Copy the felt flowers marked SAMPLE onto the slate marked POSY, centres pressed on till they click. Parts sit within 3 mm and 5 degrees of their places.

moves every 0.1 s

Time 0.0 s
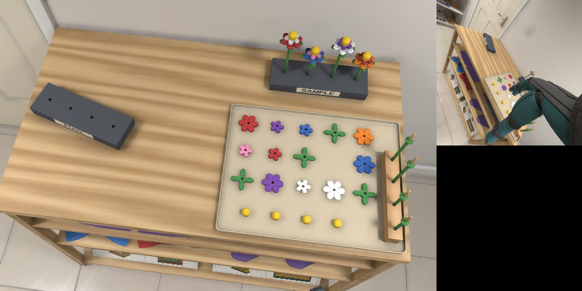C564 R543686261500600500474500597081t513490603i518589604m503590605e492648189

R500500501
B504500497
B514500488
B527499476
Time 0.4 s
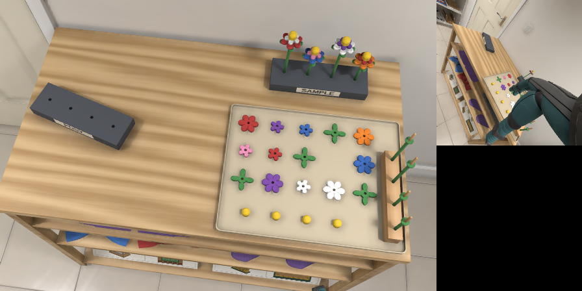C564 R544686262500600500477500597081t513490603i518589604m503590605e491648190

B541498464
B552498455
B560497448
B564496444
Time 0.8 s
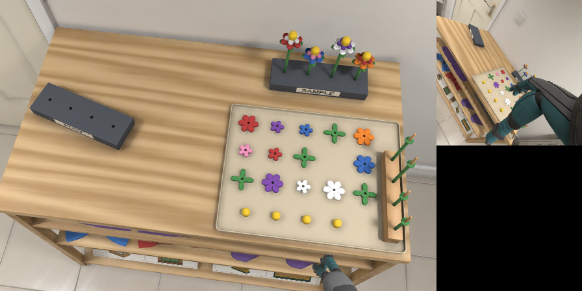C564 R547686275500600500490500599081t513490603i518589604m503590605e486648208

B566496443
B563497444
B558497449
B549498457
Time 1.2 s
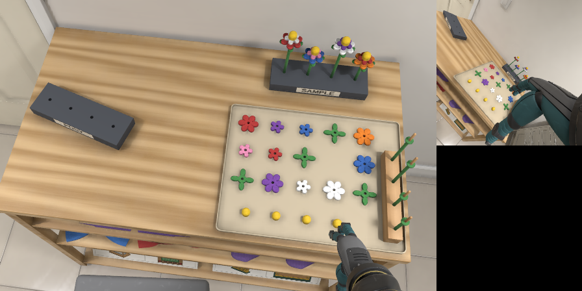C564 R554686288500600500505500600081t513490603i518589604m503590605e483648232

B537498468
B523499479
B510500491
hold
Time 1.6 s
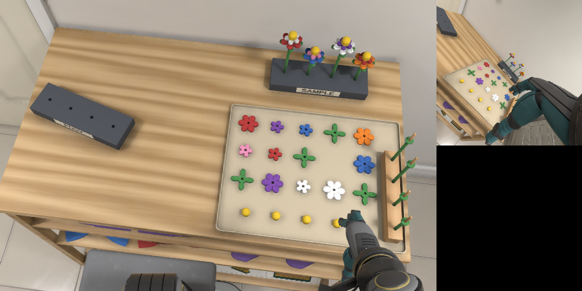C564 R557686292500600500510500600081t513490603i518589604m503590605e483648242

hold
hold
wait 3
Ri501500500m501500500
Ri502500500
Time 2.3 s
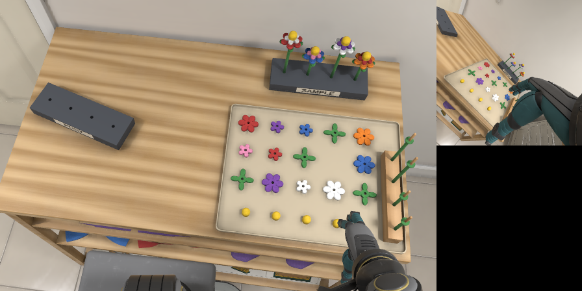C564 R556686292500600500510500600081t513490603i519589604m504590605e483648242

Rm502500500
hold
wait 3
R506502507500502500500t500503501i500494501m500497500
R512505514500505500500t500508501i500488501m500491500
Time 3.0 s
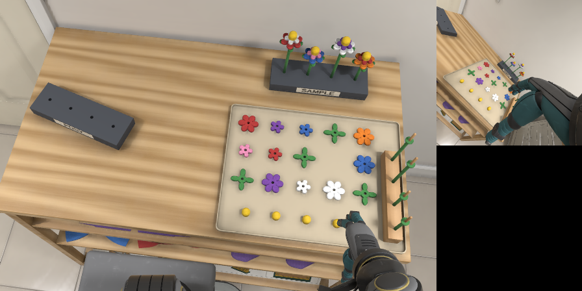C564 R557687293500600500511500599081t513491604i520586605m505588605e483648242

R524511526500510500500t500511501i500486501m500488500
R534516536500514500500t500512500i500488500m500488500
R542520544500518500500t500511500i500489500m500488500
R546523549500520500500t500511500i500489500m500488500
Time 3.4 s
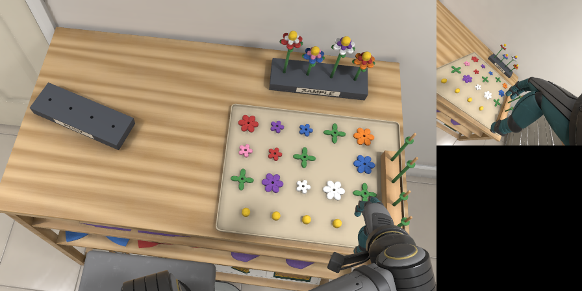C564 R567692304499600500526500597055t513505604i520570606m505573605e490646249

R548524551499521499500t500513500i500489500m500488500
R549524552500521499500t500512500i500495500m500489500
R549524553500521498500t500506500i500495500m500495500
R549525553500521498500t500503500m500496500
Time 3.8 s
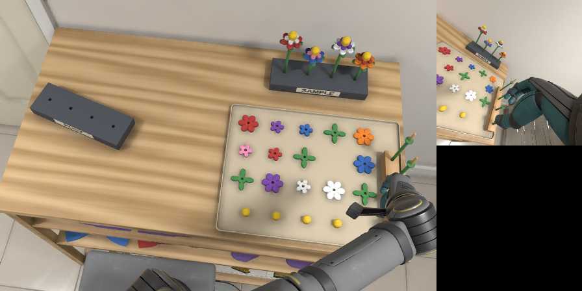C564 R583700320499600500547501588034t513516605i520562606m505562605e503649257

R549526553500521498500t500499500i500499500m500499500
R549527553500520499500t500507499i500496499m500495499e545528536
R548528552500520499500t500502500i500499500m500499500e546535537
R547529551500520499500t500506499i500497499m500497499e545542539
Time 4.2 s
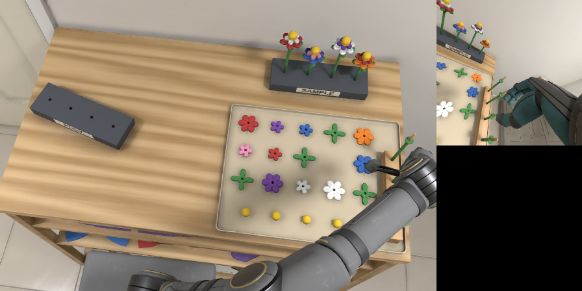C564 R598708337498600500566501575027t513519604i520559605m505559605e518657269

R544531547500519498500t500499500i500501500m500501500e540546540
R539532542500517498500e533548540
R528533530500513499500e523540529
R517533518500508499500e516529516
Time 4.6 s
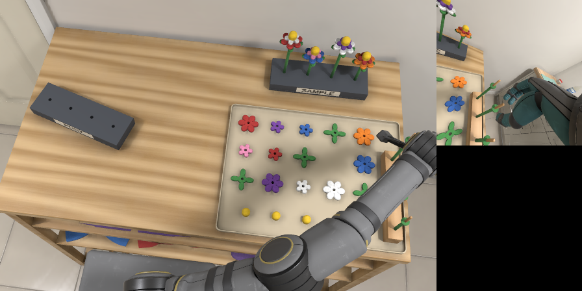C564 R610718350499600500578501563028t513519604i520560605m505560605e530672281

R508536508e510519503
R503539503
R501539500
R500534500
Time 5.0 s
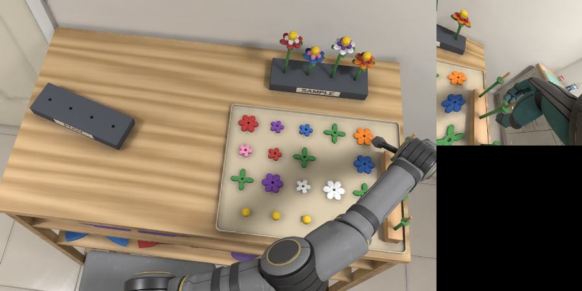C564 R611730351500600500579500561029t513519604i520560605m505560605e533678282

R499523500
hold
hold
hold
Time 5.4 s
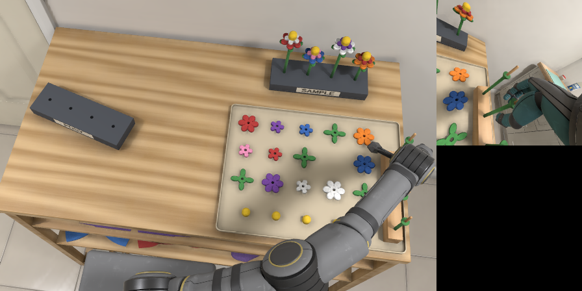C564 R611735351500600500579500561029t513519604i520560605m505560605e533679281

hold
R501501501t500502500i500498500m500498500
R502502502t500504500i500496500m500496500
hold
R501501501t500504500i500496500m500496500
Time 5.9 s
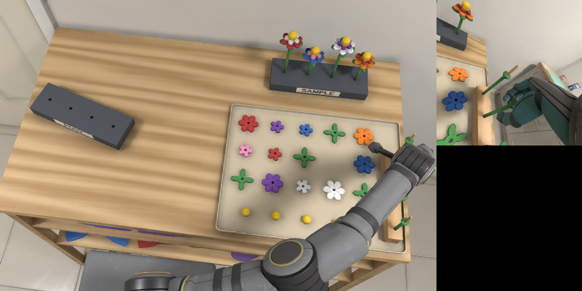C564 R612735351500600500579500561022t513522604i520556605m505557605e534680282

Rt500504500i500496500m500496500
R500500500i500496500m500496500
Rt500503500i500496500m500496500
Rt500503500i500496500m500496500
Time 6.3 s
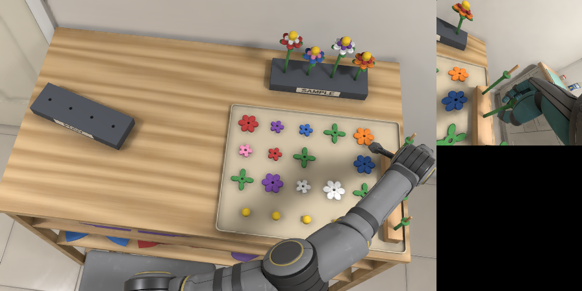C564 R612735351500600500579500561014t513525604i520552605m505552605e534680282

Rt500503500i500496500m500496500
Rt500504500i500496500m500496500
Rt500504500i500495500m500496500
Rt500504500i500495500m500496500
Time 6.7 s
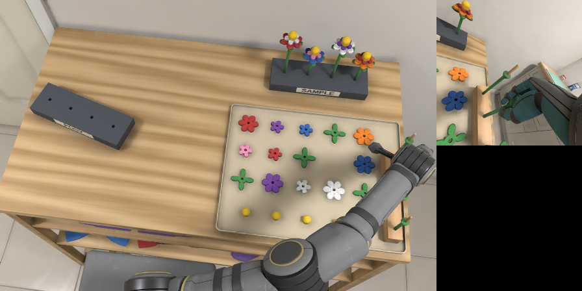C564 R612736351500600500579500561005t513530604i520547605m505547605e534680282

Rt500504500i500495500m500495500
R500498501t500504500i500496500m500495500
R500489501t500501499i500499499m500500499
R500478501t500502499
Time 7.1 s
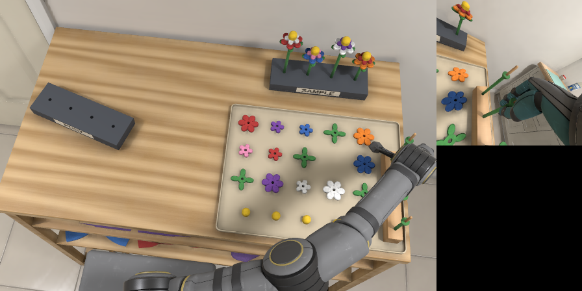C564 R612734351500600500579500561002t513530605i520544605m506545605e534680282

R499466501m500501499
R497460501
R488459503500499500500m500499500
R476461507500497500500
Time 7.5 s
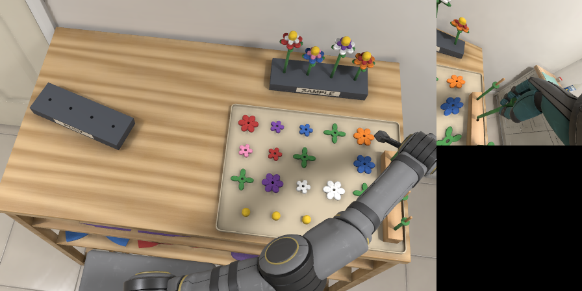C564 R610722352500600500579500562002t513531604i520545605m506546605e532677283

R459467511500494500500
R445473515500491500500
R435480517500490500500
R430485519500489501500
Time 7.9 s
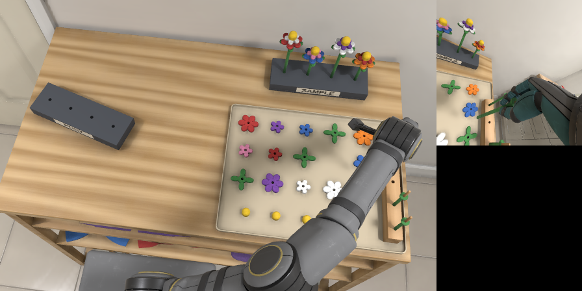C564 R593713356501600500573499569002t513531604i520545605m506546605e526666277

R429490520499489501500
R428492520499489501500e469470493
R428494520500489501500
R428495520500489501500
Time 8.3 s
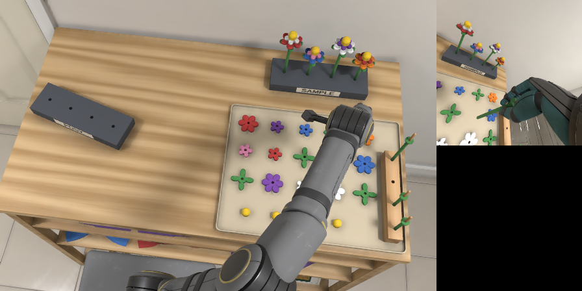C564 R570710362501600500564500577002t513531604i520545605m506546605e516655274

R428496520500489501500
R428496520500489501500
R428496520500489501500
R429497520500489501500
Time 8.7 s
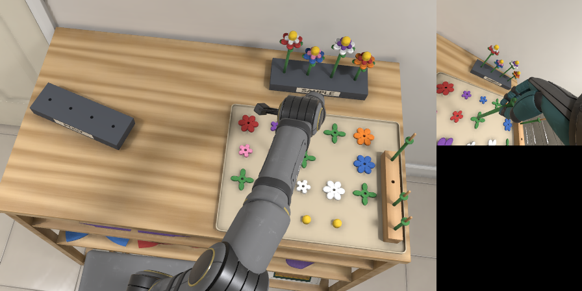C564 R546709368500600500554500584002t513531604i520545605m506546605e506649273

R429498520499488500500
R429498520499488500500
R429498520500489500500
R429498520500489501500
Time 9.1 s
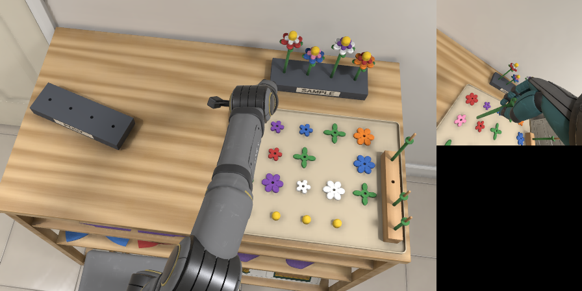C564 R526708373501600500544500590002t513531604i520545605m506546605e498645274

R429498519500489501500
R429499519500489501500
R429499519500489501500
R429499520500489500500
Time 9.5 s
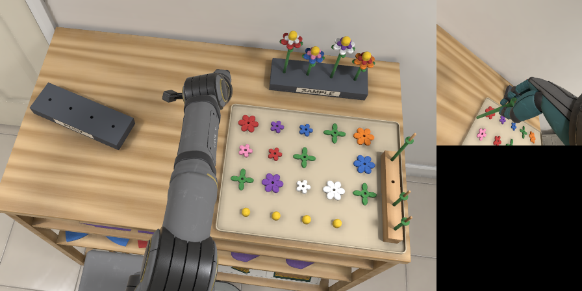C564 R500708380500600500531500595002t513531604i520545605m506546605e491643277

R429499520500489500500
R429499520500489500500
R429500520500489501500
R429500520500489501500
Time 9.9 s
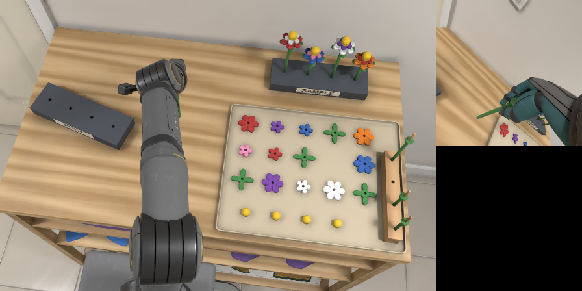C564 R476708386500600500519500598002t513531604i520545605m506546605e486643283

R429501520500488501500
R429501520500488500500
R429501520501489500500
R428501519501489500500
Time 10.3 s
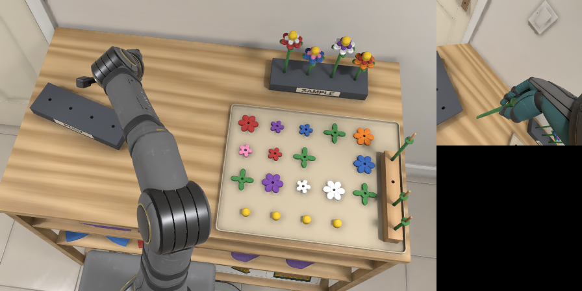C564 R453708392500600499507501600002t513531604i520545605m506546605e488646294

R428502519501489501500
R430503519500489501500e491525547
R440503516500490500500e491526543
R450503513500492500500e493527539
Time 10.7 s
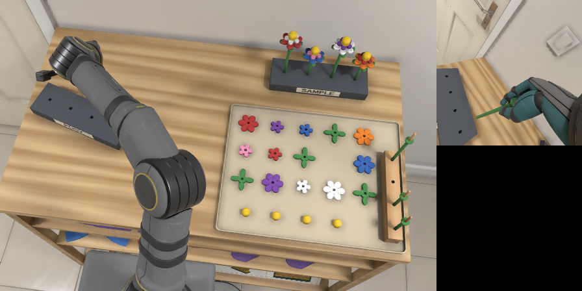C564 R431709397501600499495501600002t513531604i520545605m506546605e485653309

R457503510500493500500e499535540
R462503509501493500500e509557551
R475502508501496501500e514562547
R490500506e512547532
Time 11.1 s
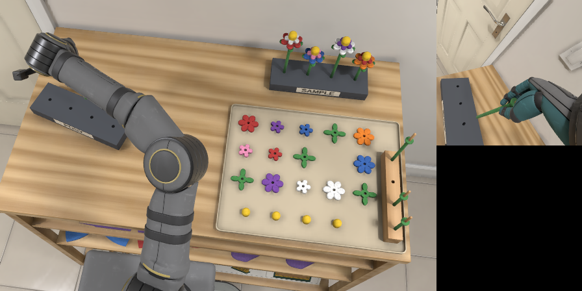C564 R419710400501600499488501599002t513531604i520545605m506546605e486668324

hold
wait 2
R501499500
hold
hold
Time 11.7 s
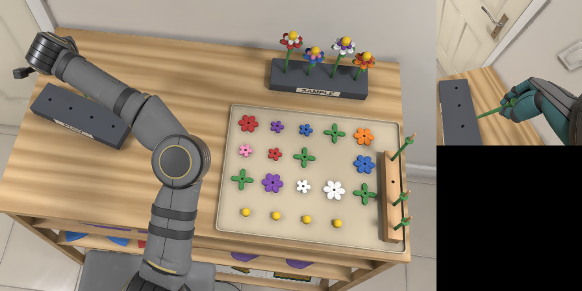C564 R419710400500600500488500599002t513531604i520545605m506546605e487674328

hold
hold
R501499500
R502499500
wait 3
R500500499
R499506497500496500500
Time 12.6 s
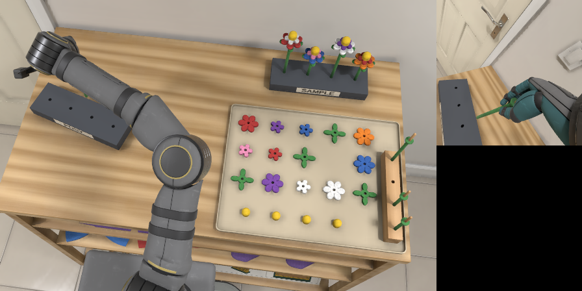C564 R420709400500600500488500599002t513531604i520545605m506546605e488674328

R498514493500491500500
R497521490500485500500
R496524489500482501500
R496523489500482501500
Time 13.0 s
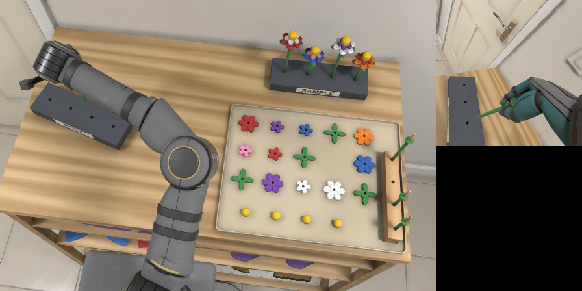C564 R419715398500600500475500597002t513531604i520545605m506546605e491676328

R497520490500485501500
R498514493
R499507496500495500500
hold
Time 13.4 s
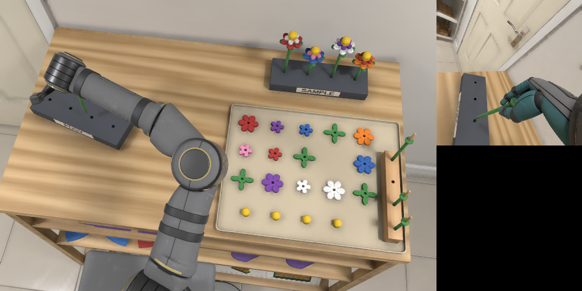C564 R417721395500600500463500593002t513531604i520545605m506546605e495679328

hold
hold
R503507501
R505514502
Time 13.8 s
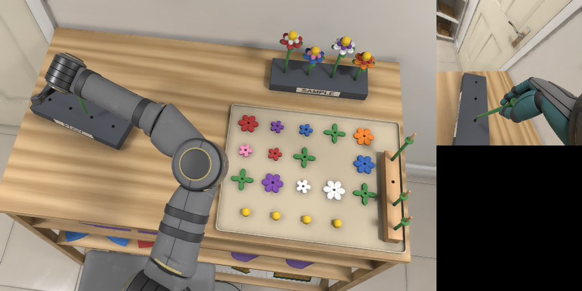C564 R418722395500600500462500593002t513531604i520545605m506546605e495679328

R505518502
R504517501
R502513500
R502509500
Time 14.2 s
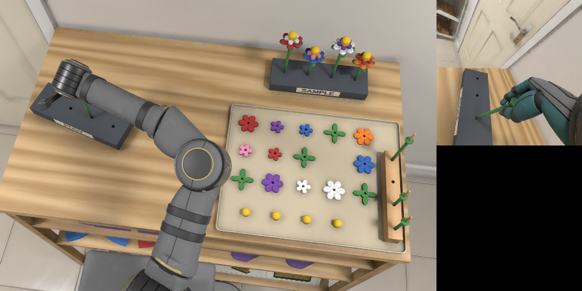C564 R419727395500600500462500593002t513531604i520545605m506546605e496681328

R501506500e501506502
R501505500
hold
hold
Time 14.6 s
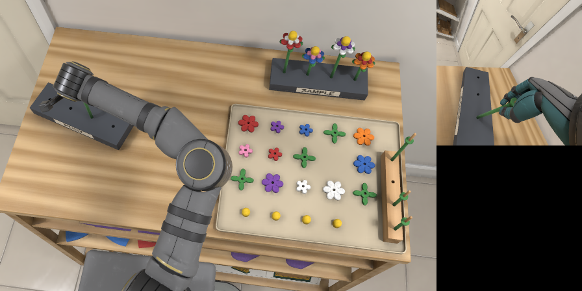C564 R419729395500600500462500593002t513531604i520545605m506546605e497682329

hold
hold
R498509500t501501500
R496517499t499500500i500499500m500499500
R496517499t500499500i500501500m500501500
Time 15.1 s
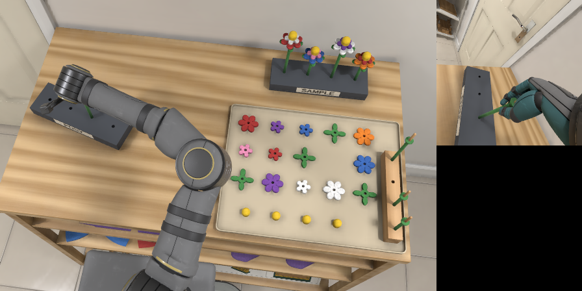C564 R418732395500600500462500593003t513530604i520545605m506546605e497683329

Rt500498500i500502500m500502500
R500503500t500497500i500503500m500503500
Rt500497500i500504500m500504500
Rt500491500i500510500m500510500
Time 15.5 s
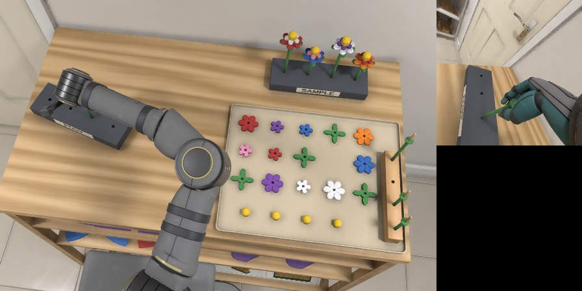C564 R418734395500600500462500593009t513527604i520548605m506550605e496684329

R501498500t500490500i500512500m500511500
R501489500t500492500m500509500
R501479500i500506500
R501469500
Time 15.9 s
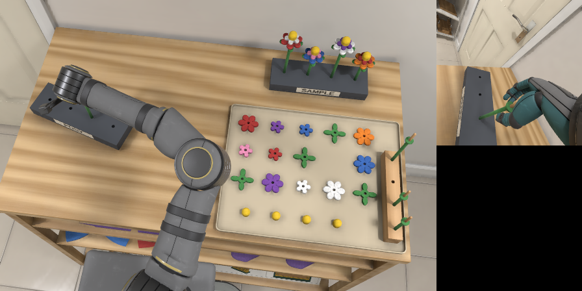C564 R418730395500600500462500593028t513519604i520559605m506560605e496683329

R501464500
R501463499
R503466498500501500500
R512471491500502500500e509490491
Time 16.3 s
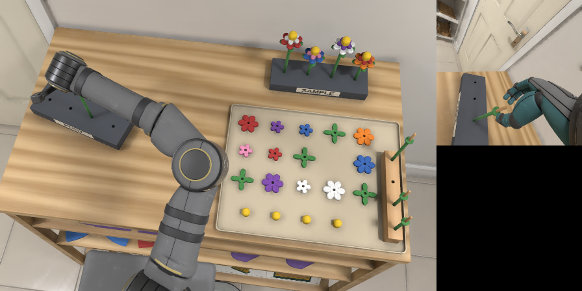C564 R418719395500600500463500593029t513519604i520560605m506560605e495679327

R524476484500505500500e520489485
R538480474500507500500e534488476
R549483466500509500500e541487467
R555486461499510500500e545488460
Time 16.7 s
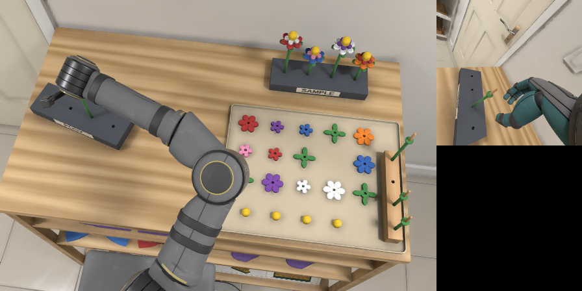C564 R430712387499600501470499595029t513518604i520560605m506560605e504675321

R558488459499511500500e545492455
R558490459499511500500e543495452
R559492459499511500500e541501450
R557494460499510499500e537505450
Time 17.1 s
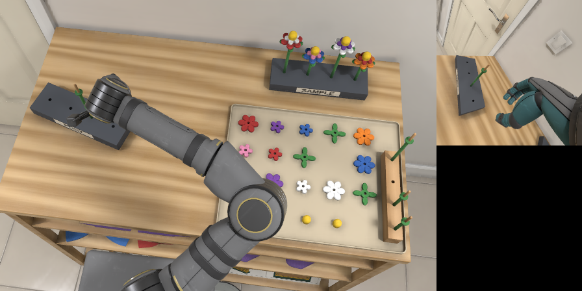C564 R449709374499600501482499598029t513518604i520560605m506560605e519673306

R554495463499510499500e533509451
R544496470499508499500e525509459
R533498477499506500500e517508469
R519499487499504500500e510505482
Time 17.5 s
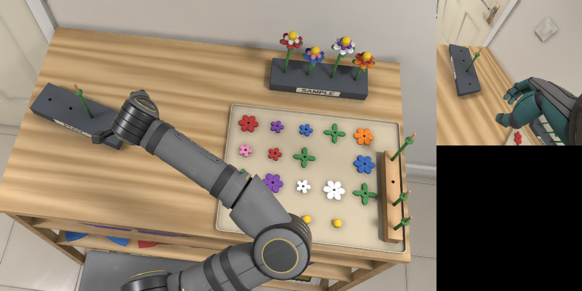C564 R463708365500600501490499600029t513518604i520560605m506560605e529676292

hold
R503500498
R501500500
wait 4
R500500501
hold
hold
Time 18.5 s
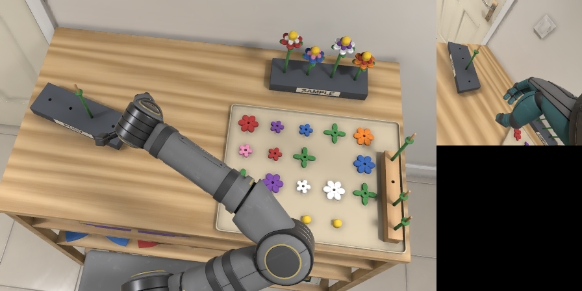C564 R464708364500600500492500600029t513518604i520560605m506560605e530676290

R501500501
R504498501
R510495501499502499500e499495493
R518491501499503498500e498490486
R526486500499505496500e495484480
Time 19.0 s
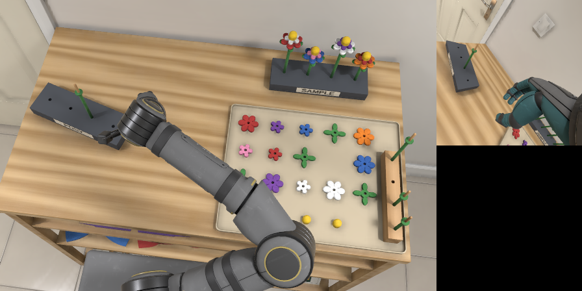C564 R467707364501600499493501600029t513518604i520560605m506560605e530675288

R534481499498506495500e493479474
R541476497497508495500e489475469
R545472495497509495500e484471464
R548468492496510495500e478468461
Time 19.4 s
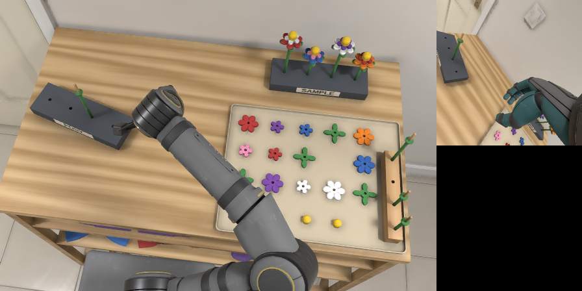C564 R479700363506600497501503600029t513518604i520560605m506560605e527668279

R549464489496510494500e471466460
R548461486496510494500e464464462
R544458484496510494500e456464465
R540457484496510494500e449464471
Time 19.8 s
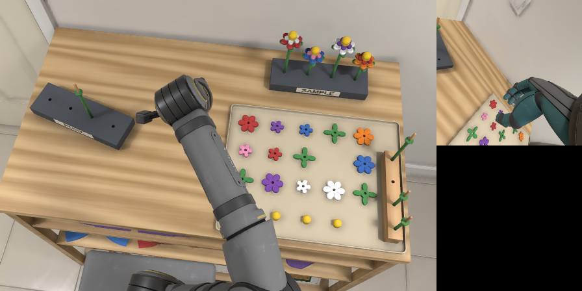C564 R495687359511599492513507599029t513518604i520560605m506560605e517657266

R534459486495509494500e442465480
R529461491495507495500e438468491
R525466497495505495500e436472503
R523471504495504496500e438476516
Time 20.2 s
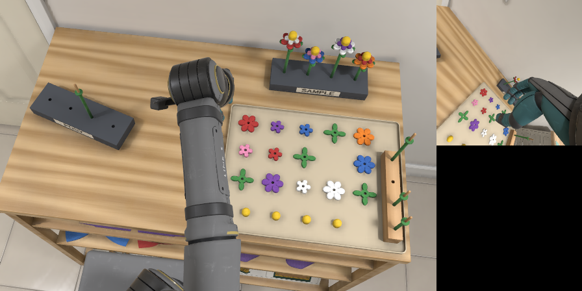C564 R506674355516598486522511597029t513518604i520560605m506560605e498646260

R522479512495502497500e443481529
R524488519495500498500e452487540
R528498526495499499500e463494550
R535507531495498501500e476500556
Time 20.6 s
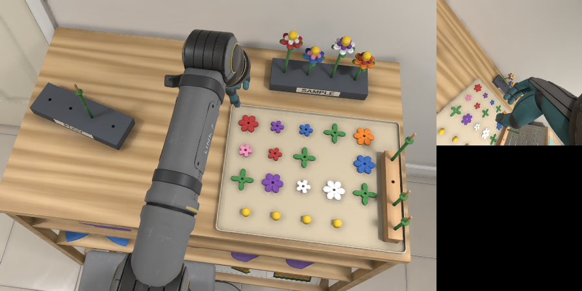C564 R513669360519596480523516596029t513518604i520560605m506560605e481641271

R543516534496497502500
R552525534498496504500
R559533531499495505500
R565538526501495506500e528521551
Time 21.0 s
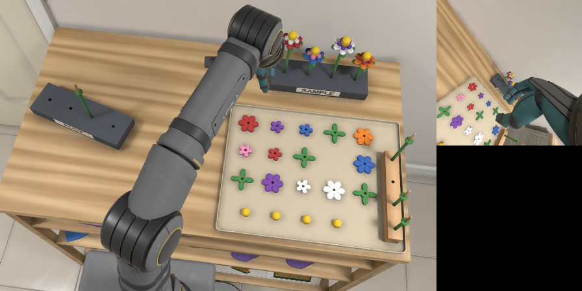C564 R527675371516596476519521596029t513518604i520560605m506560605e479644291

R570542520503495506500
R574544513505496507500
R574545505507497507500
R572544498509498507500
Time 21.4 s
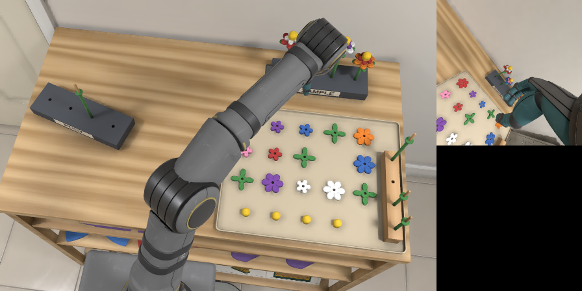C564 R550689377509598480512519597029t513518604i520560605m506560605e492652305

R568541492510499506500
R562537488510500505500
R556533485510500504500
R548529484509501503500
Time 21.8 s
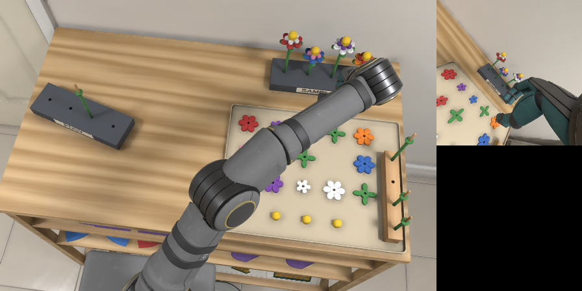C564 R571702374503600490510509599029t513518604i520560605m506560605e507661307

R540524485508501502500
R531519487507501501500
R522513490505501501500
R514508493
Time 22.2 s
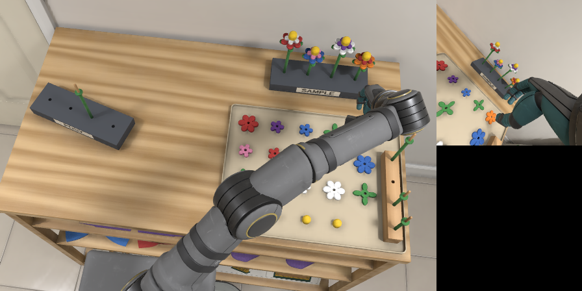C564 R582709370500600499511501599029t513518604i520560605m506560605e515667305

hold
R502501499501500500500
hold
hold
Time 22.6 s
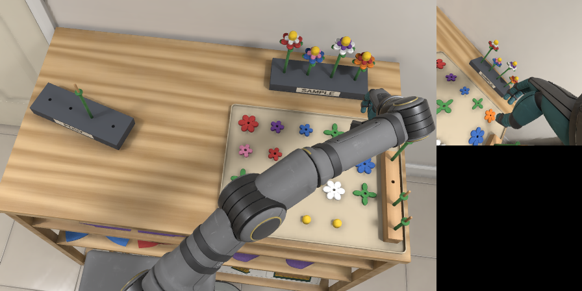C564 R584710370500600500511500599029t513518604i520560605m506560605e516668305

hold
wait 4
B500498500
B500488500
B500472500
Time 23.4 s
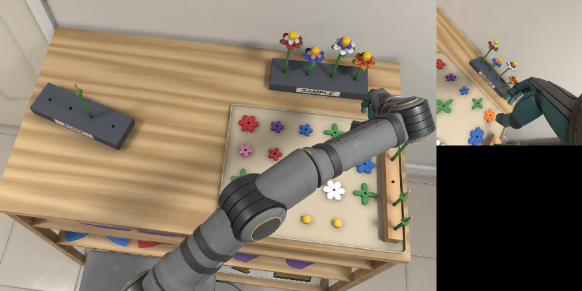C564 R585710369500600500511500599029t513518604i520560605m506560605e518668305

B500457500
R504501499 B500448500
B500447500
B500454500
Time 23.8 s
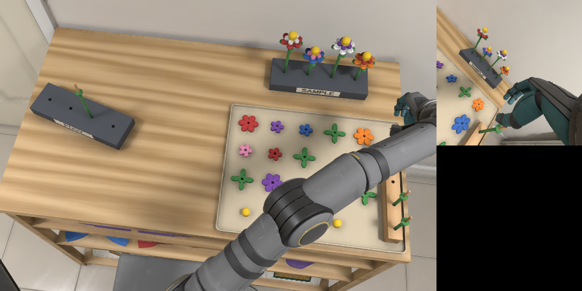C564 R605711367500600500511500599029t513518604i520560605m506560605e537668303

B500467500
hold
hold
hold
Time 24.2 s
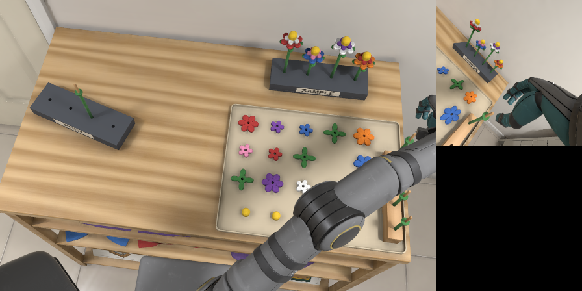C564 R613710367500600500511500599029t513518604i520560605m506560605e545667302

hold
hold
hold
hold
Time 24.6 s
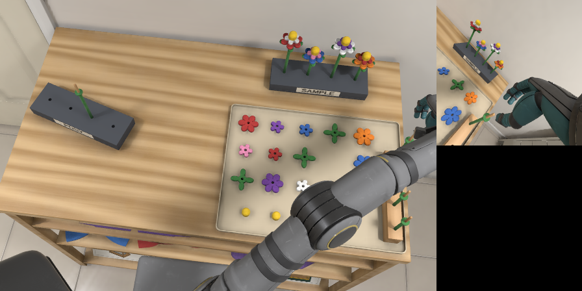C564 R613710367500600500511500599029t513518604i520560605m506560605e545668302

R500503500
R501509499
R501519499
R502529499
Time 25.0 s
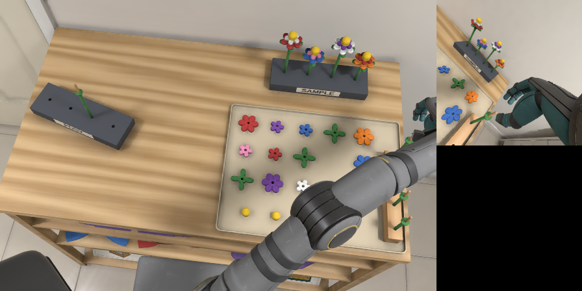C564 R613714366500600500511500599029t513518604i520560605m506560605e545668302

R501535499
R501538499
R500538500
R500537500
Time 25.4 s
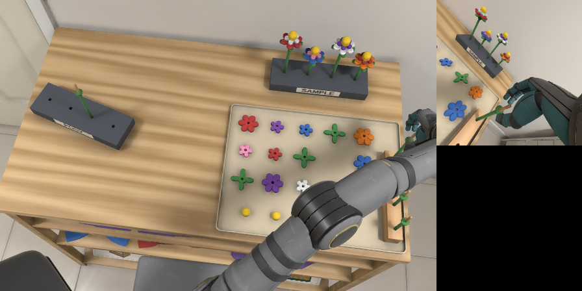C564 R613726366500600500511500599029t513518604i520560605m506560605e545669302

R500532500
R500526500
R499516500
R500509500
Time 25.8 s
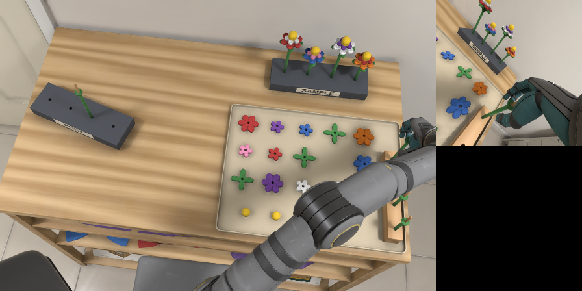C564 R613734366500600500511500599029t513518604i520560605m506560605e547670303

hold
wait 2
R500500500t500503500i500499500m500497500
R499501500t500505500i500496500m500495500
Rt500505500
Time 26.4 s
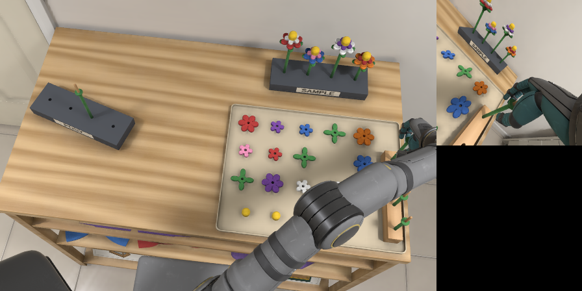C564 R613735366500600500511500599025t513520604i520559605m506558605e547671303

Rt500505500i500496500m500495500
R500500500t500504500i500496500m500495500
Rt500504500i500496500m500495500
Rt500504500i500496500m500495500
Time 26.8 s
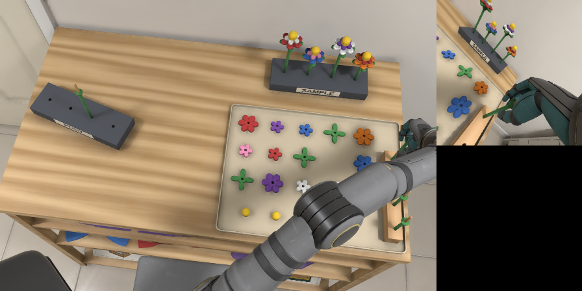C564 R613735366500600500511500599015t513526604i520554605m506552605e547671303

Rt500504500i500496500m500495500
Rt500504500i500496500m500495500
Rt500504500i500496500m500495500
Rt500504500i500496500m500495500
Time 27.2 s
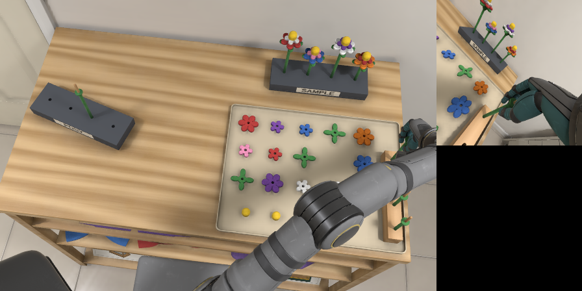C564 R613735366500600500511500599006t513529604i520550605m506547605e547671303

Rt499504500i500496500m500495500
Rt499499500i500496500m500500499
R500498500i500495500
R500489500t500504499i499499500m500498499
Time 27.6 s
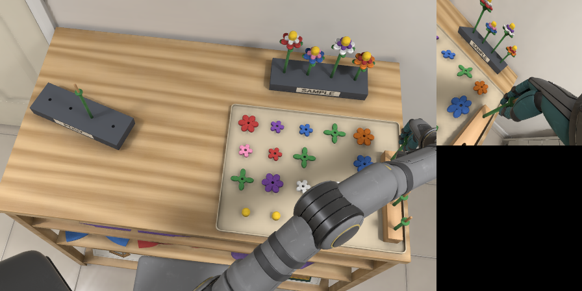C564 R613735366500600500511500599003t512530605i521546606m506544605e547671303

R500478500i499501500
R499468500t501506499
R496464501i500500499
R486466503t501503499
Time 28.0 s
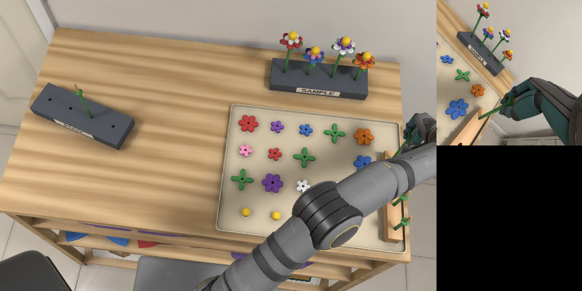C564 R613727366500600500511500599000t513532605i520548606m506543605e545668302

R473471506i499497499
R456477510500499500500
R443481513500498500500
R433486515
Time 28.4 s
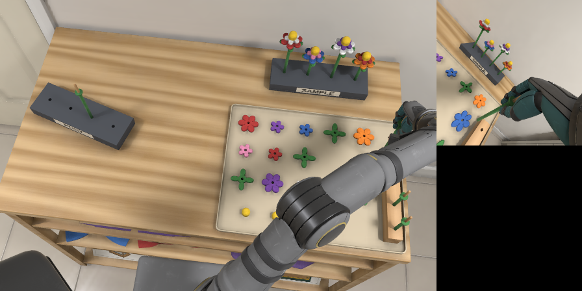C564 R602718368500600501511499599000t513532605i520547606m506542605e537659300

R429490516499497500500
R428494516
R428496516499497501500
R429497516
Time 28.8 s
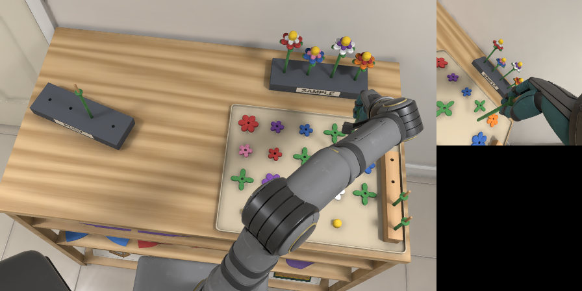C564 R579716373500600500508500600000t513532605i520547606m506542605e523650296

R428497516500497501500
R428498517
R428499516500497500500
R429500516
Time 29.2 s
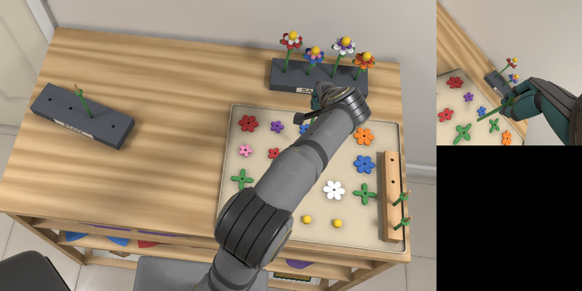C564 R555715378500600500505500600000t513532605i520547606m506542605e514645290

R429500516500498500500
R429500517500498500500
R429500517500497501500
R428501516
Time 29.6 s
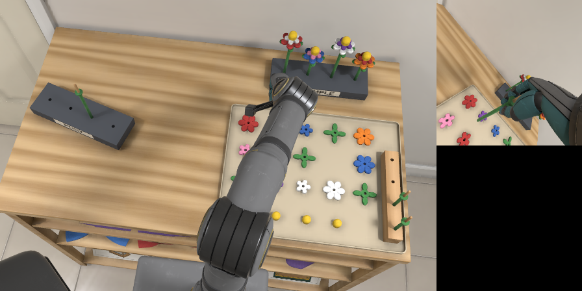C564 R532715383500600500503500600000t513532605i520547606m506542605e508643287

R428501516500497501500
R428501516t499503499i500499499
R429501517500497500500
R429502516
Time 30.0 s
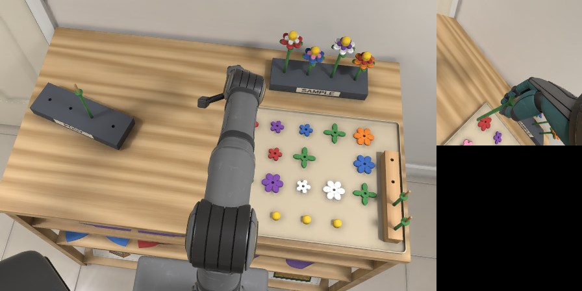C564 R508716388500600500500500600000t513532604i520548605m506542605e504643288

R429502516500498500500
R429502516500498500500
R429502516500498500500
R429502516500498501500e473511519
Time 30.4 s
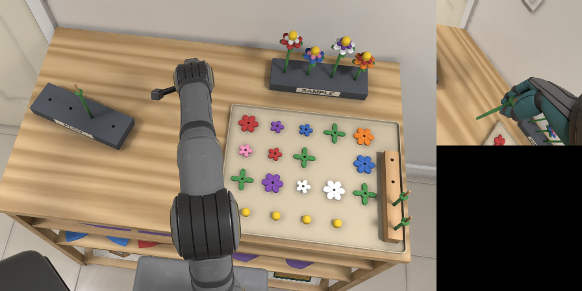C564 R485717392500600500498500600000t513532604i520548605m506542605e498645293

R429502516501498501500
R428502516501497501500
R429501516
R429501516500497500500
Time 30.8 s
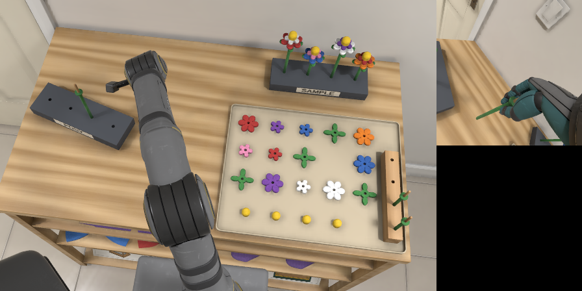C564 R461717397500600500495500600000t513532604i520548605m506542605e488650299

R429501516
R431502516500498500500
R434502515501498500500
R446502512
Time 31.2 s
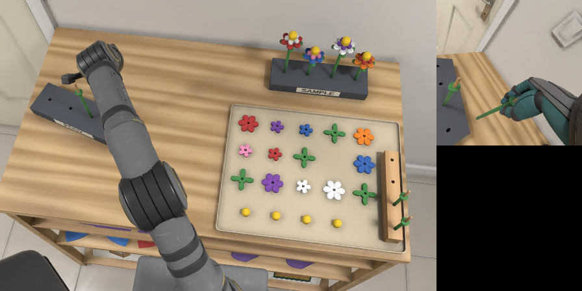C564 R438718402500600499493501600000t513532604i520548605m506542605e477659307

R459501509501498501500
R476501505
hold
hold
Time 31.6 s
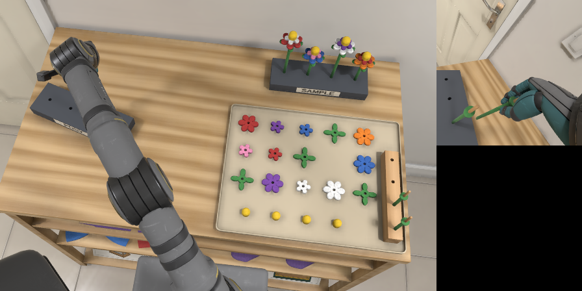C564 R427719404500600500491500600000t513532604i520548605m506542605e472666311

hold
hold
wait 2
R502498500
R503498500
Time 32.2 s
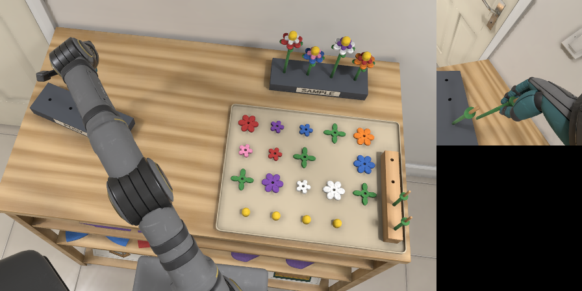C564 R427718404500600500491500600000t513532604i520548605m506542605e472666311

hold
hold
hold
B500501500
B500508500
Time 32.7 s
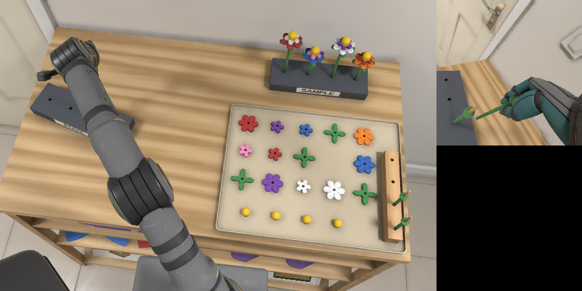C564 R428718404499600500491500600000t513532604i520548605m506542605e472666311

B500522500
B501538500
R497501501500500499500 B501551500
B501558501
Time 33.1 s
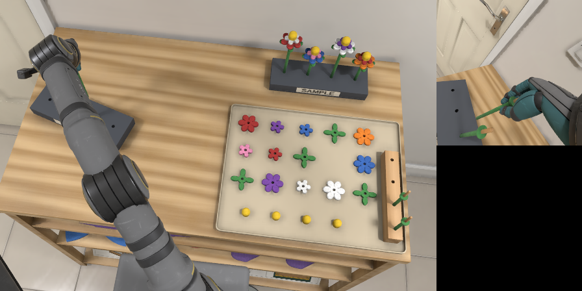C564 R414718406499600500491500600000t513532604i520548605m506542605e459666312

B501559501
B501555501
R502499500 B501546500
B501533500
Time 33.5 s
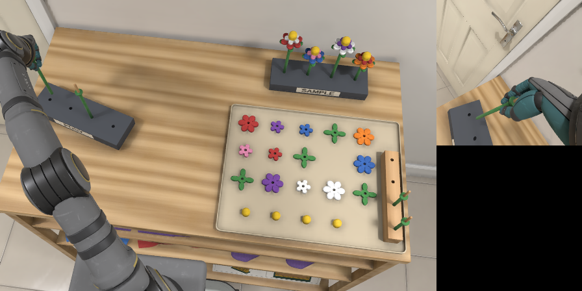C564 R391718408500600500491500600000t513532604i520548605m506542605e436666315

B501517500
hold
hold
hold
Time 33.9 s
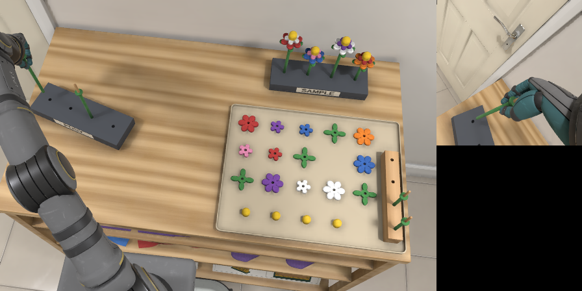C564 R388718409500600500491500600000t513532604i520548605m506542605e432666315

hold
hold
hold
R502500500
R502501499
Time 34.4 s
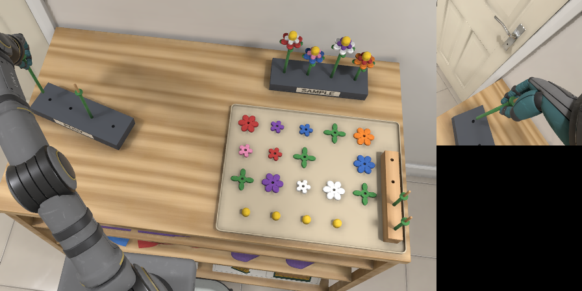C564 R387718409500600500491500600000t513532604i520548605m506542605e432666315

R502504499
R502507499
R502507500
hold
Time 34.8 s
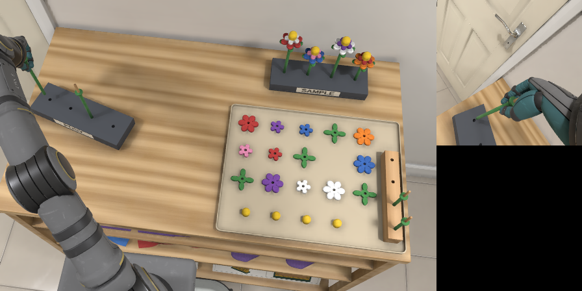C564 R388720409500600500491500600000t513532604i520548605m506542605e432666315

hold
hold
hold
R502507500
R504513501
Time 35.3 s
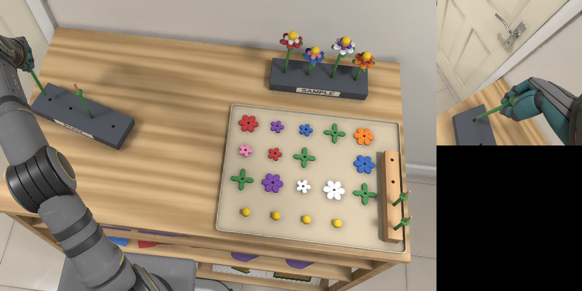C564 R388722409500600500491500600000t513532604i520548605m506542605e432666315

R504518501
R504517501
R502513500
R501509500
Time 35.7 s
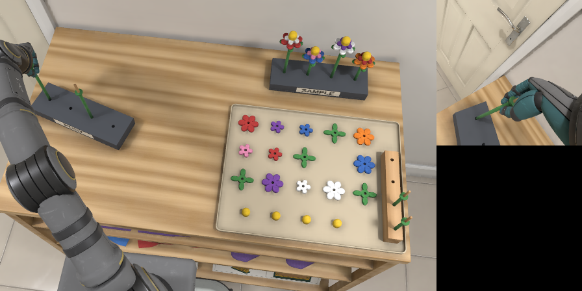C564 R389727409500600500491500600000t513532604i520548605m506542605e432667316

R501506500
R501505500
R501504500
R501502500t501502500i500497500
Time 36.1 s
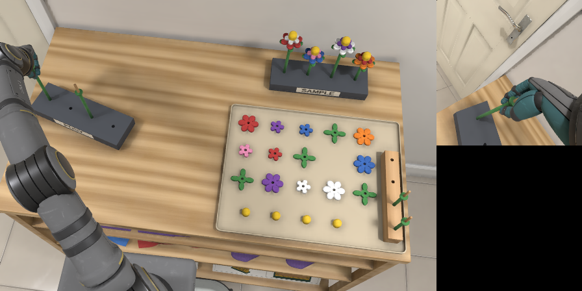C564 R389729409500600500491500600000t513532604i520548605m506542605e432667316

hold
hold
hold
hold
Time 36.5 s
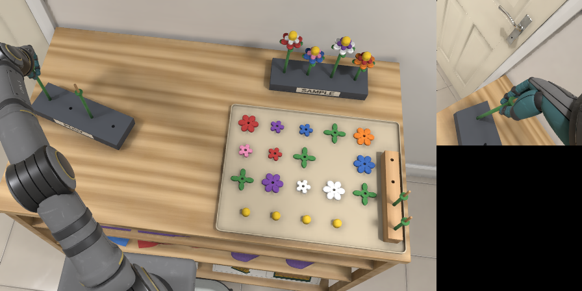C564 R389729409500600500491500600000t513532605i521547606m506542605e432667316

R501508499t500501500i499499500
R500516497t500500499i500501500
R500517497t500499500m500501500
Rt500498500i500502500m500502500
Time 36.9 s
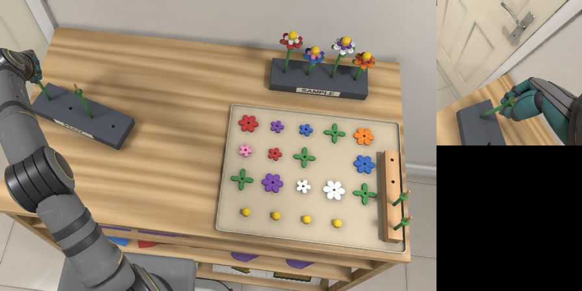C564 R388733409500600500491500600002t513531605i521548606m506542605e431668316

Rt500497500i500502500m500503500
Rt500497500i500503500m500504500
Rt500492499i500508499m500511500
R501498500t500488499i500512499m500516500
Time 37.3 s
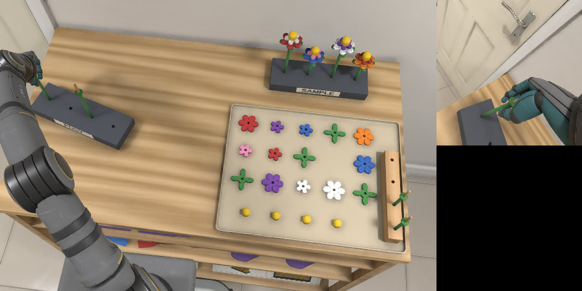C564 R388734408500600500491500600012t513526604i521553605m506549605e431668316

R501489500t500490500i499509500
R501478500t500494500
R501467500
R502461500
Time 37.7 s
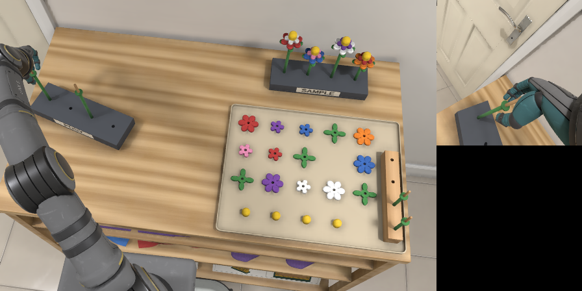C564 R388727408500600500491500600029t513519604i520560606m506560605e432667315

R503460499
R507460497500501500500
R520464492500503500500
R535469486500505500500
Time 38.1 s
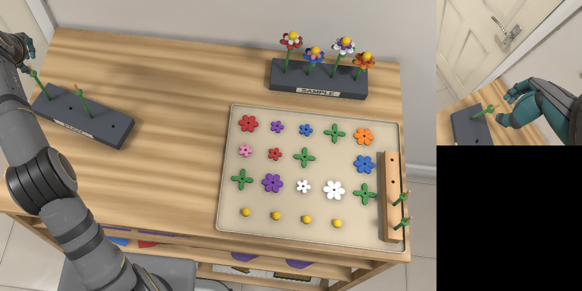C564 R391715407500600500493500600030t513518604i520560606m506561605e434663313

R551476480499507500500
R561482475499508500500
R567488473499509500500
R569492471500509500500
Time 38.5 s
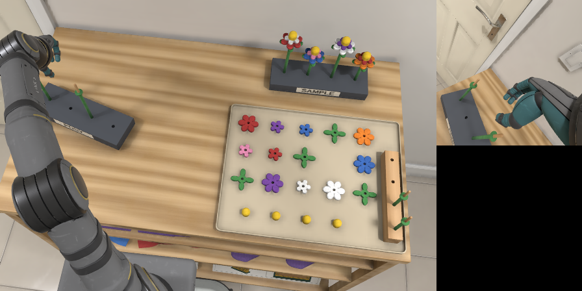C564 R411709400500600500502500600030t513518604i520560606m506561605e443652304

R570495471500509500500
R569497471499509500500
R570499472499509500500
R569500472499509499500
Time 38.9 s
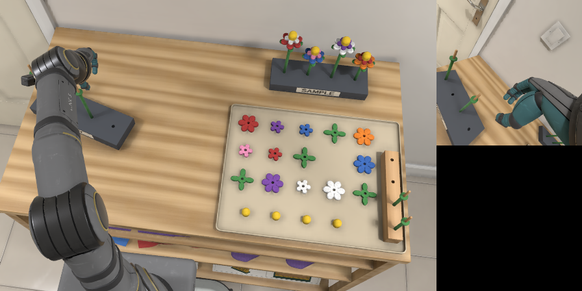C564 R430708392499600500510500599030t513518604i520560606m506561605e453644292

R570500472499509499500
R569501471499509499500
R570501471499509500500
R569502471500509500500
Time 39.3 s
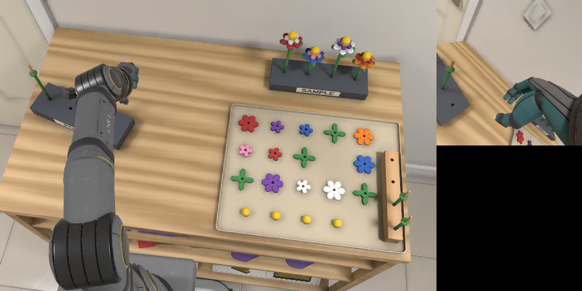C564 R456708382500600500521500598030t513518604i520560606m506561605e462641282

R569502472500509500500
R569503472500509500500
R569503472499510500500
R569503472499510500500
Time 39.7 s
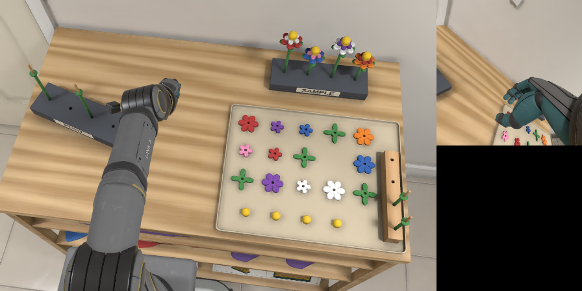C564 R478709373499600501531500595030t513518604i520560606m506561605e469641272

R569503472499509499500
R569504472500509499500e512503483
R569504471500509499500
R569504472500509500500
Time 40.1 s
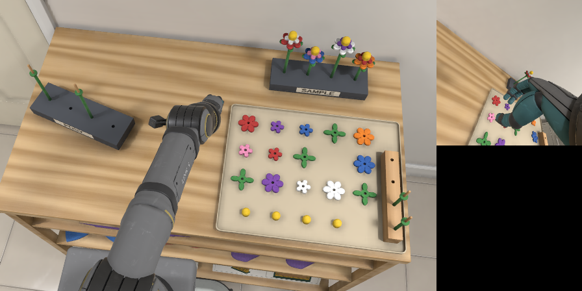C564 R501710364500600501541500591030t513518604i520560606m506561605e472642267

R569504472499509500500
R569505472499509500500
R569505472499509499500
R569506472500509499500e508500508
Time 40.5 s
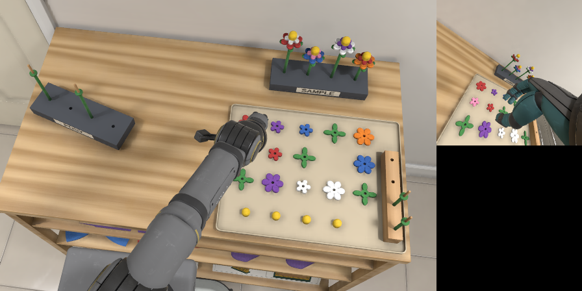C564 R523712355499600500550500587030t513518604i520560606m506561605e475642266

R569505472500510499500e511501512
R569505472500510499500e517503511
R569505472500510499500
R569506472500509499500
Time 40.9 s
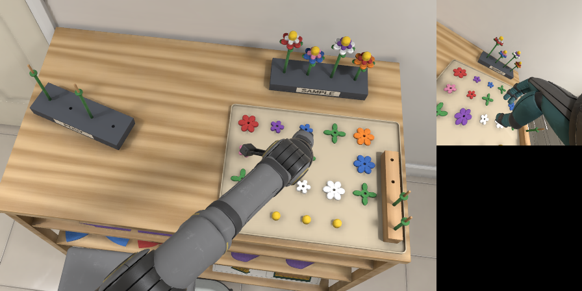C564 R545713346500600501559500581030t513518604i520560606m506561605e480643269

R569508472500509500500
R569509472499509500500
R569510471499510500500
R569511471499510499500
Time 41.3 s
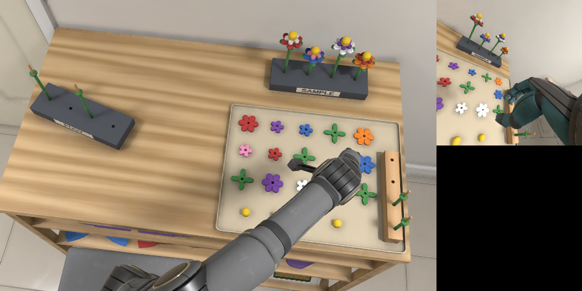C564 R568716337499600500566501575030t513518604i520560606m506561605e494648267

R568512471500510499500
R568513472500509499500
R568515472500509499500
R566518473500509499500
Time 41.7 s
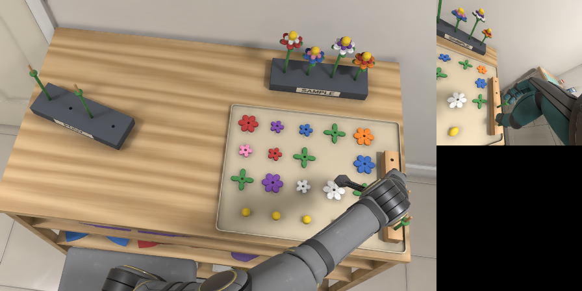C564 R590720328499600500573500568030t513518604i520560606m506561605e507658266

R562523475500509499500e539545499
R554528478500508499500
R539534484500506500500
R524538489e519532497
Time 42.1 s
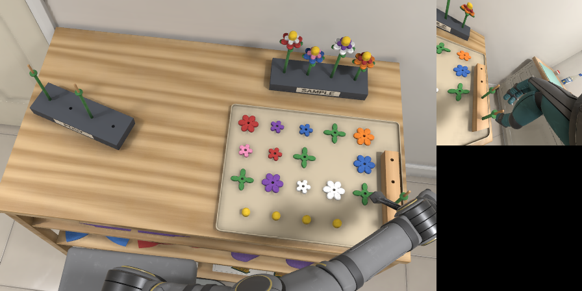C564 R607730322499600500578501562030t513518604i520560606m506561605e519672267

R511541495
R505542498
R501539500
R500533501
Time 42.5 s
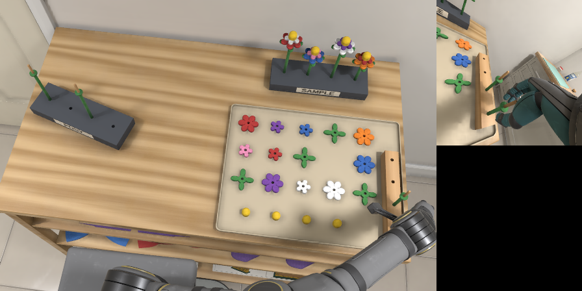C564 R609743321499600500579501561030t513518604i520560606m506561605e523679266

R499522501
hold
hold
hold
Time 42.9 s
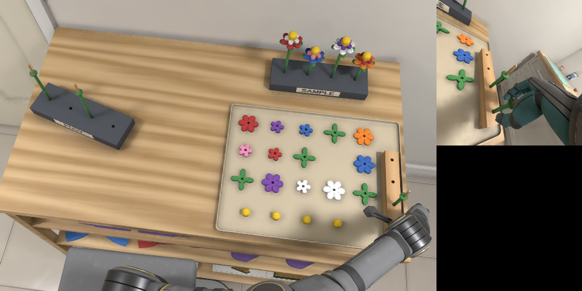C564 R609747321499600500579500561030t513518604i520560606m506561605e524681265

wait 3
R499499501
R498500501
hold
hold
R500499501
hold
hold
R500501501t500503500i500496499m500498500
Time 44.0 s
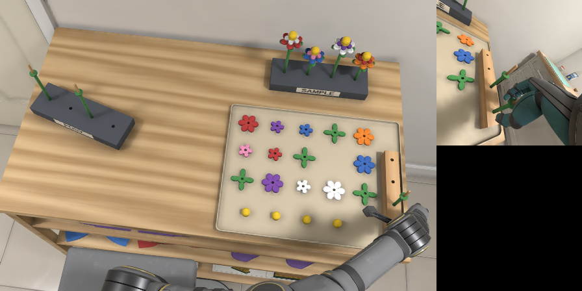C564 R608747321499600500579500561030t513518604i520560606m506561605e523681265

R500502501t500505500i500494499m500496500
Rm500496500
Rt500504500i500496500m500496500
Rt500504500i500497500m500496500
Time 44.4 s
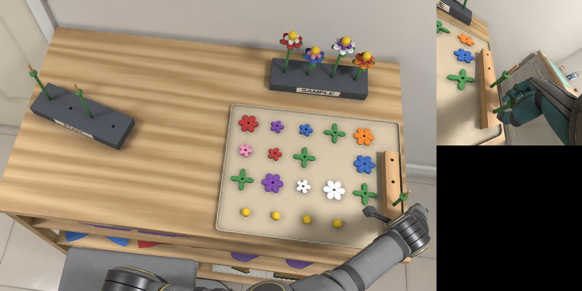C564 R608748321499600500579500561019t513523604i520554605m506556605e524681265

Ri500497500m500496500
Rt499503500i500496500m500495500
Rt499504500i500496500m500495500
Ri500496500m500495500
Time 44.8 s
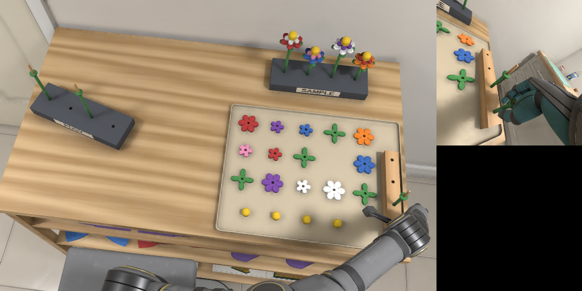C564 R608748321499600500579500561010t512527604i520550605m506551605e524681265

Rt500504500i500496500m500495500
Rt500504500i500496500m500495500
Rt500504500i500496500m500495500
Rt500504500i500496500m500495500
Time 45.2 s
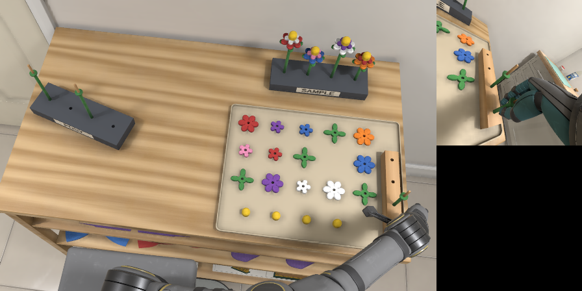C564 R608748321499600500579500561003t513531605i520546605m506545605e524681265

Rt500499500i500495500m499500500
Rt500503499i500500499m499499499
hold
Rt501506499i499500499m500497499
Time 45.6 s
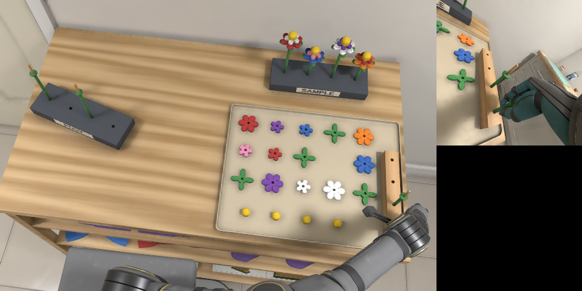C564 R608748321499600500579500561002t512531604i520545605m505545605e524681265

hold
R500494501t500504499i500497500
R500483501
R499472502
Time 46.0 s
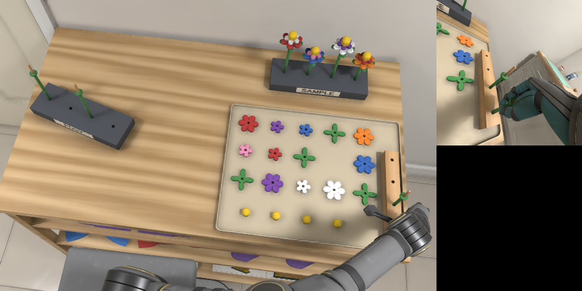C564 R608745321500600500579500561000t513532605i521545605m505544605e523681265

R498464502
R492462505
R482462511500499500500
R468464520500497500500
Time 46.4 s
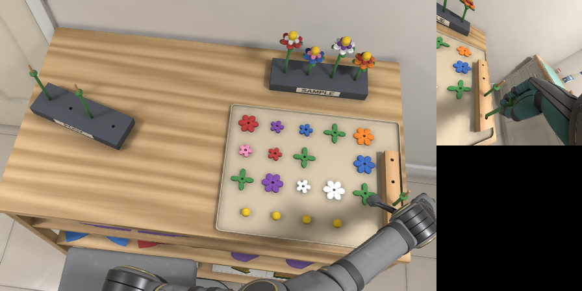C564 R606735322500600500579500561000t513532605i521544605m505544605e521675265

R455467527500496500500
R446470532500495500500
R440474535500495500500
R438477536500494501500
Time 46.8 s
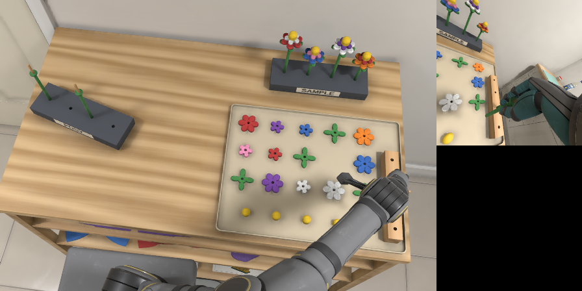C564 R588723333501600500575499566000t513532605i521544605m505544605e512663265

R437479536500494501500
R437481535500494501500
R436482535500494501500
R436483534500494501500
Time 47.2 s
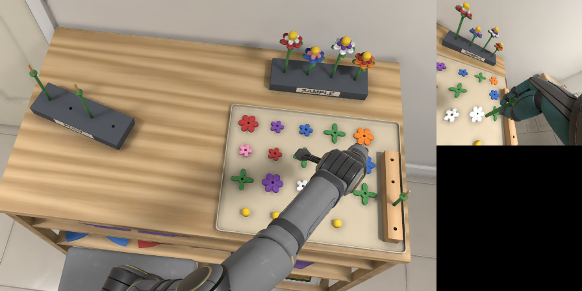C564 R567717344500600501571499571000t513532605i521544605m505544605e501653266

R436483534500495501500e462476514
R436484534499495500500
R436484534499494500500
R435485533500494500500
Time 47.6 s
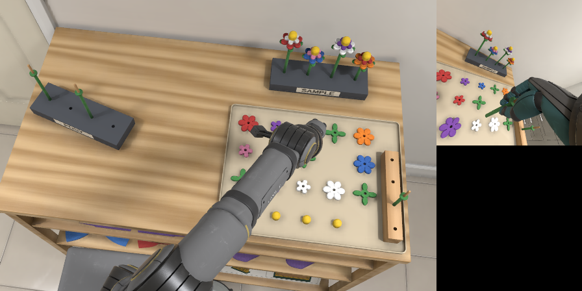C564 R546712354501600500566500575000t513532605i521544605m505544605e488645271

R435485532500494501500
R435486531500494501500
R434487531500494501500
R434488531500494501500
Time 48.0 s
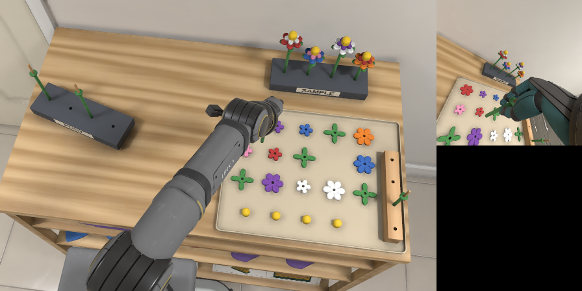C564 R525707364500600500561499579000t513532605i521544605m505544605e476642274

R433488531500494501500
R433488530500494501500
R433487530500494500500
R433487529500494500500
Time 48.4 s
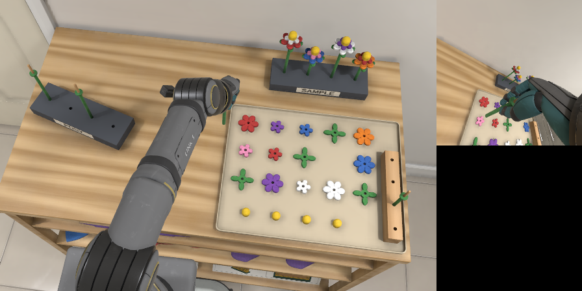C564 R503703373500600500556500583000t513532605i521544605m505544605e472641275

R432488529500494500500
R432489528500494501500
R432490527500494501500
R432490527500494501500
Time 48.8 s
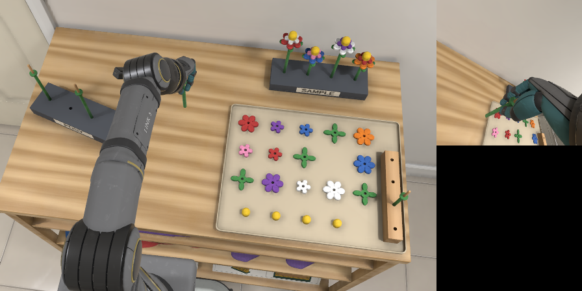C564 R481699382500600500551500586000t513532605i521544605m505544605e466641280

R432491526500494500500
R431492526500494500500
R431493525500494500500e467507522
R430495524500494501500e465509522
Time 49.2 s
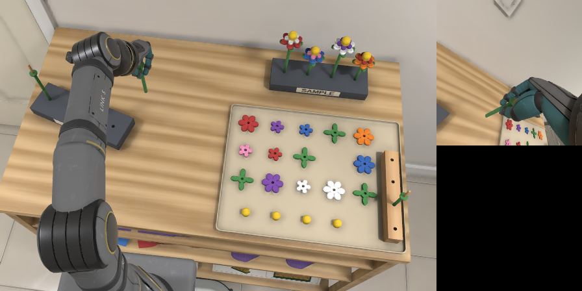C564 R458697390500600500545500589000t513532605i521544605m505544605e458642287

R430496523500494501500e464512522
R430498521501494501500
R430501520500494500500
R430505519501494500500
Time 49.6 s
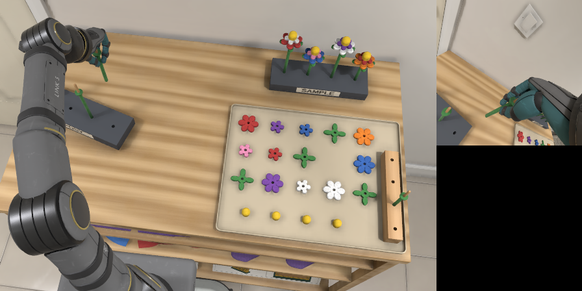C564 R435696396500600500539500592000t513532605i521544605m505544605e446646294

R430510518500494500500
R433518516500495501500
R436528513500495501500
R445540510500496501500
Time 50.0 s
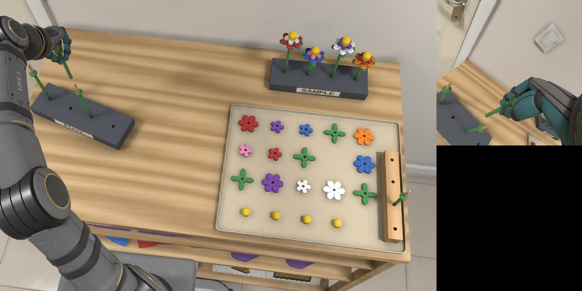C564 R413702401500600499534501594000t513532605i521544605m505544605e435654301

R457552507501496500500
R471560504
R485565501
R494561500
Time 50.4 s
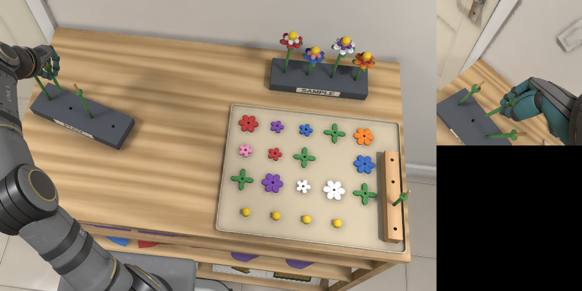C564 R403722402501600500531500595000t513532605i521544605m505544605e428661305

R499550500
R501534500500500501500
R501518500
hold
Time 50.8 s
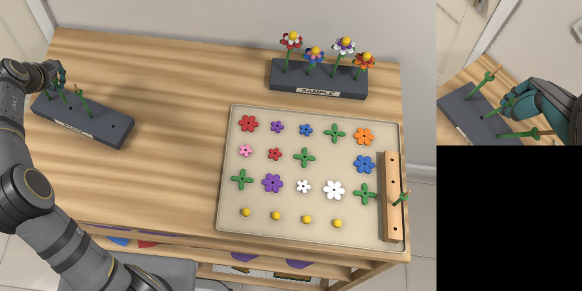C564 R403733402500600500531500595000t513532605i521544605m505544605e425664306

hold
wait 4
R502499499
hold
hold
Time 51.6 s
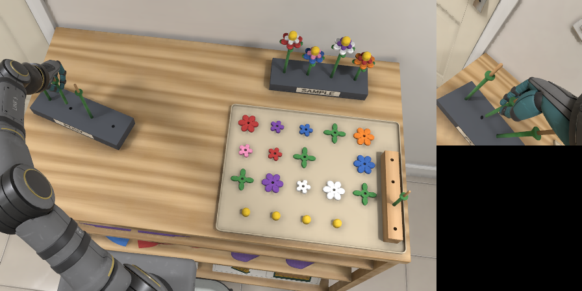C564 R403733402500600500531500595000t513532605i521544605m505544605e425664306

R502500500
hold
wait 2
R501506501
R501513502
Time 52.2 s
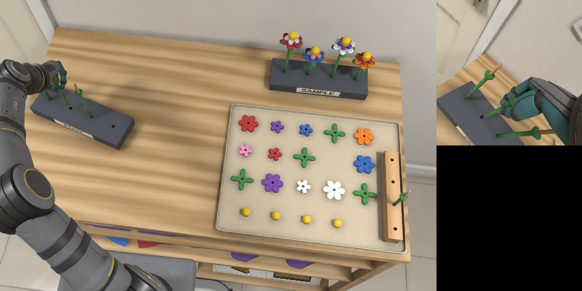C564 R403734402500600500531500595000t513532605i521544605m505544605e425664306

R501518502
R502517501
R502513501
R502509500
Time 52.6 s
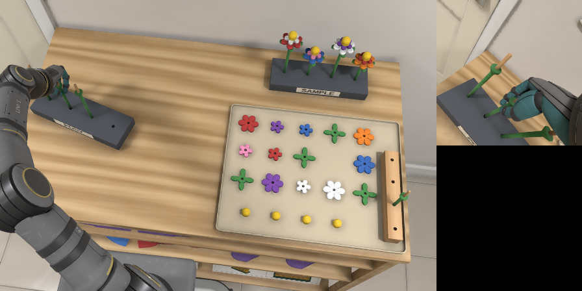C564 R403739403500600500531500595000t513532605i521544605m505544605e424666307

R501506500
R501505500
hold
hold
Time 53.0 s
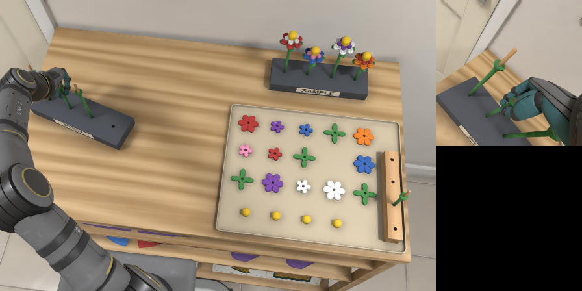C564 R403741403500600500531500595000t513532605i521544605m505544605e423667308

hold
hold
R501509499t500502500i499500500m500500499
R500517498t500496500i501506500m500506500
R500517498t500489500i501512500m500513500
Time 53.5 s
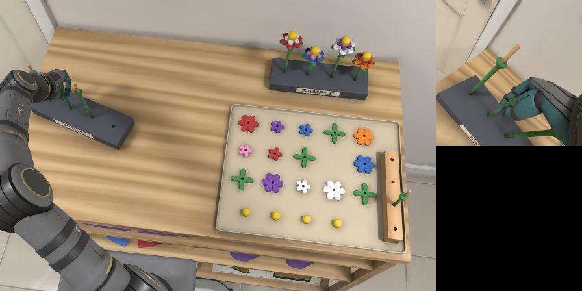C564 R403743402500600500531500595002t513531605i520546606m505546605e423668308

Rt500487500i500514500m500513500
Ri499511500m500511500
hold
hold
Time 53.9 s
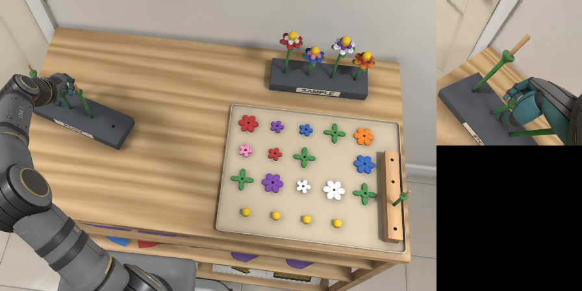C564 R403746402500600500531500595028t513519605i520559605m505559605e422669308

R501498500
R501489500
R501478500
R501468500
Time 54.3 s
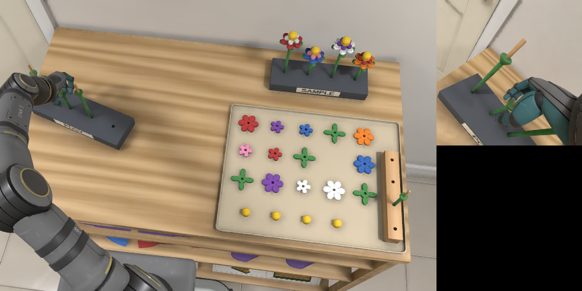C564 R403744402500600500531500595029t513518605i520560605m505560605e423668308

R501462500
R502457500
R505453500
R514451501
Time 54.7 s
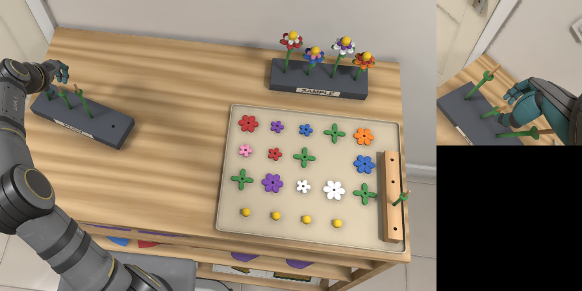C564 R403730402500600500531500595029t513518605i520560605m505560605e426663306

R526451501
R543456501
R556464500
R566476498e528478488
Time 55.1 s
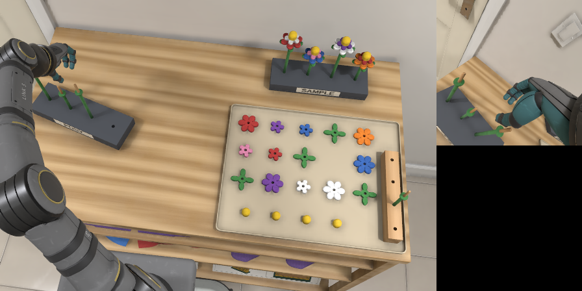C564 R412717402500600500531500595029t513518605i520560605m505560605e434656303

R571485497
R573493495
R574498493
R574502491
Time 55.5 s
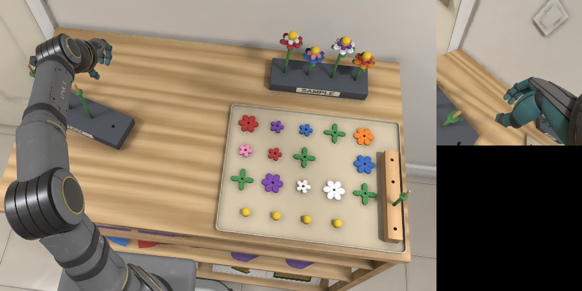C564 R437712402500600500531500595029t513518605i520560605m505560605e443650300

R574505489
R573507487
R573509485
R572510484
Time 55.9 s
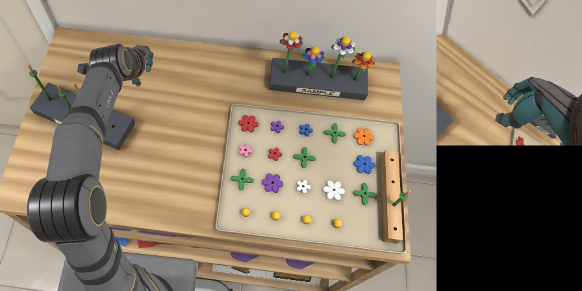C564 R461714398500600500531500595029t513518605i520560605m505560605e452646297

R571512483
R570513482
R570514480
R570514478
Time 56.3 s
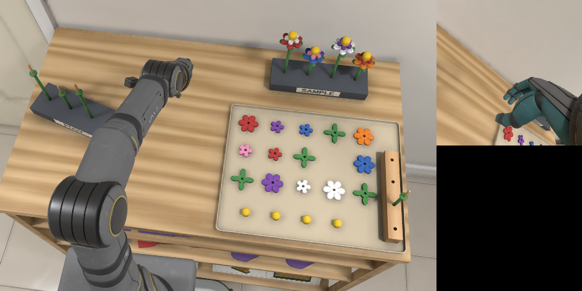C564 R484719393500600500531500595029t513518605i520560605m505560605e460645296

R569515477
R568515476
R568516475
R567516473
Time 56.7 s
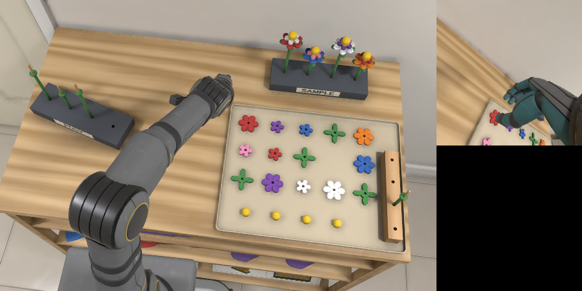C564 R506723385499600500531500595029t513518605i520560605m505560605e467645296

R567517472
R566517471
R565517469
R564517468
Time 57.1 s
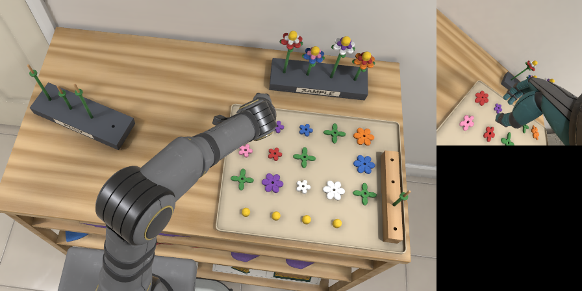C564 R528729376499600500531500595029t513518605i520560605m505560605e476647299

R564517466e530512509
R563517465
R562517464
R561517463
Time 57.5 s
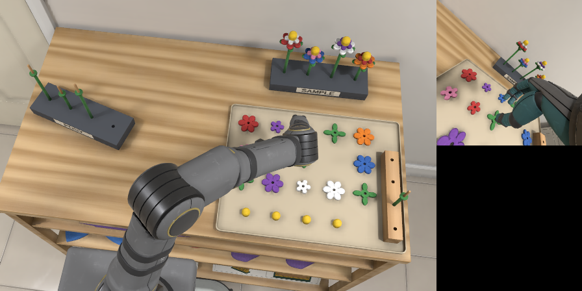C564 R549735365499600500531501595029t513518605i520560605m505560605e486651302

R560517461
R559517460
R558517458
R556517458
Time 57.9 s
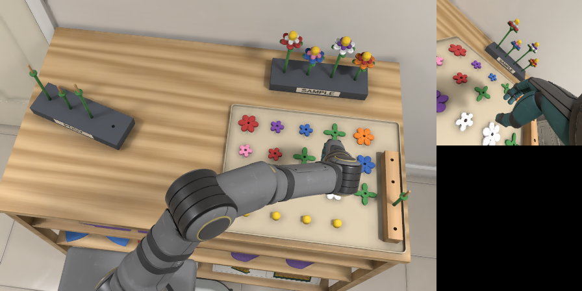C564 R568740353499600500531500595029t513518605i520560605m505560605e498658302

R552516458
R542513464
R531510472
R517506483
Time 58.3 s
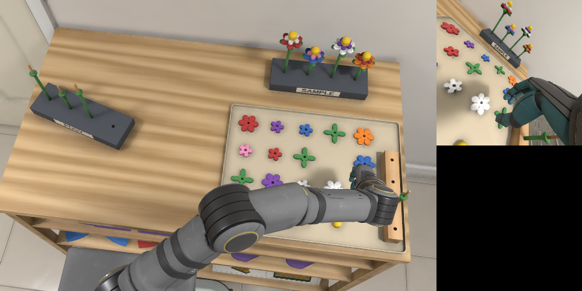C564 R583745341499600500531500595029t513518605i520560605m505560605e509666300

R508503492
hold
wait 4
R499500501
R498500501
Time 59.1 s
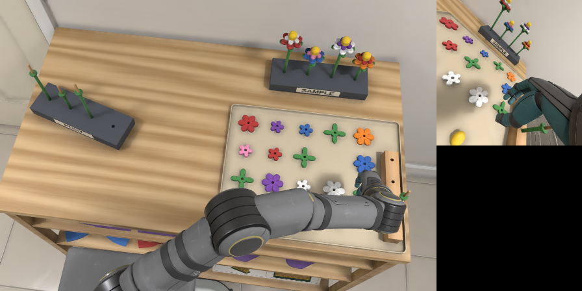C564 R585746339500600500531500595029t513518605i520560605m505560605e510668299

hold
hold
hold
hold
B500496500
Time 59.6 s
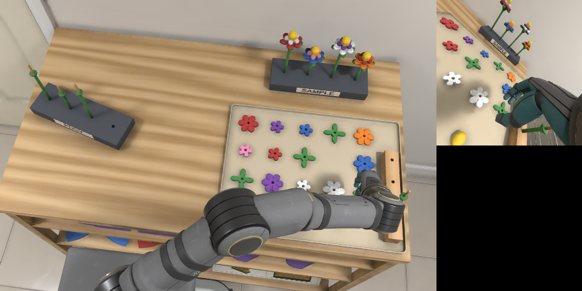C564 R585746339500600500531500595029t513518605i520560605m505560605e510667299

B500484500
B499467500
B499455500
B499451500
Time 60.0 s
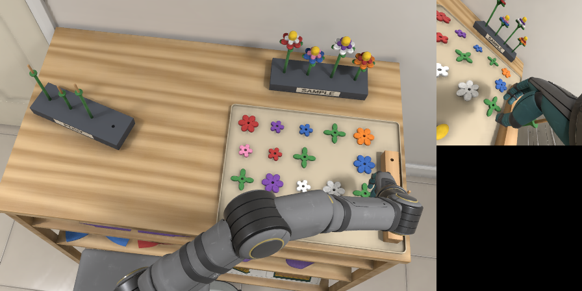C564 R596746338500600500531500595029t513518605i520560605m505560605e521667297

B499456500
R499499501 B499469500
B499486500
hold
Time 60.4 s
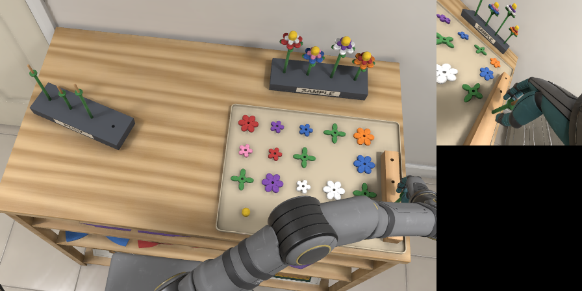C564 R610746336499600500531500595029t513518605i520560605m505560605e534667296

hold
hold
hold
hold
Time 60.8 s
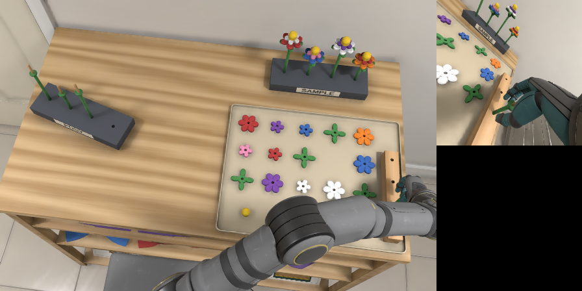C564 R609746336500600500531500595029t513518605i520560605m505560605e534667296

hold
R500490500
R500479500
R501468501
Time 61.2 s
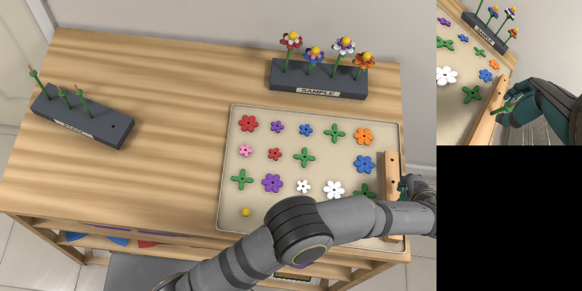C564 R609742336500600500531500595029t513518605i520560605m505560605e533666296

R502464501
R502468501
R502477501
R501494501
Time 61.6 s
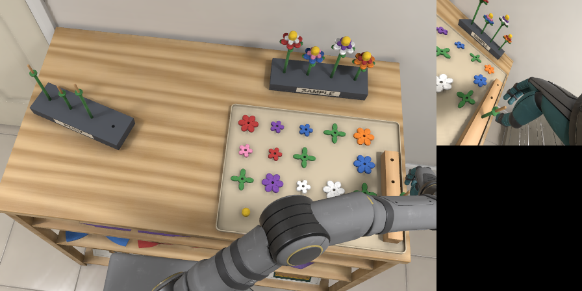C564 R610733336500600500531500595029t513518605i520560605m505560605e531664295

R500510501
R500525500
R500534500
R500535500
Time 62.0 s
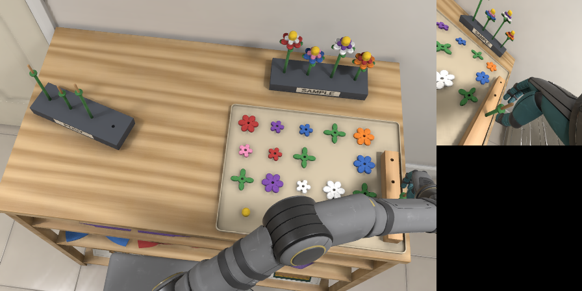C564 R610740336499600500531500595029t513518605i520560605m505560605e533666295

R500531501
R500520500
hold
R499503500
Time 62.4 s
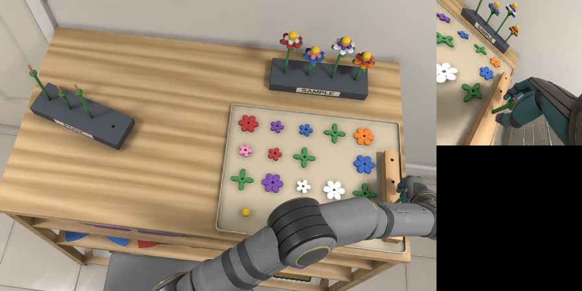C564 R610747336500600500531500595029t513518605i520560605m505560605e535668296

hold
hold
R500500501
Rt500507500i500495500m500495500
R500502501
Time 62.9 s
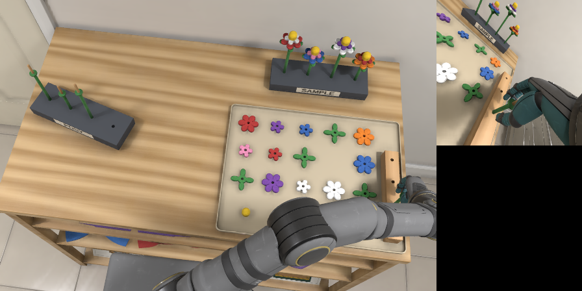C564 R610747336500600500531500595025t513521605i520558605m505558605e535668296

Ri500495500m500495500
Rt500506500i500494500m500495500
Rt500505500i500495500m500495500
R500500500t500505500i500494500m500495500
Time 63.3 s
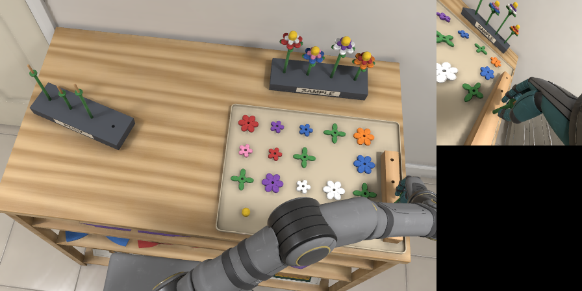C564 R610748336500600500531500595012t513528605i520551606m505552605e535669296

Rt500506500i500494500m500495500
Rt500506500i500494500m500495500
Rt500506500i500494500m500495500
Rt500500499i500494500m500495500
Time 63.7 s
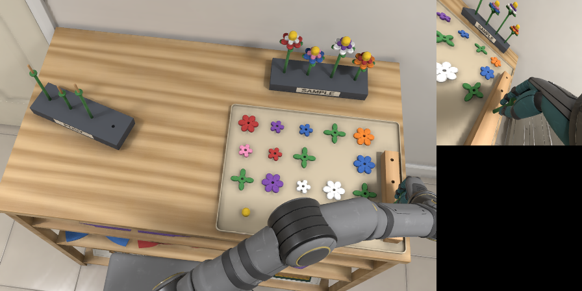C564 R610748336500600500531500595002t513532606i520545606m505547606e535669296

Rt500500499m500495500
Rt500506498i499498499m500499499
R499494501i499499499
R499484500
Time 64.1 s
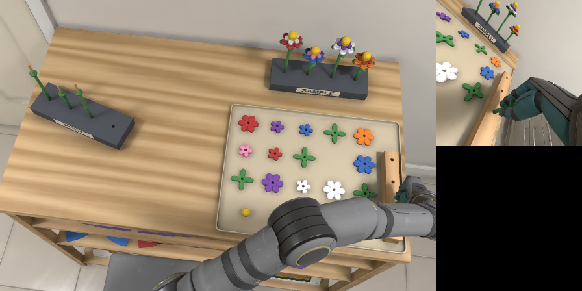C564 R610747336500600500531500595001t512530605i520542606m505545605e535669296

R499472501t501508498
R499464501
R492462503
R481465507500499500500
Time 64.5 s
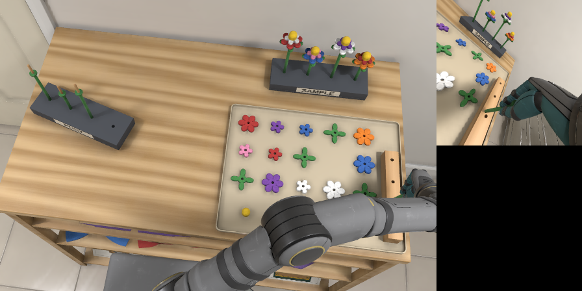C564 R609736336500600500531500595000t512532605i519541605m506547605e532665295

R465470511
R450475516500498500500i501503500
R439481520500498500500
R433485522500497500500
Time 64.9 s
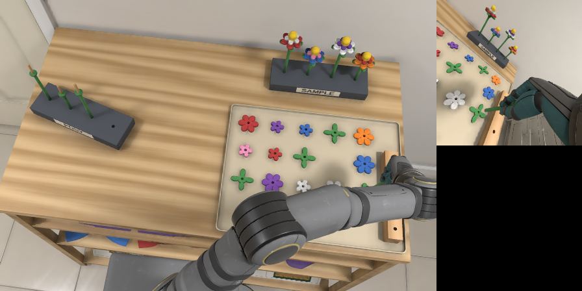C564 R593728341501600500529500596000t512532605i520542605m506547605e521654293

R430489522
R430491522500497501500
R429493522
R429494523500497501500
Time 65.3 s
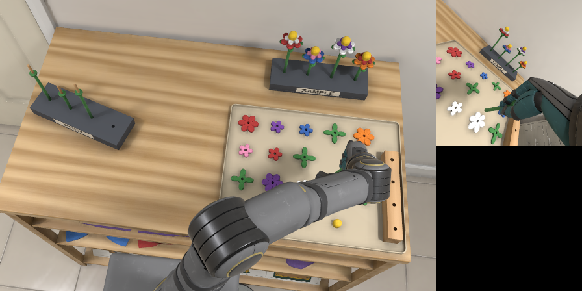C564 R570725348500600500527500596000t512532605i520542605m506547605e506646288

R429495523
R430495523499497500500
R430496523
R430496522500497500500
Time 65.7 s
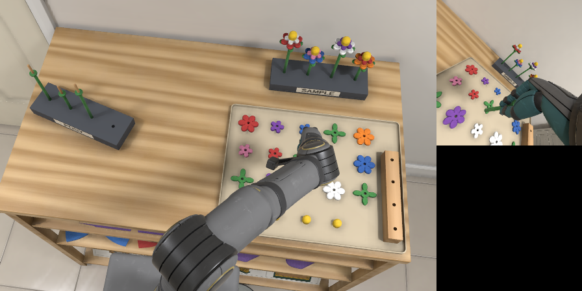C564 R547724355501600500524500597000t512532605i520542605m506547605e496642280

R430497522
R430497522500497501500
R430497523
R430498523500497501500
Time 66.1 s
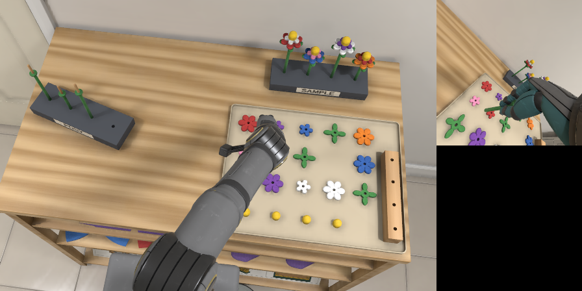C564 R524723362501600500522500598000t512532605i520542605m506547605e490641274

R430498523
R430498523500498501500
R430498523500498501500
R430498523500498501500
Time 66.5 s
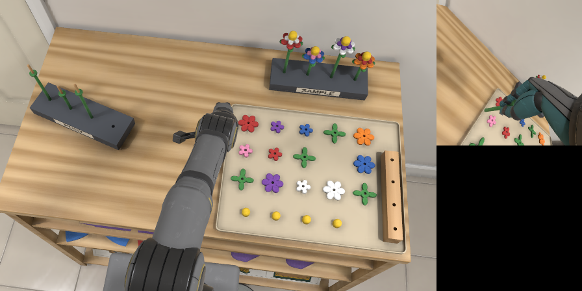C564 R501722369500600500519500598000t512532605i520542605m506547606e487641273

R429499523500498500500
R429500523500498500500
R429501523501498501500
R430501523501498501500
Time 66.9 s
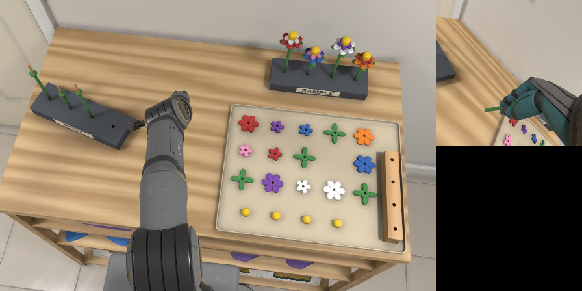C564 R478723375501600499516500599000t512533605i520542606m506547606e486641279

R430502523501498501500
R430503522500498501500
R430505523500498501500
R431507522501498500500
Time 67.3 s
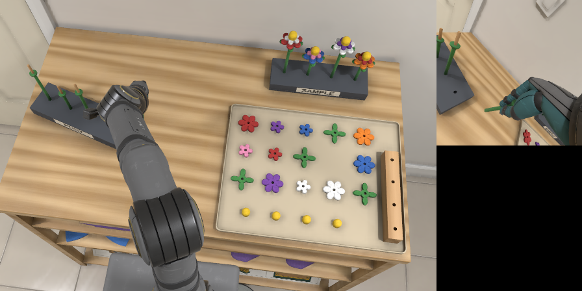C564 R455724382500600499514501599000t512533605i520542606m506547606e486644290

R434511521501498500500
R440516519501498500500
R453520515501498501500
R470523510
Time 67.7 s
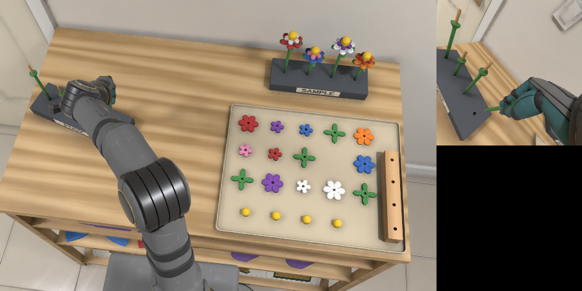C564 R436729388501600500512500599000t512533605i520542606m506547606e480650304

R485519505
R495512502
R499505501
hold
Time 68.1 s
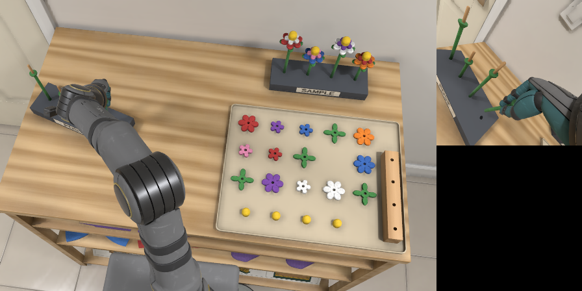C564 R433733389500600500512500599000t512533605i520543606m506547606e478653307

hold
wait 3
R502499500
hold
hold
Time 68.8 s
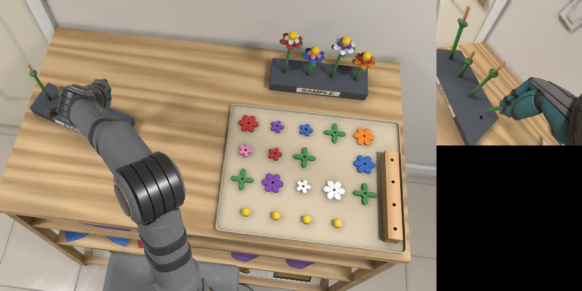C564 R433733389500600500512500599000t512533605i520543606m506547606e478652307

hold
R504505497
R507510495
R508514494
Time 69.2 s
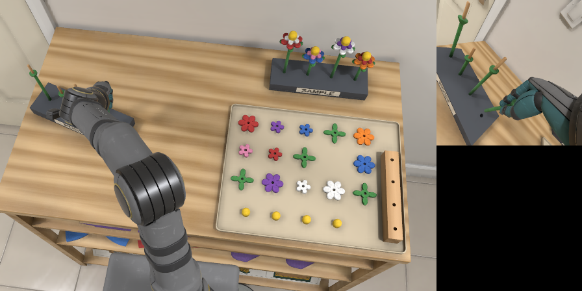C564 R435735388500600500512500599000t512533605i520543606m506548606e478652307

R506514495
R504513497
R503512499
R502510500
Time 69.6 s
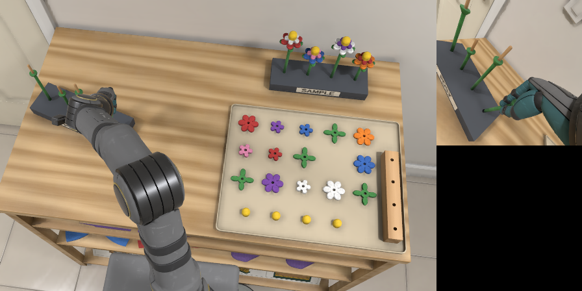C564 R436739387500600500512500599000t513533605i520543606m506548606e478652307

R501507500
R500505500
R501504500
R501503500
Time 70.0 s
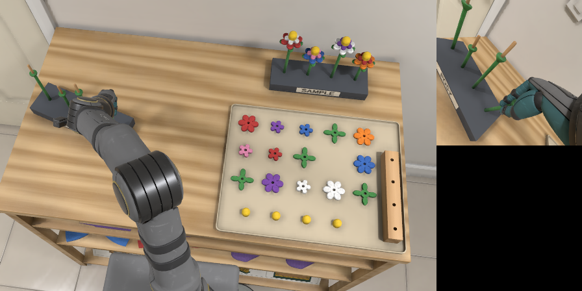C564 R436741387500600500512500599000t513533605i520543606m506548606e477653308

hold
hold
hold
R498500502
R496500503
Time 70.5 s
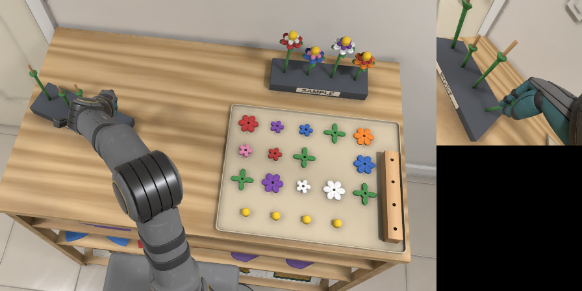C564 R435742387500600500512500599000t513533605i520543606m506548606e477653308

R494500504
R494500504
hold
hold
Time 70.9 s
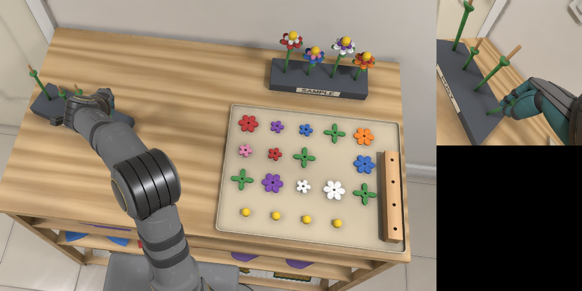C564 R433742388500600500512500599000t513533605i520544606m505547606e476655310

Rt501504499i499499499m500497499
hold
hold
R500508501t500503499i500501500m500499499
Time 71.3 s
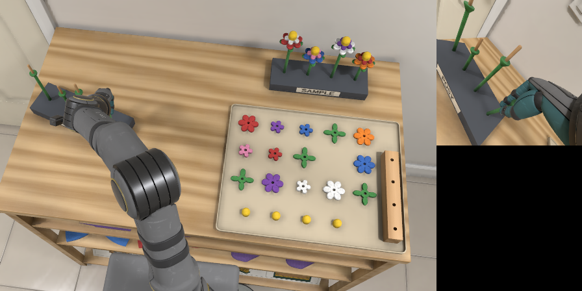C564 R433742388500600500512500599000t513532605i519542605m506547605e476655310

R500515501t500501500i501502501m500501500
R501516500t500500499i501503501m500502500
R501510500t500499499i501504501m500502500
Rt500498500i500505501m500503500
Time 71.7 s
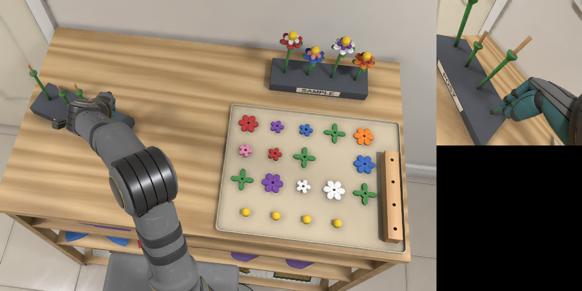C564 R433746388500600500512500599003t513531605i520543606m506549605e475656311

Rt500497500i500505501m500503500
Rt500492500i500513500m500508500
R501498500t500488500i501519499m500512500
R501489500t500484500i500518499m500516500
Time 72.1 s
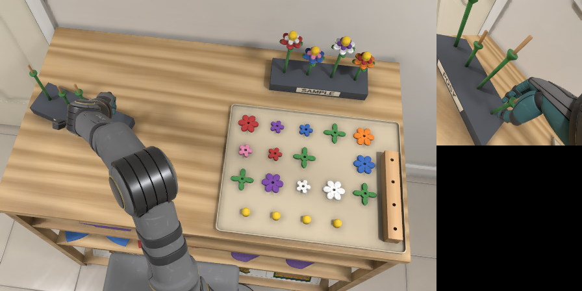C564 R433746388500600500512500599022t512522605i520555606m506558605e475656311

R501478500t500482500i500519499m500518500
R501467500t500482500i500518500m500518500
R501462500t500484500i500516500m500515500
R502462500m500508500
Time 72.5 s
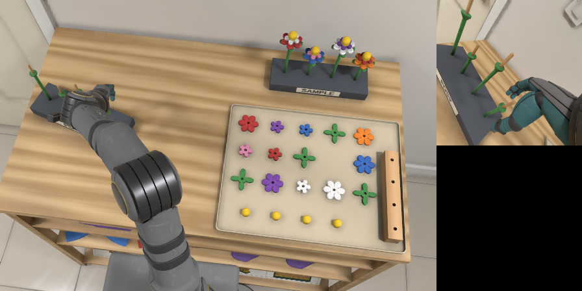C564 R433736388500600501512500599063t512502605i520577606m506578606e477653308

R506464500
R519470499
R534478497
R552487495
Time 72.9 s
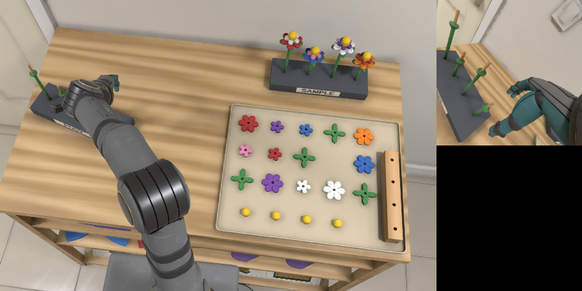C564 R438728388500600501512499599068t512499605i520579606m506580606e480650303

R563494493
R570499491
R572503489
R573506488
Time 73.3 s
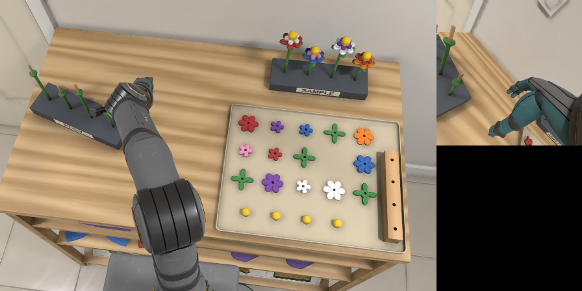C564 R462727385500600501511499599069t512499605i520579606m506580606e486645294

R573507487
R572509487
R572509486
R571510485
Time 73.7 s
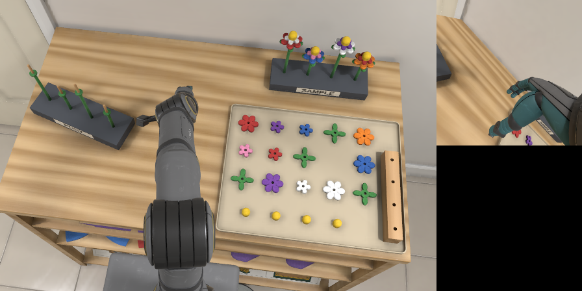C564 R485730381499600501512500599069t512499605i520579606m506580606e490643288

R571510484
R571511483
R571511482
R571511481499499499500e532504494
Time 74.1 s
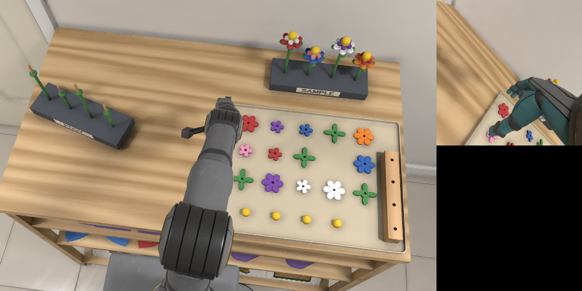C564 R508733376499600500512500599069t512499605i520579606m506580606e496643286

R571512481
R571512480
R571512479
R570512478
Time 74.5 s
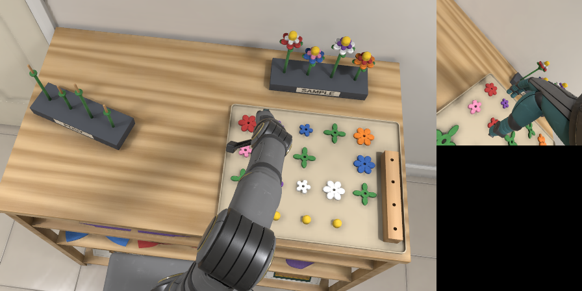C564 R531737370500600500511500599069t512499605i520579606m506580606e509645283

R569513477
R569514477
R568514476
R568515475
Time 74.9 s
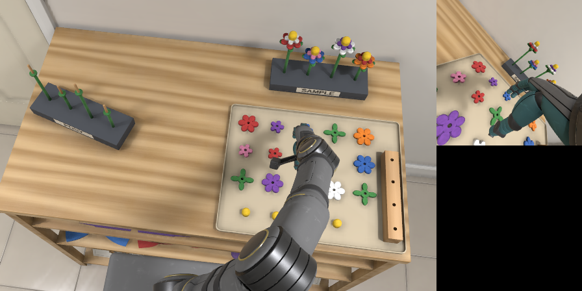C564 R550741364500600500511500599069t512499605i520579606m506580606e522651279

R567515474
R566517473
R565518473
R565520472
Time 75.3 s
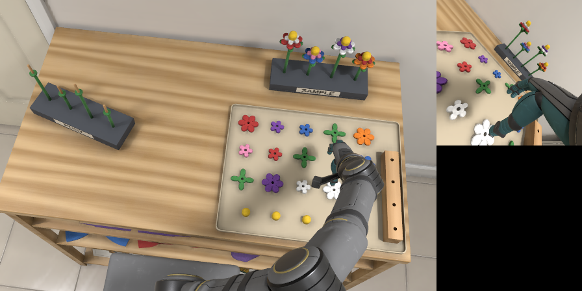C564 R575747355500600500511500599069t512499605i520579606m506580606e534660274

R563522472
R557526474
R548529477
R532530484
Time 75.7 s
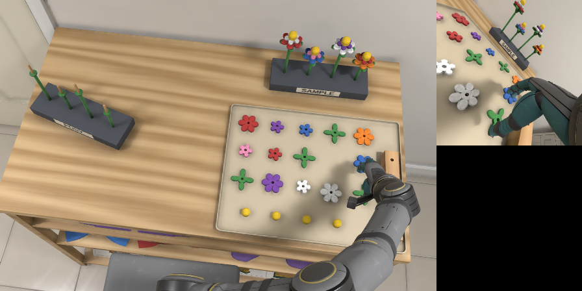C564 R593756347500600500511500599069t512499605i520579606m506580606e543671272

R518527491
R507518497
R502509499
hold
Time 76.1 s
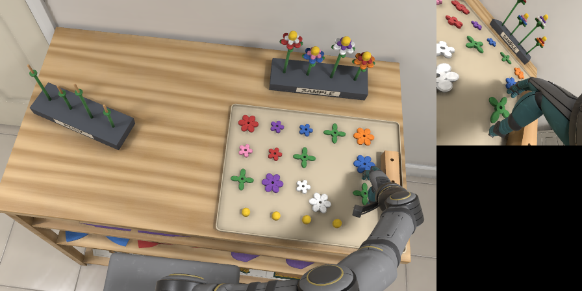C564 R596761345500600500511500599069t512499605i520579606m506580606e546677272

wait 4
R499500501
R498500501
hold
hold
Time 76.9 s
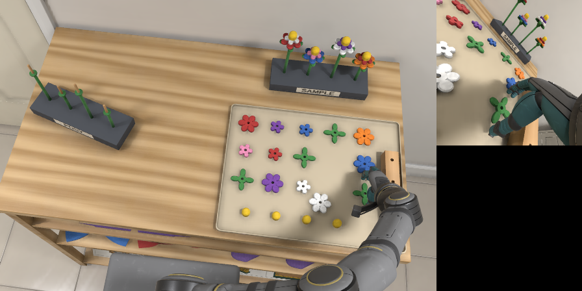C564 R596762345500600500511500599069t512499605i520579606m506580606e546677272

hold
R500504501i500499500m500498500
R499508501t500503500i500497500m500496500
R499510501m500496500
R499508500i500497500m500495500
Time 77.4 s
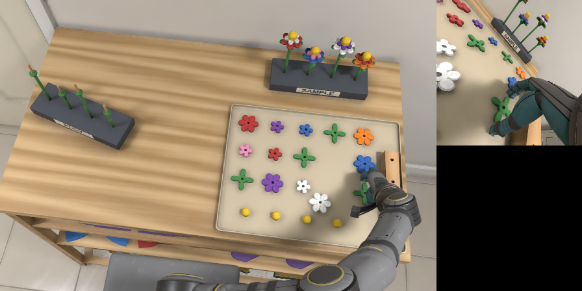C564 R596764345500600500511500599064t512501605i520577606m506577606e547678272

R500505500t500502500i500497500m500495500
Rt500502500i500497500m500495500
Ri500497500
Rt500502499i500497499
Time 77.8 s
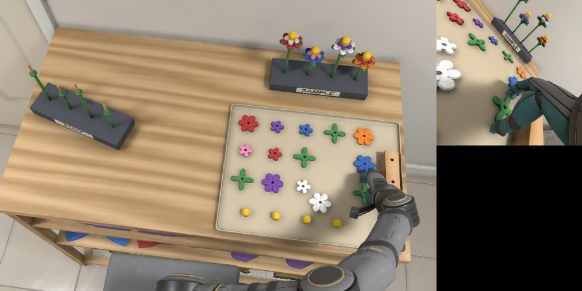C564 R596764345500600500511500599059t513502605i520574606m506574605e547679272

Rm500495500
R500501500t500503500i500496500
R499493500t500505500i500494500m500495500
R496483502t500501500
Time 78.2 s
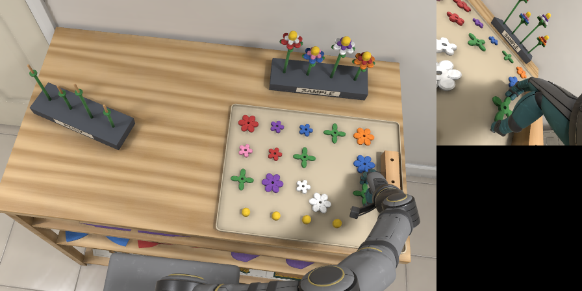C564 R596764345500600500511500599054t513504604i520569605m506571605e547678271

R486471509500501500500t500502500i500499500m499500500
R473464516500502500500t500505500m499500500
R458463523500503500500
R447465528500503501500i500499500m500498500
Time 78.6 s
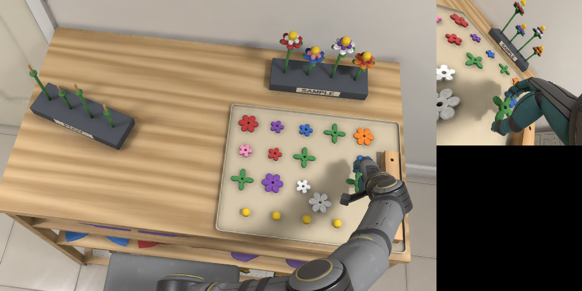C564 R589754349501600500513500599053t513505604i520570605m505572605e542669272

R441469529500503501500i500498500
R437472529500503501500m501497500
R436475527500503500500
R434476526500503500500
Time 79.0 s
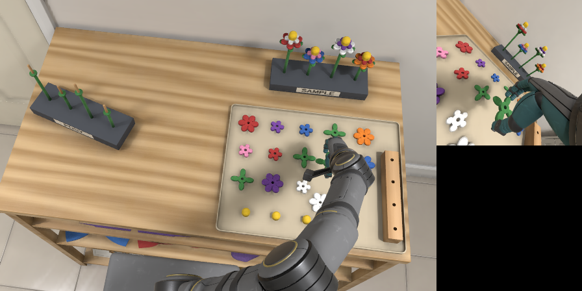C564 R566743359500600500517500599052t513505604i520569605m506571605e530657276

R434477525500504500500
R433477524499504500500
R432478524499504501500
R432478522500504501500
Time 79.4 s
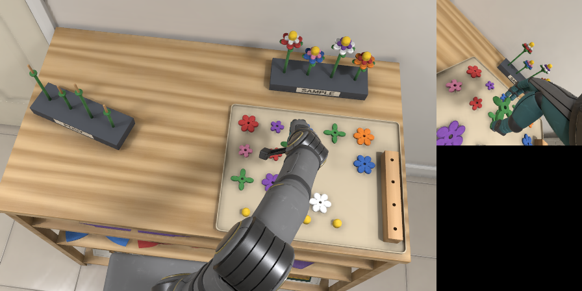C564 R544736366500600500521500598052t513505604i520569605m506571605e515647281

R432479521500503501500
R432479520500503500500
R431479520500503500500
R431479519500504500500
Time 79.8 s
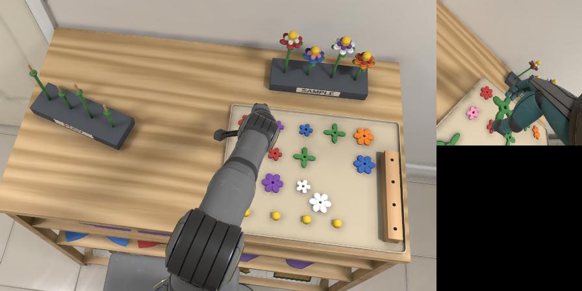C564 R522729373501600500525500597052t513506604i520569605m506571605e499643283

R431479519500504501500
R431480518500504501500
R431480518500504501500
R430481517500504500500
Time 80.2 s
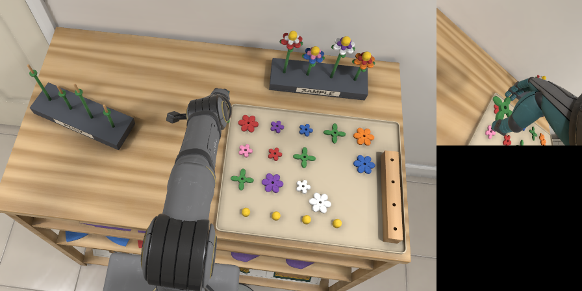C564 R499723378500600499529501596052t513506604i520569605m506571605e491641282

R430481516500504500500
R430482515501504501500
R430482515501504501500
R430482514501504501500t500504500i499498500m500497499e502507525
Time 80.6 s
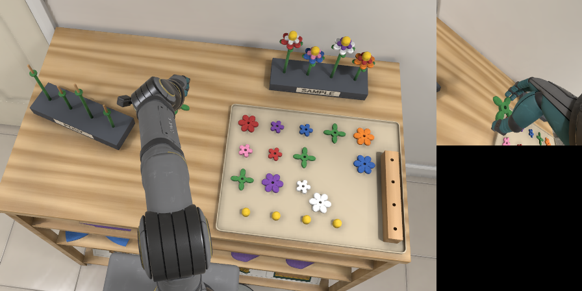C564 R476717382500600500533500594052t513506604i520569605m506571605e489642285

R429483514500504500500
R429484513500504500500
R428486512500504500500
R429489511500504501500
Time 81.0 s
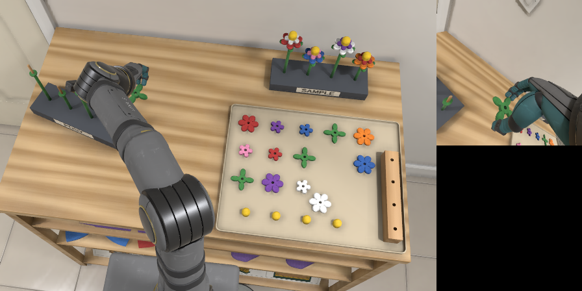C564 R453712386500600500537500593051t513506604i519568605m506570605e489646296

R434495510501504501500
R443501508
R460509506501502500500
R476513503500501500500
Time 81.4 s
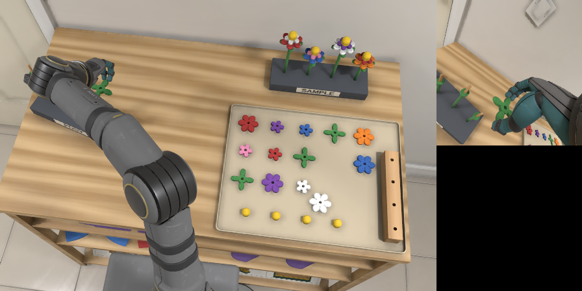C564 R435712388500600500540500592051t513506604i519568605m506570605e482652307

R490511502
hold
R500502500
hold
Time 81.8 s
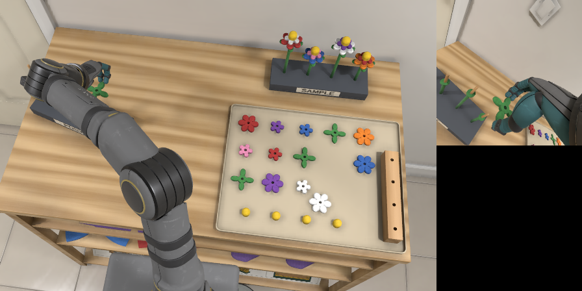C564 R433715389500600500541500591050t513506604i519568605m506570605e480654309

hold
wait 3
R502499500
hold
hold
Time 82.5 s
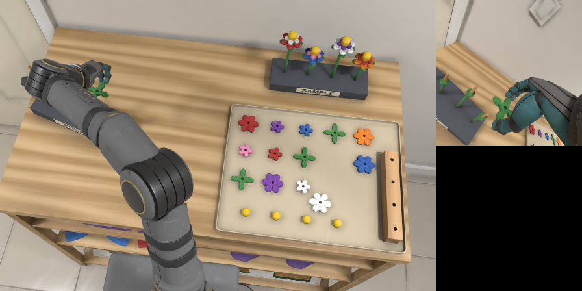C564 R433715389500600500541500591050t513506604i519568605m506570605e480654309

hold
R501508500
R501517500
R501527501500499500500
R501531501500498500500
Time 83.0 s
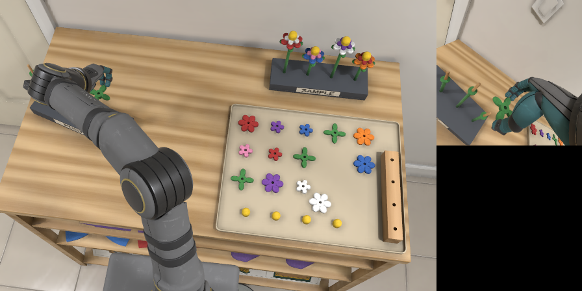C564 R433719389500600500540500592050t513506604i519568605m506570605e480654310

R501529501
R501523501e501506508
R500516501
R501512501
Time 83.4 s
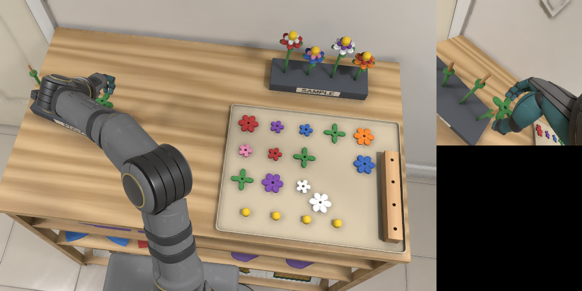C564 R433727389500600500539500592050t513506604i519568605m506570605e480656312

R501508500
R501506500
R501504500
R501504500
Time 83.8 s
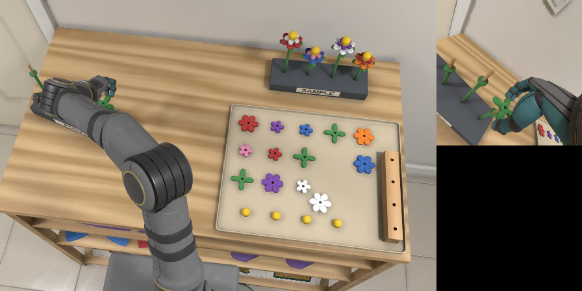C564 R433730389500600500539500592050t513506604i519568605m506570605e480657313

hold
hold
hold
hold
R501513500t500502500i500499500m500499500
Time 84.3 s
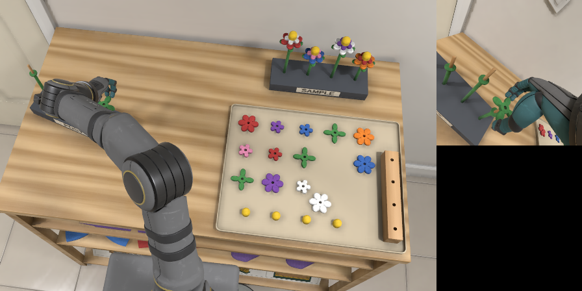C564 R433731389500600500539500592050t513506604i519568605m506570605e480657313

R501524500t500499500i500499500m500499500
R501524499i500501500m500501500
R500515499t500498500i500502500m500502500
Rt500498500i500503500m500503500
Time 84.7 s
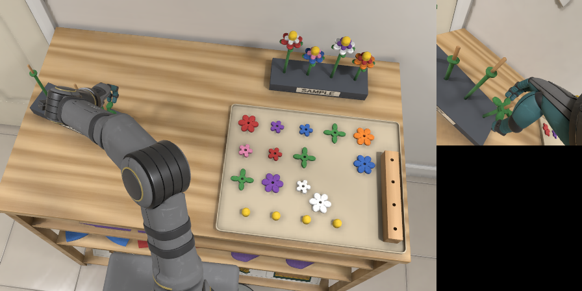C564 R433737389500600500539500592052t512505604i519569605m506571605e479659315

R501499500t500497500i500504500m500504500
R502490501t500494500i500508500m500506500
R504482501t500496500
R513478500500501500500m500504500
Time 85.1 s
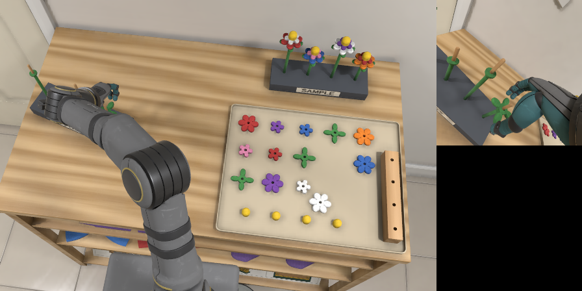C564 R433735389500600500539500592063t512500604i519576605m506576605e479658314

R525479499500503500500
R543484498500506500500
R559490498500508500500i501501500
R569496498500509500500e524484479
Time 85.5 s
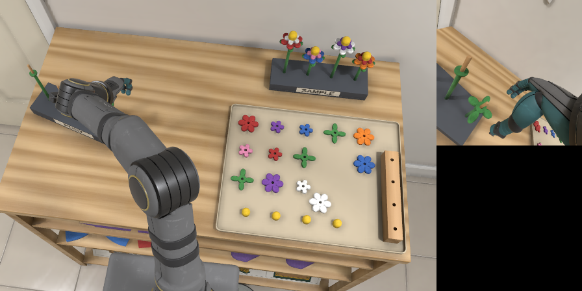C564 R444730389500600500544500590065t512500604i520578605m506578605e484653309

R573500498500509500500
R574503498500509500500
R574505498500510500500
R575506497499510500500
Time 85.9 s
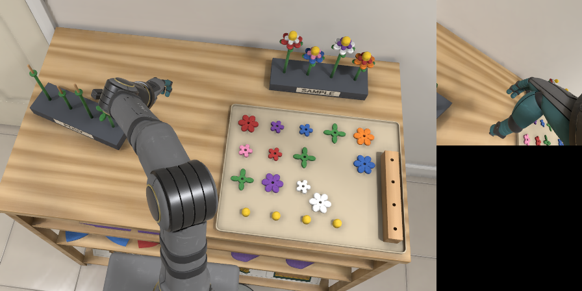C564 R468730389500600501552500585066t512500604i520578605m506578605e491649303

R575507497499510500500
R575508497499510500500
R574508498500510500500
R574509498500510499500
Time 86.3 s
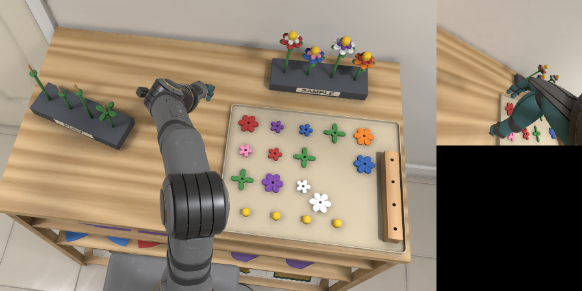C564 R492733388499600500562501579066t512500604i520578605m506578605e495648299

R574509498500509499500e519504499
R574510497500509499500e521505501
R574510497500509500500
R574511497500510500500
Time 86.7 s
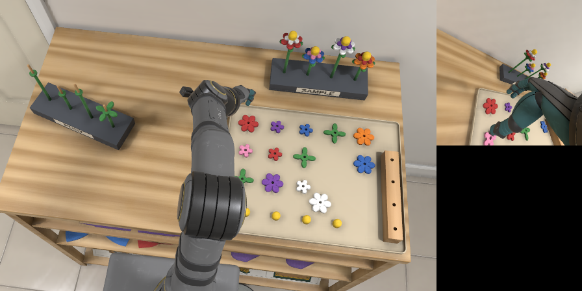C564 R516736388500600500570500572066t512500604i520578605m506578605e501649300

R573511498500510500500
R573511498500510500500
R573511498501509500500
R574512497501509499500
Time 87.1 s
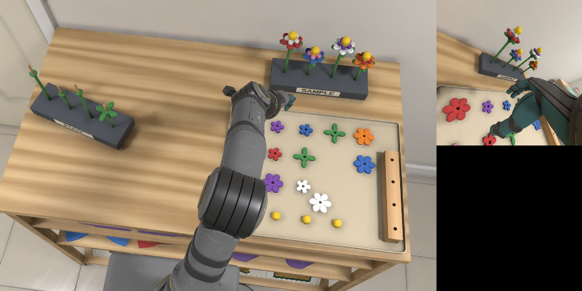C564 R540740387499600499577501564066t512500604i520578605m506578605e509653302

R574512497500509499500e531521508
R573513497500510499500e533525508
R573513497500510500500
R573514498501510500500
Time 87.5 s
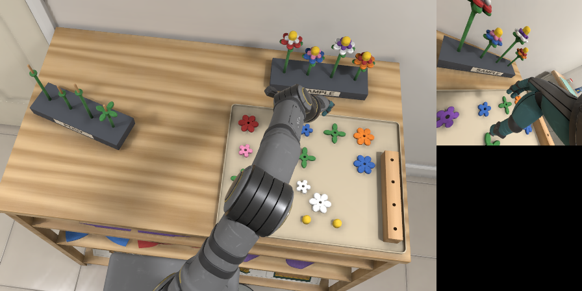C564 R564744387500600499583501555066t512500604i520578605m506578605e519660305

R572515498501509500500
R572518498501509499500
R570521498500509499500
R563525498500508499500
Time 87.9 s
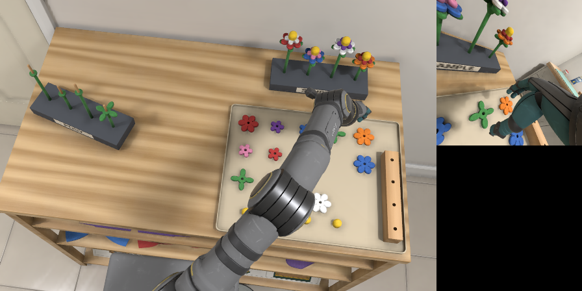C564 R587749387499600500589501546066t512500604i520578605m506578605e529673309

R552529498500507499500
R535530498
R520528499
R508520501501501499500
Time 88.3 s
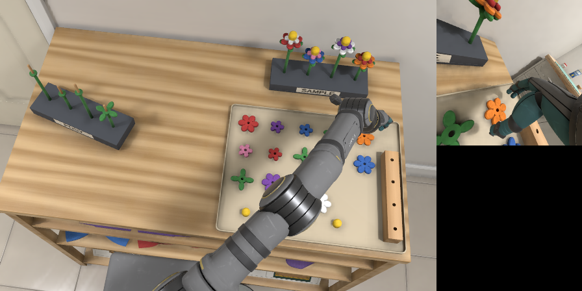C564 R601759386500600499591501541066t512500604i520578605m506578605e535688312

hold
hold
hold
hold
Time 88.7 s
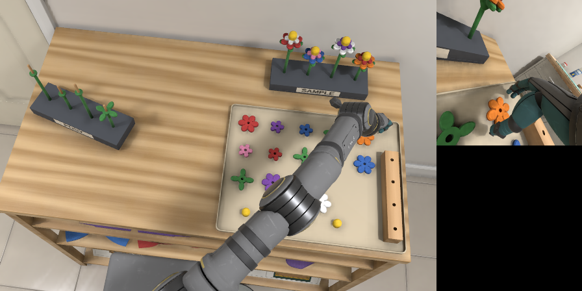C564 R602762386500600500592500540066t512500604i520578605m506578605e535690313

R499499500
R499500500t500503500i500497500m500497500
R499504500t500506500i500495500m500495500
R499508500m500495500
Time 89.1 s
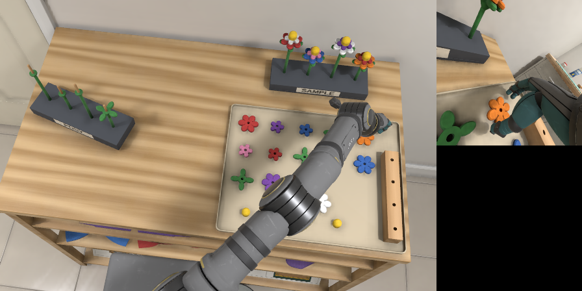C564 R602762386500600500592500540059t512503604i520575605m506575605e535690313

R499509501t500506500i500495500m500495500
R499507501t500505500i500495500m500495500
R499504501t500505500i500495500m500495500
Rt500505500i500495500m500495500
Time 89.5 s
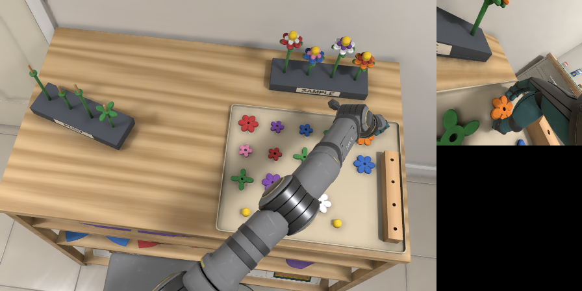C564 R601764387500600500592500540049t512508604i520570605m506569605e535691314

Rt500505500i500495500m500495500
R500502500t500505500i500495500m500495500
Ri500495500m500495500
Rt500501500i500499500m499500500
Rt501504500i499499500m499500500
R499501500
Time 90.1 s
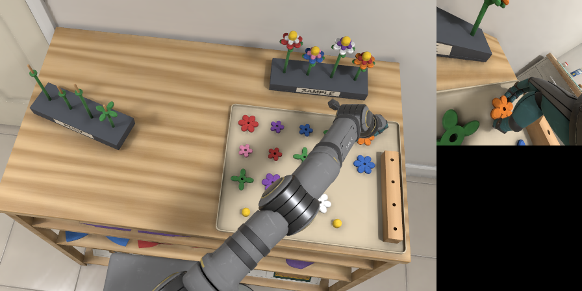C564 R601764387500600500592500540044t512509604i520566605m505566605e535691314

R499494500m500499500
R496485500i500498500
R484475500500498500500
R470469501500496500500e491460489
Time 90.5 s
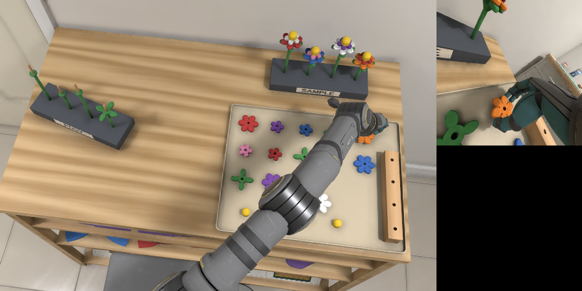C564 R600761387500600500591500541043t513510604i520567606m505566605e534688313

R454469501500494500500
R443470501499492500500t499504500m500498500
R435473501499491501500
R432474502499491501500
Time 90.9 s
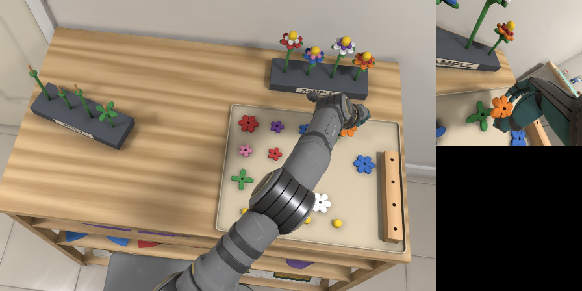C564 R584751387501600500588499548043t512511605i520566606m505566605e528671309

R432476502500491501500
R431478502500491501500
R431479502499491500500e471469487
R430480502499491500500
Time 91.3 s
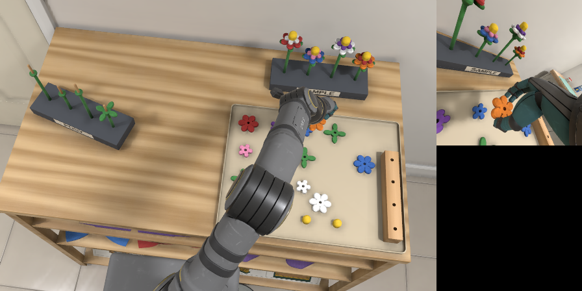C564 R562744387500600501583499556043t512511605i520566606m505566605e517659305

R430480502499490500500
R430481502499490501500
R431481502500490501500
R430481502500491501500
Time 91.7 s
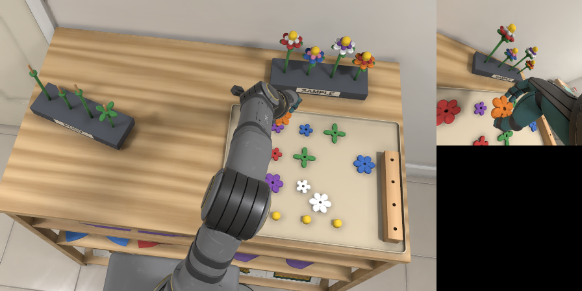C564 R539737387500600500576500565043t512511605i520566606m505565605e508652301

R431481502500491501500
R431482502499491500500
R431482502499491500500
R431482502499490500500e483493492
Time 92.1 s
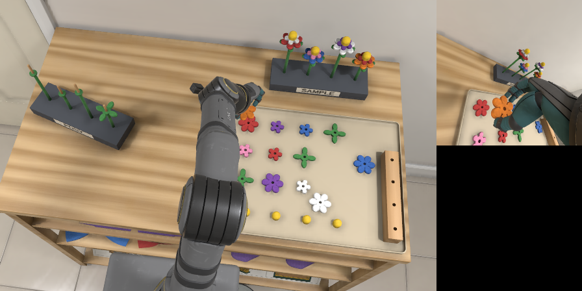C564 R516731388501600500569500572042t512511605i520566606m505565605e500647297

R431482502500490501500e486495494
R431483502500491501500
R431483502500491501500
R431482502500491500500
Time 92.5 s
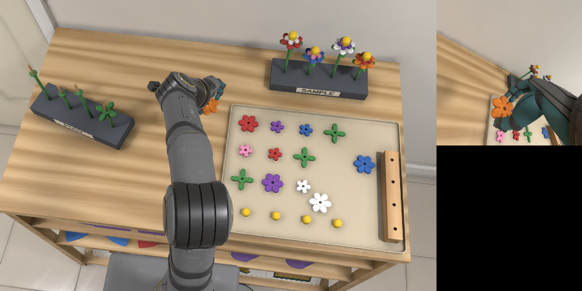C564 R493726388500600500561500579042t512511605i520566606m505565605e495646296

R431482502500490500500
R431482502500490500500
R431483502499490500500
R431483502499491500500
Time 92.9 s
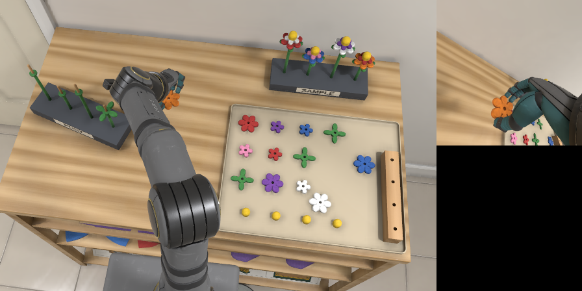C564 R471720388501600500552500586042t512511605i520566606m505565605e491646297

R433483502500491501500
R437484502500491501500
R448486502500493501500
R462490501500495500500e493508514
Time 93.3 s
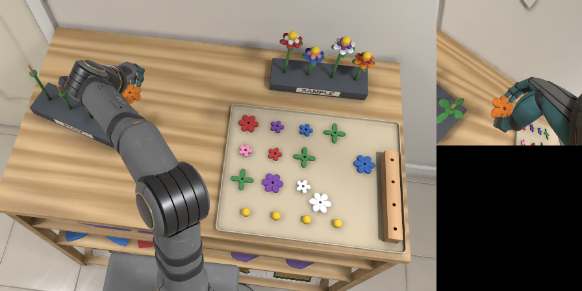C564 R450715388500600500543500590042t512511605i520566606m505565605e486649302

R477495501500497500500
hold
hold
R500499500
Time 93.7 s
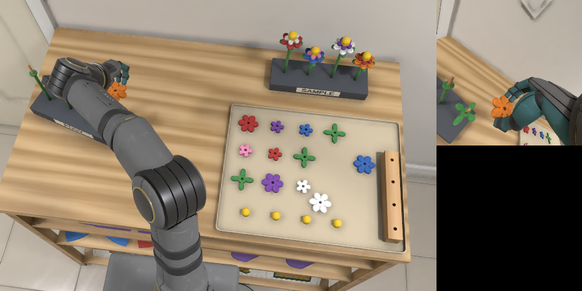C564 R444713388501600500541500591042t512511605i520566606m505565605e485650305

hold
hold
B500504500
B500515500
B501527500
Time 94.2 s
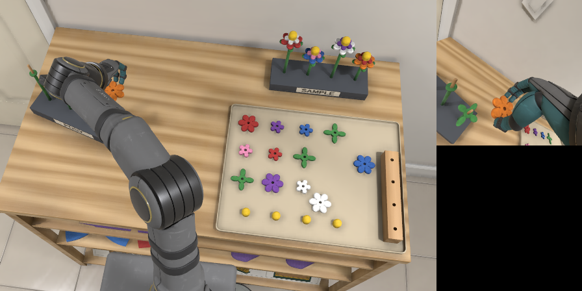C564 R441713389500600500541500591042t512511605i520566606m505565605e483650305

B501530500
B501521500
hold
hold
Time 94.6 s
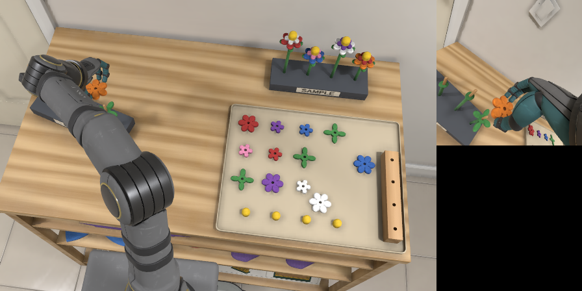C564 R433713390500600500541500591042t512511605i520566606m505565605e475650306

hold
hold
hold
hold
hold
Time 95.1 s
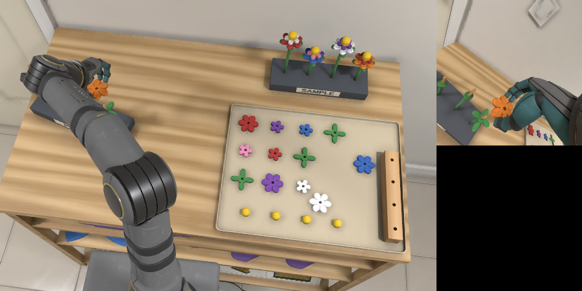C564 R433713390500600500541500591042t512511605i520566606m505565605e475650306

R502499500
hold
R502502500
R502505500
R502505500
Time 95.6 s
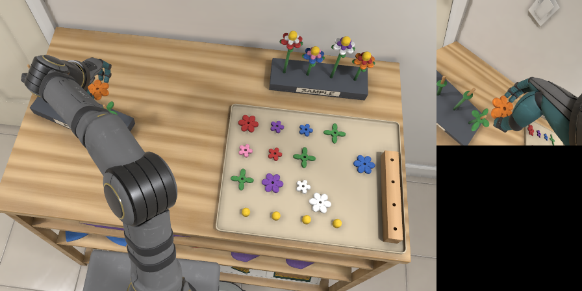C564 R434713390500600500541500591042t512511605i520566606m505565605e475650306

hold
R501501500
hold
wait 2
R501508500
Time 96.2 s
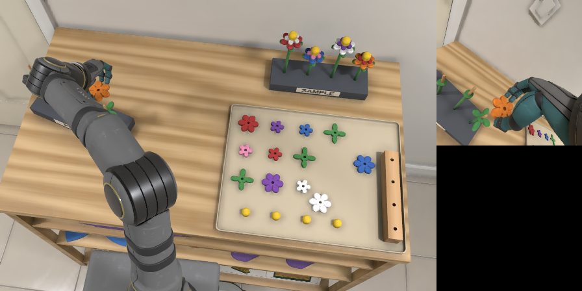C564 R434715390500600500541500591042t512511605i520566606m505565605e475650306

R500517500
R500527500
R499531499
R500528500
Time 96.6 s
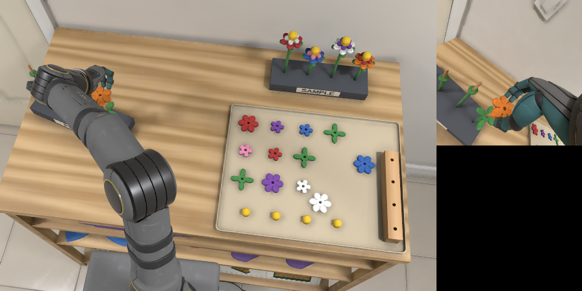C564 R434722390500600500541500591042t512511605i520566606m505565605e474651308

R500523499
R501516500
R501511500
R501507500
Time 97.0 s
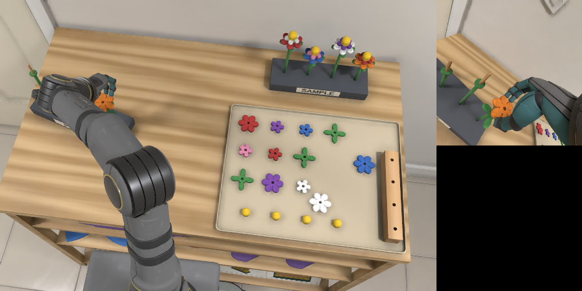C564 R433728389500600500541500591042t512511605i520566606m505565605e474653310

R501505500
R501505500
R501504500
hold
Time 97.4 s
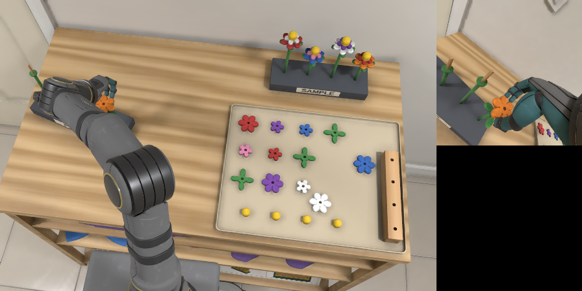C564 R433730389500600500541500591042t512511605i520566606m505565605e474653310

R501501500
hold
hold
R501509500t500502500i500499500m500499500
R500517500t500501500i500499500m500499500
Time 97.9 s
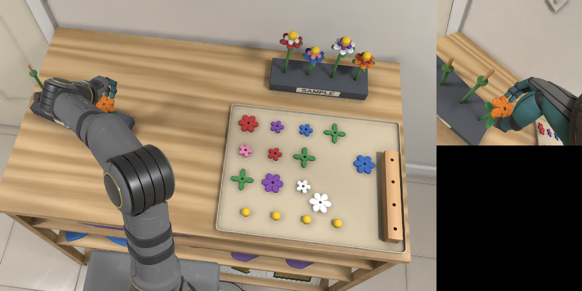C564 R433731389500600500541500591042t512511605i520566606m505565605e474653311

R500517500t500499500i500501500m500501500
Rt500498500i500502500m500502500
R501504500t500497500i500503500m500503500
R501499500t500497500i500504500m500504500
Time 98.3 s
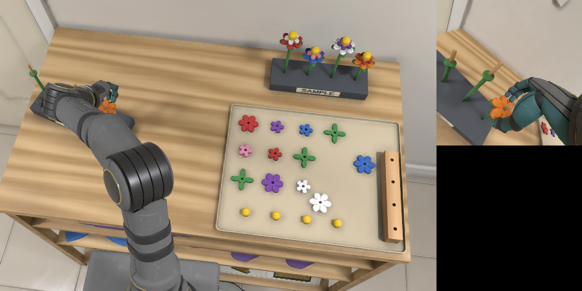C564 R433735389500600500541500591046t512509605i520568606m505567605e473654312

R501492500i500504500m500504500
R503484500t501499500
R512482498i500501500
R524485496
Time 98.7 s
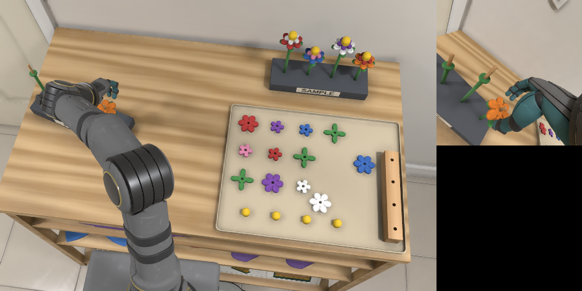C564 R434732389500600500541500591051t512507605i520571606m505571605e474653311

R542493493e517486478
R557500491e519484474
R568507489e519485472
R572511488
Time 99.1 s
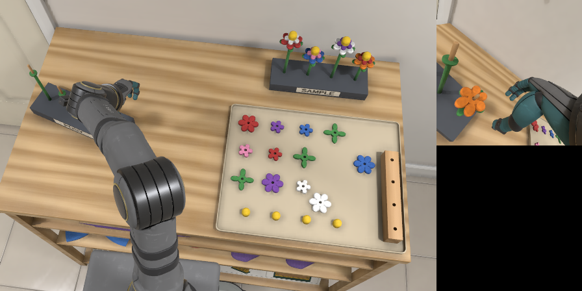C564 R450731387500600500541500591051t513507605i520571606m505571605e479648303

R572514488
R573515488
R573516488
R573517487
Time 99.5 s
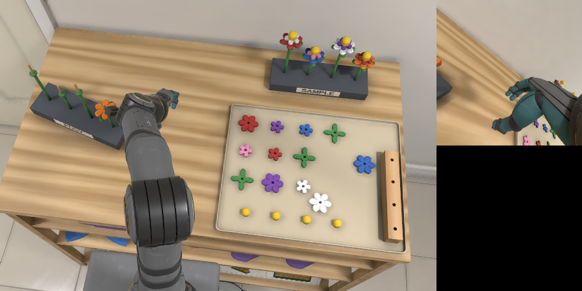C564 R473736384500600500541500591051t513507605i520571606m505571605e483645296

R572518487
R572518488
R572518488500500500500
R572519488
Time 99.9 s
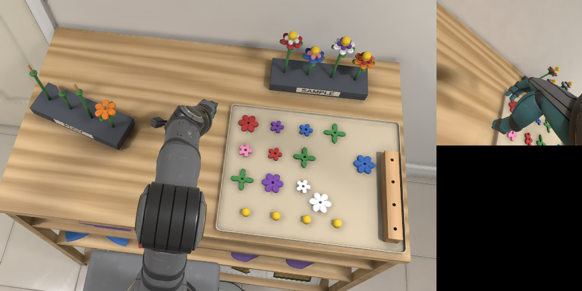C564 R497741380500600500541500591051t513507605i520571606m505571605e488645294

R572520488e529508503
R571520488e533511503
R571521488e538514502
R569523488e541517501
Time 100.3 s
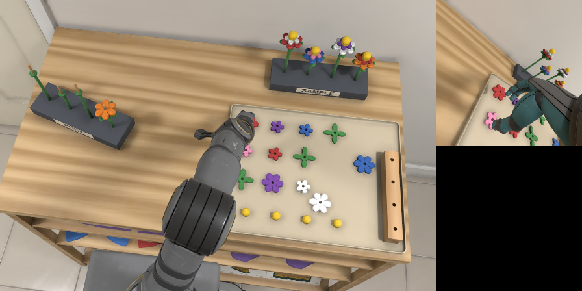C564 R520748376500600500541500591051t513507605i520571606m505571605e498648295

R564526489
R555528491
R538529494
R522526497
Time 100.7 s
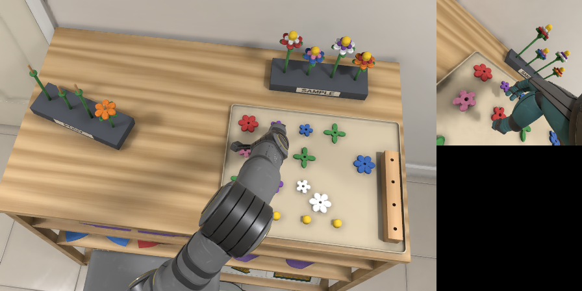C564 R538757374500600500541500591051t513507605i520571606m505571605e510655297

R509517499
hold
hold
hold
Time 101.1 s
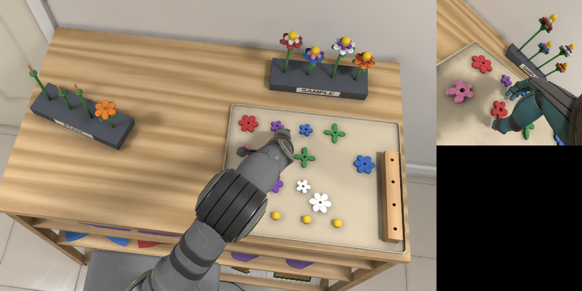C564 R541762373500600500541500591051t513507605i520571606m505571605e508657302

hold
R500500500
hold
R500503500t500504500i500496500m500495500
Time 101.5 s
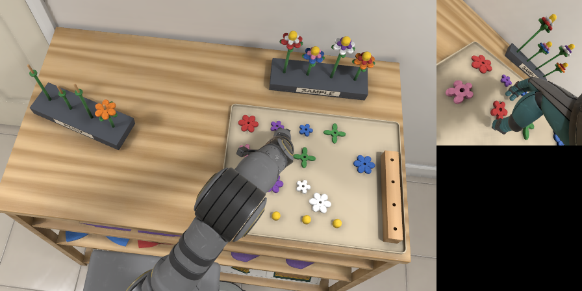C564 R541762373500600500541500591051t513507605i520571606m505571605e507656302

R499507500
R499509500t500505500i500496500m500495500
R500508500t500504500i500495500m500495500
R500505500t500504500i500495500m500495500
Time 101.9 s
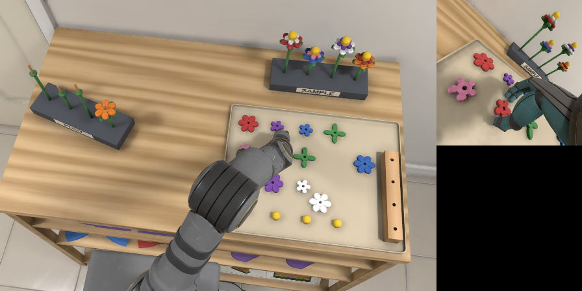C564 R540764373500600500541500591041t513512605i520566606m505565605e505657306

Rt500504500i500495500m500495500
R500503500t500504500i500494500m500495500
Rt500504500i500494500m500495500
Rt500505500i500494500m500495500
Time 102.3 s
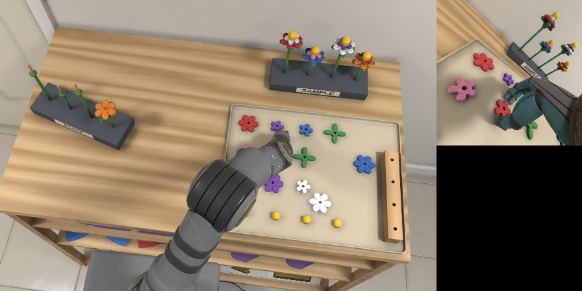C564 R540764373500600500541500591034t513514605i520562606m505559605e504657306

Rt500505500i500493500m500495500
Rt500506500i500493500m500495500
Rt500506500i500492500m500495500
R499499500t500502500i499496499m500495500
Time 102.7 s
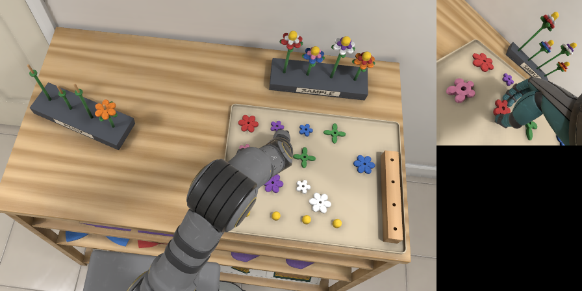C564 R541764373500600501541499591027t513517605i521558607m505554606e504657306

R497491499t500504499i499495498m500499499
R489479501499501500500t500506499m500499499
R477468504500502500500
R461463507500503500500t501506499
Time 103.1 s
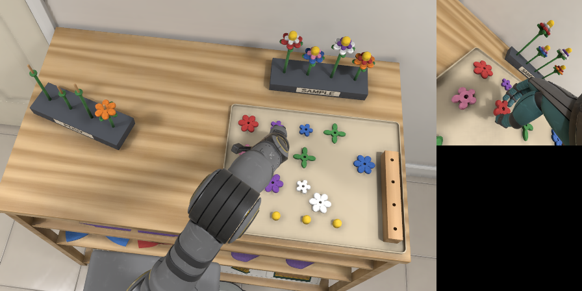C564 R536757374500600500542500591026t512517605i520557605m505554605e505654301

R447464509500504500500
R438466510500505500500
R434468510500506500500
R433469511500506501500e469486486
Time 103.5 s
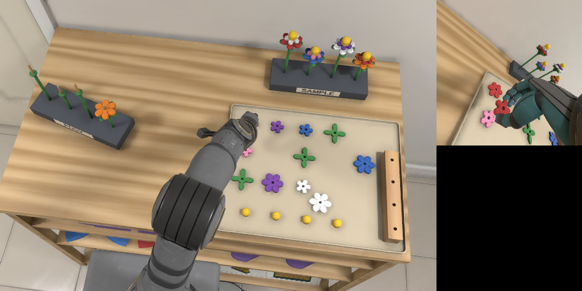C564 R517746377500600501547499588026t513517605i520557605m505554605e493647297

R433470511500506501500
R433471511499506500500
R432471511499505500500
R432471512499505500500
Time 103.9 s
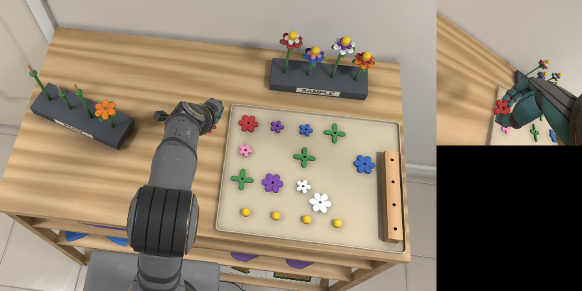C564 R495736380500600500553500585026t513517605i520557605m505554605e485644293

R432471512500505500500
R432472512500506501500
R432473511500506500500
R431473511500506501500
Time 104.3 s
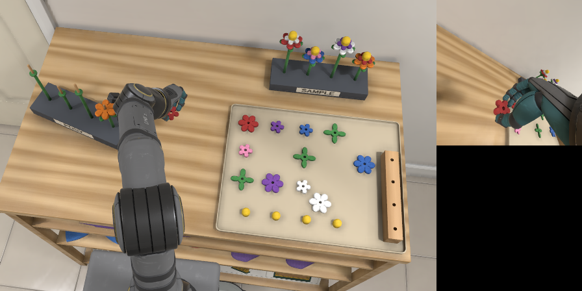C564 R472727383500600500558500581026t513517605i520557605m505554605e480644293

R431474511500505500500
R431474512500505500500
R431476512500505500500
R434480511500506500500e485517533
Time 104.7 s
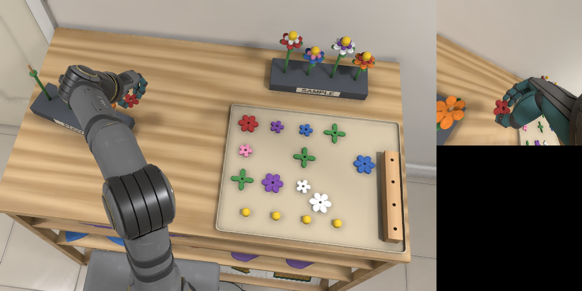C564 R450719387500600500563500577025t513517605i520557605m505554605e475647300

R440485510500505501500
R454494508500504501500
R470503505
R485508502500501500500
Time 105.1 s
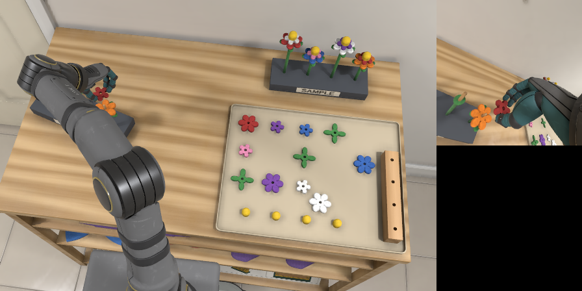C564 R435717389500600500567500575025t513517605i520557605m505554605e470652309

hold
hold
hold
hold
R501509501500502500500
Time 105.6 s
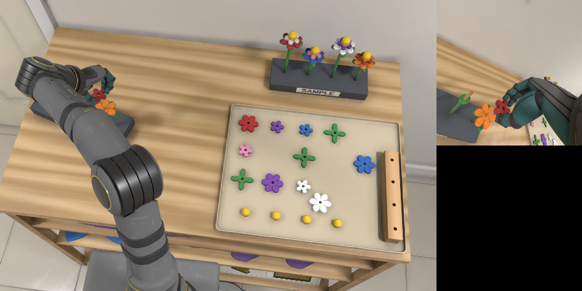C564 R434718389500600500567500575025t513517605i520557605m505554605e469653310

R502518501500503500500
R502525501500504500500
R502524501500503500500
R501520500
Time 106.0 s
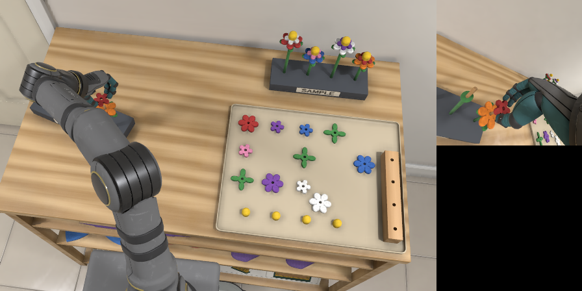C564 R434725389500600500569500572025t513517605i520557605m505554605e468655313

R501515500
R501510500
R501507500
R501505500
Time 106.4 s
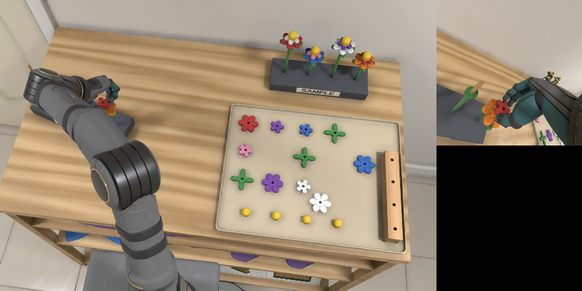C564 R434729389500600500570500572025t513517605i520557605m505554605e468656314

R501504500
hold
R501501500
hold
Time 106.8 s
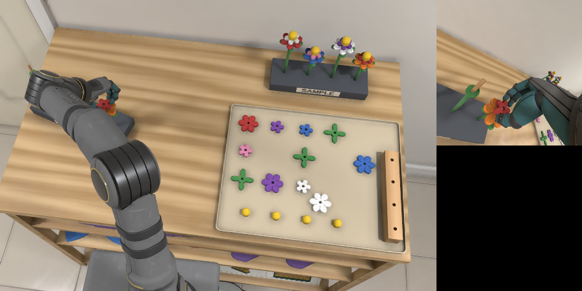C564 R434730389500600500570500572025t513517605i520557605m505554605e468656314

hold
R501505500t500503500i500498500
R501510500t500499500i500499500m500499500
R501510500i500501500m500501500
Rt500498500i500502500m500502500
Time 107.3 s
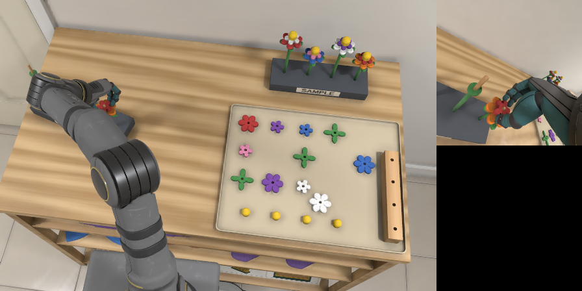C564 R434733389500600500570500572027t512516605i521557605m505554605e467657315

R501502500t500498500i500503500m500503500
R501499500t500497500i500503500m500504500
R501491500t500494500i500508500m500511500
R503483500t500497500
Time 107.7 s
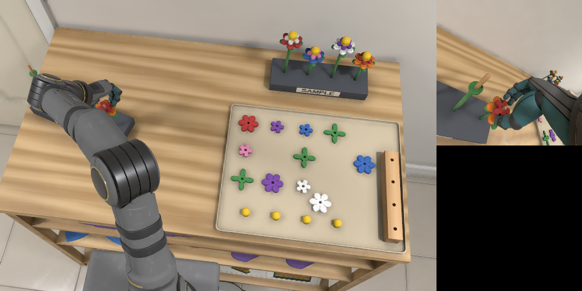C564 R434733389500600500570500572034t512513605i521561605m505559605e467657315

R512478501m500508500
R524479503
R541484504500499500500
R556491504500498500500i499500500
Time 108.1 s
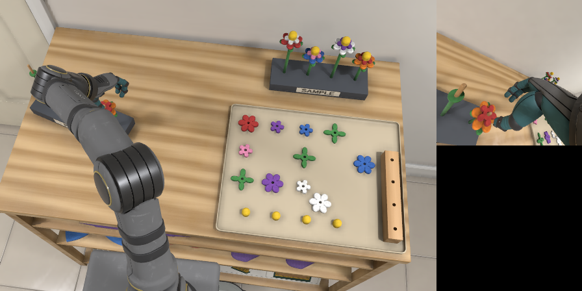C564 R440726390500600500570500572043t512511605i521567605m505567605e470654311

R566497502500497500500e526485478
R572501500500497500500
R572504496500497500500
R573505493500497500500
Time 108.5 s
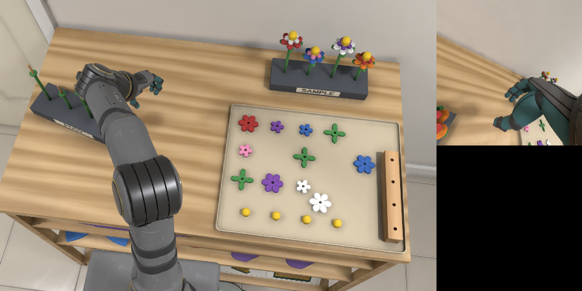C564 R462726391500600500567500574043t512511605i520567605m505567605e478649304

R572507490500497500500
R572508488500497500500
R571510485500497500500
R570510482500497500500
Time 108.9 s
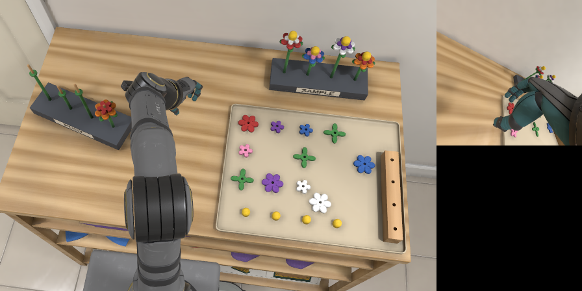C564 R482728388500600500565500576043t512511605i520567605m505567605e483646297

R569511479500496500500
R568511477500496500500
R567512474500496500500
R566512472500497500500
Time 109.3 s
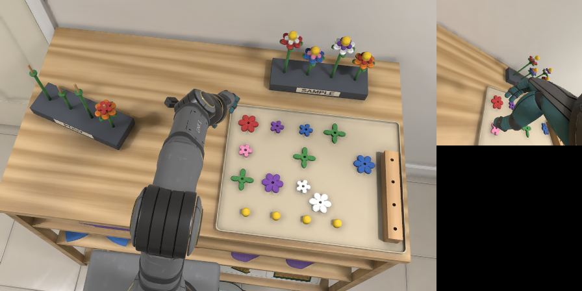C564 R507733381499600500561500579043t512511605i520567605m505567605e486644292

R565512469500497500500
R563512467500497500500
R562513465500497499500
R561513463500497499500e529504484
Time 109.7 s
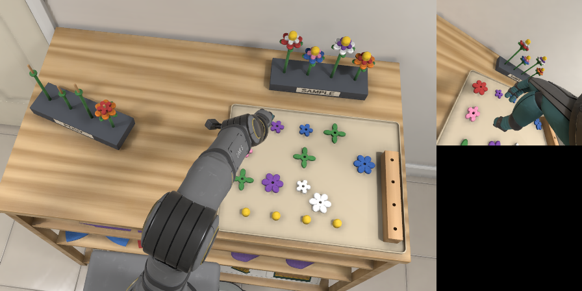C564 R528737371499600500558500582043t512511605i520567605m505567605e491644289

R559514461500497499500e534506479
R558514458500497500500e539508473
R556514455500497500500e540511468
R555514453500497500500e540515462
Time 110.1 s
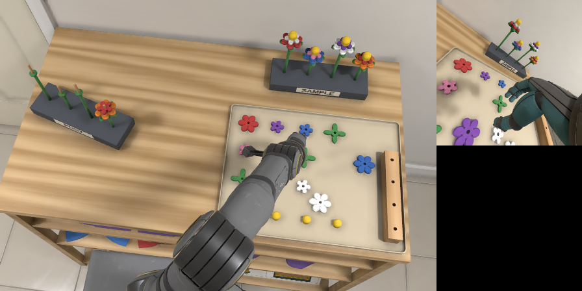C564 R547741358500600500555500584043t512511605i520567605m505567605e503647281

R553515451500496500500e539519457
R551516450e537523454
R548518448500497500500e533527452
R544521448500497500500
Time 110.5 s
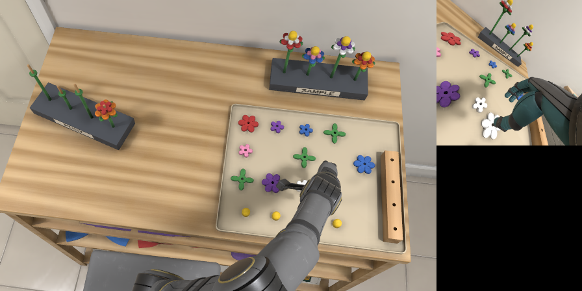C564 R564747342500600500552500586043t512511605i520567605m505567605e516654267

R538524451
R531526458500498499500
R520527470
R511524483500499500500
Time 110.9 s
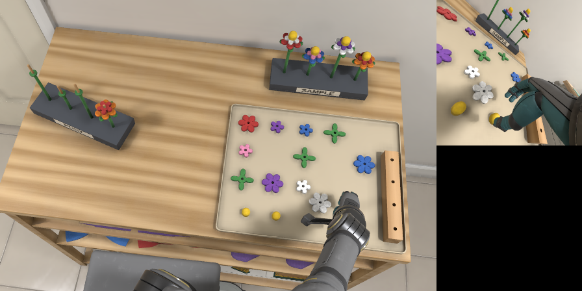C564 R575755328500600500549500587043t512511605i520567605m505567605e523663255

R504517493
hold
hold
hold
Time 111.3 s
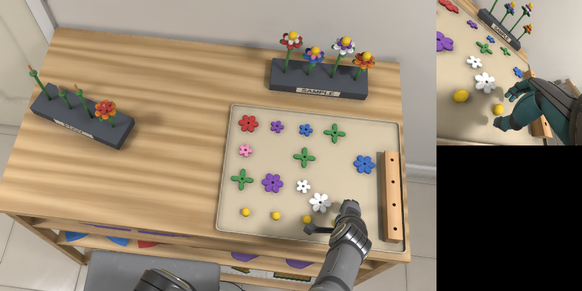C564 R576759326500600500549500587043t512511605i520567605m505567605e525666254

hold
hold
hold
R499500501
R499500502
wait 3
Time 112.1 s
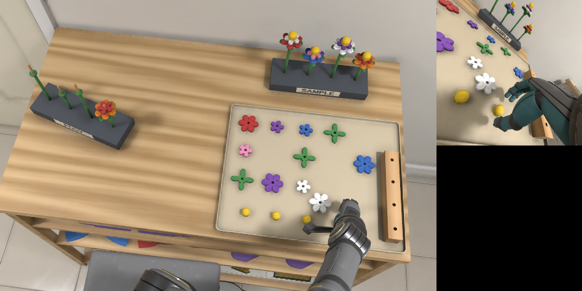C564 R576759326500600500549500587043t512511605i520567605m505567605e525666254

R500506500t500503500i500497500m500497500
R500511501t500505500i500495500m500495500
R499514501t500505500m500495500
R499512501t500505500i500495500m500495500
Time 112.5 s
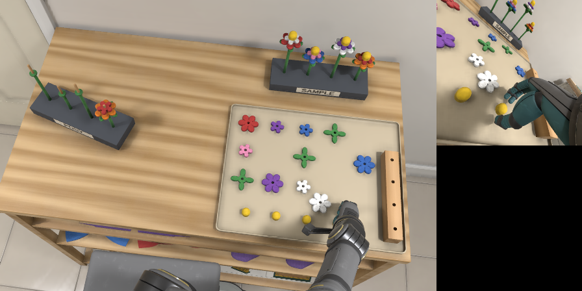C564 R576762326500600500549500587034t512516605i520562605m505562605e526667255

Rt500506500i500495500m500495500
Ri500495500m500495500
Rt500505500i500494500m500495500
Rt500506500i500494500m500495500
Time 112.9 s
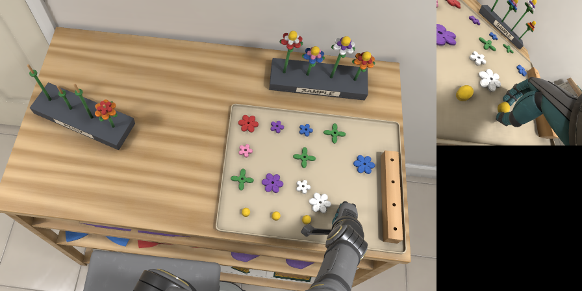C564 R576764326500600500549500587023t513521605i520556606m505556605e527667255

Rt500506500i500494500m500495500
Rt500506500i500494500m500495500
Rt500502500i500494500m500495500
Rt500505498i500498499m500498499
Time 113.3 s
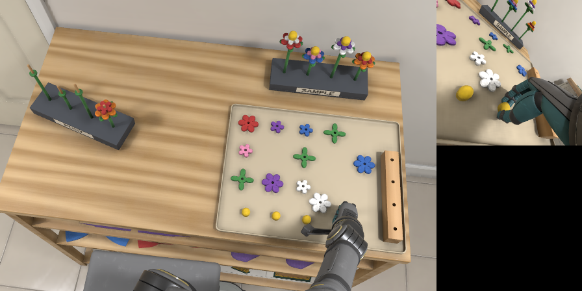C564 R576764326500600500549500587016t512523606i520551606m505552606e527667255

Rt501507498
R500499501
R499492502t501506499
R498483504t500505499i499497499
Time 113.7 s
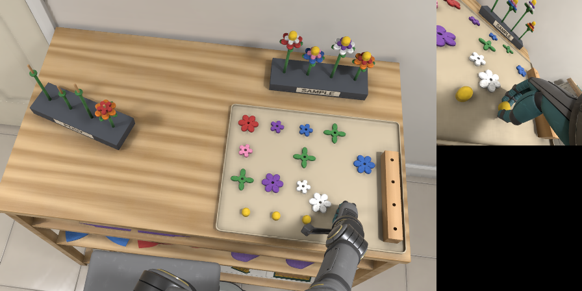C564 R576762327500600500549500587015t513525605i520553605m505554605e527667255

R491475514500499500500
R483471526500498500500
R473470539500497500500
R465471547500496500500
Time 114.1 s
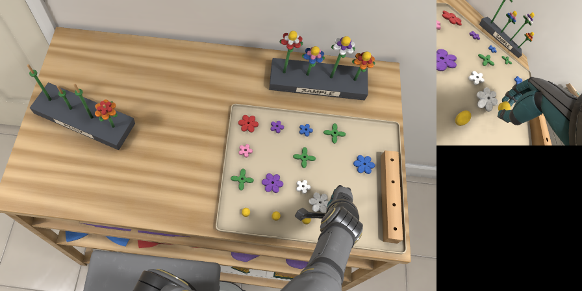C564 R570753335500600500547500588015t513525605i520552605m505554605e523661259

R459473550500496500500
R455475550500495500500
R452476549500495500500
R450477548500495500500
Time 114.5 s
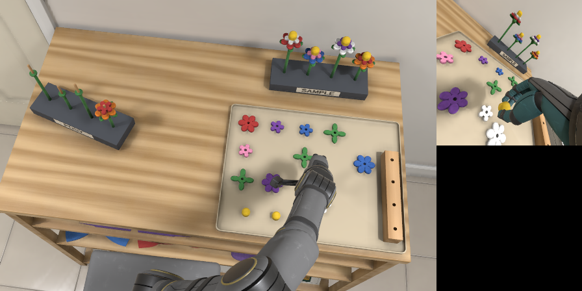C564 R555745350500600500542500591015t512525605i520552605m505554605e516653269

R448478546500495500500
R447479545500495500500
R445480542500495500500
R443480540500495500500
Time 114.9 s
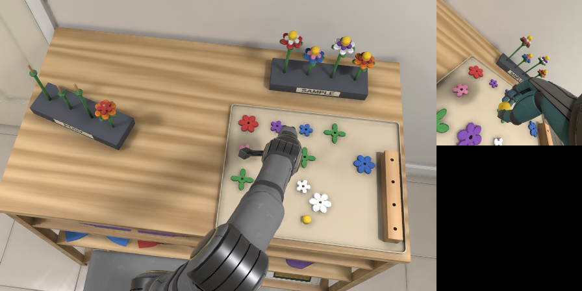C564 R538738364500600500537500593015t512525605i520552605m505554605e506648279

R442480538500495501500
R440480536500495501500e476492515
R439480534500495501500e478494513
R438481532500495500500e479495512
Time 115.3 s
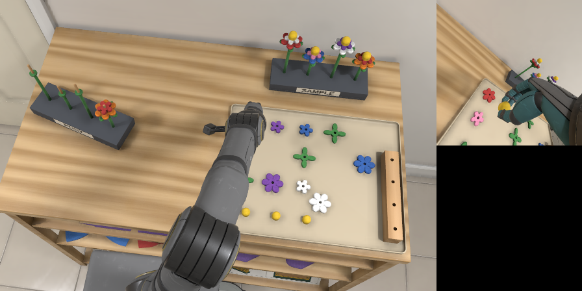C564 R518732376500600500532500595015t512525605i520552605m505554605e497645284

R437481529500495500500
R436482527501495500500
R435482524501494500500
R434482522500494500500
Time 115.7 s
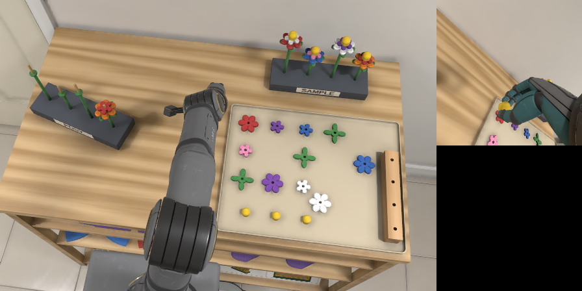C564 R497726384500600500527500596015t512525605i520552605m505554605e490644288

R433482520500494500500
R432483517500495501500
R432484514500495501500
R431485512500495501500
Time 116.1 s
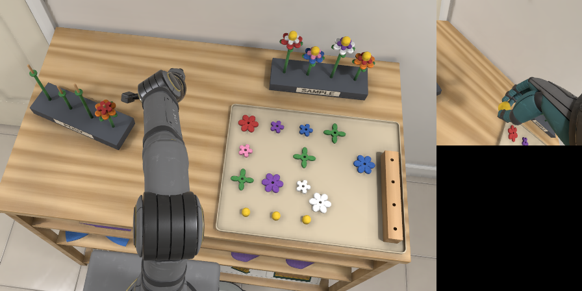C564 R475720389500600500521500598015t512525605i520552605m505554605e486644291

R431486509500495500500
R430488507500495500500e493505518
R430489503501495500500e492506519
R430492500500495500500
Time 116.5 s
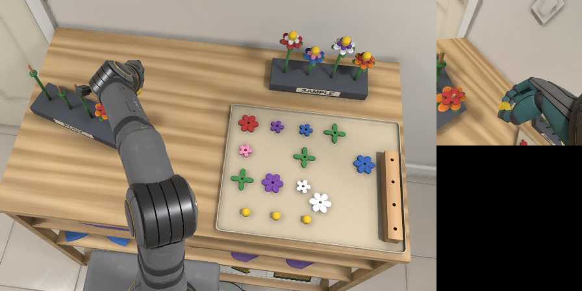C564 R452717391500600500515500599015t512525605i520552605m505554605e484645296

R436497497500496501500
R445504496500496500500
R462511496
R477514497
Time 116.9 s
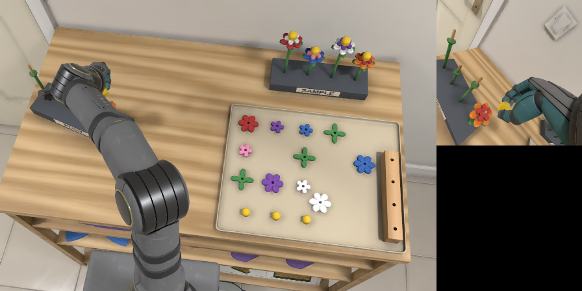C564 R435718389500600500511500599015t512525605i520552605m505554605e480648302

R490512499
hold
hold
hold
hold
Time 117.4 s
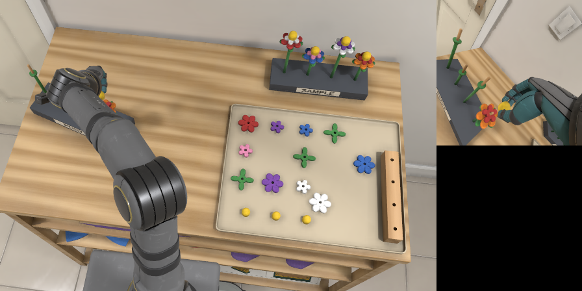C564 R433720389500600500511500599015t512525605i520552605m505554605e479649304

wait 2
R502499499
hold
Rt501504499m500497499
hold
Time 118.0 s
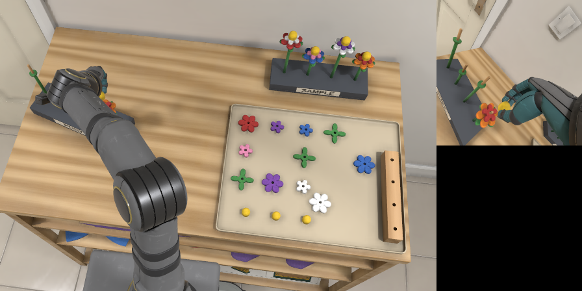C564 R433720389500600500511500599015t513525605i520552605m505553605e479648303

hold
R500508500
R500515500
R500520500
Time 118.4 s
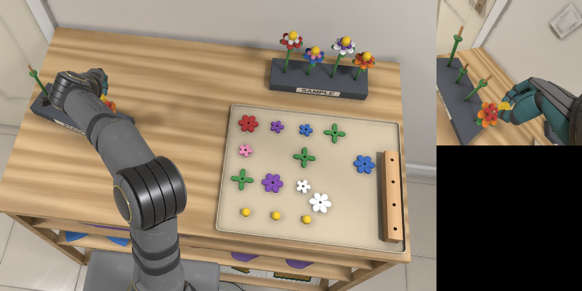C564 R433723389500600500511500599015t513525605i520552605m505553605e479649304

R500519500
R500516500
R501512500
R501508500
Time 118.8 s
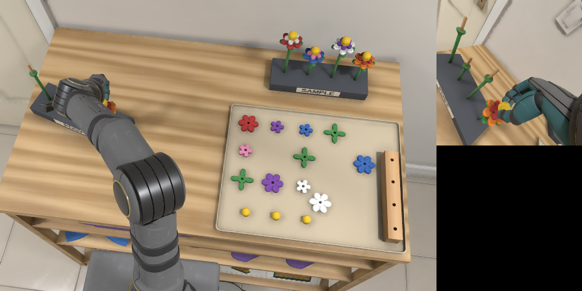C564 R433728389500600500511500599015t513525605i520552605m505553605e478650306

R501506500
R501504500
R501504500
hold
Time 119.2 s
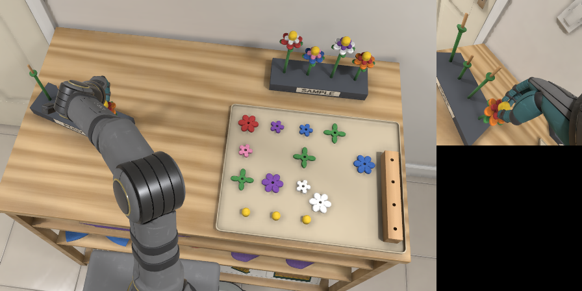C564 R433730389500600500511500599015t513525605i520552605m505553605e478650307

hold
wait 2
R501501500t500502500i500499500m500499500
R501502500t500501500i500499500m500499500
Rt500499500i500501500m500501500
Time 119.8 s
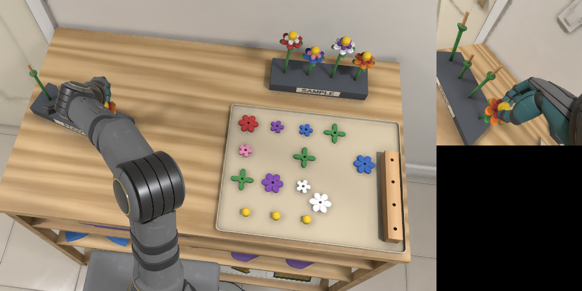C564 R433731389500600500511500599016t513524605i520552606m505553606e478650307

R500501500t500498500i500502500m500502500
Rt500498500i500503500m500503500
R500499500t500497500i500503500m500503500
R501491500t500498500
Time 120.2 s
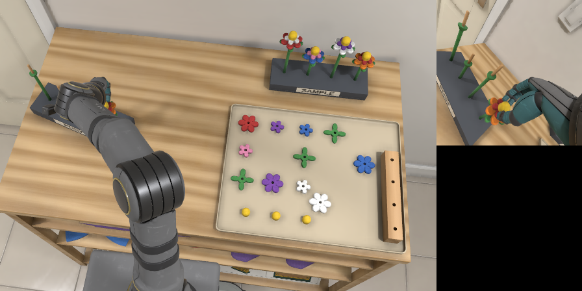C564 R433731389500600500511500599022t513522605i520555605m505556606e478651307

R502483501t500499500
R502483501
hold
hold
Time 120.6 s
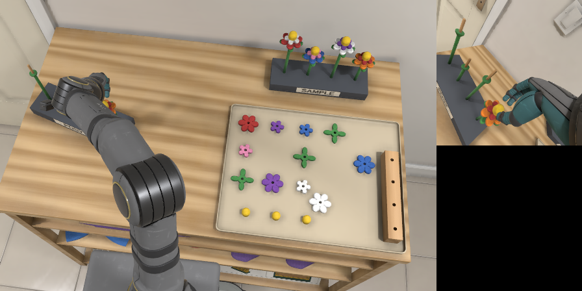C564 R433726389500600500511500599023t513521605i520556605m505557606e478650305

hold
hold
Rt500505500i500497500m500496500
Rt500507500i500494500m500494500
hold
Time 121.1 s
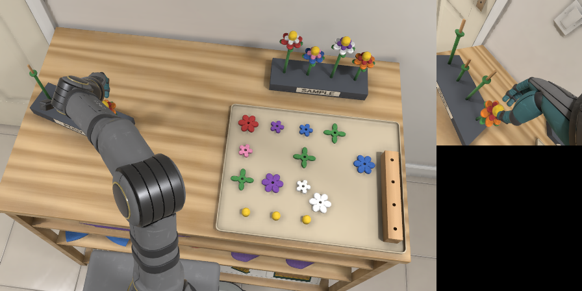C564 R433726389500600500511500599017t513524605i520554606m505554606e478649305

Rt500506498i500497499m500497499
Rt501513496i499494498m500494497
Rt500501500i500499500m500499500
Rt500498501
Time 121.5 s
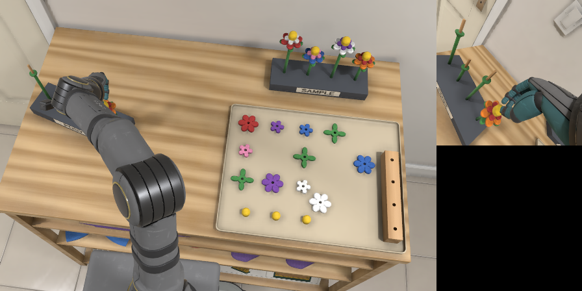C564 R433726389500600500511500599002t513534603i519548604m505549604e478650305

hold
hold
R501503500
R501508500
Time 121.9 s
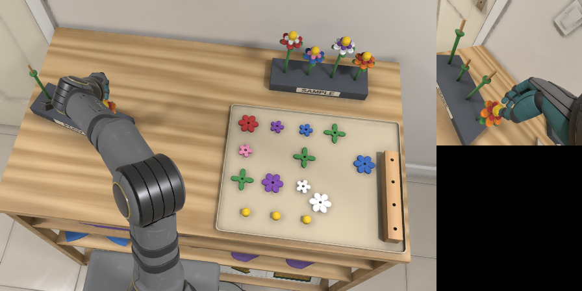C564 R433727389500600500511500599008t513529605i520550605m505550605e478650305

R501511500
R501512500
R501512500
R501513500m500499500
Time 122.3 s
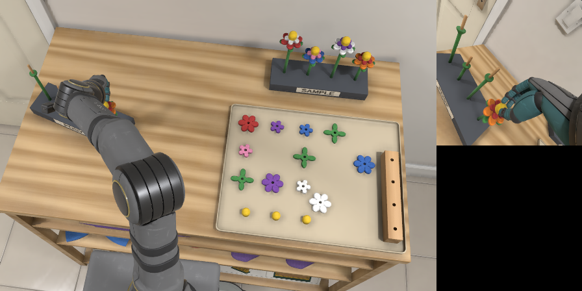C564 R433729389500600501511499599010t513529605i520550605m505551606e478650306

hold
R501511500m500498499
R502511500
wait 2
R502506500t500494500i500507500m500504500e503502503
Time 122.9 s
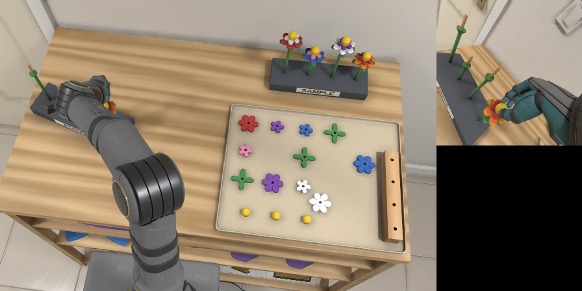C564 R433729389500600501511499599010t513528604i520550605m505551605e478650307

R501502500t500492500i500509500m500506500
R501501501t500490500i500510499m500507500
Rt500490500i500504499
R501502500t500496500i500499500m500501500
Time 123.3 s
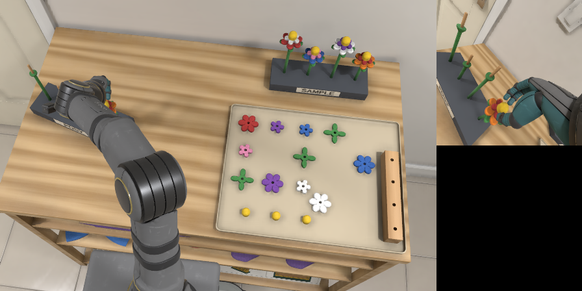C564 R433730389500600500511500599027t512519604i520559605m505558605e478651307

R501503500t500501500
R501504500
Rt500503500
R501501500
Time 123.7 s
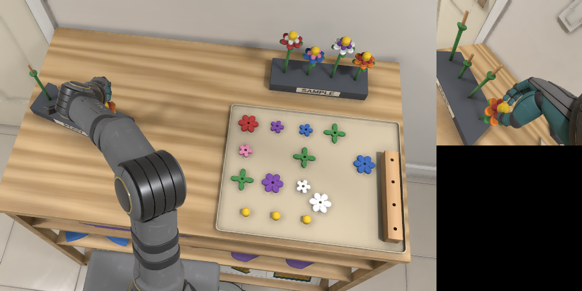C564 R433731389500600500511500599024t512521604i520557605m505557605e478651307

hold
hold
Ri500499500
Rt500504500i500495500m500496500
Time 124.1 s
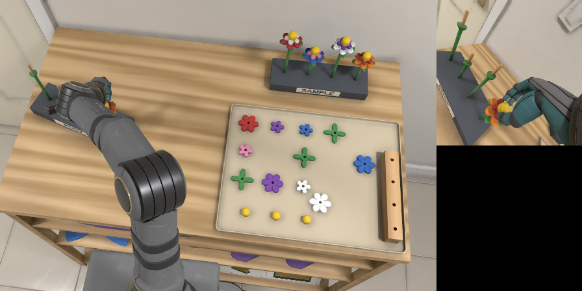C564 R433731389500600500511500599023t513521604i520556605m505557605e478651307

hold
Ri500495500m500496500
Rt500501500i500495500m500495500
Rt500499500i499500500m500498500
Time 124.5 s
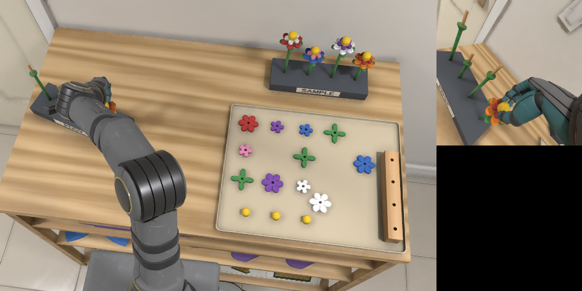C564 R433731389500600500511500599016t512523604i520552606m505553605e478651307

Rt501504499i499499499
Rm500500499
Rt501506499i500498499
Rt500505499m500499499
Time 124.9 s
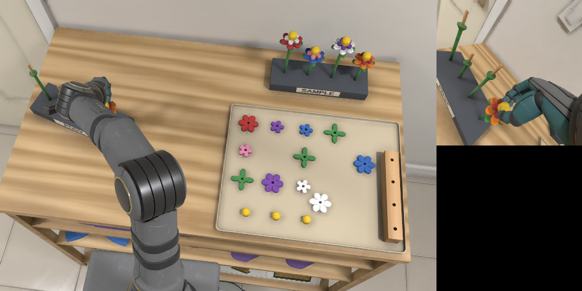C564 R433731389500600500511500599016t513524604i520552605m505553605e478651307

Ri500497500
Rm500498500
hold
R501497500
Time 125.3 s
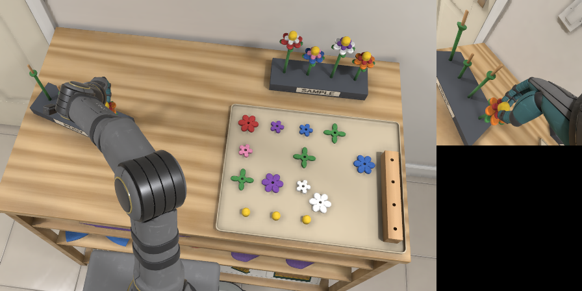C564 R433731389500600500511500599016t513524604i520552606m505553605e478651307

R501493500
R501492500
hold
hold
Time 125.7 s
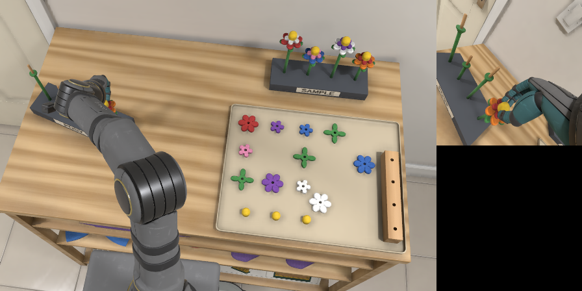C564 R433729389500600500511500599016t513524604i520552606m505553605e478650307

hold
R500503500500502500500t500503499m500498499
R500507500500504500500t500502500i500499500m500499500
R500507500500504500500t500499500i500501500m500501500
hold
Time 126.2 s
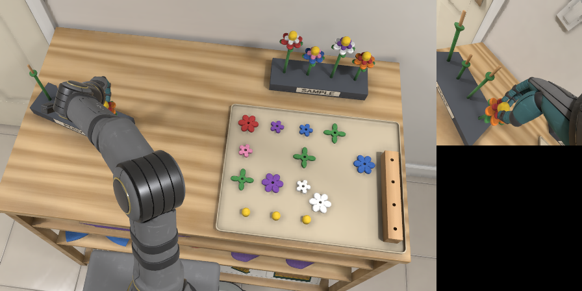C564 R433731389500600500514500599017t512524604i520552606m505553606e478651307

Rt500498500i500502500m500502500
R501499500t500498500i500503500m500503500
R501491500t500496500i500504500m500504500
R503482499t500491500i500511500m500510500
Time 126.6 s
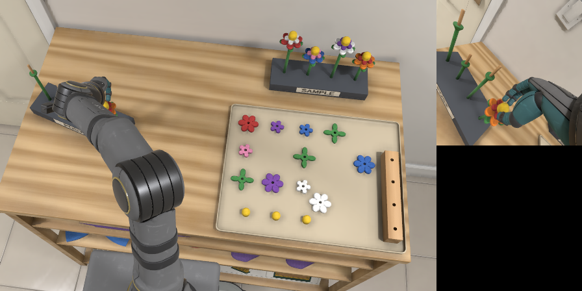C564 R433730389500600500515500599024t512521604i520556606m505557606e478651307

R510477494t500486500i500515500m500514500
R520478488t500482500i500518499m500517499
R536485481t500483500i500517499m500516499
R550492477t500489500m500511500
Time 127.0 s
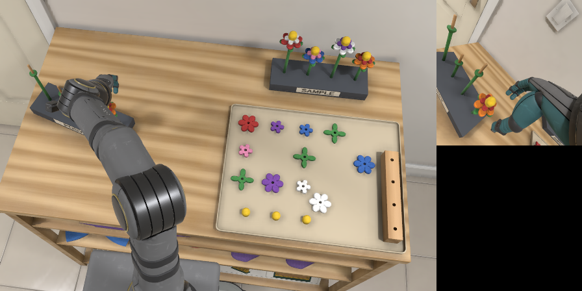C564 R440723385500600500515500599061t512502605i520576605m506576605e479647300

R561500476m500506500
R567506478
R570509481
R571511484500499500500
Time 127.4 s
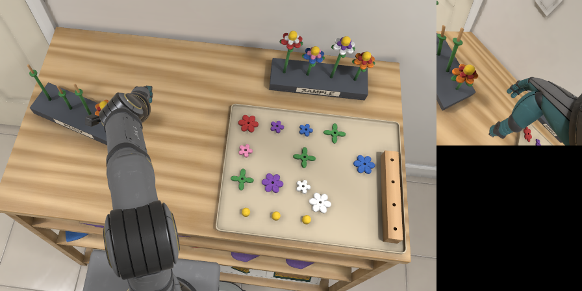C564 R461725378500600500515500599068t512499605i520580605m506579605e478642286

R571512487
R572513490
R572514493
R572514495
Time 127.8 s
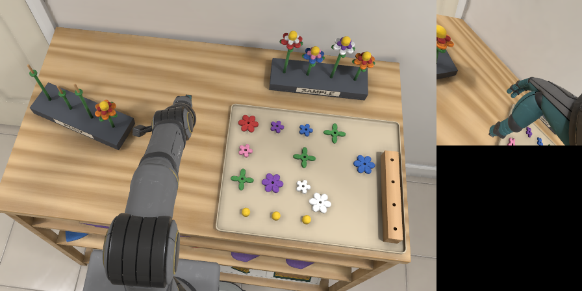C564 R485729375499600500514500599068t512499605i520580605m506580605e479641282

R573515496e532505508
R572515498499499499500e541508508
R572515500e548512508
R572515502500499500500e551515507
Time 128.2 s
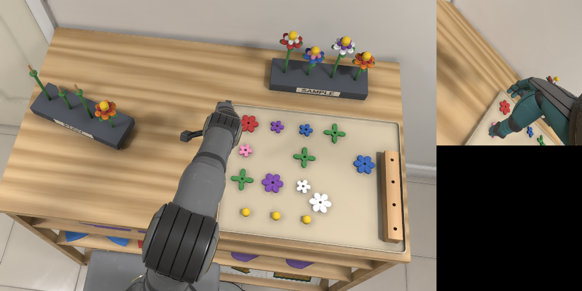C564 R508734375500600500513500599068t512499605i520580605m506580605e491643285

R571516504
R571517505500499500500
R571518506
R571518508
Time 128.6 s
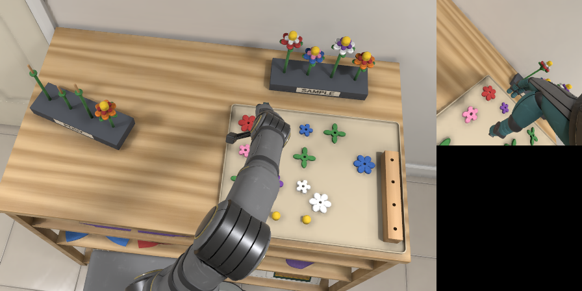C564 R531740377499600499512501599068t512499605i520580605m506580605e508650288

R571518509
R570519510501499499500
R569519512
R569520513
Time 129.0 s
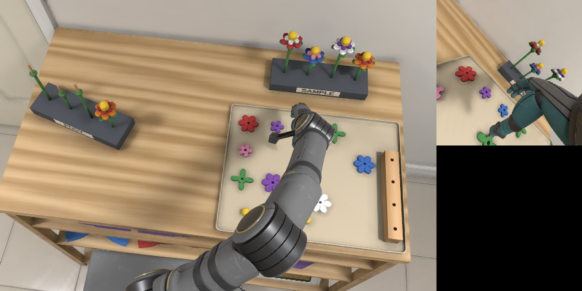C564 R554746381499600500511500599068t512499605i520580605m506580605e522662291

R567522514
R565524515
R559527515
R551528514
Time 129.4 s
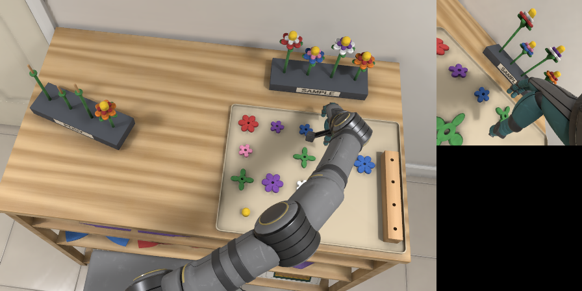C564 R574754386499600500511500599068t512499605i520580605m506580605e531680298

R534527510
R519524506
R507516503
hold
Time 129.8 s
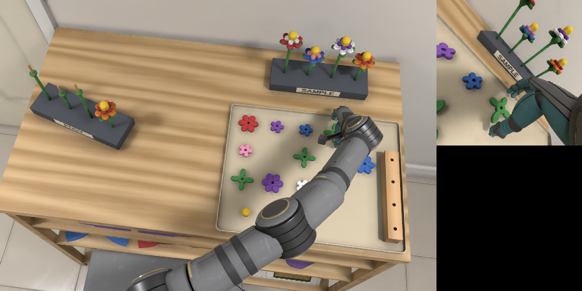C564 R581761388500600500511500599068t512499605i520580605m506580605e533693304

hold
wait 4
R499500501
R498500501
hold
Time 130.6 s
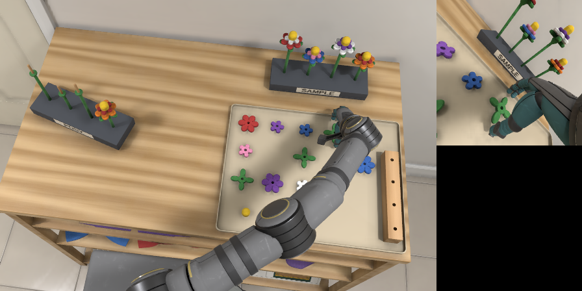C564 R581762388500600500511500599068t512499605i520580605m506580605e533694304

R499499500
hold
hold
R500504500t500505500i500494500m500495500
R500508500
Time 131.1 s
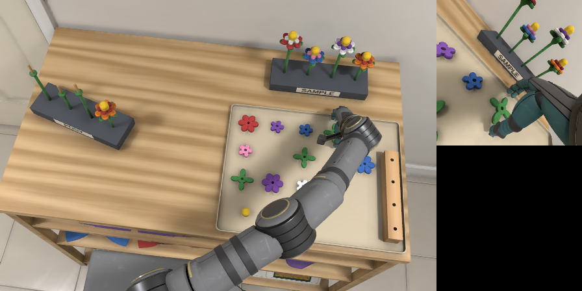C564 R581762388500600500511500599067t512499605i520579605m506579605e533693304

R500510500i500494500m500495500
R500508500t500504500i500494500m500495500
Rt500504500i500494500m500495500
Rt500504500i500494500m500495500
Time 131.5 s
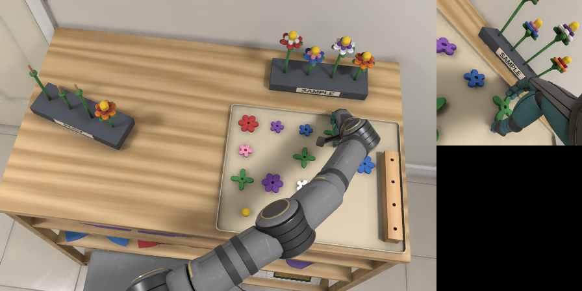C564 R581764388500600500511500599056t512504605i520571605m506573605e533695304

Rt501500500i500494500m500495500
Rt500501500i500499500m500499500
Rt500504500i499499500m500499500
R500500500
R499492500
R496482501t500505500m500498500
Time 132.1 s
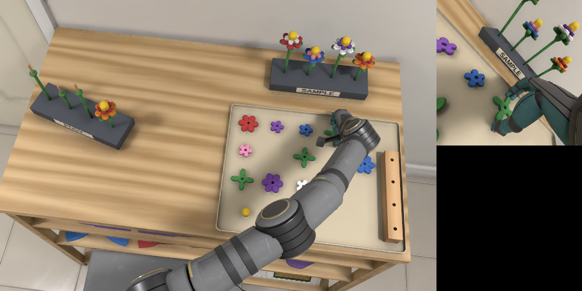C564 R581764388500600500511500599053t512505604i520569605m505572605e533695304

R484471502
R471464503500501500500
R455463504500502500500
R443465505499503501500
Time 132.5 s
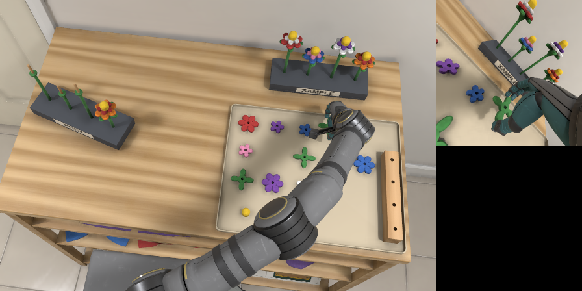C564 R574754389500600500512500599053t512505604i520569605m505572605e531683301

R435469506499503501500
R432473506499503501500
R431475506500503500500
R430477506500503500500t500503500i500498500
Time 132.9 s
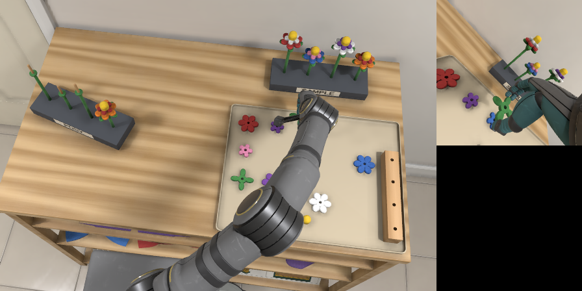C564 R552744391500600500516500599052t512506604i520569605m505572605e521666299

R430478506500504500500
R430478506
R430479507500503501500
R430479507500503501500
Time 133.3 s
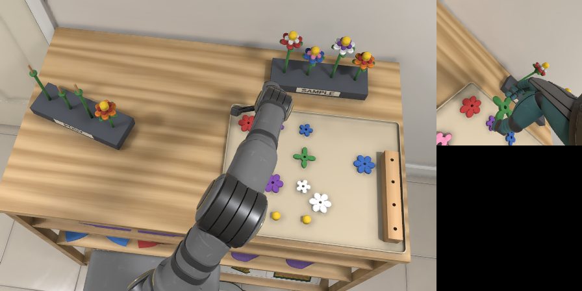C564 R529737392500600500519500598052t512506604i520569605m505571605e506654300

R430480507499504501500
R430479507499504500500
R429480507500504500500
R429480506500503500500
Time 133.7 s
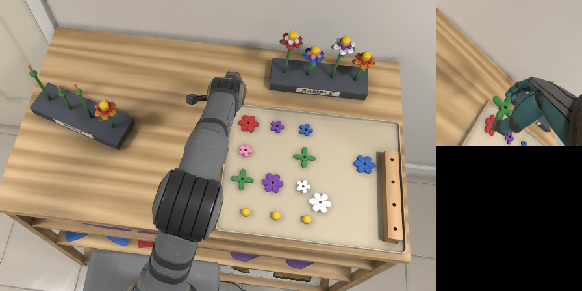C564 R506731394500600500524500597052t512506604i520569605m505571605e490648299

R429480506500503500500e470493495
R430481507500503500500t499504500i500497500m500497500
R430481507500504500500
R429482507500504501500
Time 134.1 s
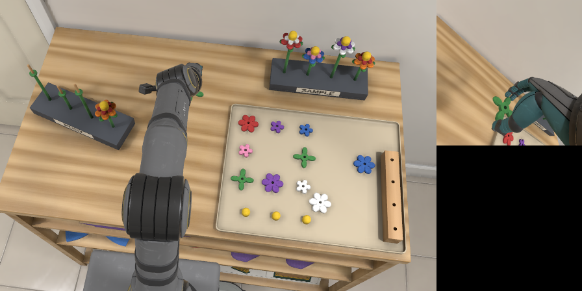C564 R483725396500600500527500596051t512506604i520568605m505571605e481646298

R429481507500504501500
R429482507500504501500
R429482507500503500500
R429483507500503500500
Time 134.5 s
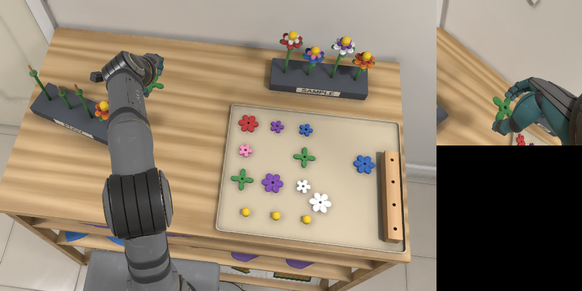C564 R460719398500600500531500595050t511506604i520567605m505570605e474647300

R429483507500503500500
R429485507500504500500t501504500i500499500
R429486506500504500500
R429487506500504500500
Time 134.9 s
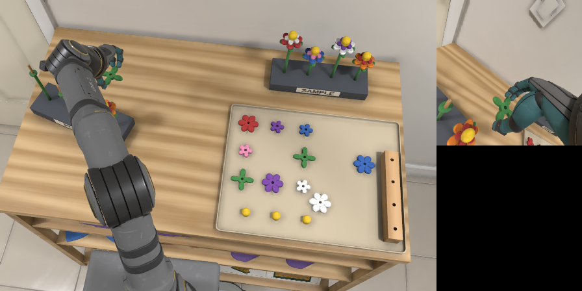C564 R437714400500600500535500594050t512506604i520567605m505570605e466651306

R429488506
R430491507501503501500
R435496506501503501500
R443502505500503500500
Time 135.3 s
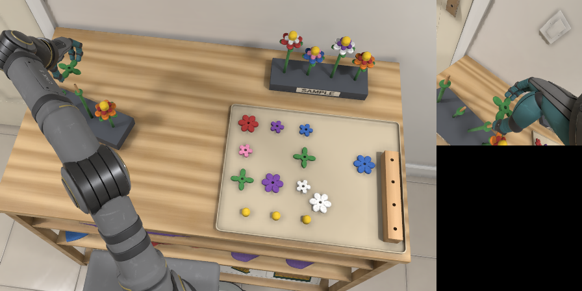C564 R416710401500600500538500592050t512507604i520567605m505570605e454661314

R460509504500502500500
R477514502
R490512501
hold
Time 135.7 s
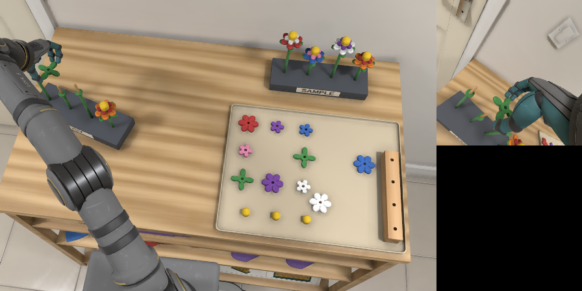C564 R403714402500600500540500591050t512507604i520567605m505570605e446670317

hold
hold
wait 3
R502499500
R503499500
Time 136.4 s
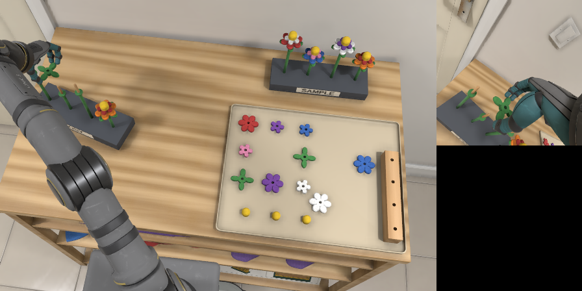C564 R402715402500600500540500592050t512507604i520567605m505570605e446670317

hold
hold
hold
hold
R501508500
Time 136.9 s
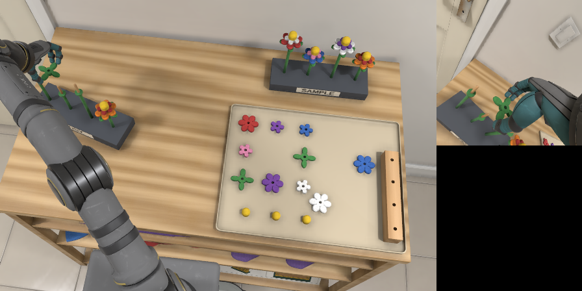C564 R403715402500600500540500592049t512507604i520567605m505570605e446670317

R502517500
R502527501500499500500
R502531501
R501528501500498500500
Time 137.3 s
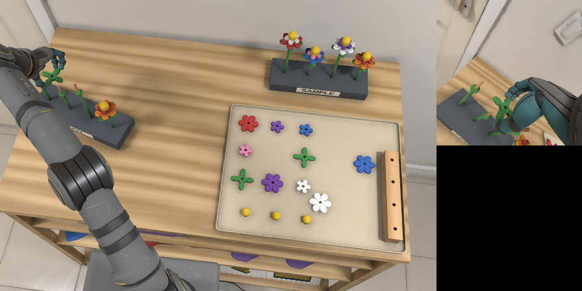C564 R403722402500600500540500592049t512507604i520567605m505570605e447670318

R501523500
R502516500
R502511500
R502508500
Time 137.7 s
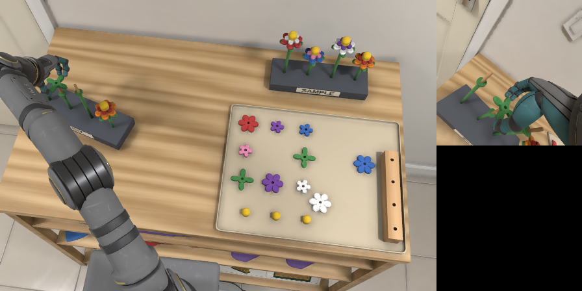C564 R403728402500600500539500592049t512507604i520567605m505570605e447670318

R501505500t501504500i500498500m500497500
R500504500
R501503500
R501502500
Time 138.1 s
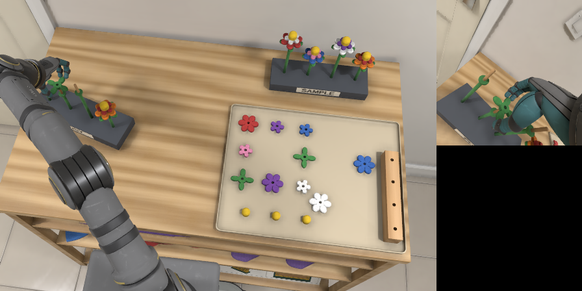C564 R403730402500600500538500592049t513507604i520567605m505570605e446671318

R501501500
hold
hold
R501513500t500502500i500499500m500499500
R501524500t500499500i500501500m500501500e500506505
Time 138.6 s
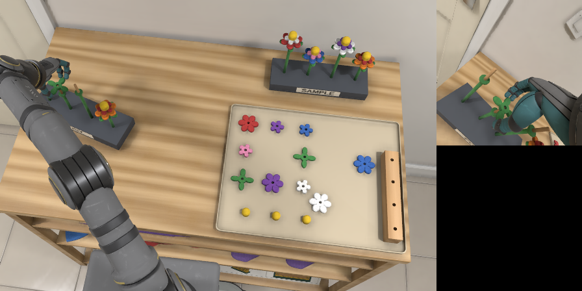C564 R403731402500600500539500592049t513507604i520567605m505570606e446671318

R501524500e500507505
R500515500t500498500i500502500m500502500e501505504
R501505500t500498500i500503500m500502500
R501499500t500497500i500503500m500503500
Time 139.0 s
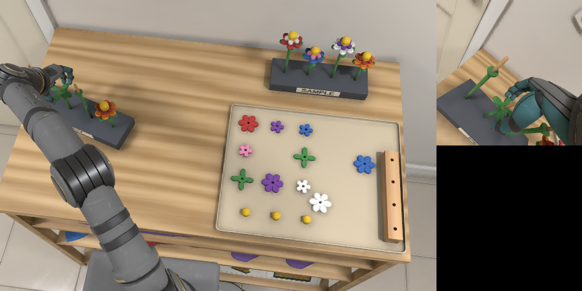C564 R403737402500600500538500592052t513505604i520568605m505572606e446673320

R501488500t500493500i500510500m500507500
R503476499t500495500m500506500
R510462498t500497500
R520453496500499500500
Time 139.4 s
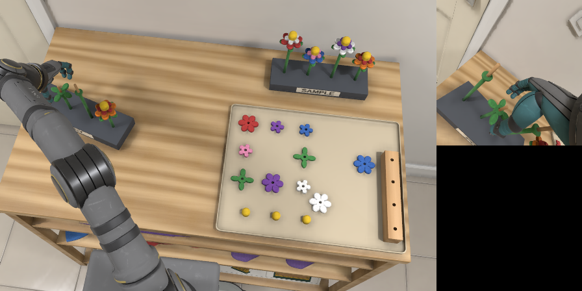C564 R404732402500600500538500592065t513500604i520578605m505578606e447671319

R536452493
R550456490500498500500
R561465488500498500500
R567474486500497500500
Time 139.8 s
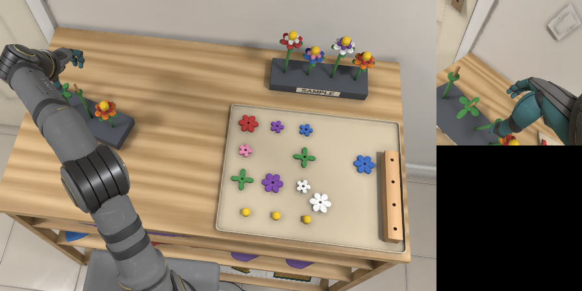C564 R417717400500600500537500593066t513500604i520578605m505578606e457658312

R571482486500497500500
R573488485499497500500
R574493485499497500500
R574497485499497500500
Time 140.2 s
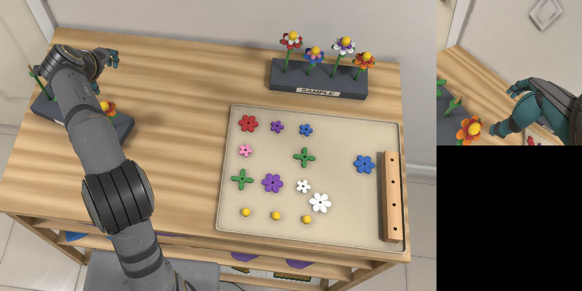C564 R440713395499600500533500594066t513500604i520578605m505578606e469648301

R574500485500497500500
R574503486500497499500
R574505486
R573507486499497500500
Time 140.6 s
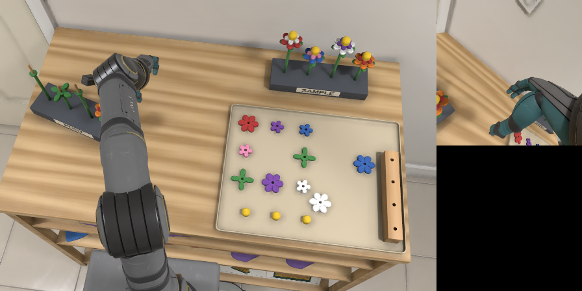C564 R464713391500600501530500595066t513500604i520578605m505578606e475644292

R573508486499497500500
R573509486500497500500
R573511486500497500500
R573513486500497500500
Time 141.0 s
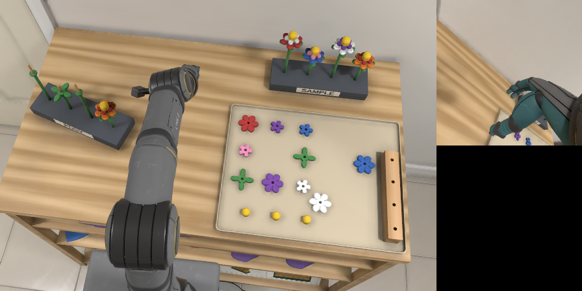C564 R488716387499600500527500596066t513500604i520578605m505578606e479642287

R572514486500497500500
R572515486500497499500
R572516485500497499500
R572517485500497499500
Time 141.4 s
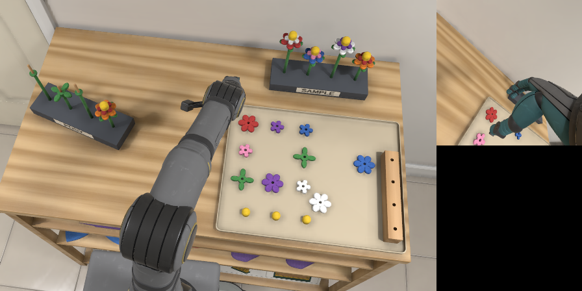C564 R511721383500600500523500597066t513500604i520578605m505578606e484643289

R572518486500497500500
R571519486500497500500
R570520486500497500500
R570522486500497499500e543517507
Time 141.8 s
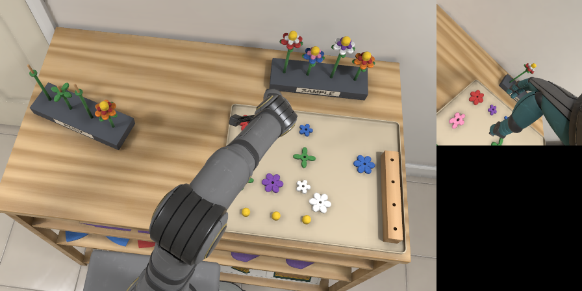C564 R534727378499600500520501598066t513500604i520578605m505578606e495646292

R570523486500497499500
R570524486500497499500
R569525486501497500500
R568526487501497500500
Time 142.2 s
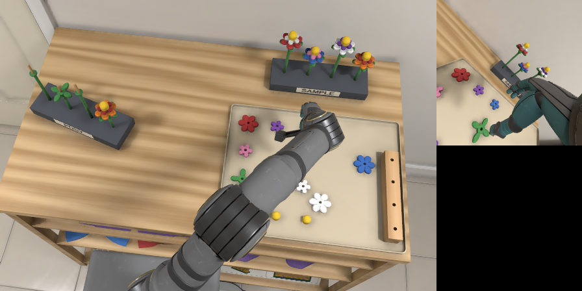C564 R557735374500600499517501599066t513500604i520578605m505578606e510654295

R567528487501497500500
R567529487500497499500
R566532486500497499500
R564534487
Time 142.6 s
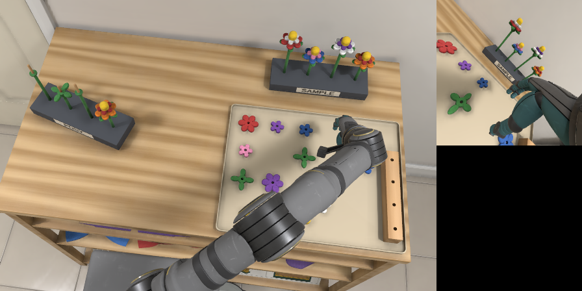C564 R579744370499600500513500599066t513500604i520578605m505578606e524667297

R559538488500498499500
R551539490
R535537493
R520531495
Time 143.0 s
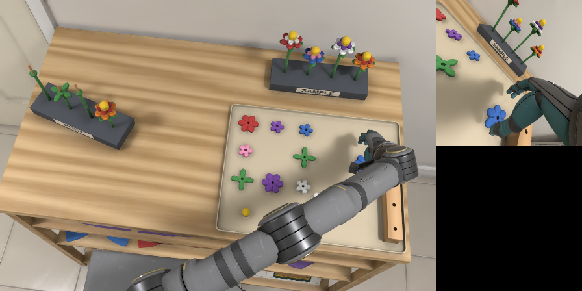C564 R596757367499600499511501599066t513500604i520578605m505578606e534688300

R508520498
hold
hold
R500500501500499500500
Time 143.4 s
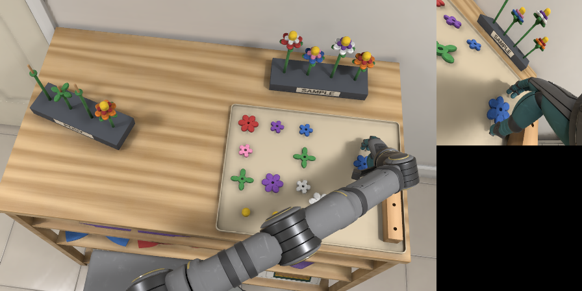C564 R598762366500600500511500599066t513500604i520578605m505578606e535693300

hold
hold
hold
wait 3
R498500501
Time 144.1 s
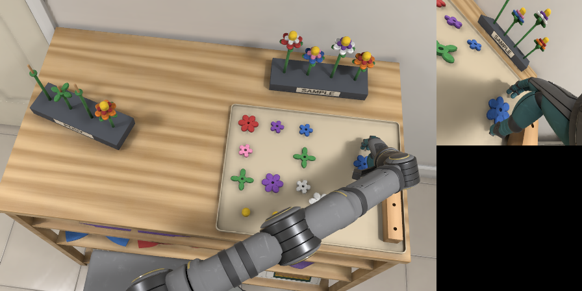C564 R598762367500600500510500599066t513500604i520578605m505578606e535694300

hold
hold
hold
hold
R500504500t500506500i500495500m500495500
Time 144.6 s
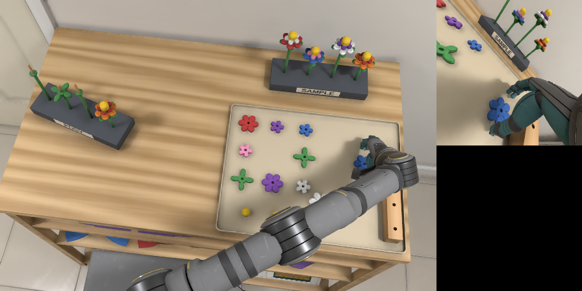C564 R598762367500600500510500599066t513500604i520578605m505578606e535693300

R500507500
R500509500
R500507500t500505500i500495500m500495500
R500505500t500505500i500495500m500495500
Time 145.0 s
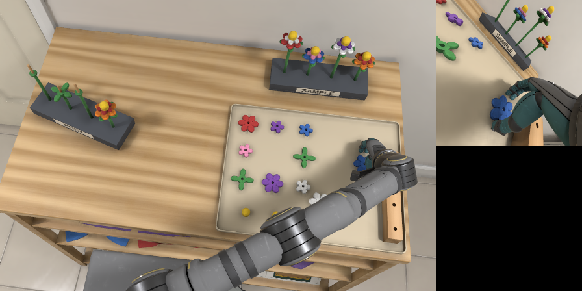C564 R598764367500600500510500599053t513506604i520572605m505573605e535695300

Rt500505500i500495500m500495500
Rt500505500i500495500m500495500
Rt500505500i500495500m500495500
Ri500495500m500495500
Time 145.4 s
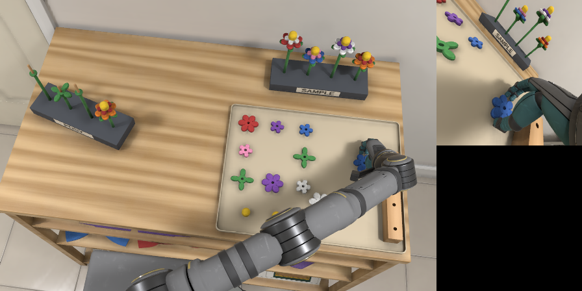C564 R598764367500600500510500599045t513510604i521567605m505569605e535695300

Rt500499500i499500500m500495500
Rm500495500
R499501499m500495500
R498494500t500503500i500498500m500499500
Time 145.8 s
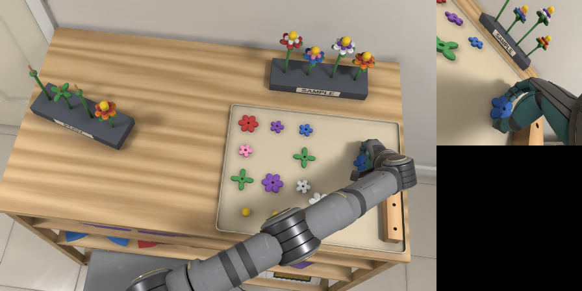C564 R598764367500600500510500599045t513509604i520567605m505566605e535695300

R495485501t500505500
R483474506500501500500t500506500
R469468512500502500500i500498500m500499500
R453467518500503500500t500504500
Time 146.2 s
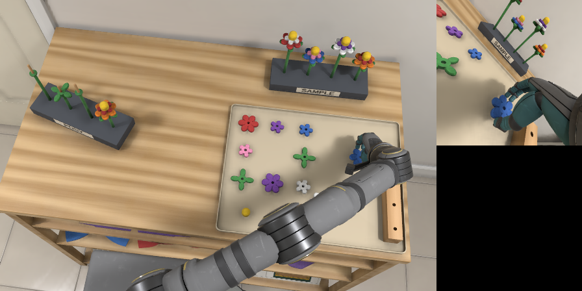C564 R592757369500600500512500599043t513511605i520566606m505567606e533686300

R443469521500504500500m500498500
R436472522
R434474522500504501500
R433476522499503501500
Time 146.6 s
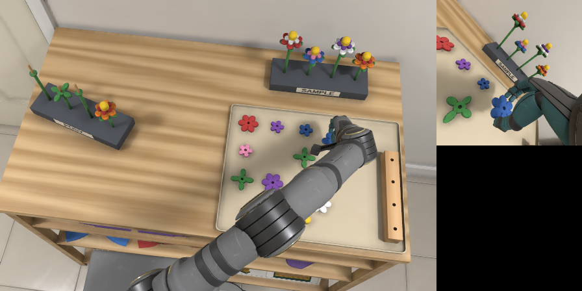C564 R572747376500600501516499599043t513511605i520566606m506566606e523668299

R432477522499504501500
R431478522499504500500
R431479521500504500500
R431480520500504500500
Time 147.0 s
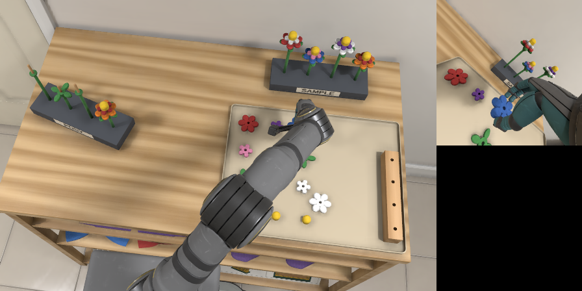C564 R550740382500600500521500598043t513511605i520566606m506566606e510657300

R432480519500503501500
R431480519500503501500
R431481519500503501500
R430481518500504500500
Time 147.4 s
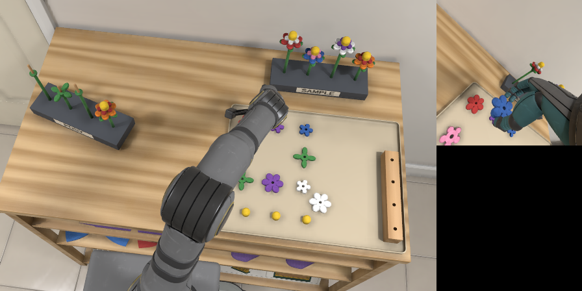C564 R527734388500600500524500597042t513511605i520566606m506566606e496650300

R430481518499504500500
R430481517499504500500
R430481516500504501500i500497499m500497499
R430482515500504501500
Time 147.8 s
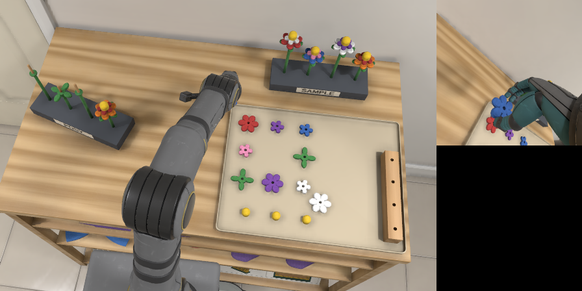C564 R504728393500600500529500596042t513511605i520565605m506566605e482647300

R429482514500504500500
R429482513500504500500
R429482513500504500500
R429481512500504500500
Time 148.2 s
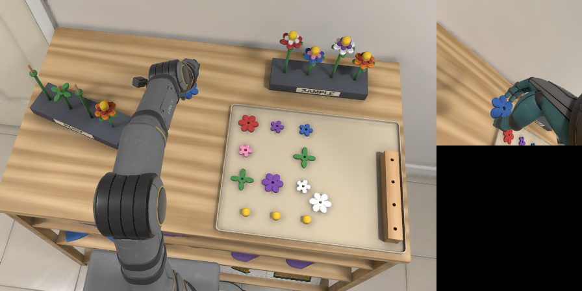C564 R481722397500600500533500595042t513511605i520565605m506565605e473646299

R428482510500504500500
R428482508500504500500t501505500
R429482506500504500500
R431482504500504501500
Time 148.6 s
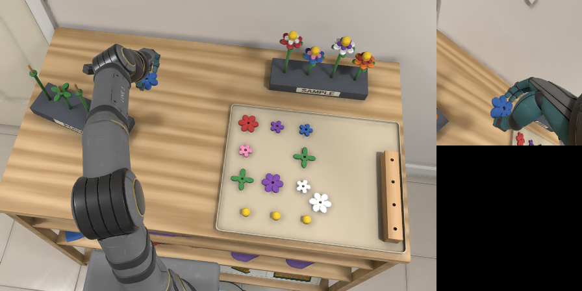C564 R458716399500600500537500593041t513511605i520565605m506565605e465648299

R434483503500504501500
R445486501
R458490499500502500500
R475494499
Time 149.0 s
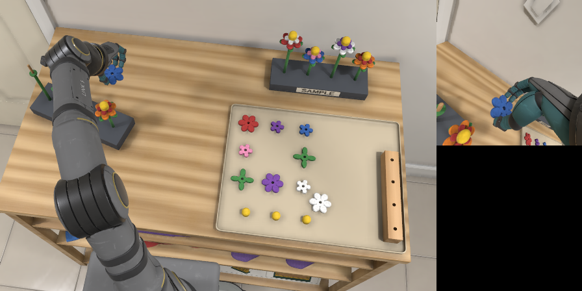C564 R440712399500600500540500592041t513512605i520565605m506565605e458650301

hold
R497499500
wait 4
R502500500
hold
hold
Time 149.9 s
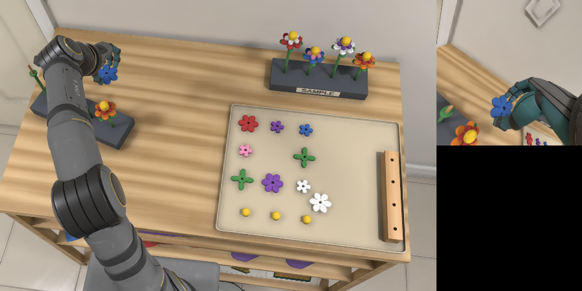C564 R438712399500600500540500592041t513512605i520565605m506565605e457651301

R502499500
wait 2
B500504500
B500515500
B501531500
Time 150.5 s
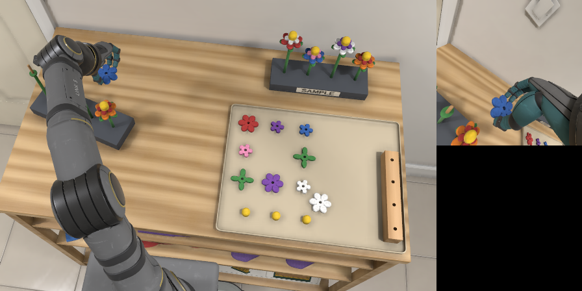C564 R437712399499600500540501592041t513512605i520565605m506565605e455651302

B501546500
B501555500
Rt499504499i500498500 B501557500
B501553500
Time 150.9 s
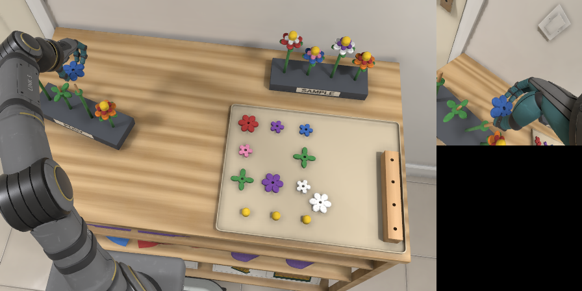C564 R419712401500600500540500592041t513512605i520565605m506565605e435651304

B500543500
B500529500
hold
hold
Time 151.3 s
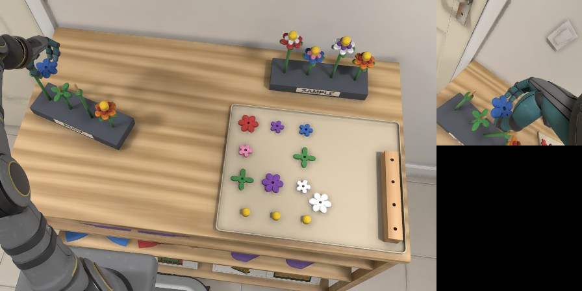C564 R403712403500600500540500592041t512512604i520565605m506565605e422651305

hold
R500500500
hold
hold
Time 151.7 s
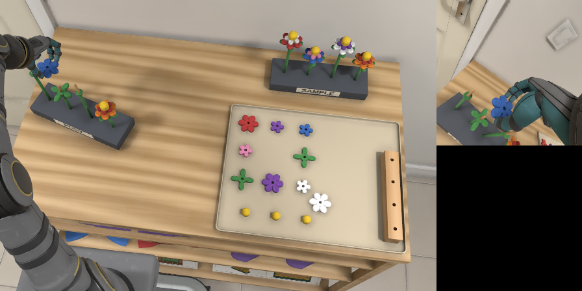C564 R403712403500600500540500592041t512512604i520565605m506565605e422651305

Rt501504500
hold
hold
R501500500
R501502501
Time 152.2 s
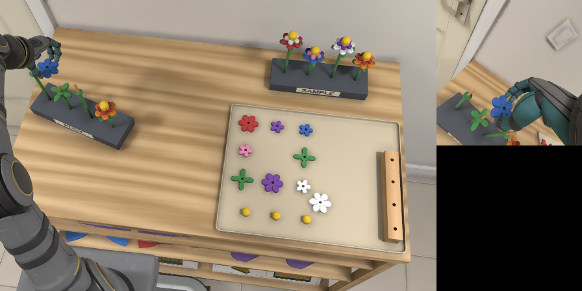C564 R403712403500600500540500592041t513511604i520565605m506565605e422651305

R501506501
R501509501
R501508500
hold
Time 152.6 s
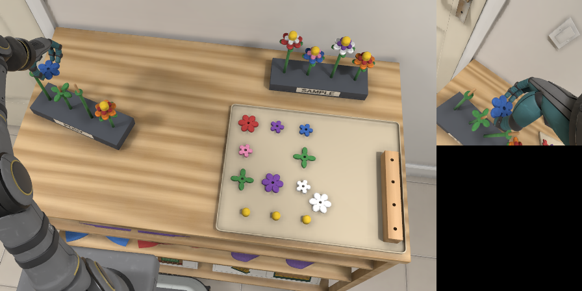C564 R403714403500600500540500592041t513511604i520565605m506565605e422651306

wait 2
R501500500
hold
R501504500
R501512500
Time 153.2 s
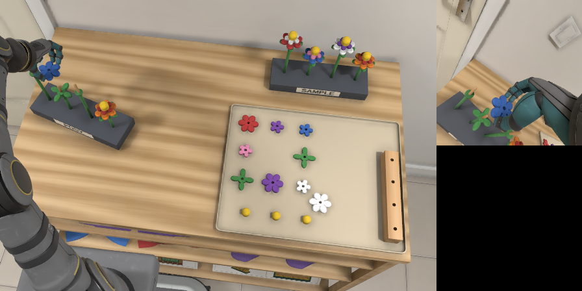C564 R403715403500600500540500592041t513511604i520565605m506565605e422651306

R501522500
R501530500
R501531499
R501526499
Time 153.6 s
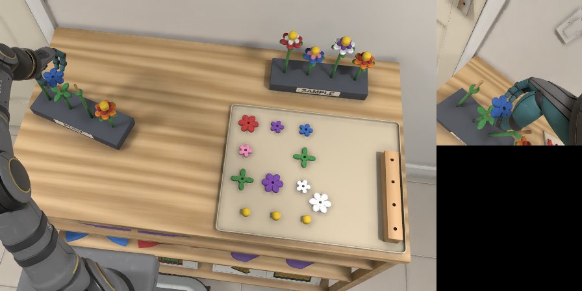C564 R403723403500600500540500592041t513511604i520565605m506565605e420653307

R501519499
R501513500
R502509500
R501507500
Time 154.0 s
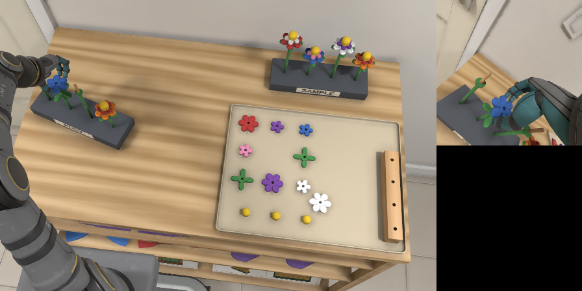C564 R403729403500600500540500592041t513511604i520565605m506565605e419654308

R501505500
R501504500
R501503500
hold
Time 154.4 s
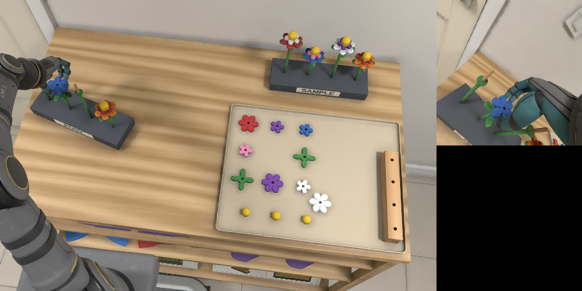C564 R403730403500600500540500592041t513511604i520565605m506565605e418654308

hold
hold
R501509500t501503500i500499500m500499500
R501517500t500501500
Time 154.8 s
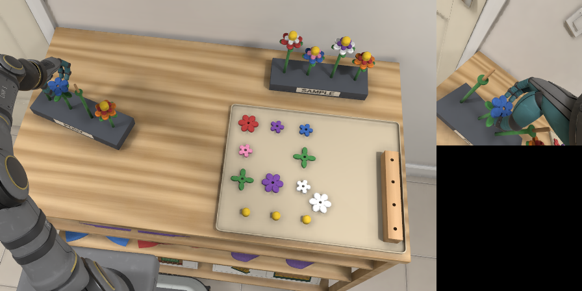C564 R404732403500600500540500592041t513511605i520565605m506565605e418654309

R501517500t500499500i500501500m500501500
R501511500t500499500
Rt500498500i500502500m500503500
R500499500t500497500i500503500m500503500
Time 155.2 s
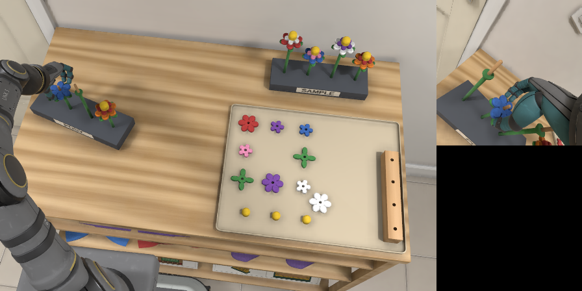C564 R404735403500600500540500592045t513510605i520567605m506567605e417656310

R501489500t500496500i500504500m500504500
R503479499t500497500
R513472494t500499500
R526470487i500501500m500501500
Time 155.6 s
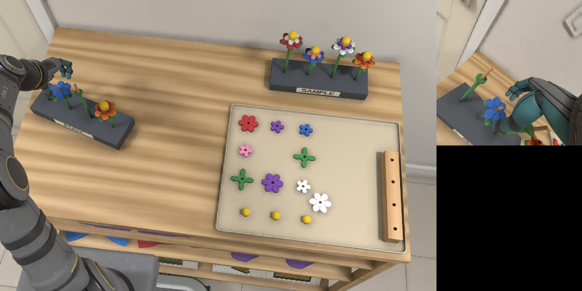C564 R405729402500600500540500592051t513507605i520570605m506570605e419654308

R543474480i500501500
R557481475
R566490473500501500500
R571497474
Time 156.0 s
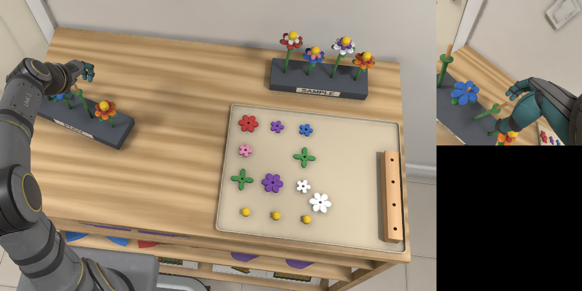C564 R423723394500600500540500591051t513507605i520571605m506571605e428646300

R571503475
R573507477
R572511479
R573514481
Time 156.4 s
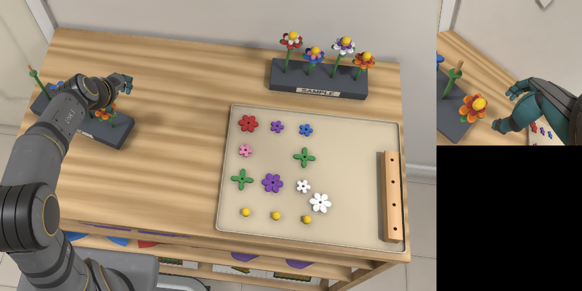C564 R446726387499600500541500591051t513507605i520571605m506571605e437643293

R572517482
R572519483
R572521485
R572522486
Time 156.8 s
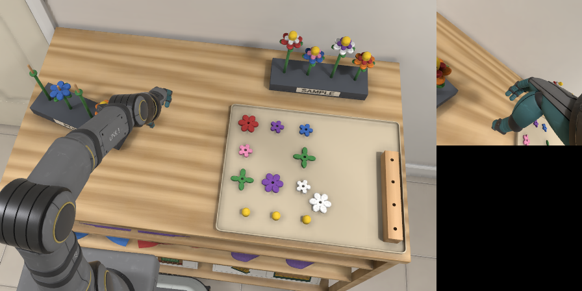C564 R470732382499600500541500591051t513507605i520571605m506571605e442643294

R572525487
R571526487
R571528488
R571530489
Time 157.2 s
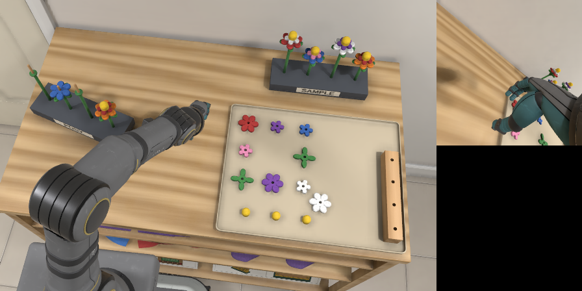C564 R492741379500600499541501591051t513507605i520571605m506571605e452646299

R570532490
R568534491
R562536492
R553537493
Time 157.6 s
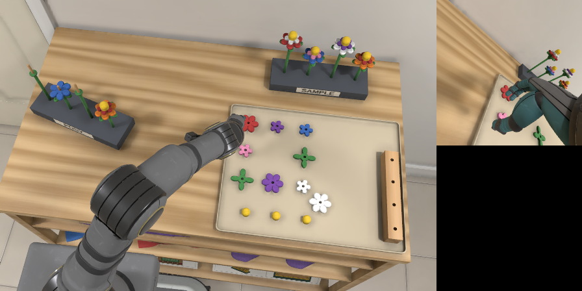C564 R514752376499600499541501591051t513507605i520571605m506571605e470653302

R537535496
R522529498
R509519499
hold
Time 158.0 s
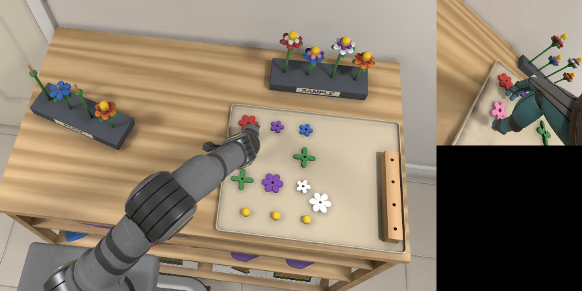C564 R521761375499600500541501591051t513507605i520571605m506571605e481661303

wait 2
R500500501
hold
R500502501t500505500i500494500m500495500
R500506500
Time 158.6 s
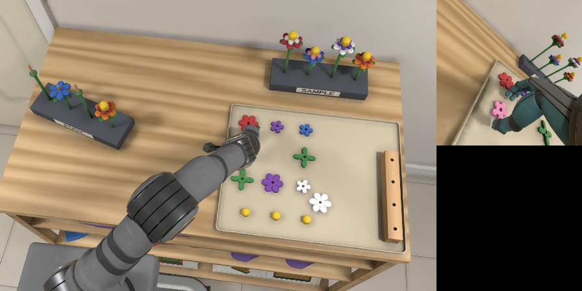C564 R521762376500600500541500591047t513509605i520568605m506569605e482661303

R500509500t500505500m500495500
R500509500t500505500i500495500m500495500
R500506500t500504500i500495500m500495500
R500503500t500504500m500495500
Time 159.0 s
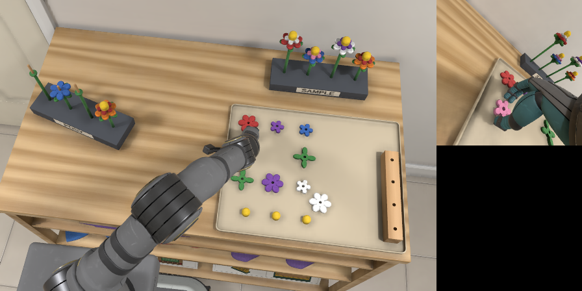C564 R521764376500600500541500591037t513513605i520562605m506563605e483663303

Rt500504500i500496500m500495500
Rt500505500i500496500m500495500
Ri500496500m500495500
Rt500505500i500496500m500495500
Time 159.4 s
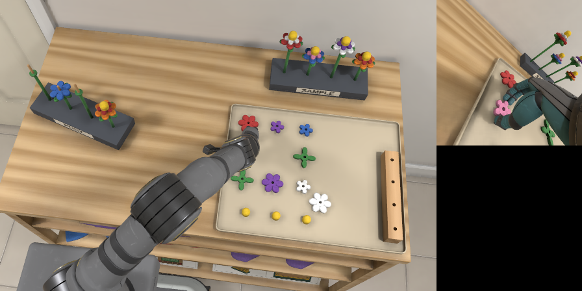C564 R521764375500600500541500591031t513514605i520557605m506557605e483663303

Rt500506500i500496500m500495500
Rt500503500i500496500m500495500
R499498501t500502499i500495500m500501500
R497489502t500506499i499499500m500499500
R490476505500501500500t500507499i499501500
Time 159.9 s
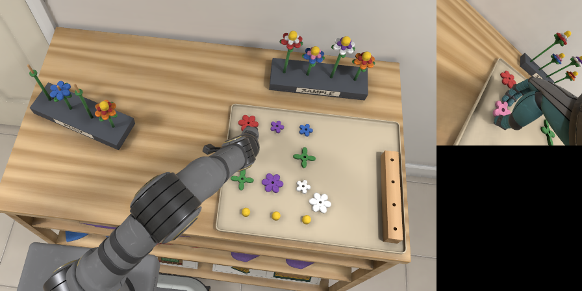C564 R521764376500600500541500591028t513514605i521554606m506556605e483662303

R478463510500502500500t500507499i499500499m500497499
R465456516500503500500i500498499
R454454520500504500500
R447454522500504500500
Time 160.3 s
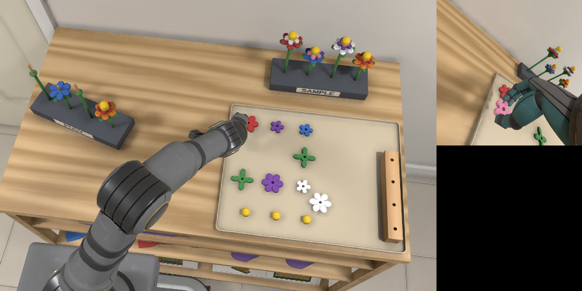C564 R512751380500600500543500590027t513516604i520556605m506555605e469654305

R442456522500504500500
R440459522500505500500
R438462522500505500500
R436464522500505500500
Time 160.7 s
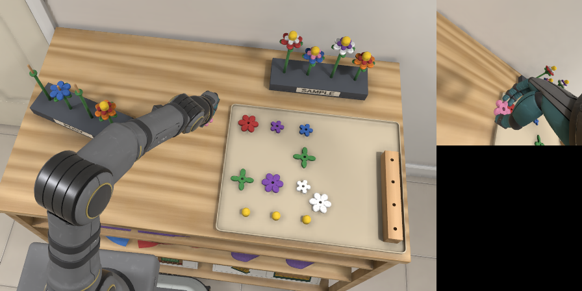C564 R493737386500600500548500588027t513516604i521556605m506555605e450648305

R434466521500505500500
R433467520500505500500
R432469519500505500500
R431471519500505500500
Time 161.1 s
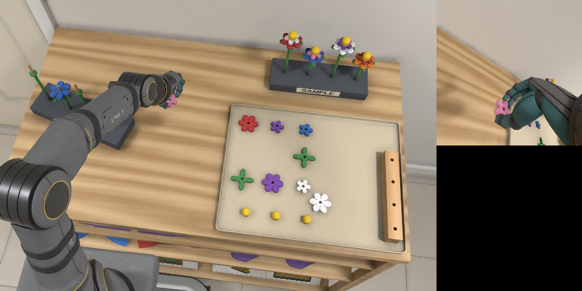C564 R471727392500600500553500585027t513516604i521556605m506555605e436646302

R431473518500506500500
R430476517500506500500
R429478515500506500500
R428480514500505500500
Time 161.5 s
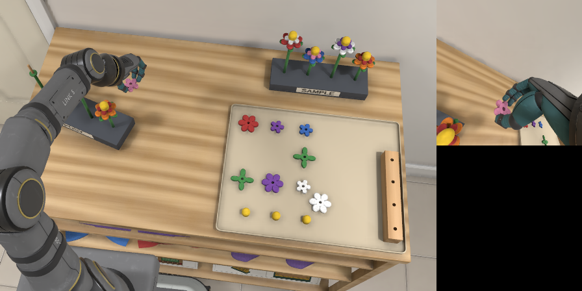C564 R449718398500600500558500581027t513516604i521556605m506555605e427647300

R427483513500505500500
R427486512500505500500
R426491510500505501500
R428496509500505501500
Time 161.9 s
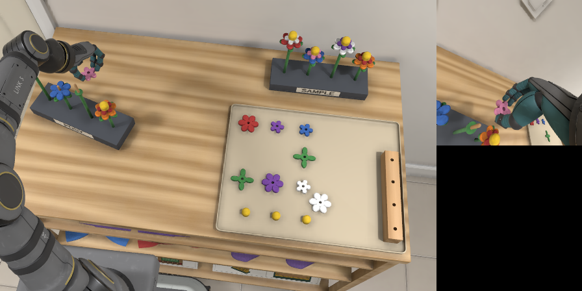C564 R425713401500600500563500578027t513516604i521556605m506555605e418651302

R434503507500505501500
R447511505500504500500
R465517502
R482516501
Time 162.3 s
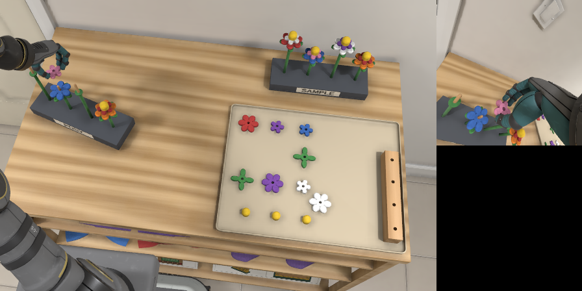C564 R406716403501600500567500575027t513516604i521556605m506555605e410657306

R493510500
hold
R501501500
hold
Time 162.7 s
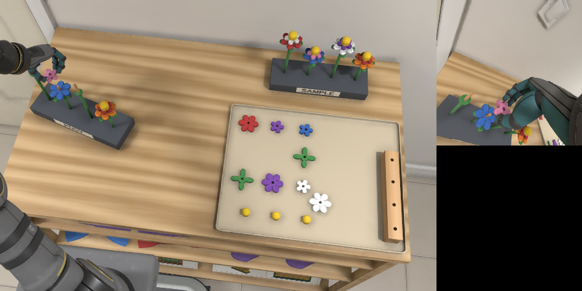C564 R404718403500600500567500575027t513516604i521556605m506555605e408659306

hold
R502509500
R502518500
R502525500
R503524500
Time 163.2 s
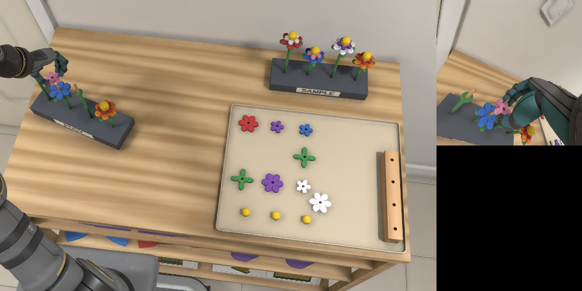C564 R404723403500600500567500574027t513516604i521556605m506555605e408659307

R502520501
R502515501
R501510500
R501507500
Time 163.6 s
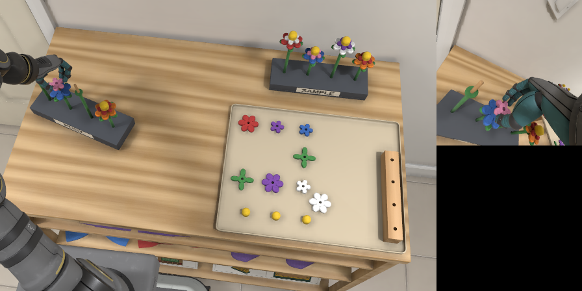C564 R404729403500600500567500574027t513516604i521556605m506555605e406661308

R501505500e496503500
R501504500e496503500
R502503500
hold
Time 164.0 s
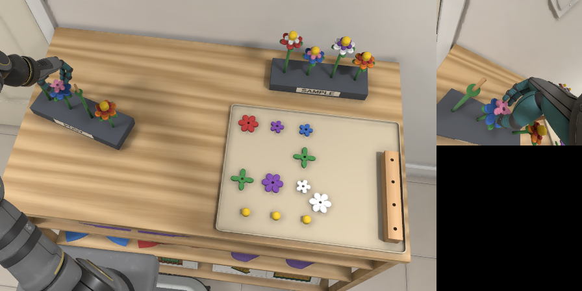C564 R404730403500600500567500575027t513516604i521556605m506555605e405662308

hold
hold
R500505500t501503500
R500510500t500501500i500499500m500499500
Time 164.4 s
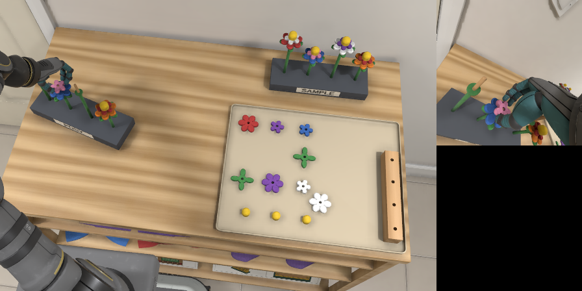C564 R404731403500600500567500575027t513516604i521556605m506555605e405662308

R500510500t500499500i500501500m500501500
Rt500499500i500502500m500502500
Rt500498500i500503500m500503500
R501498500t500497500i500503500m500503500
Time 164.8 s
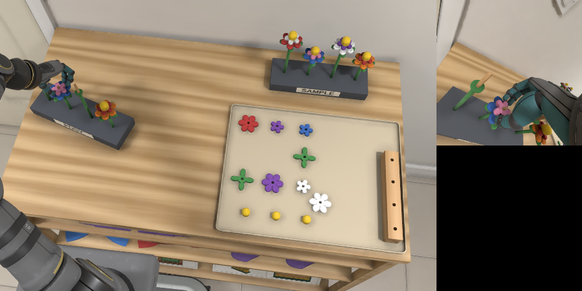C564 R404733403500600500567500575031t513515605i521558605m506557605e405663308

R501490500t500495500i500507500m500507500
R503481501i500508500m500509500
R513475505t500499500
R525474510
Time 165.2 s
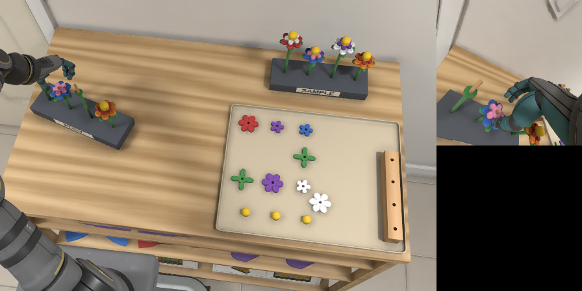C564 R406728404500600500567500575042t513511605i521566605m506566605e406661308

R543478514500499500500
R557482515i499501500
R568488512500498500500
R573493507500497500500
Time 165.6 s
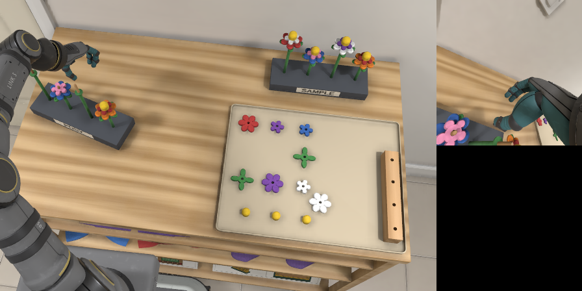C564 R423722408500600500566500576043t513512605i520567605m506567605e413658310

R575498501
R575500496500497500500
R574503490500497500500
R573505485500497500500
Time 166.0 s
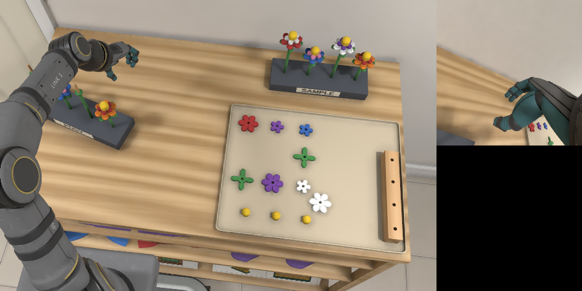C564 R447723407500600500563500578043t513512605i520567605m506567605e423654311

R571508480500497500500
R569509476
R568510472500497500500
R567511468500497500500
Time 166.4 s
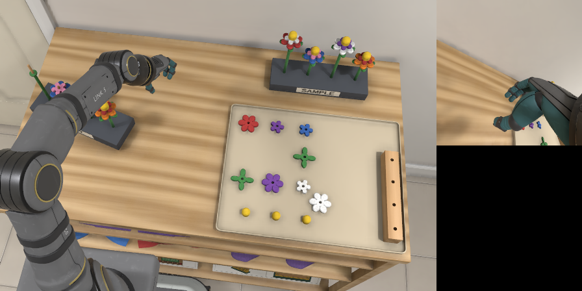C564 R470726400500600500560500580043t513512605i520567605m506567605e432650309

R564513464500497500500
R562513462500497500500
R560514459500497500500
R558515456
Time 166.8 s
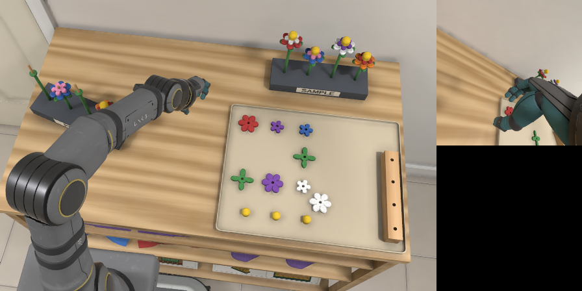C564 R490730388500600500557500582043t513512605i520567605m506567605e443647305

R556516454500497500500
R554517452
R552518450500497500500
R551518448500497500500
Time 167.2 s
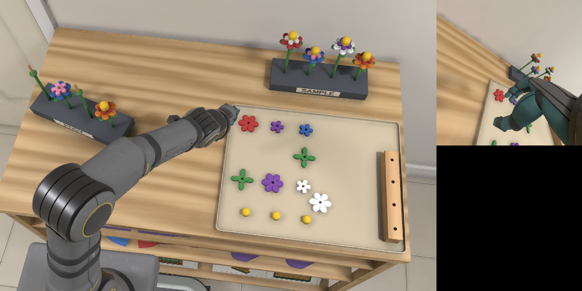C564 R508736373500600500555500584043t513512605i520567605m506567605e453646299

R549519447
R548519445500497499500
R545521444
R544522443500497500500
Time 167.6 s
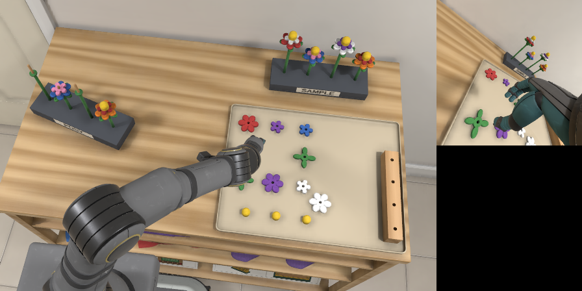C564 R523742355500600500552500585043t513512605i520567605m506567605e464647292

R541524442500497500500
R539526442
R534528446500498499500e529513478
R528529453e528515481
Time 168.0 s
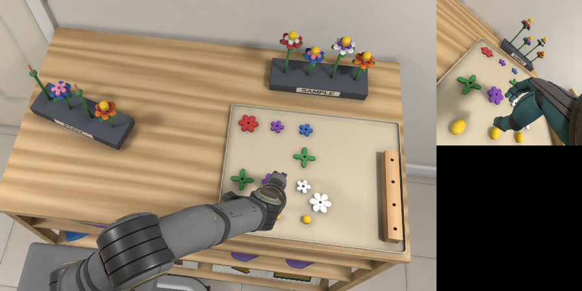C564 R535751337500600500550500587043t513512605i520567605m506567605e475650284

R518528468
R510525481499499500500
R504517492
hold
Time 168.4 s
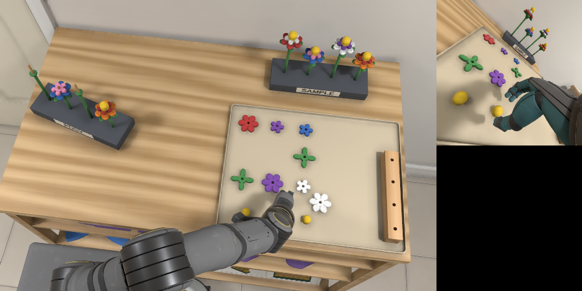C564 R539759331500600500549500587043t513512605i520567605m506567605e482654280

R501503500500500500500
hold
R500500501
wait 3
R498500501
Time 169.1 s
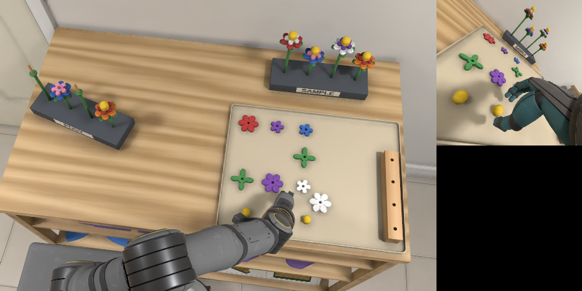C564 R539759331500600500549500587043t513512605i520567605m506567605e483655280

hold
hold
hold
hold
R500506500t500505500i500495500m500495500
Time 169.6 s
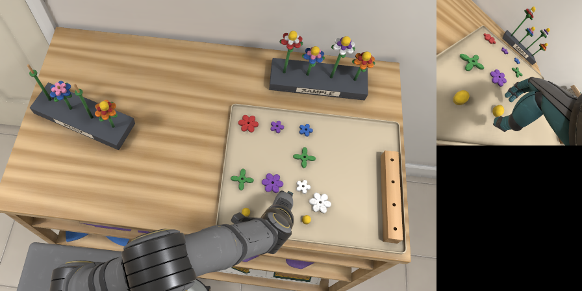C564 R539759331500600500549500587043t513512605i520567605m506567605e483655280

R500511500
R500514500t500505500i500495500m500494500
R500511500t500505500i500495500m500494500
R500507501t500504500i500495500m500494500
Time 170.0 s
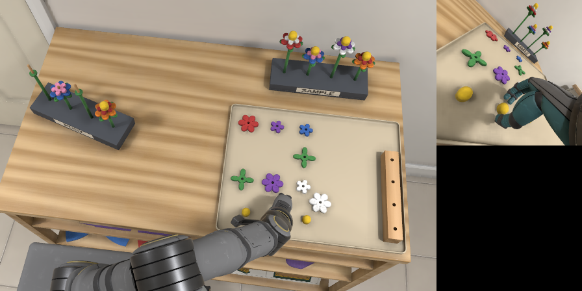C564 R539763331500600500549500587030t513517605i520560605m506560606e485657278

Rt500504500i500495500m500494500
Rt500504500i500495500m500494500
Rt500504500i500495500m500494500
Rt500505500i500495500m500494500
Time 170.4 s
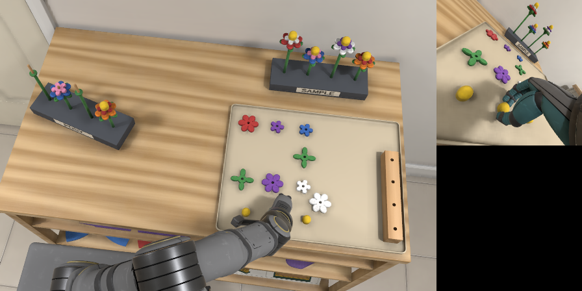C564 R539764331500600500549500587019t513522605i520554605m506553606e486657278

Rt500505500i500495500m500494500
Rt499500500i500495500m500499500
Ri500495500
Rt500505499i500499499m499496498
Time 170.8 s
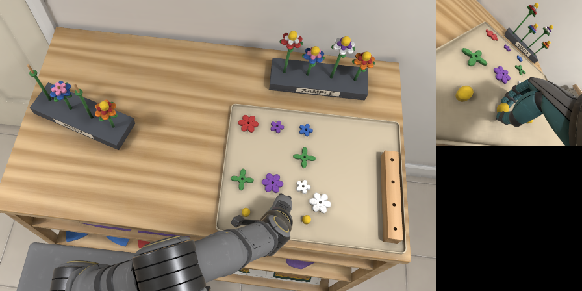C564 R539763331500600500549500587017t513521605i520550606m506551606e486657278

R500499500t501508498m499495498
R499491501
R496481504i500499500
R486471512500499500500t500506499i500498500
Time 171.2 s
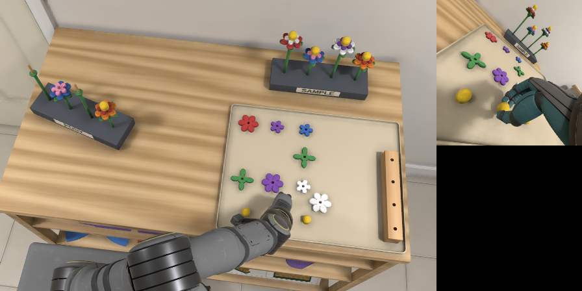C564 R538760331500600500549500587015t514523605i520552605m505551606e484656279

R475465521500497500500
R463464530500496500500
R455464536500495500500
R449466539500495500500
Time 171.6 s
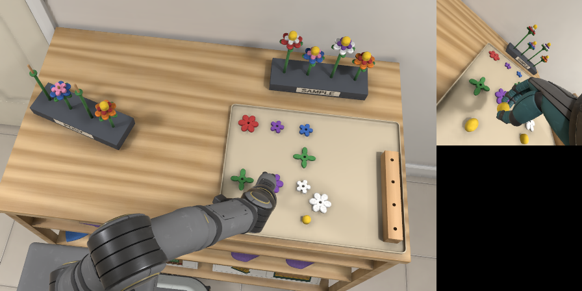C564 R526749340500600500545500589015t513523605i520551605m505550606e473648283

R446468540500495500500
R444471540500495500500
R443472539500495500500
R442473538500495501500
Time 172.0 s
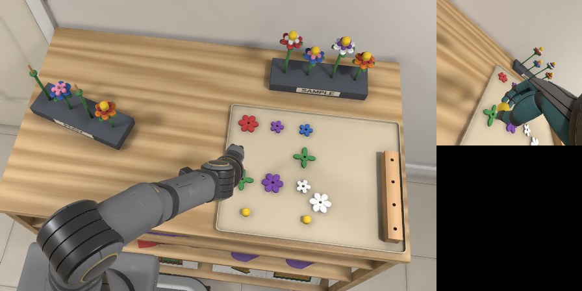C564 R508739353501600500540500591015t514523605i520551605m505550606e458643285

R442474538500495501500
R441475538500495501500
R441476537500495500500
R440476537500495500500
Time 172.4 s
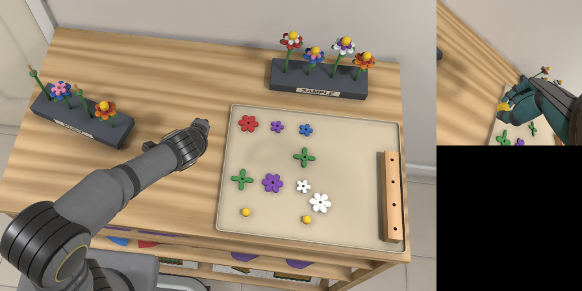C564 R489731364501600500535500594015t514523605i520551605m505550606e448641284

R440477536500495501500
R439477536500495501500
R438478535500495501500
R437479534500495500500
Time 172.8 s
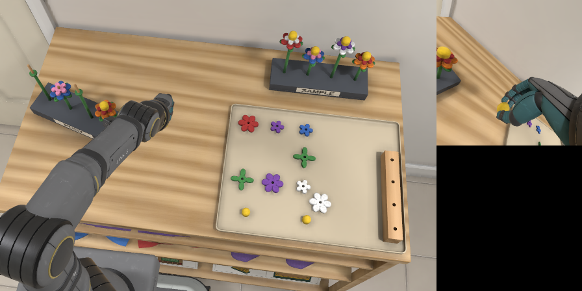C564 R469723375500600500529500596015t514523605i520551605m505550606e443641283

R437480533500495500500
R437481532500495500500
R436481532501495501500
R435482532501495501500
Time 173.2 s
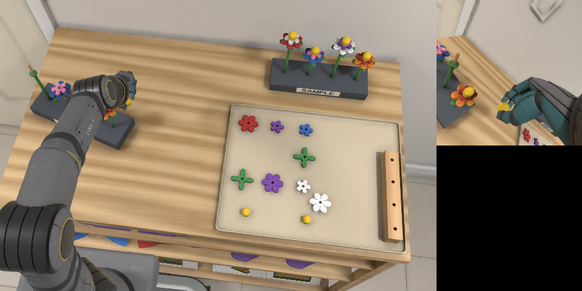C564 R447717385500600500524500597015t514523605i520551605m505550606e443641286

R434484531501494501500
R434486529500494501500
R433488528500494500500
R433492527500495500500e503513538
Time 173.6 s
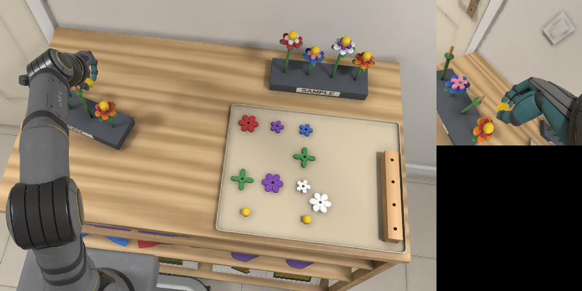C564 R426713395500600499517501599015t514523605i520551605m505550606e445643295

R433497526501495500500t498506499i499497499e499516541
R440506523501496501500
R450514518501496501500
R466521511
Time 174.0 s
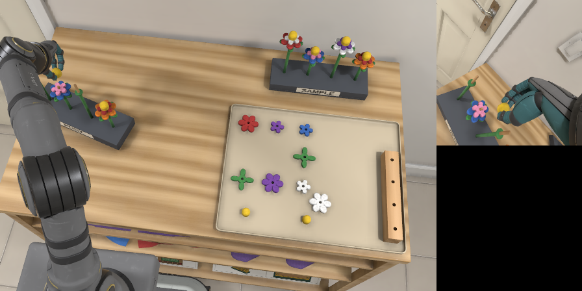C564 R408714401500600500513500599015t512523605i520550605m505550606e444649308

R481523506
R492518503t501506499i500498500
R498510501
hold
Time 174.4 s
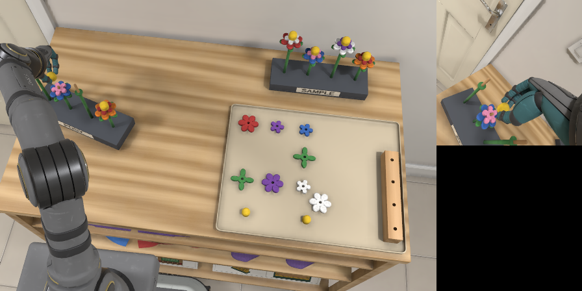C564 R403720403500600500512500599015t512523605i520550606m505550606e442651312

hold
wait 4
R502499499
hold
hold
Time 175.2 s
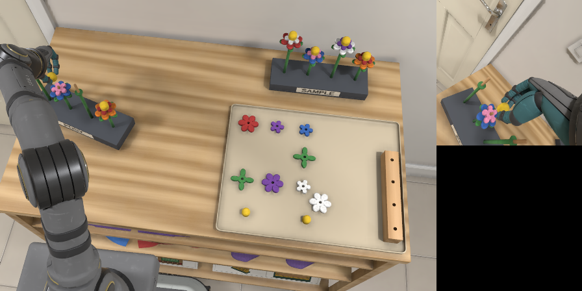C564 R403720402500600500512500599015t512523605i520550606m505550606e442651312

hold
hold
R501508501
R502516502
R502521502t501507498i499498499m500497499
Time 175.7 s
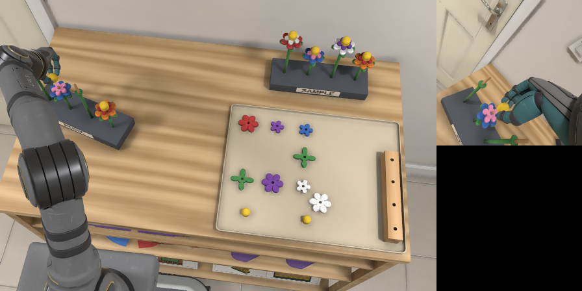C564 R403722402500600500512500599015t512523605i520550606m505550606e442651312

R501519502
R501515501
R501511500
R501508500
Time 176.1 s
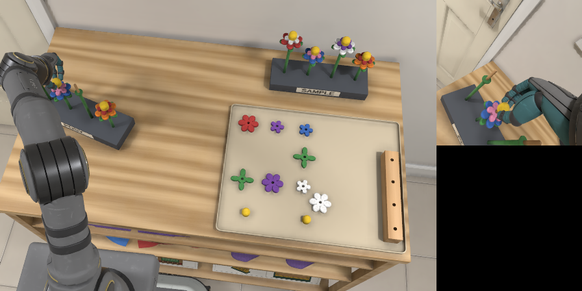C564 R403728403500600500512500599015t513523605i520551605m505551606e442653314

R501506500
R501505500
R500504500
hold
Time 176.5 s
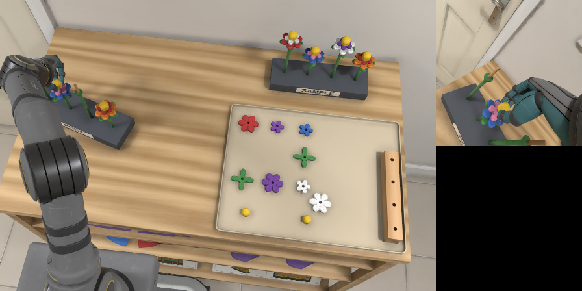C564 R403729403500600500512500599014t513524604i520551605m505551606e442653314

R501503500
hold
hold
hold
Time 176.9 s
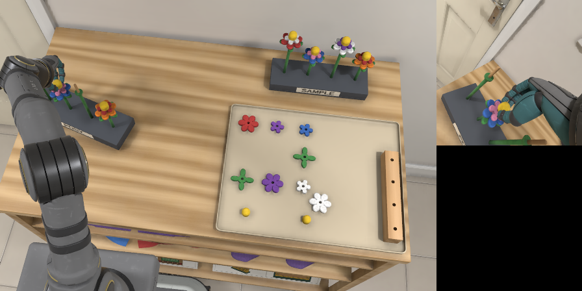C564 R403730403500600500512500599014t513524604i520551605m505551606e442653315

hold
R500496500
R500490500
R500482500
R501476500
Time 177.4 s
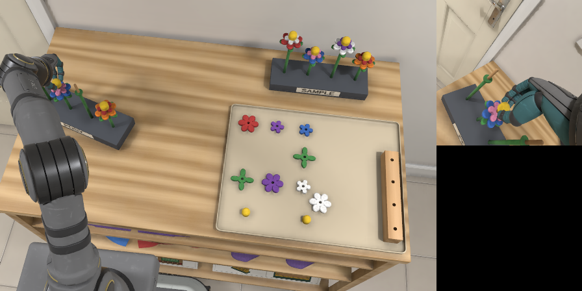C564 R403727403500600500512500599014t513524604i520551605m505551606e442652314

R501476500
R501481500
R501488501
hold
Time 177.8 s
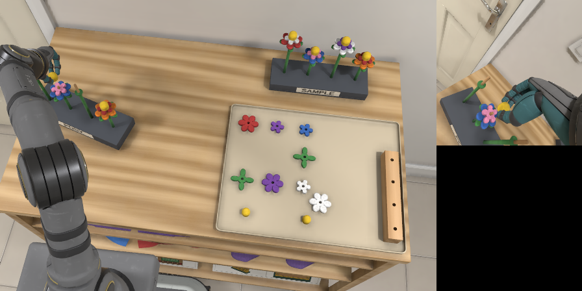C564 R403721403500600500512500599014t513524604i520551605m505551606e442651312

hold
hold
hold
R501507499
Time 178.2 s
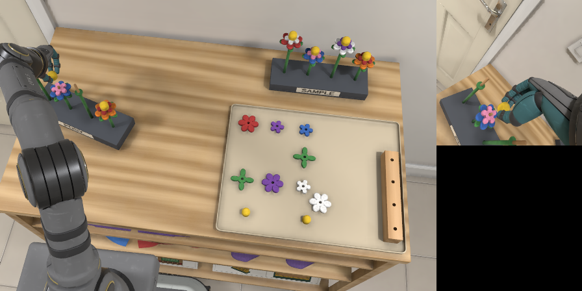C564 R403720403500600500512500599014t513524604i520551605m505551606e442651312

R501515498
R501520498
R501520499
R500515500
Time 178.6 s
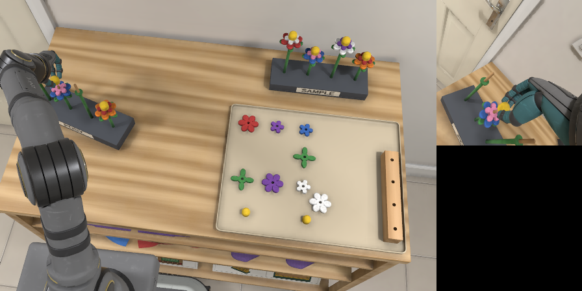C564 R403725402500600500512500599014t513524604i520551605m505551606e442652313

R500512500
R501508500
R501506500
R501504500
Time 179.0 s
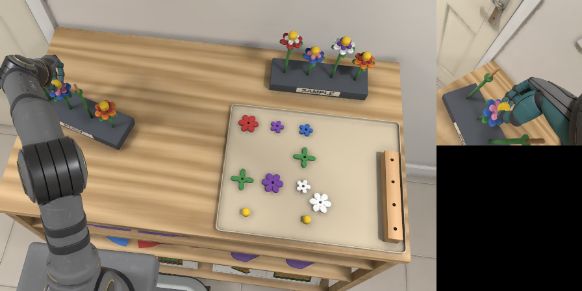C564 R403729402500600500512500599014t513524604i520551605m505551606e441652314

R501504500
hold
Rt500505499m500496499
hold
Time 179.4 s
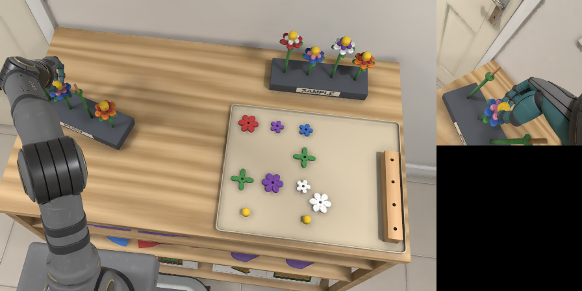C564 R403730402500600500512500599014t513524604i520551605m505551606e441653314

hold
R500501500t500503499i500499499m500498499
R500502500t500501500i500501500m500500499
Rt500499500m500501500
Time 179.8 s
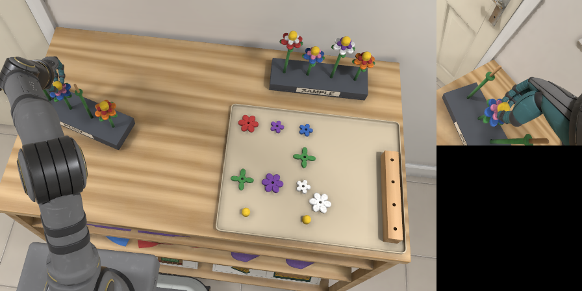C564 R403730402500600500512500599015t513523604i520551605m505551606e441653314

Rt500499500i500502500m500502500
Rt500498500i500502500m500503500
R501499500t500497500i500503500m500503500
R501491500i500503500m500503500
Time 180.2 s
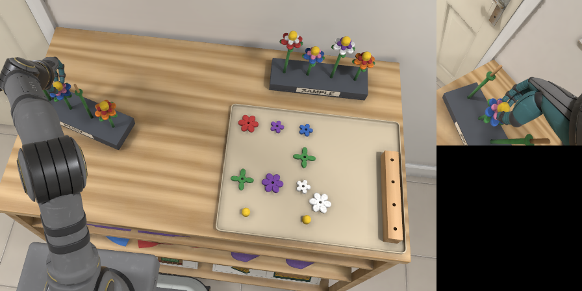C564 R403731402500600500512500599020t513521605i520554605m505554606e441653314

R501483500t500500499i500503500m500504500
R501483500t500502500m500503499e505498496
Rt500502500m500501499
hold
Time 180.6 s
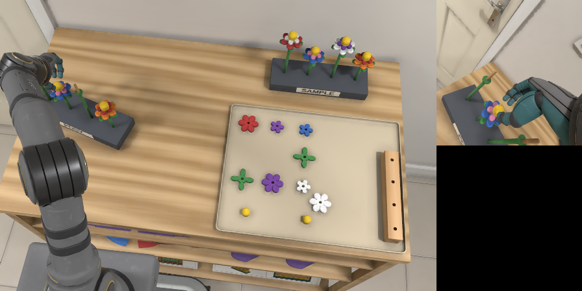C564 R403726402500600500512500599023t513521604i520556605m505557605e442652313

R500499500
hold
hold
hold
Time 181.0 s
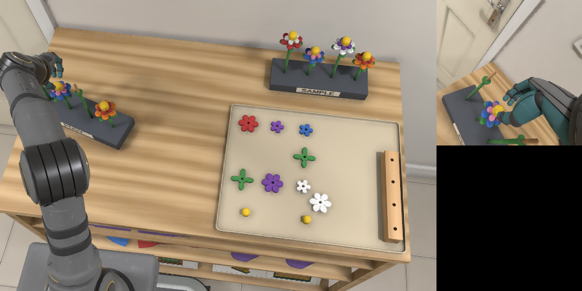C564 R403726402500600500512500599022t513522604i520557605m505557605e442652313

hold
hold
Rt500504500i500496500m500496500
Rt500505500i500495500m500495500
Ri500495500m500495500
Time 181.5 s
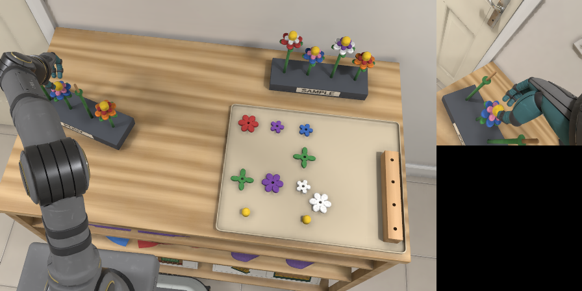C564 R403726402500600500512500599017t513524605i520554605m505554605e442652313

Rt500501500i500499500m500499500
Rt501510497i499495498m500495498
Rt500502500i500498500m500498500
Rt500507498i500496499m500496499
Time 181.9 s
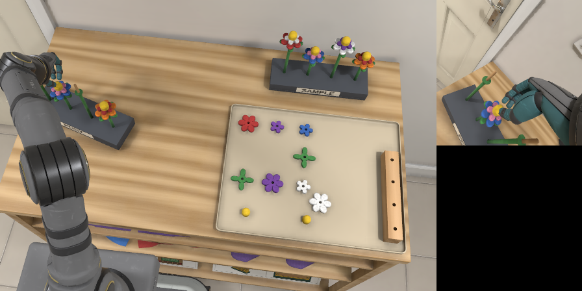C564 R403726402500600500512500599006t514531603i519549604m505550604e442652313

Rt501513495i499493498m500494497
Rt499498500i500501500m500501500
Rt500503500i500499500m500498500
Rt499492503i501504501m500504502
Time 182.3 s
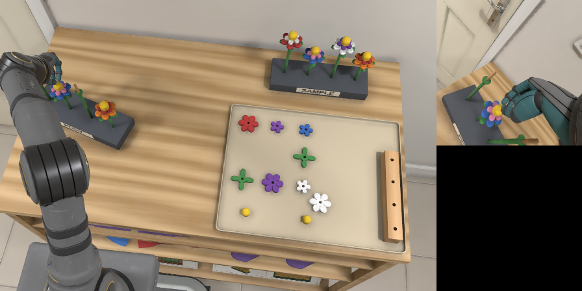C564 R403726402500600500512500599001t513534602i519548604m505548604e442652313

Ri501502501
R501501500
R501504500t500497501
R501508500
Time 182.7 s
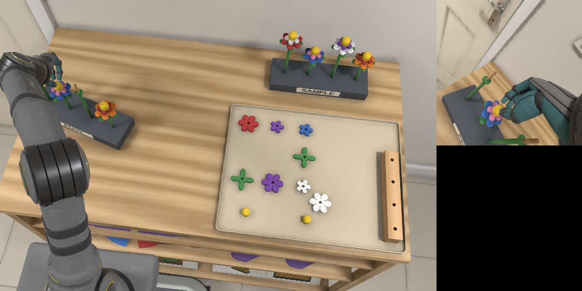C564 R403726402500600500512500599008t513530604i520550605m505550605e442652313

R501511500
R501512500
R501512500
R501512500m500499500
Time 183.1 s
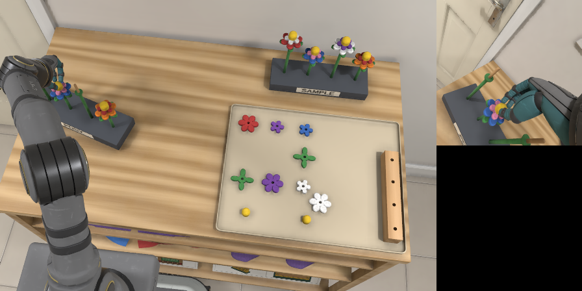C564 R403729402500600501512499599010t513528605i520550605m505551605e442653314

Ri499500500
R501509500m500498500
hold
Rm500497500
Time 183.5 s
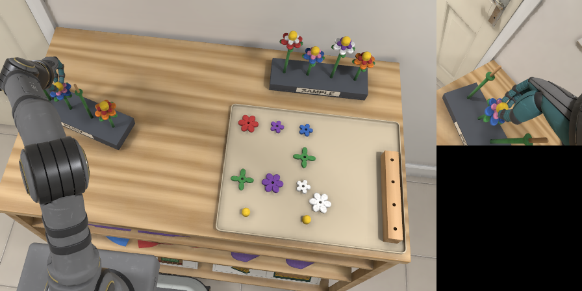C564 R403731402500600500512500599014t512525605i520552606m505552606e442653315

R500505501t500505499
Ri500497500
Rt501507498m500497499
R501504500t501508498i500497499
Ri499496499m500496499
R501506500t500509498
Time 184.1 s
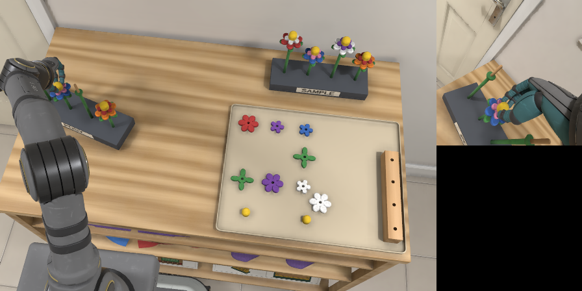C564 R403731402500600501512499599014t513525605i520551606m505551606e442653315

R501507500t500510498i499496499
R501509500
R501510500t501511497i499495498m500495498
Rt501511497
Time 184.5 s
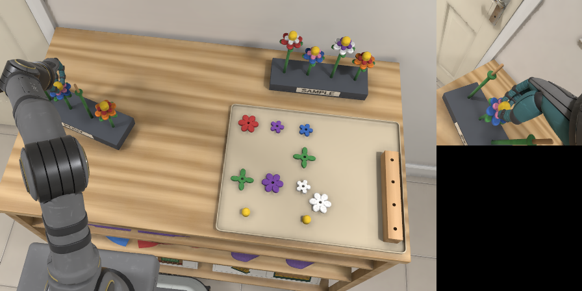C564 R403732403500600501512499599013t512526605i520551606m505551606e441654315

Rt501512497
hold
Rt501513497
hold
Ri498494498
R501504500t502508497i498500499m501501499
R501499500t502505497i498503499m501503499
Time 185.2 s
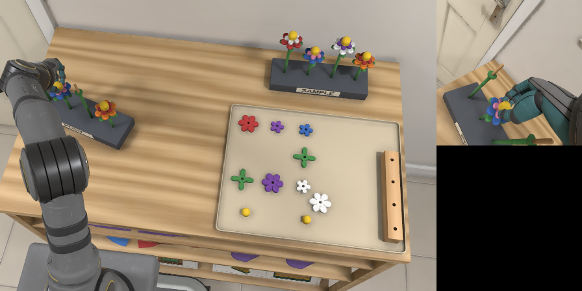C564 R403732402500600501512499599014t512527605i520553605m506552605e441654315

R501496500t502504497i499503499m501504499
Rt501503498i499502499m501503499
Rt501501499m500503500
Rt500500499i500500499m500502500
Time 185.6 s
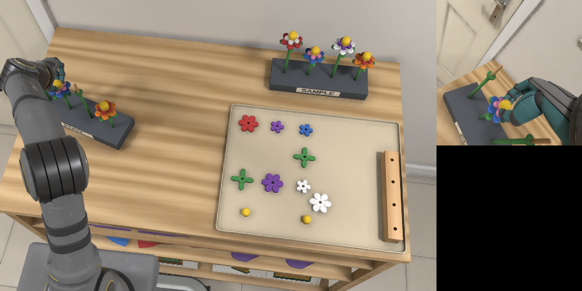C564 R403731402500600500512500599017t514527603i519557605m506557604e441653315

Rt500499500
Rt500498500
Rt500498501i501503501m499501501
Rt500501500i500501501m499499500
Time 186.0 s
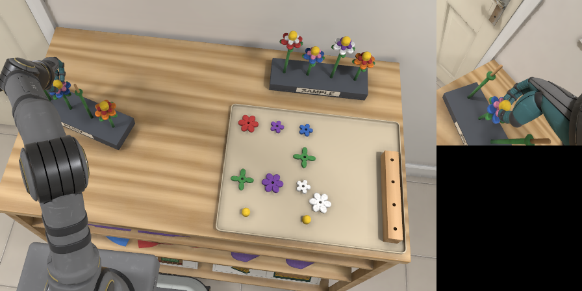C564 R403731402500600500512500599020t513525603i519558604m506558605e441653315

Rt500507499i500498500m499496499
Rt501511497i500495499m500494498
Rt500509498
Rt500503499i500498500m500497499
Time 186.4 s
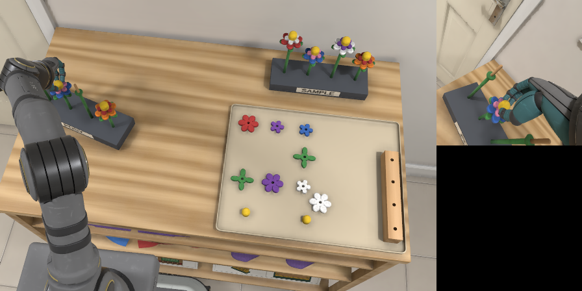C564 R403731402500600500512500599015t514529603i520557604m506556604e441653315

Rt499501500i500499500
Rm500498500
Rt499501500
hold
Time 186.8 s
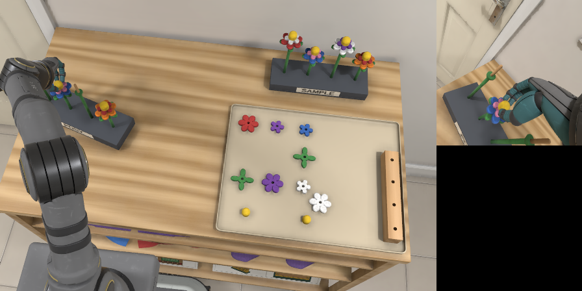C564 R403731402500600500512500599017t513527603i520557605m505556605e441653315

Ri499500500
R501499500t500502500
R501496500t500501500i500501500
R501492500
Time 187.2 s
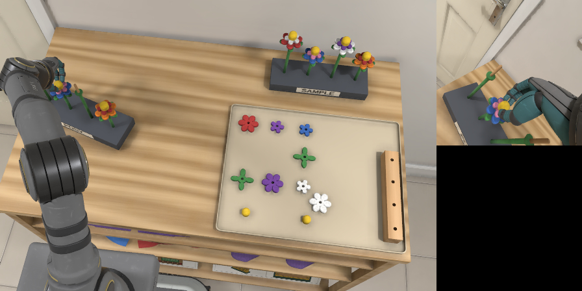C564 R403730402500600500512500599017t513527604i519557605m506556605e442653315

Ri501500500
hold
hold
Rt501502500
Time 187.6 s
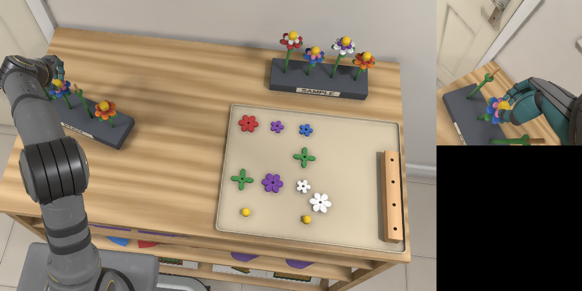C564 R403729402500600500512500599017t513527604i520557605m506556605e442653314

hold
hold
Ri500499500
hold
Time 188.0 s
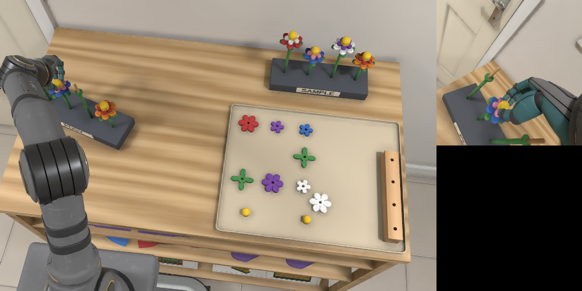C564 R403729402500600500512500599017t514527604i520557605m506556605e442653314

R501502499500498500500t500501500m500499500
R501506497500497500500t500499500i500501500m500501500
R501506497500496500500i500502500
Rt500498500i500503500m500502500
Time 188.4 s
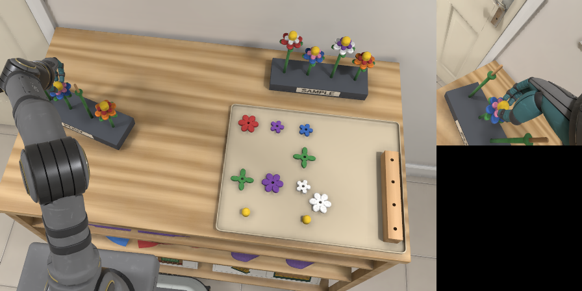C564 R403730402500600500509500600019t514526604i520558605m506557605e442653314

Rt500496500i500504500m500503500
Rt500492500i500506500m500506500
R501492500t499487500i500511500m500510500
R502483500t499483500i500515500m500515500
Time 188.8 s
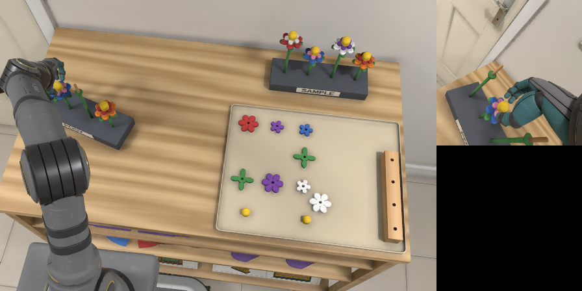C564 R403730402500600500508500600036t513517604i520566605m506564605e442653314

R510478496t499480500i500516500m500517500
R522478491i500512500
R539485484i500506500
R554492479t500496500i500501500
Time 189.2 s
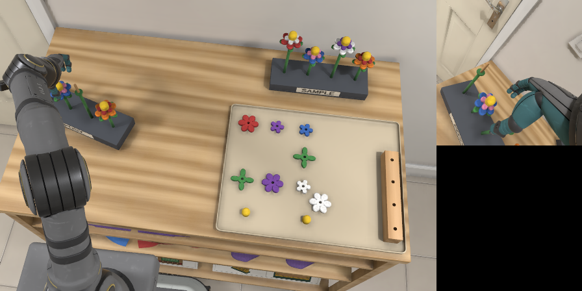C564 R411723399500600500508500600067t513500604i520580605m506579605e444649308

R564500476
R570505475499501500500
R571508475
R572510476
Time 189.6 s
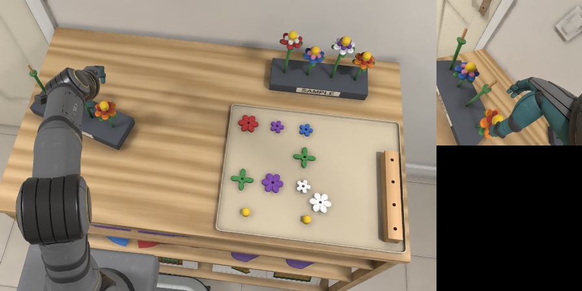C564 R433725391499600500508500600068t513499605i520579605m506579605e448644296

R572511478
R573512479500501499500e515498484
R573513480
R573513480
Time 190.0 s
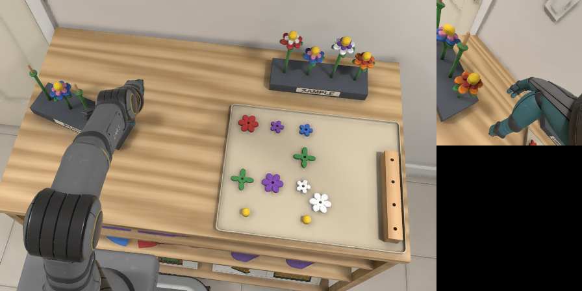C564 R456729384500600500509500600068t513499605i520579605m506579605e452643290

R573514481
R574513482
R574514483
R574514484
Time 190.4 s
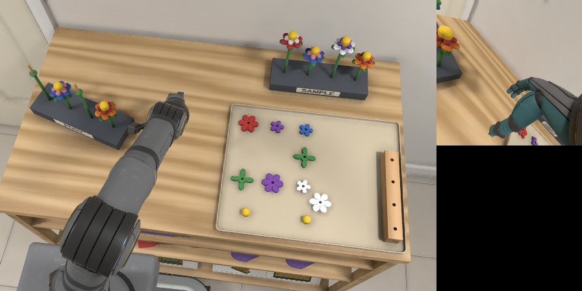C564 R480733379500600500509500600068t513499605i520579605m506579605e464646288

R574516485500501500500
R573516486
R573517486
R573517487
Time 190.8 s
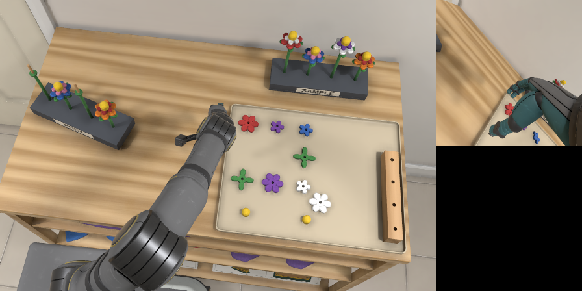C564 R504739375500600500510500600068t513499605i520579605m506579605e479653284

R574517488
R573518490e540538494
R573519491e538542497
R573520492
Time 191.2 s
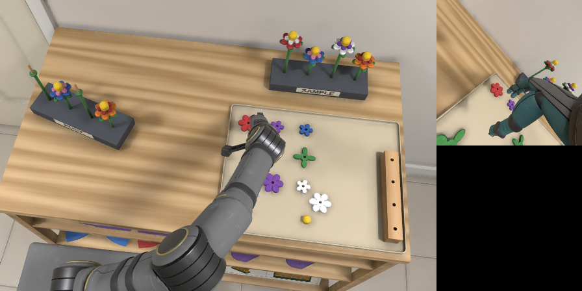C564 R528744372499600500510500600068t513499605i520579605m506579605e492665283

R573521493
R571524494500501499500
R566527496
R558530497
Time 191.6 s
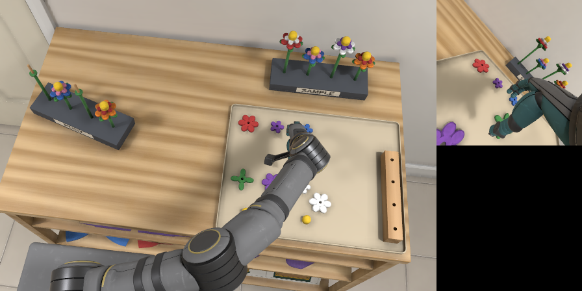C564 R551752370499600500510500599068t513499605i520579605m506579605e502681286

R542531498
R525529499
R511521501
hold
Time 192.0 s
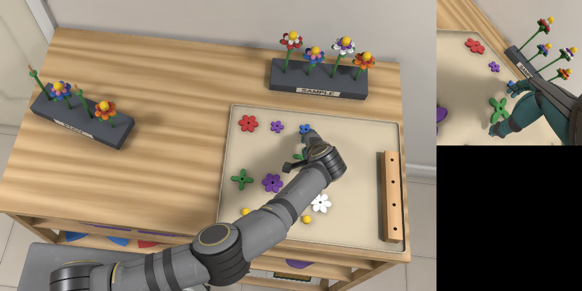C564 R560761370500600500510500599068t513499605i520579605m506579605e504694292

R501504501
hold
hold
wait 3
R498499501
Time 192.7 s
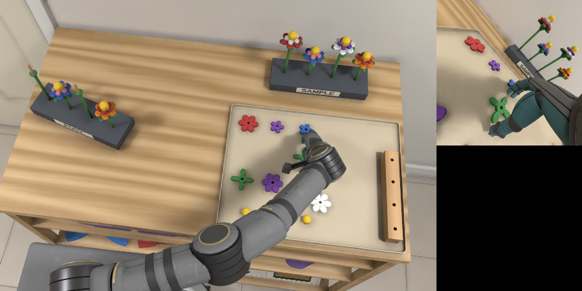C564 R560762370500600500510500599068t513499605i520579605m506579605e504695292

hold
hold
hold
R500504501t500501500i500497500m500498500
R500508501t500505500i500494500m500495500
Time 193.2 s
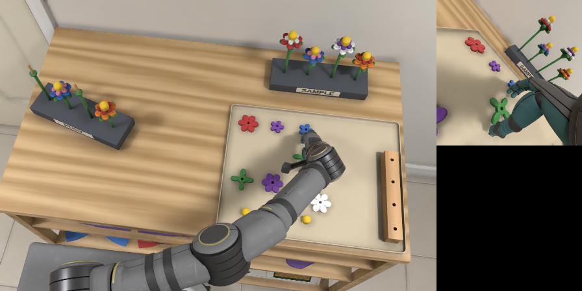C564 R559762370500600500510500599067t513499605i520579605m506579605e504694292

R500510500i500494500
R499508500t500505500i500494500m500495500
R499505500t500505500i500494500m500495500
Ri500494500m500495500
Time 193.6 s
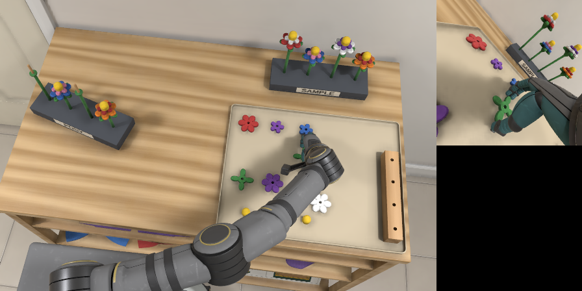C564 R559764370500600500511500599056t513504605i520572605m506574605e504696292

Rt500505500i500494500m500495500
R499500500t500499500i499500500m500498500
R498492500t500504500i499499500
R495482501
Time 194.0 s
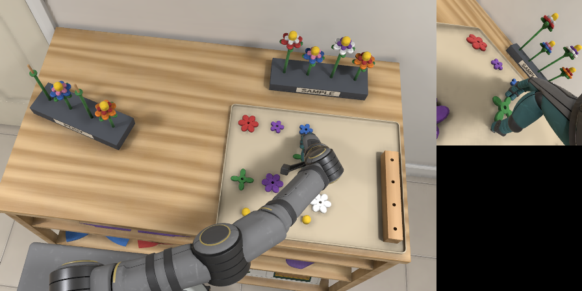C564 R559763370500600500510500599054t513504604i520570605m505572605e504696292

R483468504500501500500i500498500
R468461507500502500500
R453458510500503500500
R443460511500504501500t500504500i500498500m500498500
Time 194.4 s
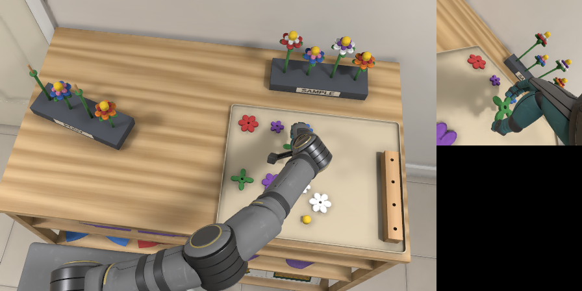C564 R549751372501600500513500599053t513505604i520569605m505572605e502683289

R436463512500504501500e473445490
R433466512499504501500e468448494
R432467513499504501500
R432468513499504501500
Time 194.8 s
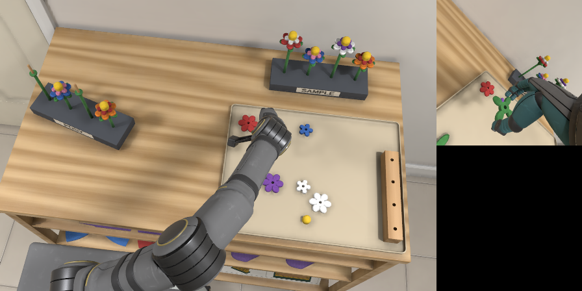C564 R527740376500600500518500598052t512506604i520569605m505572605e492665286

R432469514500504501500
R432469514500504500500
R431470514500504500500
R431470513500504500500
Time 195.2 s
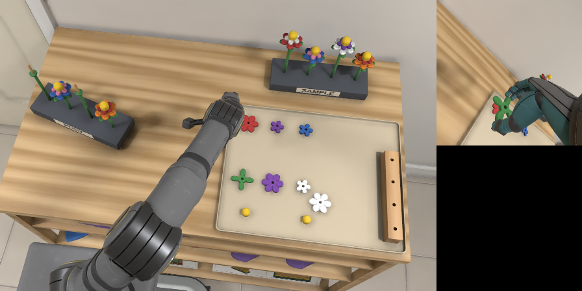C564 R505730380501600500522500597052t512506604i520569605m505572605e477652288

R431470513500504501500
R432470513500504501500
R431471514499504501500
R431471514499504500500
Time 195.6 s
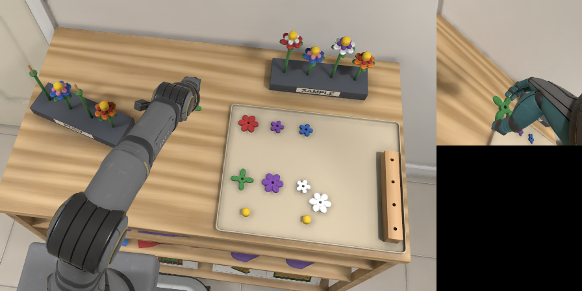C564 R483720384500600500527500596052t512506604i520569605m505572605e460644288

R431471514500505500500
R431471514500505500500
R431472514500505500500
R431472514500504501500t500504500i500497500m500497500
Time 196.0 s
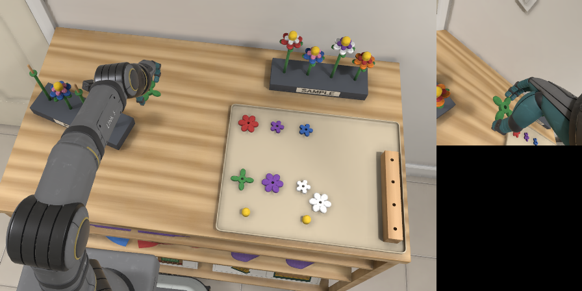C564 R460711388500600500532500595051t512506604i520569605m505572605e448642288

R431473514500504501500
R431474514500504501500
R430476514500504500500
R431478514500505500500e507507526
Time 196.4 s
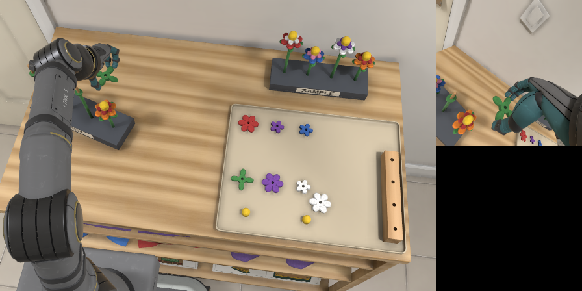C564 R437703392500600500536500593050t512506604i520567605m505571605e446642290

R436484513
R444490512500504501500
R460500509
R476508505
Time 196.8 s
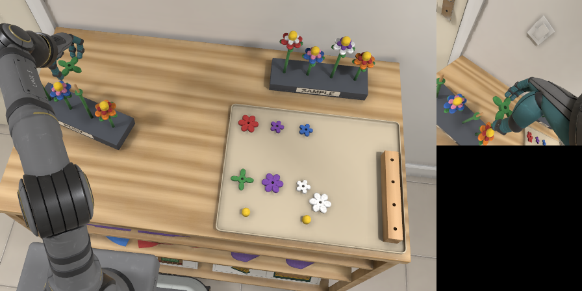C564 R419700395500600499540501592050t512506604i520567605m505571605e447645300

R489509502
R497506501501500500500
hold
hold
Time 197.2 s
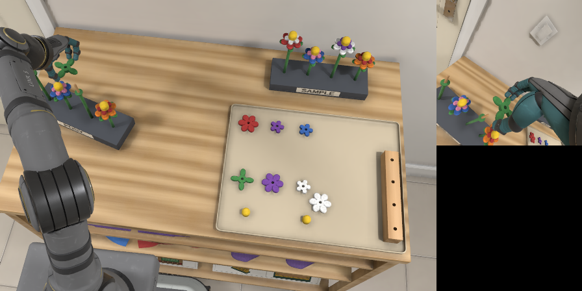C564 R418702396500600500540500592050t512507604i520567605m505571605e447646302

R501500500
hold
R501504500
R501512500
R501522500500499500500
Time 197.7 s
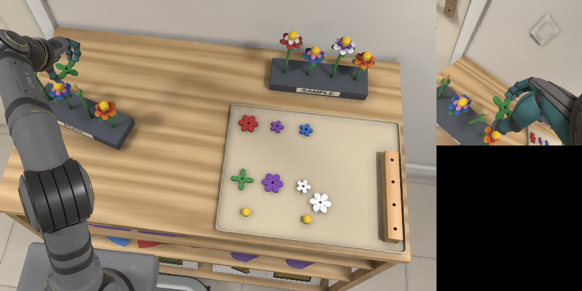C564 R418704396500600500540500592050t512507604i520567605m505571605e447646302

R502530500500498500500
R502531500
R501527500500498500500
R501520500
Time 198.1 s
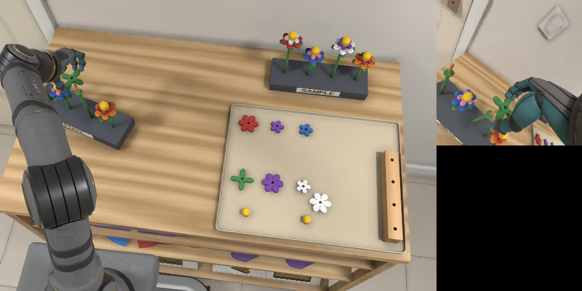C564 R418714396500600500538500592050t512507604i520567605m505571605e447647303

R501514500
R501509500
R501506500
R501505500
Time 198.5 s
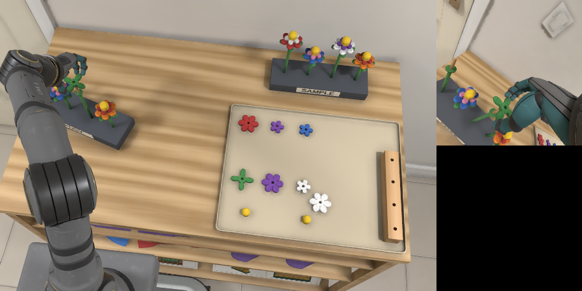C564 R418717395500600500538500593049t512507604i520567605m505571605e447647304

R501505500
hold
hold
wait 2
Rt501504500
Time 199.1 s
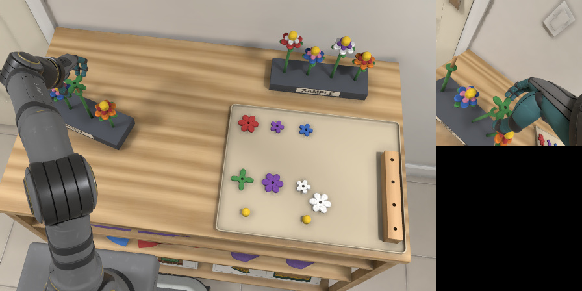C564 R418718395500600500538500593049t512507604i520567605m505571605e447647305

hold
R501500500
hold
hold
R501513500t500502500i500499500m500499500
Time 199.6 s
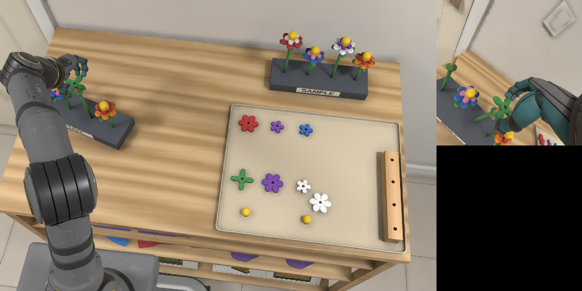C564 R418718395500600500538500593049t513507604i520567605m505571605e447647305

R501525500t499500500i500500501m500499500e504506510
R501525500t500499500i500501500m500501500
R501515501t500498500i500502500m500502500
Rt500497500i500503499m500503500
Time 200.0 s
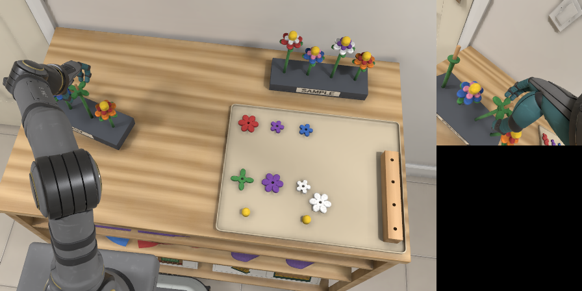C564 R418725395500600500538500593051t513506604i520568606m505572605e448649307

R501499500t500497500i500504500m500503500
R501491500t500494500i500509500m500507500
R503482499t500496500m500505500
R512478496
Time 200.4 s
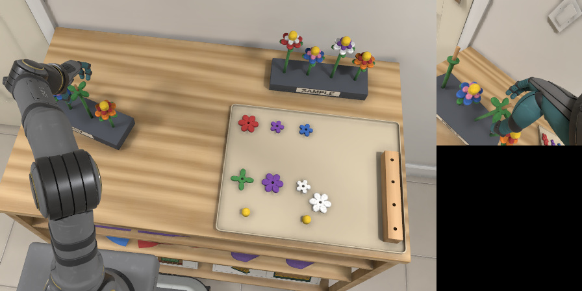C564 R418723395500600500538500593063t513501604i520576606m505577606e448648306

R525480491500499500500
R542488484499498500500
R556496479
R565503475499497500500
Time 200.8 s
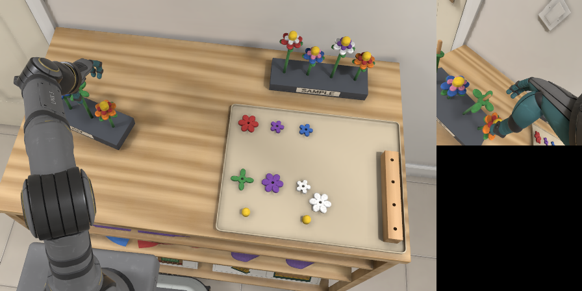C564 R429718391500600500536500593065t513501604i520578605m505578605e448644297

R569507474500497500500
R570511473500497500500
R570513473500498500500
R570514473500498500500
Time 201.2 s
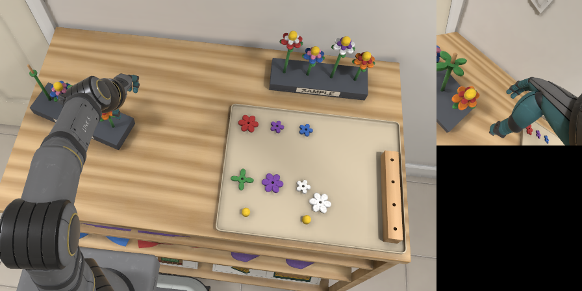C564 R452721383499600500533500594065t513500604i520578605m505578605e445641286

R570514473500497499500
R570515473500497499500
R570516473500497499500
R570516473500497500500
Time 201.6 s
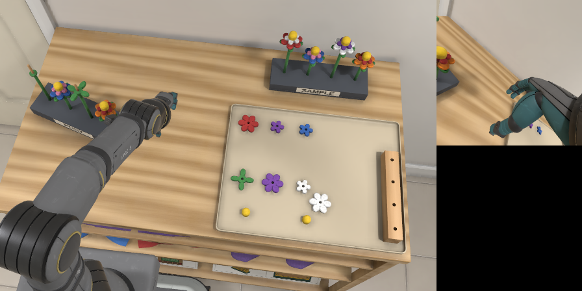C564 R474726375500600500530500595065t513500604i520578605m505578605e446641285

R570517473500497500500
R569517473500497500500e540507497
R569518474500497499500e546510493
R569518474500497499500
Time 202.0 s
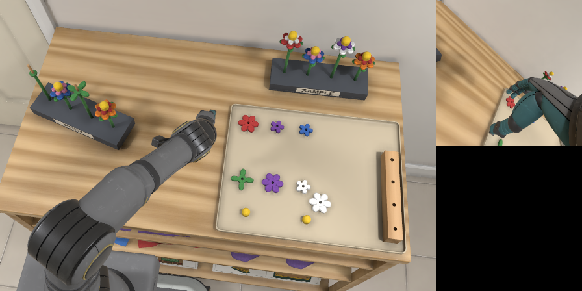C564 R497732366499600500527500596065t513500604i520578605m505578605e458643284

R569518474500497499500
R568518473500497499500
R568519473500497500500
R568520473500497500500
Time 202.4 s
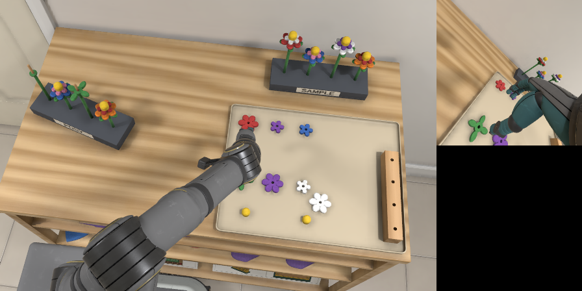C564 R519738358500600500524500597065t513500604i520578605m505578605e474649281

R568521473500497500500
R568522474500497499500
R567523474
R566524474500498499500
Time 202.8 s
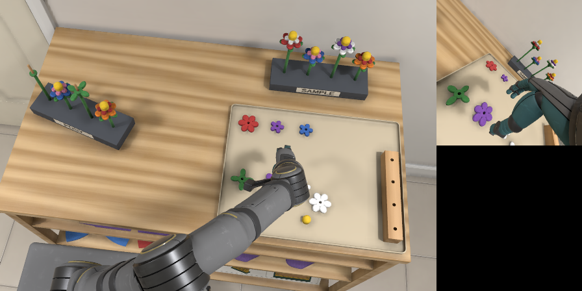C564 R542745350499600500520500598065t513500604i520578605m505578605e488660278

R565526475500498499500
R560530476500497500500
R552533480
R536533486
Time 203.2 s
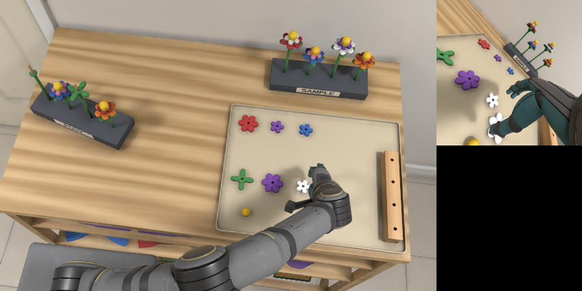C564 R562754342499600500517500598065t513500604i520578605m505578605e500676278

R520529492
R508519497
hold
R501503501500500499500
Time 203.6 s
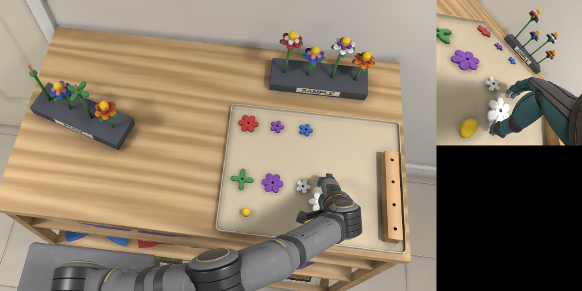C564 R567762340499600500517500599065t513500604i520578605m505578605e503683279

R500500501
hold
hold
R499503500t500505500i500495500m500495500
R499507500
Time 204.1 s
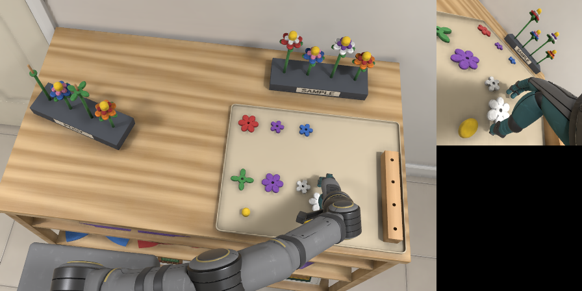C564 R567762340500600500517500599064t513501604i520577605m505578605e503683279

R499509500t500505500
R499508501t500505500i500495500m500495500
Rt500505500i500495500m500495500
Rt500505500m500495500
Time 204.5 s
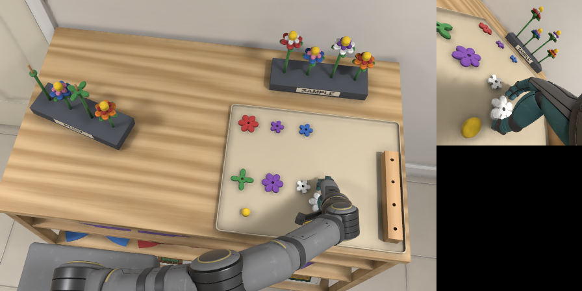C564 R567764340500600500517500599052t513507604i520570605m505572605e504684279

R500502500t500505500i500495500m500495500
Ri500495500m500495500
Rt500505500i500495500m500495500
Rt499500500i499500500m500495500
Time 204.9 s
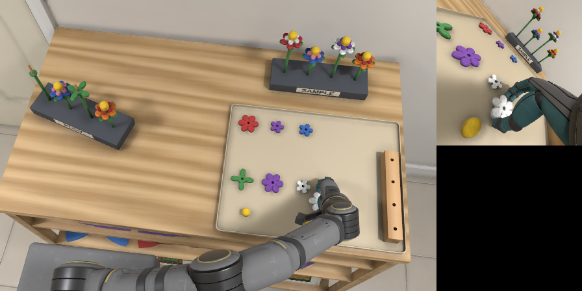C564 R567764340500600500517500599045t513509605i521566606m505568605e504685279

Rm500495500
R499500500m500495500
R499493501t500504500i500497500m500499500
R496483502t500505500
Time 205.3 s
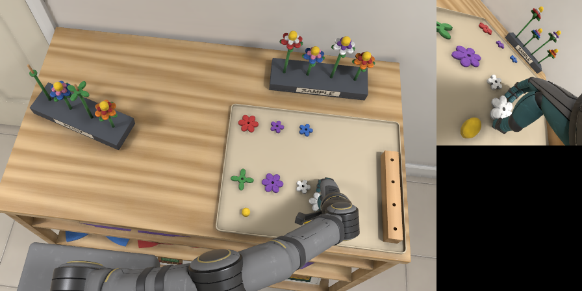C564 R567764340500600500517500599045t513508605i520566606m505565606e504684279

R488471510
R476463518500501500500m500499500
R463461526500502500500
R454462530500503500500
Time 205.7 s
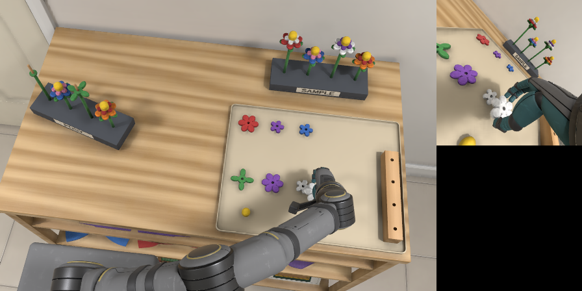C564 R561754345500600500518500598043t513510605i520565606m505566606e499675279

R447465532m500498499
R444468532499503501500
R442470532500503501500
R441471531
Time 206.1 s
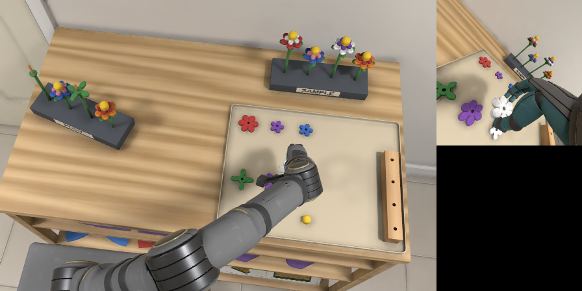C564 R543743355500600500521500598043t513510605i520565606m505565605e489661282

R440471530500503500500
R439472530
R438473528499503500500
R438473527500503501500
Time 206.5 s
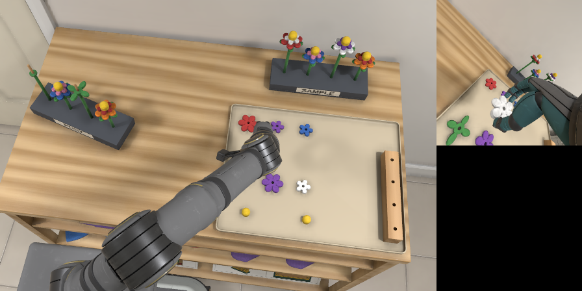C564 R524734364501600500524500597043t513510605i520565606m505565605e475650285

R438473527500503501500
R438474526500503501500
R437474525500503500500
R437474524500503500500t501504500i500498500
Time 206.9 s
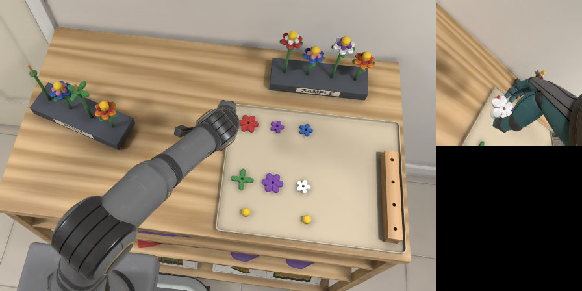C564 R503725372500600500528500596043t513510605i520565606m505565605e460644287

R436474524500503500500
R436475524
R436475523500503501500
R436475522500503501500
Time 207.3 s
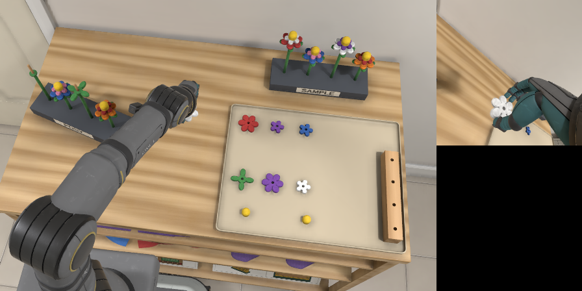C564 R482717379500600500531500595042t513510605i520565606m505565605e449642286

R436475522500503501500
R435476521500503501500
R435477521500503500500
R435477520500503500500
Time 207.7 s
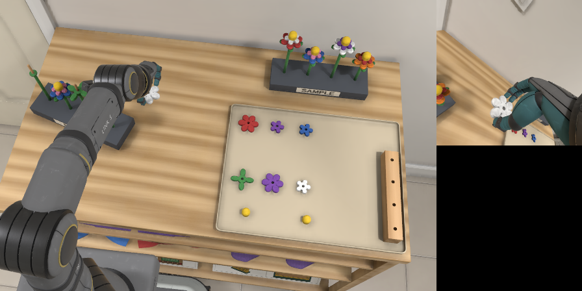C564 R461709386500600500534500594042t513511605i520565606m505565605e444641285

R435478520500503500500
R434478520500504501500
R433481519
R434483518500503501500e508507529
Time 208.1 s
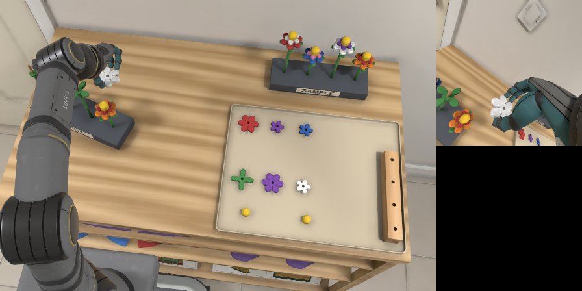C564 R439702392500600500537500593042t513511605i520565606m505565605e445642290

R439489516501503500500e506509531
R448495513501503500500
R464504509
R478510505
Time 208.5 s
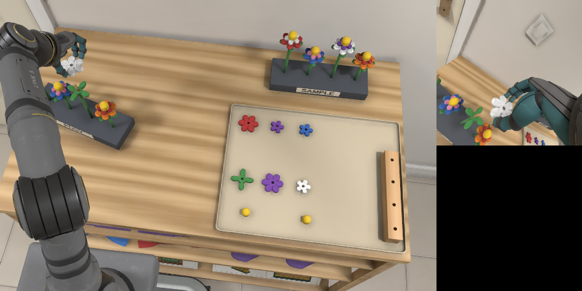C564 R421699396500600500540500592042t513511605i520565606m505565605e446645300

R491510502
hold
hold
hold
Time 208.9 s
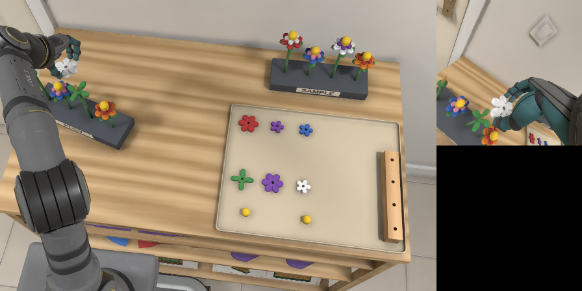C564 R418702396500600500540500592042t513511605i520565606m505565605e446646302

hold
R501509500
R501518500
R501527499
R501531499
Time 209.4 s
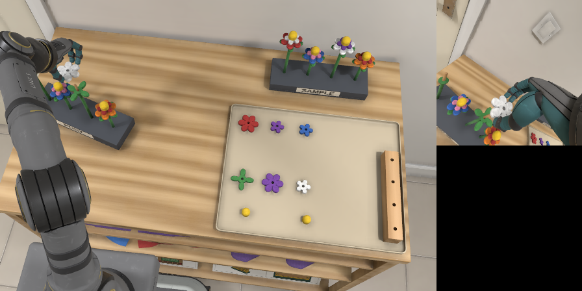C564 R418706396500600500540500592042t513511605i520565606m505565605e446646302

R501529499
R501524500
R501516500
R501511500
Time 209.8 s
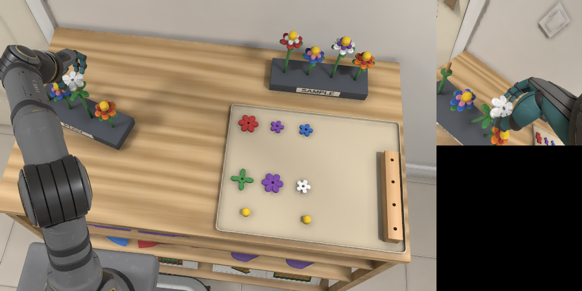C564 R419715396500600500540500592042t513511605i520565606m505565605e446647304

R501507500
R501506500
R501505500
R501504500
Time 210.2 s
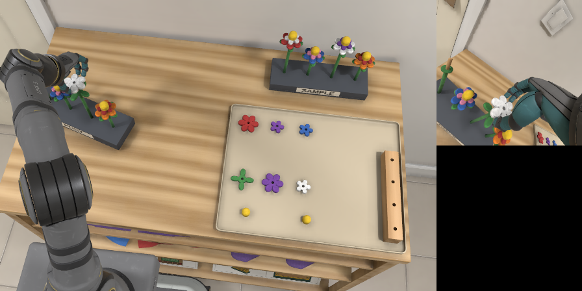C564 R419717396500600500540500592042t513511605i520565606m505565605e446647304

R500503500
hold
hold
hold
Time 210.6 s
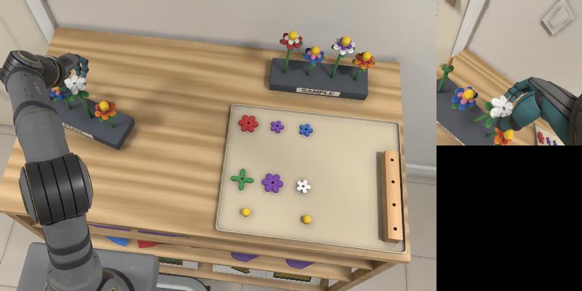C564 R419718396500600500540500592042t513511605i520565606m505565605e446647305

R501509501t501502499m500499500
R501517501t500501500i500499500
R501517500t500499500i500501500m500501500
R501510500t500499500i500502500m500502500
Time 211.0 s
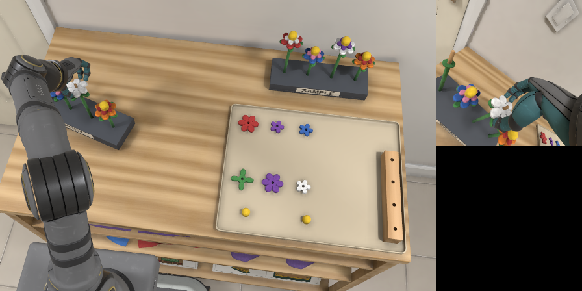C564 R419722396500600500540500592044t513509605i520565606m505566605e446648306

Rt500498500i500503500m500503500
R501499500t500497500i500503500m500503500
R501492500t500497500i500504500m500504500
R503484500t500499500i500504500
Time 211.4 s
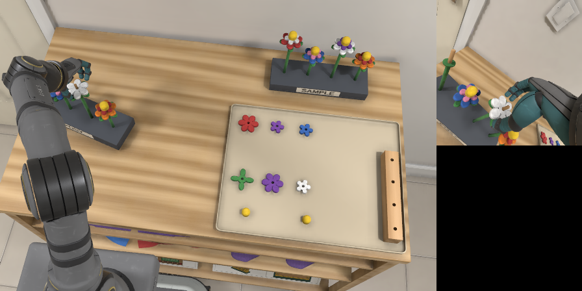C564 R419722396500600500540500592050t513507605i520569606m506569605e446648306

R510482500
R522486500t499501500
R539494499
R553502498
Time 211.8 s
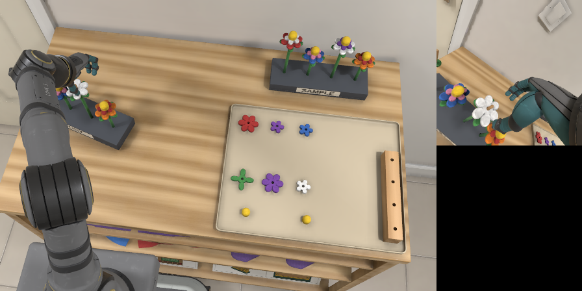C564 R426718396500600500540500592051t513508605i520571606m506571605e447646303

R564509497e515496487
R568513497
R570516498500501500500
R571518498
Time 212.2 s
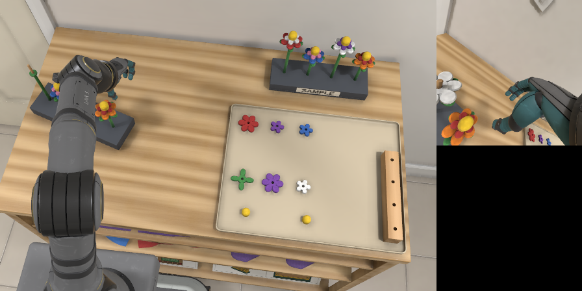C564 R448722396500600500540500591051t513508605i520571606m506571605e452645299

R570519498
R570520497
R570521497
R570521497
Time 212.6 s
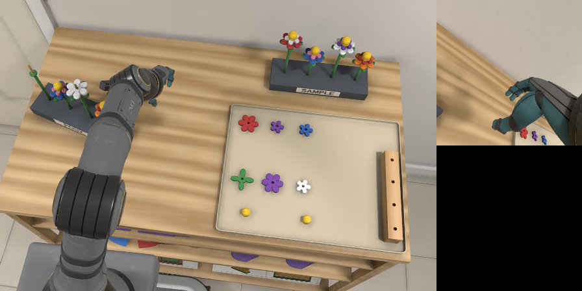C564 R470729395500600500541500591051t513508605i520571606m506571605e458647299

R570521497
R569521497e538518503
R569522497
R569522498
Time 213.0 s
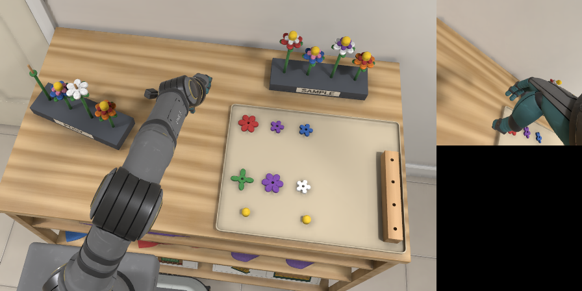C564 R493736395500600500541500591051t513508605i520571606m506571605e470652301

R569523498
R569523497
R569524497
R568525497
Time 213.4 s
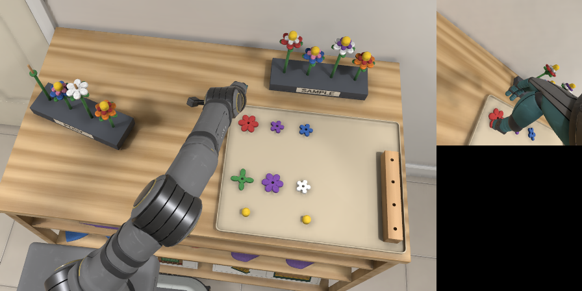C564 R515743394499600500541500591051t513508605i520571606m506571605e483662302

R567526497
R566528497
R560531498
R551533498
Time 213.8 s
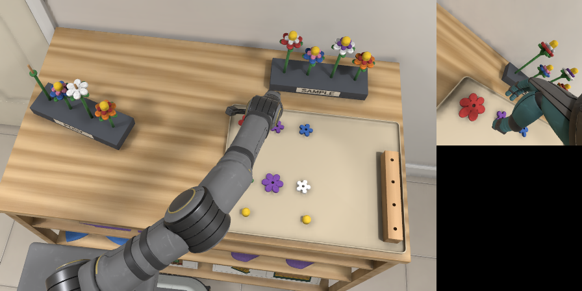C564 R536753394499600500541500591051t513508605i520571606m506571605e494677303

R534532498
R519528499
R507518500
hold
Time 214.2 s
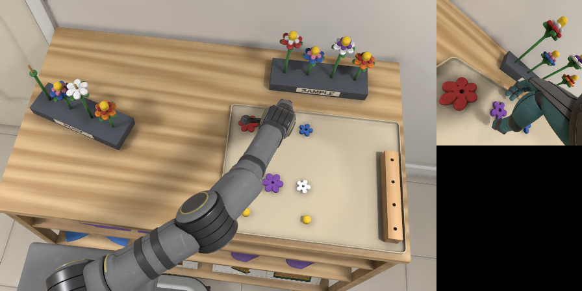C564 R543761394500600500541500591051t513508605i520571606m506571605e498688305

R500503501
hold
hold
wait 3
R499499500
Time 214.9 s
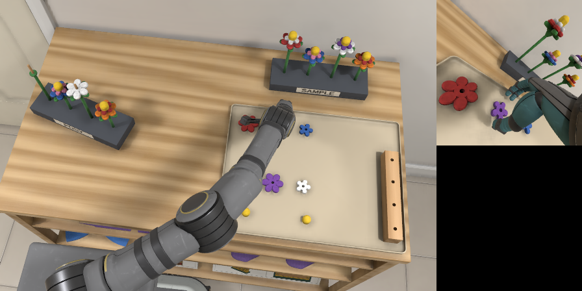C564 R543762394500600500541500591051t513508605i520571606m506571605e498688305

hold
hold
hold
R500504500t500503500i500499500m500497500e502504499
R500508500t500505500i500496500m500495500e502506499
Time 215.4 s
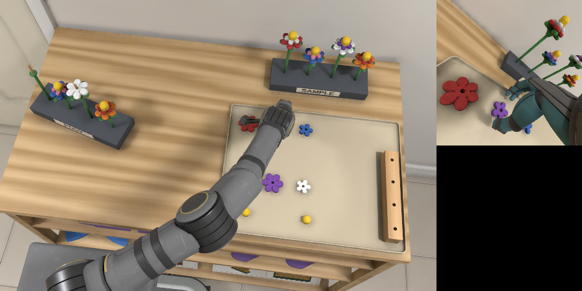C564 R543762394500600500541500591049t513509605i520571606m505570605e498688305

R500510499e502506500
R499508500t500505500m500495500e502506500
R499505500t500504500i500495500m500495500e501503500
Rt500504500i500495500m500495500
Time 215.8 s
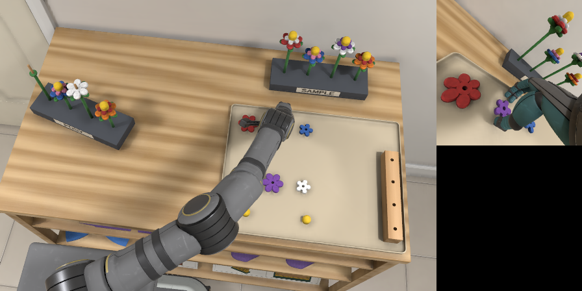C564 R543764394500600500541500591040t512513605i520567606m505563605e499690305

Rt500504500i500494500m500495500
Rt500504500i500494499m500495500
Rt500505500i500493499m500495500
Ri500494500m500495500
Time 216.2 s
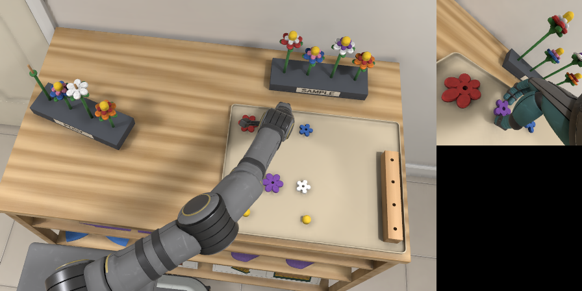C564 R543764393500600500541500591033t512514605i520561605m505558605e499690305

Rt500505500i500495500m500495500
R500501501t500506500i500496500m500495500
R499494501t500507500i500494500m500495500
R496484501500499500500t500503500i500499500m500499500
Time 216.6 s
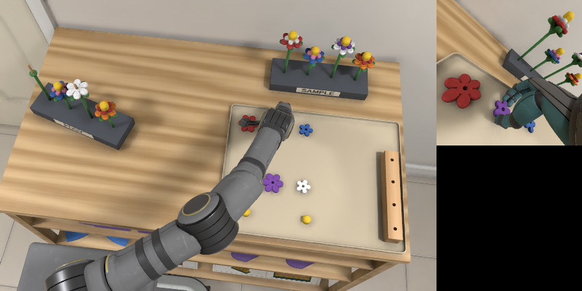C564 R543764393500600500541500591027t512515605i521556606m505554606e498690305

R484471501500497500500t501505499i499498499m500499499
R470463501500494500500
R455460502500490500500
R445461502500488500500
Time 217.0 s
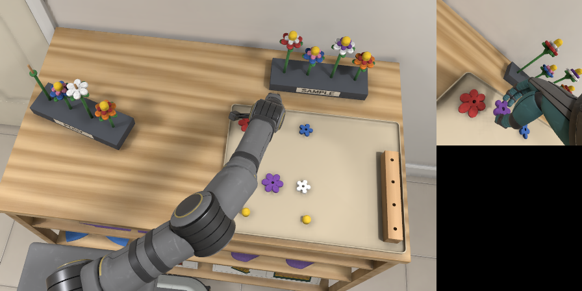C564 R533752394500600500534500594027t513516605i520557605m505554605e496680302

R438463503500486500500
R436465502500486500500
R434466503499485500500e484471487
R434467503499485501500
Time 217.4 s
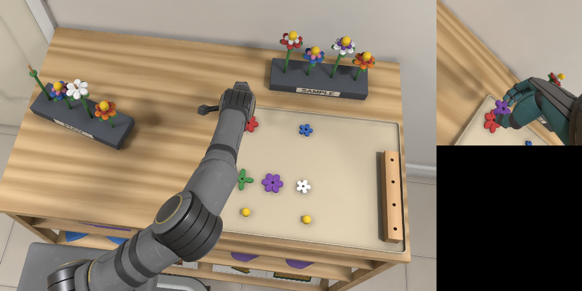C564 R512741394501600500519499598026t513516605i520557605m505554605e491668297

R433468503499485501500
R433468503500486501500
R433468503500486500500
R433469503500485500500
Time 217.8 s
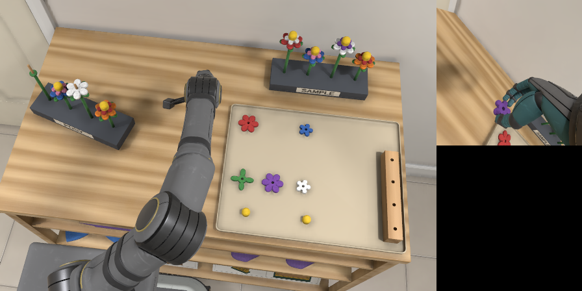C564 R491730395501600500503500600026t513516605i520557605m505554605e485661294

R433470503500485501500e486486496
R433470502499485501500e488489498
R433470502500485501500
R433470503499485500500
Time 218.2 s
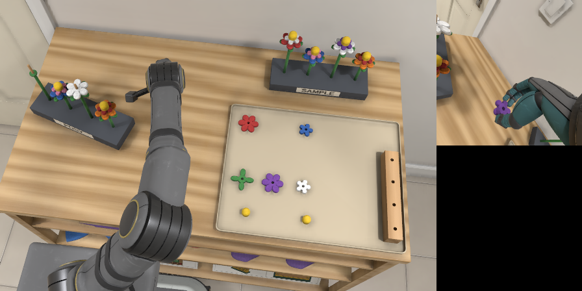C564 R472722395500600500489500599026t513516605i520557605m505554605e480656293

R433471503500485500500t499503500
R433471503500485501500
R432472503500485501500
R432473503500485501500
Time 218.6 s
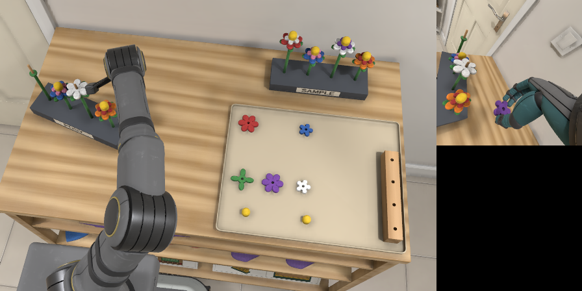C564 R447711396500600500470500595026t512516605i520556605m505554605e475653295

R432474503500485500500e487499517
R433476502500485500500
R438482502500487500500
R447489502500488501500
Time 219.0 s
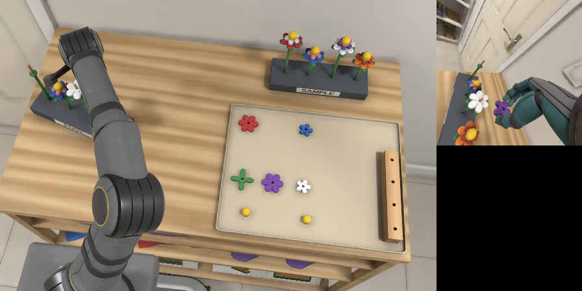C564 R425704396501600500455500589026t512516605i520556605m505554605e470653301

R463499502500492501500
R478506501500495501500
R491508500
Rt501504499
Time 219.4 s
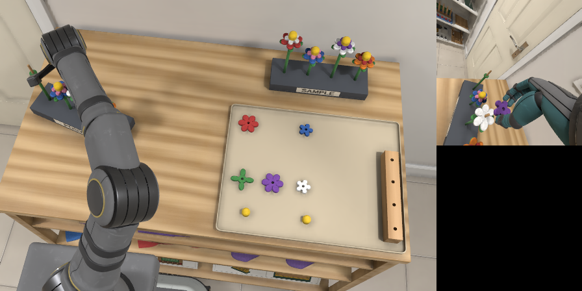C564 R418705396500600500450500587026t512516605i520556605m505554605e468653305

R500502500
hold
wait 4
R501500501
hold
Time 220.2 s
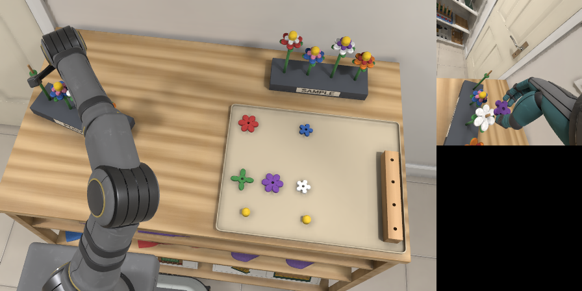C564 R418706396500600500450500587026t512517604i520556605m505554605e468653305

hold
R501500500
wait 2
R501509500500502500500
R501518500500504500500
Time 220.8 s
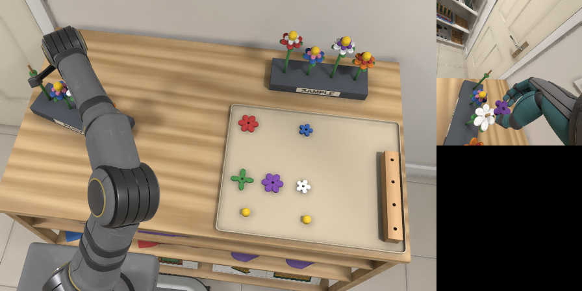C564 R418706396500600500450500587026t512517604i520556605m505554605e468653305

R500524500500504500500
R500524500500504500500
R500519500
R501515500
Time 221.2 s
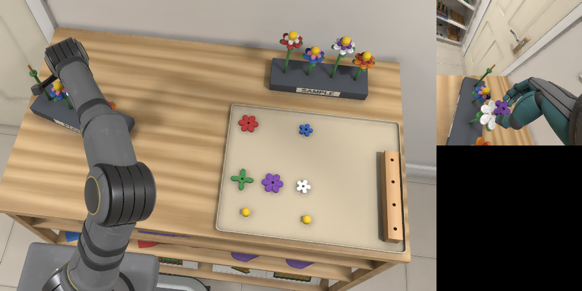C564 R418714396500600500454500589026t512517604i520556605m505554605e467653305

R501510500
R501507500
R500505500
R500504500
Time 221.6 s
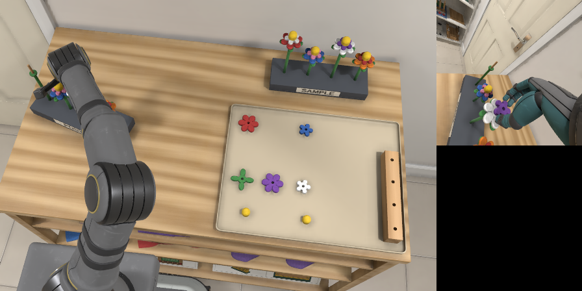C564 R418717396500600500455500589026t512517604i520556605m505554605e467653306

R500503500
R501502500
hold
hold
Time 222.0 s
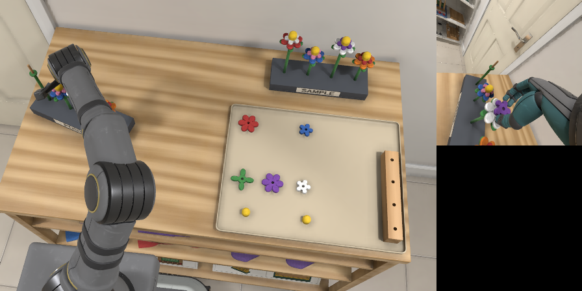C564 R418718396500600500455500589026t512517604i520556605m505554605e467653306

hold
R501505501t501502500i500499500
R501510501t500501500
R501510500t500499500i500501500m500501500
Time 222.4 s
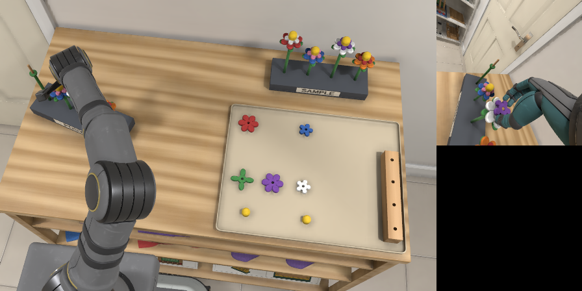C564 R418720397500600500455500589027t512516605i520557605m505554605e467654306

R500506500t500499500i500501500m500502500
Rt500498500i500502500m500503500
R500499500t500497500i500503500m500503500
R501491500t500494500i500507500m500507500
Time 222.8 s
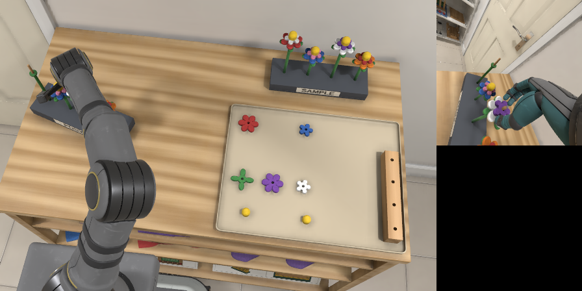C564 R418721396500600500455500589032t512514605i520559605m505557605e467654307

R503483500t500496500i500508500m500510500e503499496
R512480497500502500500t500499500e506497490
R524483492500504500500
R541490486500506500500
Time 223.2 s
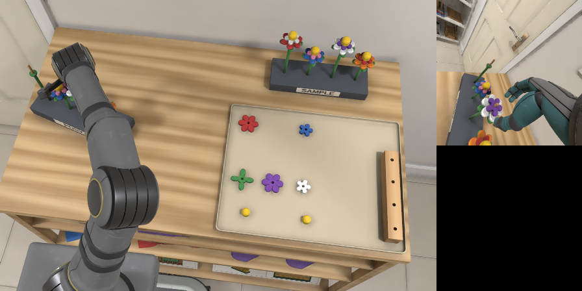C564 R422715395500600500457500590042t512511605i520566605m506566605e468653304

R555497481500508500500m500501500
R565504477500510500500
R569508475499510500500
R569512474499511500500e519502463
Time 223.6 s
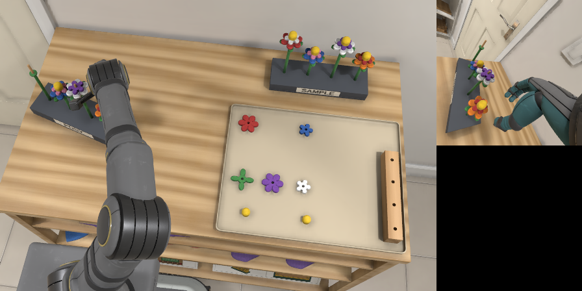C564 R443716388500600501467499594042t512512605i520567605m506567605e474651292

R569513474499510500500
R568515473499511500500
R568515472500510499500
R567516471500511499500
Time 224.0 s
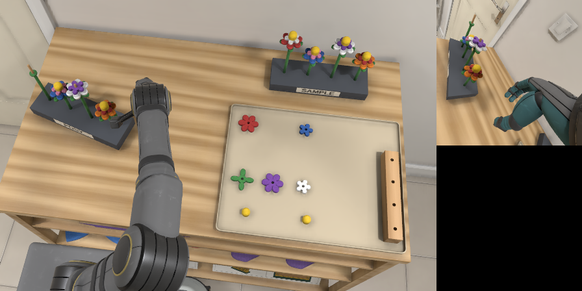C564 R465721380500600500478499598042t512512605i520567605m506567605e480653281

R567516471500511500500
R567517471499511500500
R566518470499510500500
R566518469499510499500
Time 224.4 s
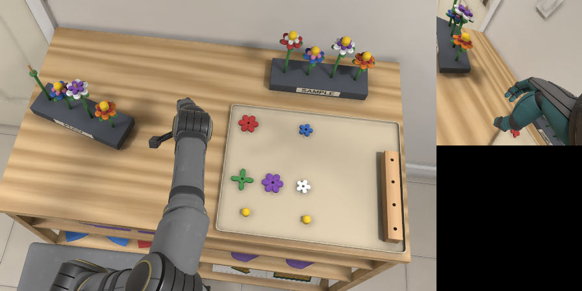C564 R487726370500600500490500599042t512512605i520567605m506567605e484656271

R565518468499511499500e513516475
R565519468500511500500e512518476
R565519468500511500500e512519478
R564519467500510500500e511519480
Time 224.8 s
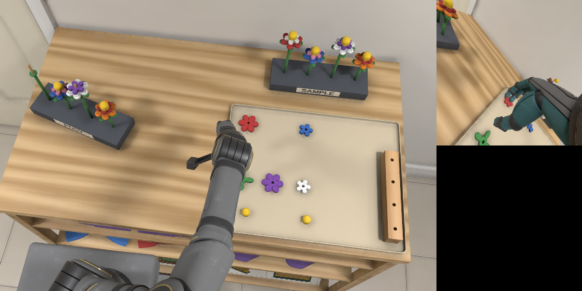C564 R506732362499600500500500600042t512512605i520567605m506567605e489662263

R564519466499510499500e511519482
R563520464499511499500
R562521464500511500500
R561522463500511500500
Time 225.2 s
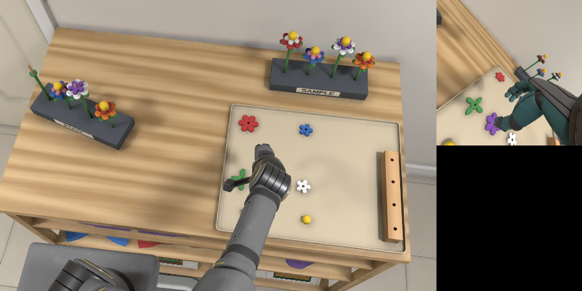C564 R529739349499600500514500599042t512512605i520567605m506567605e492669257

R559523462500510500500
R558524460499510499500
R555526460499510499500
R550530462500509499500
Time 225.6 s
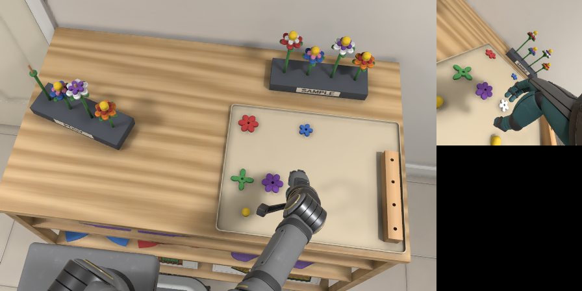C564 R548747336500600500525500597042t512512605i520567605m506567605e496676254

R541533467500508500500
R528533476e509527494
R515530487e507521497
R506521495e504514498
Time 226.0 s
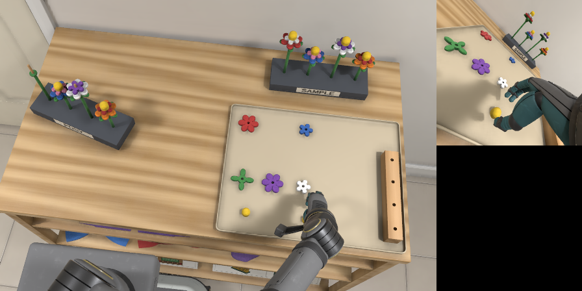C564 R557757329499600500530500595042t512512605i520567605m506567605e499685251

R502511499500501499500
hold
hold
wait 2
R499499501
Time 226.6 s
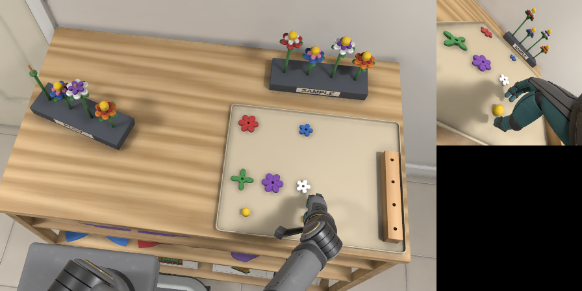C564 R558759329500600500531500595042t512512605i520567605m506567605e499687251

R499502501t501505500i500495500m500495500
R499508501
R499513501t500505500i500495500m500495500
R499513501t500505500i500495500m500495500
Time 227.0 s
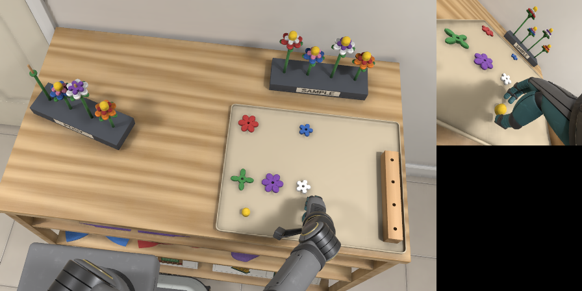C564 R557762329500600500531500595033t513516605i520562605m506562605e500687251

R499509501t500505500i500495500m500495500
Ri500495500m500495500
Rt500505500i500495500m500495500
Rt500505500i500495500m500495500
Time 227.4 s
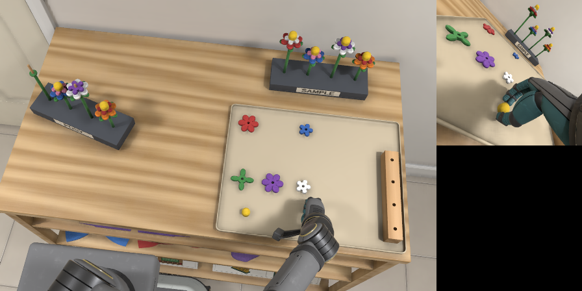C564 R557763329500600500531500595022t513521605i520556605m505556605e500688252

Rt500505500i500495500m500495500
Rt500505500i500495500m500495500
Rt500501500i500495500m499500500
Rm500501500
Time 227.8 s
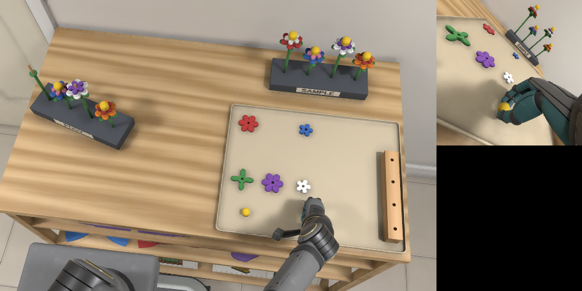C564 R557763329500600500531500595017t513523605i521551606m505553606e500688252

Rt500506498i499498499m500497499
Rt500507498i499499499
R500495501t500508498
R499486502t500506499i500498499
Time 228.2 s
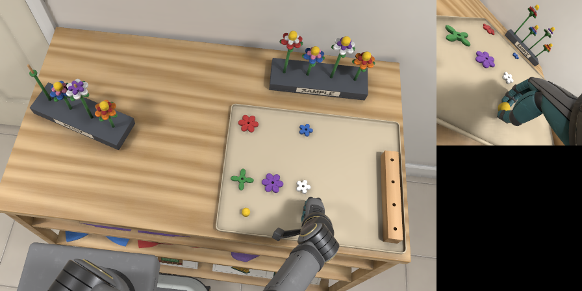C564 R557763329500600500531500595015t513525605i520552605m506553606e500688252

R494475510
R486467521499499500500
R475463534
R465464544500498500500
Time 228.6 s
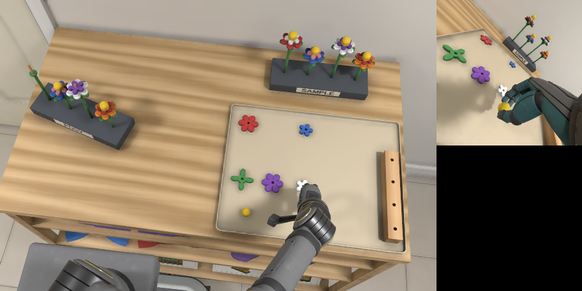C564 R552753335500600500530500595015t513525605i521551605m506553606e498681254

R457466548500498500500e491468520
R452468548500497500500e489468521
R448470547500497500500e486468522
R445471545500497500500
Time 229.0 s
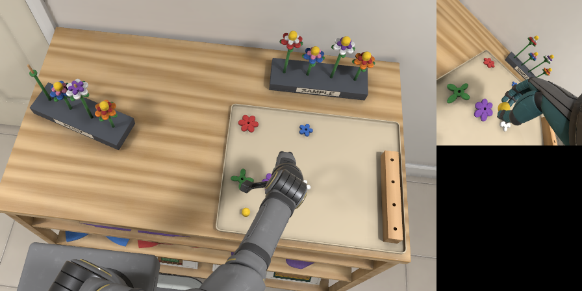C564 R537742350500600500527500596015t513525605i521551605m506553606e495670261

R443473543500497501500
R441473541500497501500
R440474539
R439474537500497500500
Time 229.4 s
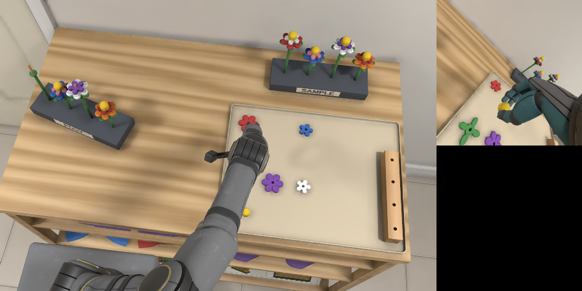C564 R518733363500600500525500597015t513525605i521551605m506553606e488660269

R437475535500497500500
R437475533500497500500
R436475532500497500500e472479519
R435475531
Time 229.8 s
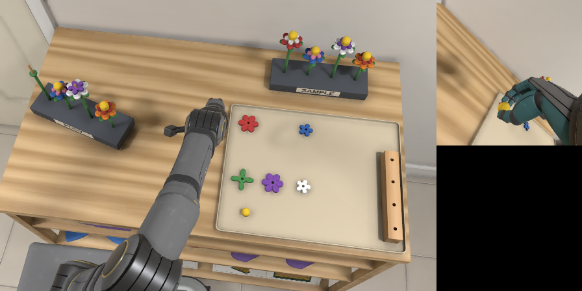C564 R497725374500600500522500598015t513525605i521551605m506553606e477651276

R434476529500497501500
R433476527500497501500t501506499
R433476526500497501500
R432476525500497500500
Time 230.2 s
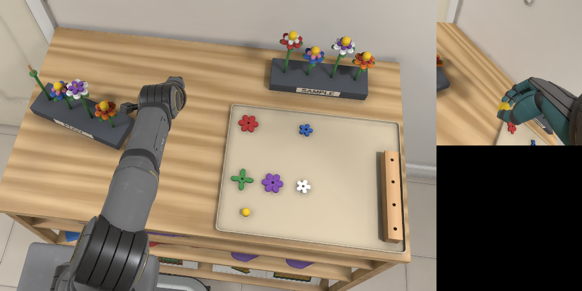C564 R475717382500600500519500598015t513525605i521552605m506553606e467646281

R432477524500497500500
R431478522500497500500
R431479521e478496516
R430480520500497500500e483499517
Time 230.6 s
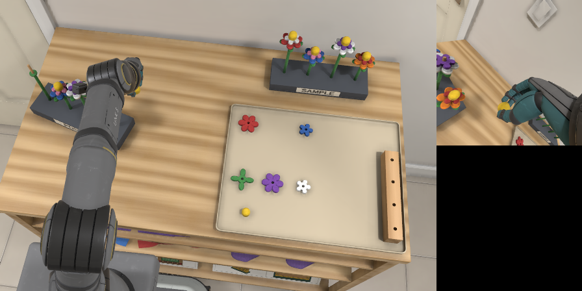C564 R452710389500600499516501599015t513525605i521552605m506553606e458643287

R430481519501497500500e488501519
R429482517501497500500e491504523
R432486515501497501500
R437492513
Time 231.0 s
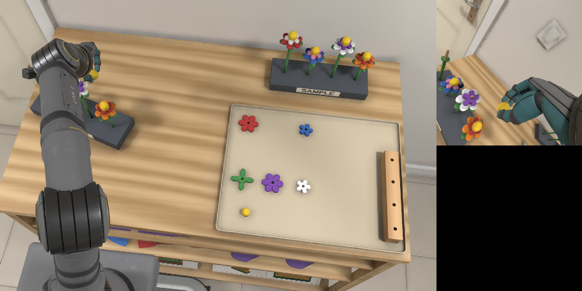C564 R430705394500600500513500599015t513525605i521552605m506553606e454644293

R450501510500498501500
R466509506
R482511503
R493508501
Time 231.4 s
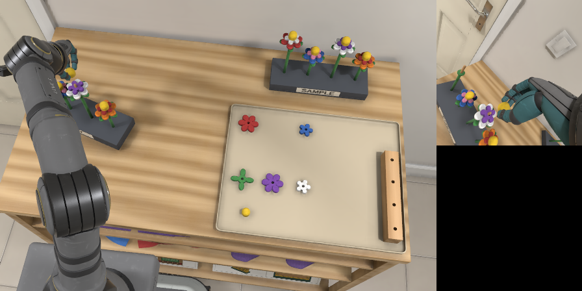C564 R418707396500600500512500599015t513525605i521552605m506553606e453646300

hold
hold
hold
R501508500m500496498
R501516499
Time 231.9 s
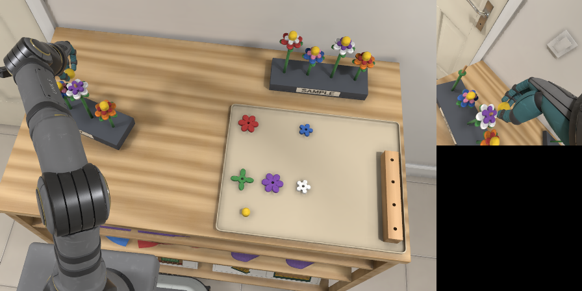C564 R418708396500600500511500599015t513525605i521552605m506553606e453646301

R501521499
R501520499
R501515500
R501512500
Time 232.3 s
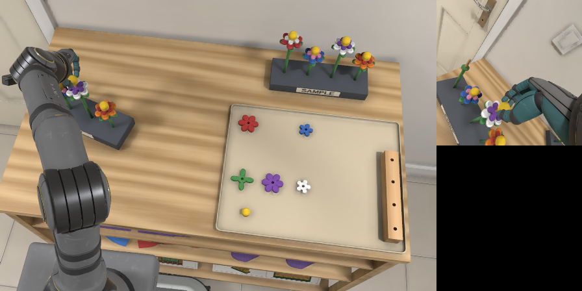C564 R418714395500600500511500599015t514524605i521552605m506552605e453647302

R501508500
R500506500
R501505500
R501504500
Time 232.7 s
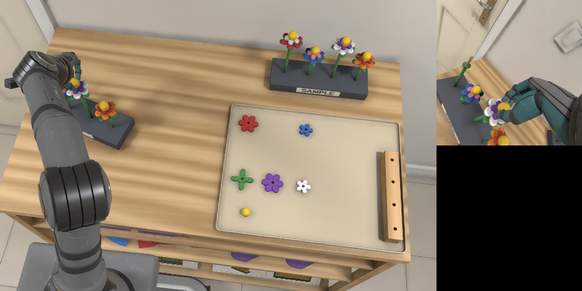C564 R418717395500600500511500599015t514524605i521551605m506552605e453647302

R501503500
hold
hold
hold
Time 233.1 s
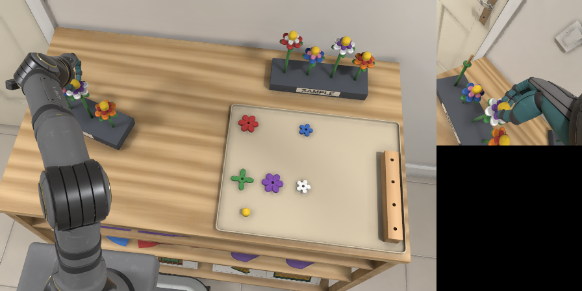C564 R418718395500600500511500599015t514524605i521551605m506552605e453647303

hold
R501501501t500504499i499499500m500498500
R501502501t500501500i500499500m500499500
Rt500499500i500501500m500501500
Rt500498500i500501500
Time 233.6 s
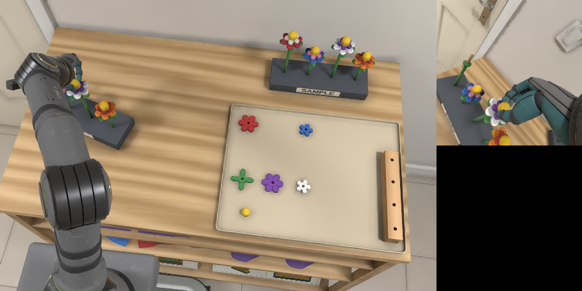C564 R418718396500600500511500599016t514524605i520552605m506553606e453647303

Rt500498500i500502500m500502500
R501499500t500497500i500503500m500503500
R500490500i500503500m500503500
R500482501
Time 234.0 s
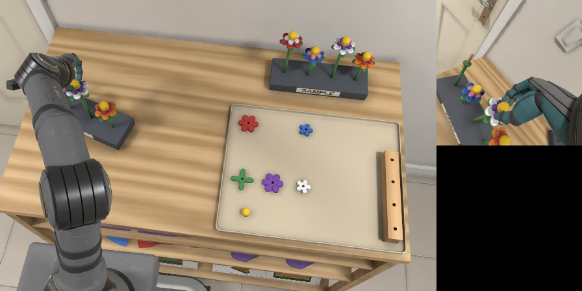C564 R418718396500600500511500599022t513521605i520555605m506556605e453647303

R500482501t500500499
Rt499501499i500501500
hold
hold
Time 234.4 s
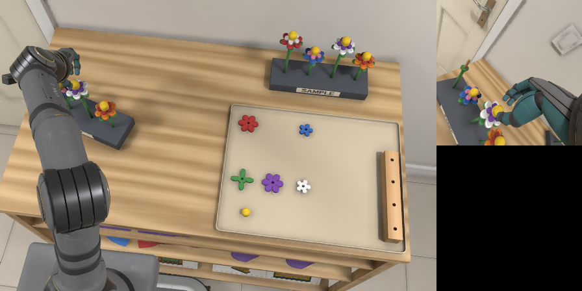C564 R418713396500600500511500599023t513521604i520556605m506557605e452647302

Rt500501500
hold
Rt500505500i500495500m500495500
hold
Rt500505500i500495500m500495500
Rt500501500i499499500m500499500
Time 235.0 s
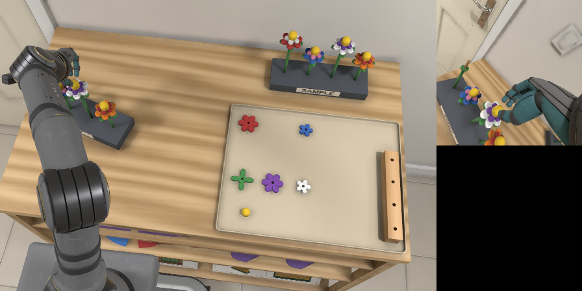C564 R418713396500600500511500599014t513526604i520552605m506552605e452647302

Rt501508498i499496499m499496498
Rt500501500i500498500m500498500
Rt500505499i500497499m500497499
Rt501510496i499494498m500495498
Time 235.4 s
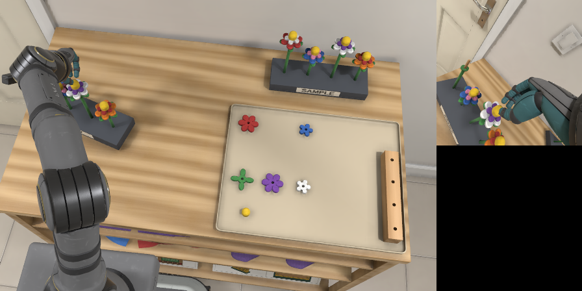C564 R418713396500600500511500599008t513529604i520549605m506550605e452647302

Rt500501500i500499500m500499500
Rt499497501i500502501m500502501
hold
Rm500502501
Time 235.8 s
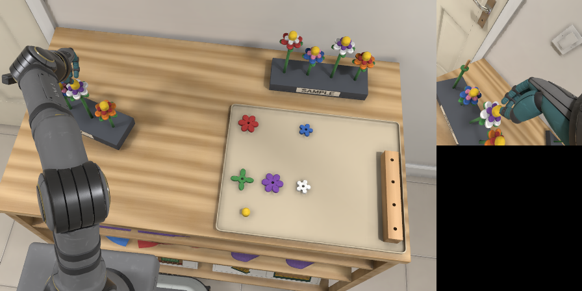C564 R418713396500600500511500599005t513531603i520548605m506549605e452647302

R501502500t500498501
R501506500
R501510500
R500512500e503502505
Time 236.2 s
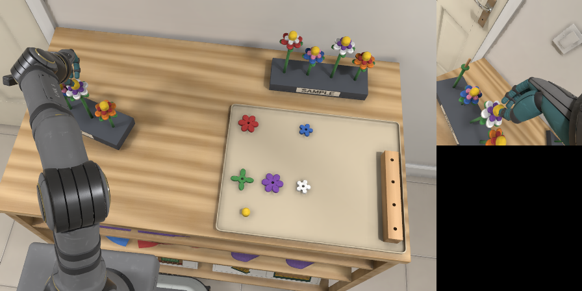C564 R418715396500600500511500599009t513528605i520550605m506550605e452647302

R501512500e503502505
R501512500e503502504
R502512500e501502503
R501511500e501502503
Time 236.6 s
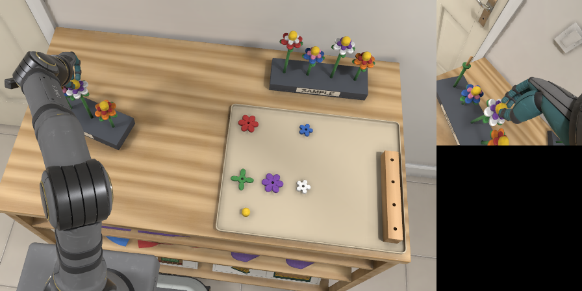C564 R418717396500600501511499599011t512528605i520551606m506551606e453647303

hold
hold
Rm500498499
Rt501502499i500498499m500497499
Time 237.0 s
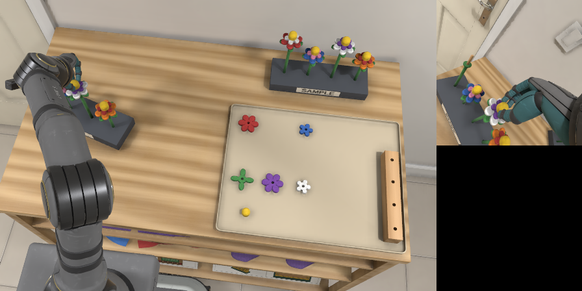C564 R418718396500600500511500599015t512524605i520552606m506552606e453648303

Rt501506499i500497499
Ri500497499
R501503500t500507498m499496499
R501505500t500508498
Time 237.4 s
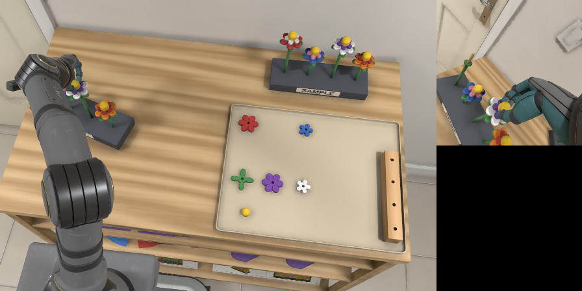C564 R418719396500600500511500599014t513524605i521551605m506552605e453648304

R501506500t500509498
Rt500509498i499497499m500495499
Rt500508498m500497499
Rt501510497i499496499m500496498
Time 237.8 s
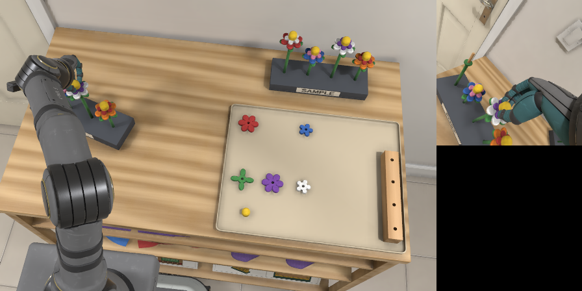C564 R418719396500600500511500599013t513525605i520551605m505551606e453648304

Rt501513497i499495499m500495498
hold
R501501500t500506499i499498499m500497499
R501497500t500499500i500500499m500499500
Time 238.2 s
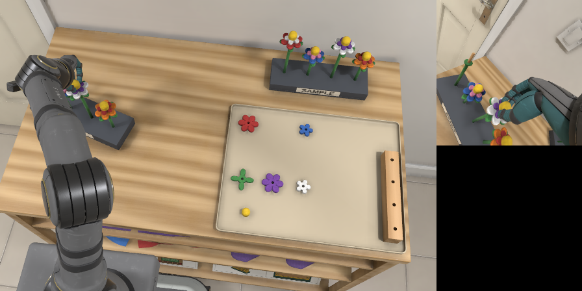C564 R418719396500600500511500599013t513526605i520551606m505552605e453648304

R501495501t500498500i500501500m500501500
Rt500498500i500502500m500502500
Rt500498500i500503500m500503500
Rt500497500i500504500m500504500
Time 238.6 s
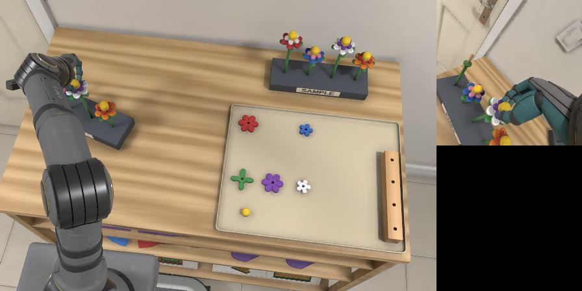C564 R418718396500600500511500599018t513523605i520553605m505554605e453647303

R501499500t500497500
Ri500503500
Rt500500499
hold
hold
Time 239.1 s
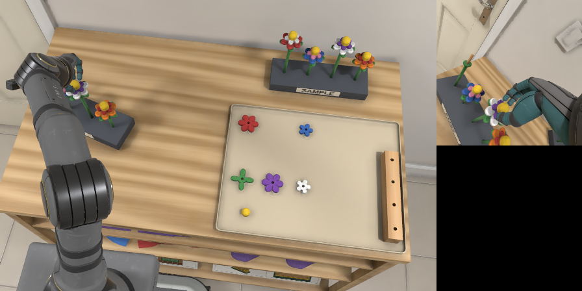C564 R418718396500600500511500599024t513521605i520557605m505557605e453647303

Rt500501500
hold
Rt500504500i500497500m500496500
Rt500505500i500496500m500495500
Rt500505500i500495500m500495500
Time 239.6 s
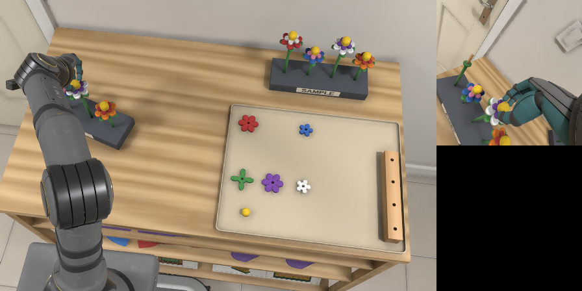C564 R418718396500600500511500599019t513524605i520555605m505554606e453647303

Rt500505500i500495500m500494500
Rt500499500i500495500m500500499
Rt500504499i499499500m500498499
Rt500506498i499500499
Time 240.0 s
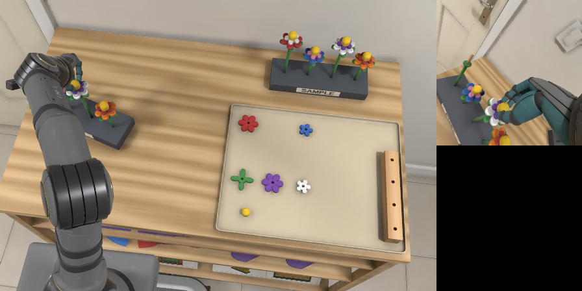C564 R418718396500600500511500599017t513523605i520551606m505553605e453647303

Rt501508498i499500499m500496499
Ri500498499
hold
R501499500
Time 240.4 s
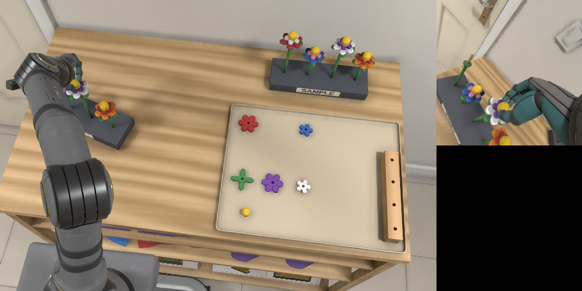C564 R418718396500600500511500599015t513525605i520553605m505553606e453647303

R501495500
R501492500
hold
R500496500
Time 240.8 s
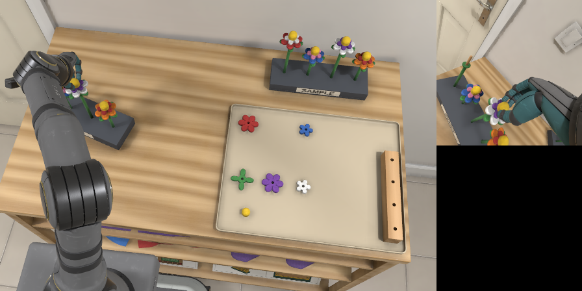C564 R418716396499600500511500599015t513525605i520553605m505553606e453647303

hold
hold
hold
R501504500500497500500t500504499m500498499
R501507500500495500500t500501500i500499500m500499500
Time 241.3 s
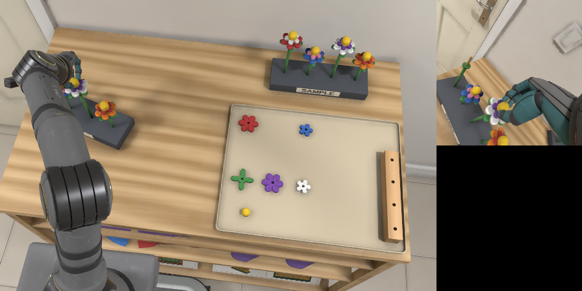C564 R418716396500600500511500599015t513525605i520553605m505553606e453647303

R501507500500495500500t500499500i500501500m500501500
R501504500t500498500i500502500m500502500
Rt500498500i500503500m500502500
R501499500t500497500i500503500m500503500
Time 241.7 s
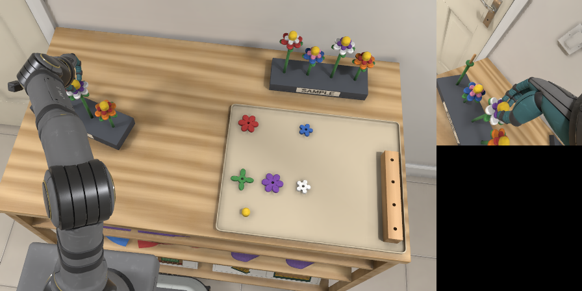C564 R418718396500600500506500600019t513523605i520554605m505554606e454647303

R501492500t500494500i500507500m500507500
R502485500t500489500i500511500m500512500
R509484498t500485500i500516500m500516500
R519489495t500482500i500518500m500518499
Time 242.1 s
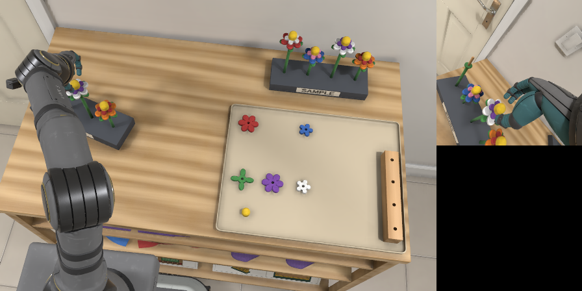C564 R419715395500600500506500600039t513513605i521565605m505565606e454647301

R535498491t500486500i500515500m500514499
R549507487e508494477
R559514484500501500500e510495475
R563519481e512497477
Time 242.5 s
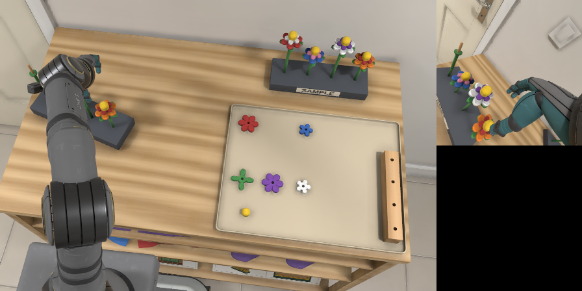C564 R432716392500600500507500600067t513500605i521579605m505579605e456645294

R565522480e515499479
R564524479e519501481
R564525478500501500500e523504483
R563526477e526506484
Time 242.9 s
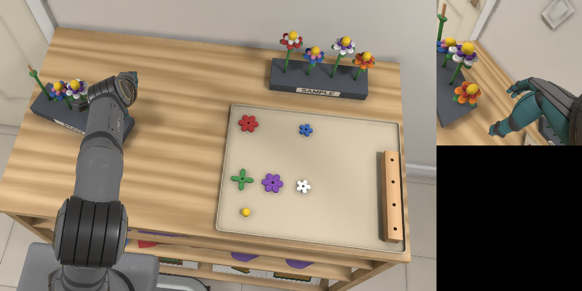C564 R453723386500600500507500600068t513499605i521580605m505579605e462645288

R563526476e529509484
R562526476499501499500e532512483
R562527475e533515483
R561527474e534517481
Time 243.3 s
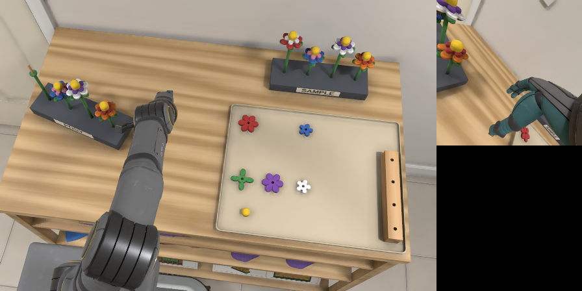C564 R473732378500600500508500600068t513499605i521580605m505579605e472648283

R561527473500501500500e534520480
R560528472e534523478
R559528471500502500500e534526476
R558529471e532529475
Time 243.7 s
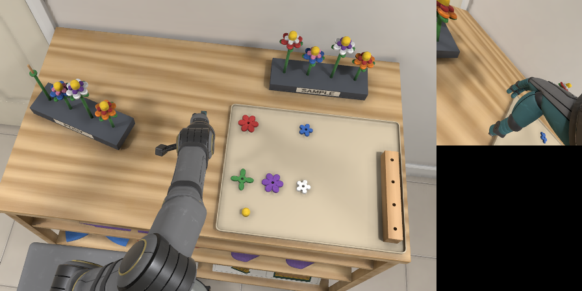C564 R493741370500600500509500600068t513499605i521580605m505579605e484655276

R557531469
R554532468
R548534469
R540534472
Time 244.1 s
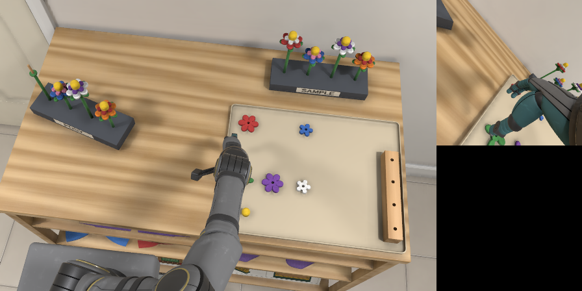C564 R511751360500600500510500599068t513499605i521580605m505579605e493666267

R527532481
R515528489
R506519496
hold
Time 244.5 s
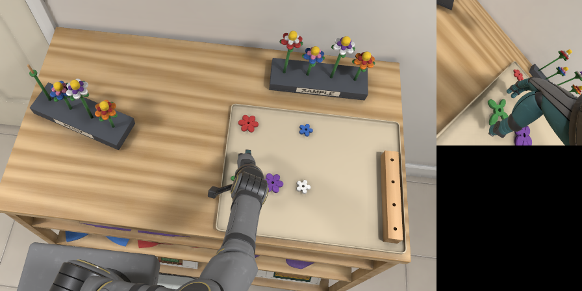C564 R518761355500600500510500599068t513499605i521580605m505579605e497673265

hold
hold
hold
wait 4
R499504500t500503500i499496500m500495500
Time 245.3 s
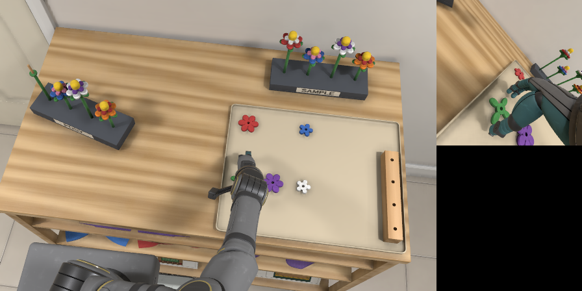C564 R518761355500600500510500599068t513499605i521580605m505579605e498673265

R499508500
R499510500t500503500i500496500m500495500
R499509501t500503500i500496500m500495500
Rt500503500i500496500m500495500
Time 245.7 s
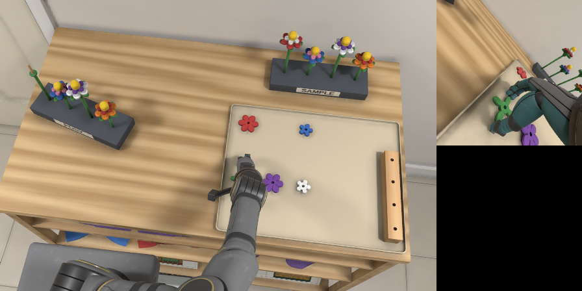C564 R518764355500600500510500599059t513503605i520575605m505573605e498674266

R500502500500501500500i500496500m500495500
R500502500t500503500i500495500m500495501
Rt500504500m500495500
Rt500499500i500495500m500500501
R500501500i500495500m500501500
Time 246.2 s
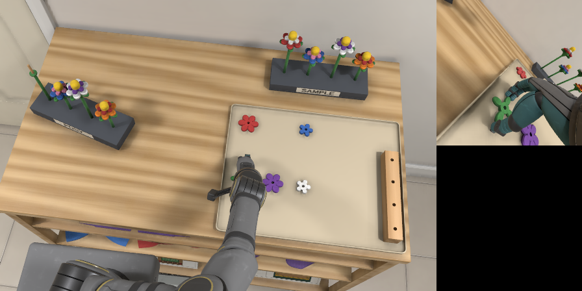C564 R518764355500600501511499599055t513503605i520570605m505571605e498674266

R499493500
R496482503t500504500i499500500m500498500
R486469511499501500500i500501500
R475461520500502500500
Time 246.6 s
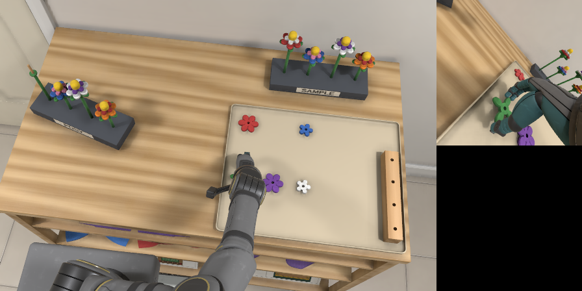C564 R517760355500600500511500599054t513503605i520568606m505571605e496671266

R462459528500503500500i500499500
R453460533500503500500m500497500e469461527
R446463535500503500500t500503500e464461530
R443465535500504500500e460464530
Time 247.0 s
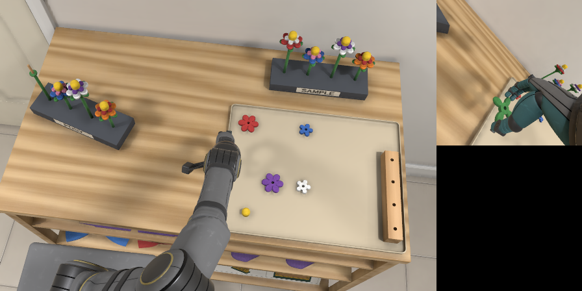C564 R506748363500600500514500599053t513504605i520568606m505571605e487658274

R440466534500504500500e456467529
R440467533500504501500e454472527
R439468532500504501500e454476524
R439469531500504501500e455481521
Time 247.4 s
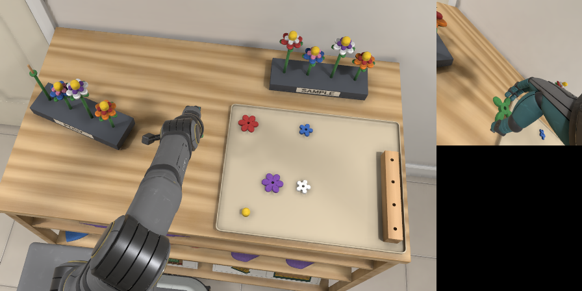C564 R484736375500600500519500598053t513504605i520568606m505570606e472648283

R438469530500504500500e458485518
R437469529500504500500e463489515
R436469528500504500500e469493514
R436470527500505500500e476497515
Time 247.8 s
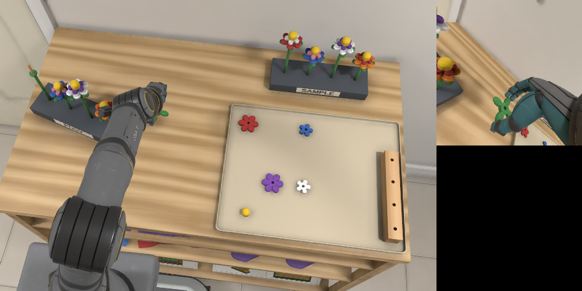C564 R463726384500600500524500597052t513504605i520568606m505570606e459644288

R436470527500505500500e484500517
R436471526501504500500e490503520
R436471526501504501500
R435472525501504501500
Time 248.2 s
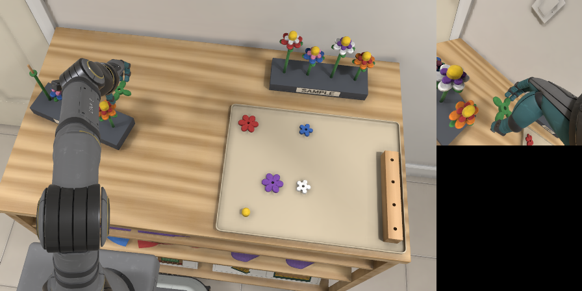C564 R442716393500600500529500596052t513504605i520568606m505570606e454644294

R435472524500505501500t499504500i500499500m500497499
R434473523500504500500
R433474523500504500500
R432475522500504500500
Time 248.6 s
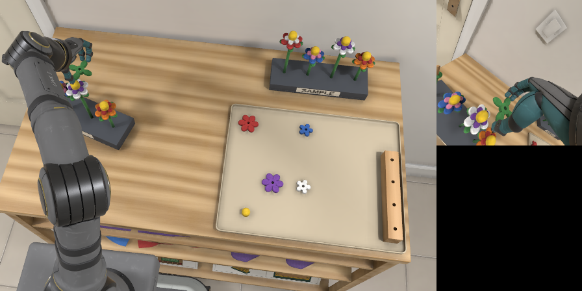C564 R420707400500600500534500594051t512505605i520567606m505570605e451649306

R432476522501504500500
R433479521501504500500e462530544
R437484518501504500500e458532539
R445492515500504500500
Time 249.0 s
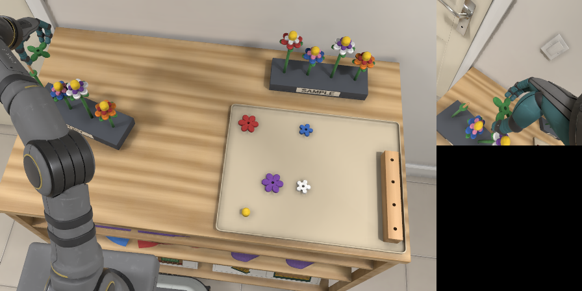C564 R398700407500600500538500592051t512505604i520567606m505569605e440658320

R461502510
R477509506
R490509503
R497505501
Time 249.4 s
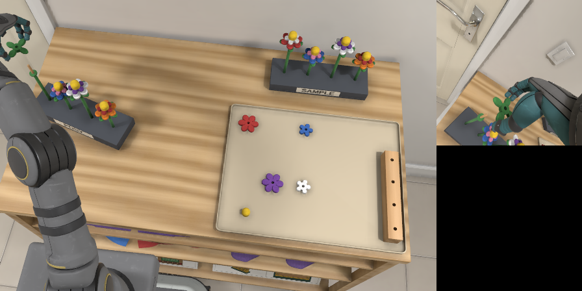C564 R388702409500600500540500591051t512505604i520567606m505569605e431664325

hold
hold
hold
Rt501503500i500498500m500497500
hold
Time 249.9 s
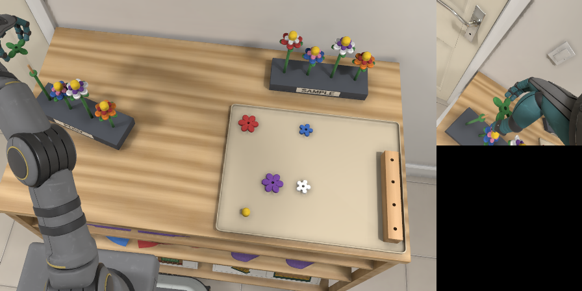C564 R387702409500600500540500592051t512505604i520567606m505569605e431664325

R502499500
R502499499
hold
hold
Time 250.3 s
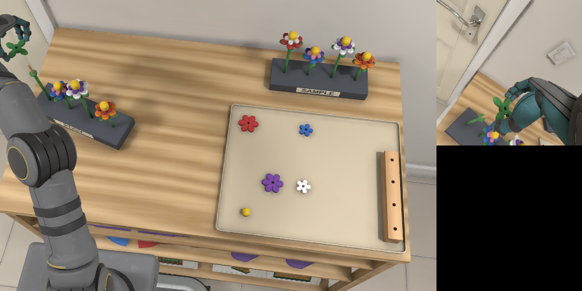C564 R388702409500600500540500592050t513505604i520566606m505569605e431664325

hold
hold
R502508500
R502517501
R502527501
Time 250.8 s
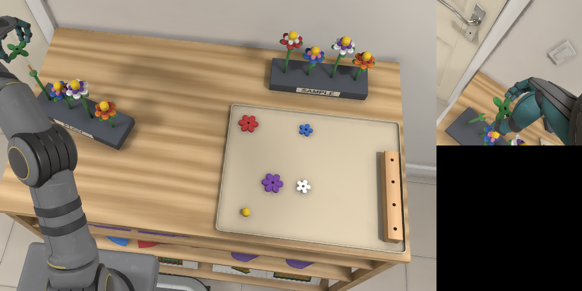C564 R388704409500600500540500592050t513505604i520566606m505569605e432664325

R502531501
R502529501
R502524501
R502517500
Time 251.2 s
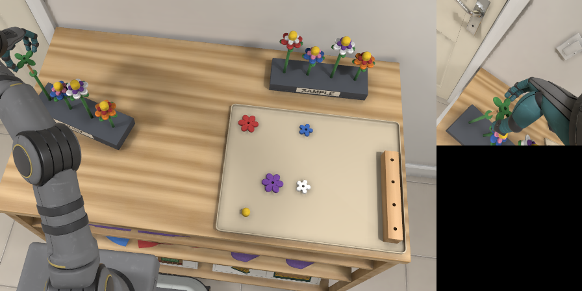C564 R388713409500600500540500592050t513505604i520566606m505569605e433665326

R501512500
R501508500
R501505500
R501504500
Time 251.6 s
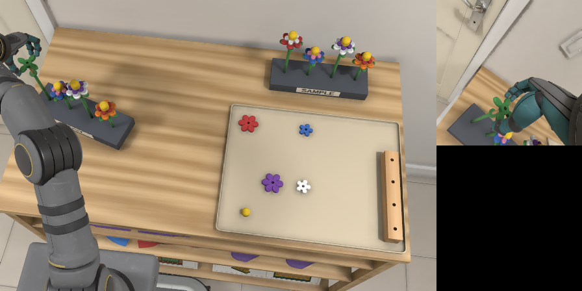C564 R388717409500600500540500592050t513505604i520566606m505569605e433665326

R501503500
Rt500504500m500496499
R501501500
hold
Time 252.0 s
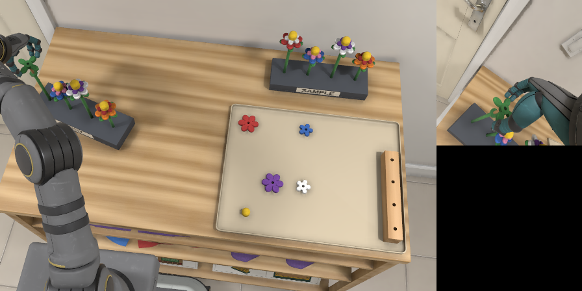C564 R388718409500600500540500592050t513505604i520566606m505568605e433665326

R501500500
hold
hold
R501513500t500502500m500499500
R501524500t500499500i500501500m500500501
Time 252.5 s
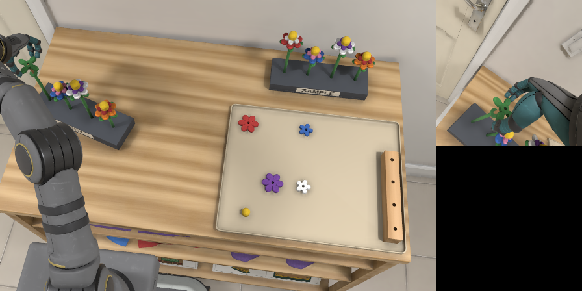C564 R388719409500600500540500592049t513505604i520566606m505568605e433665327

R501525500m500501500
Rt500498500i500502500m500502500
Rt500498500i500503500m500502499
R501499500t500497500i500504500m500503500
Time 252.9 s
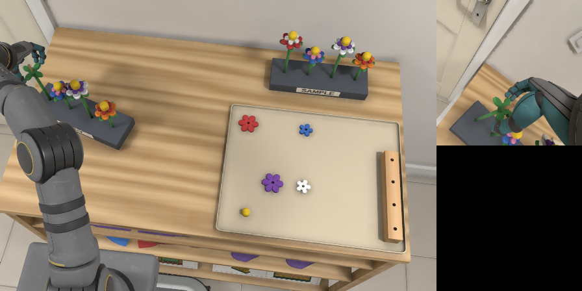C564 R388725409500600500540500592053t513503604i520568606m505570605e433666327

R501490500t500494500i500510500m500508500
R503481501500501500500t500496500e502499499
R511478504500502500500t500499500
R522480509500504500500
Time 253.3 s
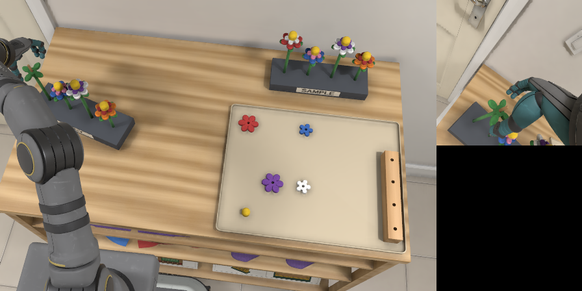C564 R389721410500600500541500591066t513499604i520577606m505578605e434666327

R539489514500506500500
R553497516500508500500
R565505515500509500500
R570510512500510500500
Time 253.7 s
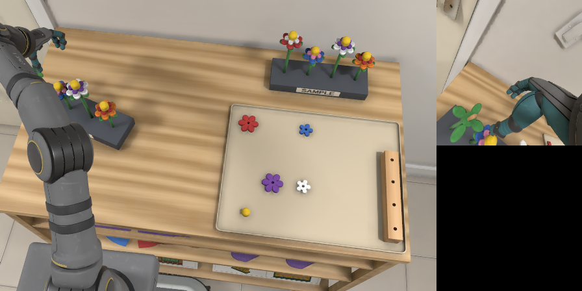C564 R403719415500600500548500588065t513500604i520578606m505578605e439665327

R572514508500511500500e531495495
R572515504500511500500e530496494
R572516501500511500500e529496493
R572517499500511500500e527497492
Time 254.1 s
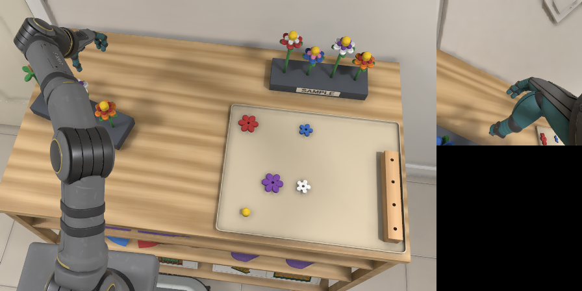C564 R426723417500600500558500581065t513500604i520578606m505578605e449663325

R572518496500511500500
R572519494500511500500
R571520492500511500500
R570520490500511500500
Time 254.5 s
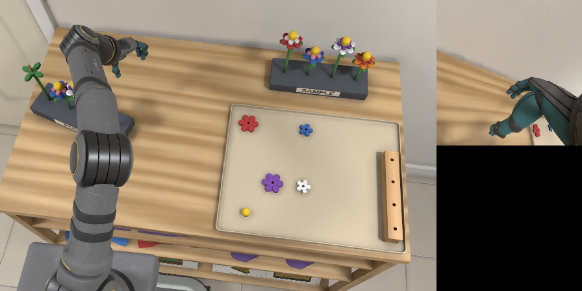C564 R450730416500600500568500574065t513500604i520578606m505578605e457662322

R570520488500511500500e523502492
R570520486500511500500e523503492
R569521484500511500500e523504493
R569521483500511500500e521504493
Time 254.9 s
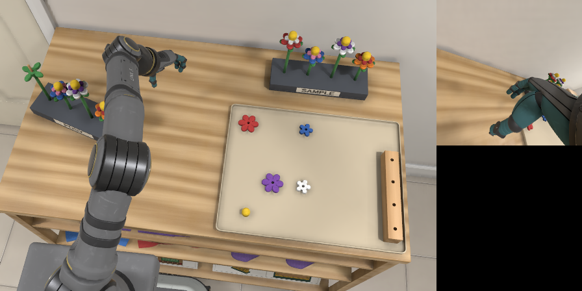C564 R472736412499600500576500565065t513500604i520578606m505578605e464663320

R568521482500511499500e521506494
R568522481500511500500
R567523479500511500500
R566524478500510500500
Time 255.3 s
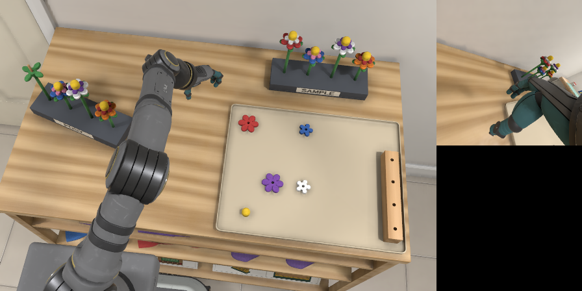C564 R494744407499600500584500555065t513500604i520578606m505578605e471665318

R565525477500510499500
R563526476500510499500
R557528477500509500500e521517497
R549530479500508500500e520519498
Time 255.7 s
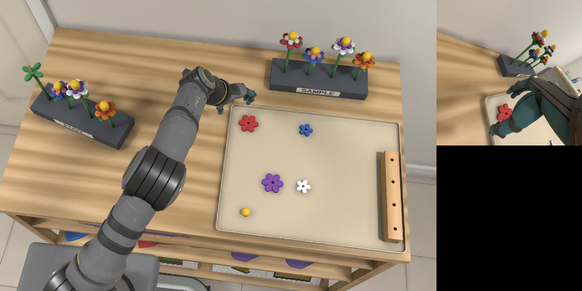C564 R515752400500600500589500545065t513500604i520578606m505578605e477669317

R534528485500506500500
R519525492
R507516497
hold
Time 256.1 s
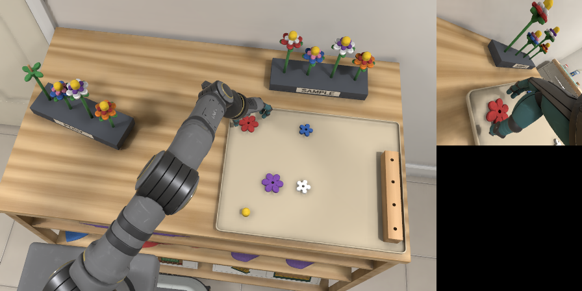C564 R524761396500600500592500540065t513500604i520578606m505578605e481675318

hold
hold
R500500500
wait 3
R499500500
hold
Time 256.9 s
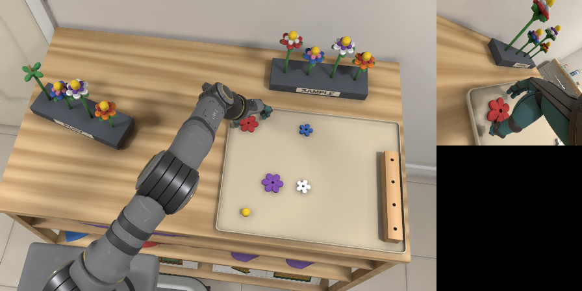C564 R524761396500600500592500540065t513500604i520578606m505578605e481675318

hold
hold
R500504500t500503500i500499500m500497500
R500508500t500505500i500496500m500495500
R500510500t500505500m500495500
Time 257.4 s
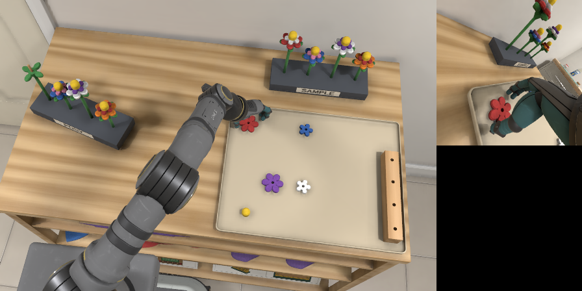C564 R524763396500600500591500540060t513503604i520576606m505575605e481675318

R500508500t500505500i500496500m500495500
R500505500t500505500i500496500m500495500
Rt500505500i500496500m500495500
Rt500505500i500496500m500495500
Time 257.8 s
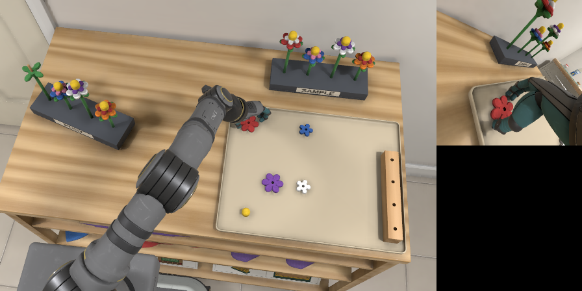C564 R524764396500600500592500540051t513508604i520572606m505571605e481676319

Rt500505500i500496500m500495500
Ri500496500m500495500
Rt500505500i500496500m500495500
Ri500495500m500495500
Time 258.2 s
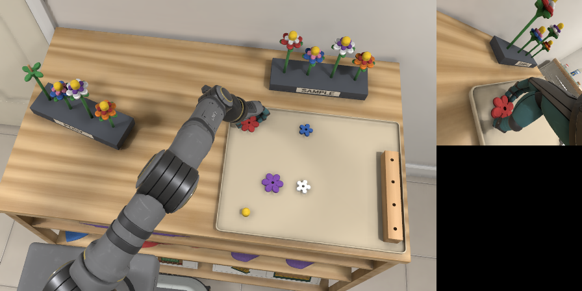C564 R524764396500600500592500540045t513510604i520569606m505566605e481676319

R500501500t500499500m500501500
R499493500t500499500i500495500m500501500
R496483500i500495500
R485470502500498500500t500502500i500500499m500499500
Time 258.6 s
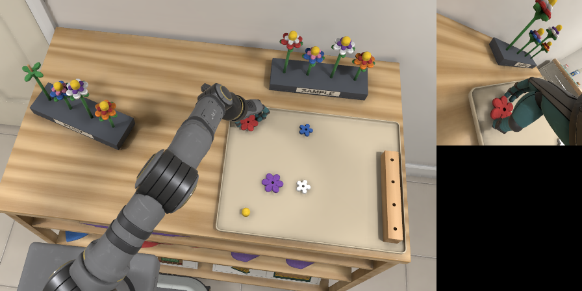C564 R523761396500600500591500540045t513508604i520566606m505567605e481675318

R471463503500495500500t500506500i500501500m500498500
R456460505500493500500
R445461507500491500500i500499500e480470488
R439463507499491500500t500503500i499497500m500498500e479472489
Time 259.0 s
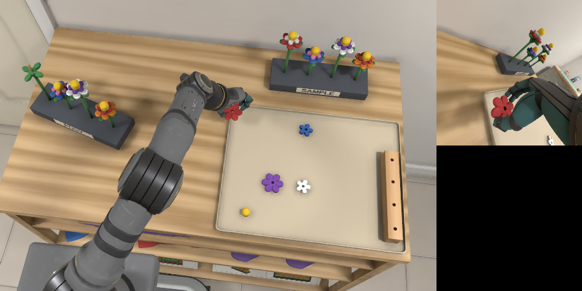C564 R509749397500600501588500547043t513511605i520568605m505566605e476666315

R436464508499490500500e479475490
R435466508499490500500
R434467508500489501500
R435468508500490501500
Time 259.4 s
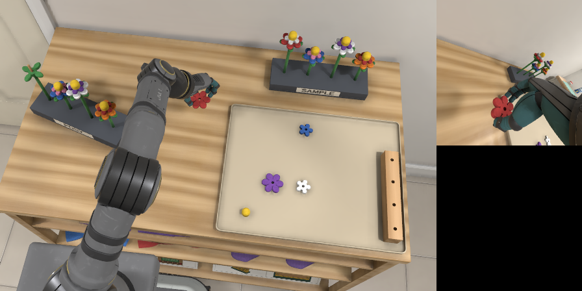C564 R488738400500600500582500557043t513511605i520567606m505565605e468658312

R434469508500490501500
R435469508499490500500
R434470508499489500500e482491497
R434470508500489500500t501504500m500498500e484494499
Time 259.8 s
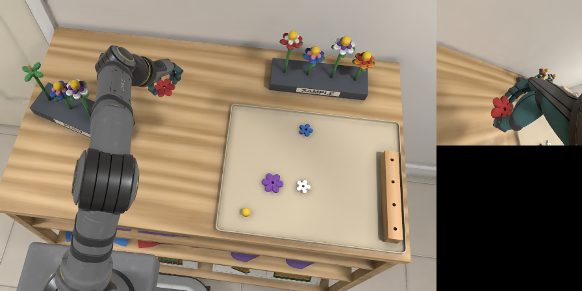C564 R467728402500600500575500566043t513511605i520567606m505565605e461653310

R434470508500490500500
R434470508500490501500
R433470508500490501500
R434471508500489501500
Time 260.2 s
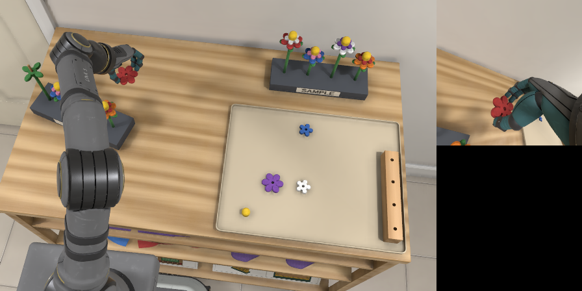C564 R445718404500600500567500574042t513511605i520567606m505565606e456652310

R434471508500489500500
R434472508500489500500
R433472508500490500500e482509518
R433473508500490500500t499504499m500498499
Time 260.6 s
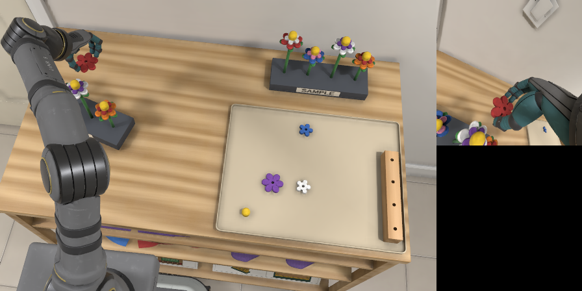C564 R423709406500600500557500582042t513511605i520567606m505565606e449653314

R433474508500489500500
R433476508500489500500
R433478508500489500500
R439483507500490501500
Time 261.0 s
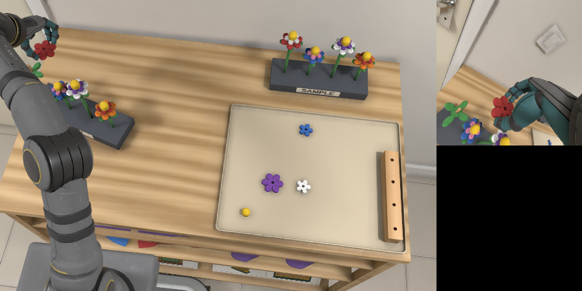C564 R401701409501600500547500588042t512512604i520567606m505565605e440658321

R447490506500492501500
R464500504500494501500
R478508503
R491509501
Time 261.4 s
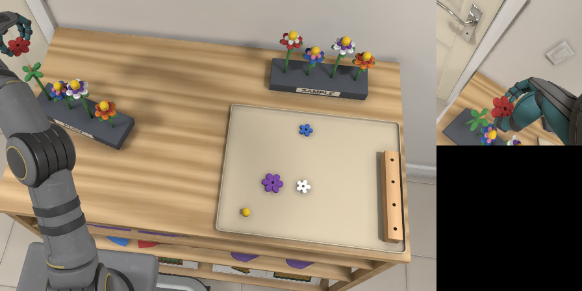C564 R389701410500600499541501591042t512512604i520567606m505565605e431664325

R497505500501499500500
R500501500
hold
hold
hold
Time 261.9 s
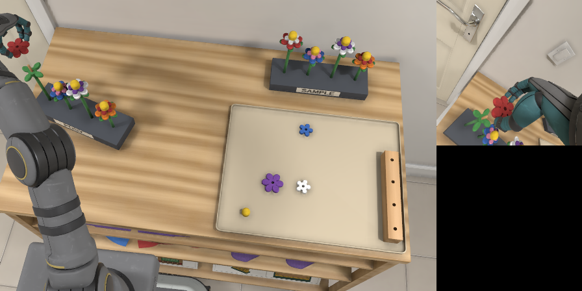C564 R388702410500600500541500591042t512512604i520567606m505565605e431664325

hold
R502499500
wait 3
R501508500500499500500
R500517499
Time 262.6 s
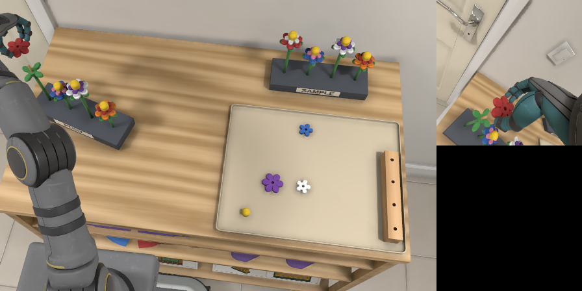C564 R388702410500600500540500592042t512512604i520567606m505565605e431664325

R500527499500497500500e509502503
R500531499500497500500
R500528499500497500500
R500523499
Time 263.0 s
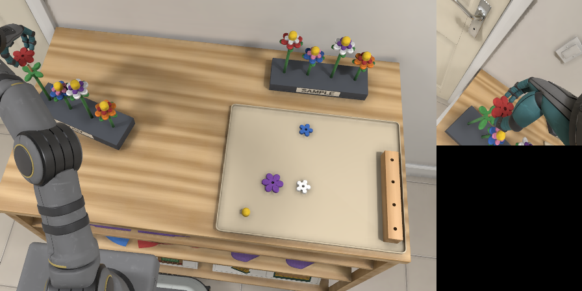C564 R388711410500600500538500593042t512512604i520567606m505565605e434664326

R500516499
R501512499
R501508500
R501506500
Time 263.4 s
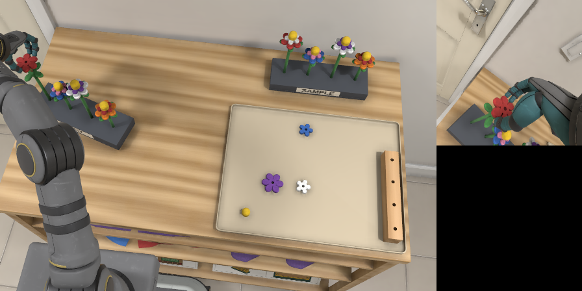C564 R388716409500600500537500593042t512512604i520567606m505565605e434665326

R501504500
R501504500
hold
hold
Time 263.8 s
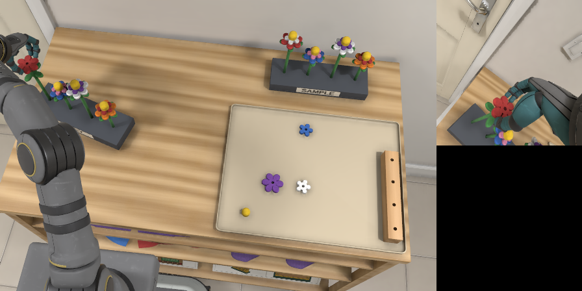C564 R388718410500600500537500593042t512512604i520567606m505565605e434665327

hold
hold
R501509500t500502500i500499500m500499500
R501517500t500501500i500499500m500499500
R501517500t500499500i500501500m500501500
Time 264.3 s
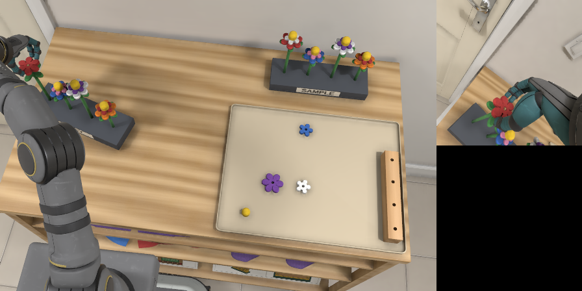C564 R388720410500600500537500593042t512511604i520567606m505565605e434665327

Rt500498500i500502500m500502500
Rt500497500i500503500m500503500
R501499500t500497500i500504500m500503500
R501490500m500504500
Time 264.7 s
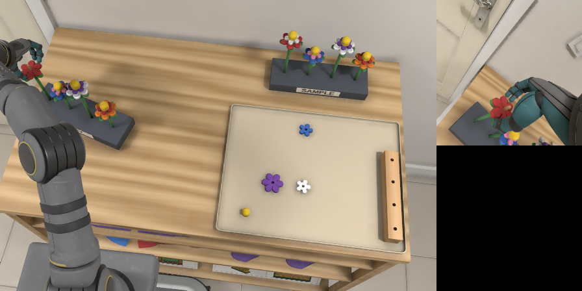C564 R388723410500600500537500593047t512509604i520569606m505567605e434666327

R503480498
R512473493m500503500
R524472486
R540476477e532470472
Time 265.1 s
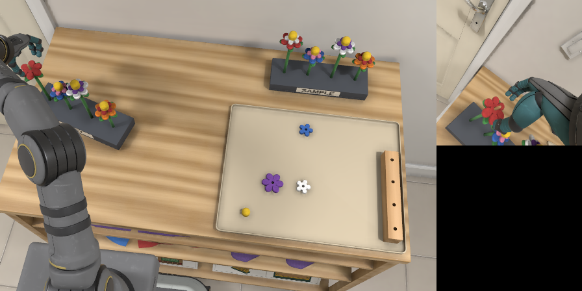C564 R391716408500600501537499593051t512508604i520571606m505571605e436662324

R553481470
R562488466
R566494464
R568499465499501500500
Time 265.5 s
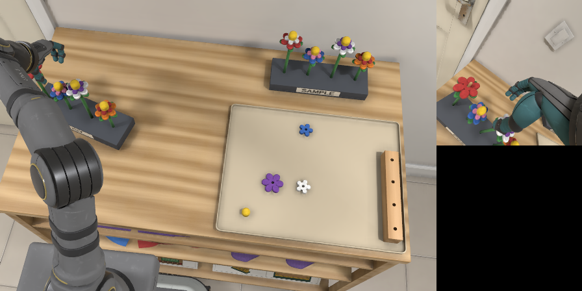C564 R409711398500600501537499593051t512508604i520571606m505571605e448650310

R569502466
R569505467
R569507468
R569509469
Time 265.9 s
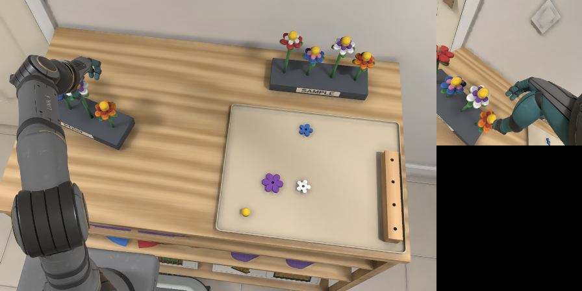C564 R431712388499600501537500593051t512508604i520571606m505571605e446642290

R570510470499501500500
R570511472
R570511473500501500500
R570512474
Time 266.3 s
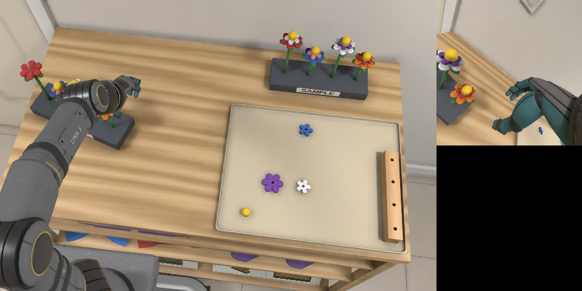C564 R453716379499600500538500593051t512508604i520571606m505571605e437641281

R570514474500501499500
R570516474
R570517475
R570518475
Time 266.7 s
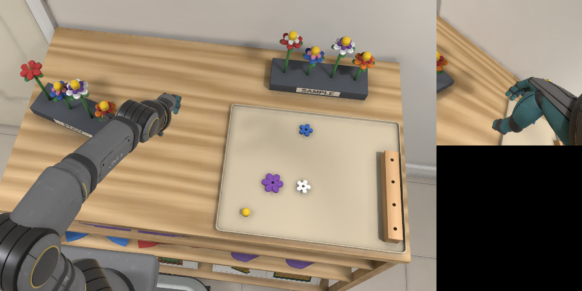C564 R476720371499600500539500592051t512508604i520571606m505571605e440641280

R569519477
R569521477500501499500
R570522478
R570523479
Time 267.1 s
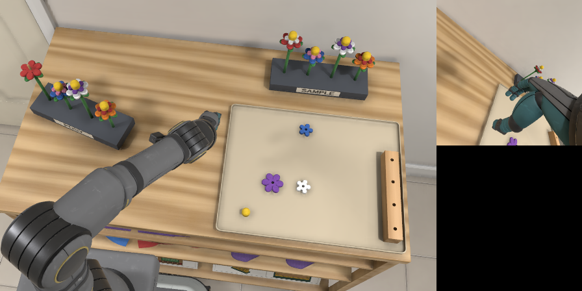C564 R499727364500600500539500592051t512508604i520571606m505571605e450641284

R570524480e548512508
R569526481e552516505
R568527482500501500500e553520503
R567528484e553524502
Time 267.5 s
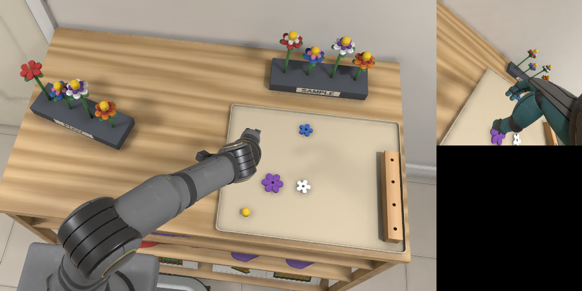C564 R521735357500600500540500592051t512508604i520571606m505571605e466646287

R566530485
R566533486
R564536486500501499500
R559540489
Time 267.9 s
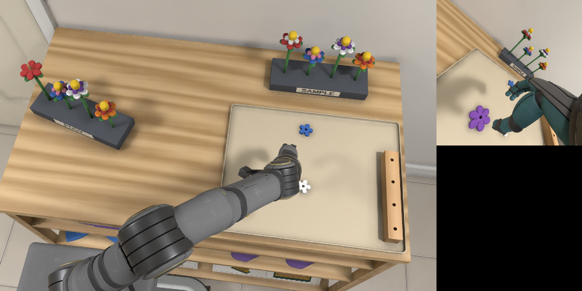C564 R543746353499600500540500592051t512508604i520571606m505571605e483656288

R552542491
R536540495
R521534497
R508521500
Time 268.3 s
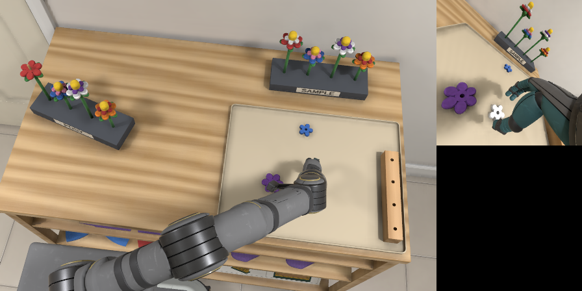C564 R557759351499600500541500591051t512508604i520571606m505571605e494669289

hold
R500503501
hold
hold
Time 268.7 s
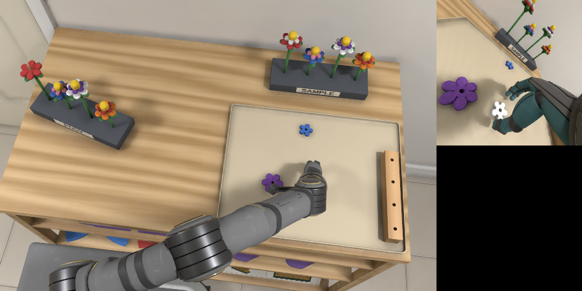C564 R558761351500600500541500591051t512508604i520571606m505571605e496671289

hold
hold
hold
R499500501
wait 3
R499504500t500504500i500498500m500497500
R499508499t500506500i500496500m500495500
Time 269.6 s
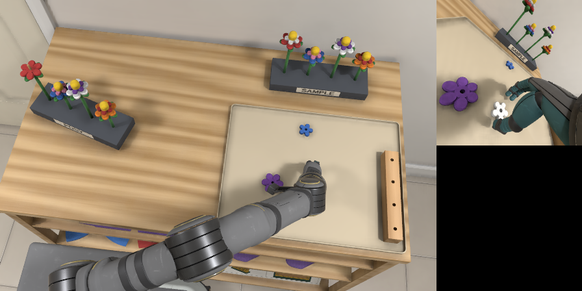C564 R557762351500600500541500591049t512509604i520571606m505570605e496671289

R499510499
R500508500t500505500i500496500m500495500
R500505500t500504500i500495500m500495500
Rt500504500i500495500m500495500
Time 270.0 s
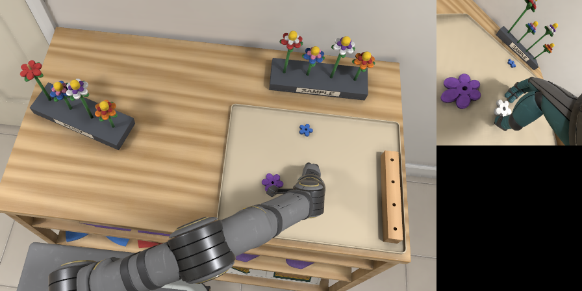C564 R557764351500600500541500591038t512514604i520566606m505564605e497672289

Rt500504500i500495500m500495500
Ri500494500m500495500
Rt500504500i500494500m500495500
Rt500504500i500494500m500495500
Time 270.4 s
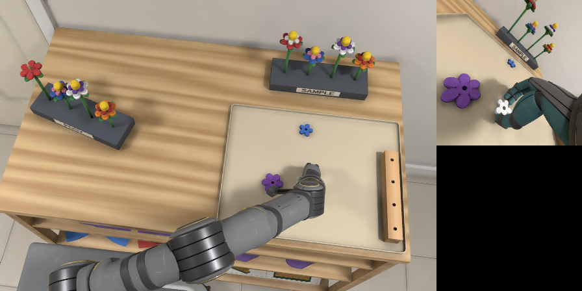C564 R557764351500600500541500591031t512517604i520562606m505558605e497672289

Rt500504500i500493499m500495500
R499501500t500499500i500493499m501500500
R498493501t500501500i500498500m500499500
R495482502t500504499i500498499m500498499
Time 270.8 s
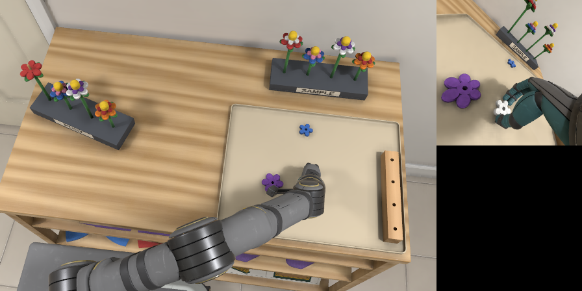C564 R557763351500600500541500591029t512516605i520558606m506557606e496672289

R485470506500498500500t501506499
R471462511500495500500
R457461516500493500500
R446463520500491500500i499498500
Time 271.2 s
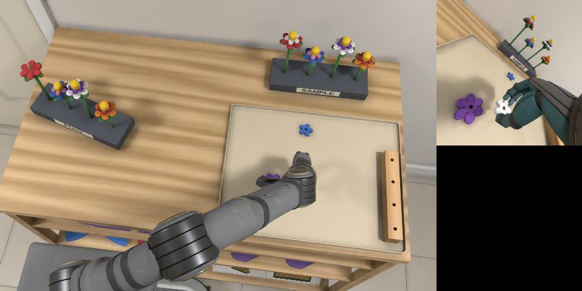C564 R548752354500600500536499593027t513518604i520558605m505557605e490664289

R439467523499490500500
R436469524499490501500
R435471524500489501500
R434473525500489501500
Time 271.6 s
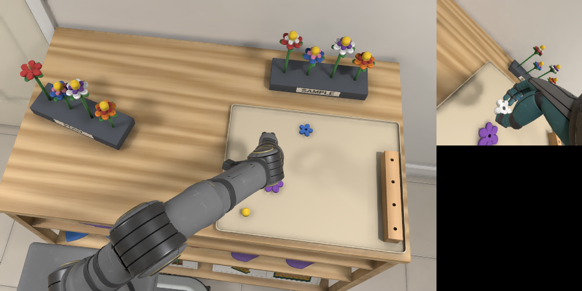C564 R527742361500600500525500597027t513518604i520558605m505557605e478653289

R434475524500489500500
R434475525500489500500
R433476525500489501500
R433476525500489501500
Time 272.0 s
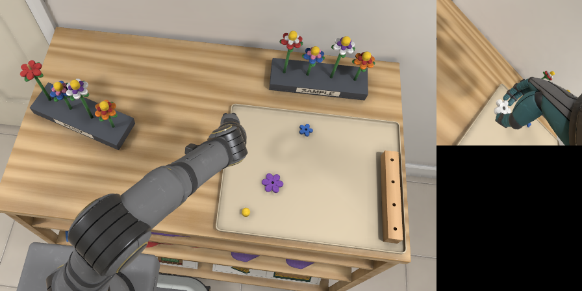C564 R505734369500600500513500599027t513518604i520558605m505557605e467647288

R434477524499489501500
R434477524499489500500
R434477524500489500500
R433477525500489500500
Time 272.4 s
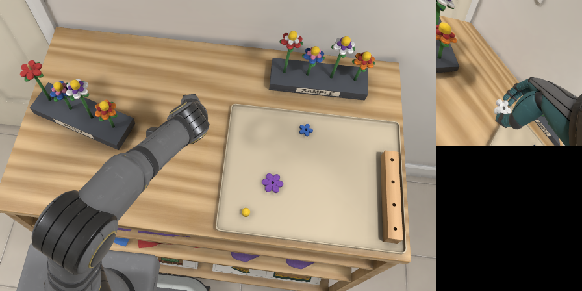C564 R484726376501600500501500600027t513518604i520558605m505556605e456643288

R433477525500489501500
R433477525500490501500
R433477525500489501500t499504500
R434478525500489500500
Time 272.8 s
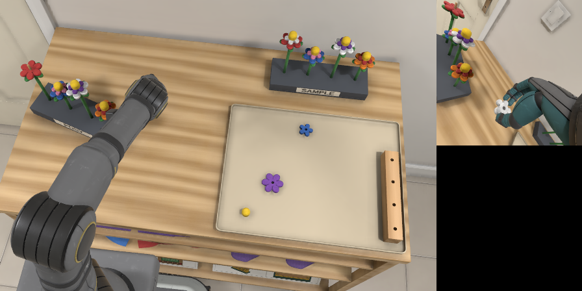C564 R462719384500600500489500599027t512518604i520558605m505556605e450642288

R434478525500489500500
R434479525500489500500
R433479525500489501500
R433480525500489501500
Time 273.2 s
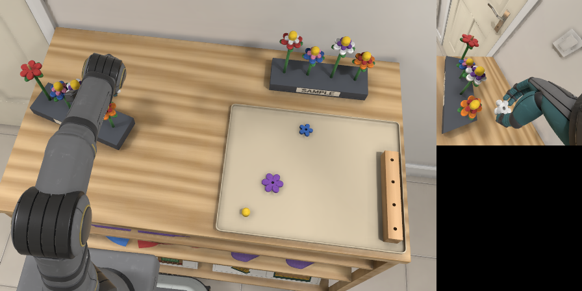C564 R440712392500600500477501597026t512518605i520558605m505556605e448642291

R433480525500489501500
R433481525501489501500
R432482525501489500500
R432483525501489500500
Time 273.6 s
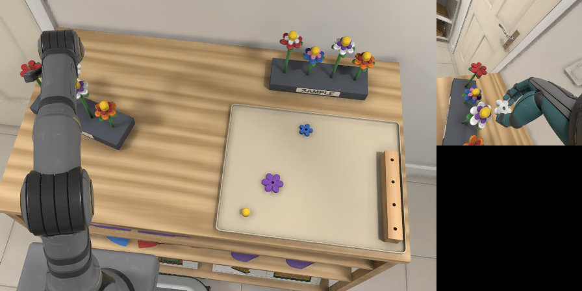C564 R417706399500600500465500594026t512518605i520558605m505556605e448645299

R432485526500489500500
R433487526500490501500
R438493524500490501500
R446499520501492501500
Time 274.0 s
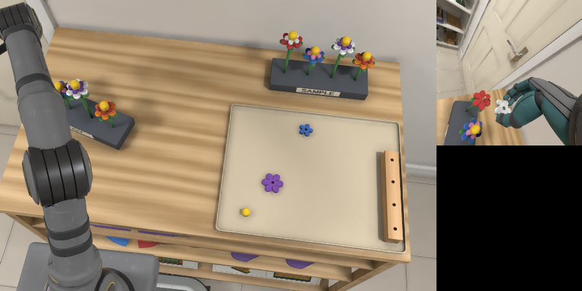C564 R396702407500600499454501589026t512518605i520558605m505556605e443652313

R461507514501494500500
R477513508501496500500
R490511504
hold
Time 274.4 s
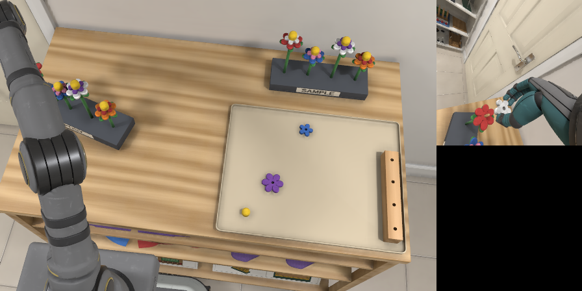C564 R387705410500600500450500587026t512518605i520558605m505556605e439656319

Rt501504499
hold
hold
hold
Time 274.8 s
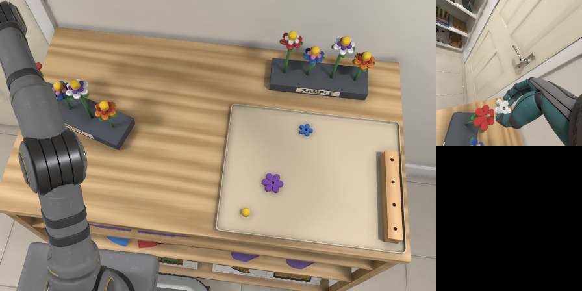C564 R387706410500600500450500587026t512519604i520558605m505557605e439657319

R501500500
R501505500
R502514499500501500500
R502522499500502500500
R502525498500503500500
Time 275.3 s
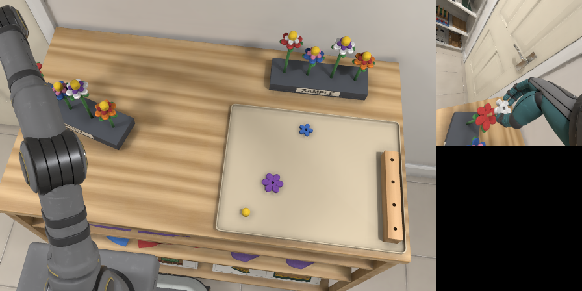C564 R387708410500600500450500587026t512519604i520558605m505557605e439657319

R502523499
R502518499
R501513500
R501509500
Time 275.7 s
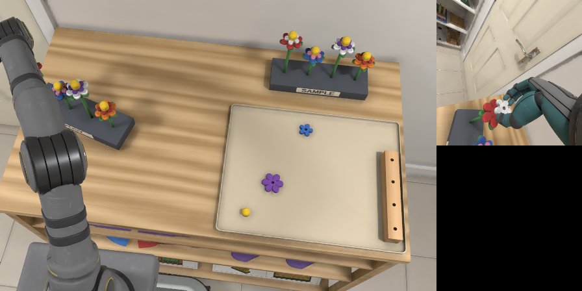C564 R388716409500600500452500588026t512519604i520558605m505557605e439657319

R501506500
R501505500
hold
R501502500
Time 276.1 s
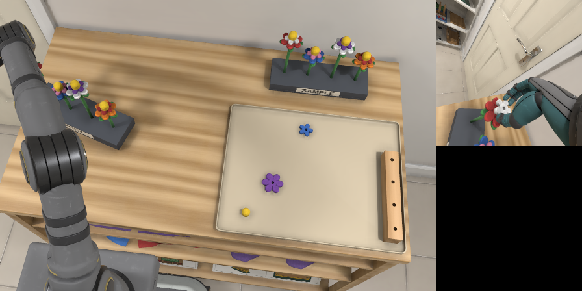C564 R388718409500600500452500588026t512519604i520558605m505557605e439657320

hold
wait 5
R501499499
hold
hold
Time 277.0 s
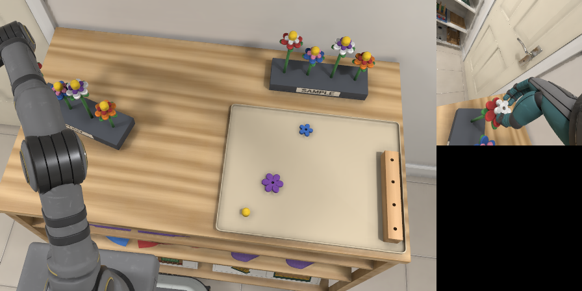C564 R388718409500600500452500588026t512519604i520558605m505557605e439657319

hold
hold
R501505500t500502500i500499500m500499500e504503503
R501510500t500499500i500499500m500499500e504504503
R501510500i500501500m500501500e503503503
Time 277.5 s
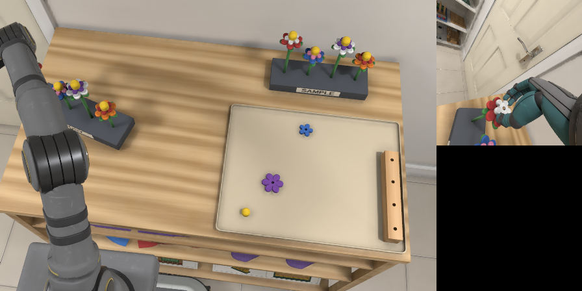C564 R388719409500600500452500588027t512518605i520558605m505557605e440658320

R501506500t500498500i500502500m500502500
Rt500498500i500503500m500503500
R501499500t500497500i500504500m500504500
R501490500t500495500i500507500m500508500
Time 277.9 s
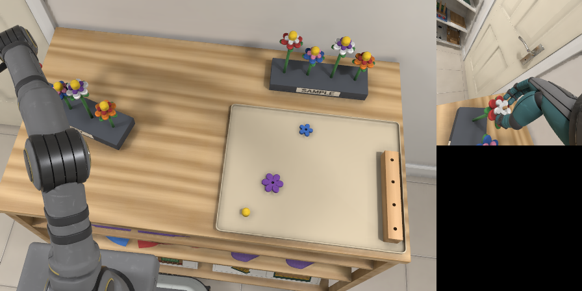C564 R388721409500600500452500588032t512516605i520561605m505559605e440658320

R503481499
R512474493500501500500t501497500
R524472487500503500500
R539477477500505500500m500501500
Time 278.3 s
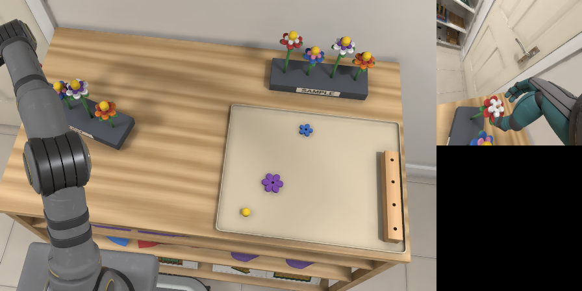C564 R391714408500600500453500588042t512512605i520566605m505566605e442655317

R552482470500507500500
R559489464500508500500
R564495462499509500500
R564500461499509500500
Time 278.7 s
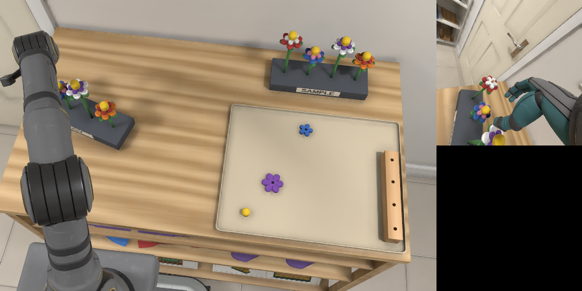C564 R408709398500600501461499592042t513512605i520567605m505567605e447646302

R565504461499509500500
R564507462499508500500
R565509462499508500500
R564511462499508500500
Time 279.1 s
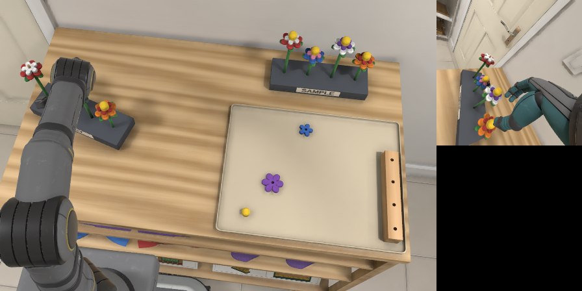C564 R429711385500600500470499595042t513512605i520567605m505567605e443641287

R564513462499509500500
R564515462499509500500
R563516463500509500500
R563517463500508499500
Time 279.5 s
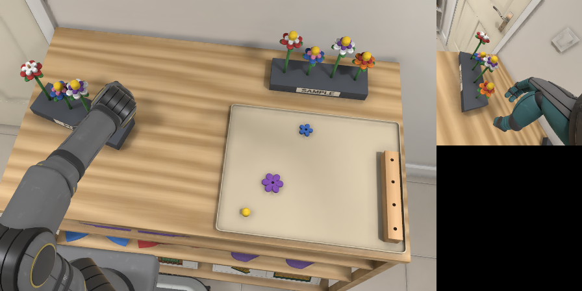C564 R450716373499600500479500598042t513512605i520567605m505567605e438641279

R562519463500508499500
R562521464499508499500
R561523464499508500500
R561525465499508500500
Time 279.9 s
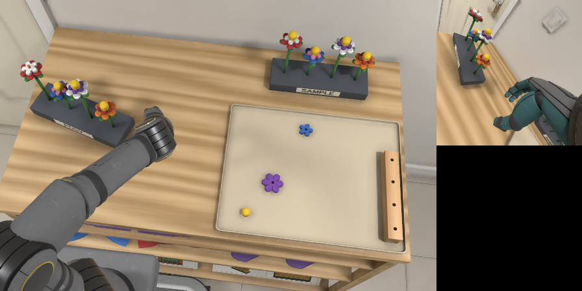C564 R470722362500600500488500599042t513512605i520567605m505567605e439641277

R560527464499508500500
R559528465500508500500
R559530465500508500500
R558532466500508499500
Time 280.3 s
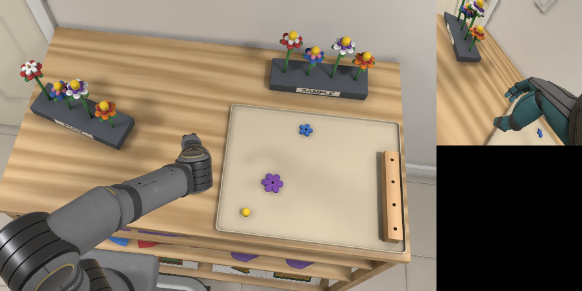C564 R490731351499600501497499600043t513512605i520567605m505567605e446641281

R557534466499508499500
R555537467499508499500
R554539468499508500500e547513508
R549542471500507500500
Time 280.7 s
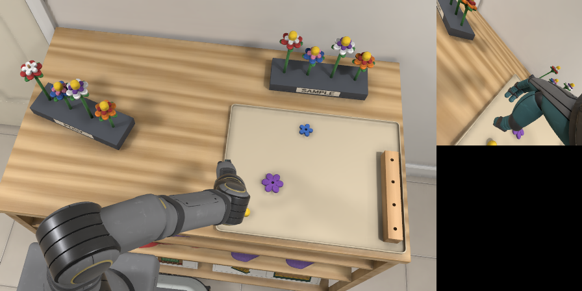C564 R508743340499600500505500600043t513512605i520567605m505567605e460644285

R543543474500506499500
R530540482500504499500
R517534490
R507522496
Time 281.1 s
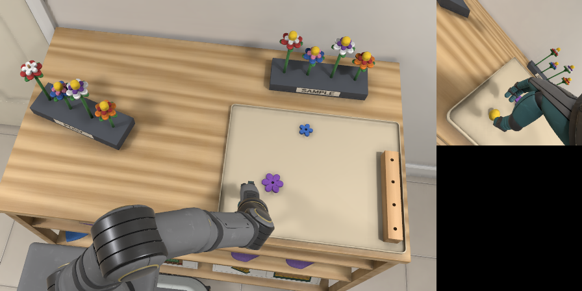C564 R520756333500600500511500599043t513512605i520567605m505567605e474650286

R502511499
hold
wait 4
R499500501
hold
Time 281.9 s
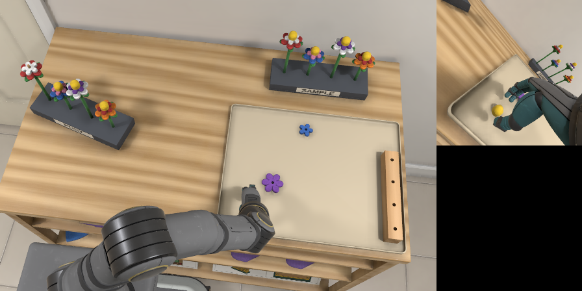C564 R520759333500600500511500599043t513512605i520567605m505567605e476651287

hold
hold
R500506501t500503500i500497500m500497500
R500512500t500505500i500495500m500495500
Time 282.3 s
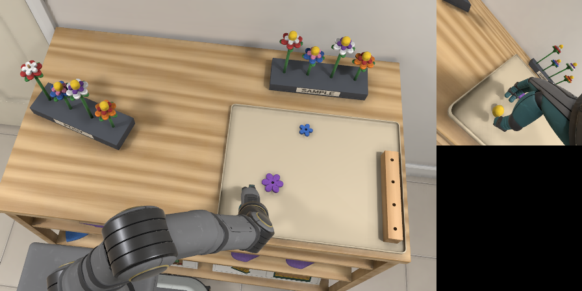C564 R520760333500600500511500599040t513513605i520566605m505565605e476651287

R500514500t500505500i500495500m500495500
R500512500t500505500i500495500m500495500
Rt500504500i500495500m500495500
Rt500504500i500495500m500495500
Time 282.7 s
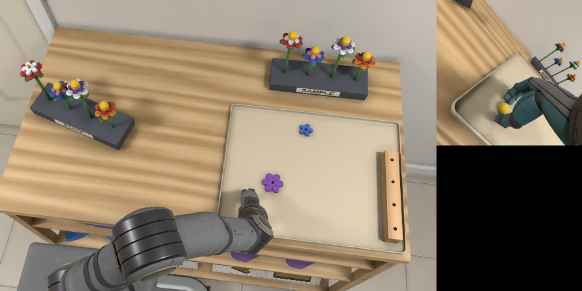C564 R520763333500600500511500599029t513518605i520559605m505559605e479653287

Rt500504500i500494500m500495500
Rt500504500i500494500m500495500
Rt500505500i500494500m500495500
Rt500505500i500494500m500495500
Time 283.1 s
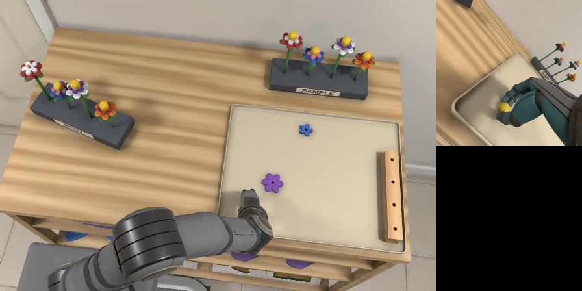C564 R520763333500600500511500599018t513522605i520553606m505553605e479653287

Rt500505500i500494500m500495500
Rt500501500i500497500m500499500
Rt500505499i499498499m500498499
R500499501
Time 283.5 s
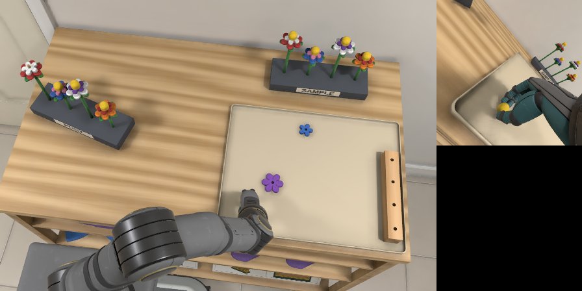C564 R520763333500600500511500599016t513523605i520551606m505552606e479653287

R499491501t500508498i499496499m500496499
R497481504i500496499
R487471512
R476464522500499500500
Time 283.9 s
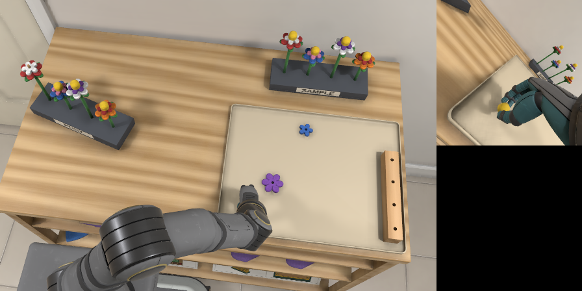C564 R518757335500600500511500599015t513523605i520550606m506552606e475651287

R464462531
R456462537500498500500
R451465540500498501500
R448467542500497501500
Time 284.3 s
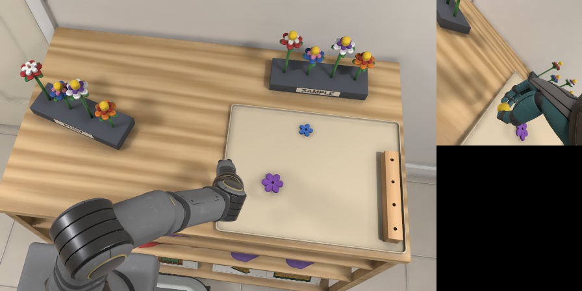C564 R504745346500600500509500600015t513523605i520550606m506552606e461644286

R447469541500497501500
R446470541500497500500
R445470540500497500500
R444471540500497500500t502506499
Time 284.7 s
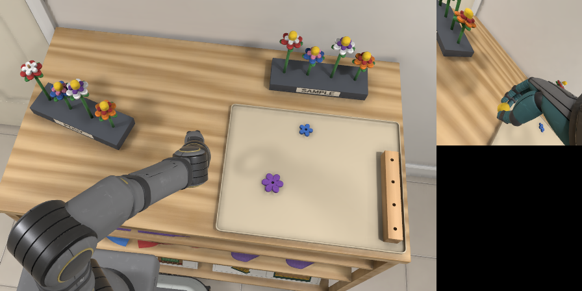C564 R486735359501600500506500600015t513523605i520550606m506552606e450641284

R443472539
R443473539500498501500
R442473538501498501500
R442474538500497501500
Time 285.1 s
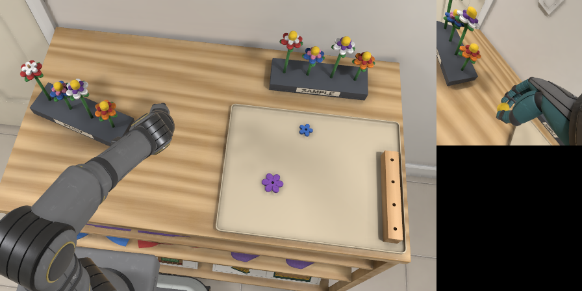C564 R467727371500600500503500600015t514523605i520550606m506551606e444641282

R441474537
R441474537500497501500
R440475536
R439476535501497500500
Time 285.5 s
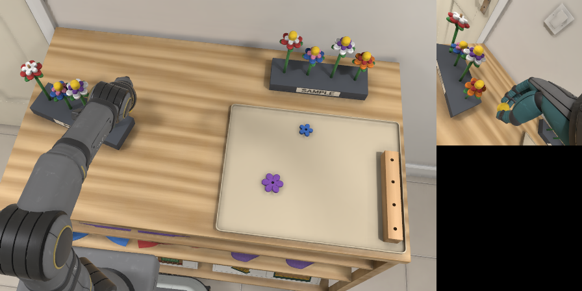C564 R448718382500600499500501600015t514523605i520550606m506551606e443641284

R438477534501498500500
R438477534501498500500
R438477533501498501500
R437478533500498501500
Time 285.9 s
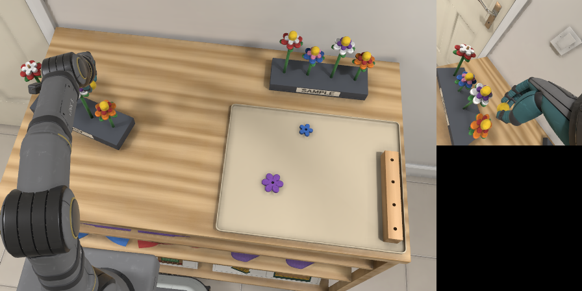C564 R427711393500600500497500600015t514523605i520550606m506551606e444642292

R437480531500497501500
R436481531
R435484529501497500500t500507498
R435486528e485522543
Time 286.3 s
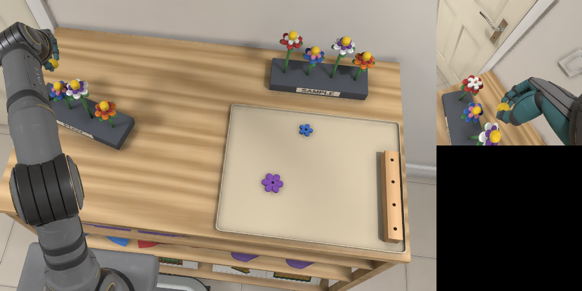C564 R406705403500600499494501600015t514523605i520550606m506551606e443647304

R439493525501498500500
R448500521501498500500
R463508514
R479513508
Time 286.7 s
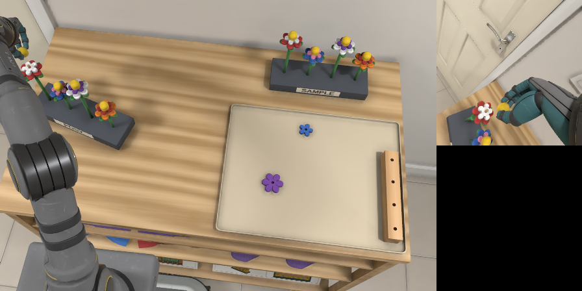C564 R389705409501600500492500600015t514523605i520550606m506551606e437654316

R491512503
hold
hold
hold
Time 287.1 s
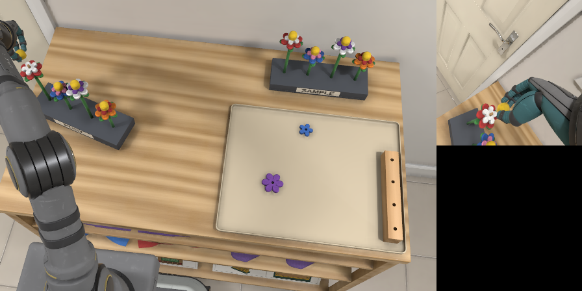C564 R388708409500600500492500600015t514523605i520550606m506551606e435656317

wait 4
R502499500
hold
hold
hold
R501508500
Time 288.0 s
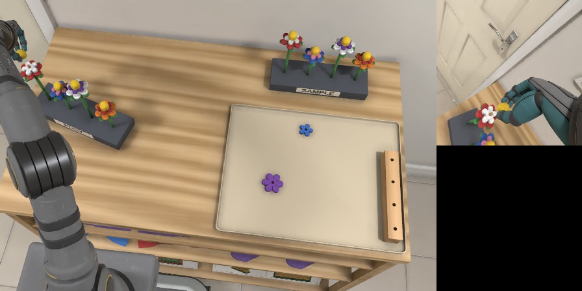C564 R388708409500600500492500600015t514523605i520550606m506551606e435656317

R501515500
R501520500
R501519500
R501515500
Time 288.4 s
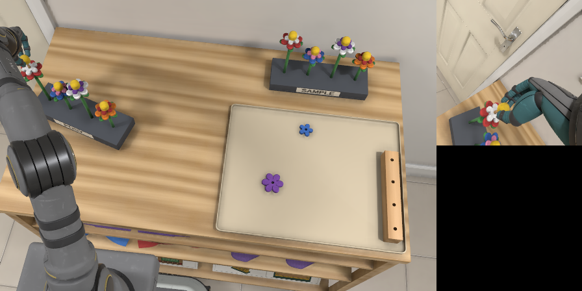C564 R388714409500600500492500600015t514523605i520550606m506551606e435656318

R502512500
R501508500
R501506500
R501505500
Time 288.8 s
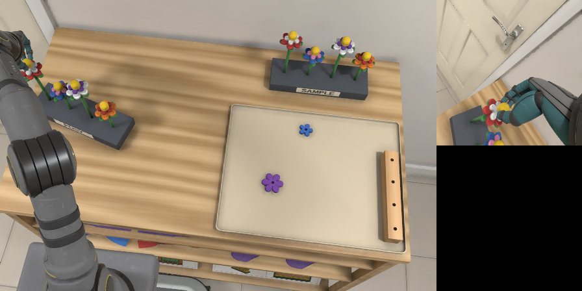C564 R388717409500600500492500600015t514523605i520550606m506551606e435656318

R501504500
hold
hold
hold
R500501500t499505499i499498499
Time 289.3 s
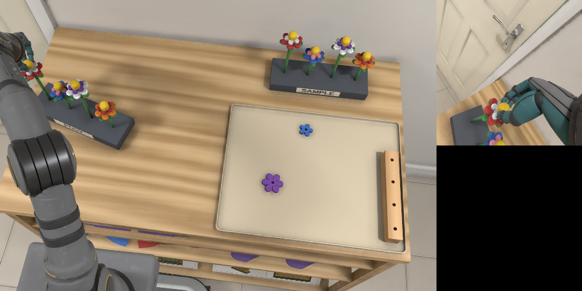C564 R388718409500600500492500600015t514523605i520550606m506551606e435656318

R500502500t500502500i500499500m500499500
Rt500499500i500501500m500501500
Ri500501500m500502500
Rt500498500i500502500m500502500
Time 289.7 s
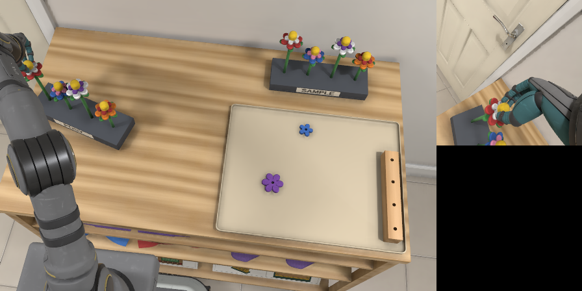C564 R388718409500600500492500600018t513522605i520551606m506552606e435657319

R501499500t500498500i500503500m500503500
R501490500t500496500i500504500m500503500
R501482500t500499500i500505500m500504500
R501482499t500501500
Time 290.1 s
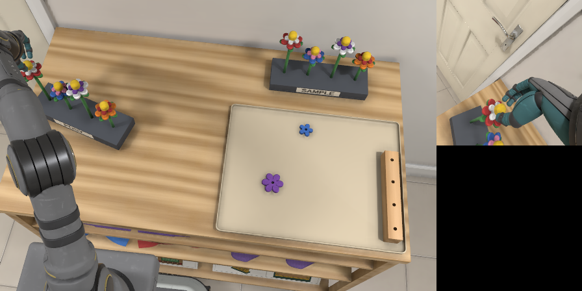C564 R388715409500600500492500600024t513519605i520556606m506556606e435656318

R501489499t500503500
Rm500500499
hold
hold
Rt499504500i500495500m500497500
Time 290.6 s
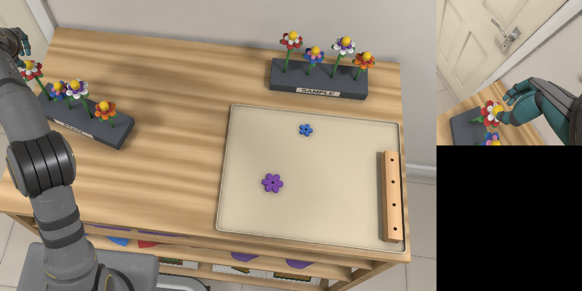C564 R388713409500600500492500600022t513522605i520557606m506557605e435656318

Rt499506500i500493500m500495500
Rt500506500
Rt500502499i499497499m500499499
Rt501508498i499495499m500497499
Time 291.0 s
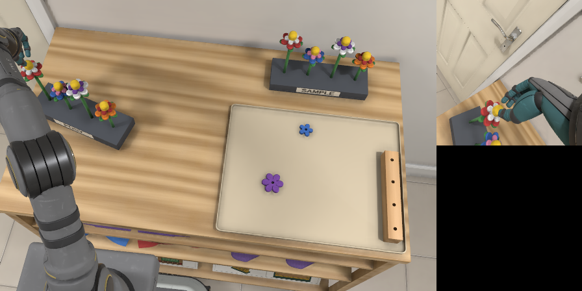C564 R388713409500600500492500600012t513527605i520550606m506552605e435656318

Rt500501500i500499500m500498500
hold
hold
R501500500i500501500
R501503500
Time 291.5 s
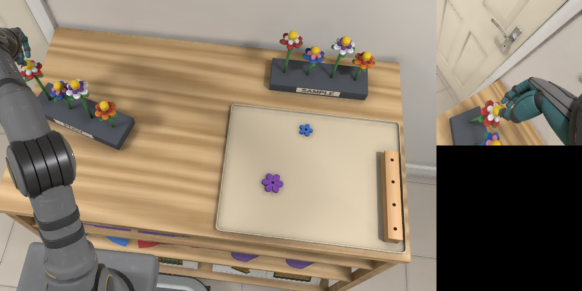C564 R388713409500600500492500600009t513528605i520549606m506550605e435656318

R501508500
R501511500
R501512500
R501511500
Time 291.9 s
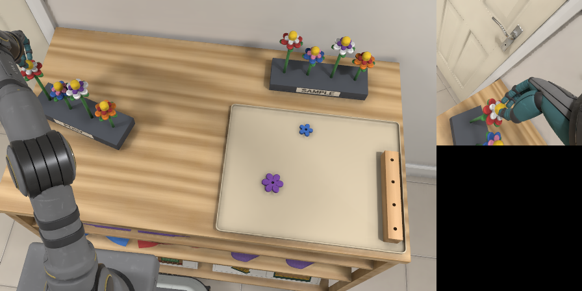C564 R388716409500600501492499600010t513528605i520550605m506551605e435656318

R501512500
R500512500
hold
Rt500502500m499498500
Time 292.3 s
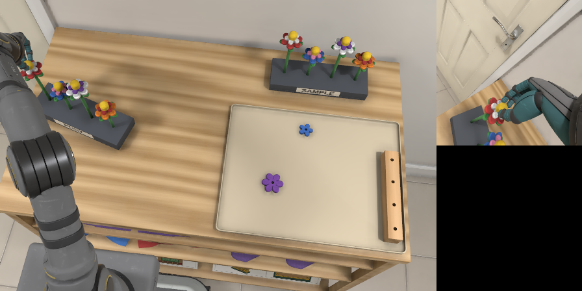C564 R388718409500600501492499600014t513525605i520552606m506552605e435656318

R501508501499500500500
Rt500505498i499498499m500496499
Rt500506498i499498499m500496499
hold
R501499500t500501498i500504499m500502499
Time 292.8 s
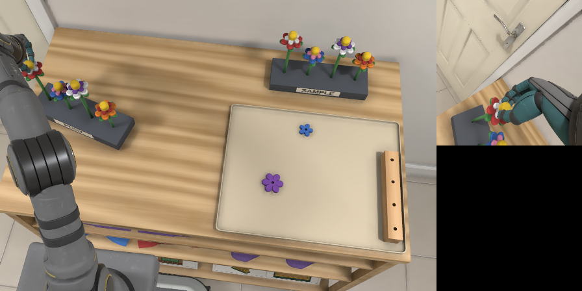C564 R388719409500600500492500600014t513525605i520551605m505552606e435657319

R501497500t500499498i500507499m500504498
R501496500i500507499m500505498
Rt500498499i500504500m500504499
Rt500498501i500501501m500502501
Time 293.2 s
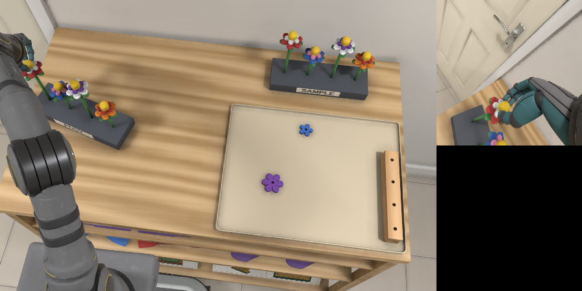C564 R388718409500600500492500600021t513524603i520558604m505557604e435656318

Rt500498501
hold
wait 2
Rt500504500i500495500m500495500
hold
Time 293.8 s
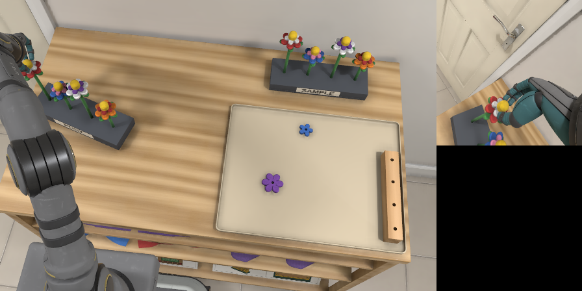C564 R388718409500600500492500600022t513522604i520557605m505557605e435656318

Ri500495500m500495500
Rt500499500i500499500m500495500
Rm500495500
Rm500495500
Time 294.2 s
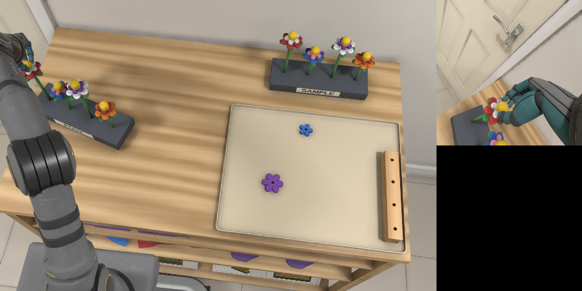C564 R388718409500600500492500600017t512523604i520554606m505551606e435656318

Rt501505499i500497499m500500499
Rt501506499
Rt501507499i500497499m500500499
Rt500505499
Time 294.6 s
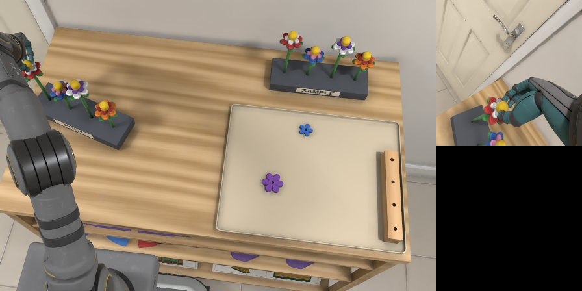C564 R388718409500600500492500600016t513524604i520553605m505551605e435656318

hold
hold
R501497500
R501493500
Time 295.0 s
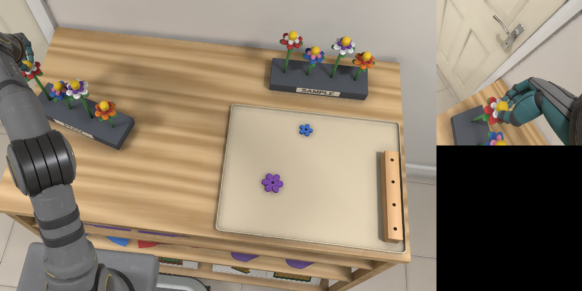C564 R388718409500600500492500600015t512524604i520553605m505551605e435656318

R501492500
hold
hold
hold
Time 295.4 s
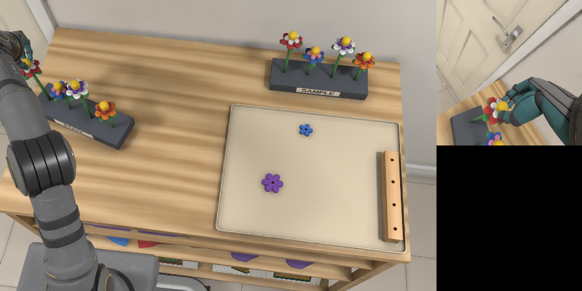C564 R388716409500600500492500600015t512524604i520553605m505551605e435656318

R501499500500501500500
R501501500500506500500
R502503500500511500500
R502504499500515500500
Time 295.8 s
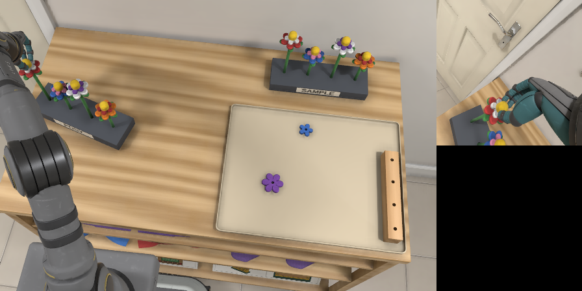C564 R388717409500600500499500600015t512524604i520553605m505551605e434656318

R503504499500516500500
R503503500500512500500
hold
R501500500
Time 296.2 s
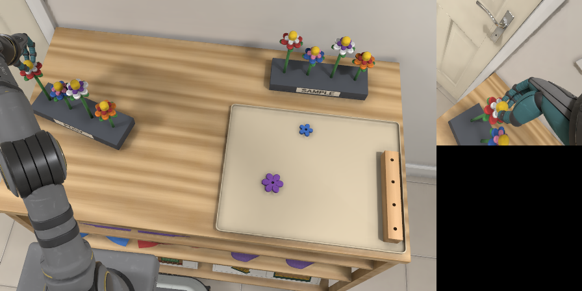C564 R389718409500600500511500599015t512524604i520553605m505551605e431657318

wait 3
R501500500t501502500i500498500m500499500
R501501500t500501500i500499500m500499500
Rt500499500i500501500m500501500
Rt500498500i500502500m500502500
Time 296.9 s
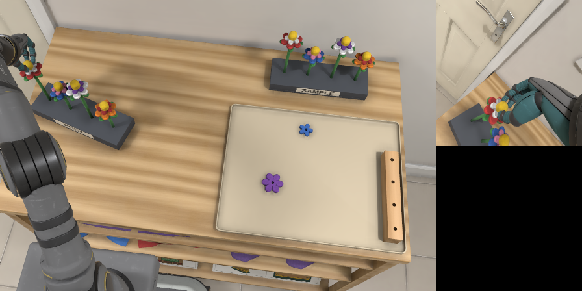C564 R389718409500600500511500599017t512523604i521554605m505551605e431657318

Rt500498500i500503500m500503500
R501499500t500497500i500503500m500504500
R501493500t500492500i500509500m500511500
R502485499t500489500i500512500m500514500
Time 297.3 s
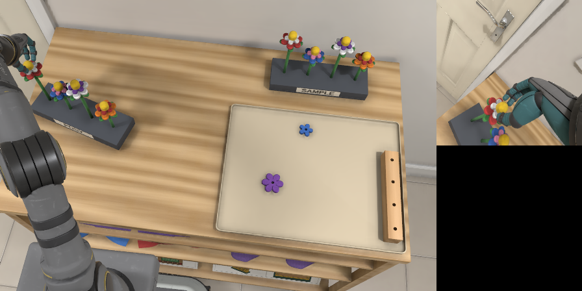C564 R389717409500600500511500599028t512518604i521560606m505558606e431657318

R504481493
R507480485i499506500
R511479471
R516477459
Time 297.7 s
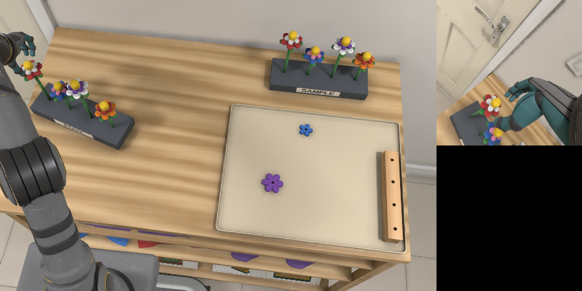C564 R391711403500600500511500599044t512511604i520568606m505567606e433653314

R520476449
R522476444
R522477444
R520480449
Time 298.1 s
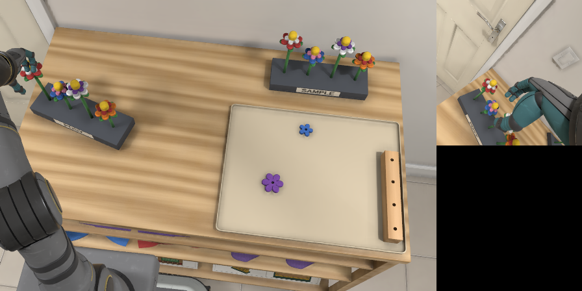C564 R398703386500600501511499599044t512511604i520568606m505568606e437644295

R517485459
R512490471
R508494484
R504497493
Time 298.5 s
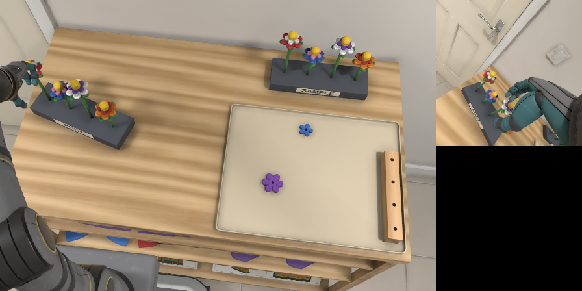C564 R401700377500600501511499599044t512511604i520568606m505568606e438641282

hold
R501500500
hold
hold
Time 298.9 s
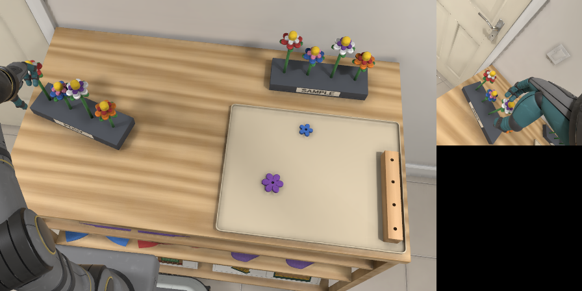C564 R402700376500600500511500599044t512511604i520568606m505568606e438641281

hold
hold
hold
hold
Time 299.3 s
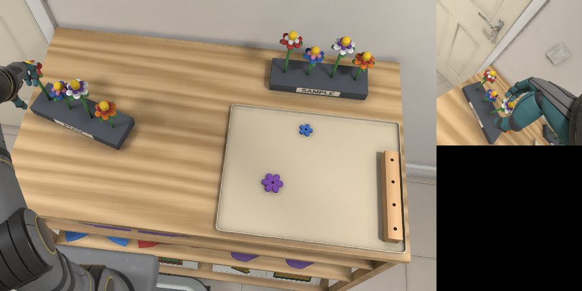C564 R402700376500600500511500599044t512511604i520568606m505568606e438641281

done
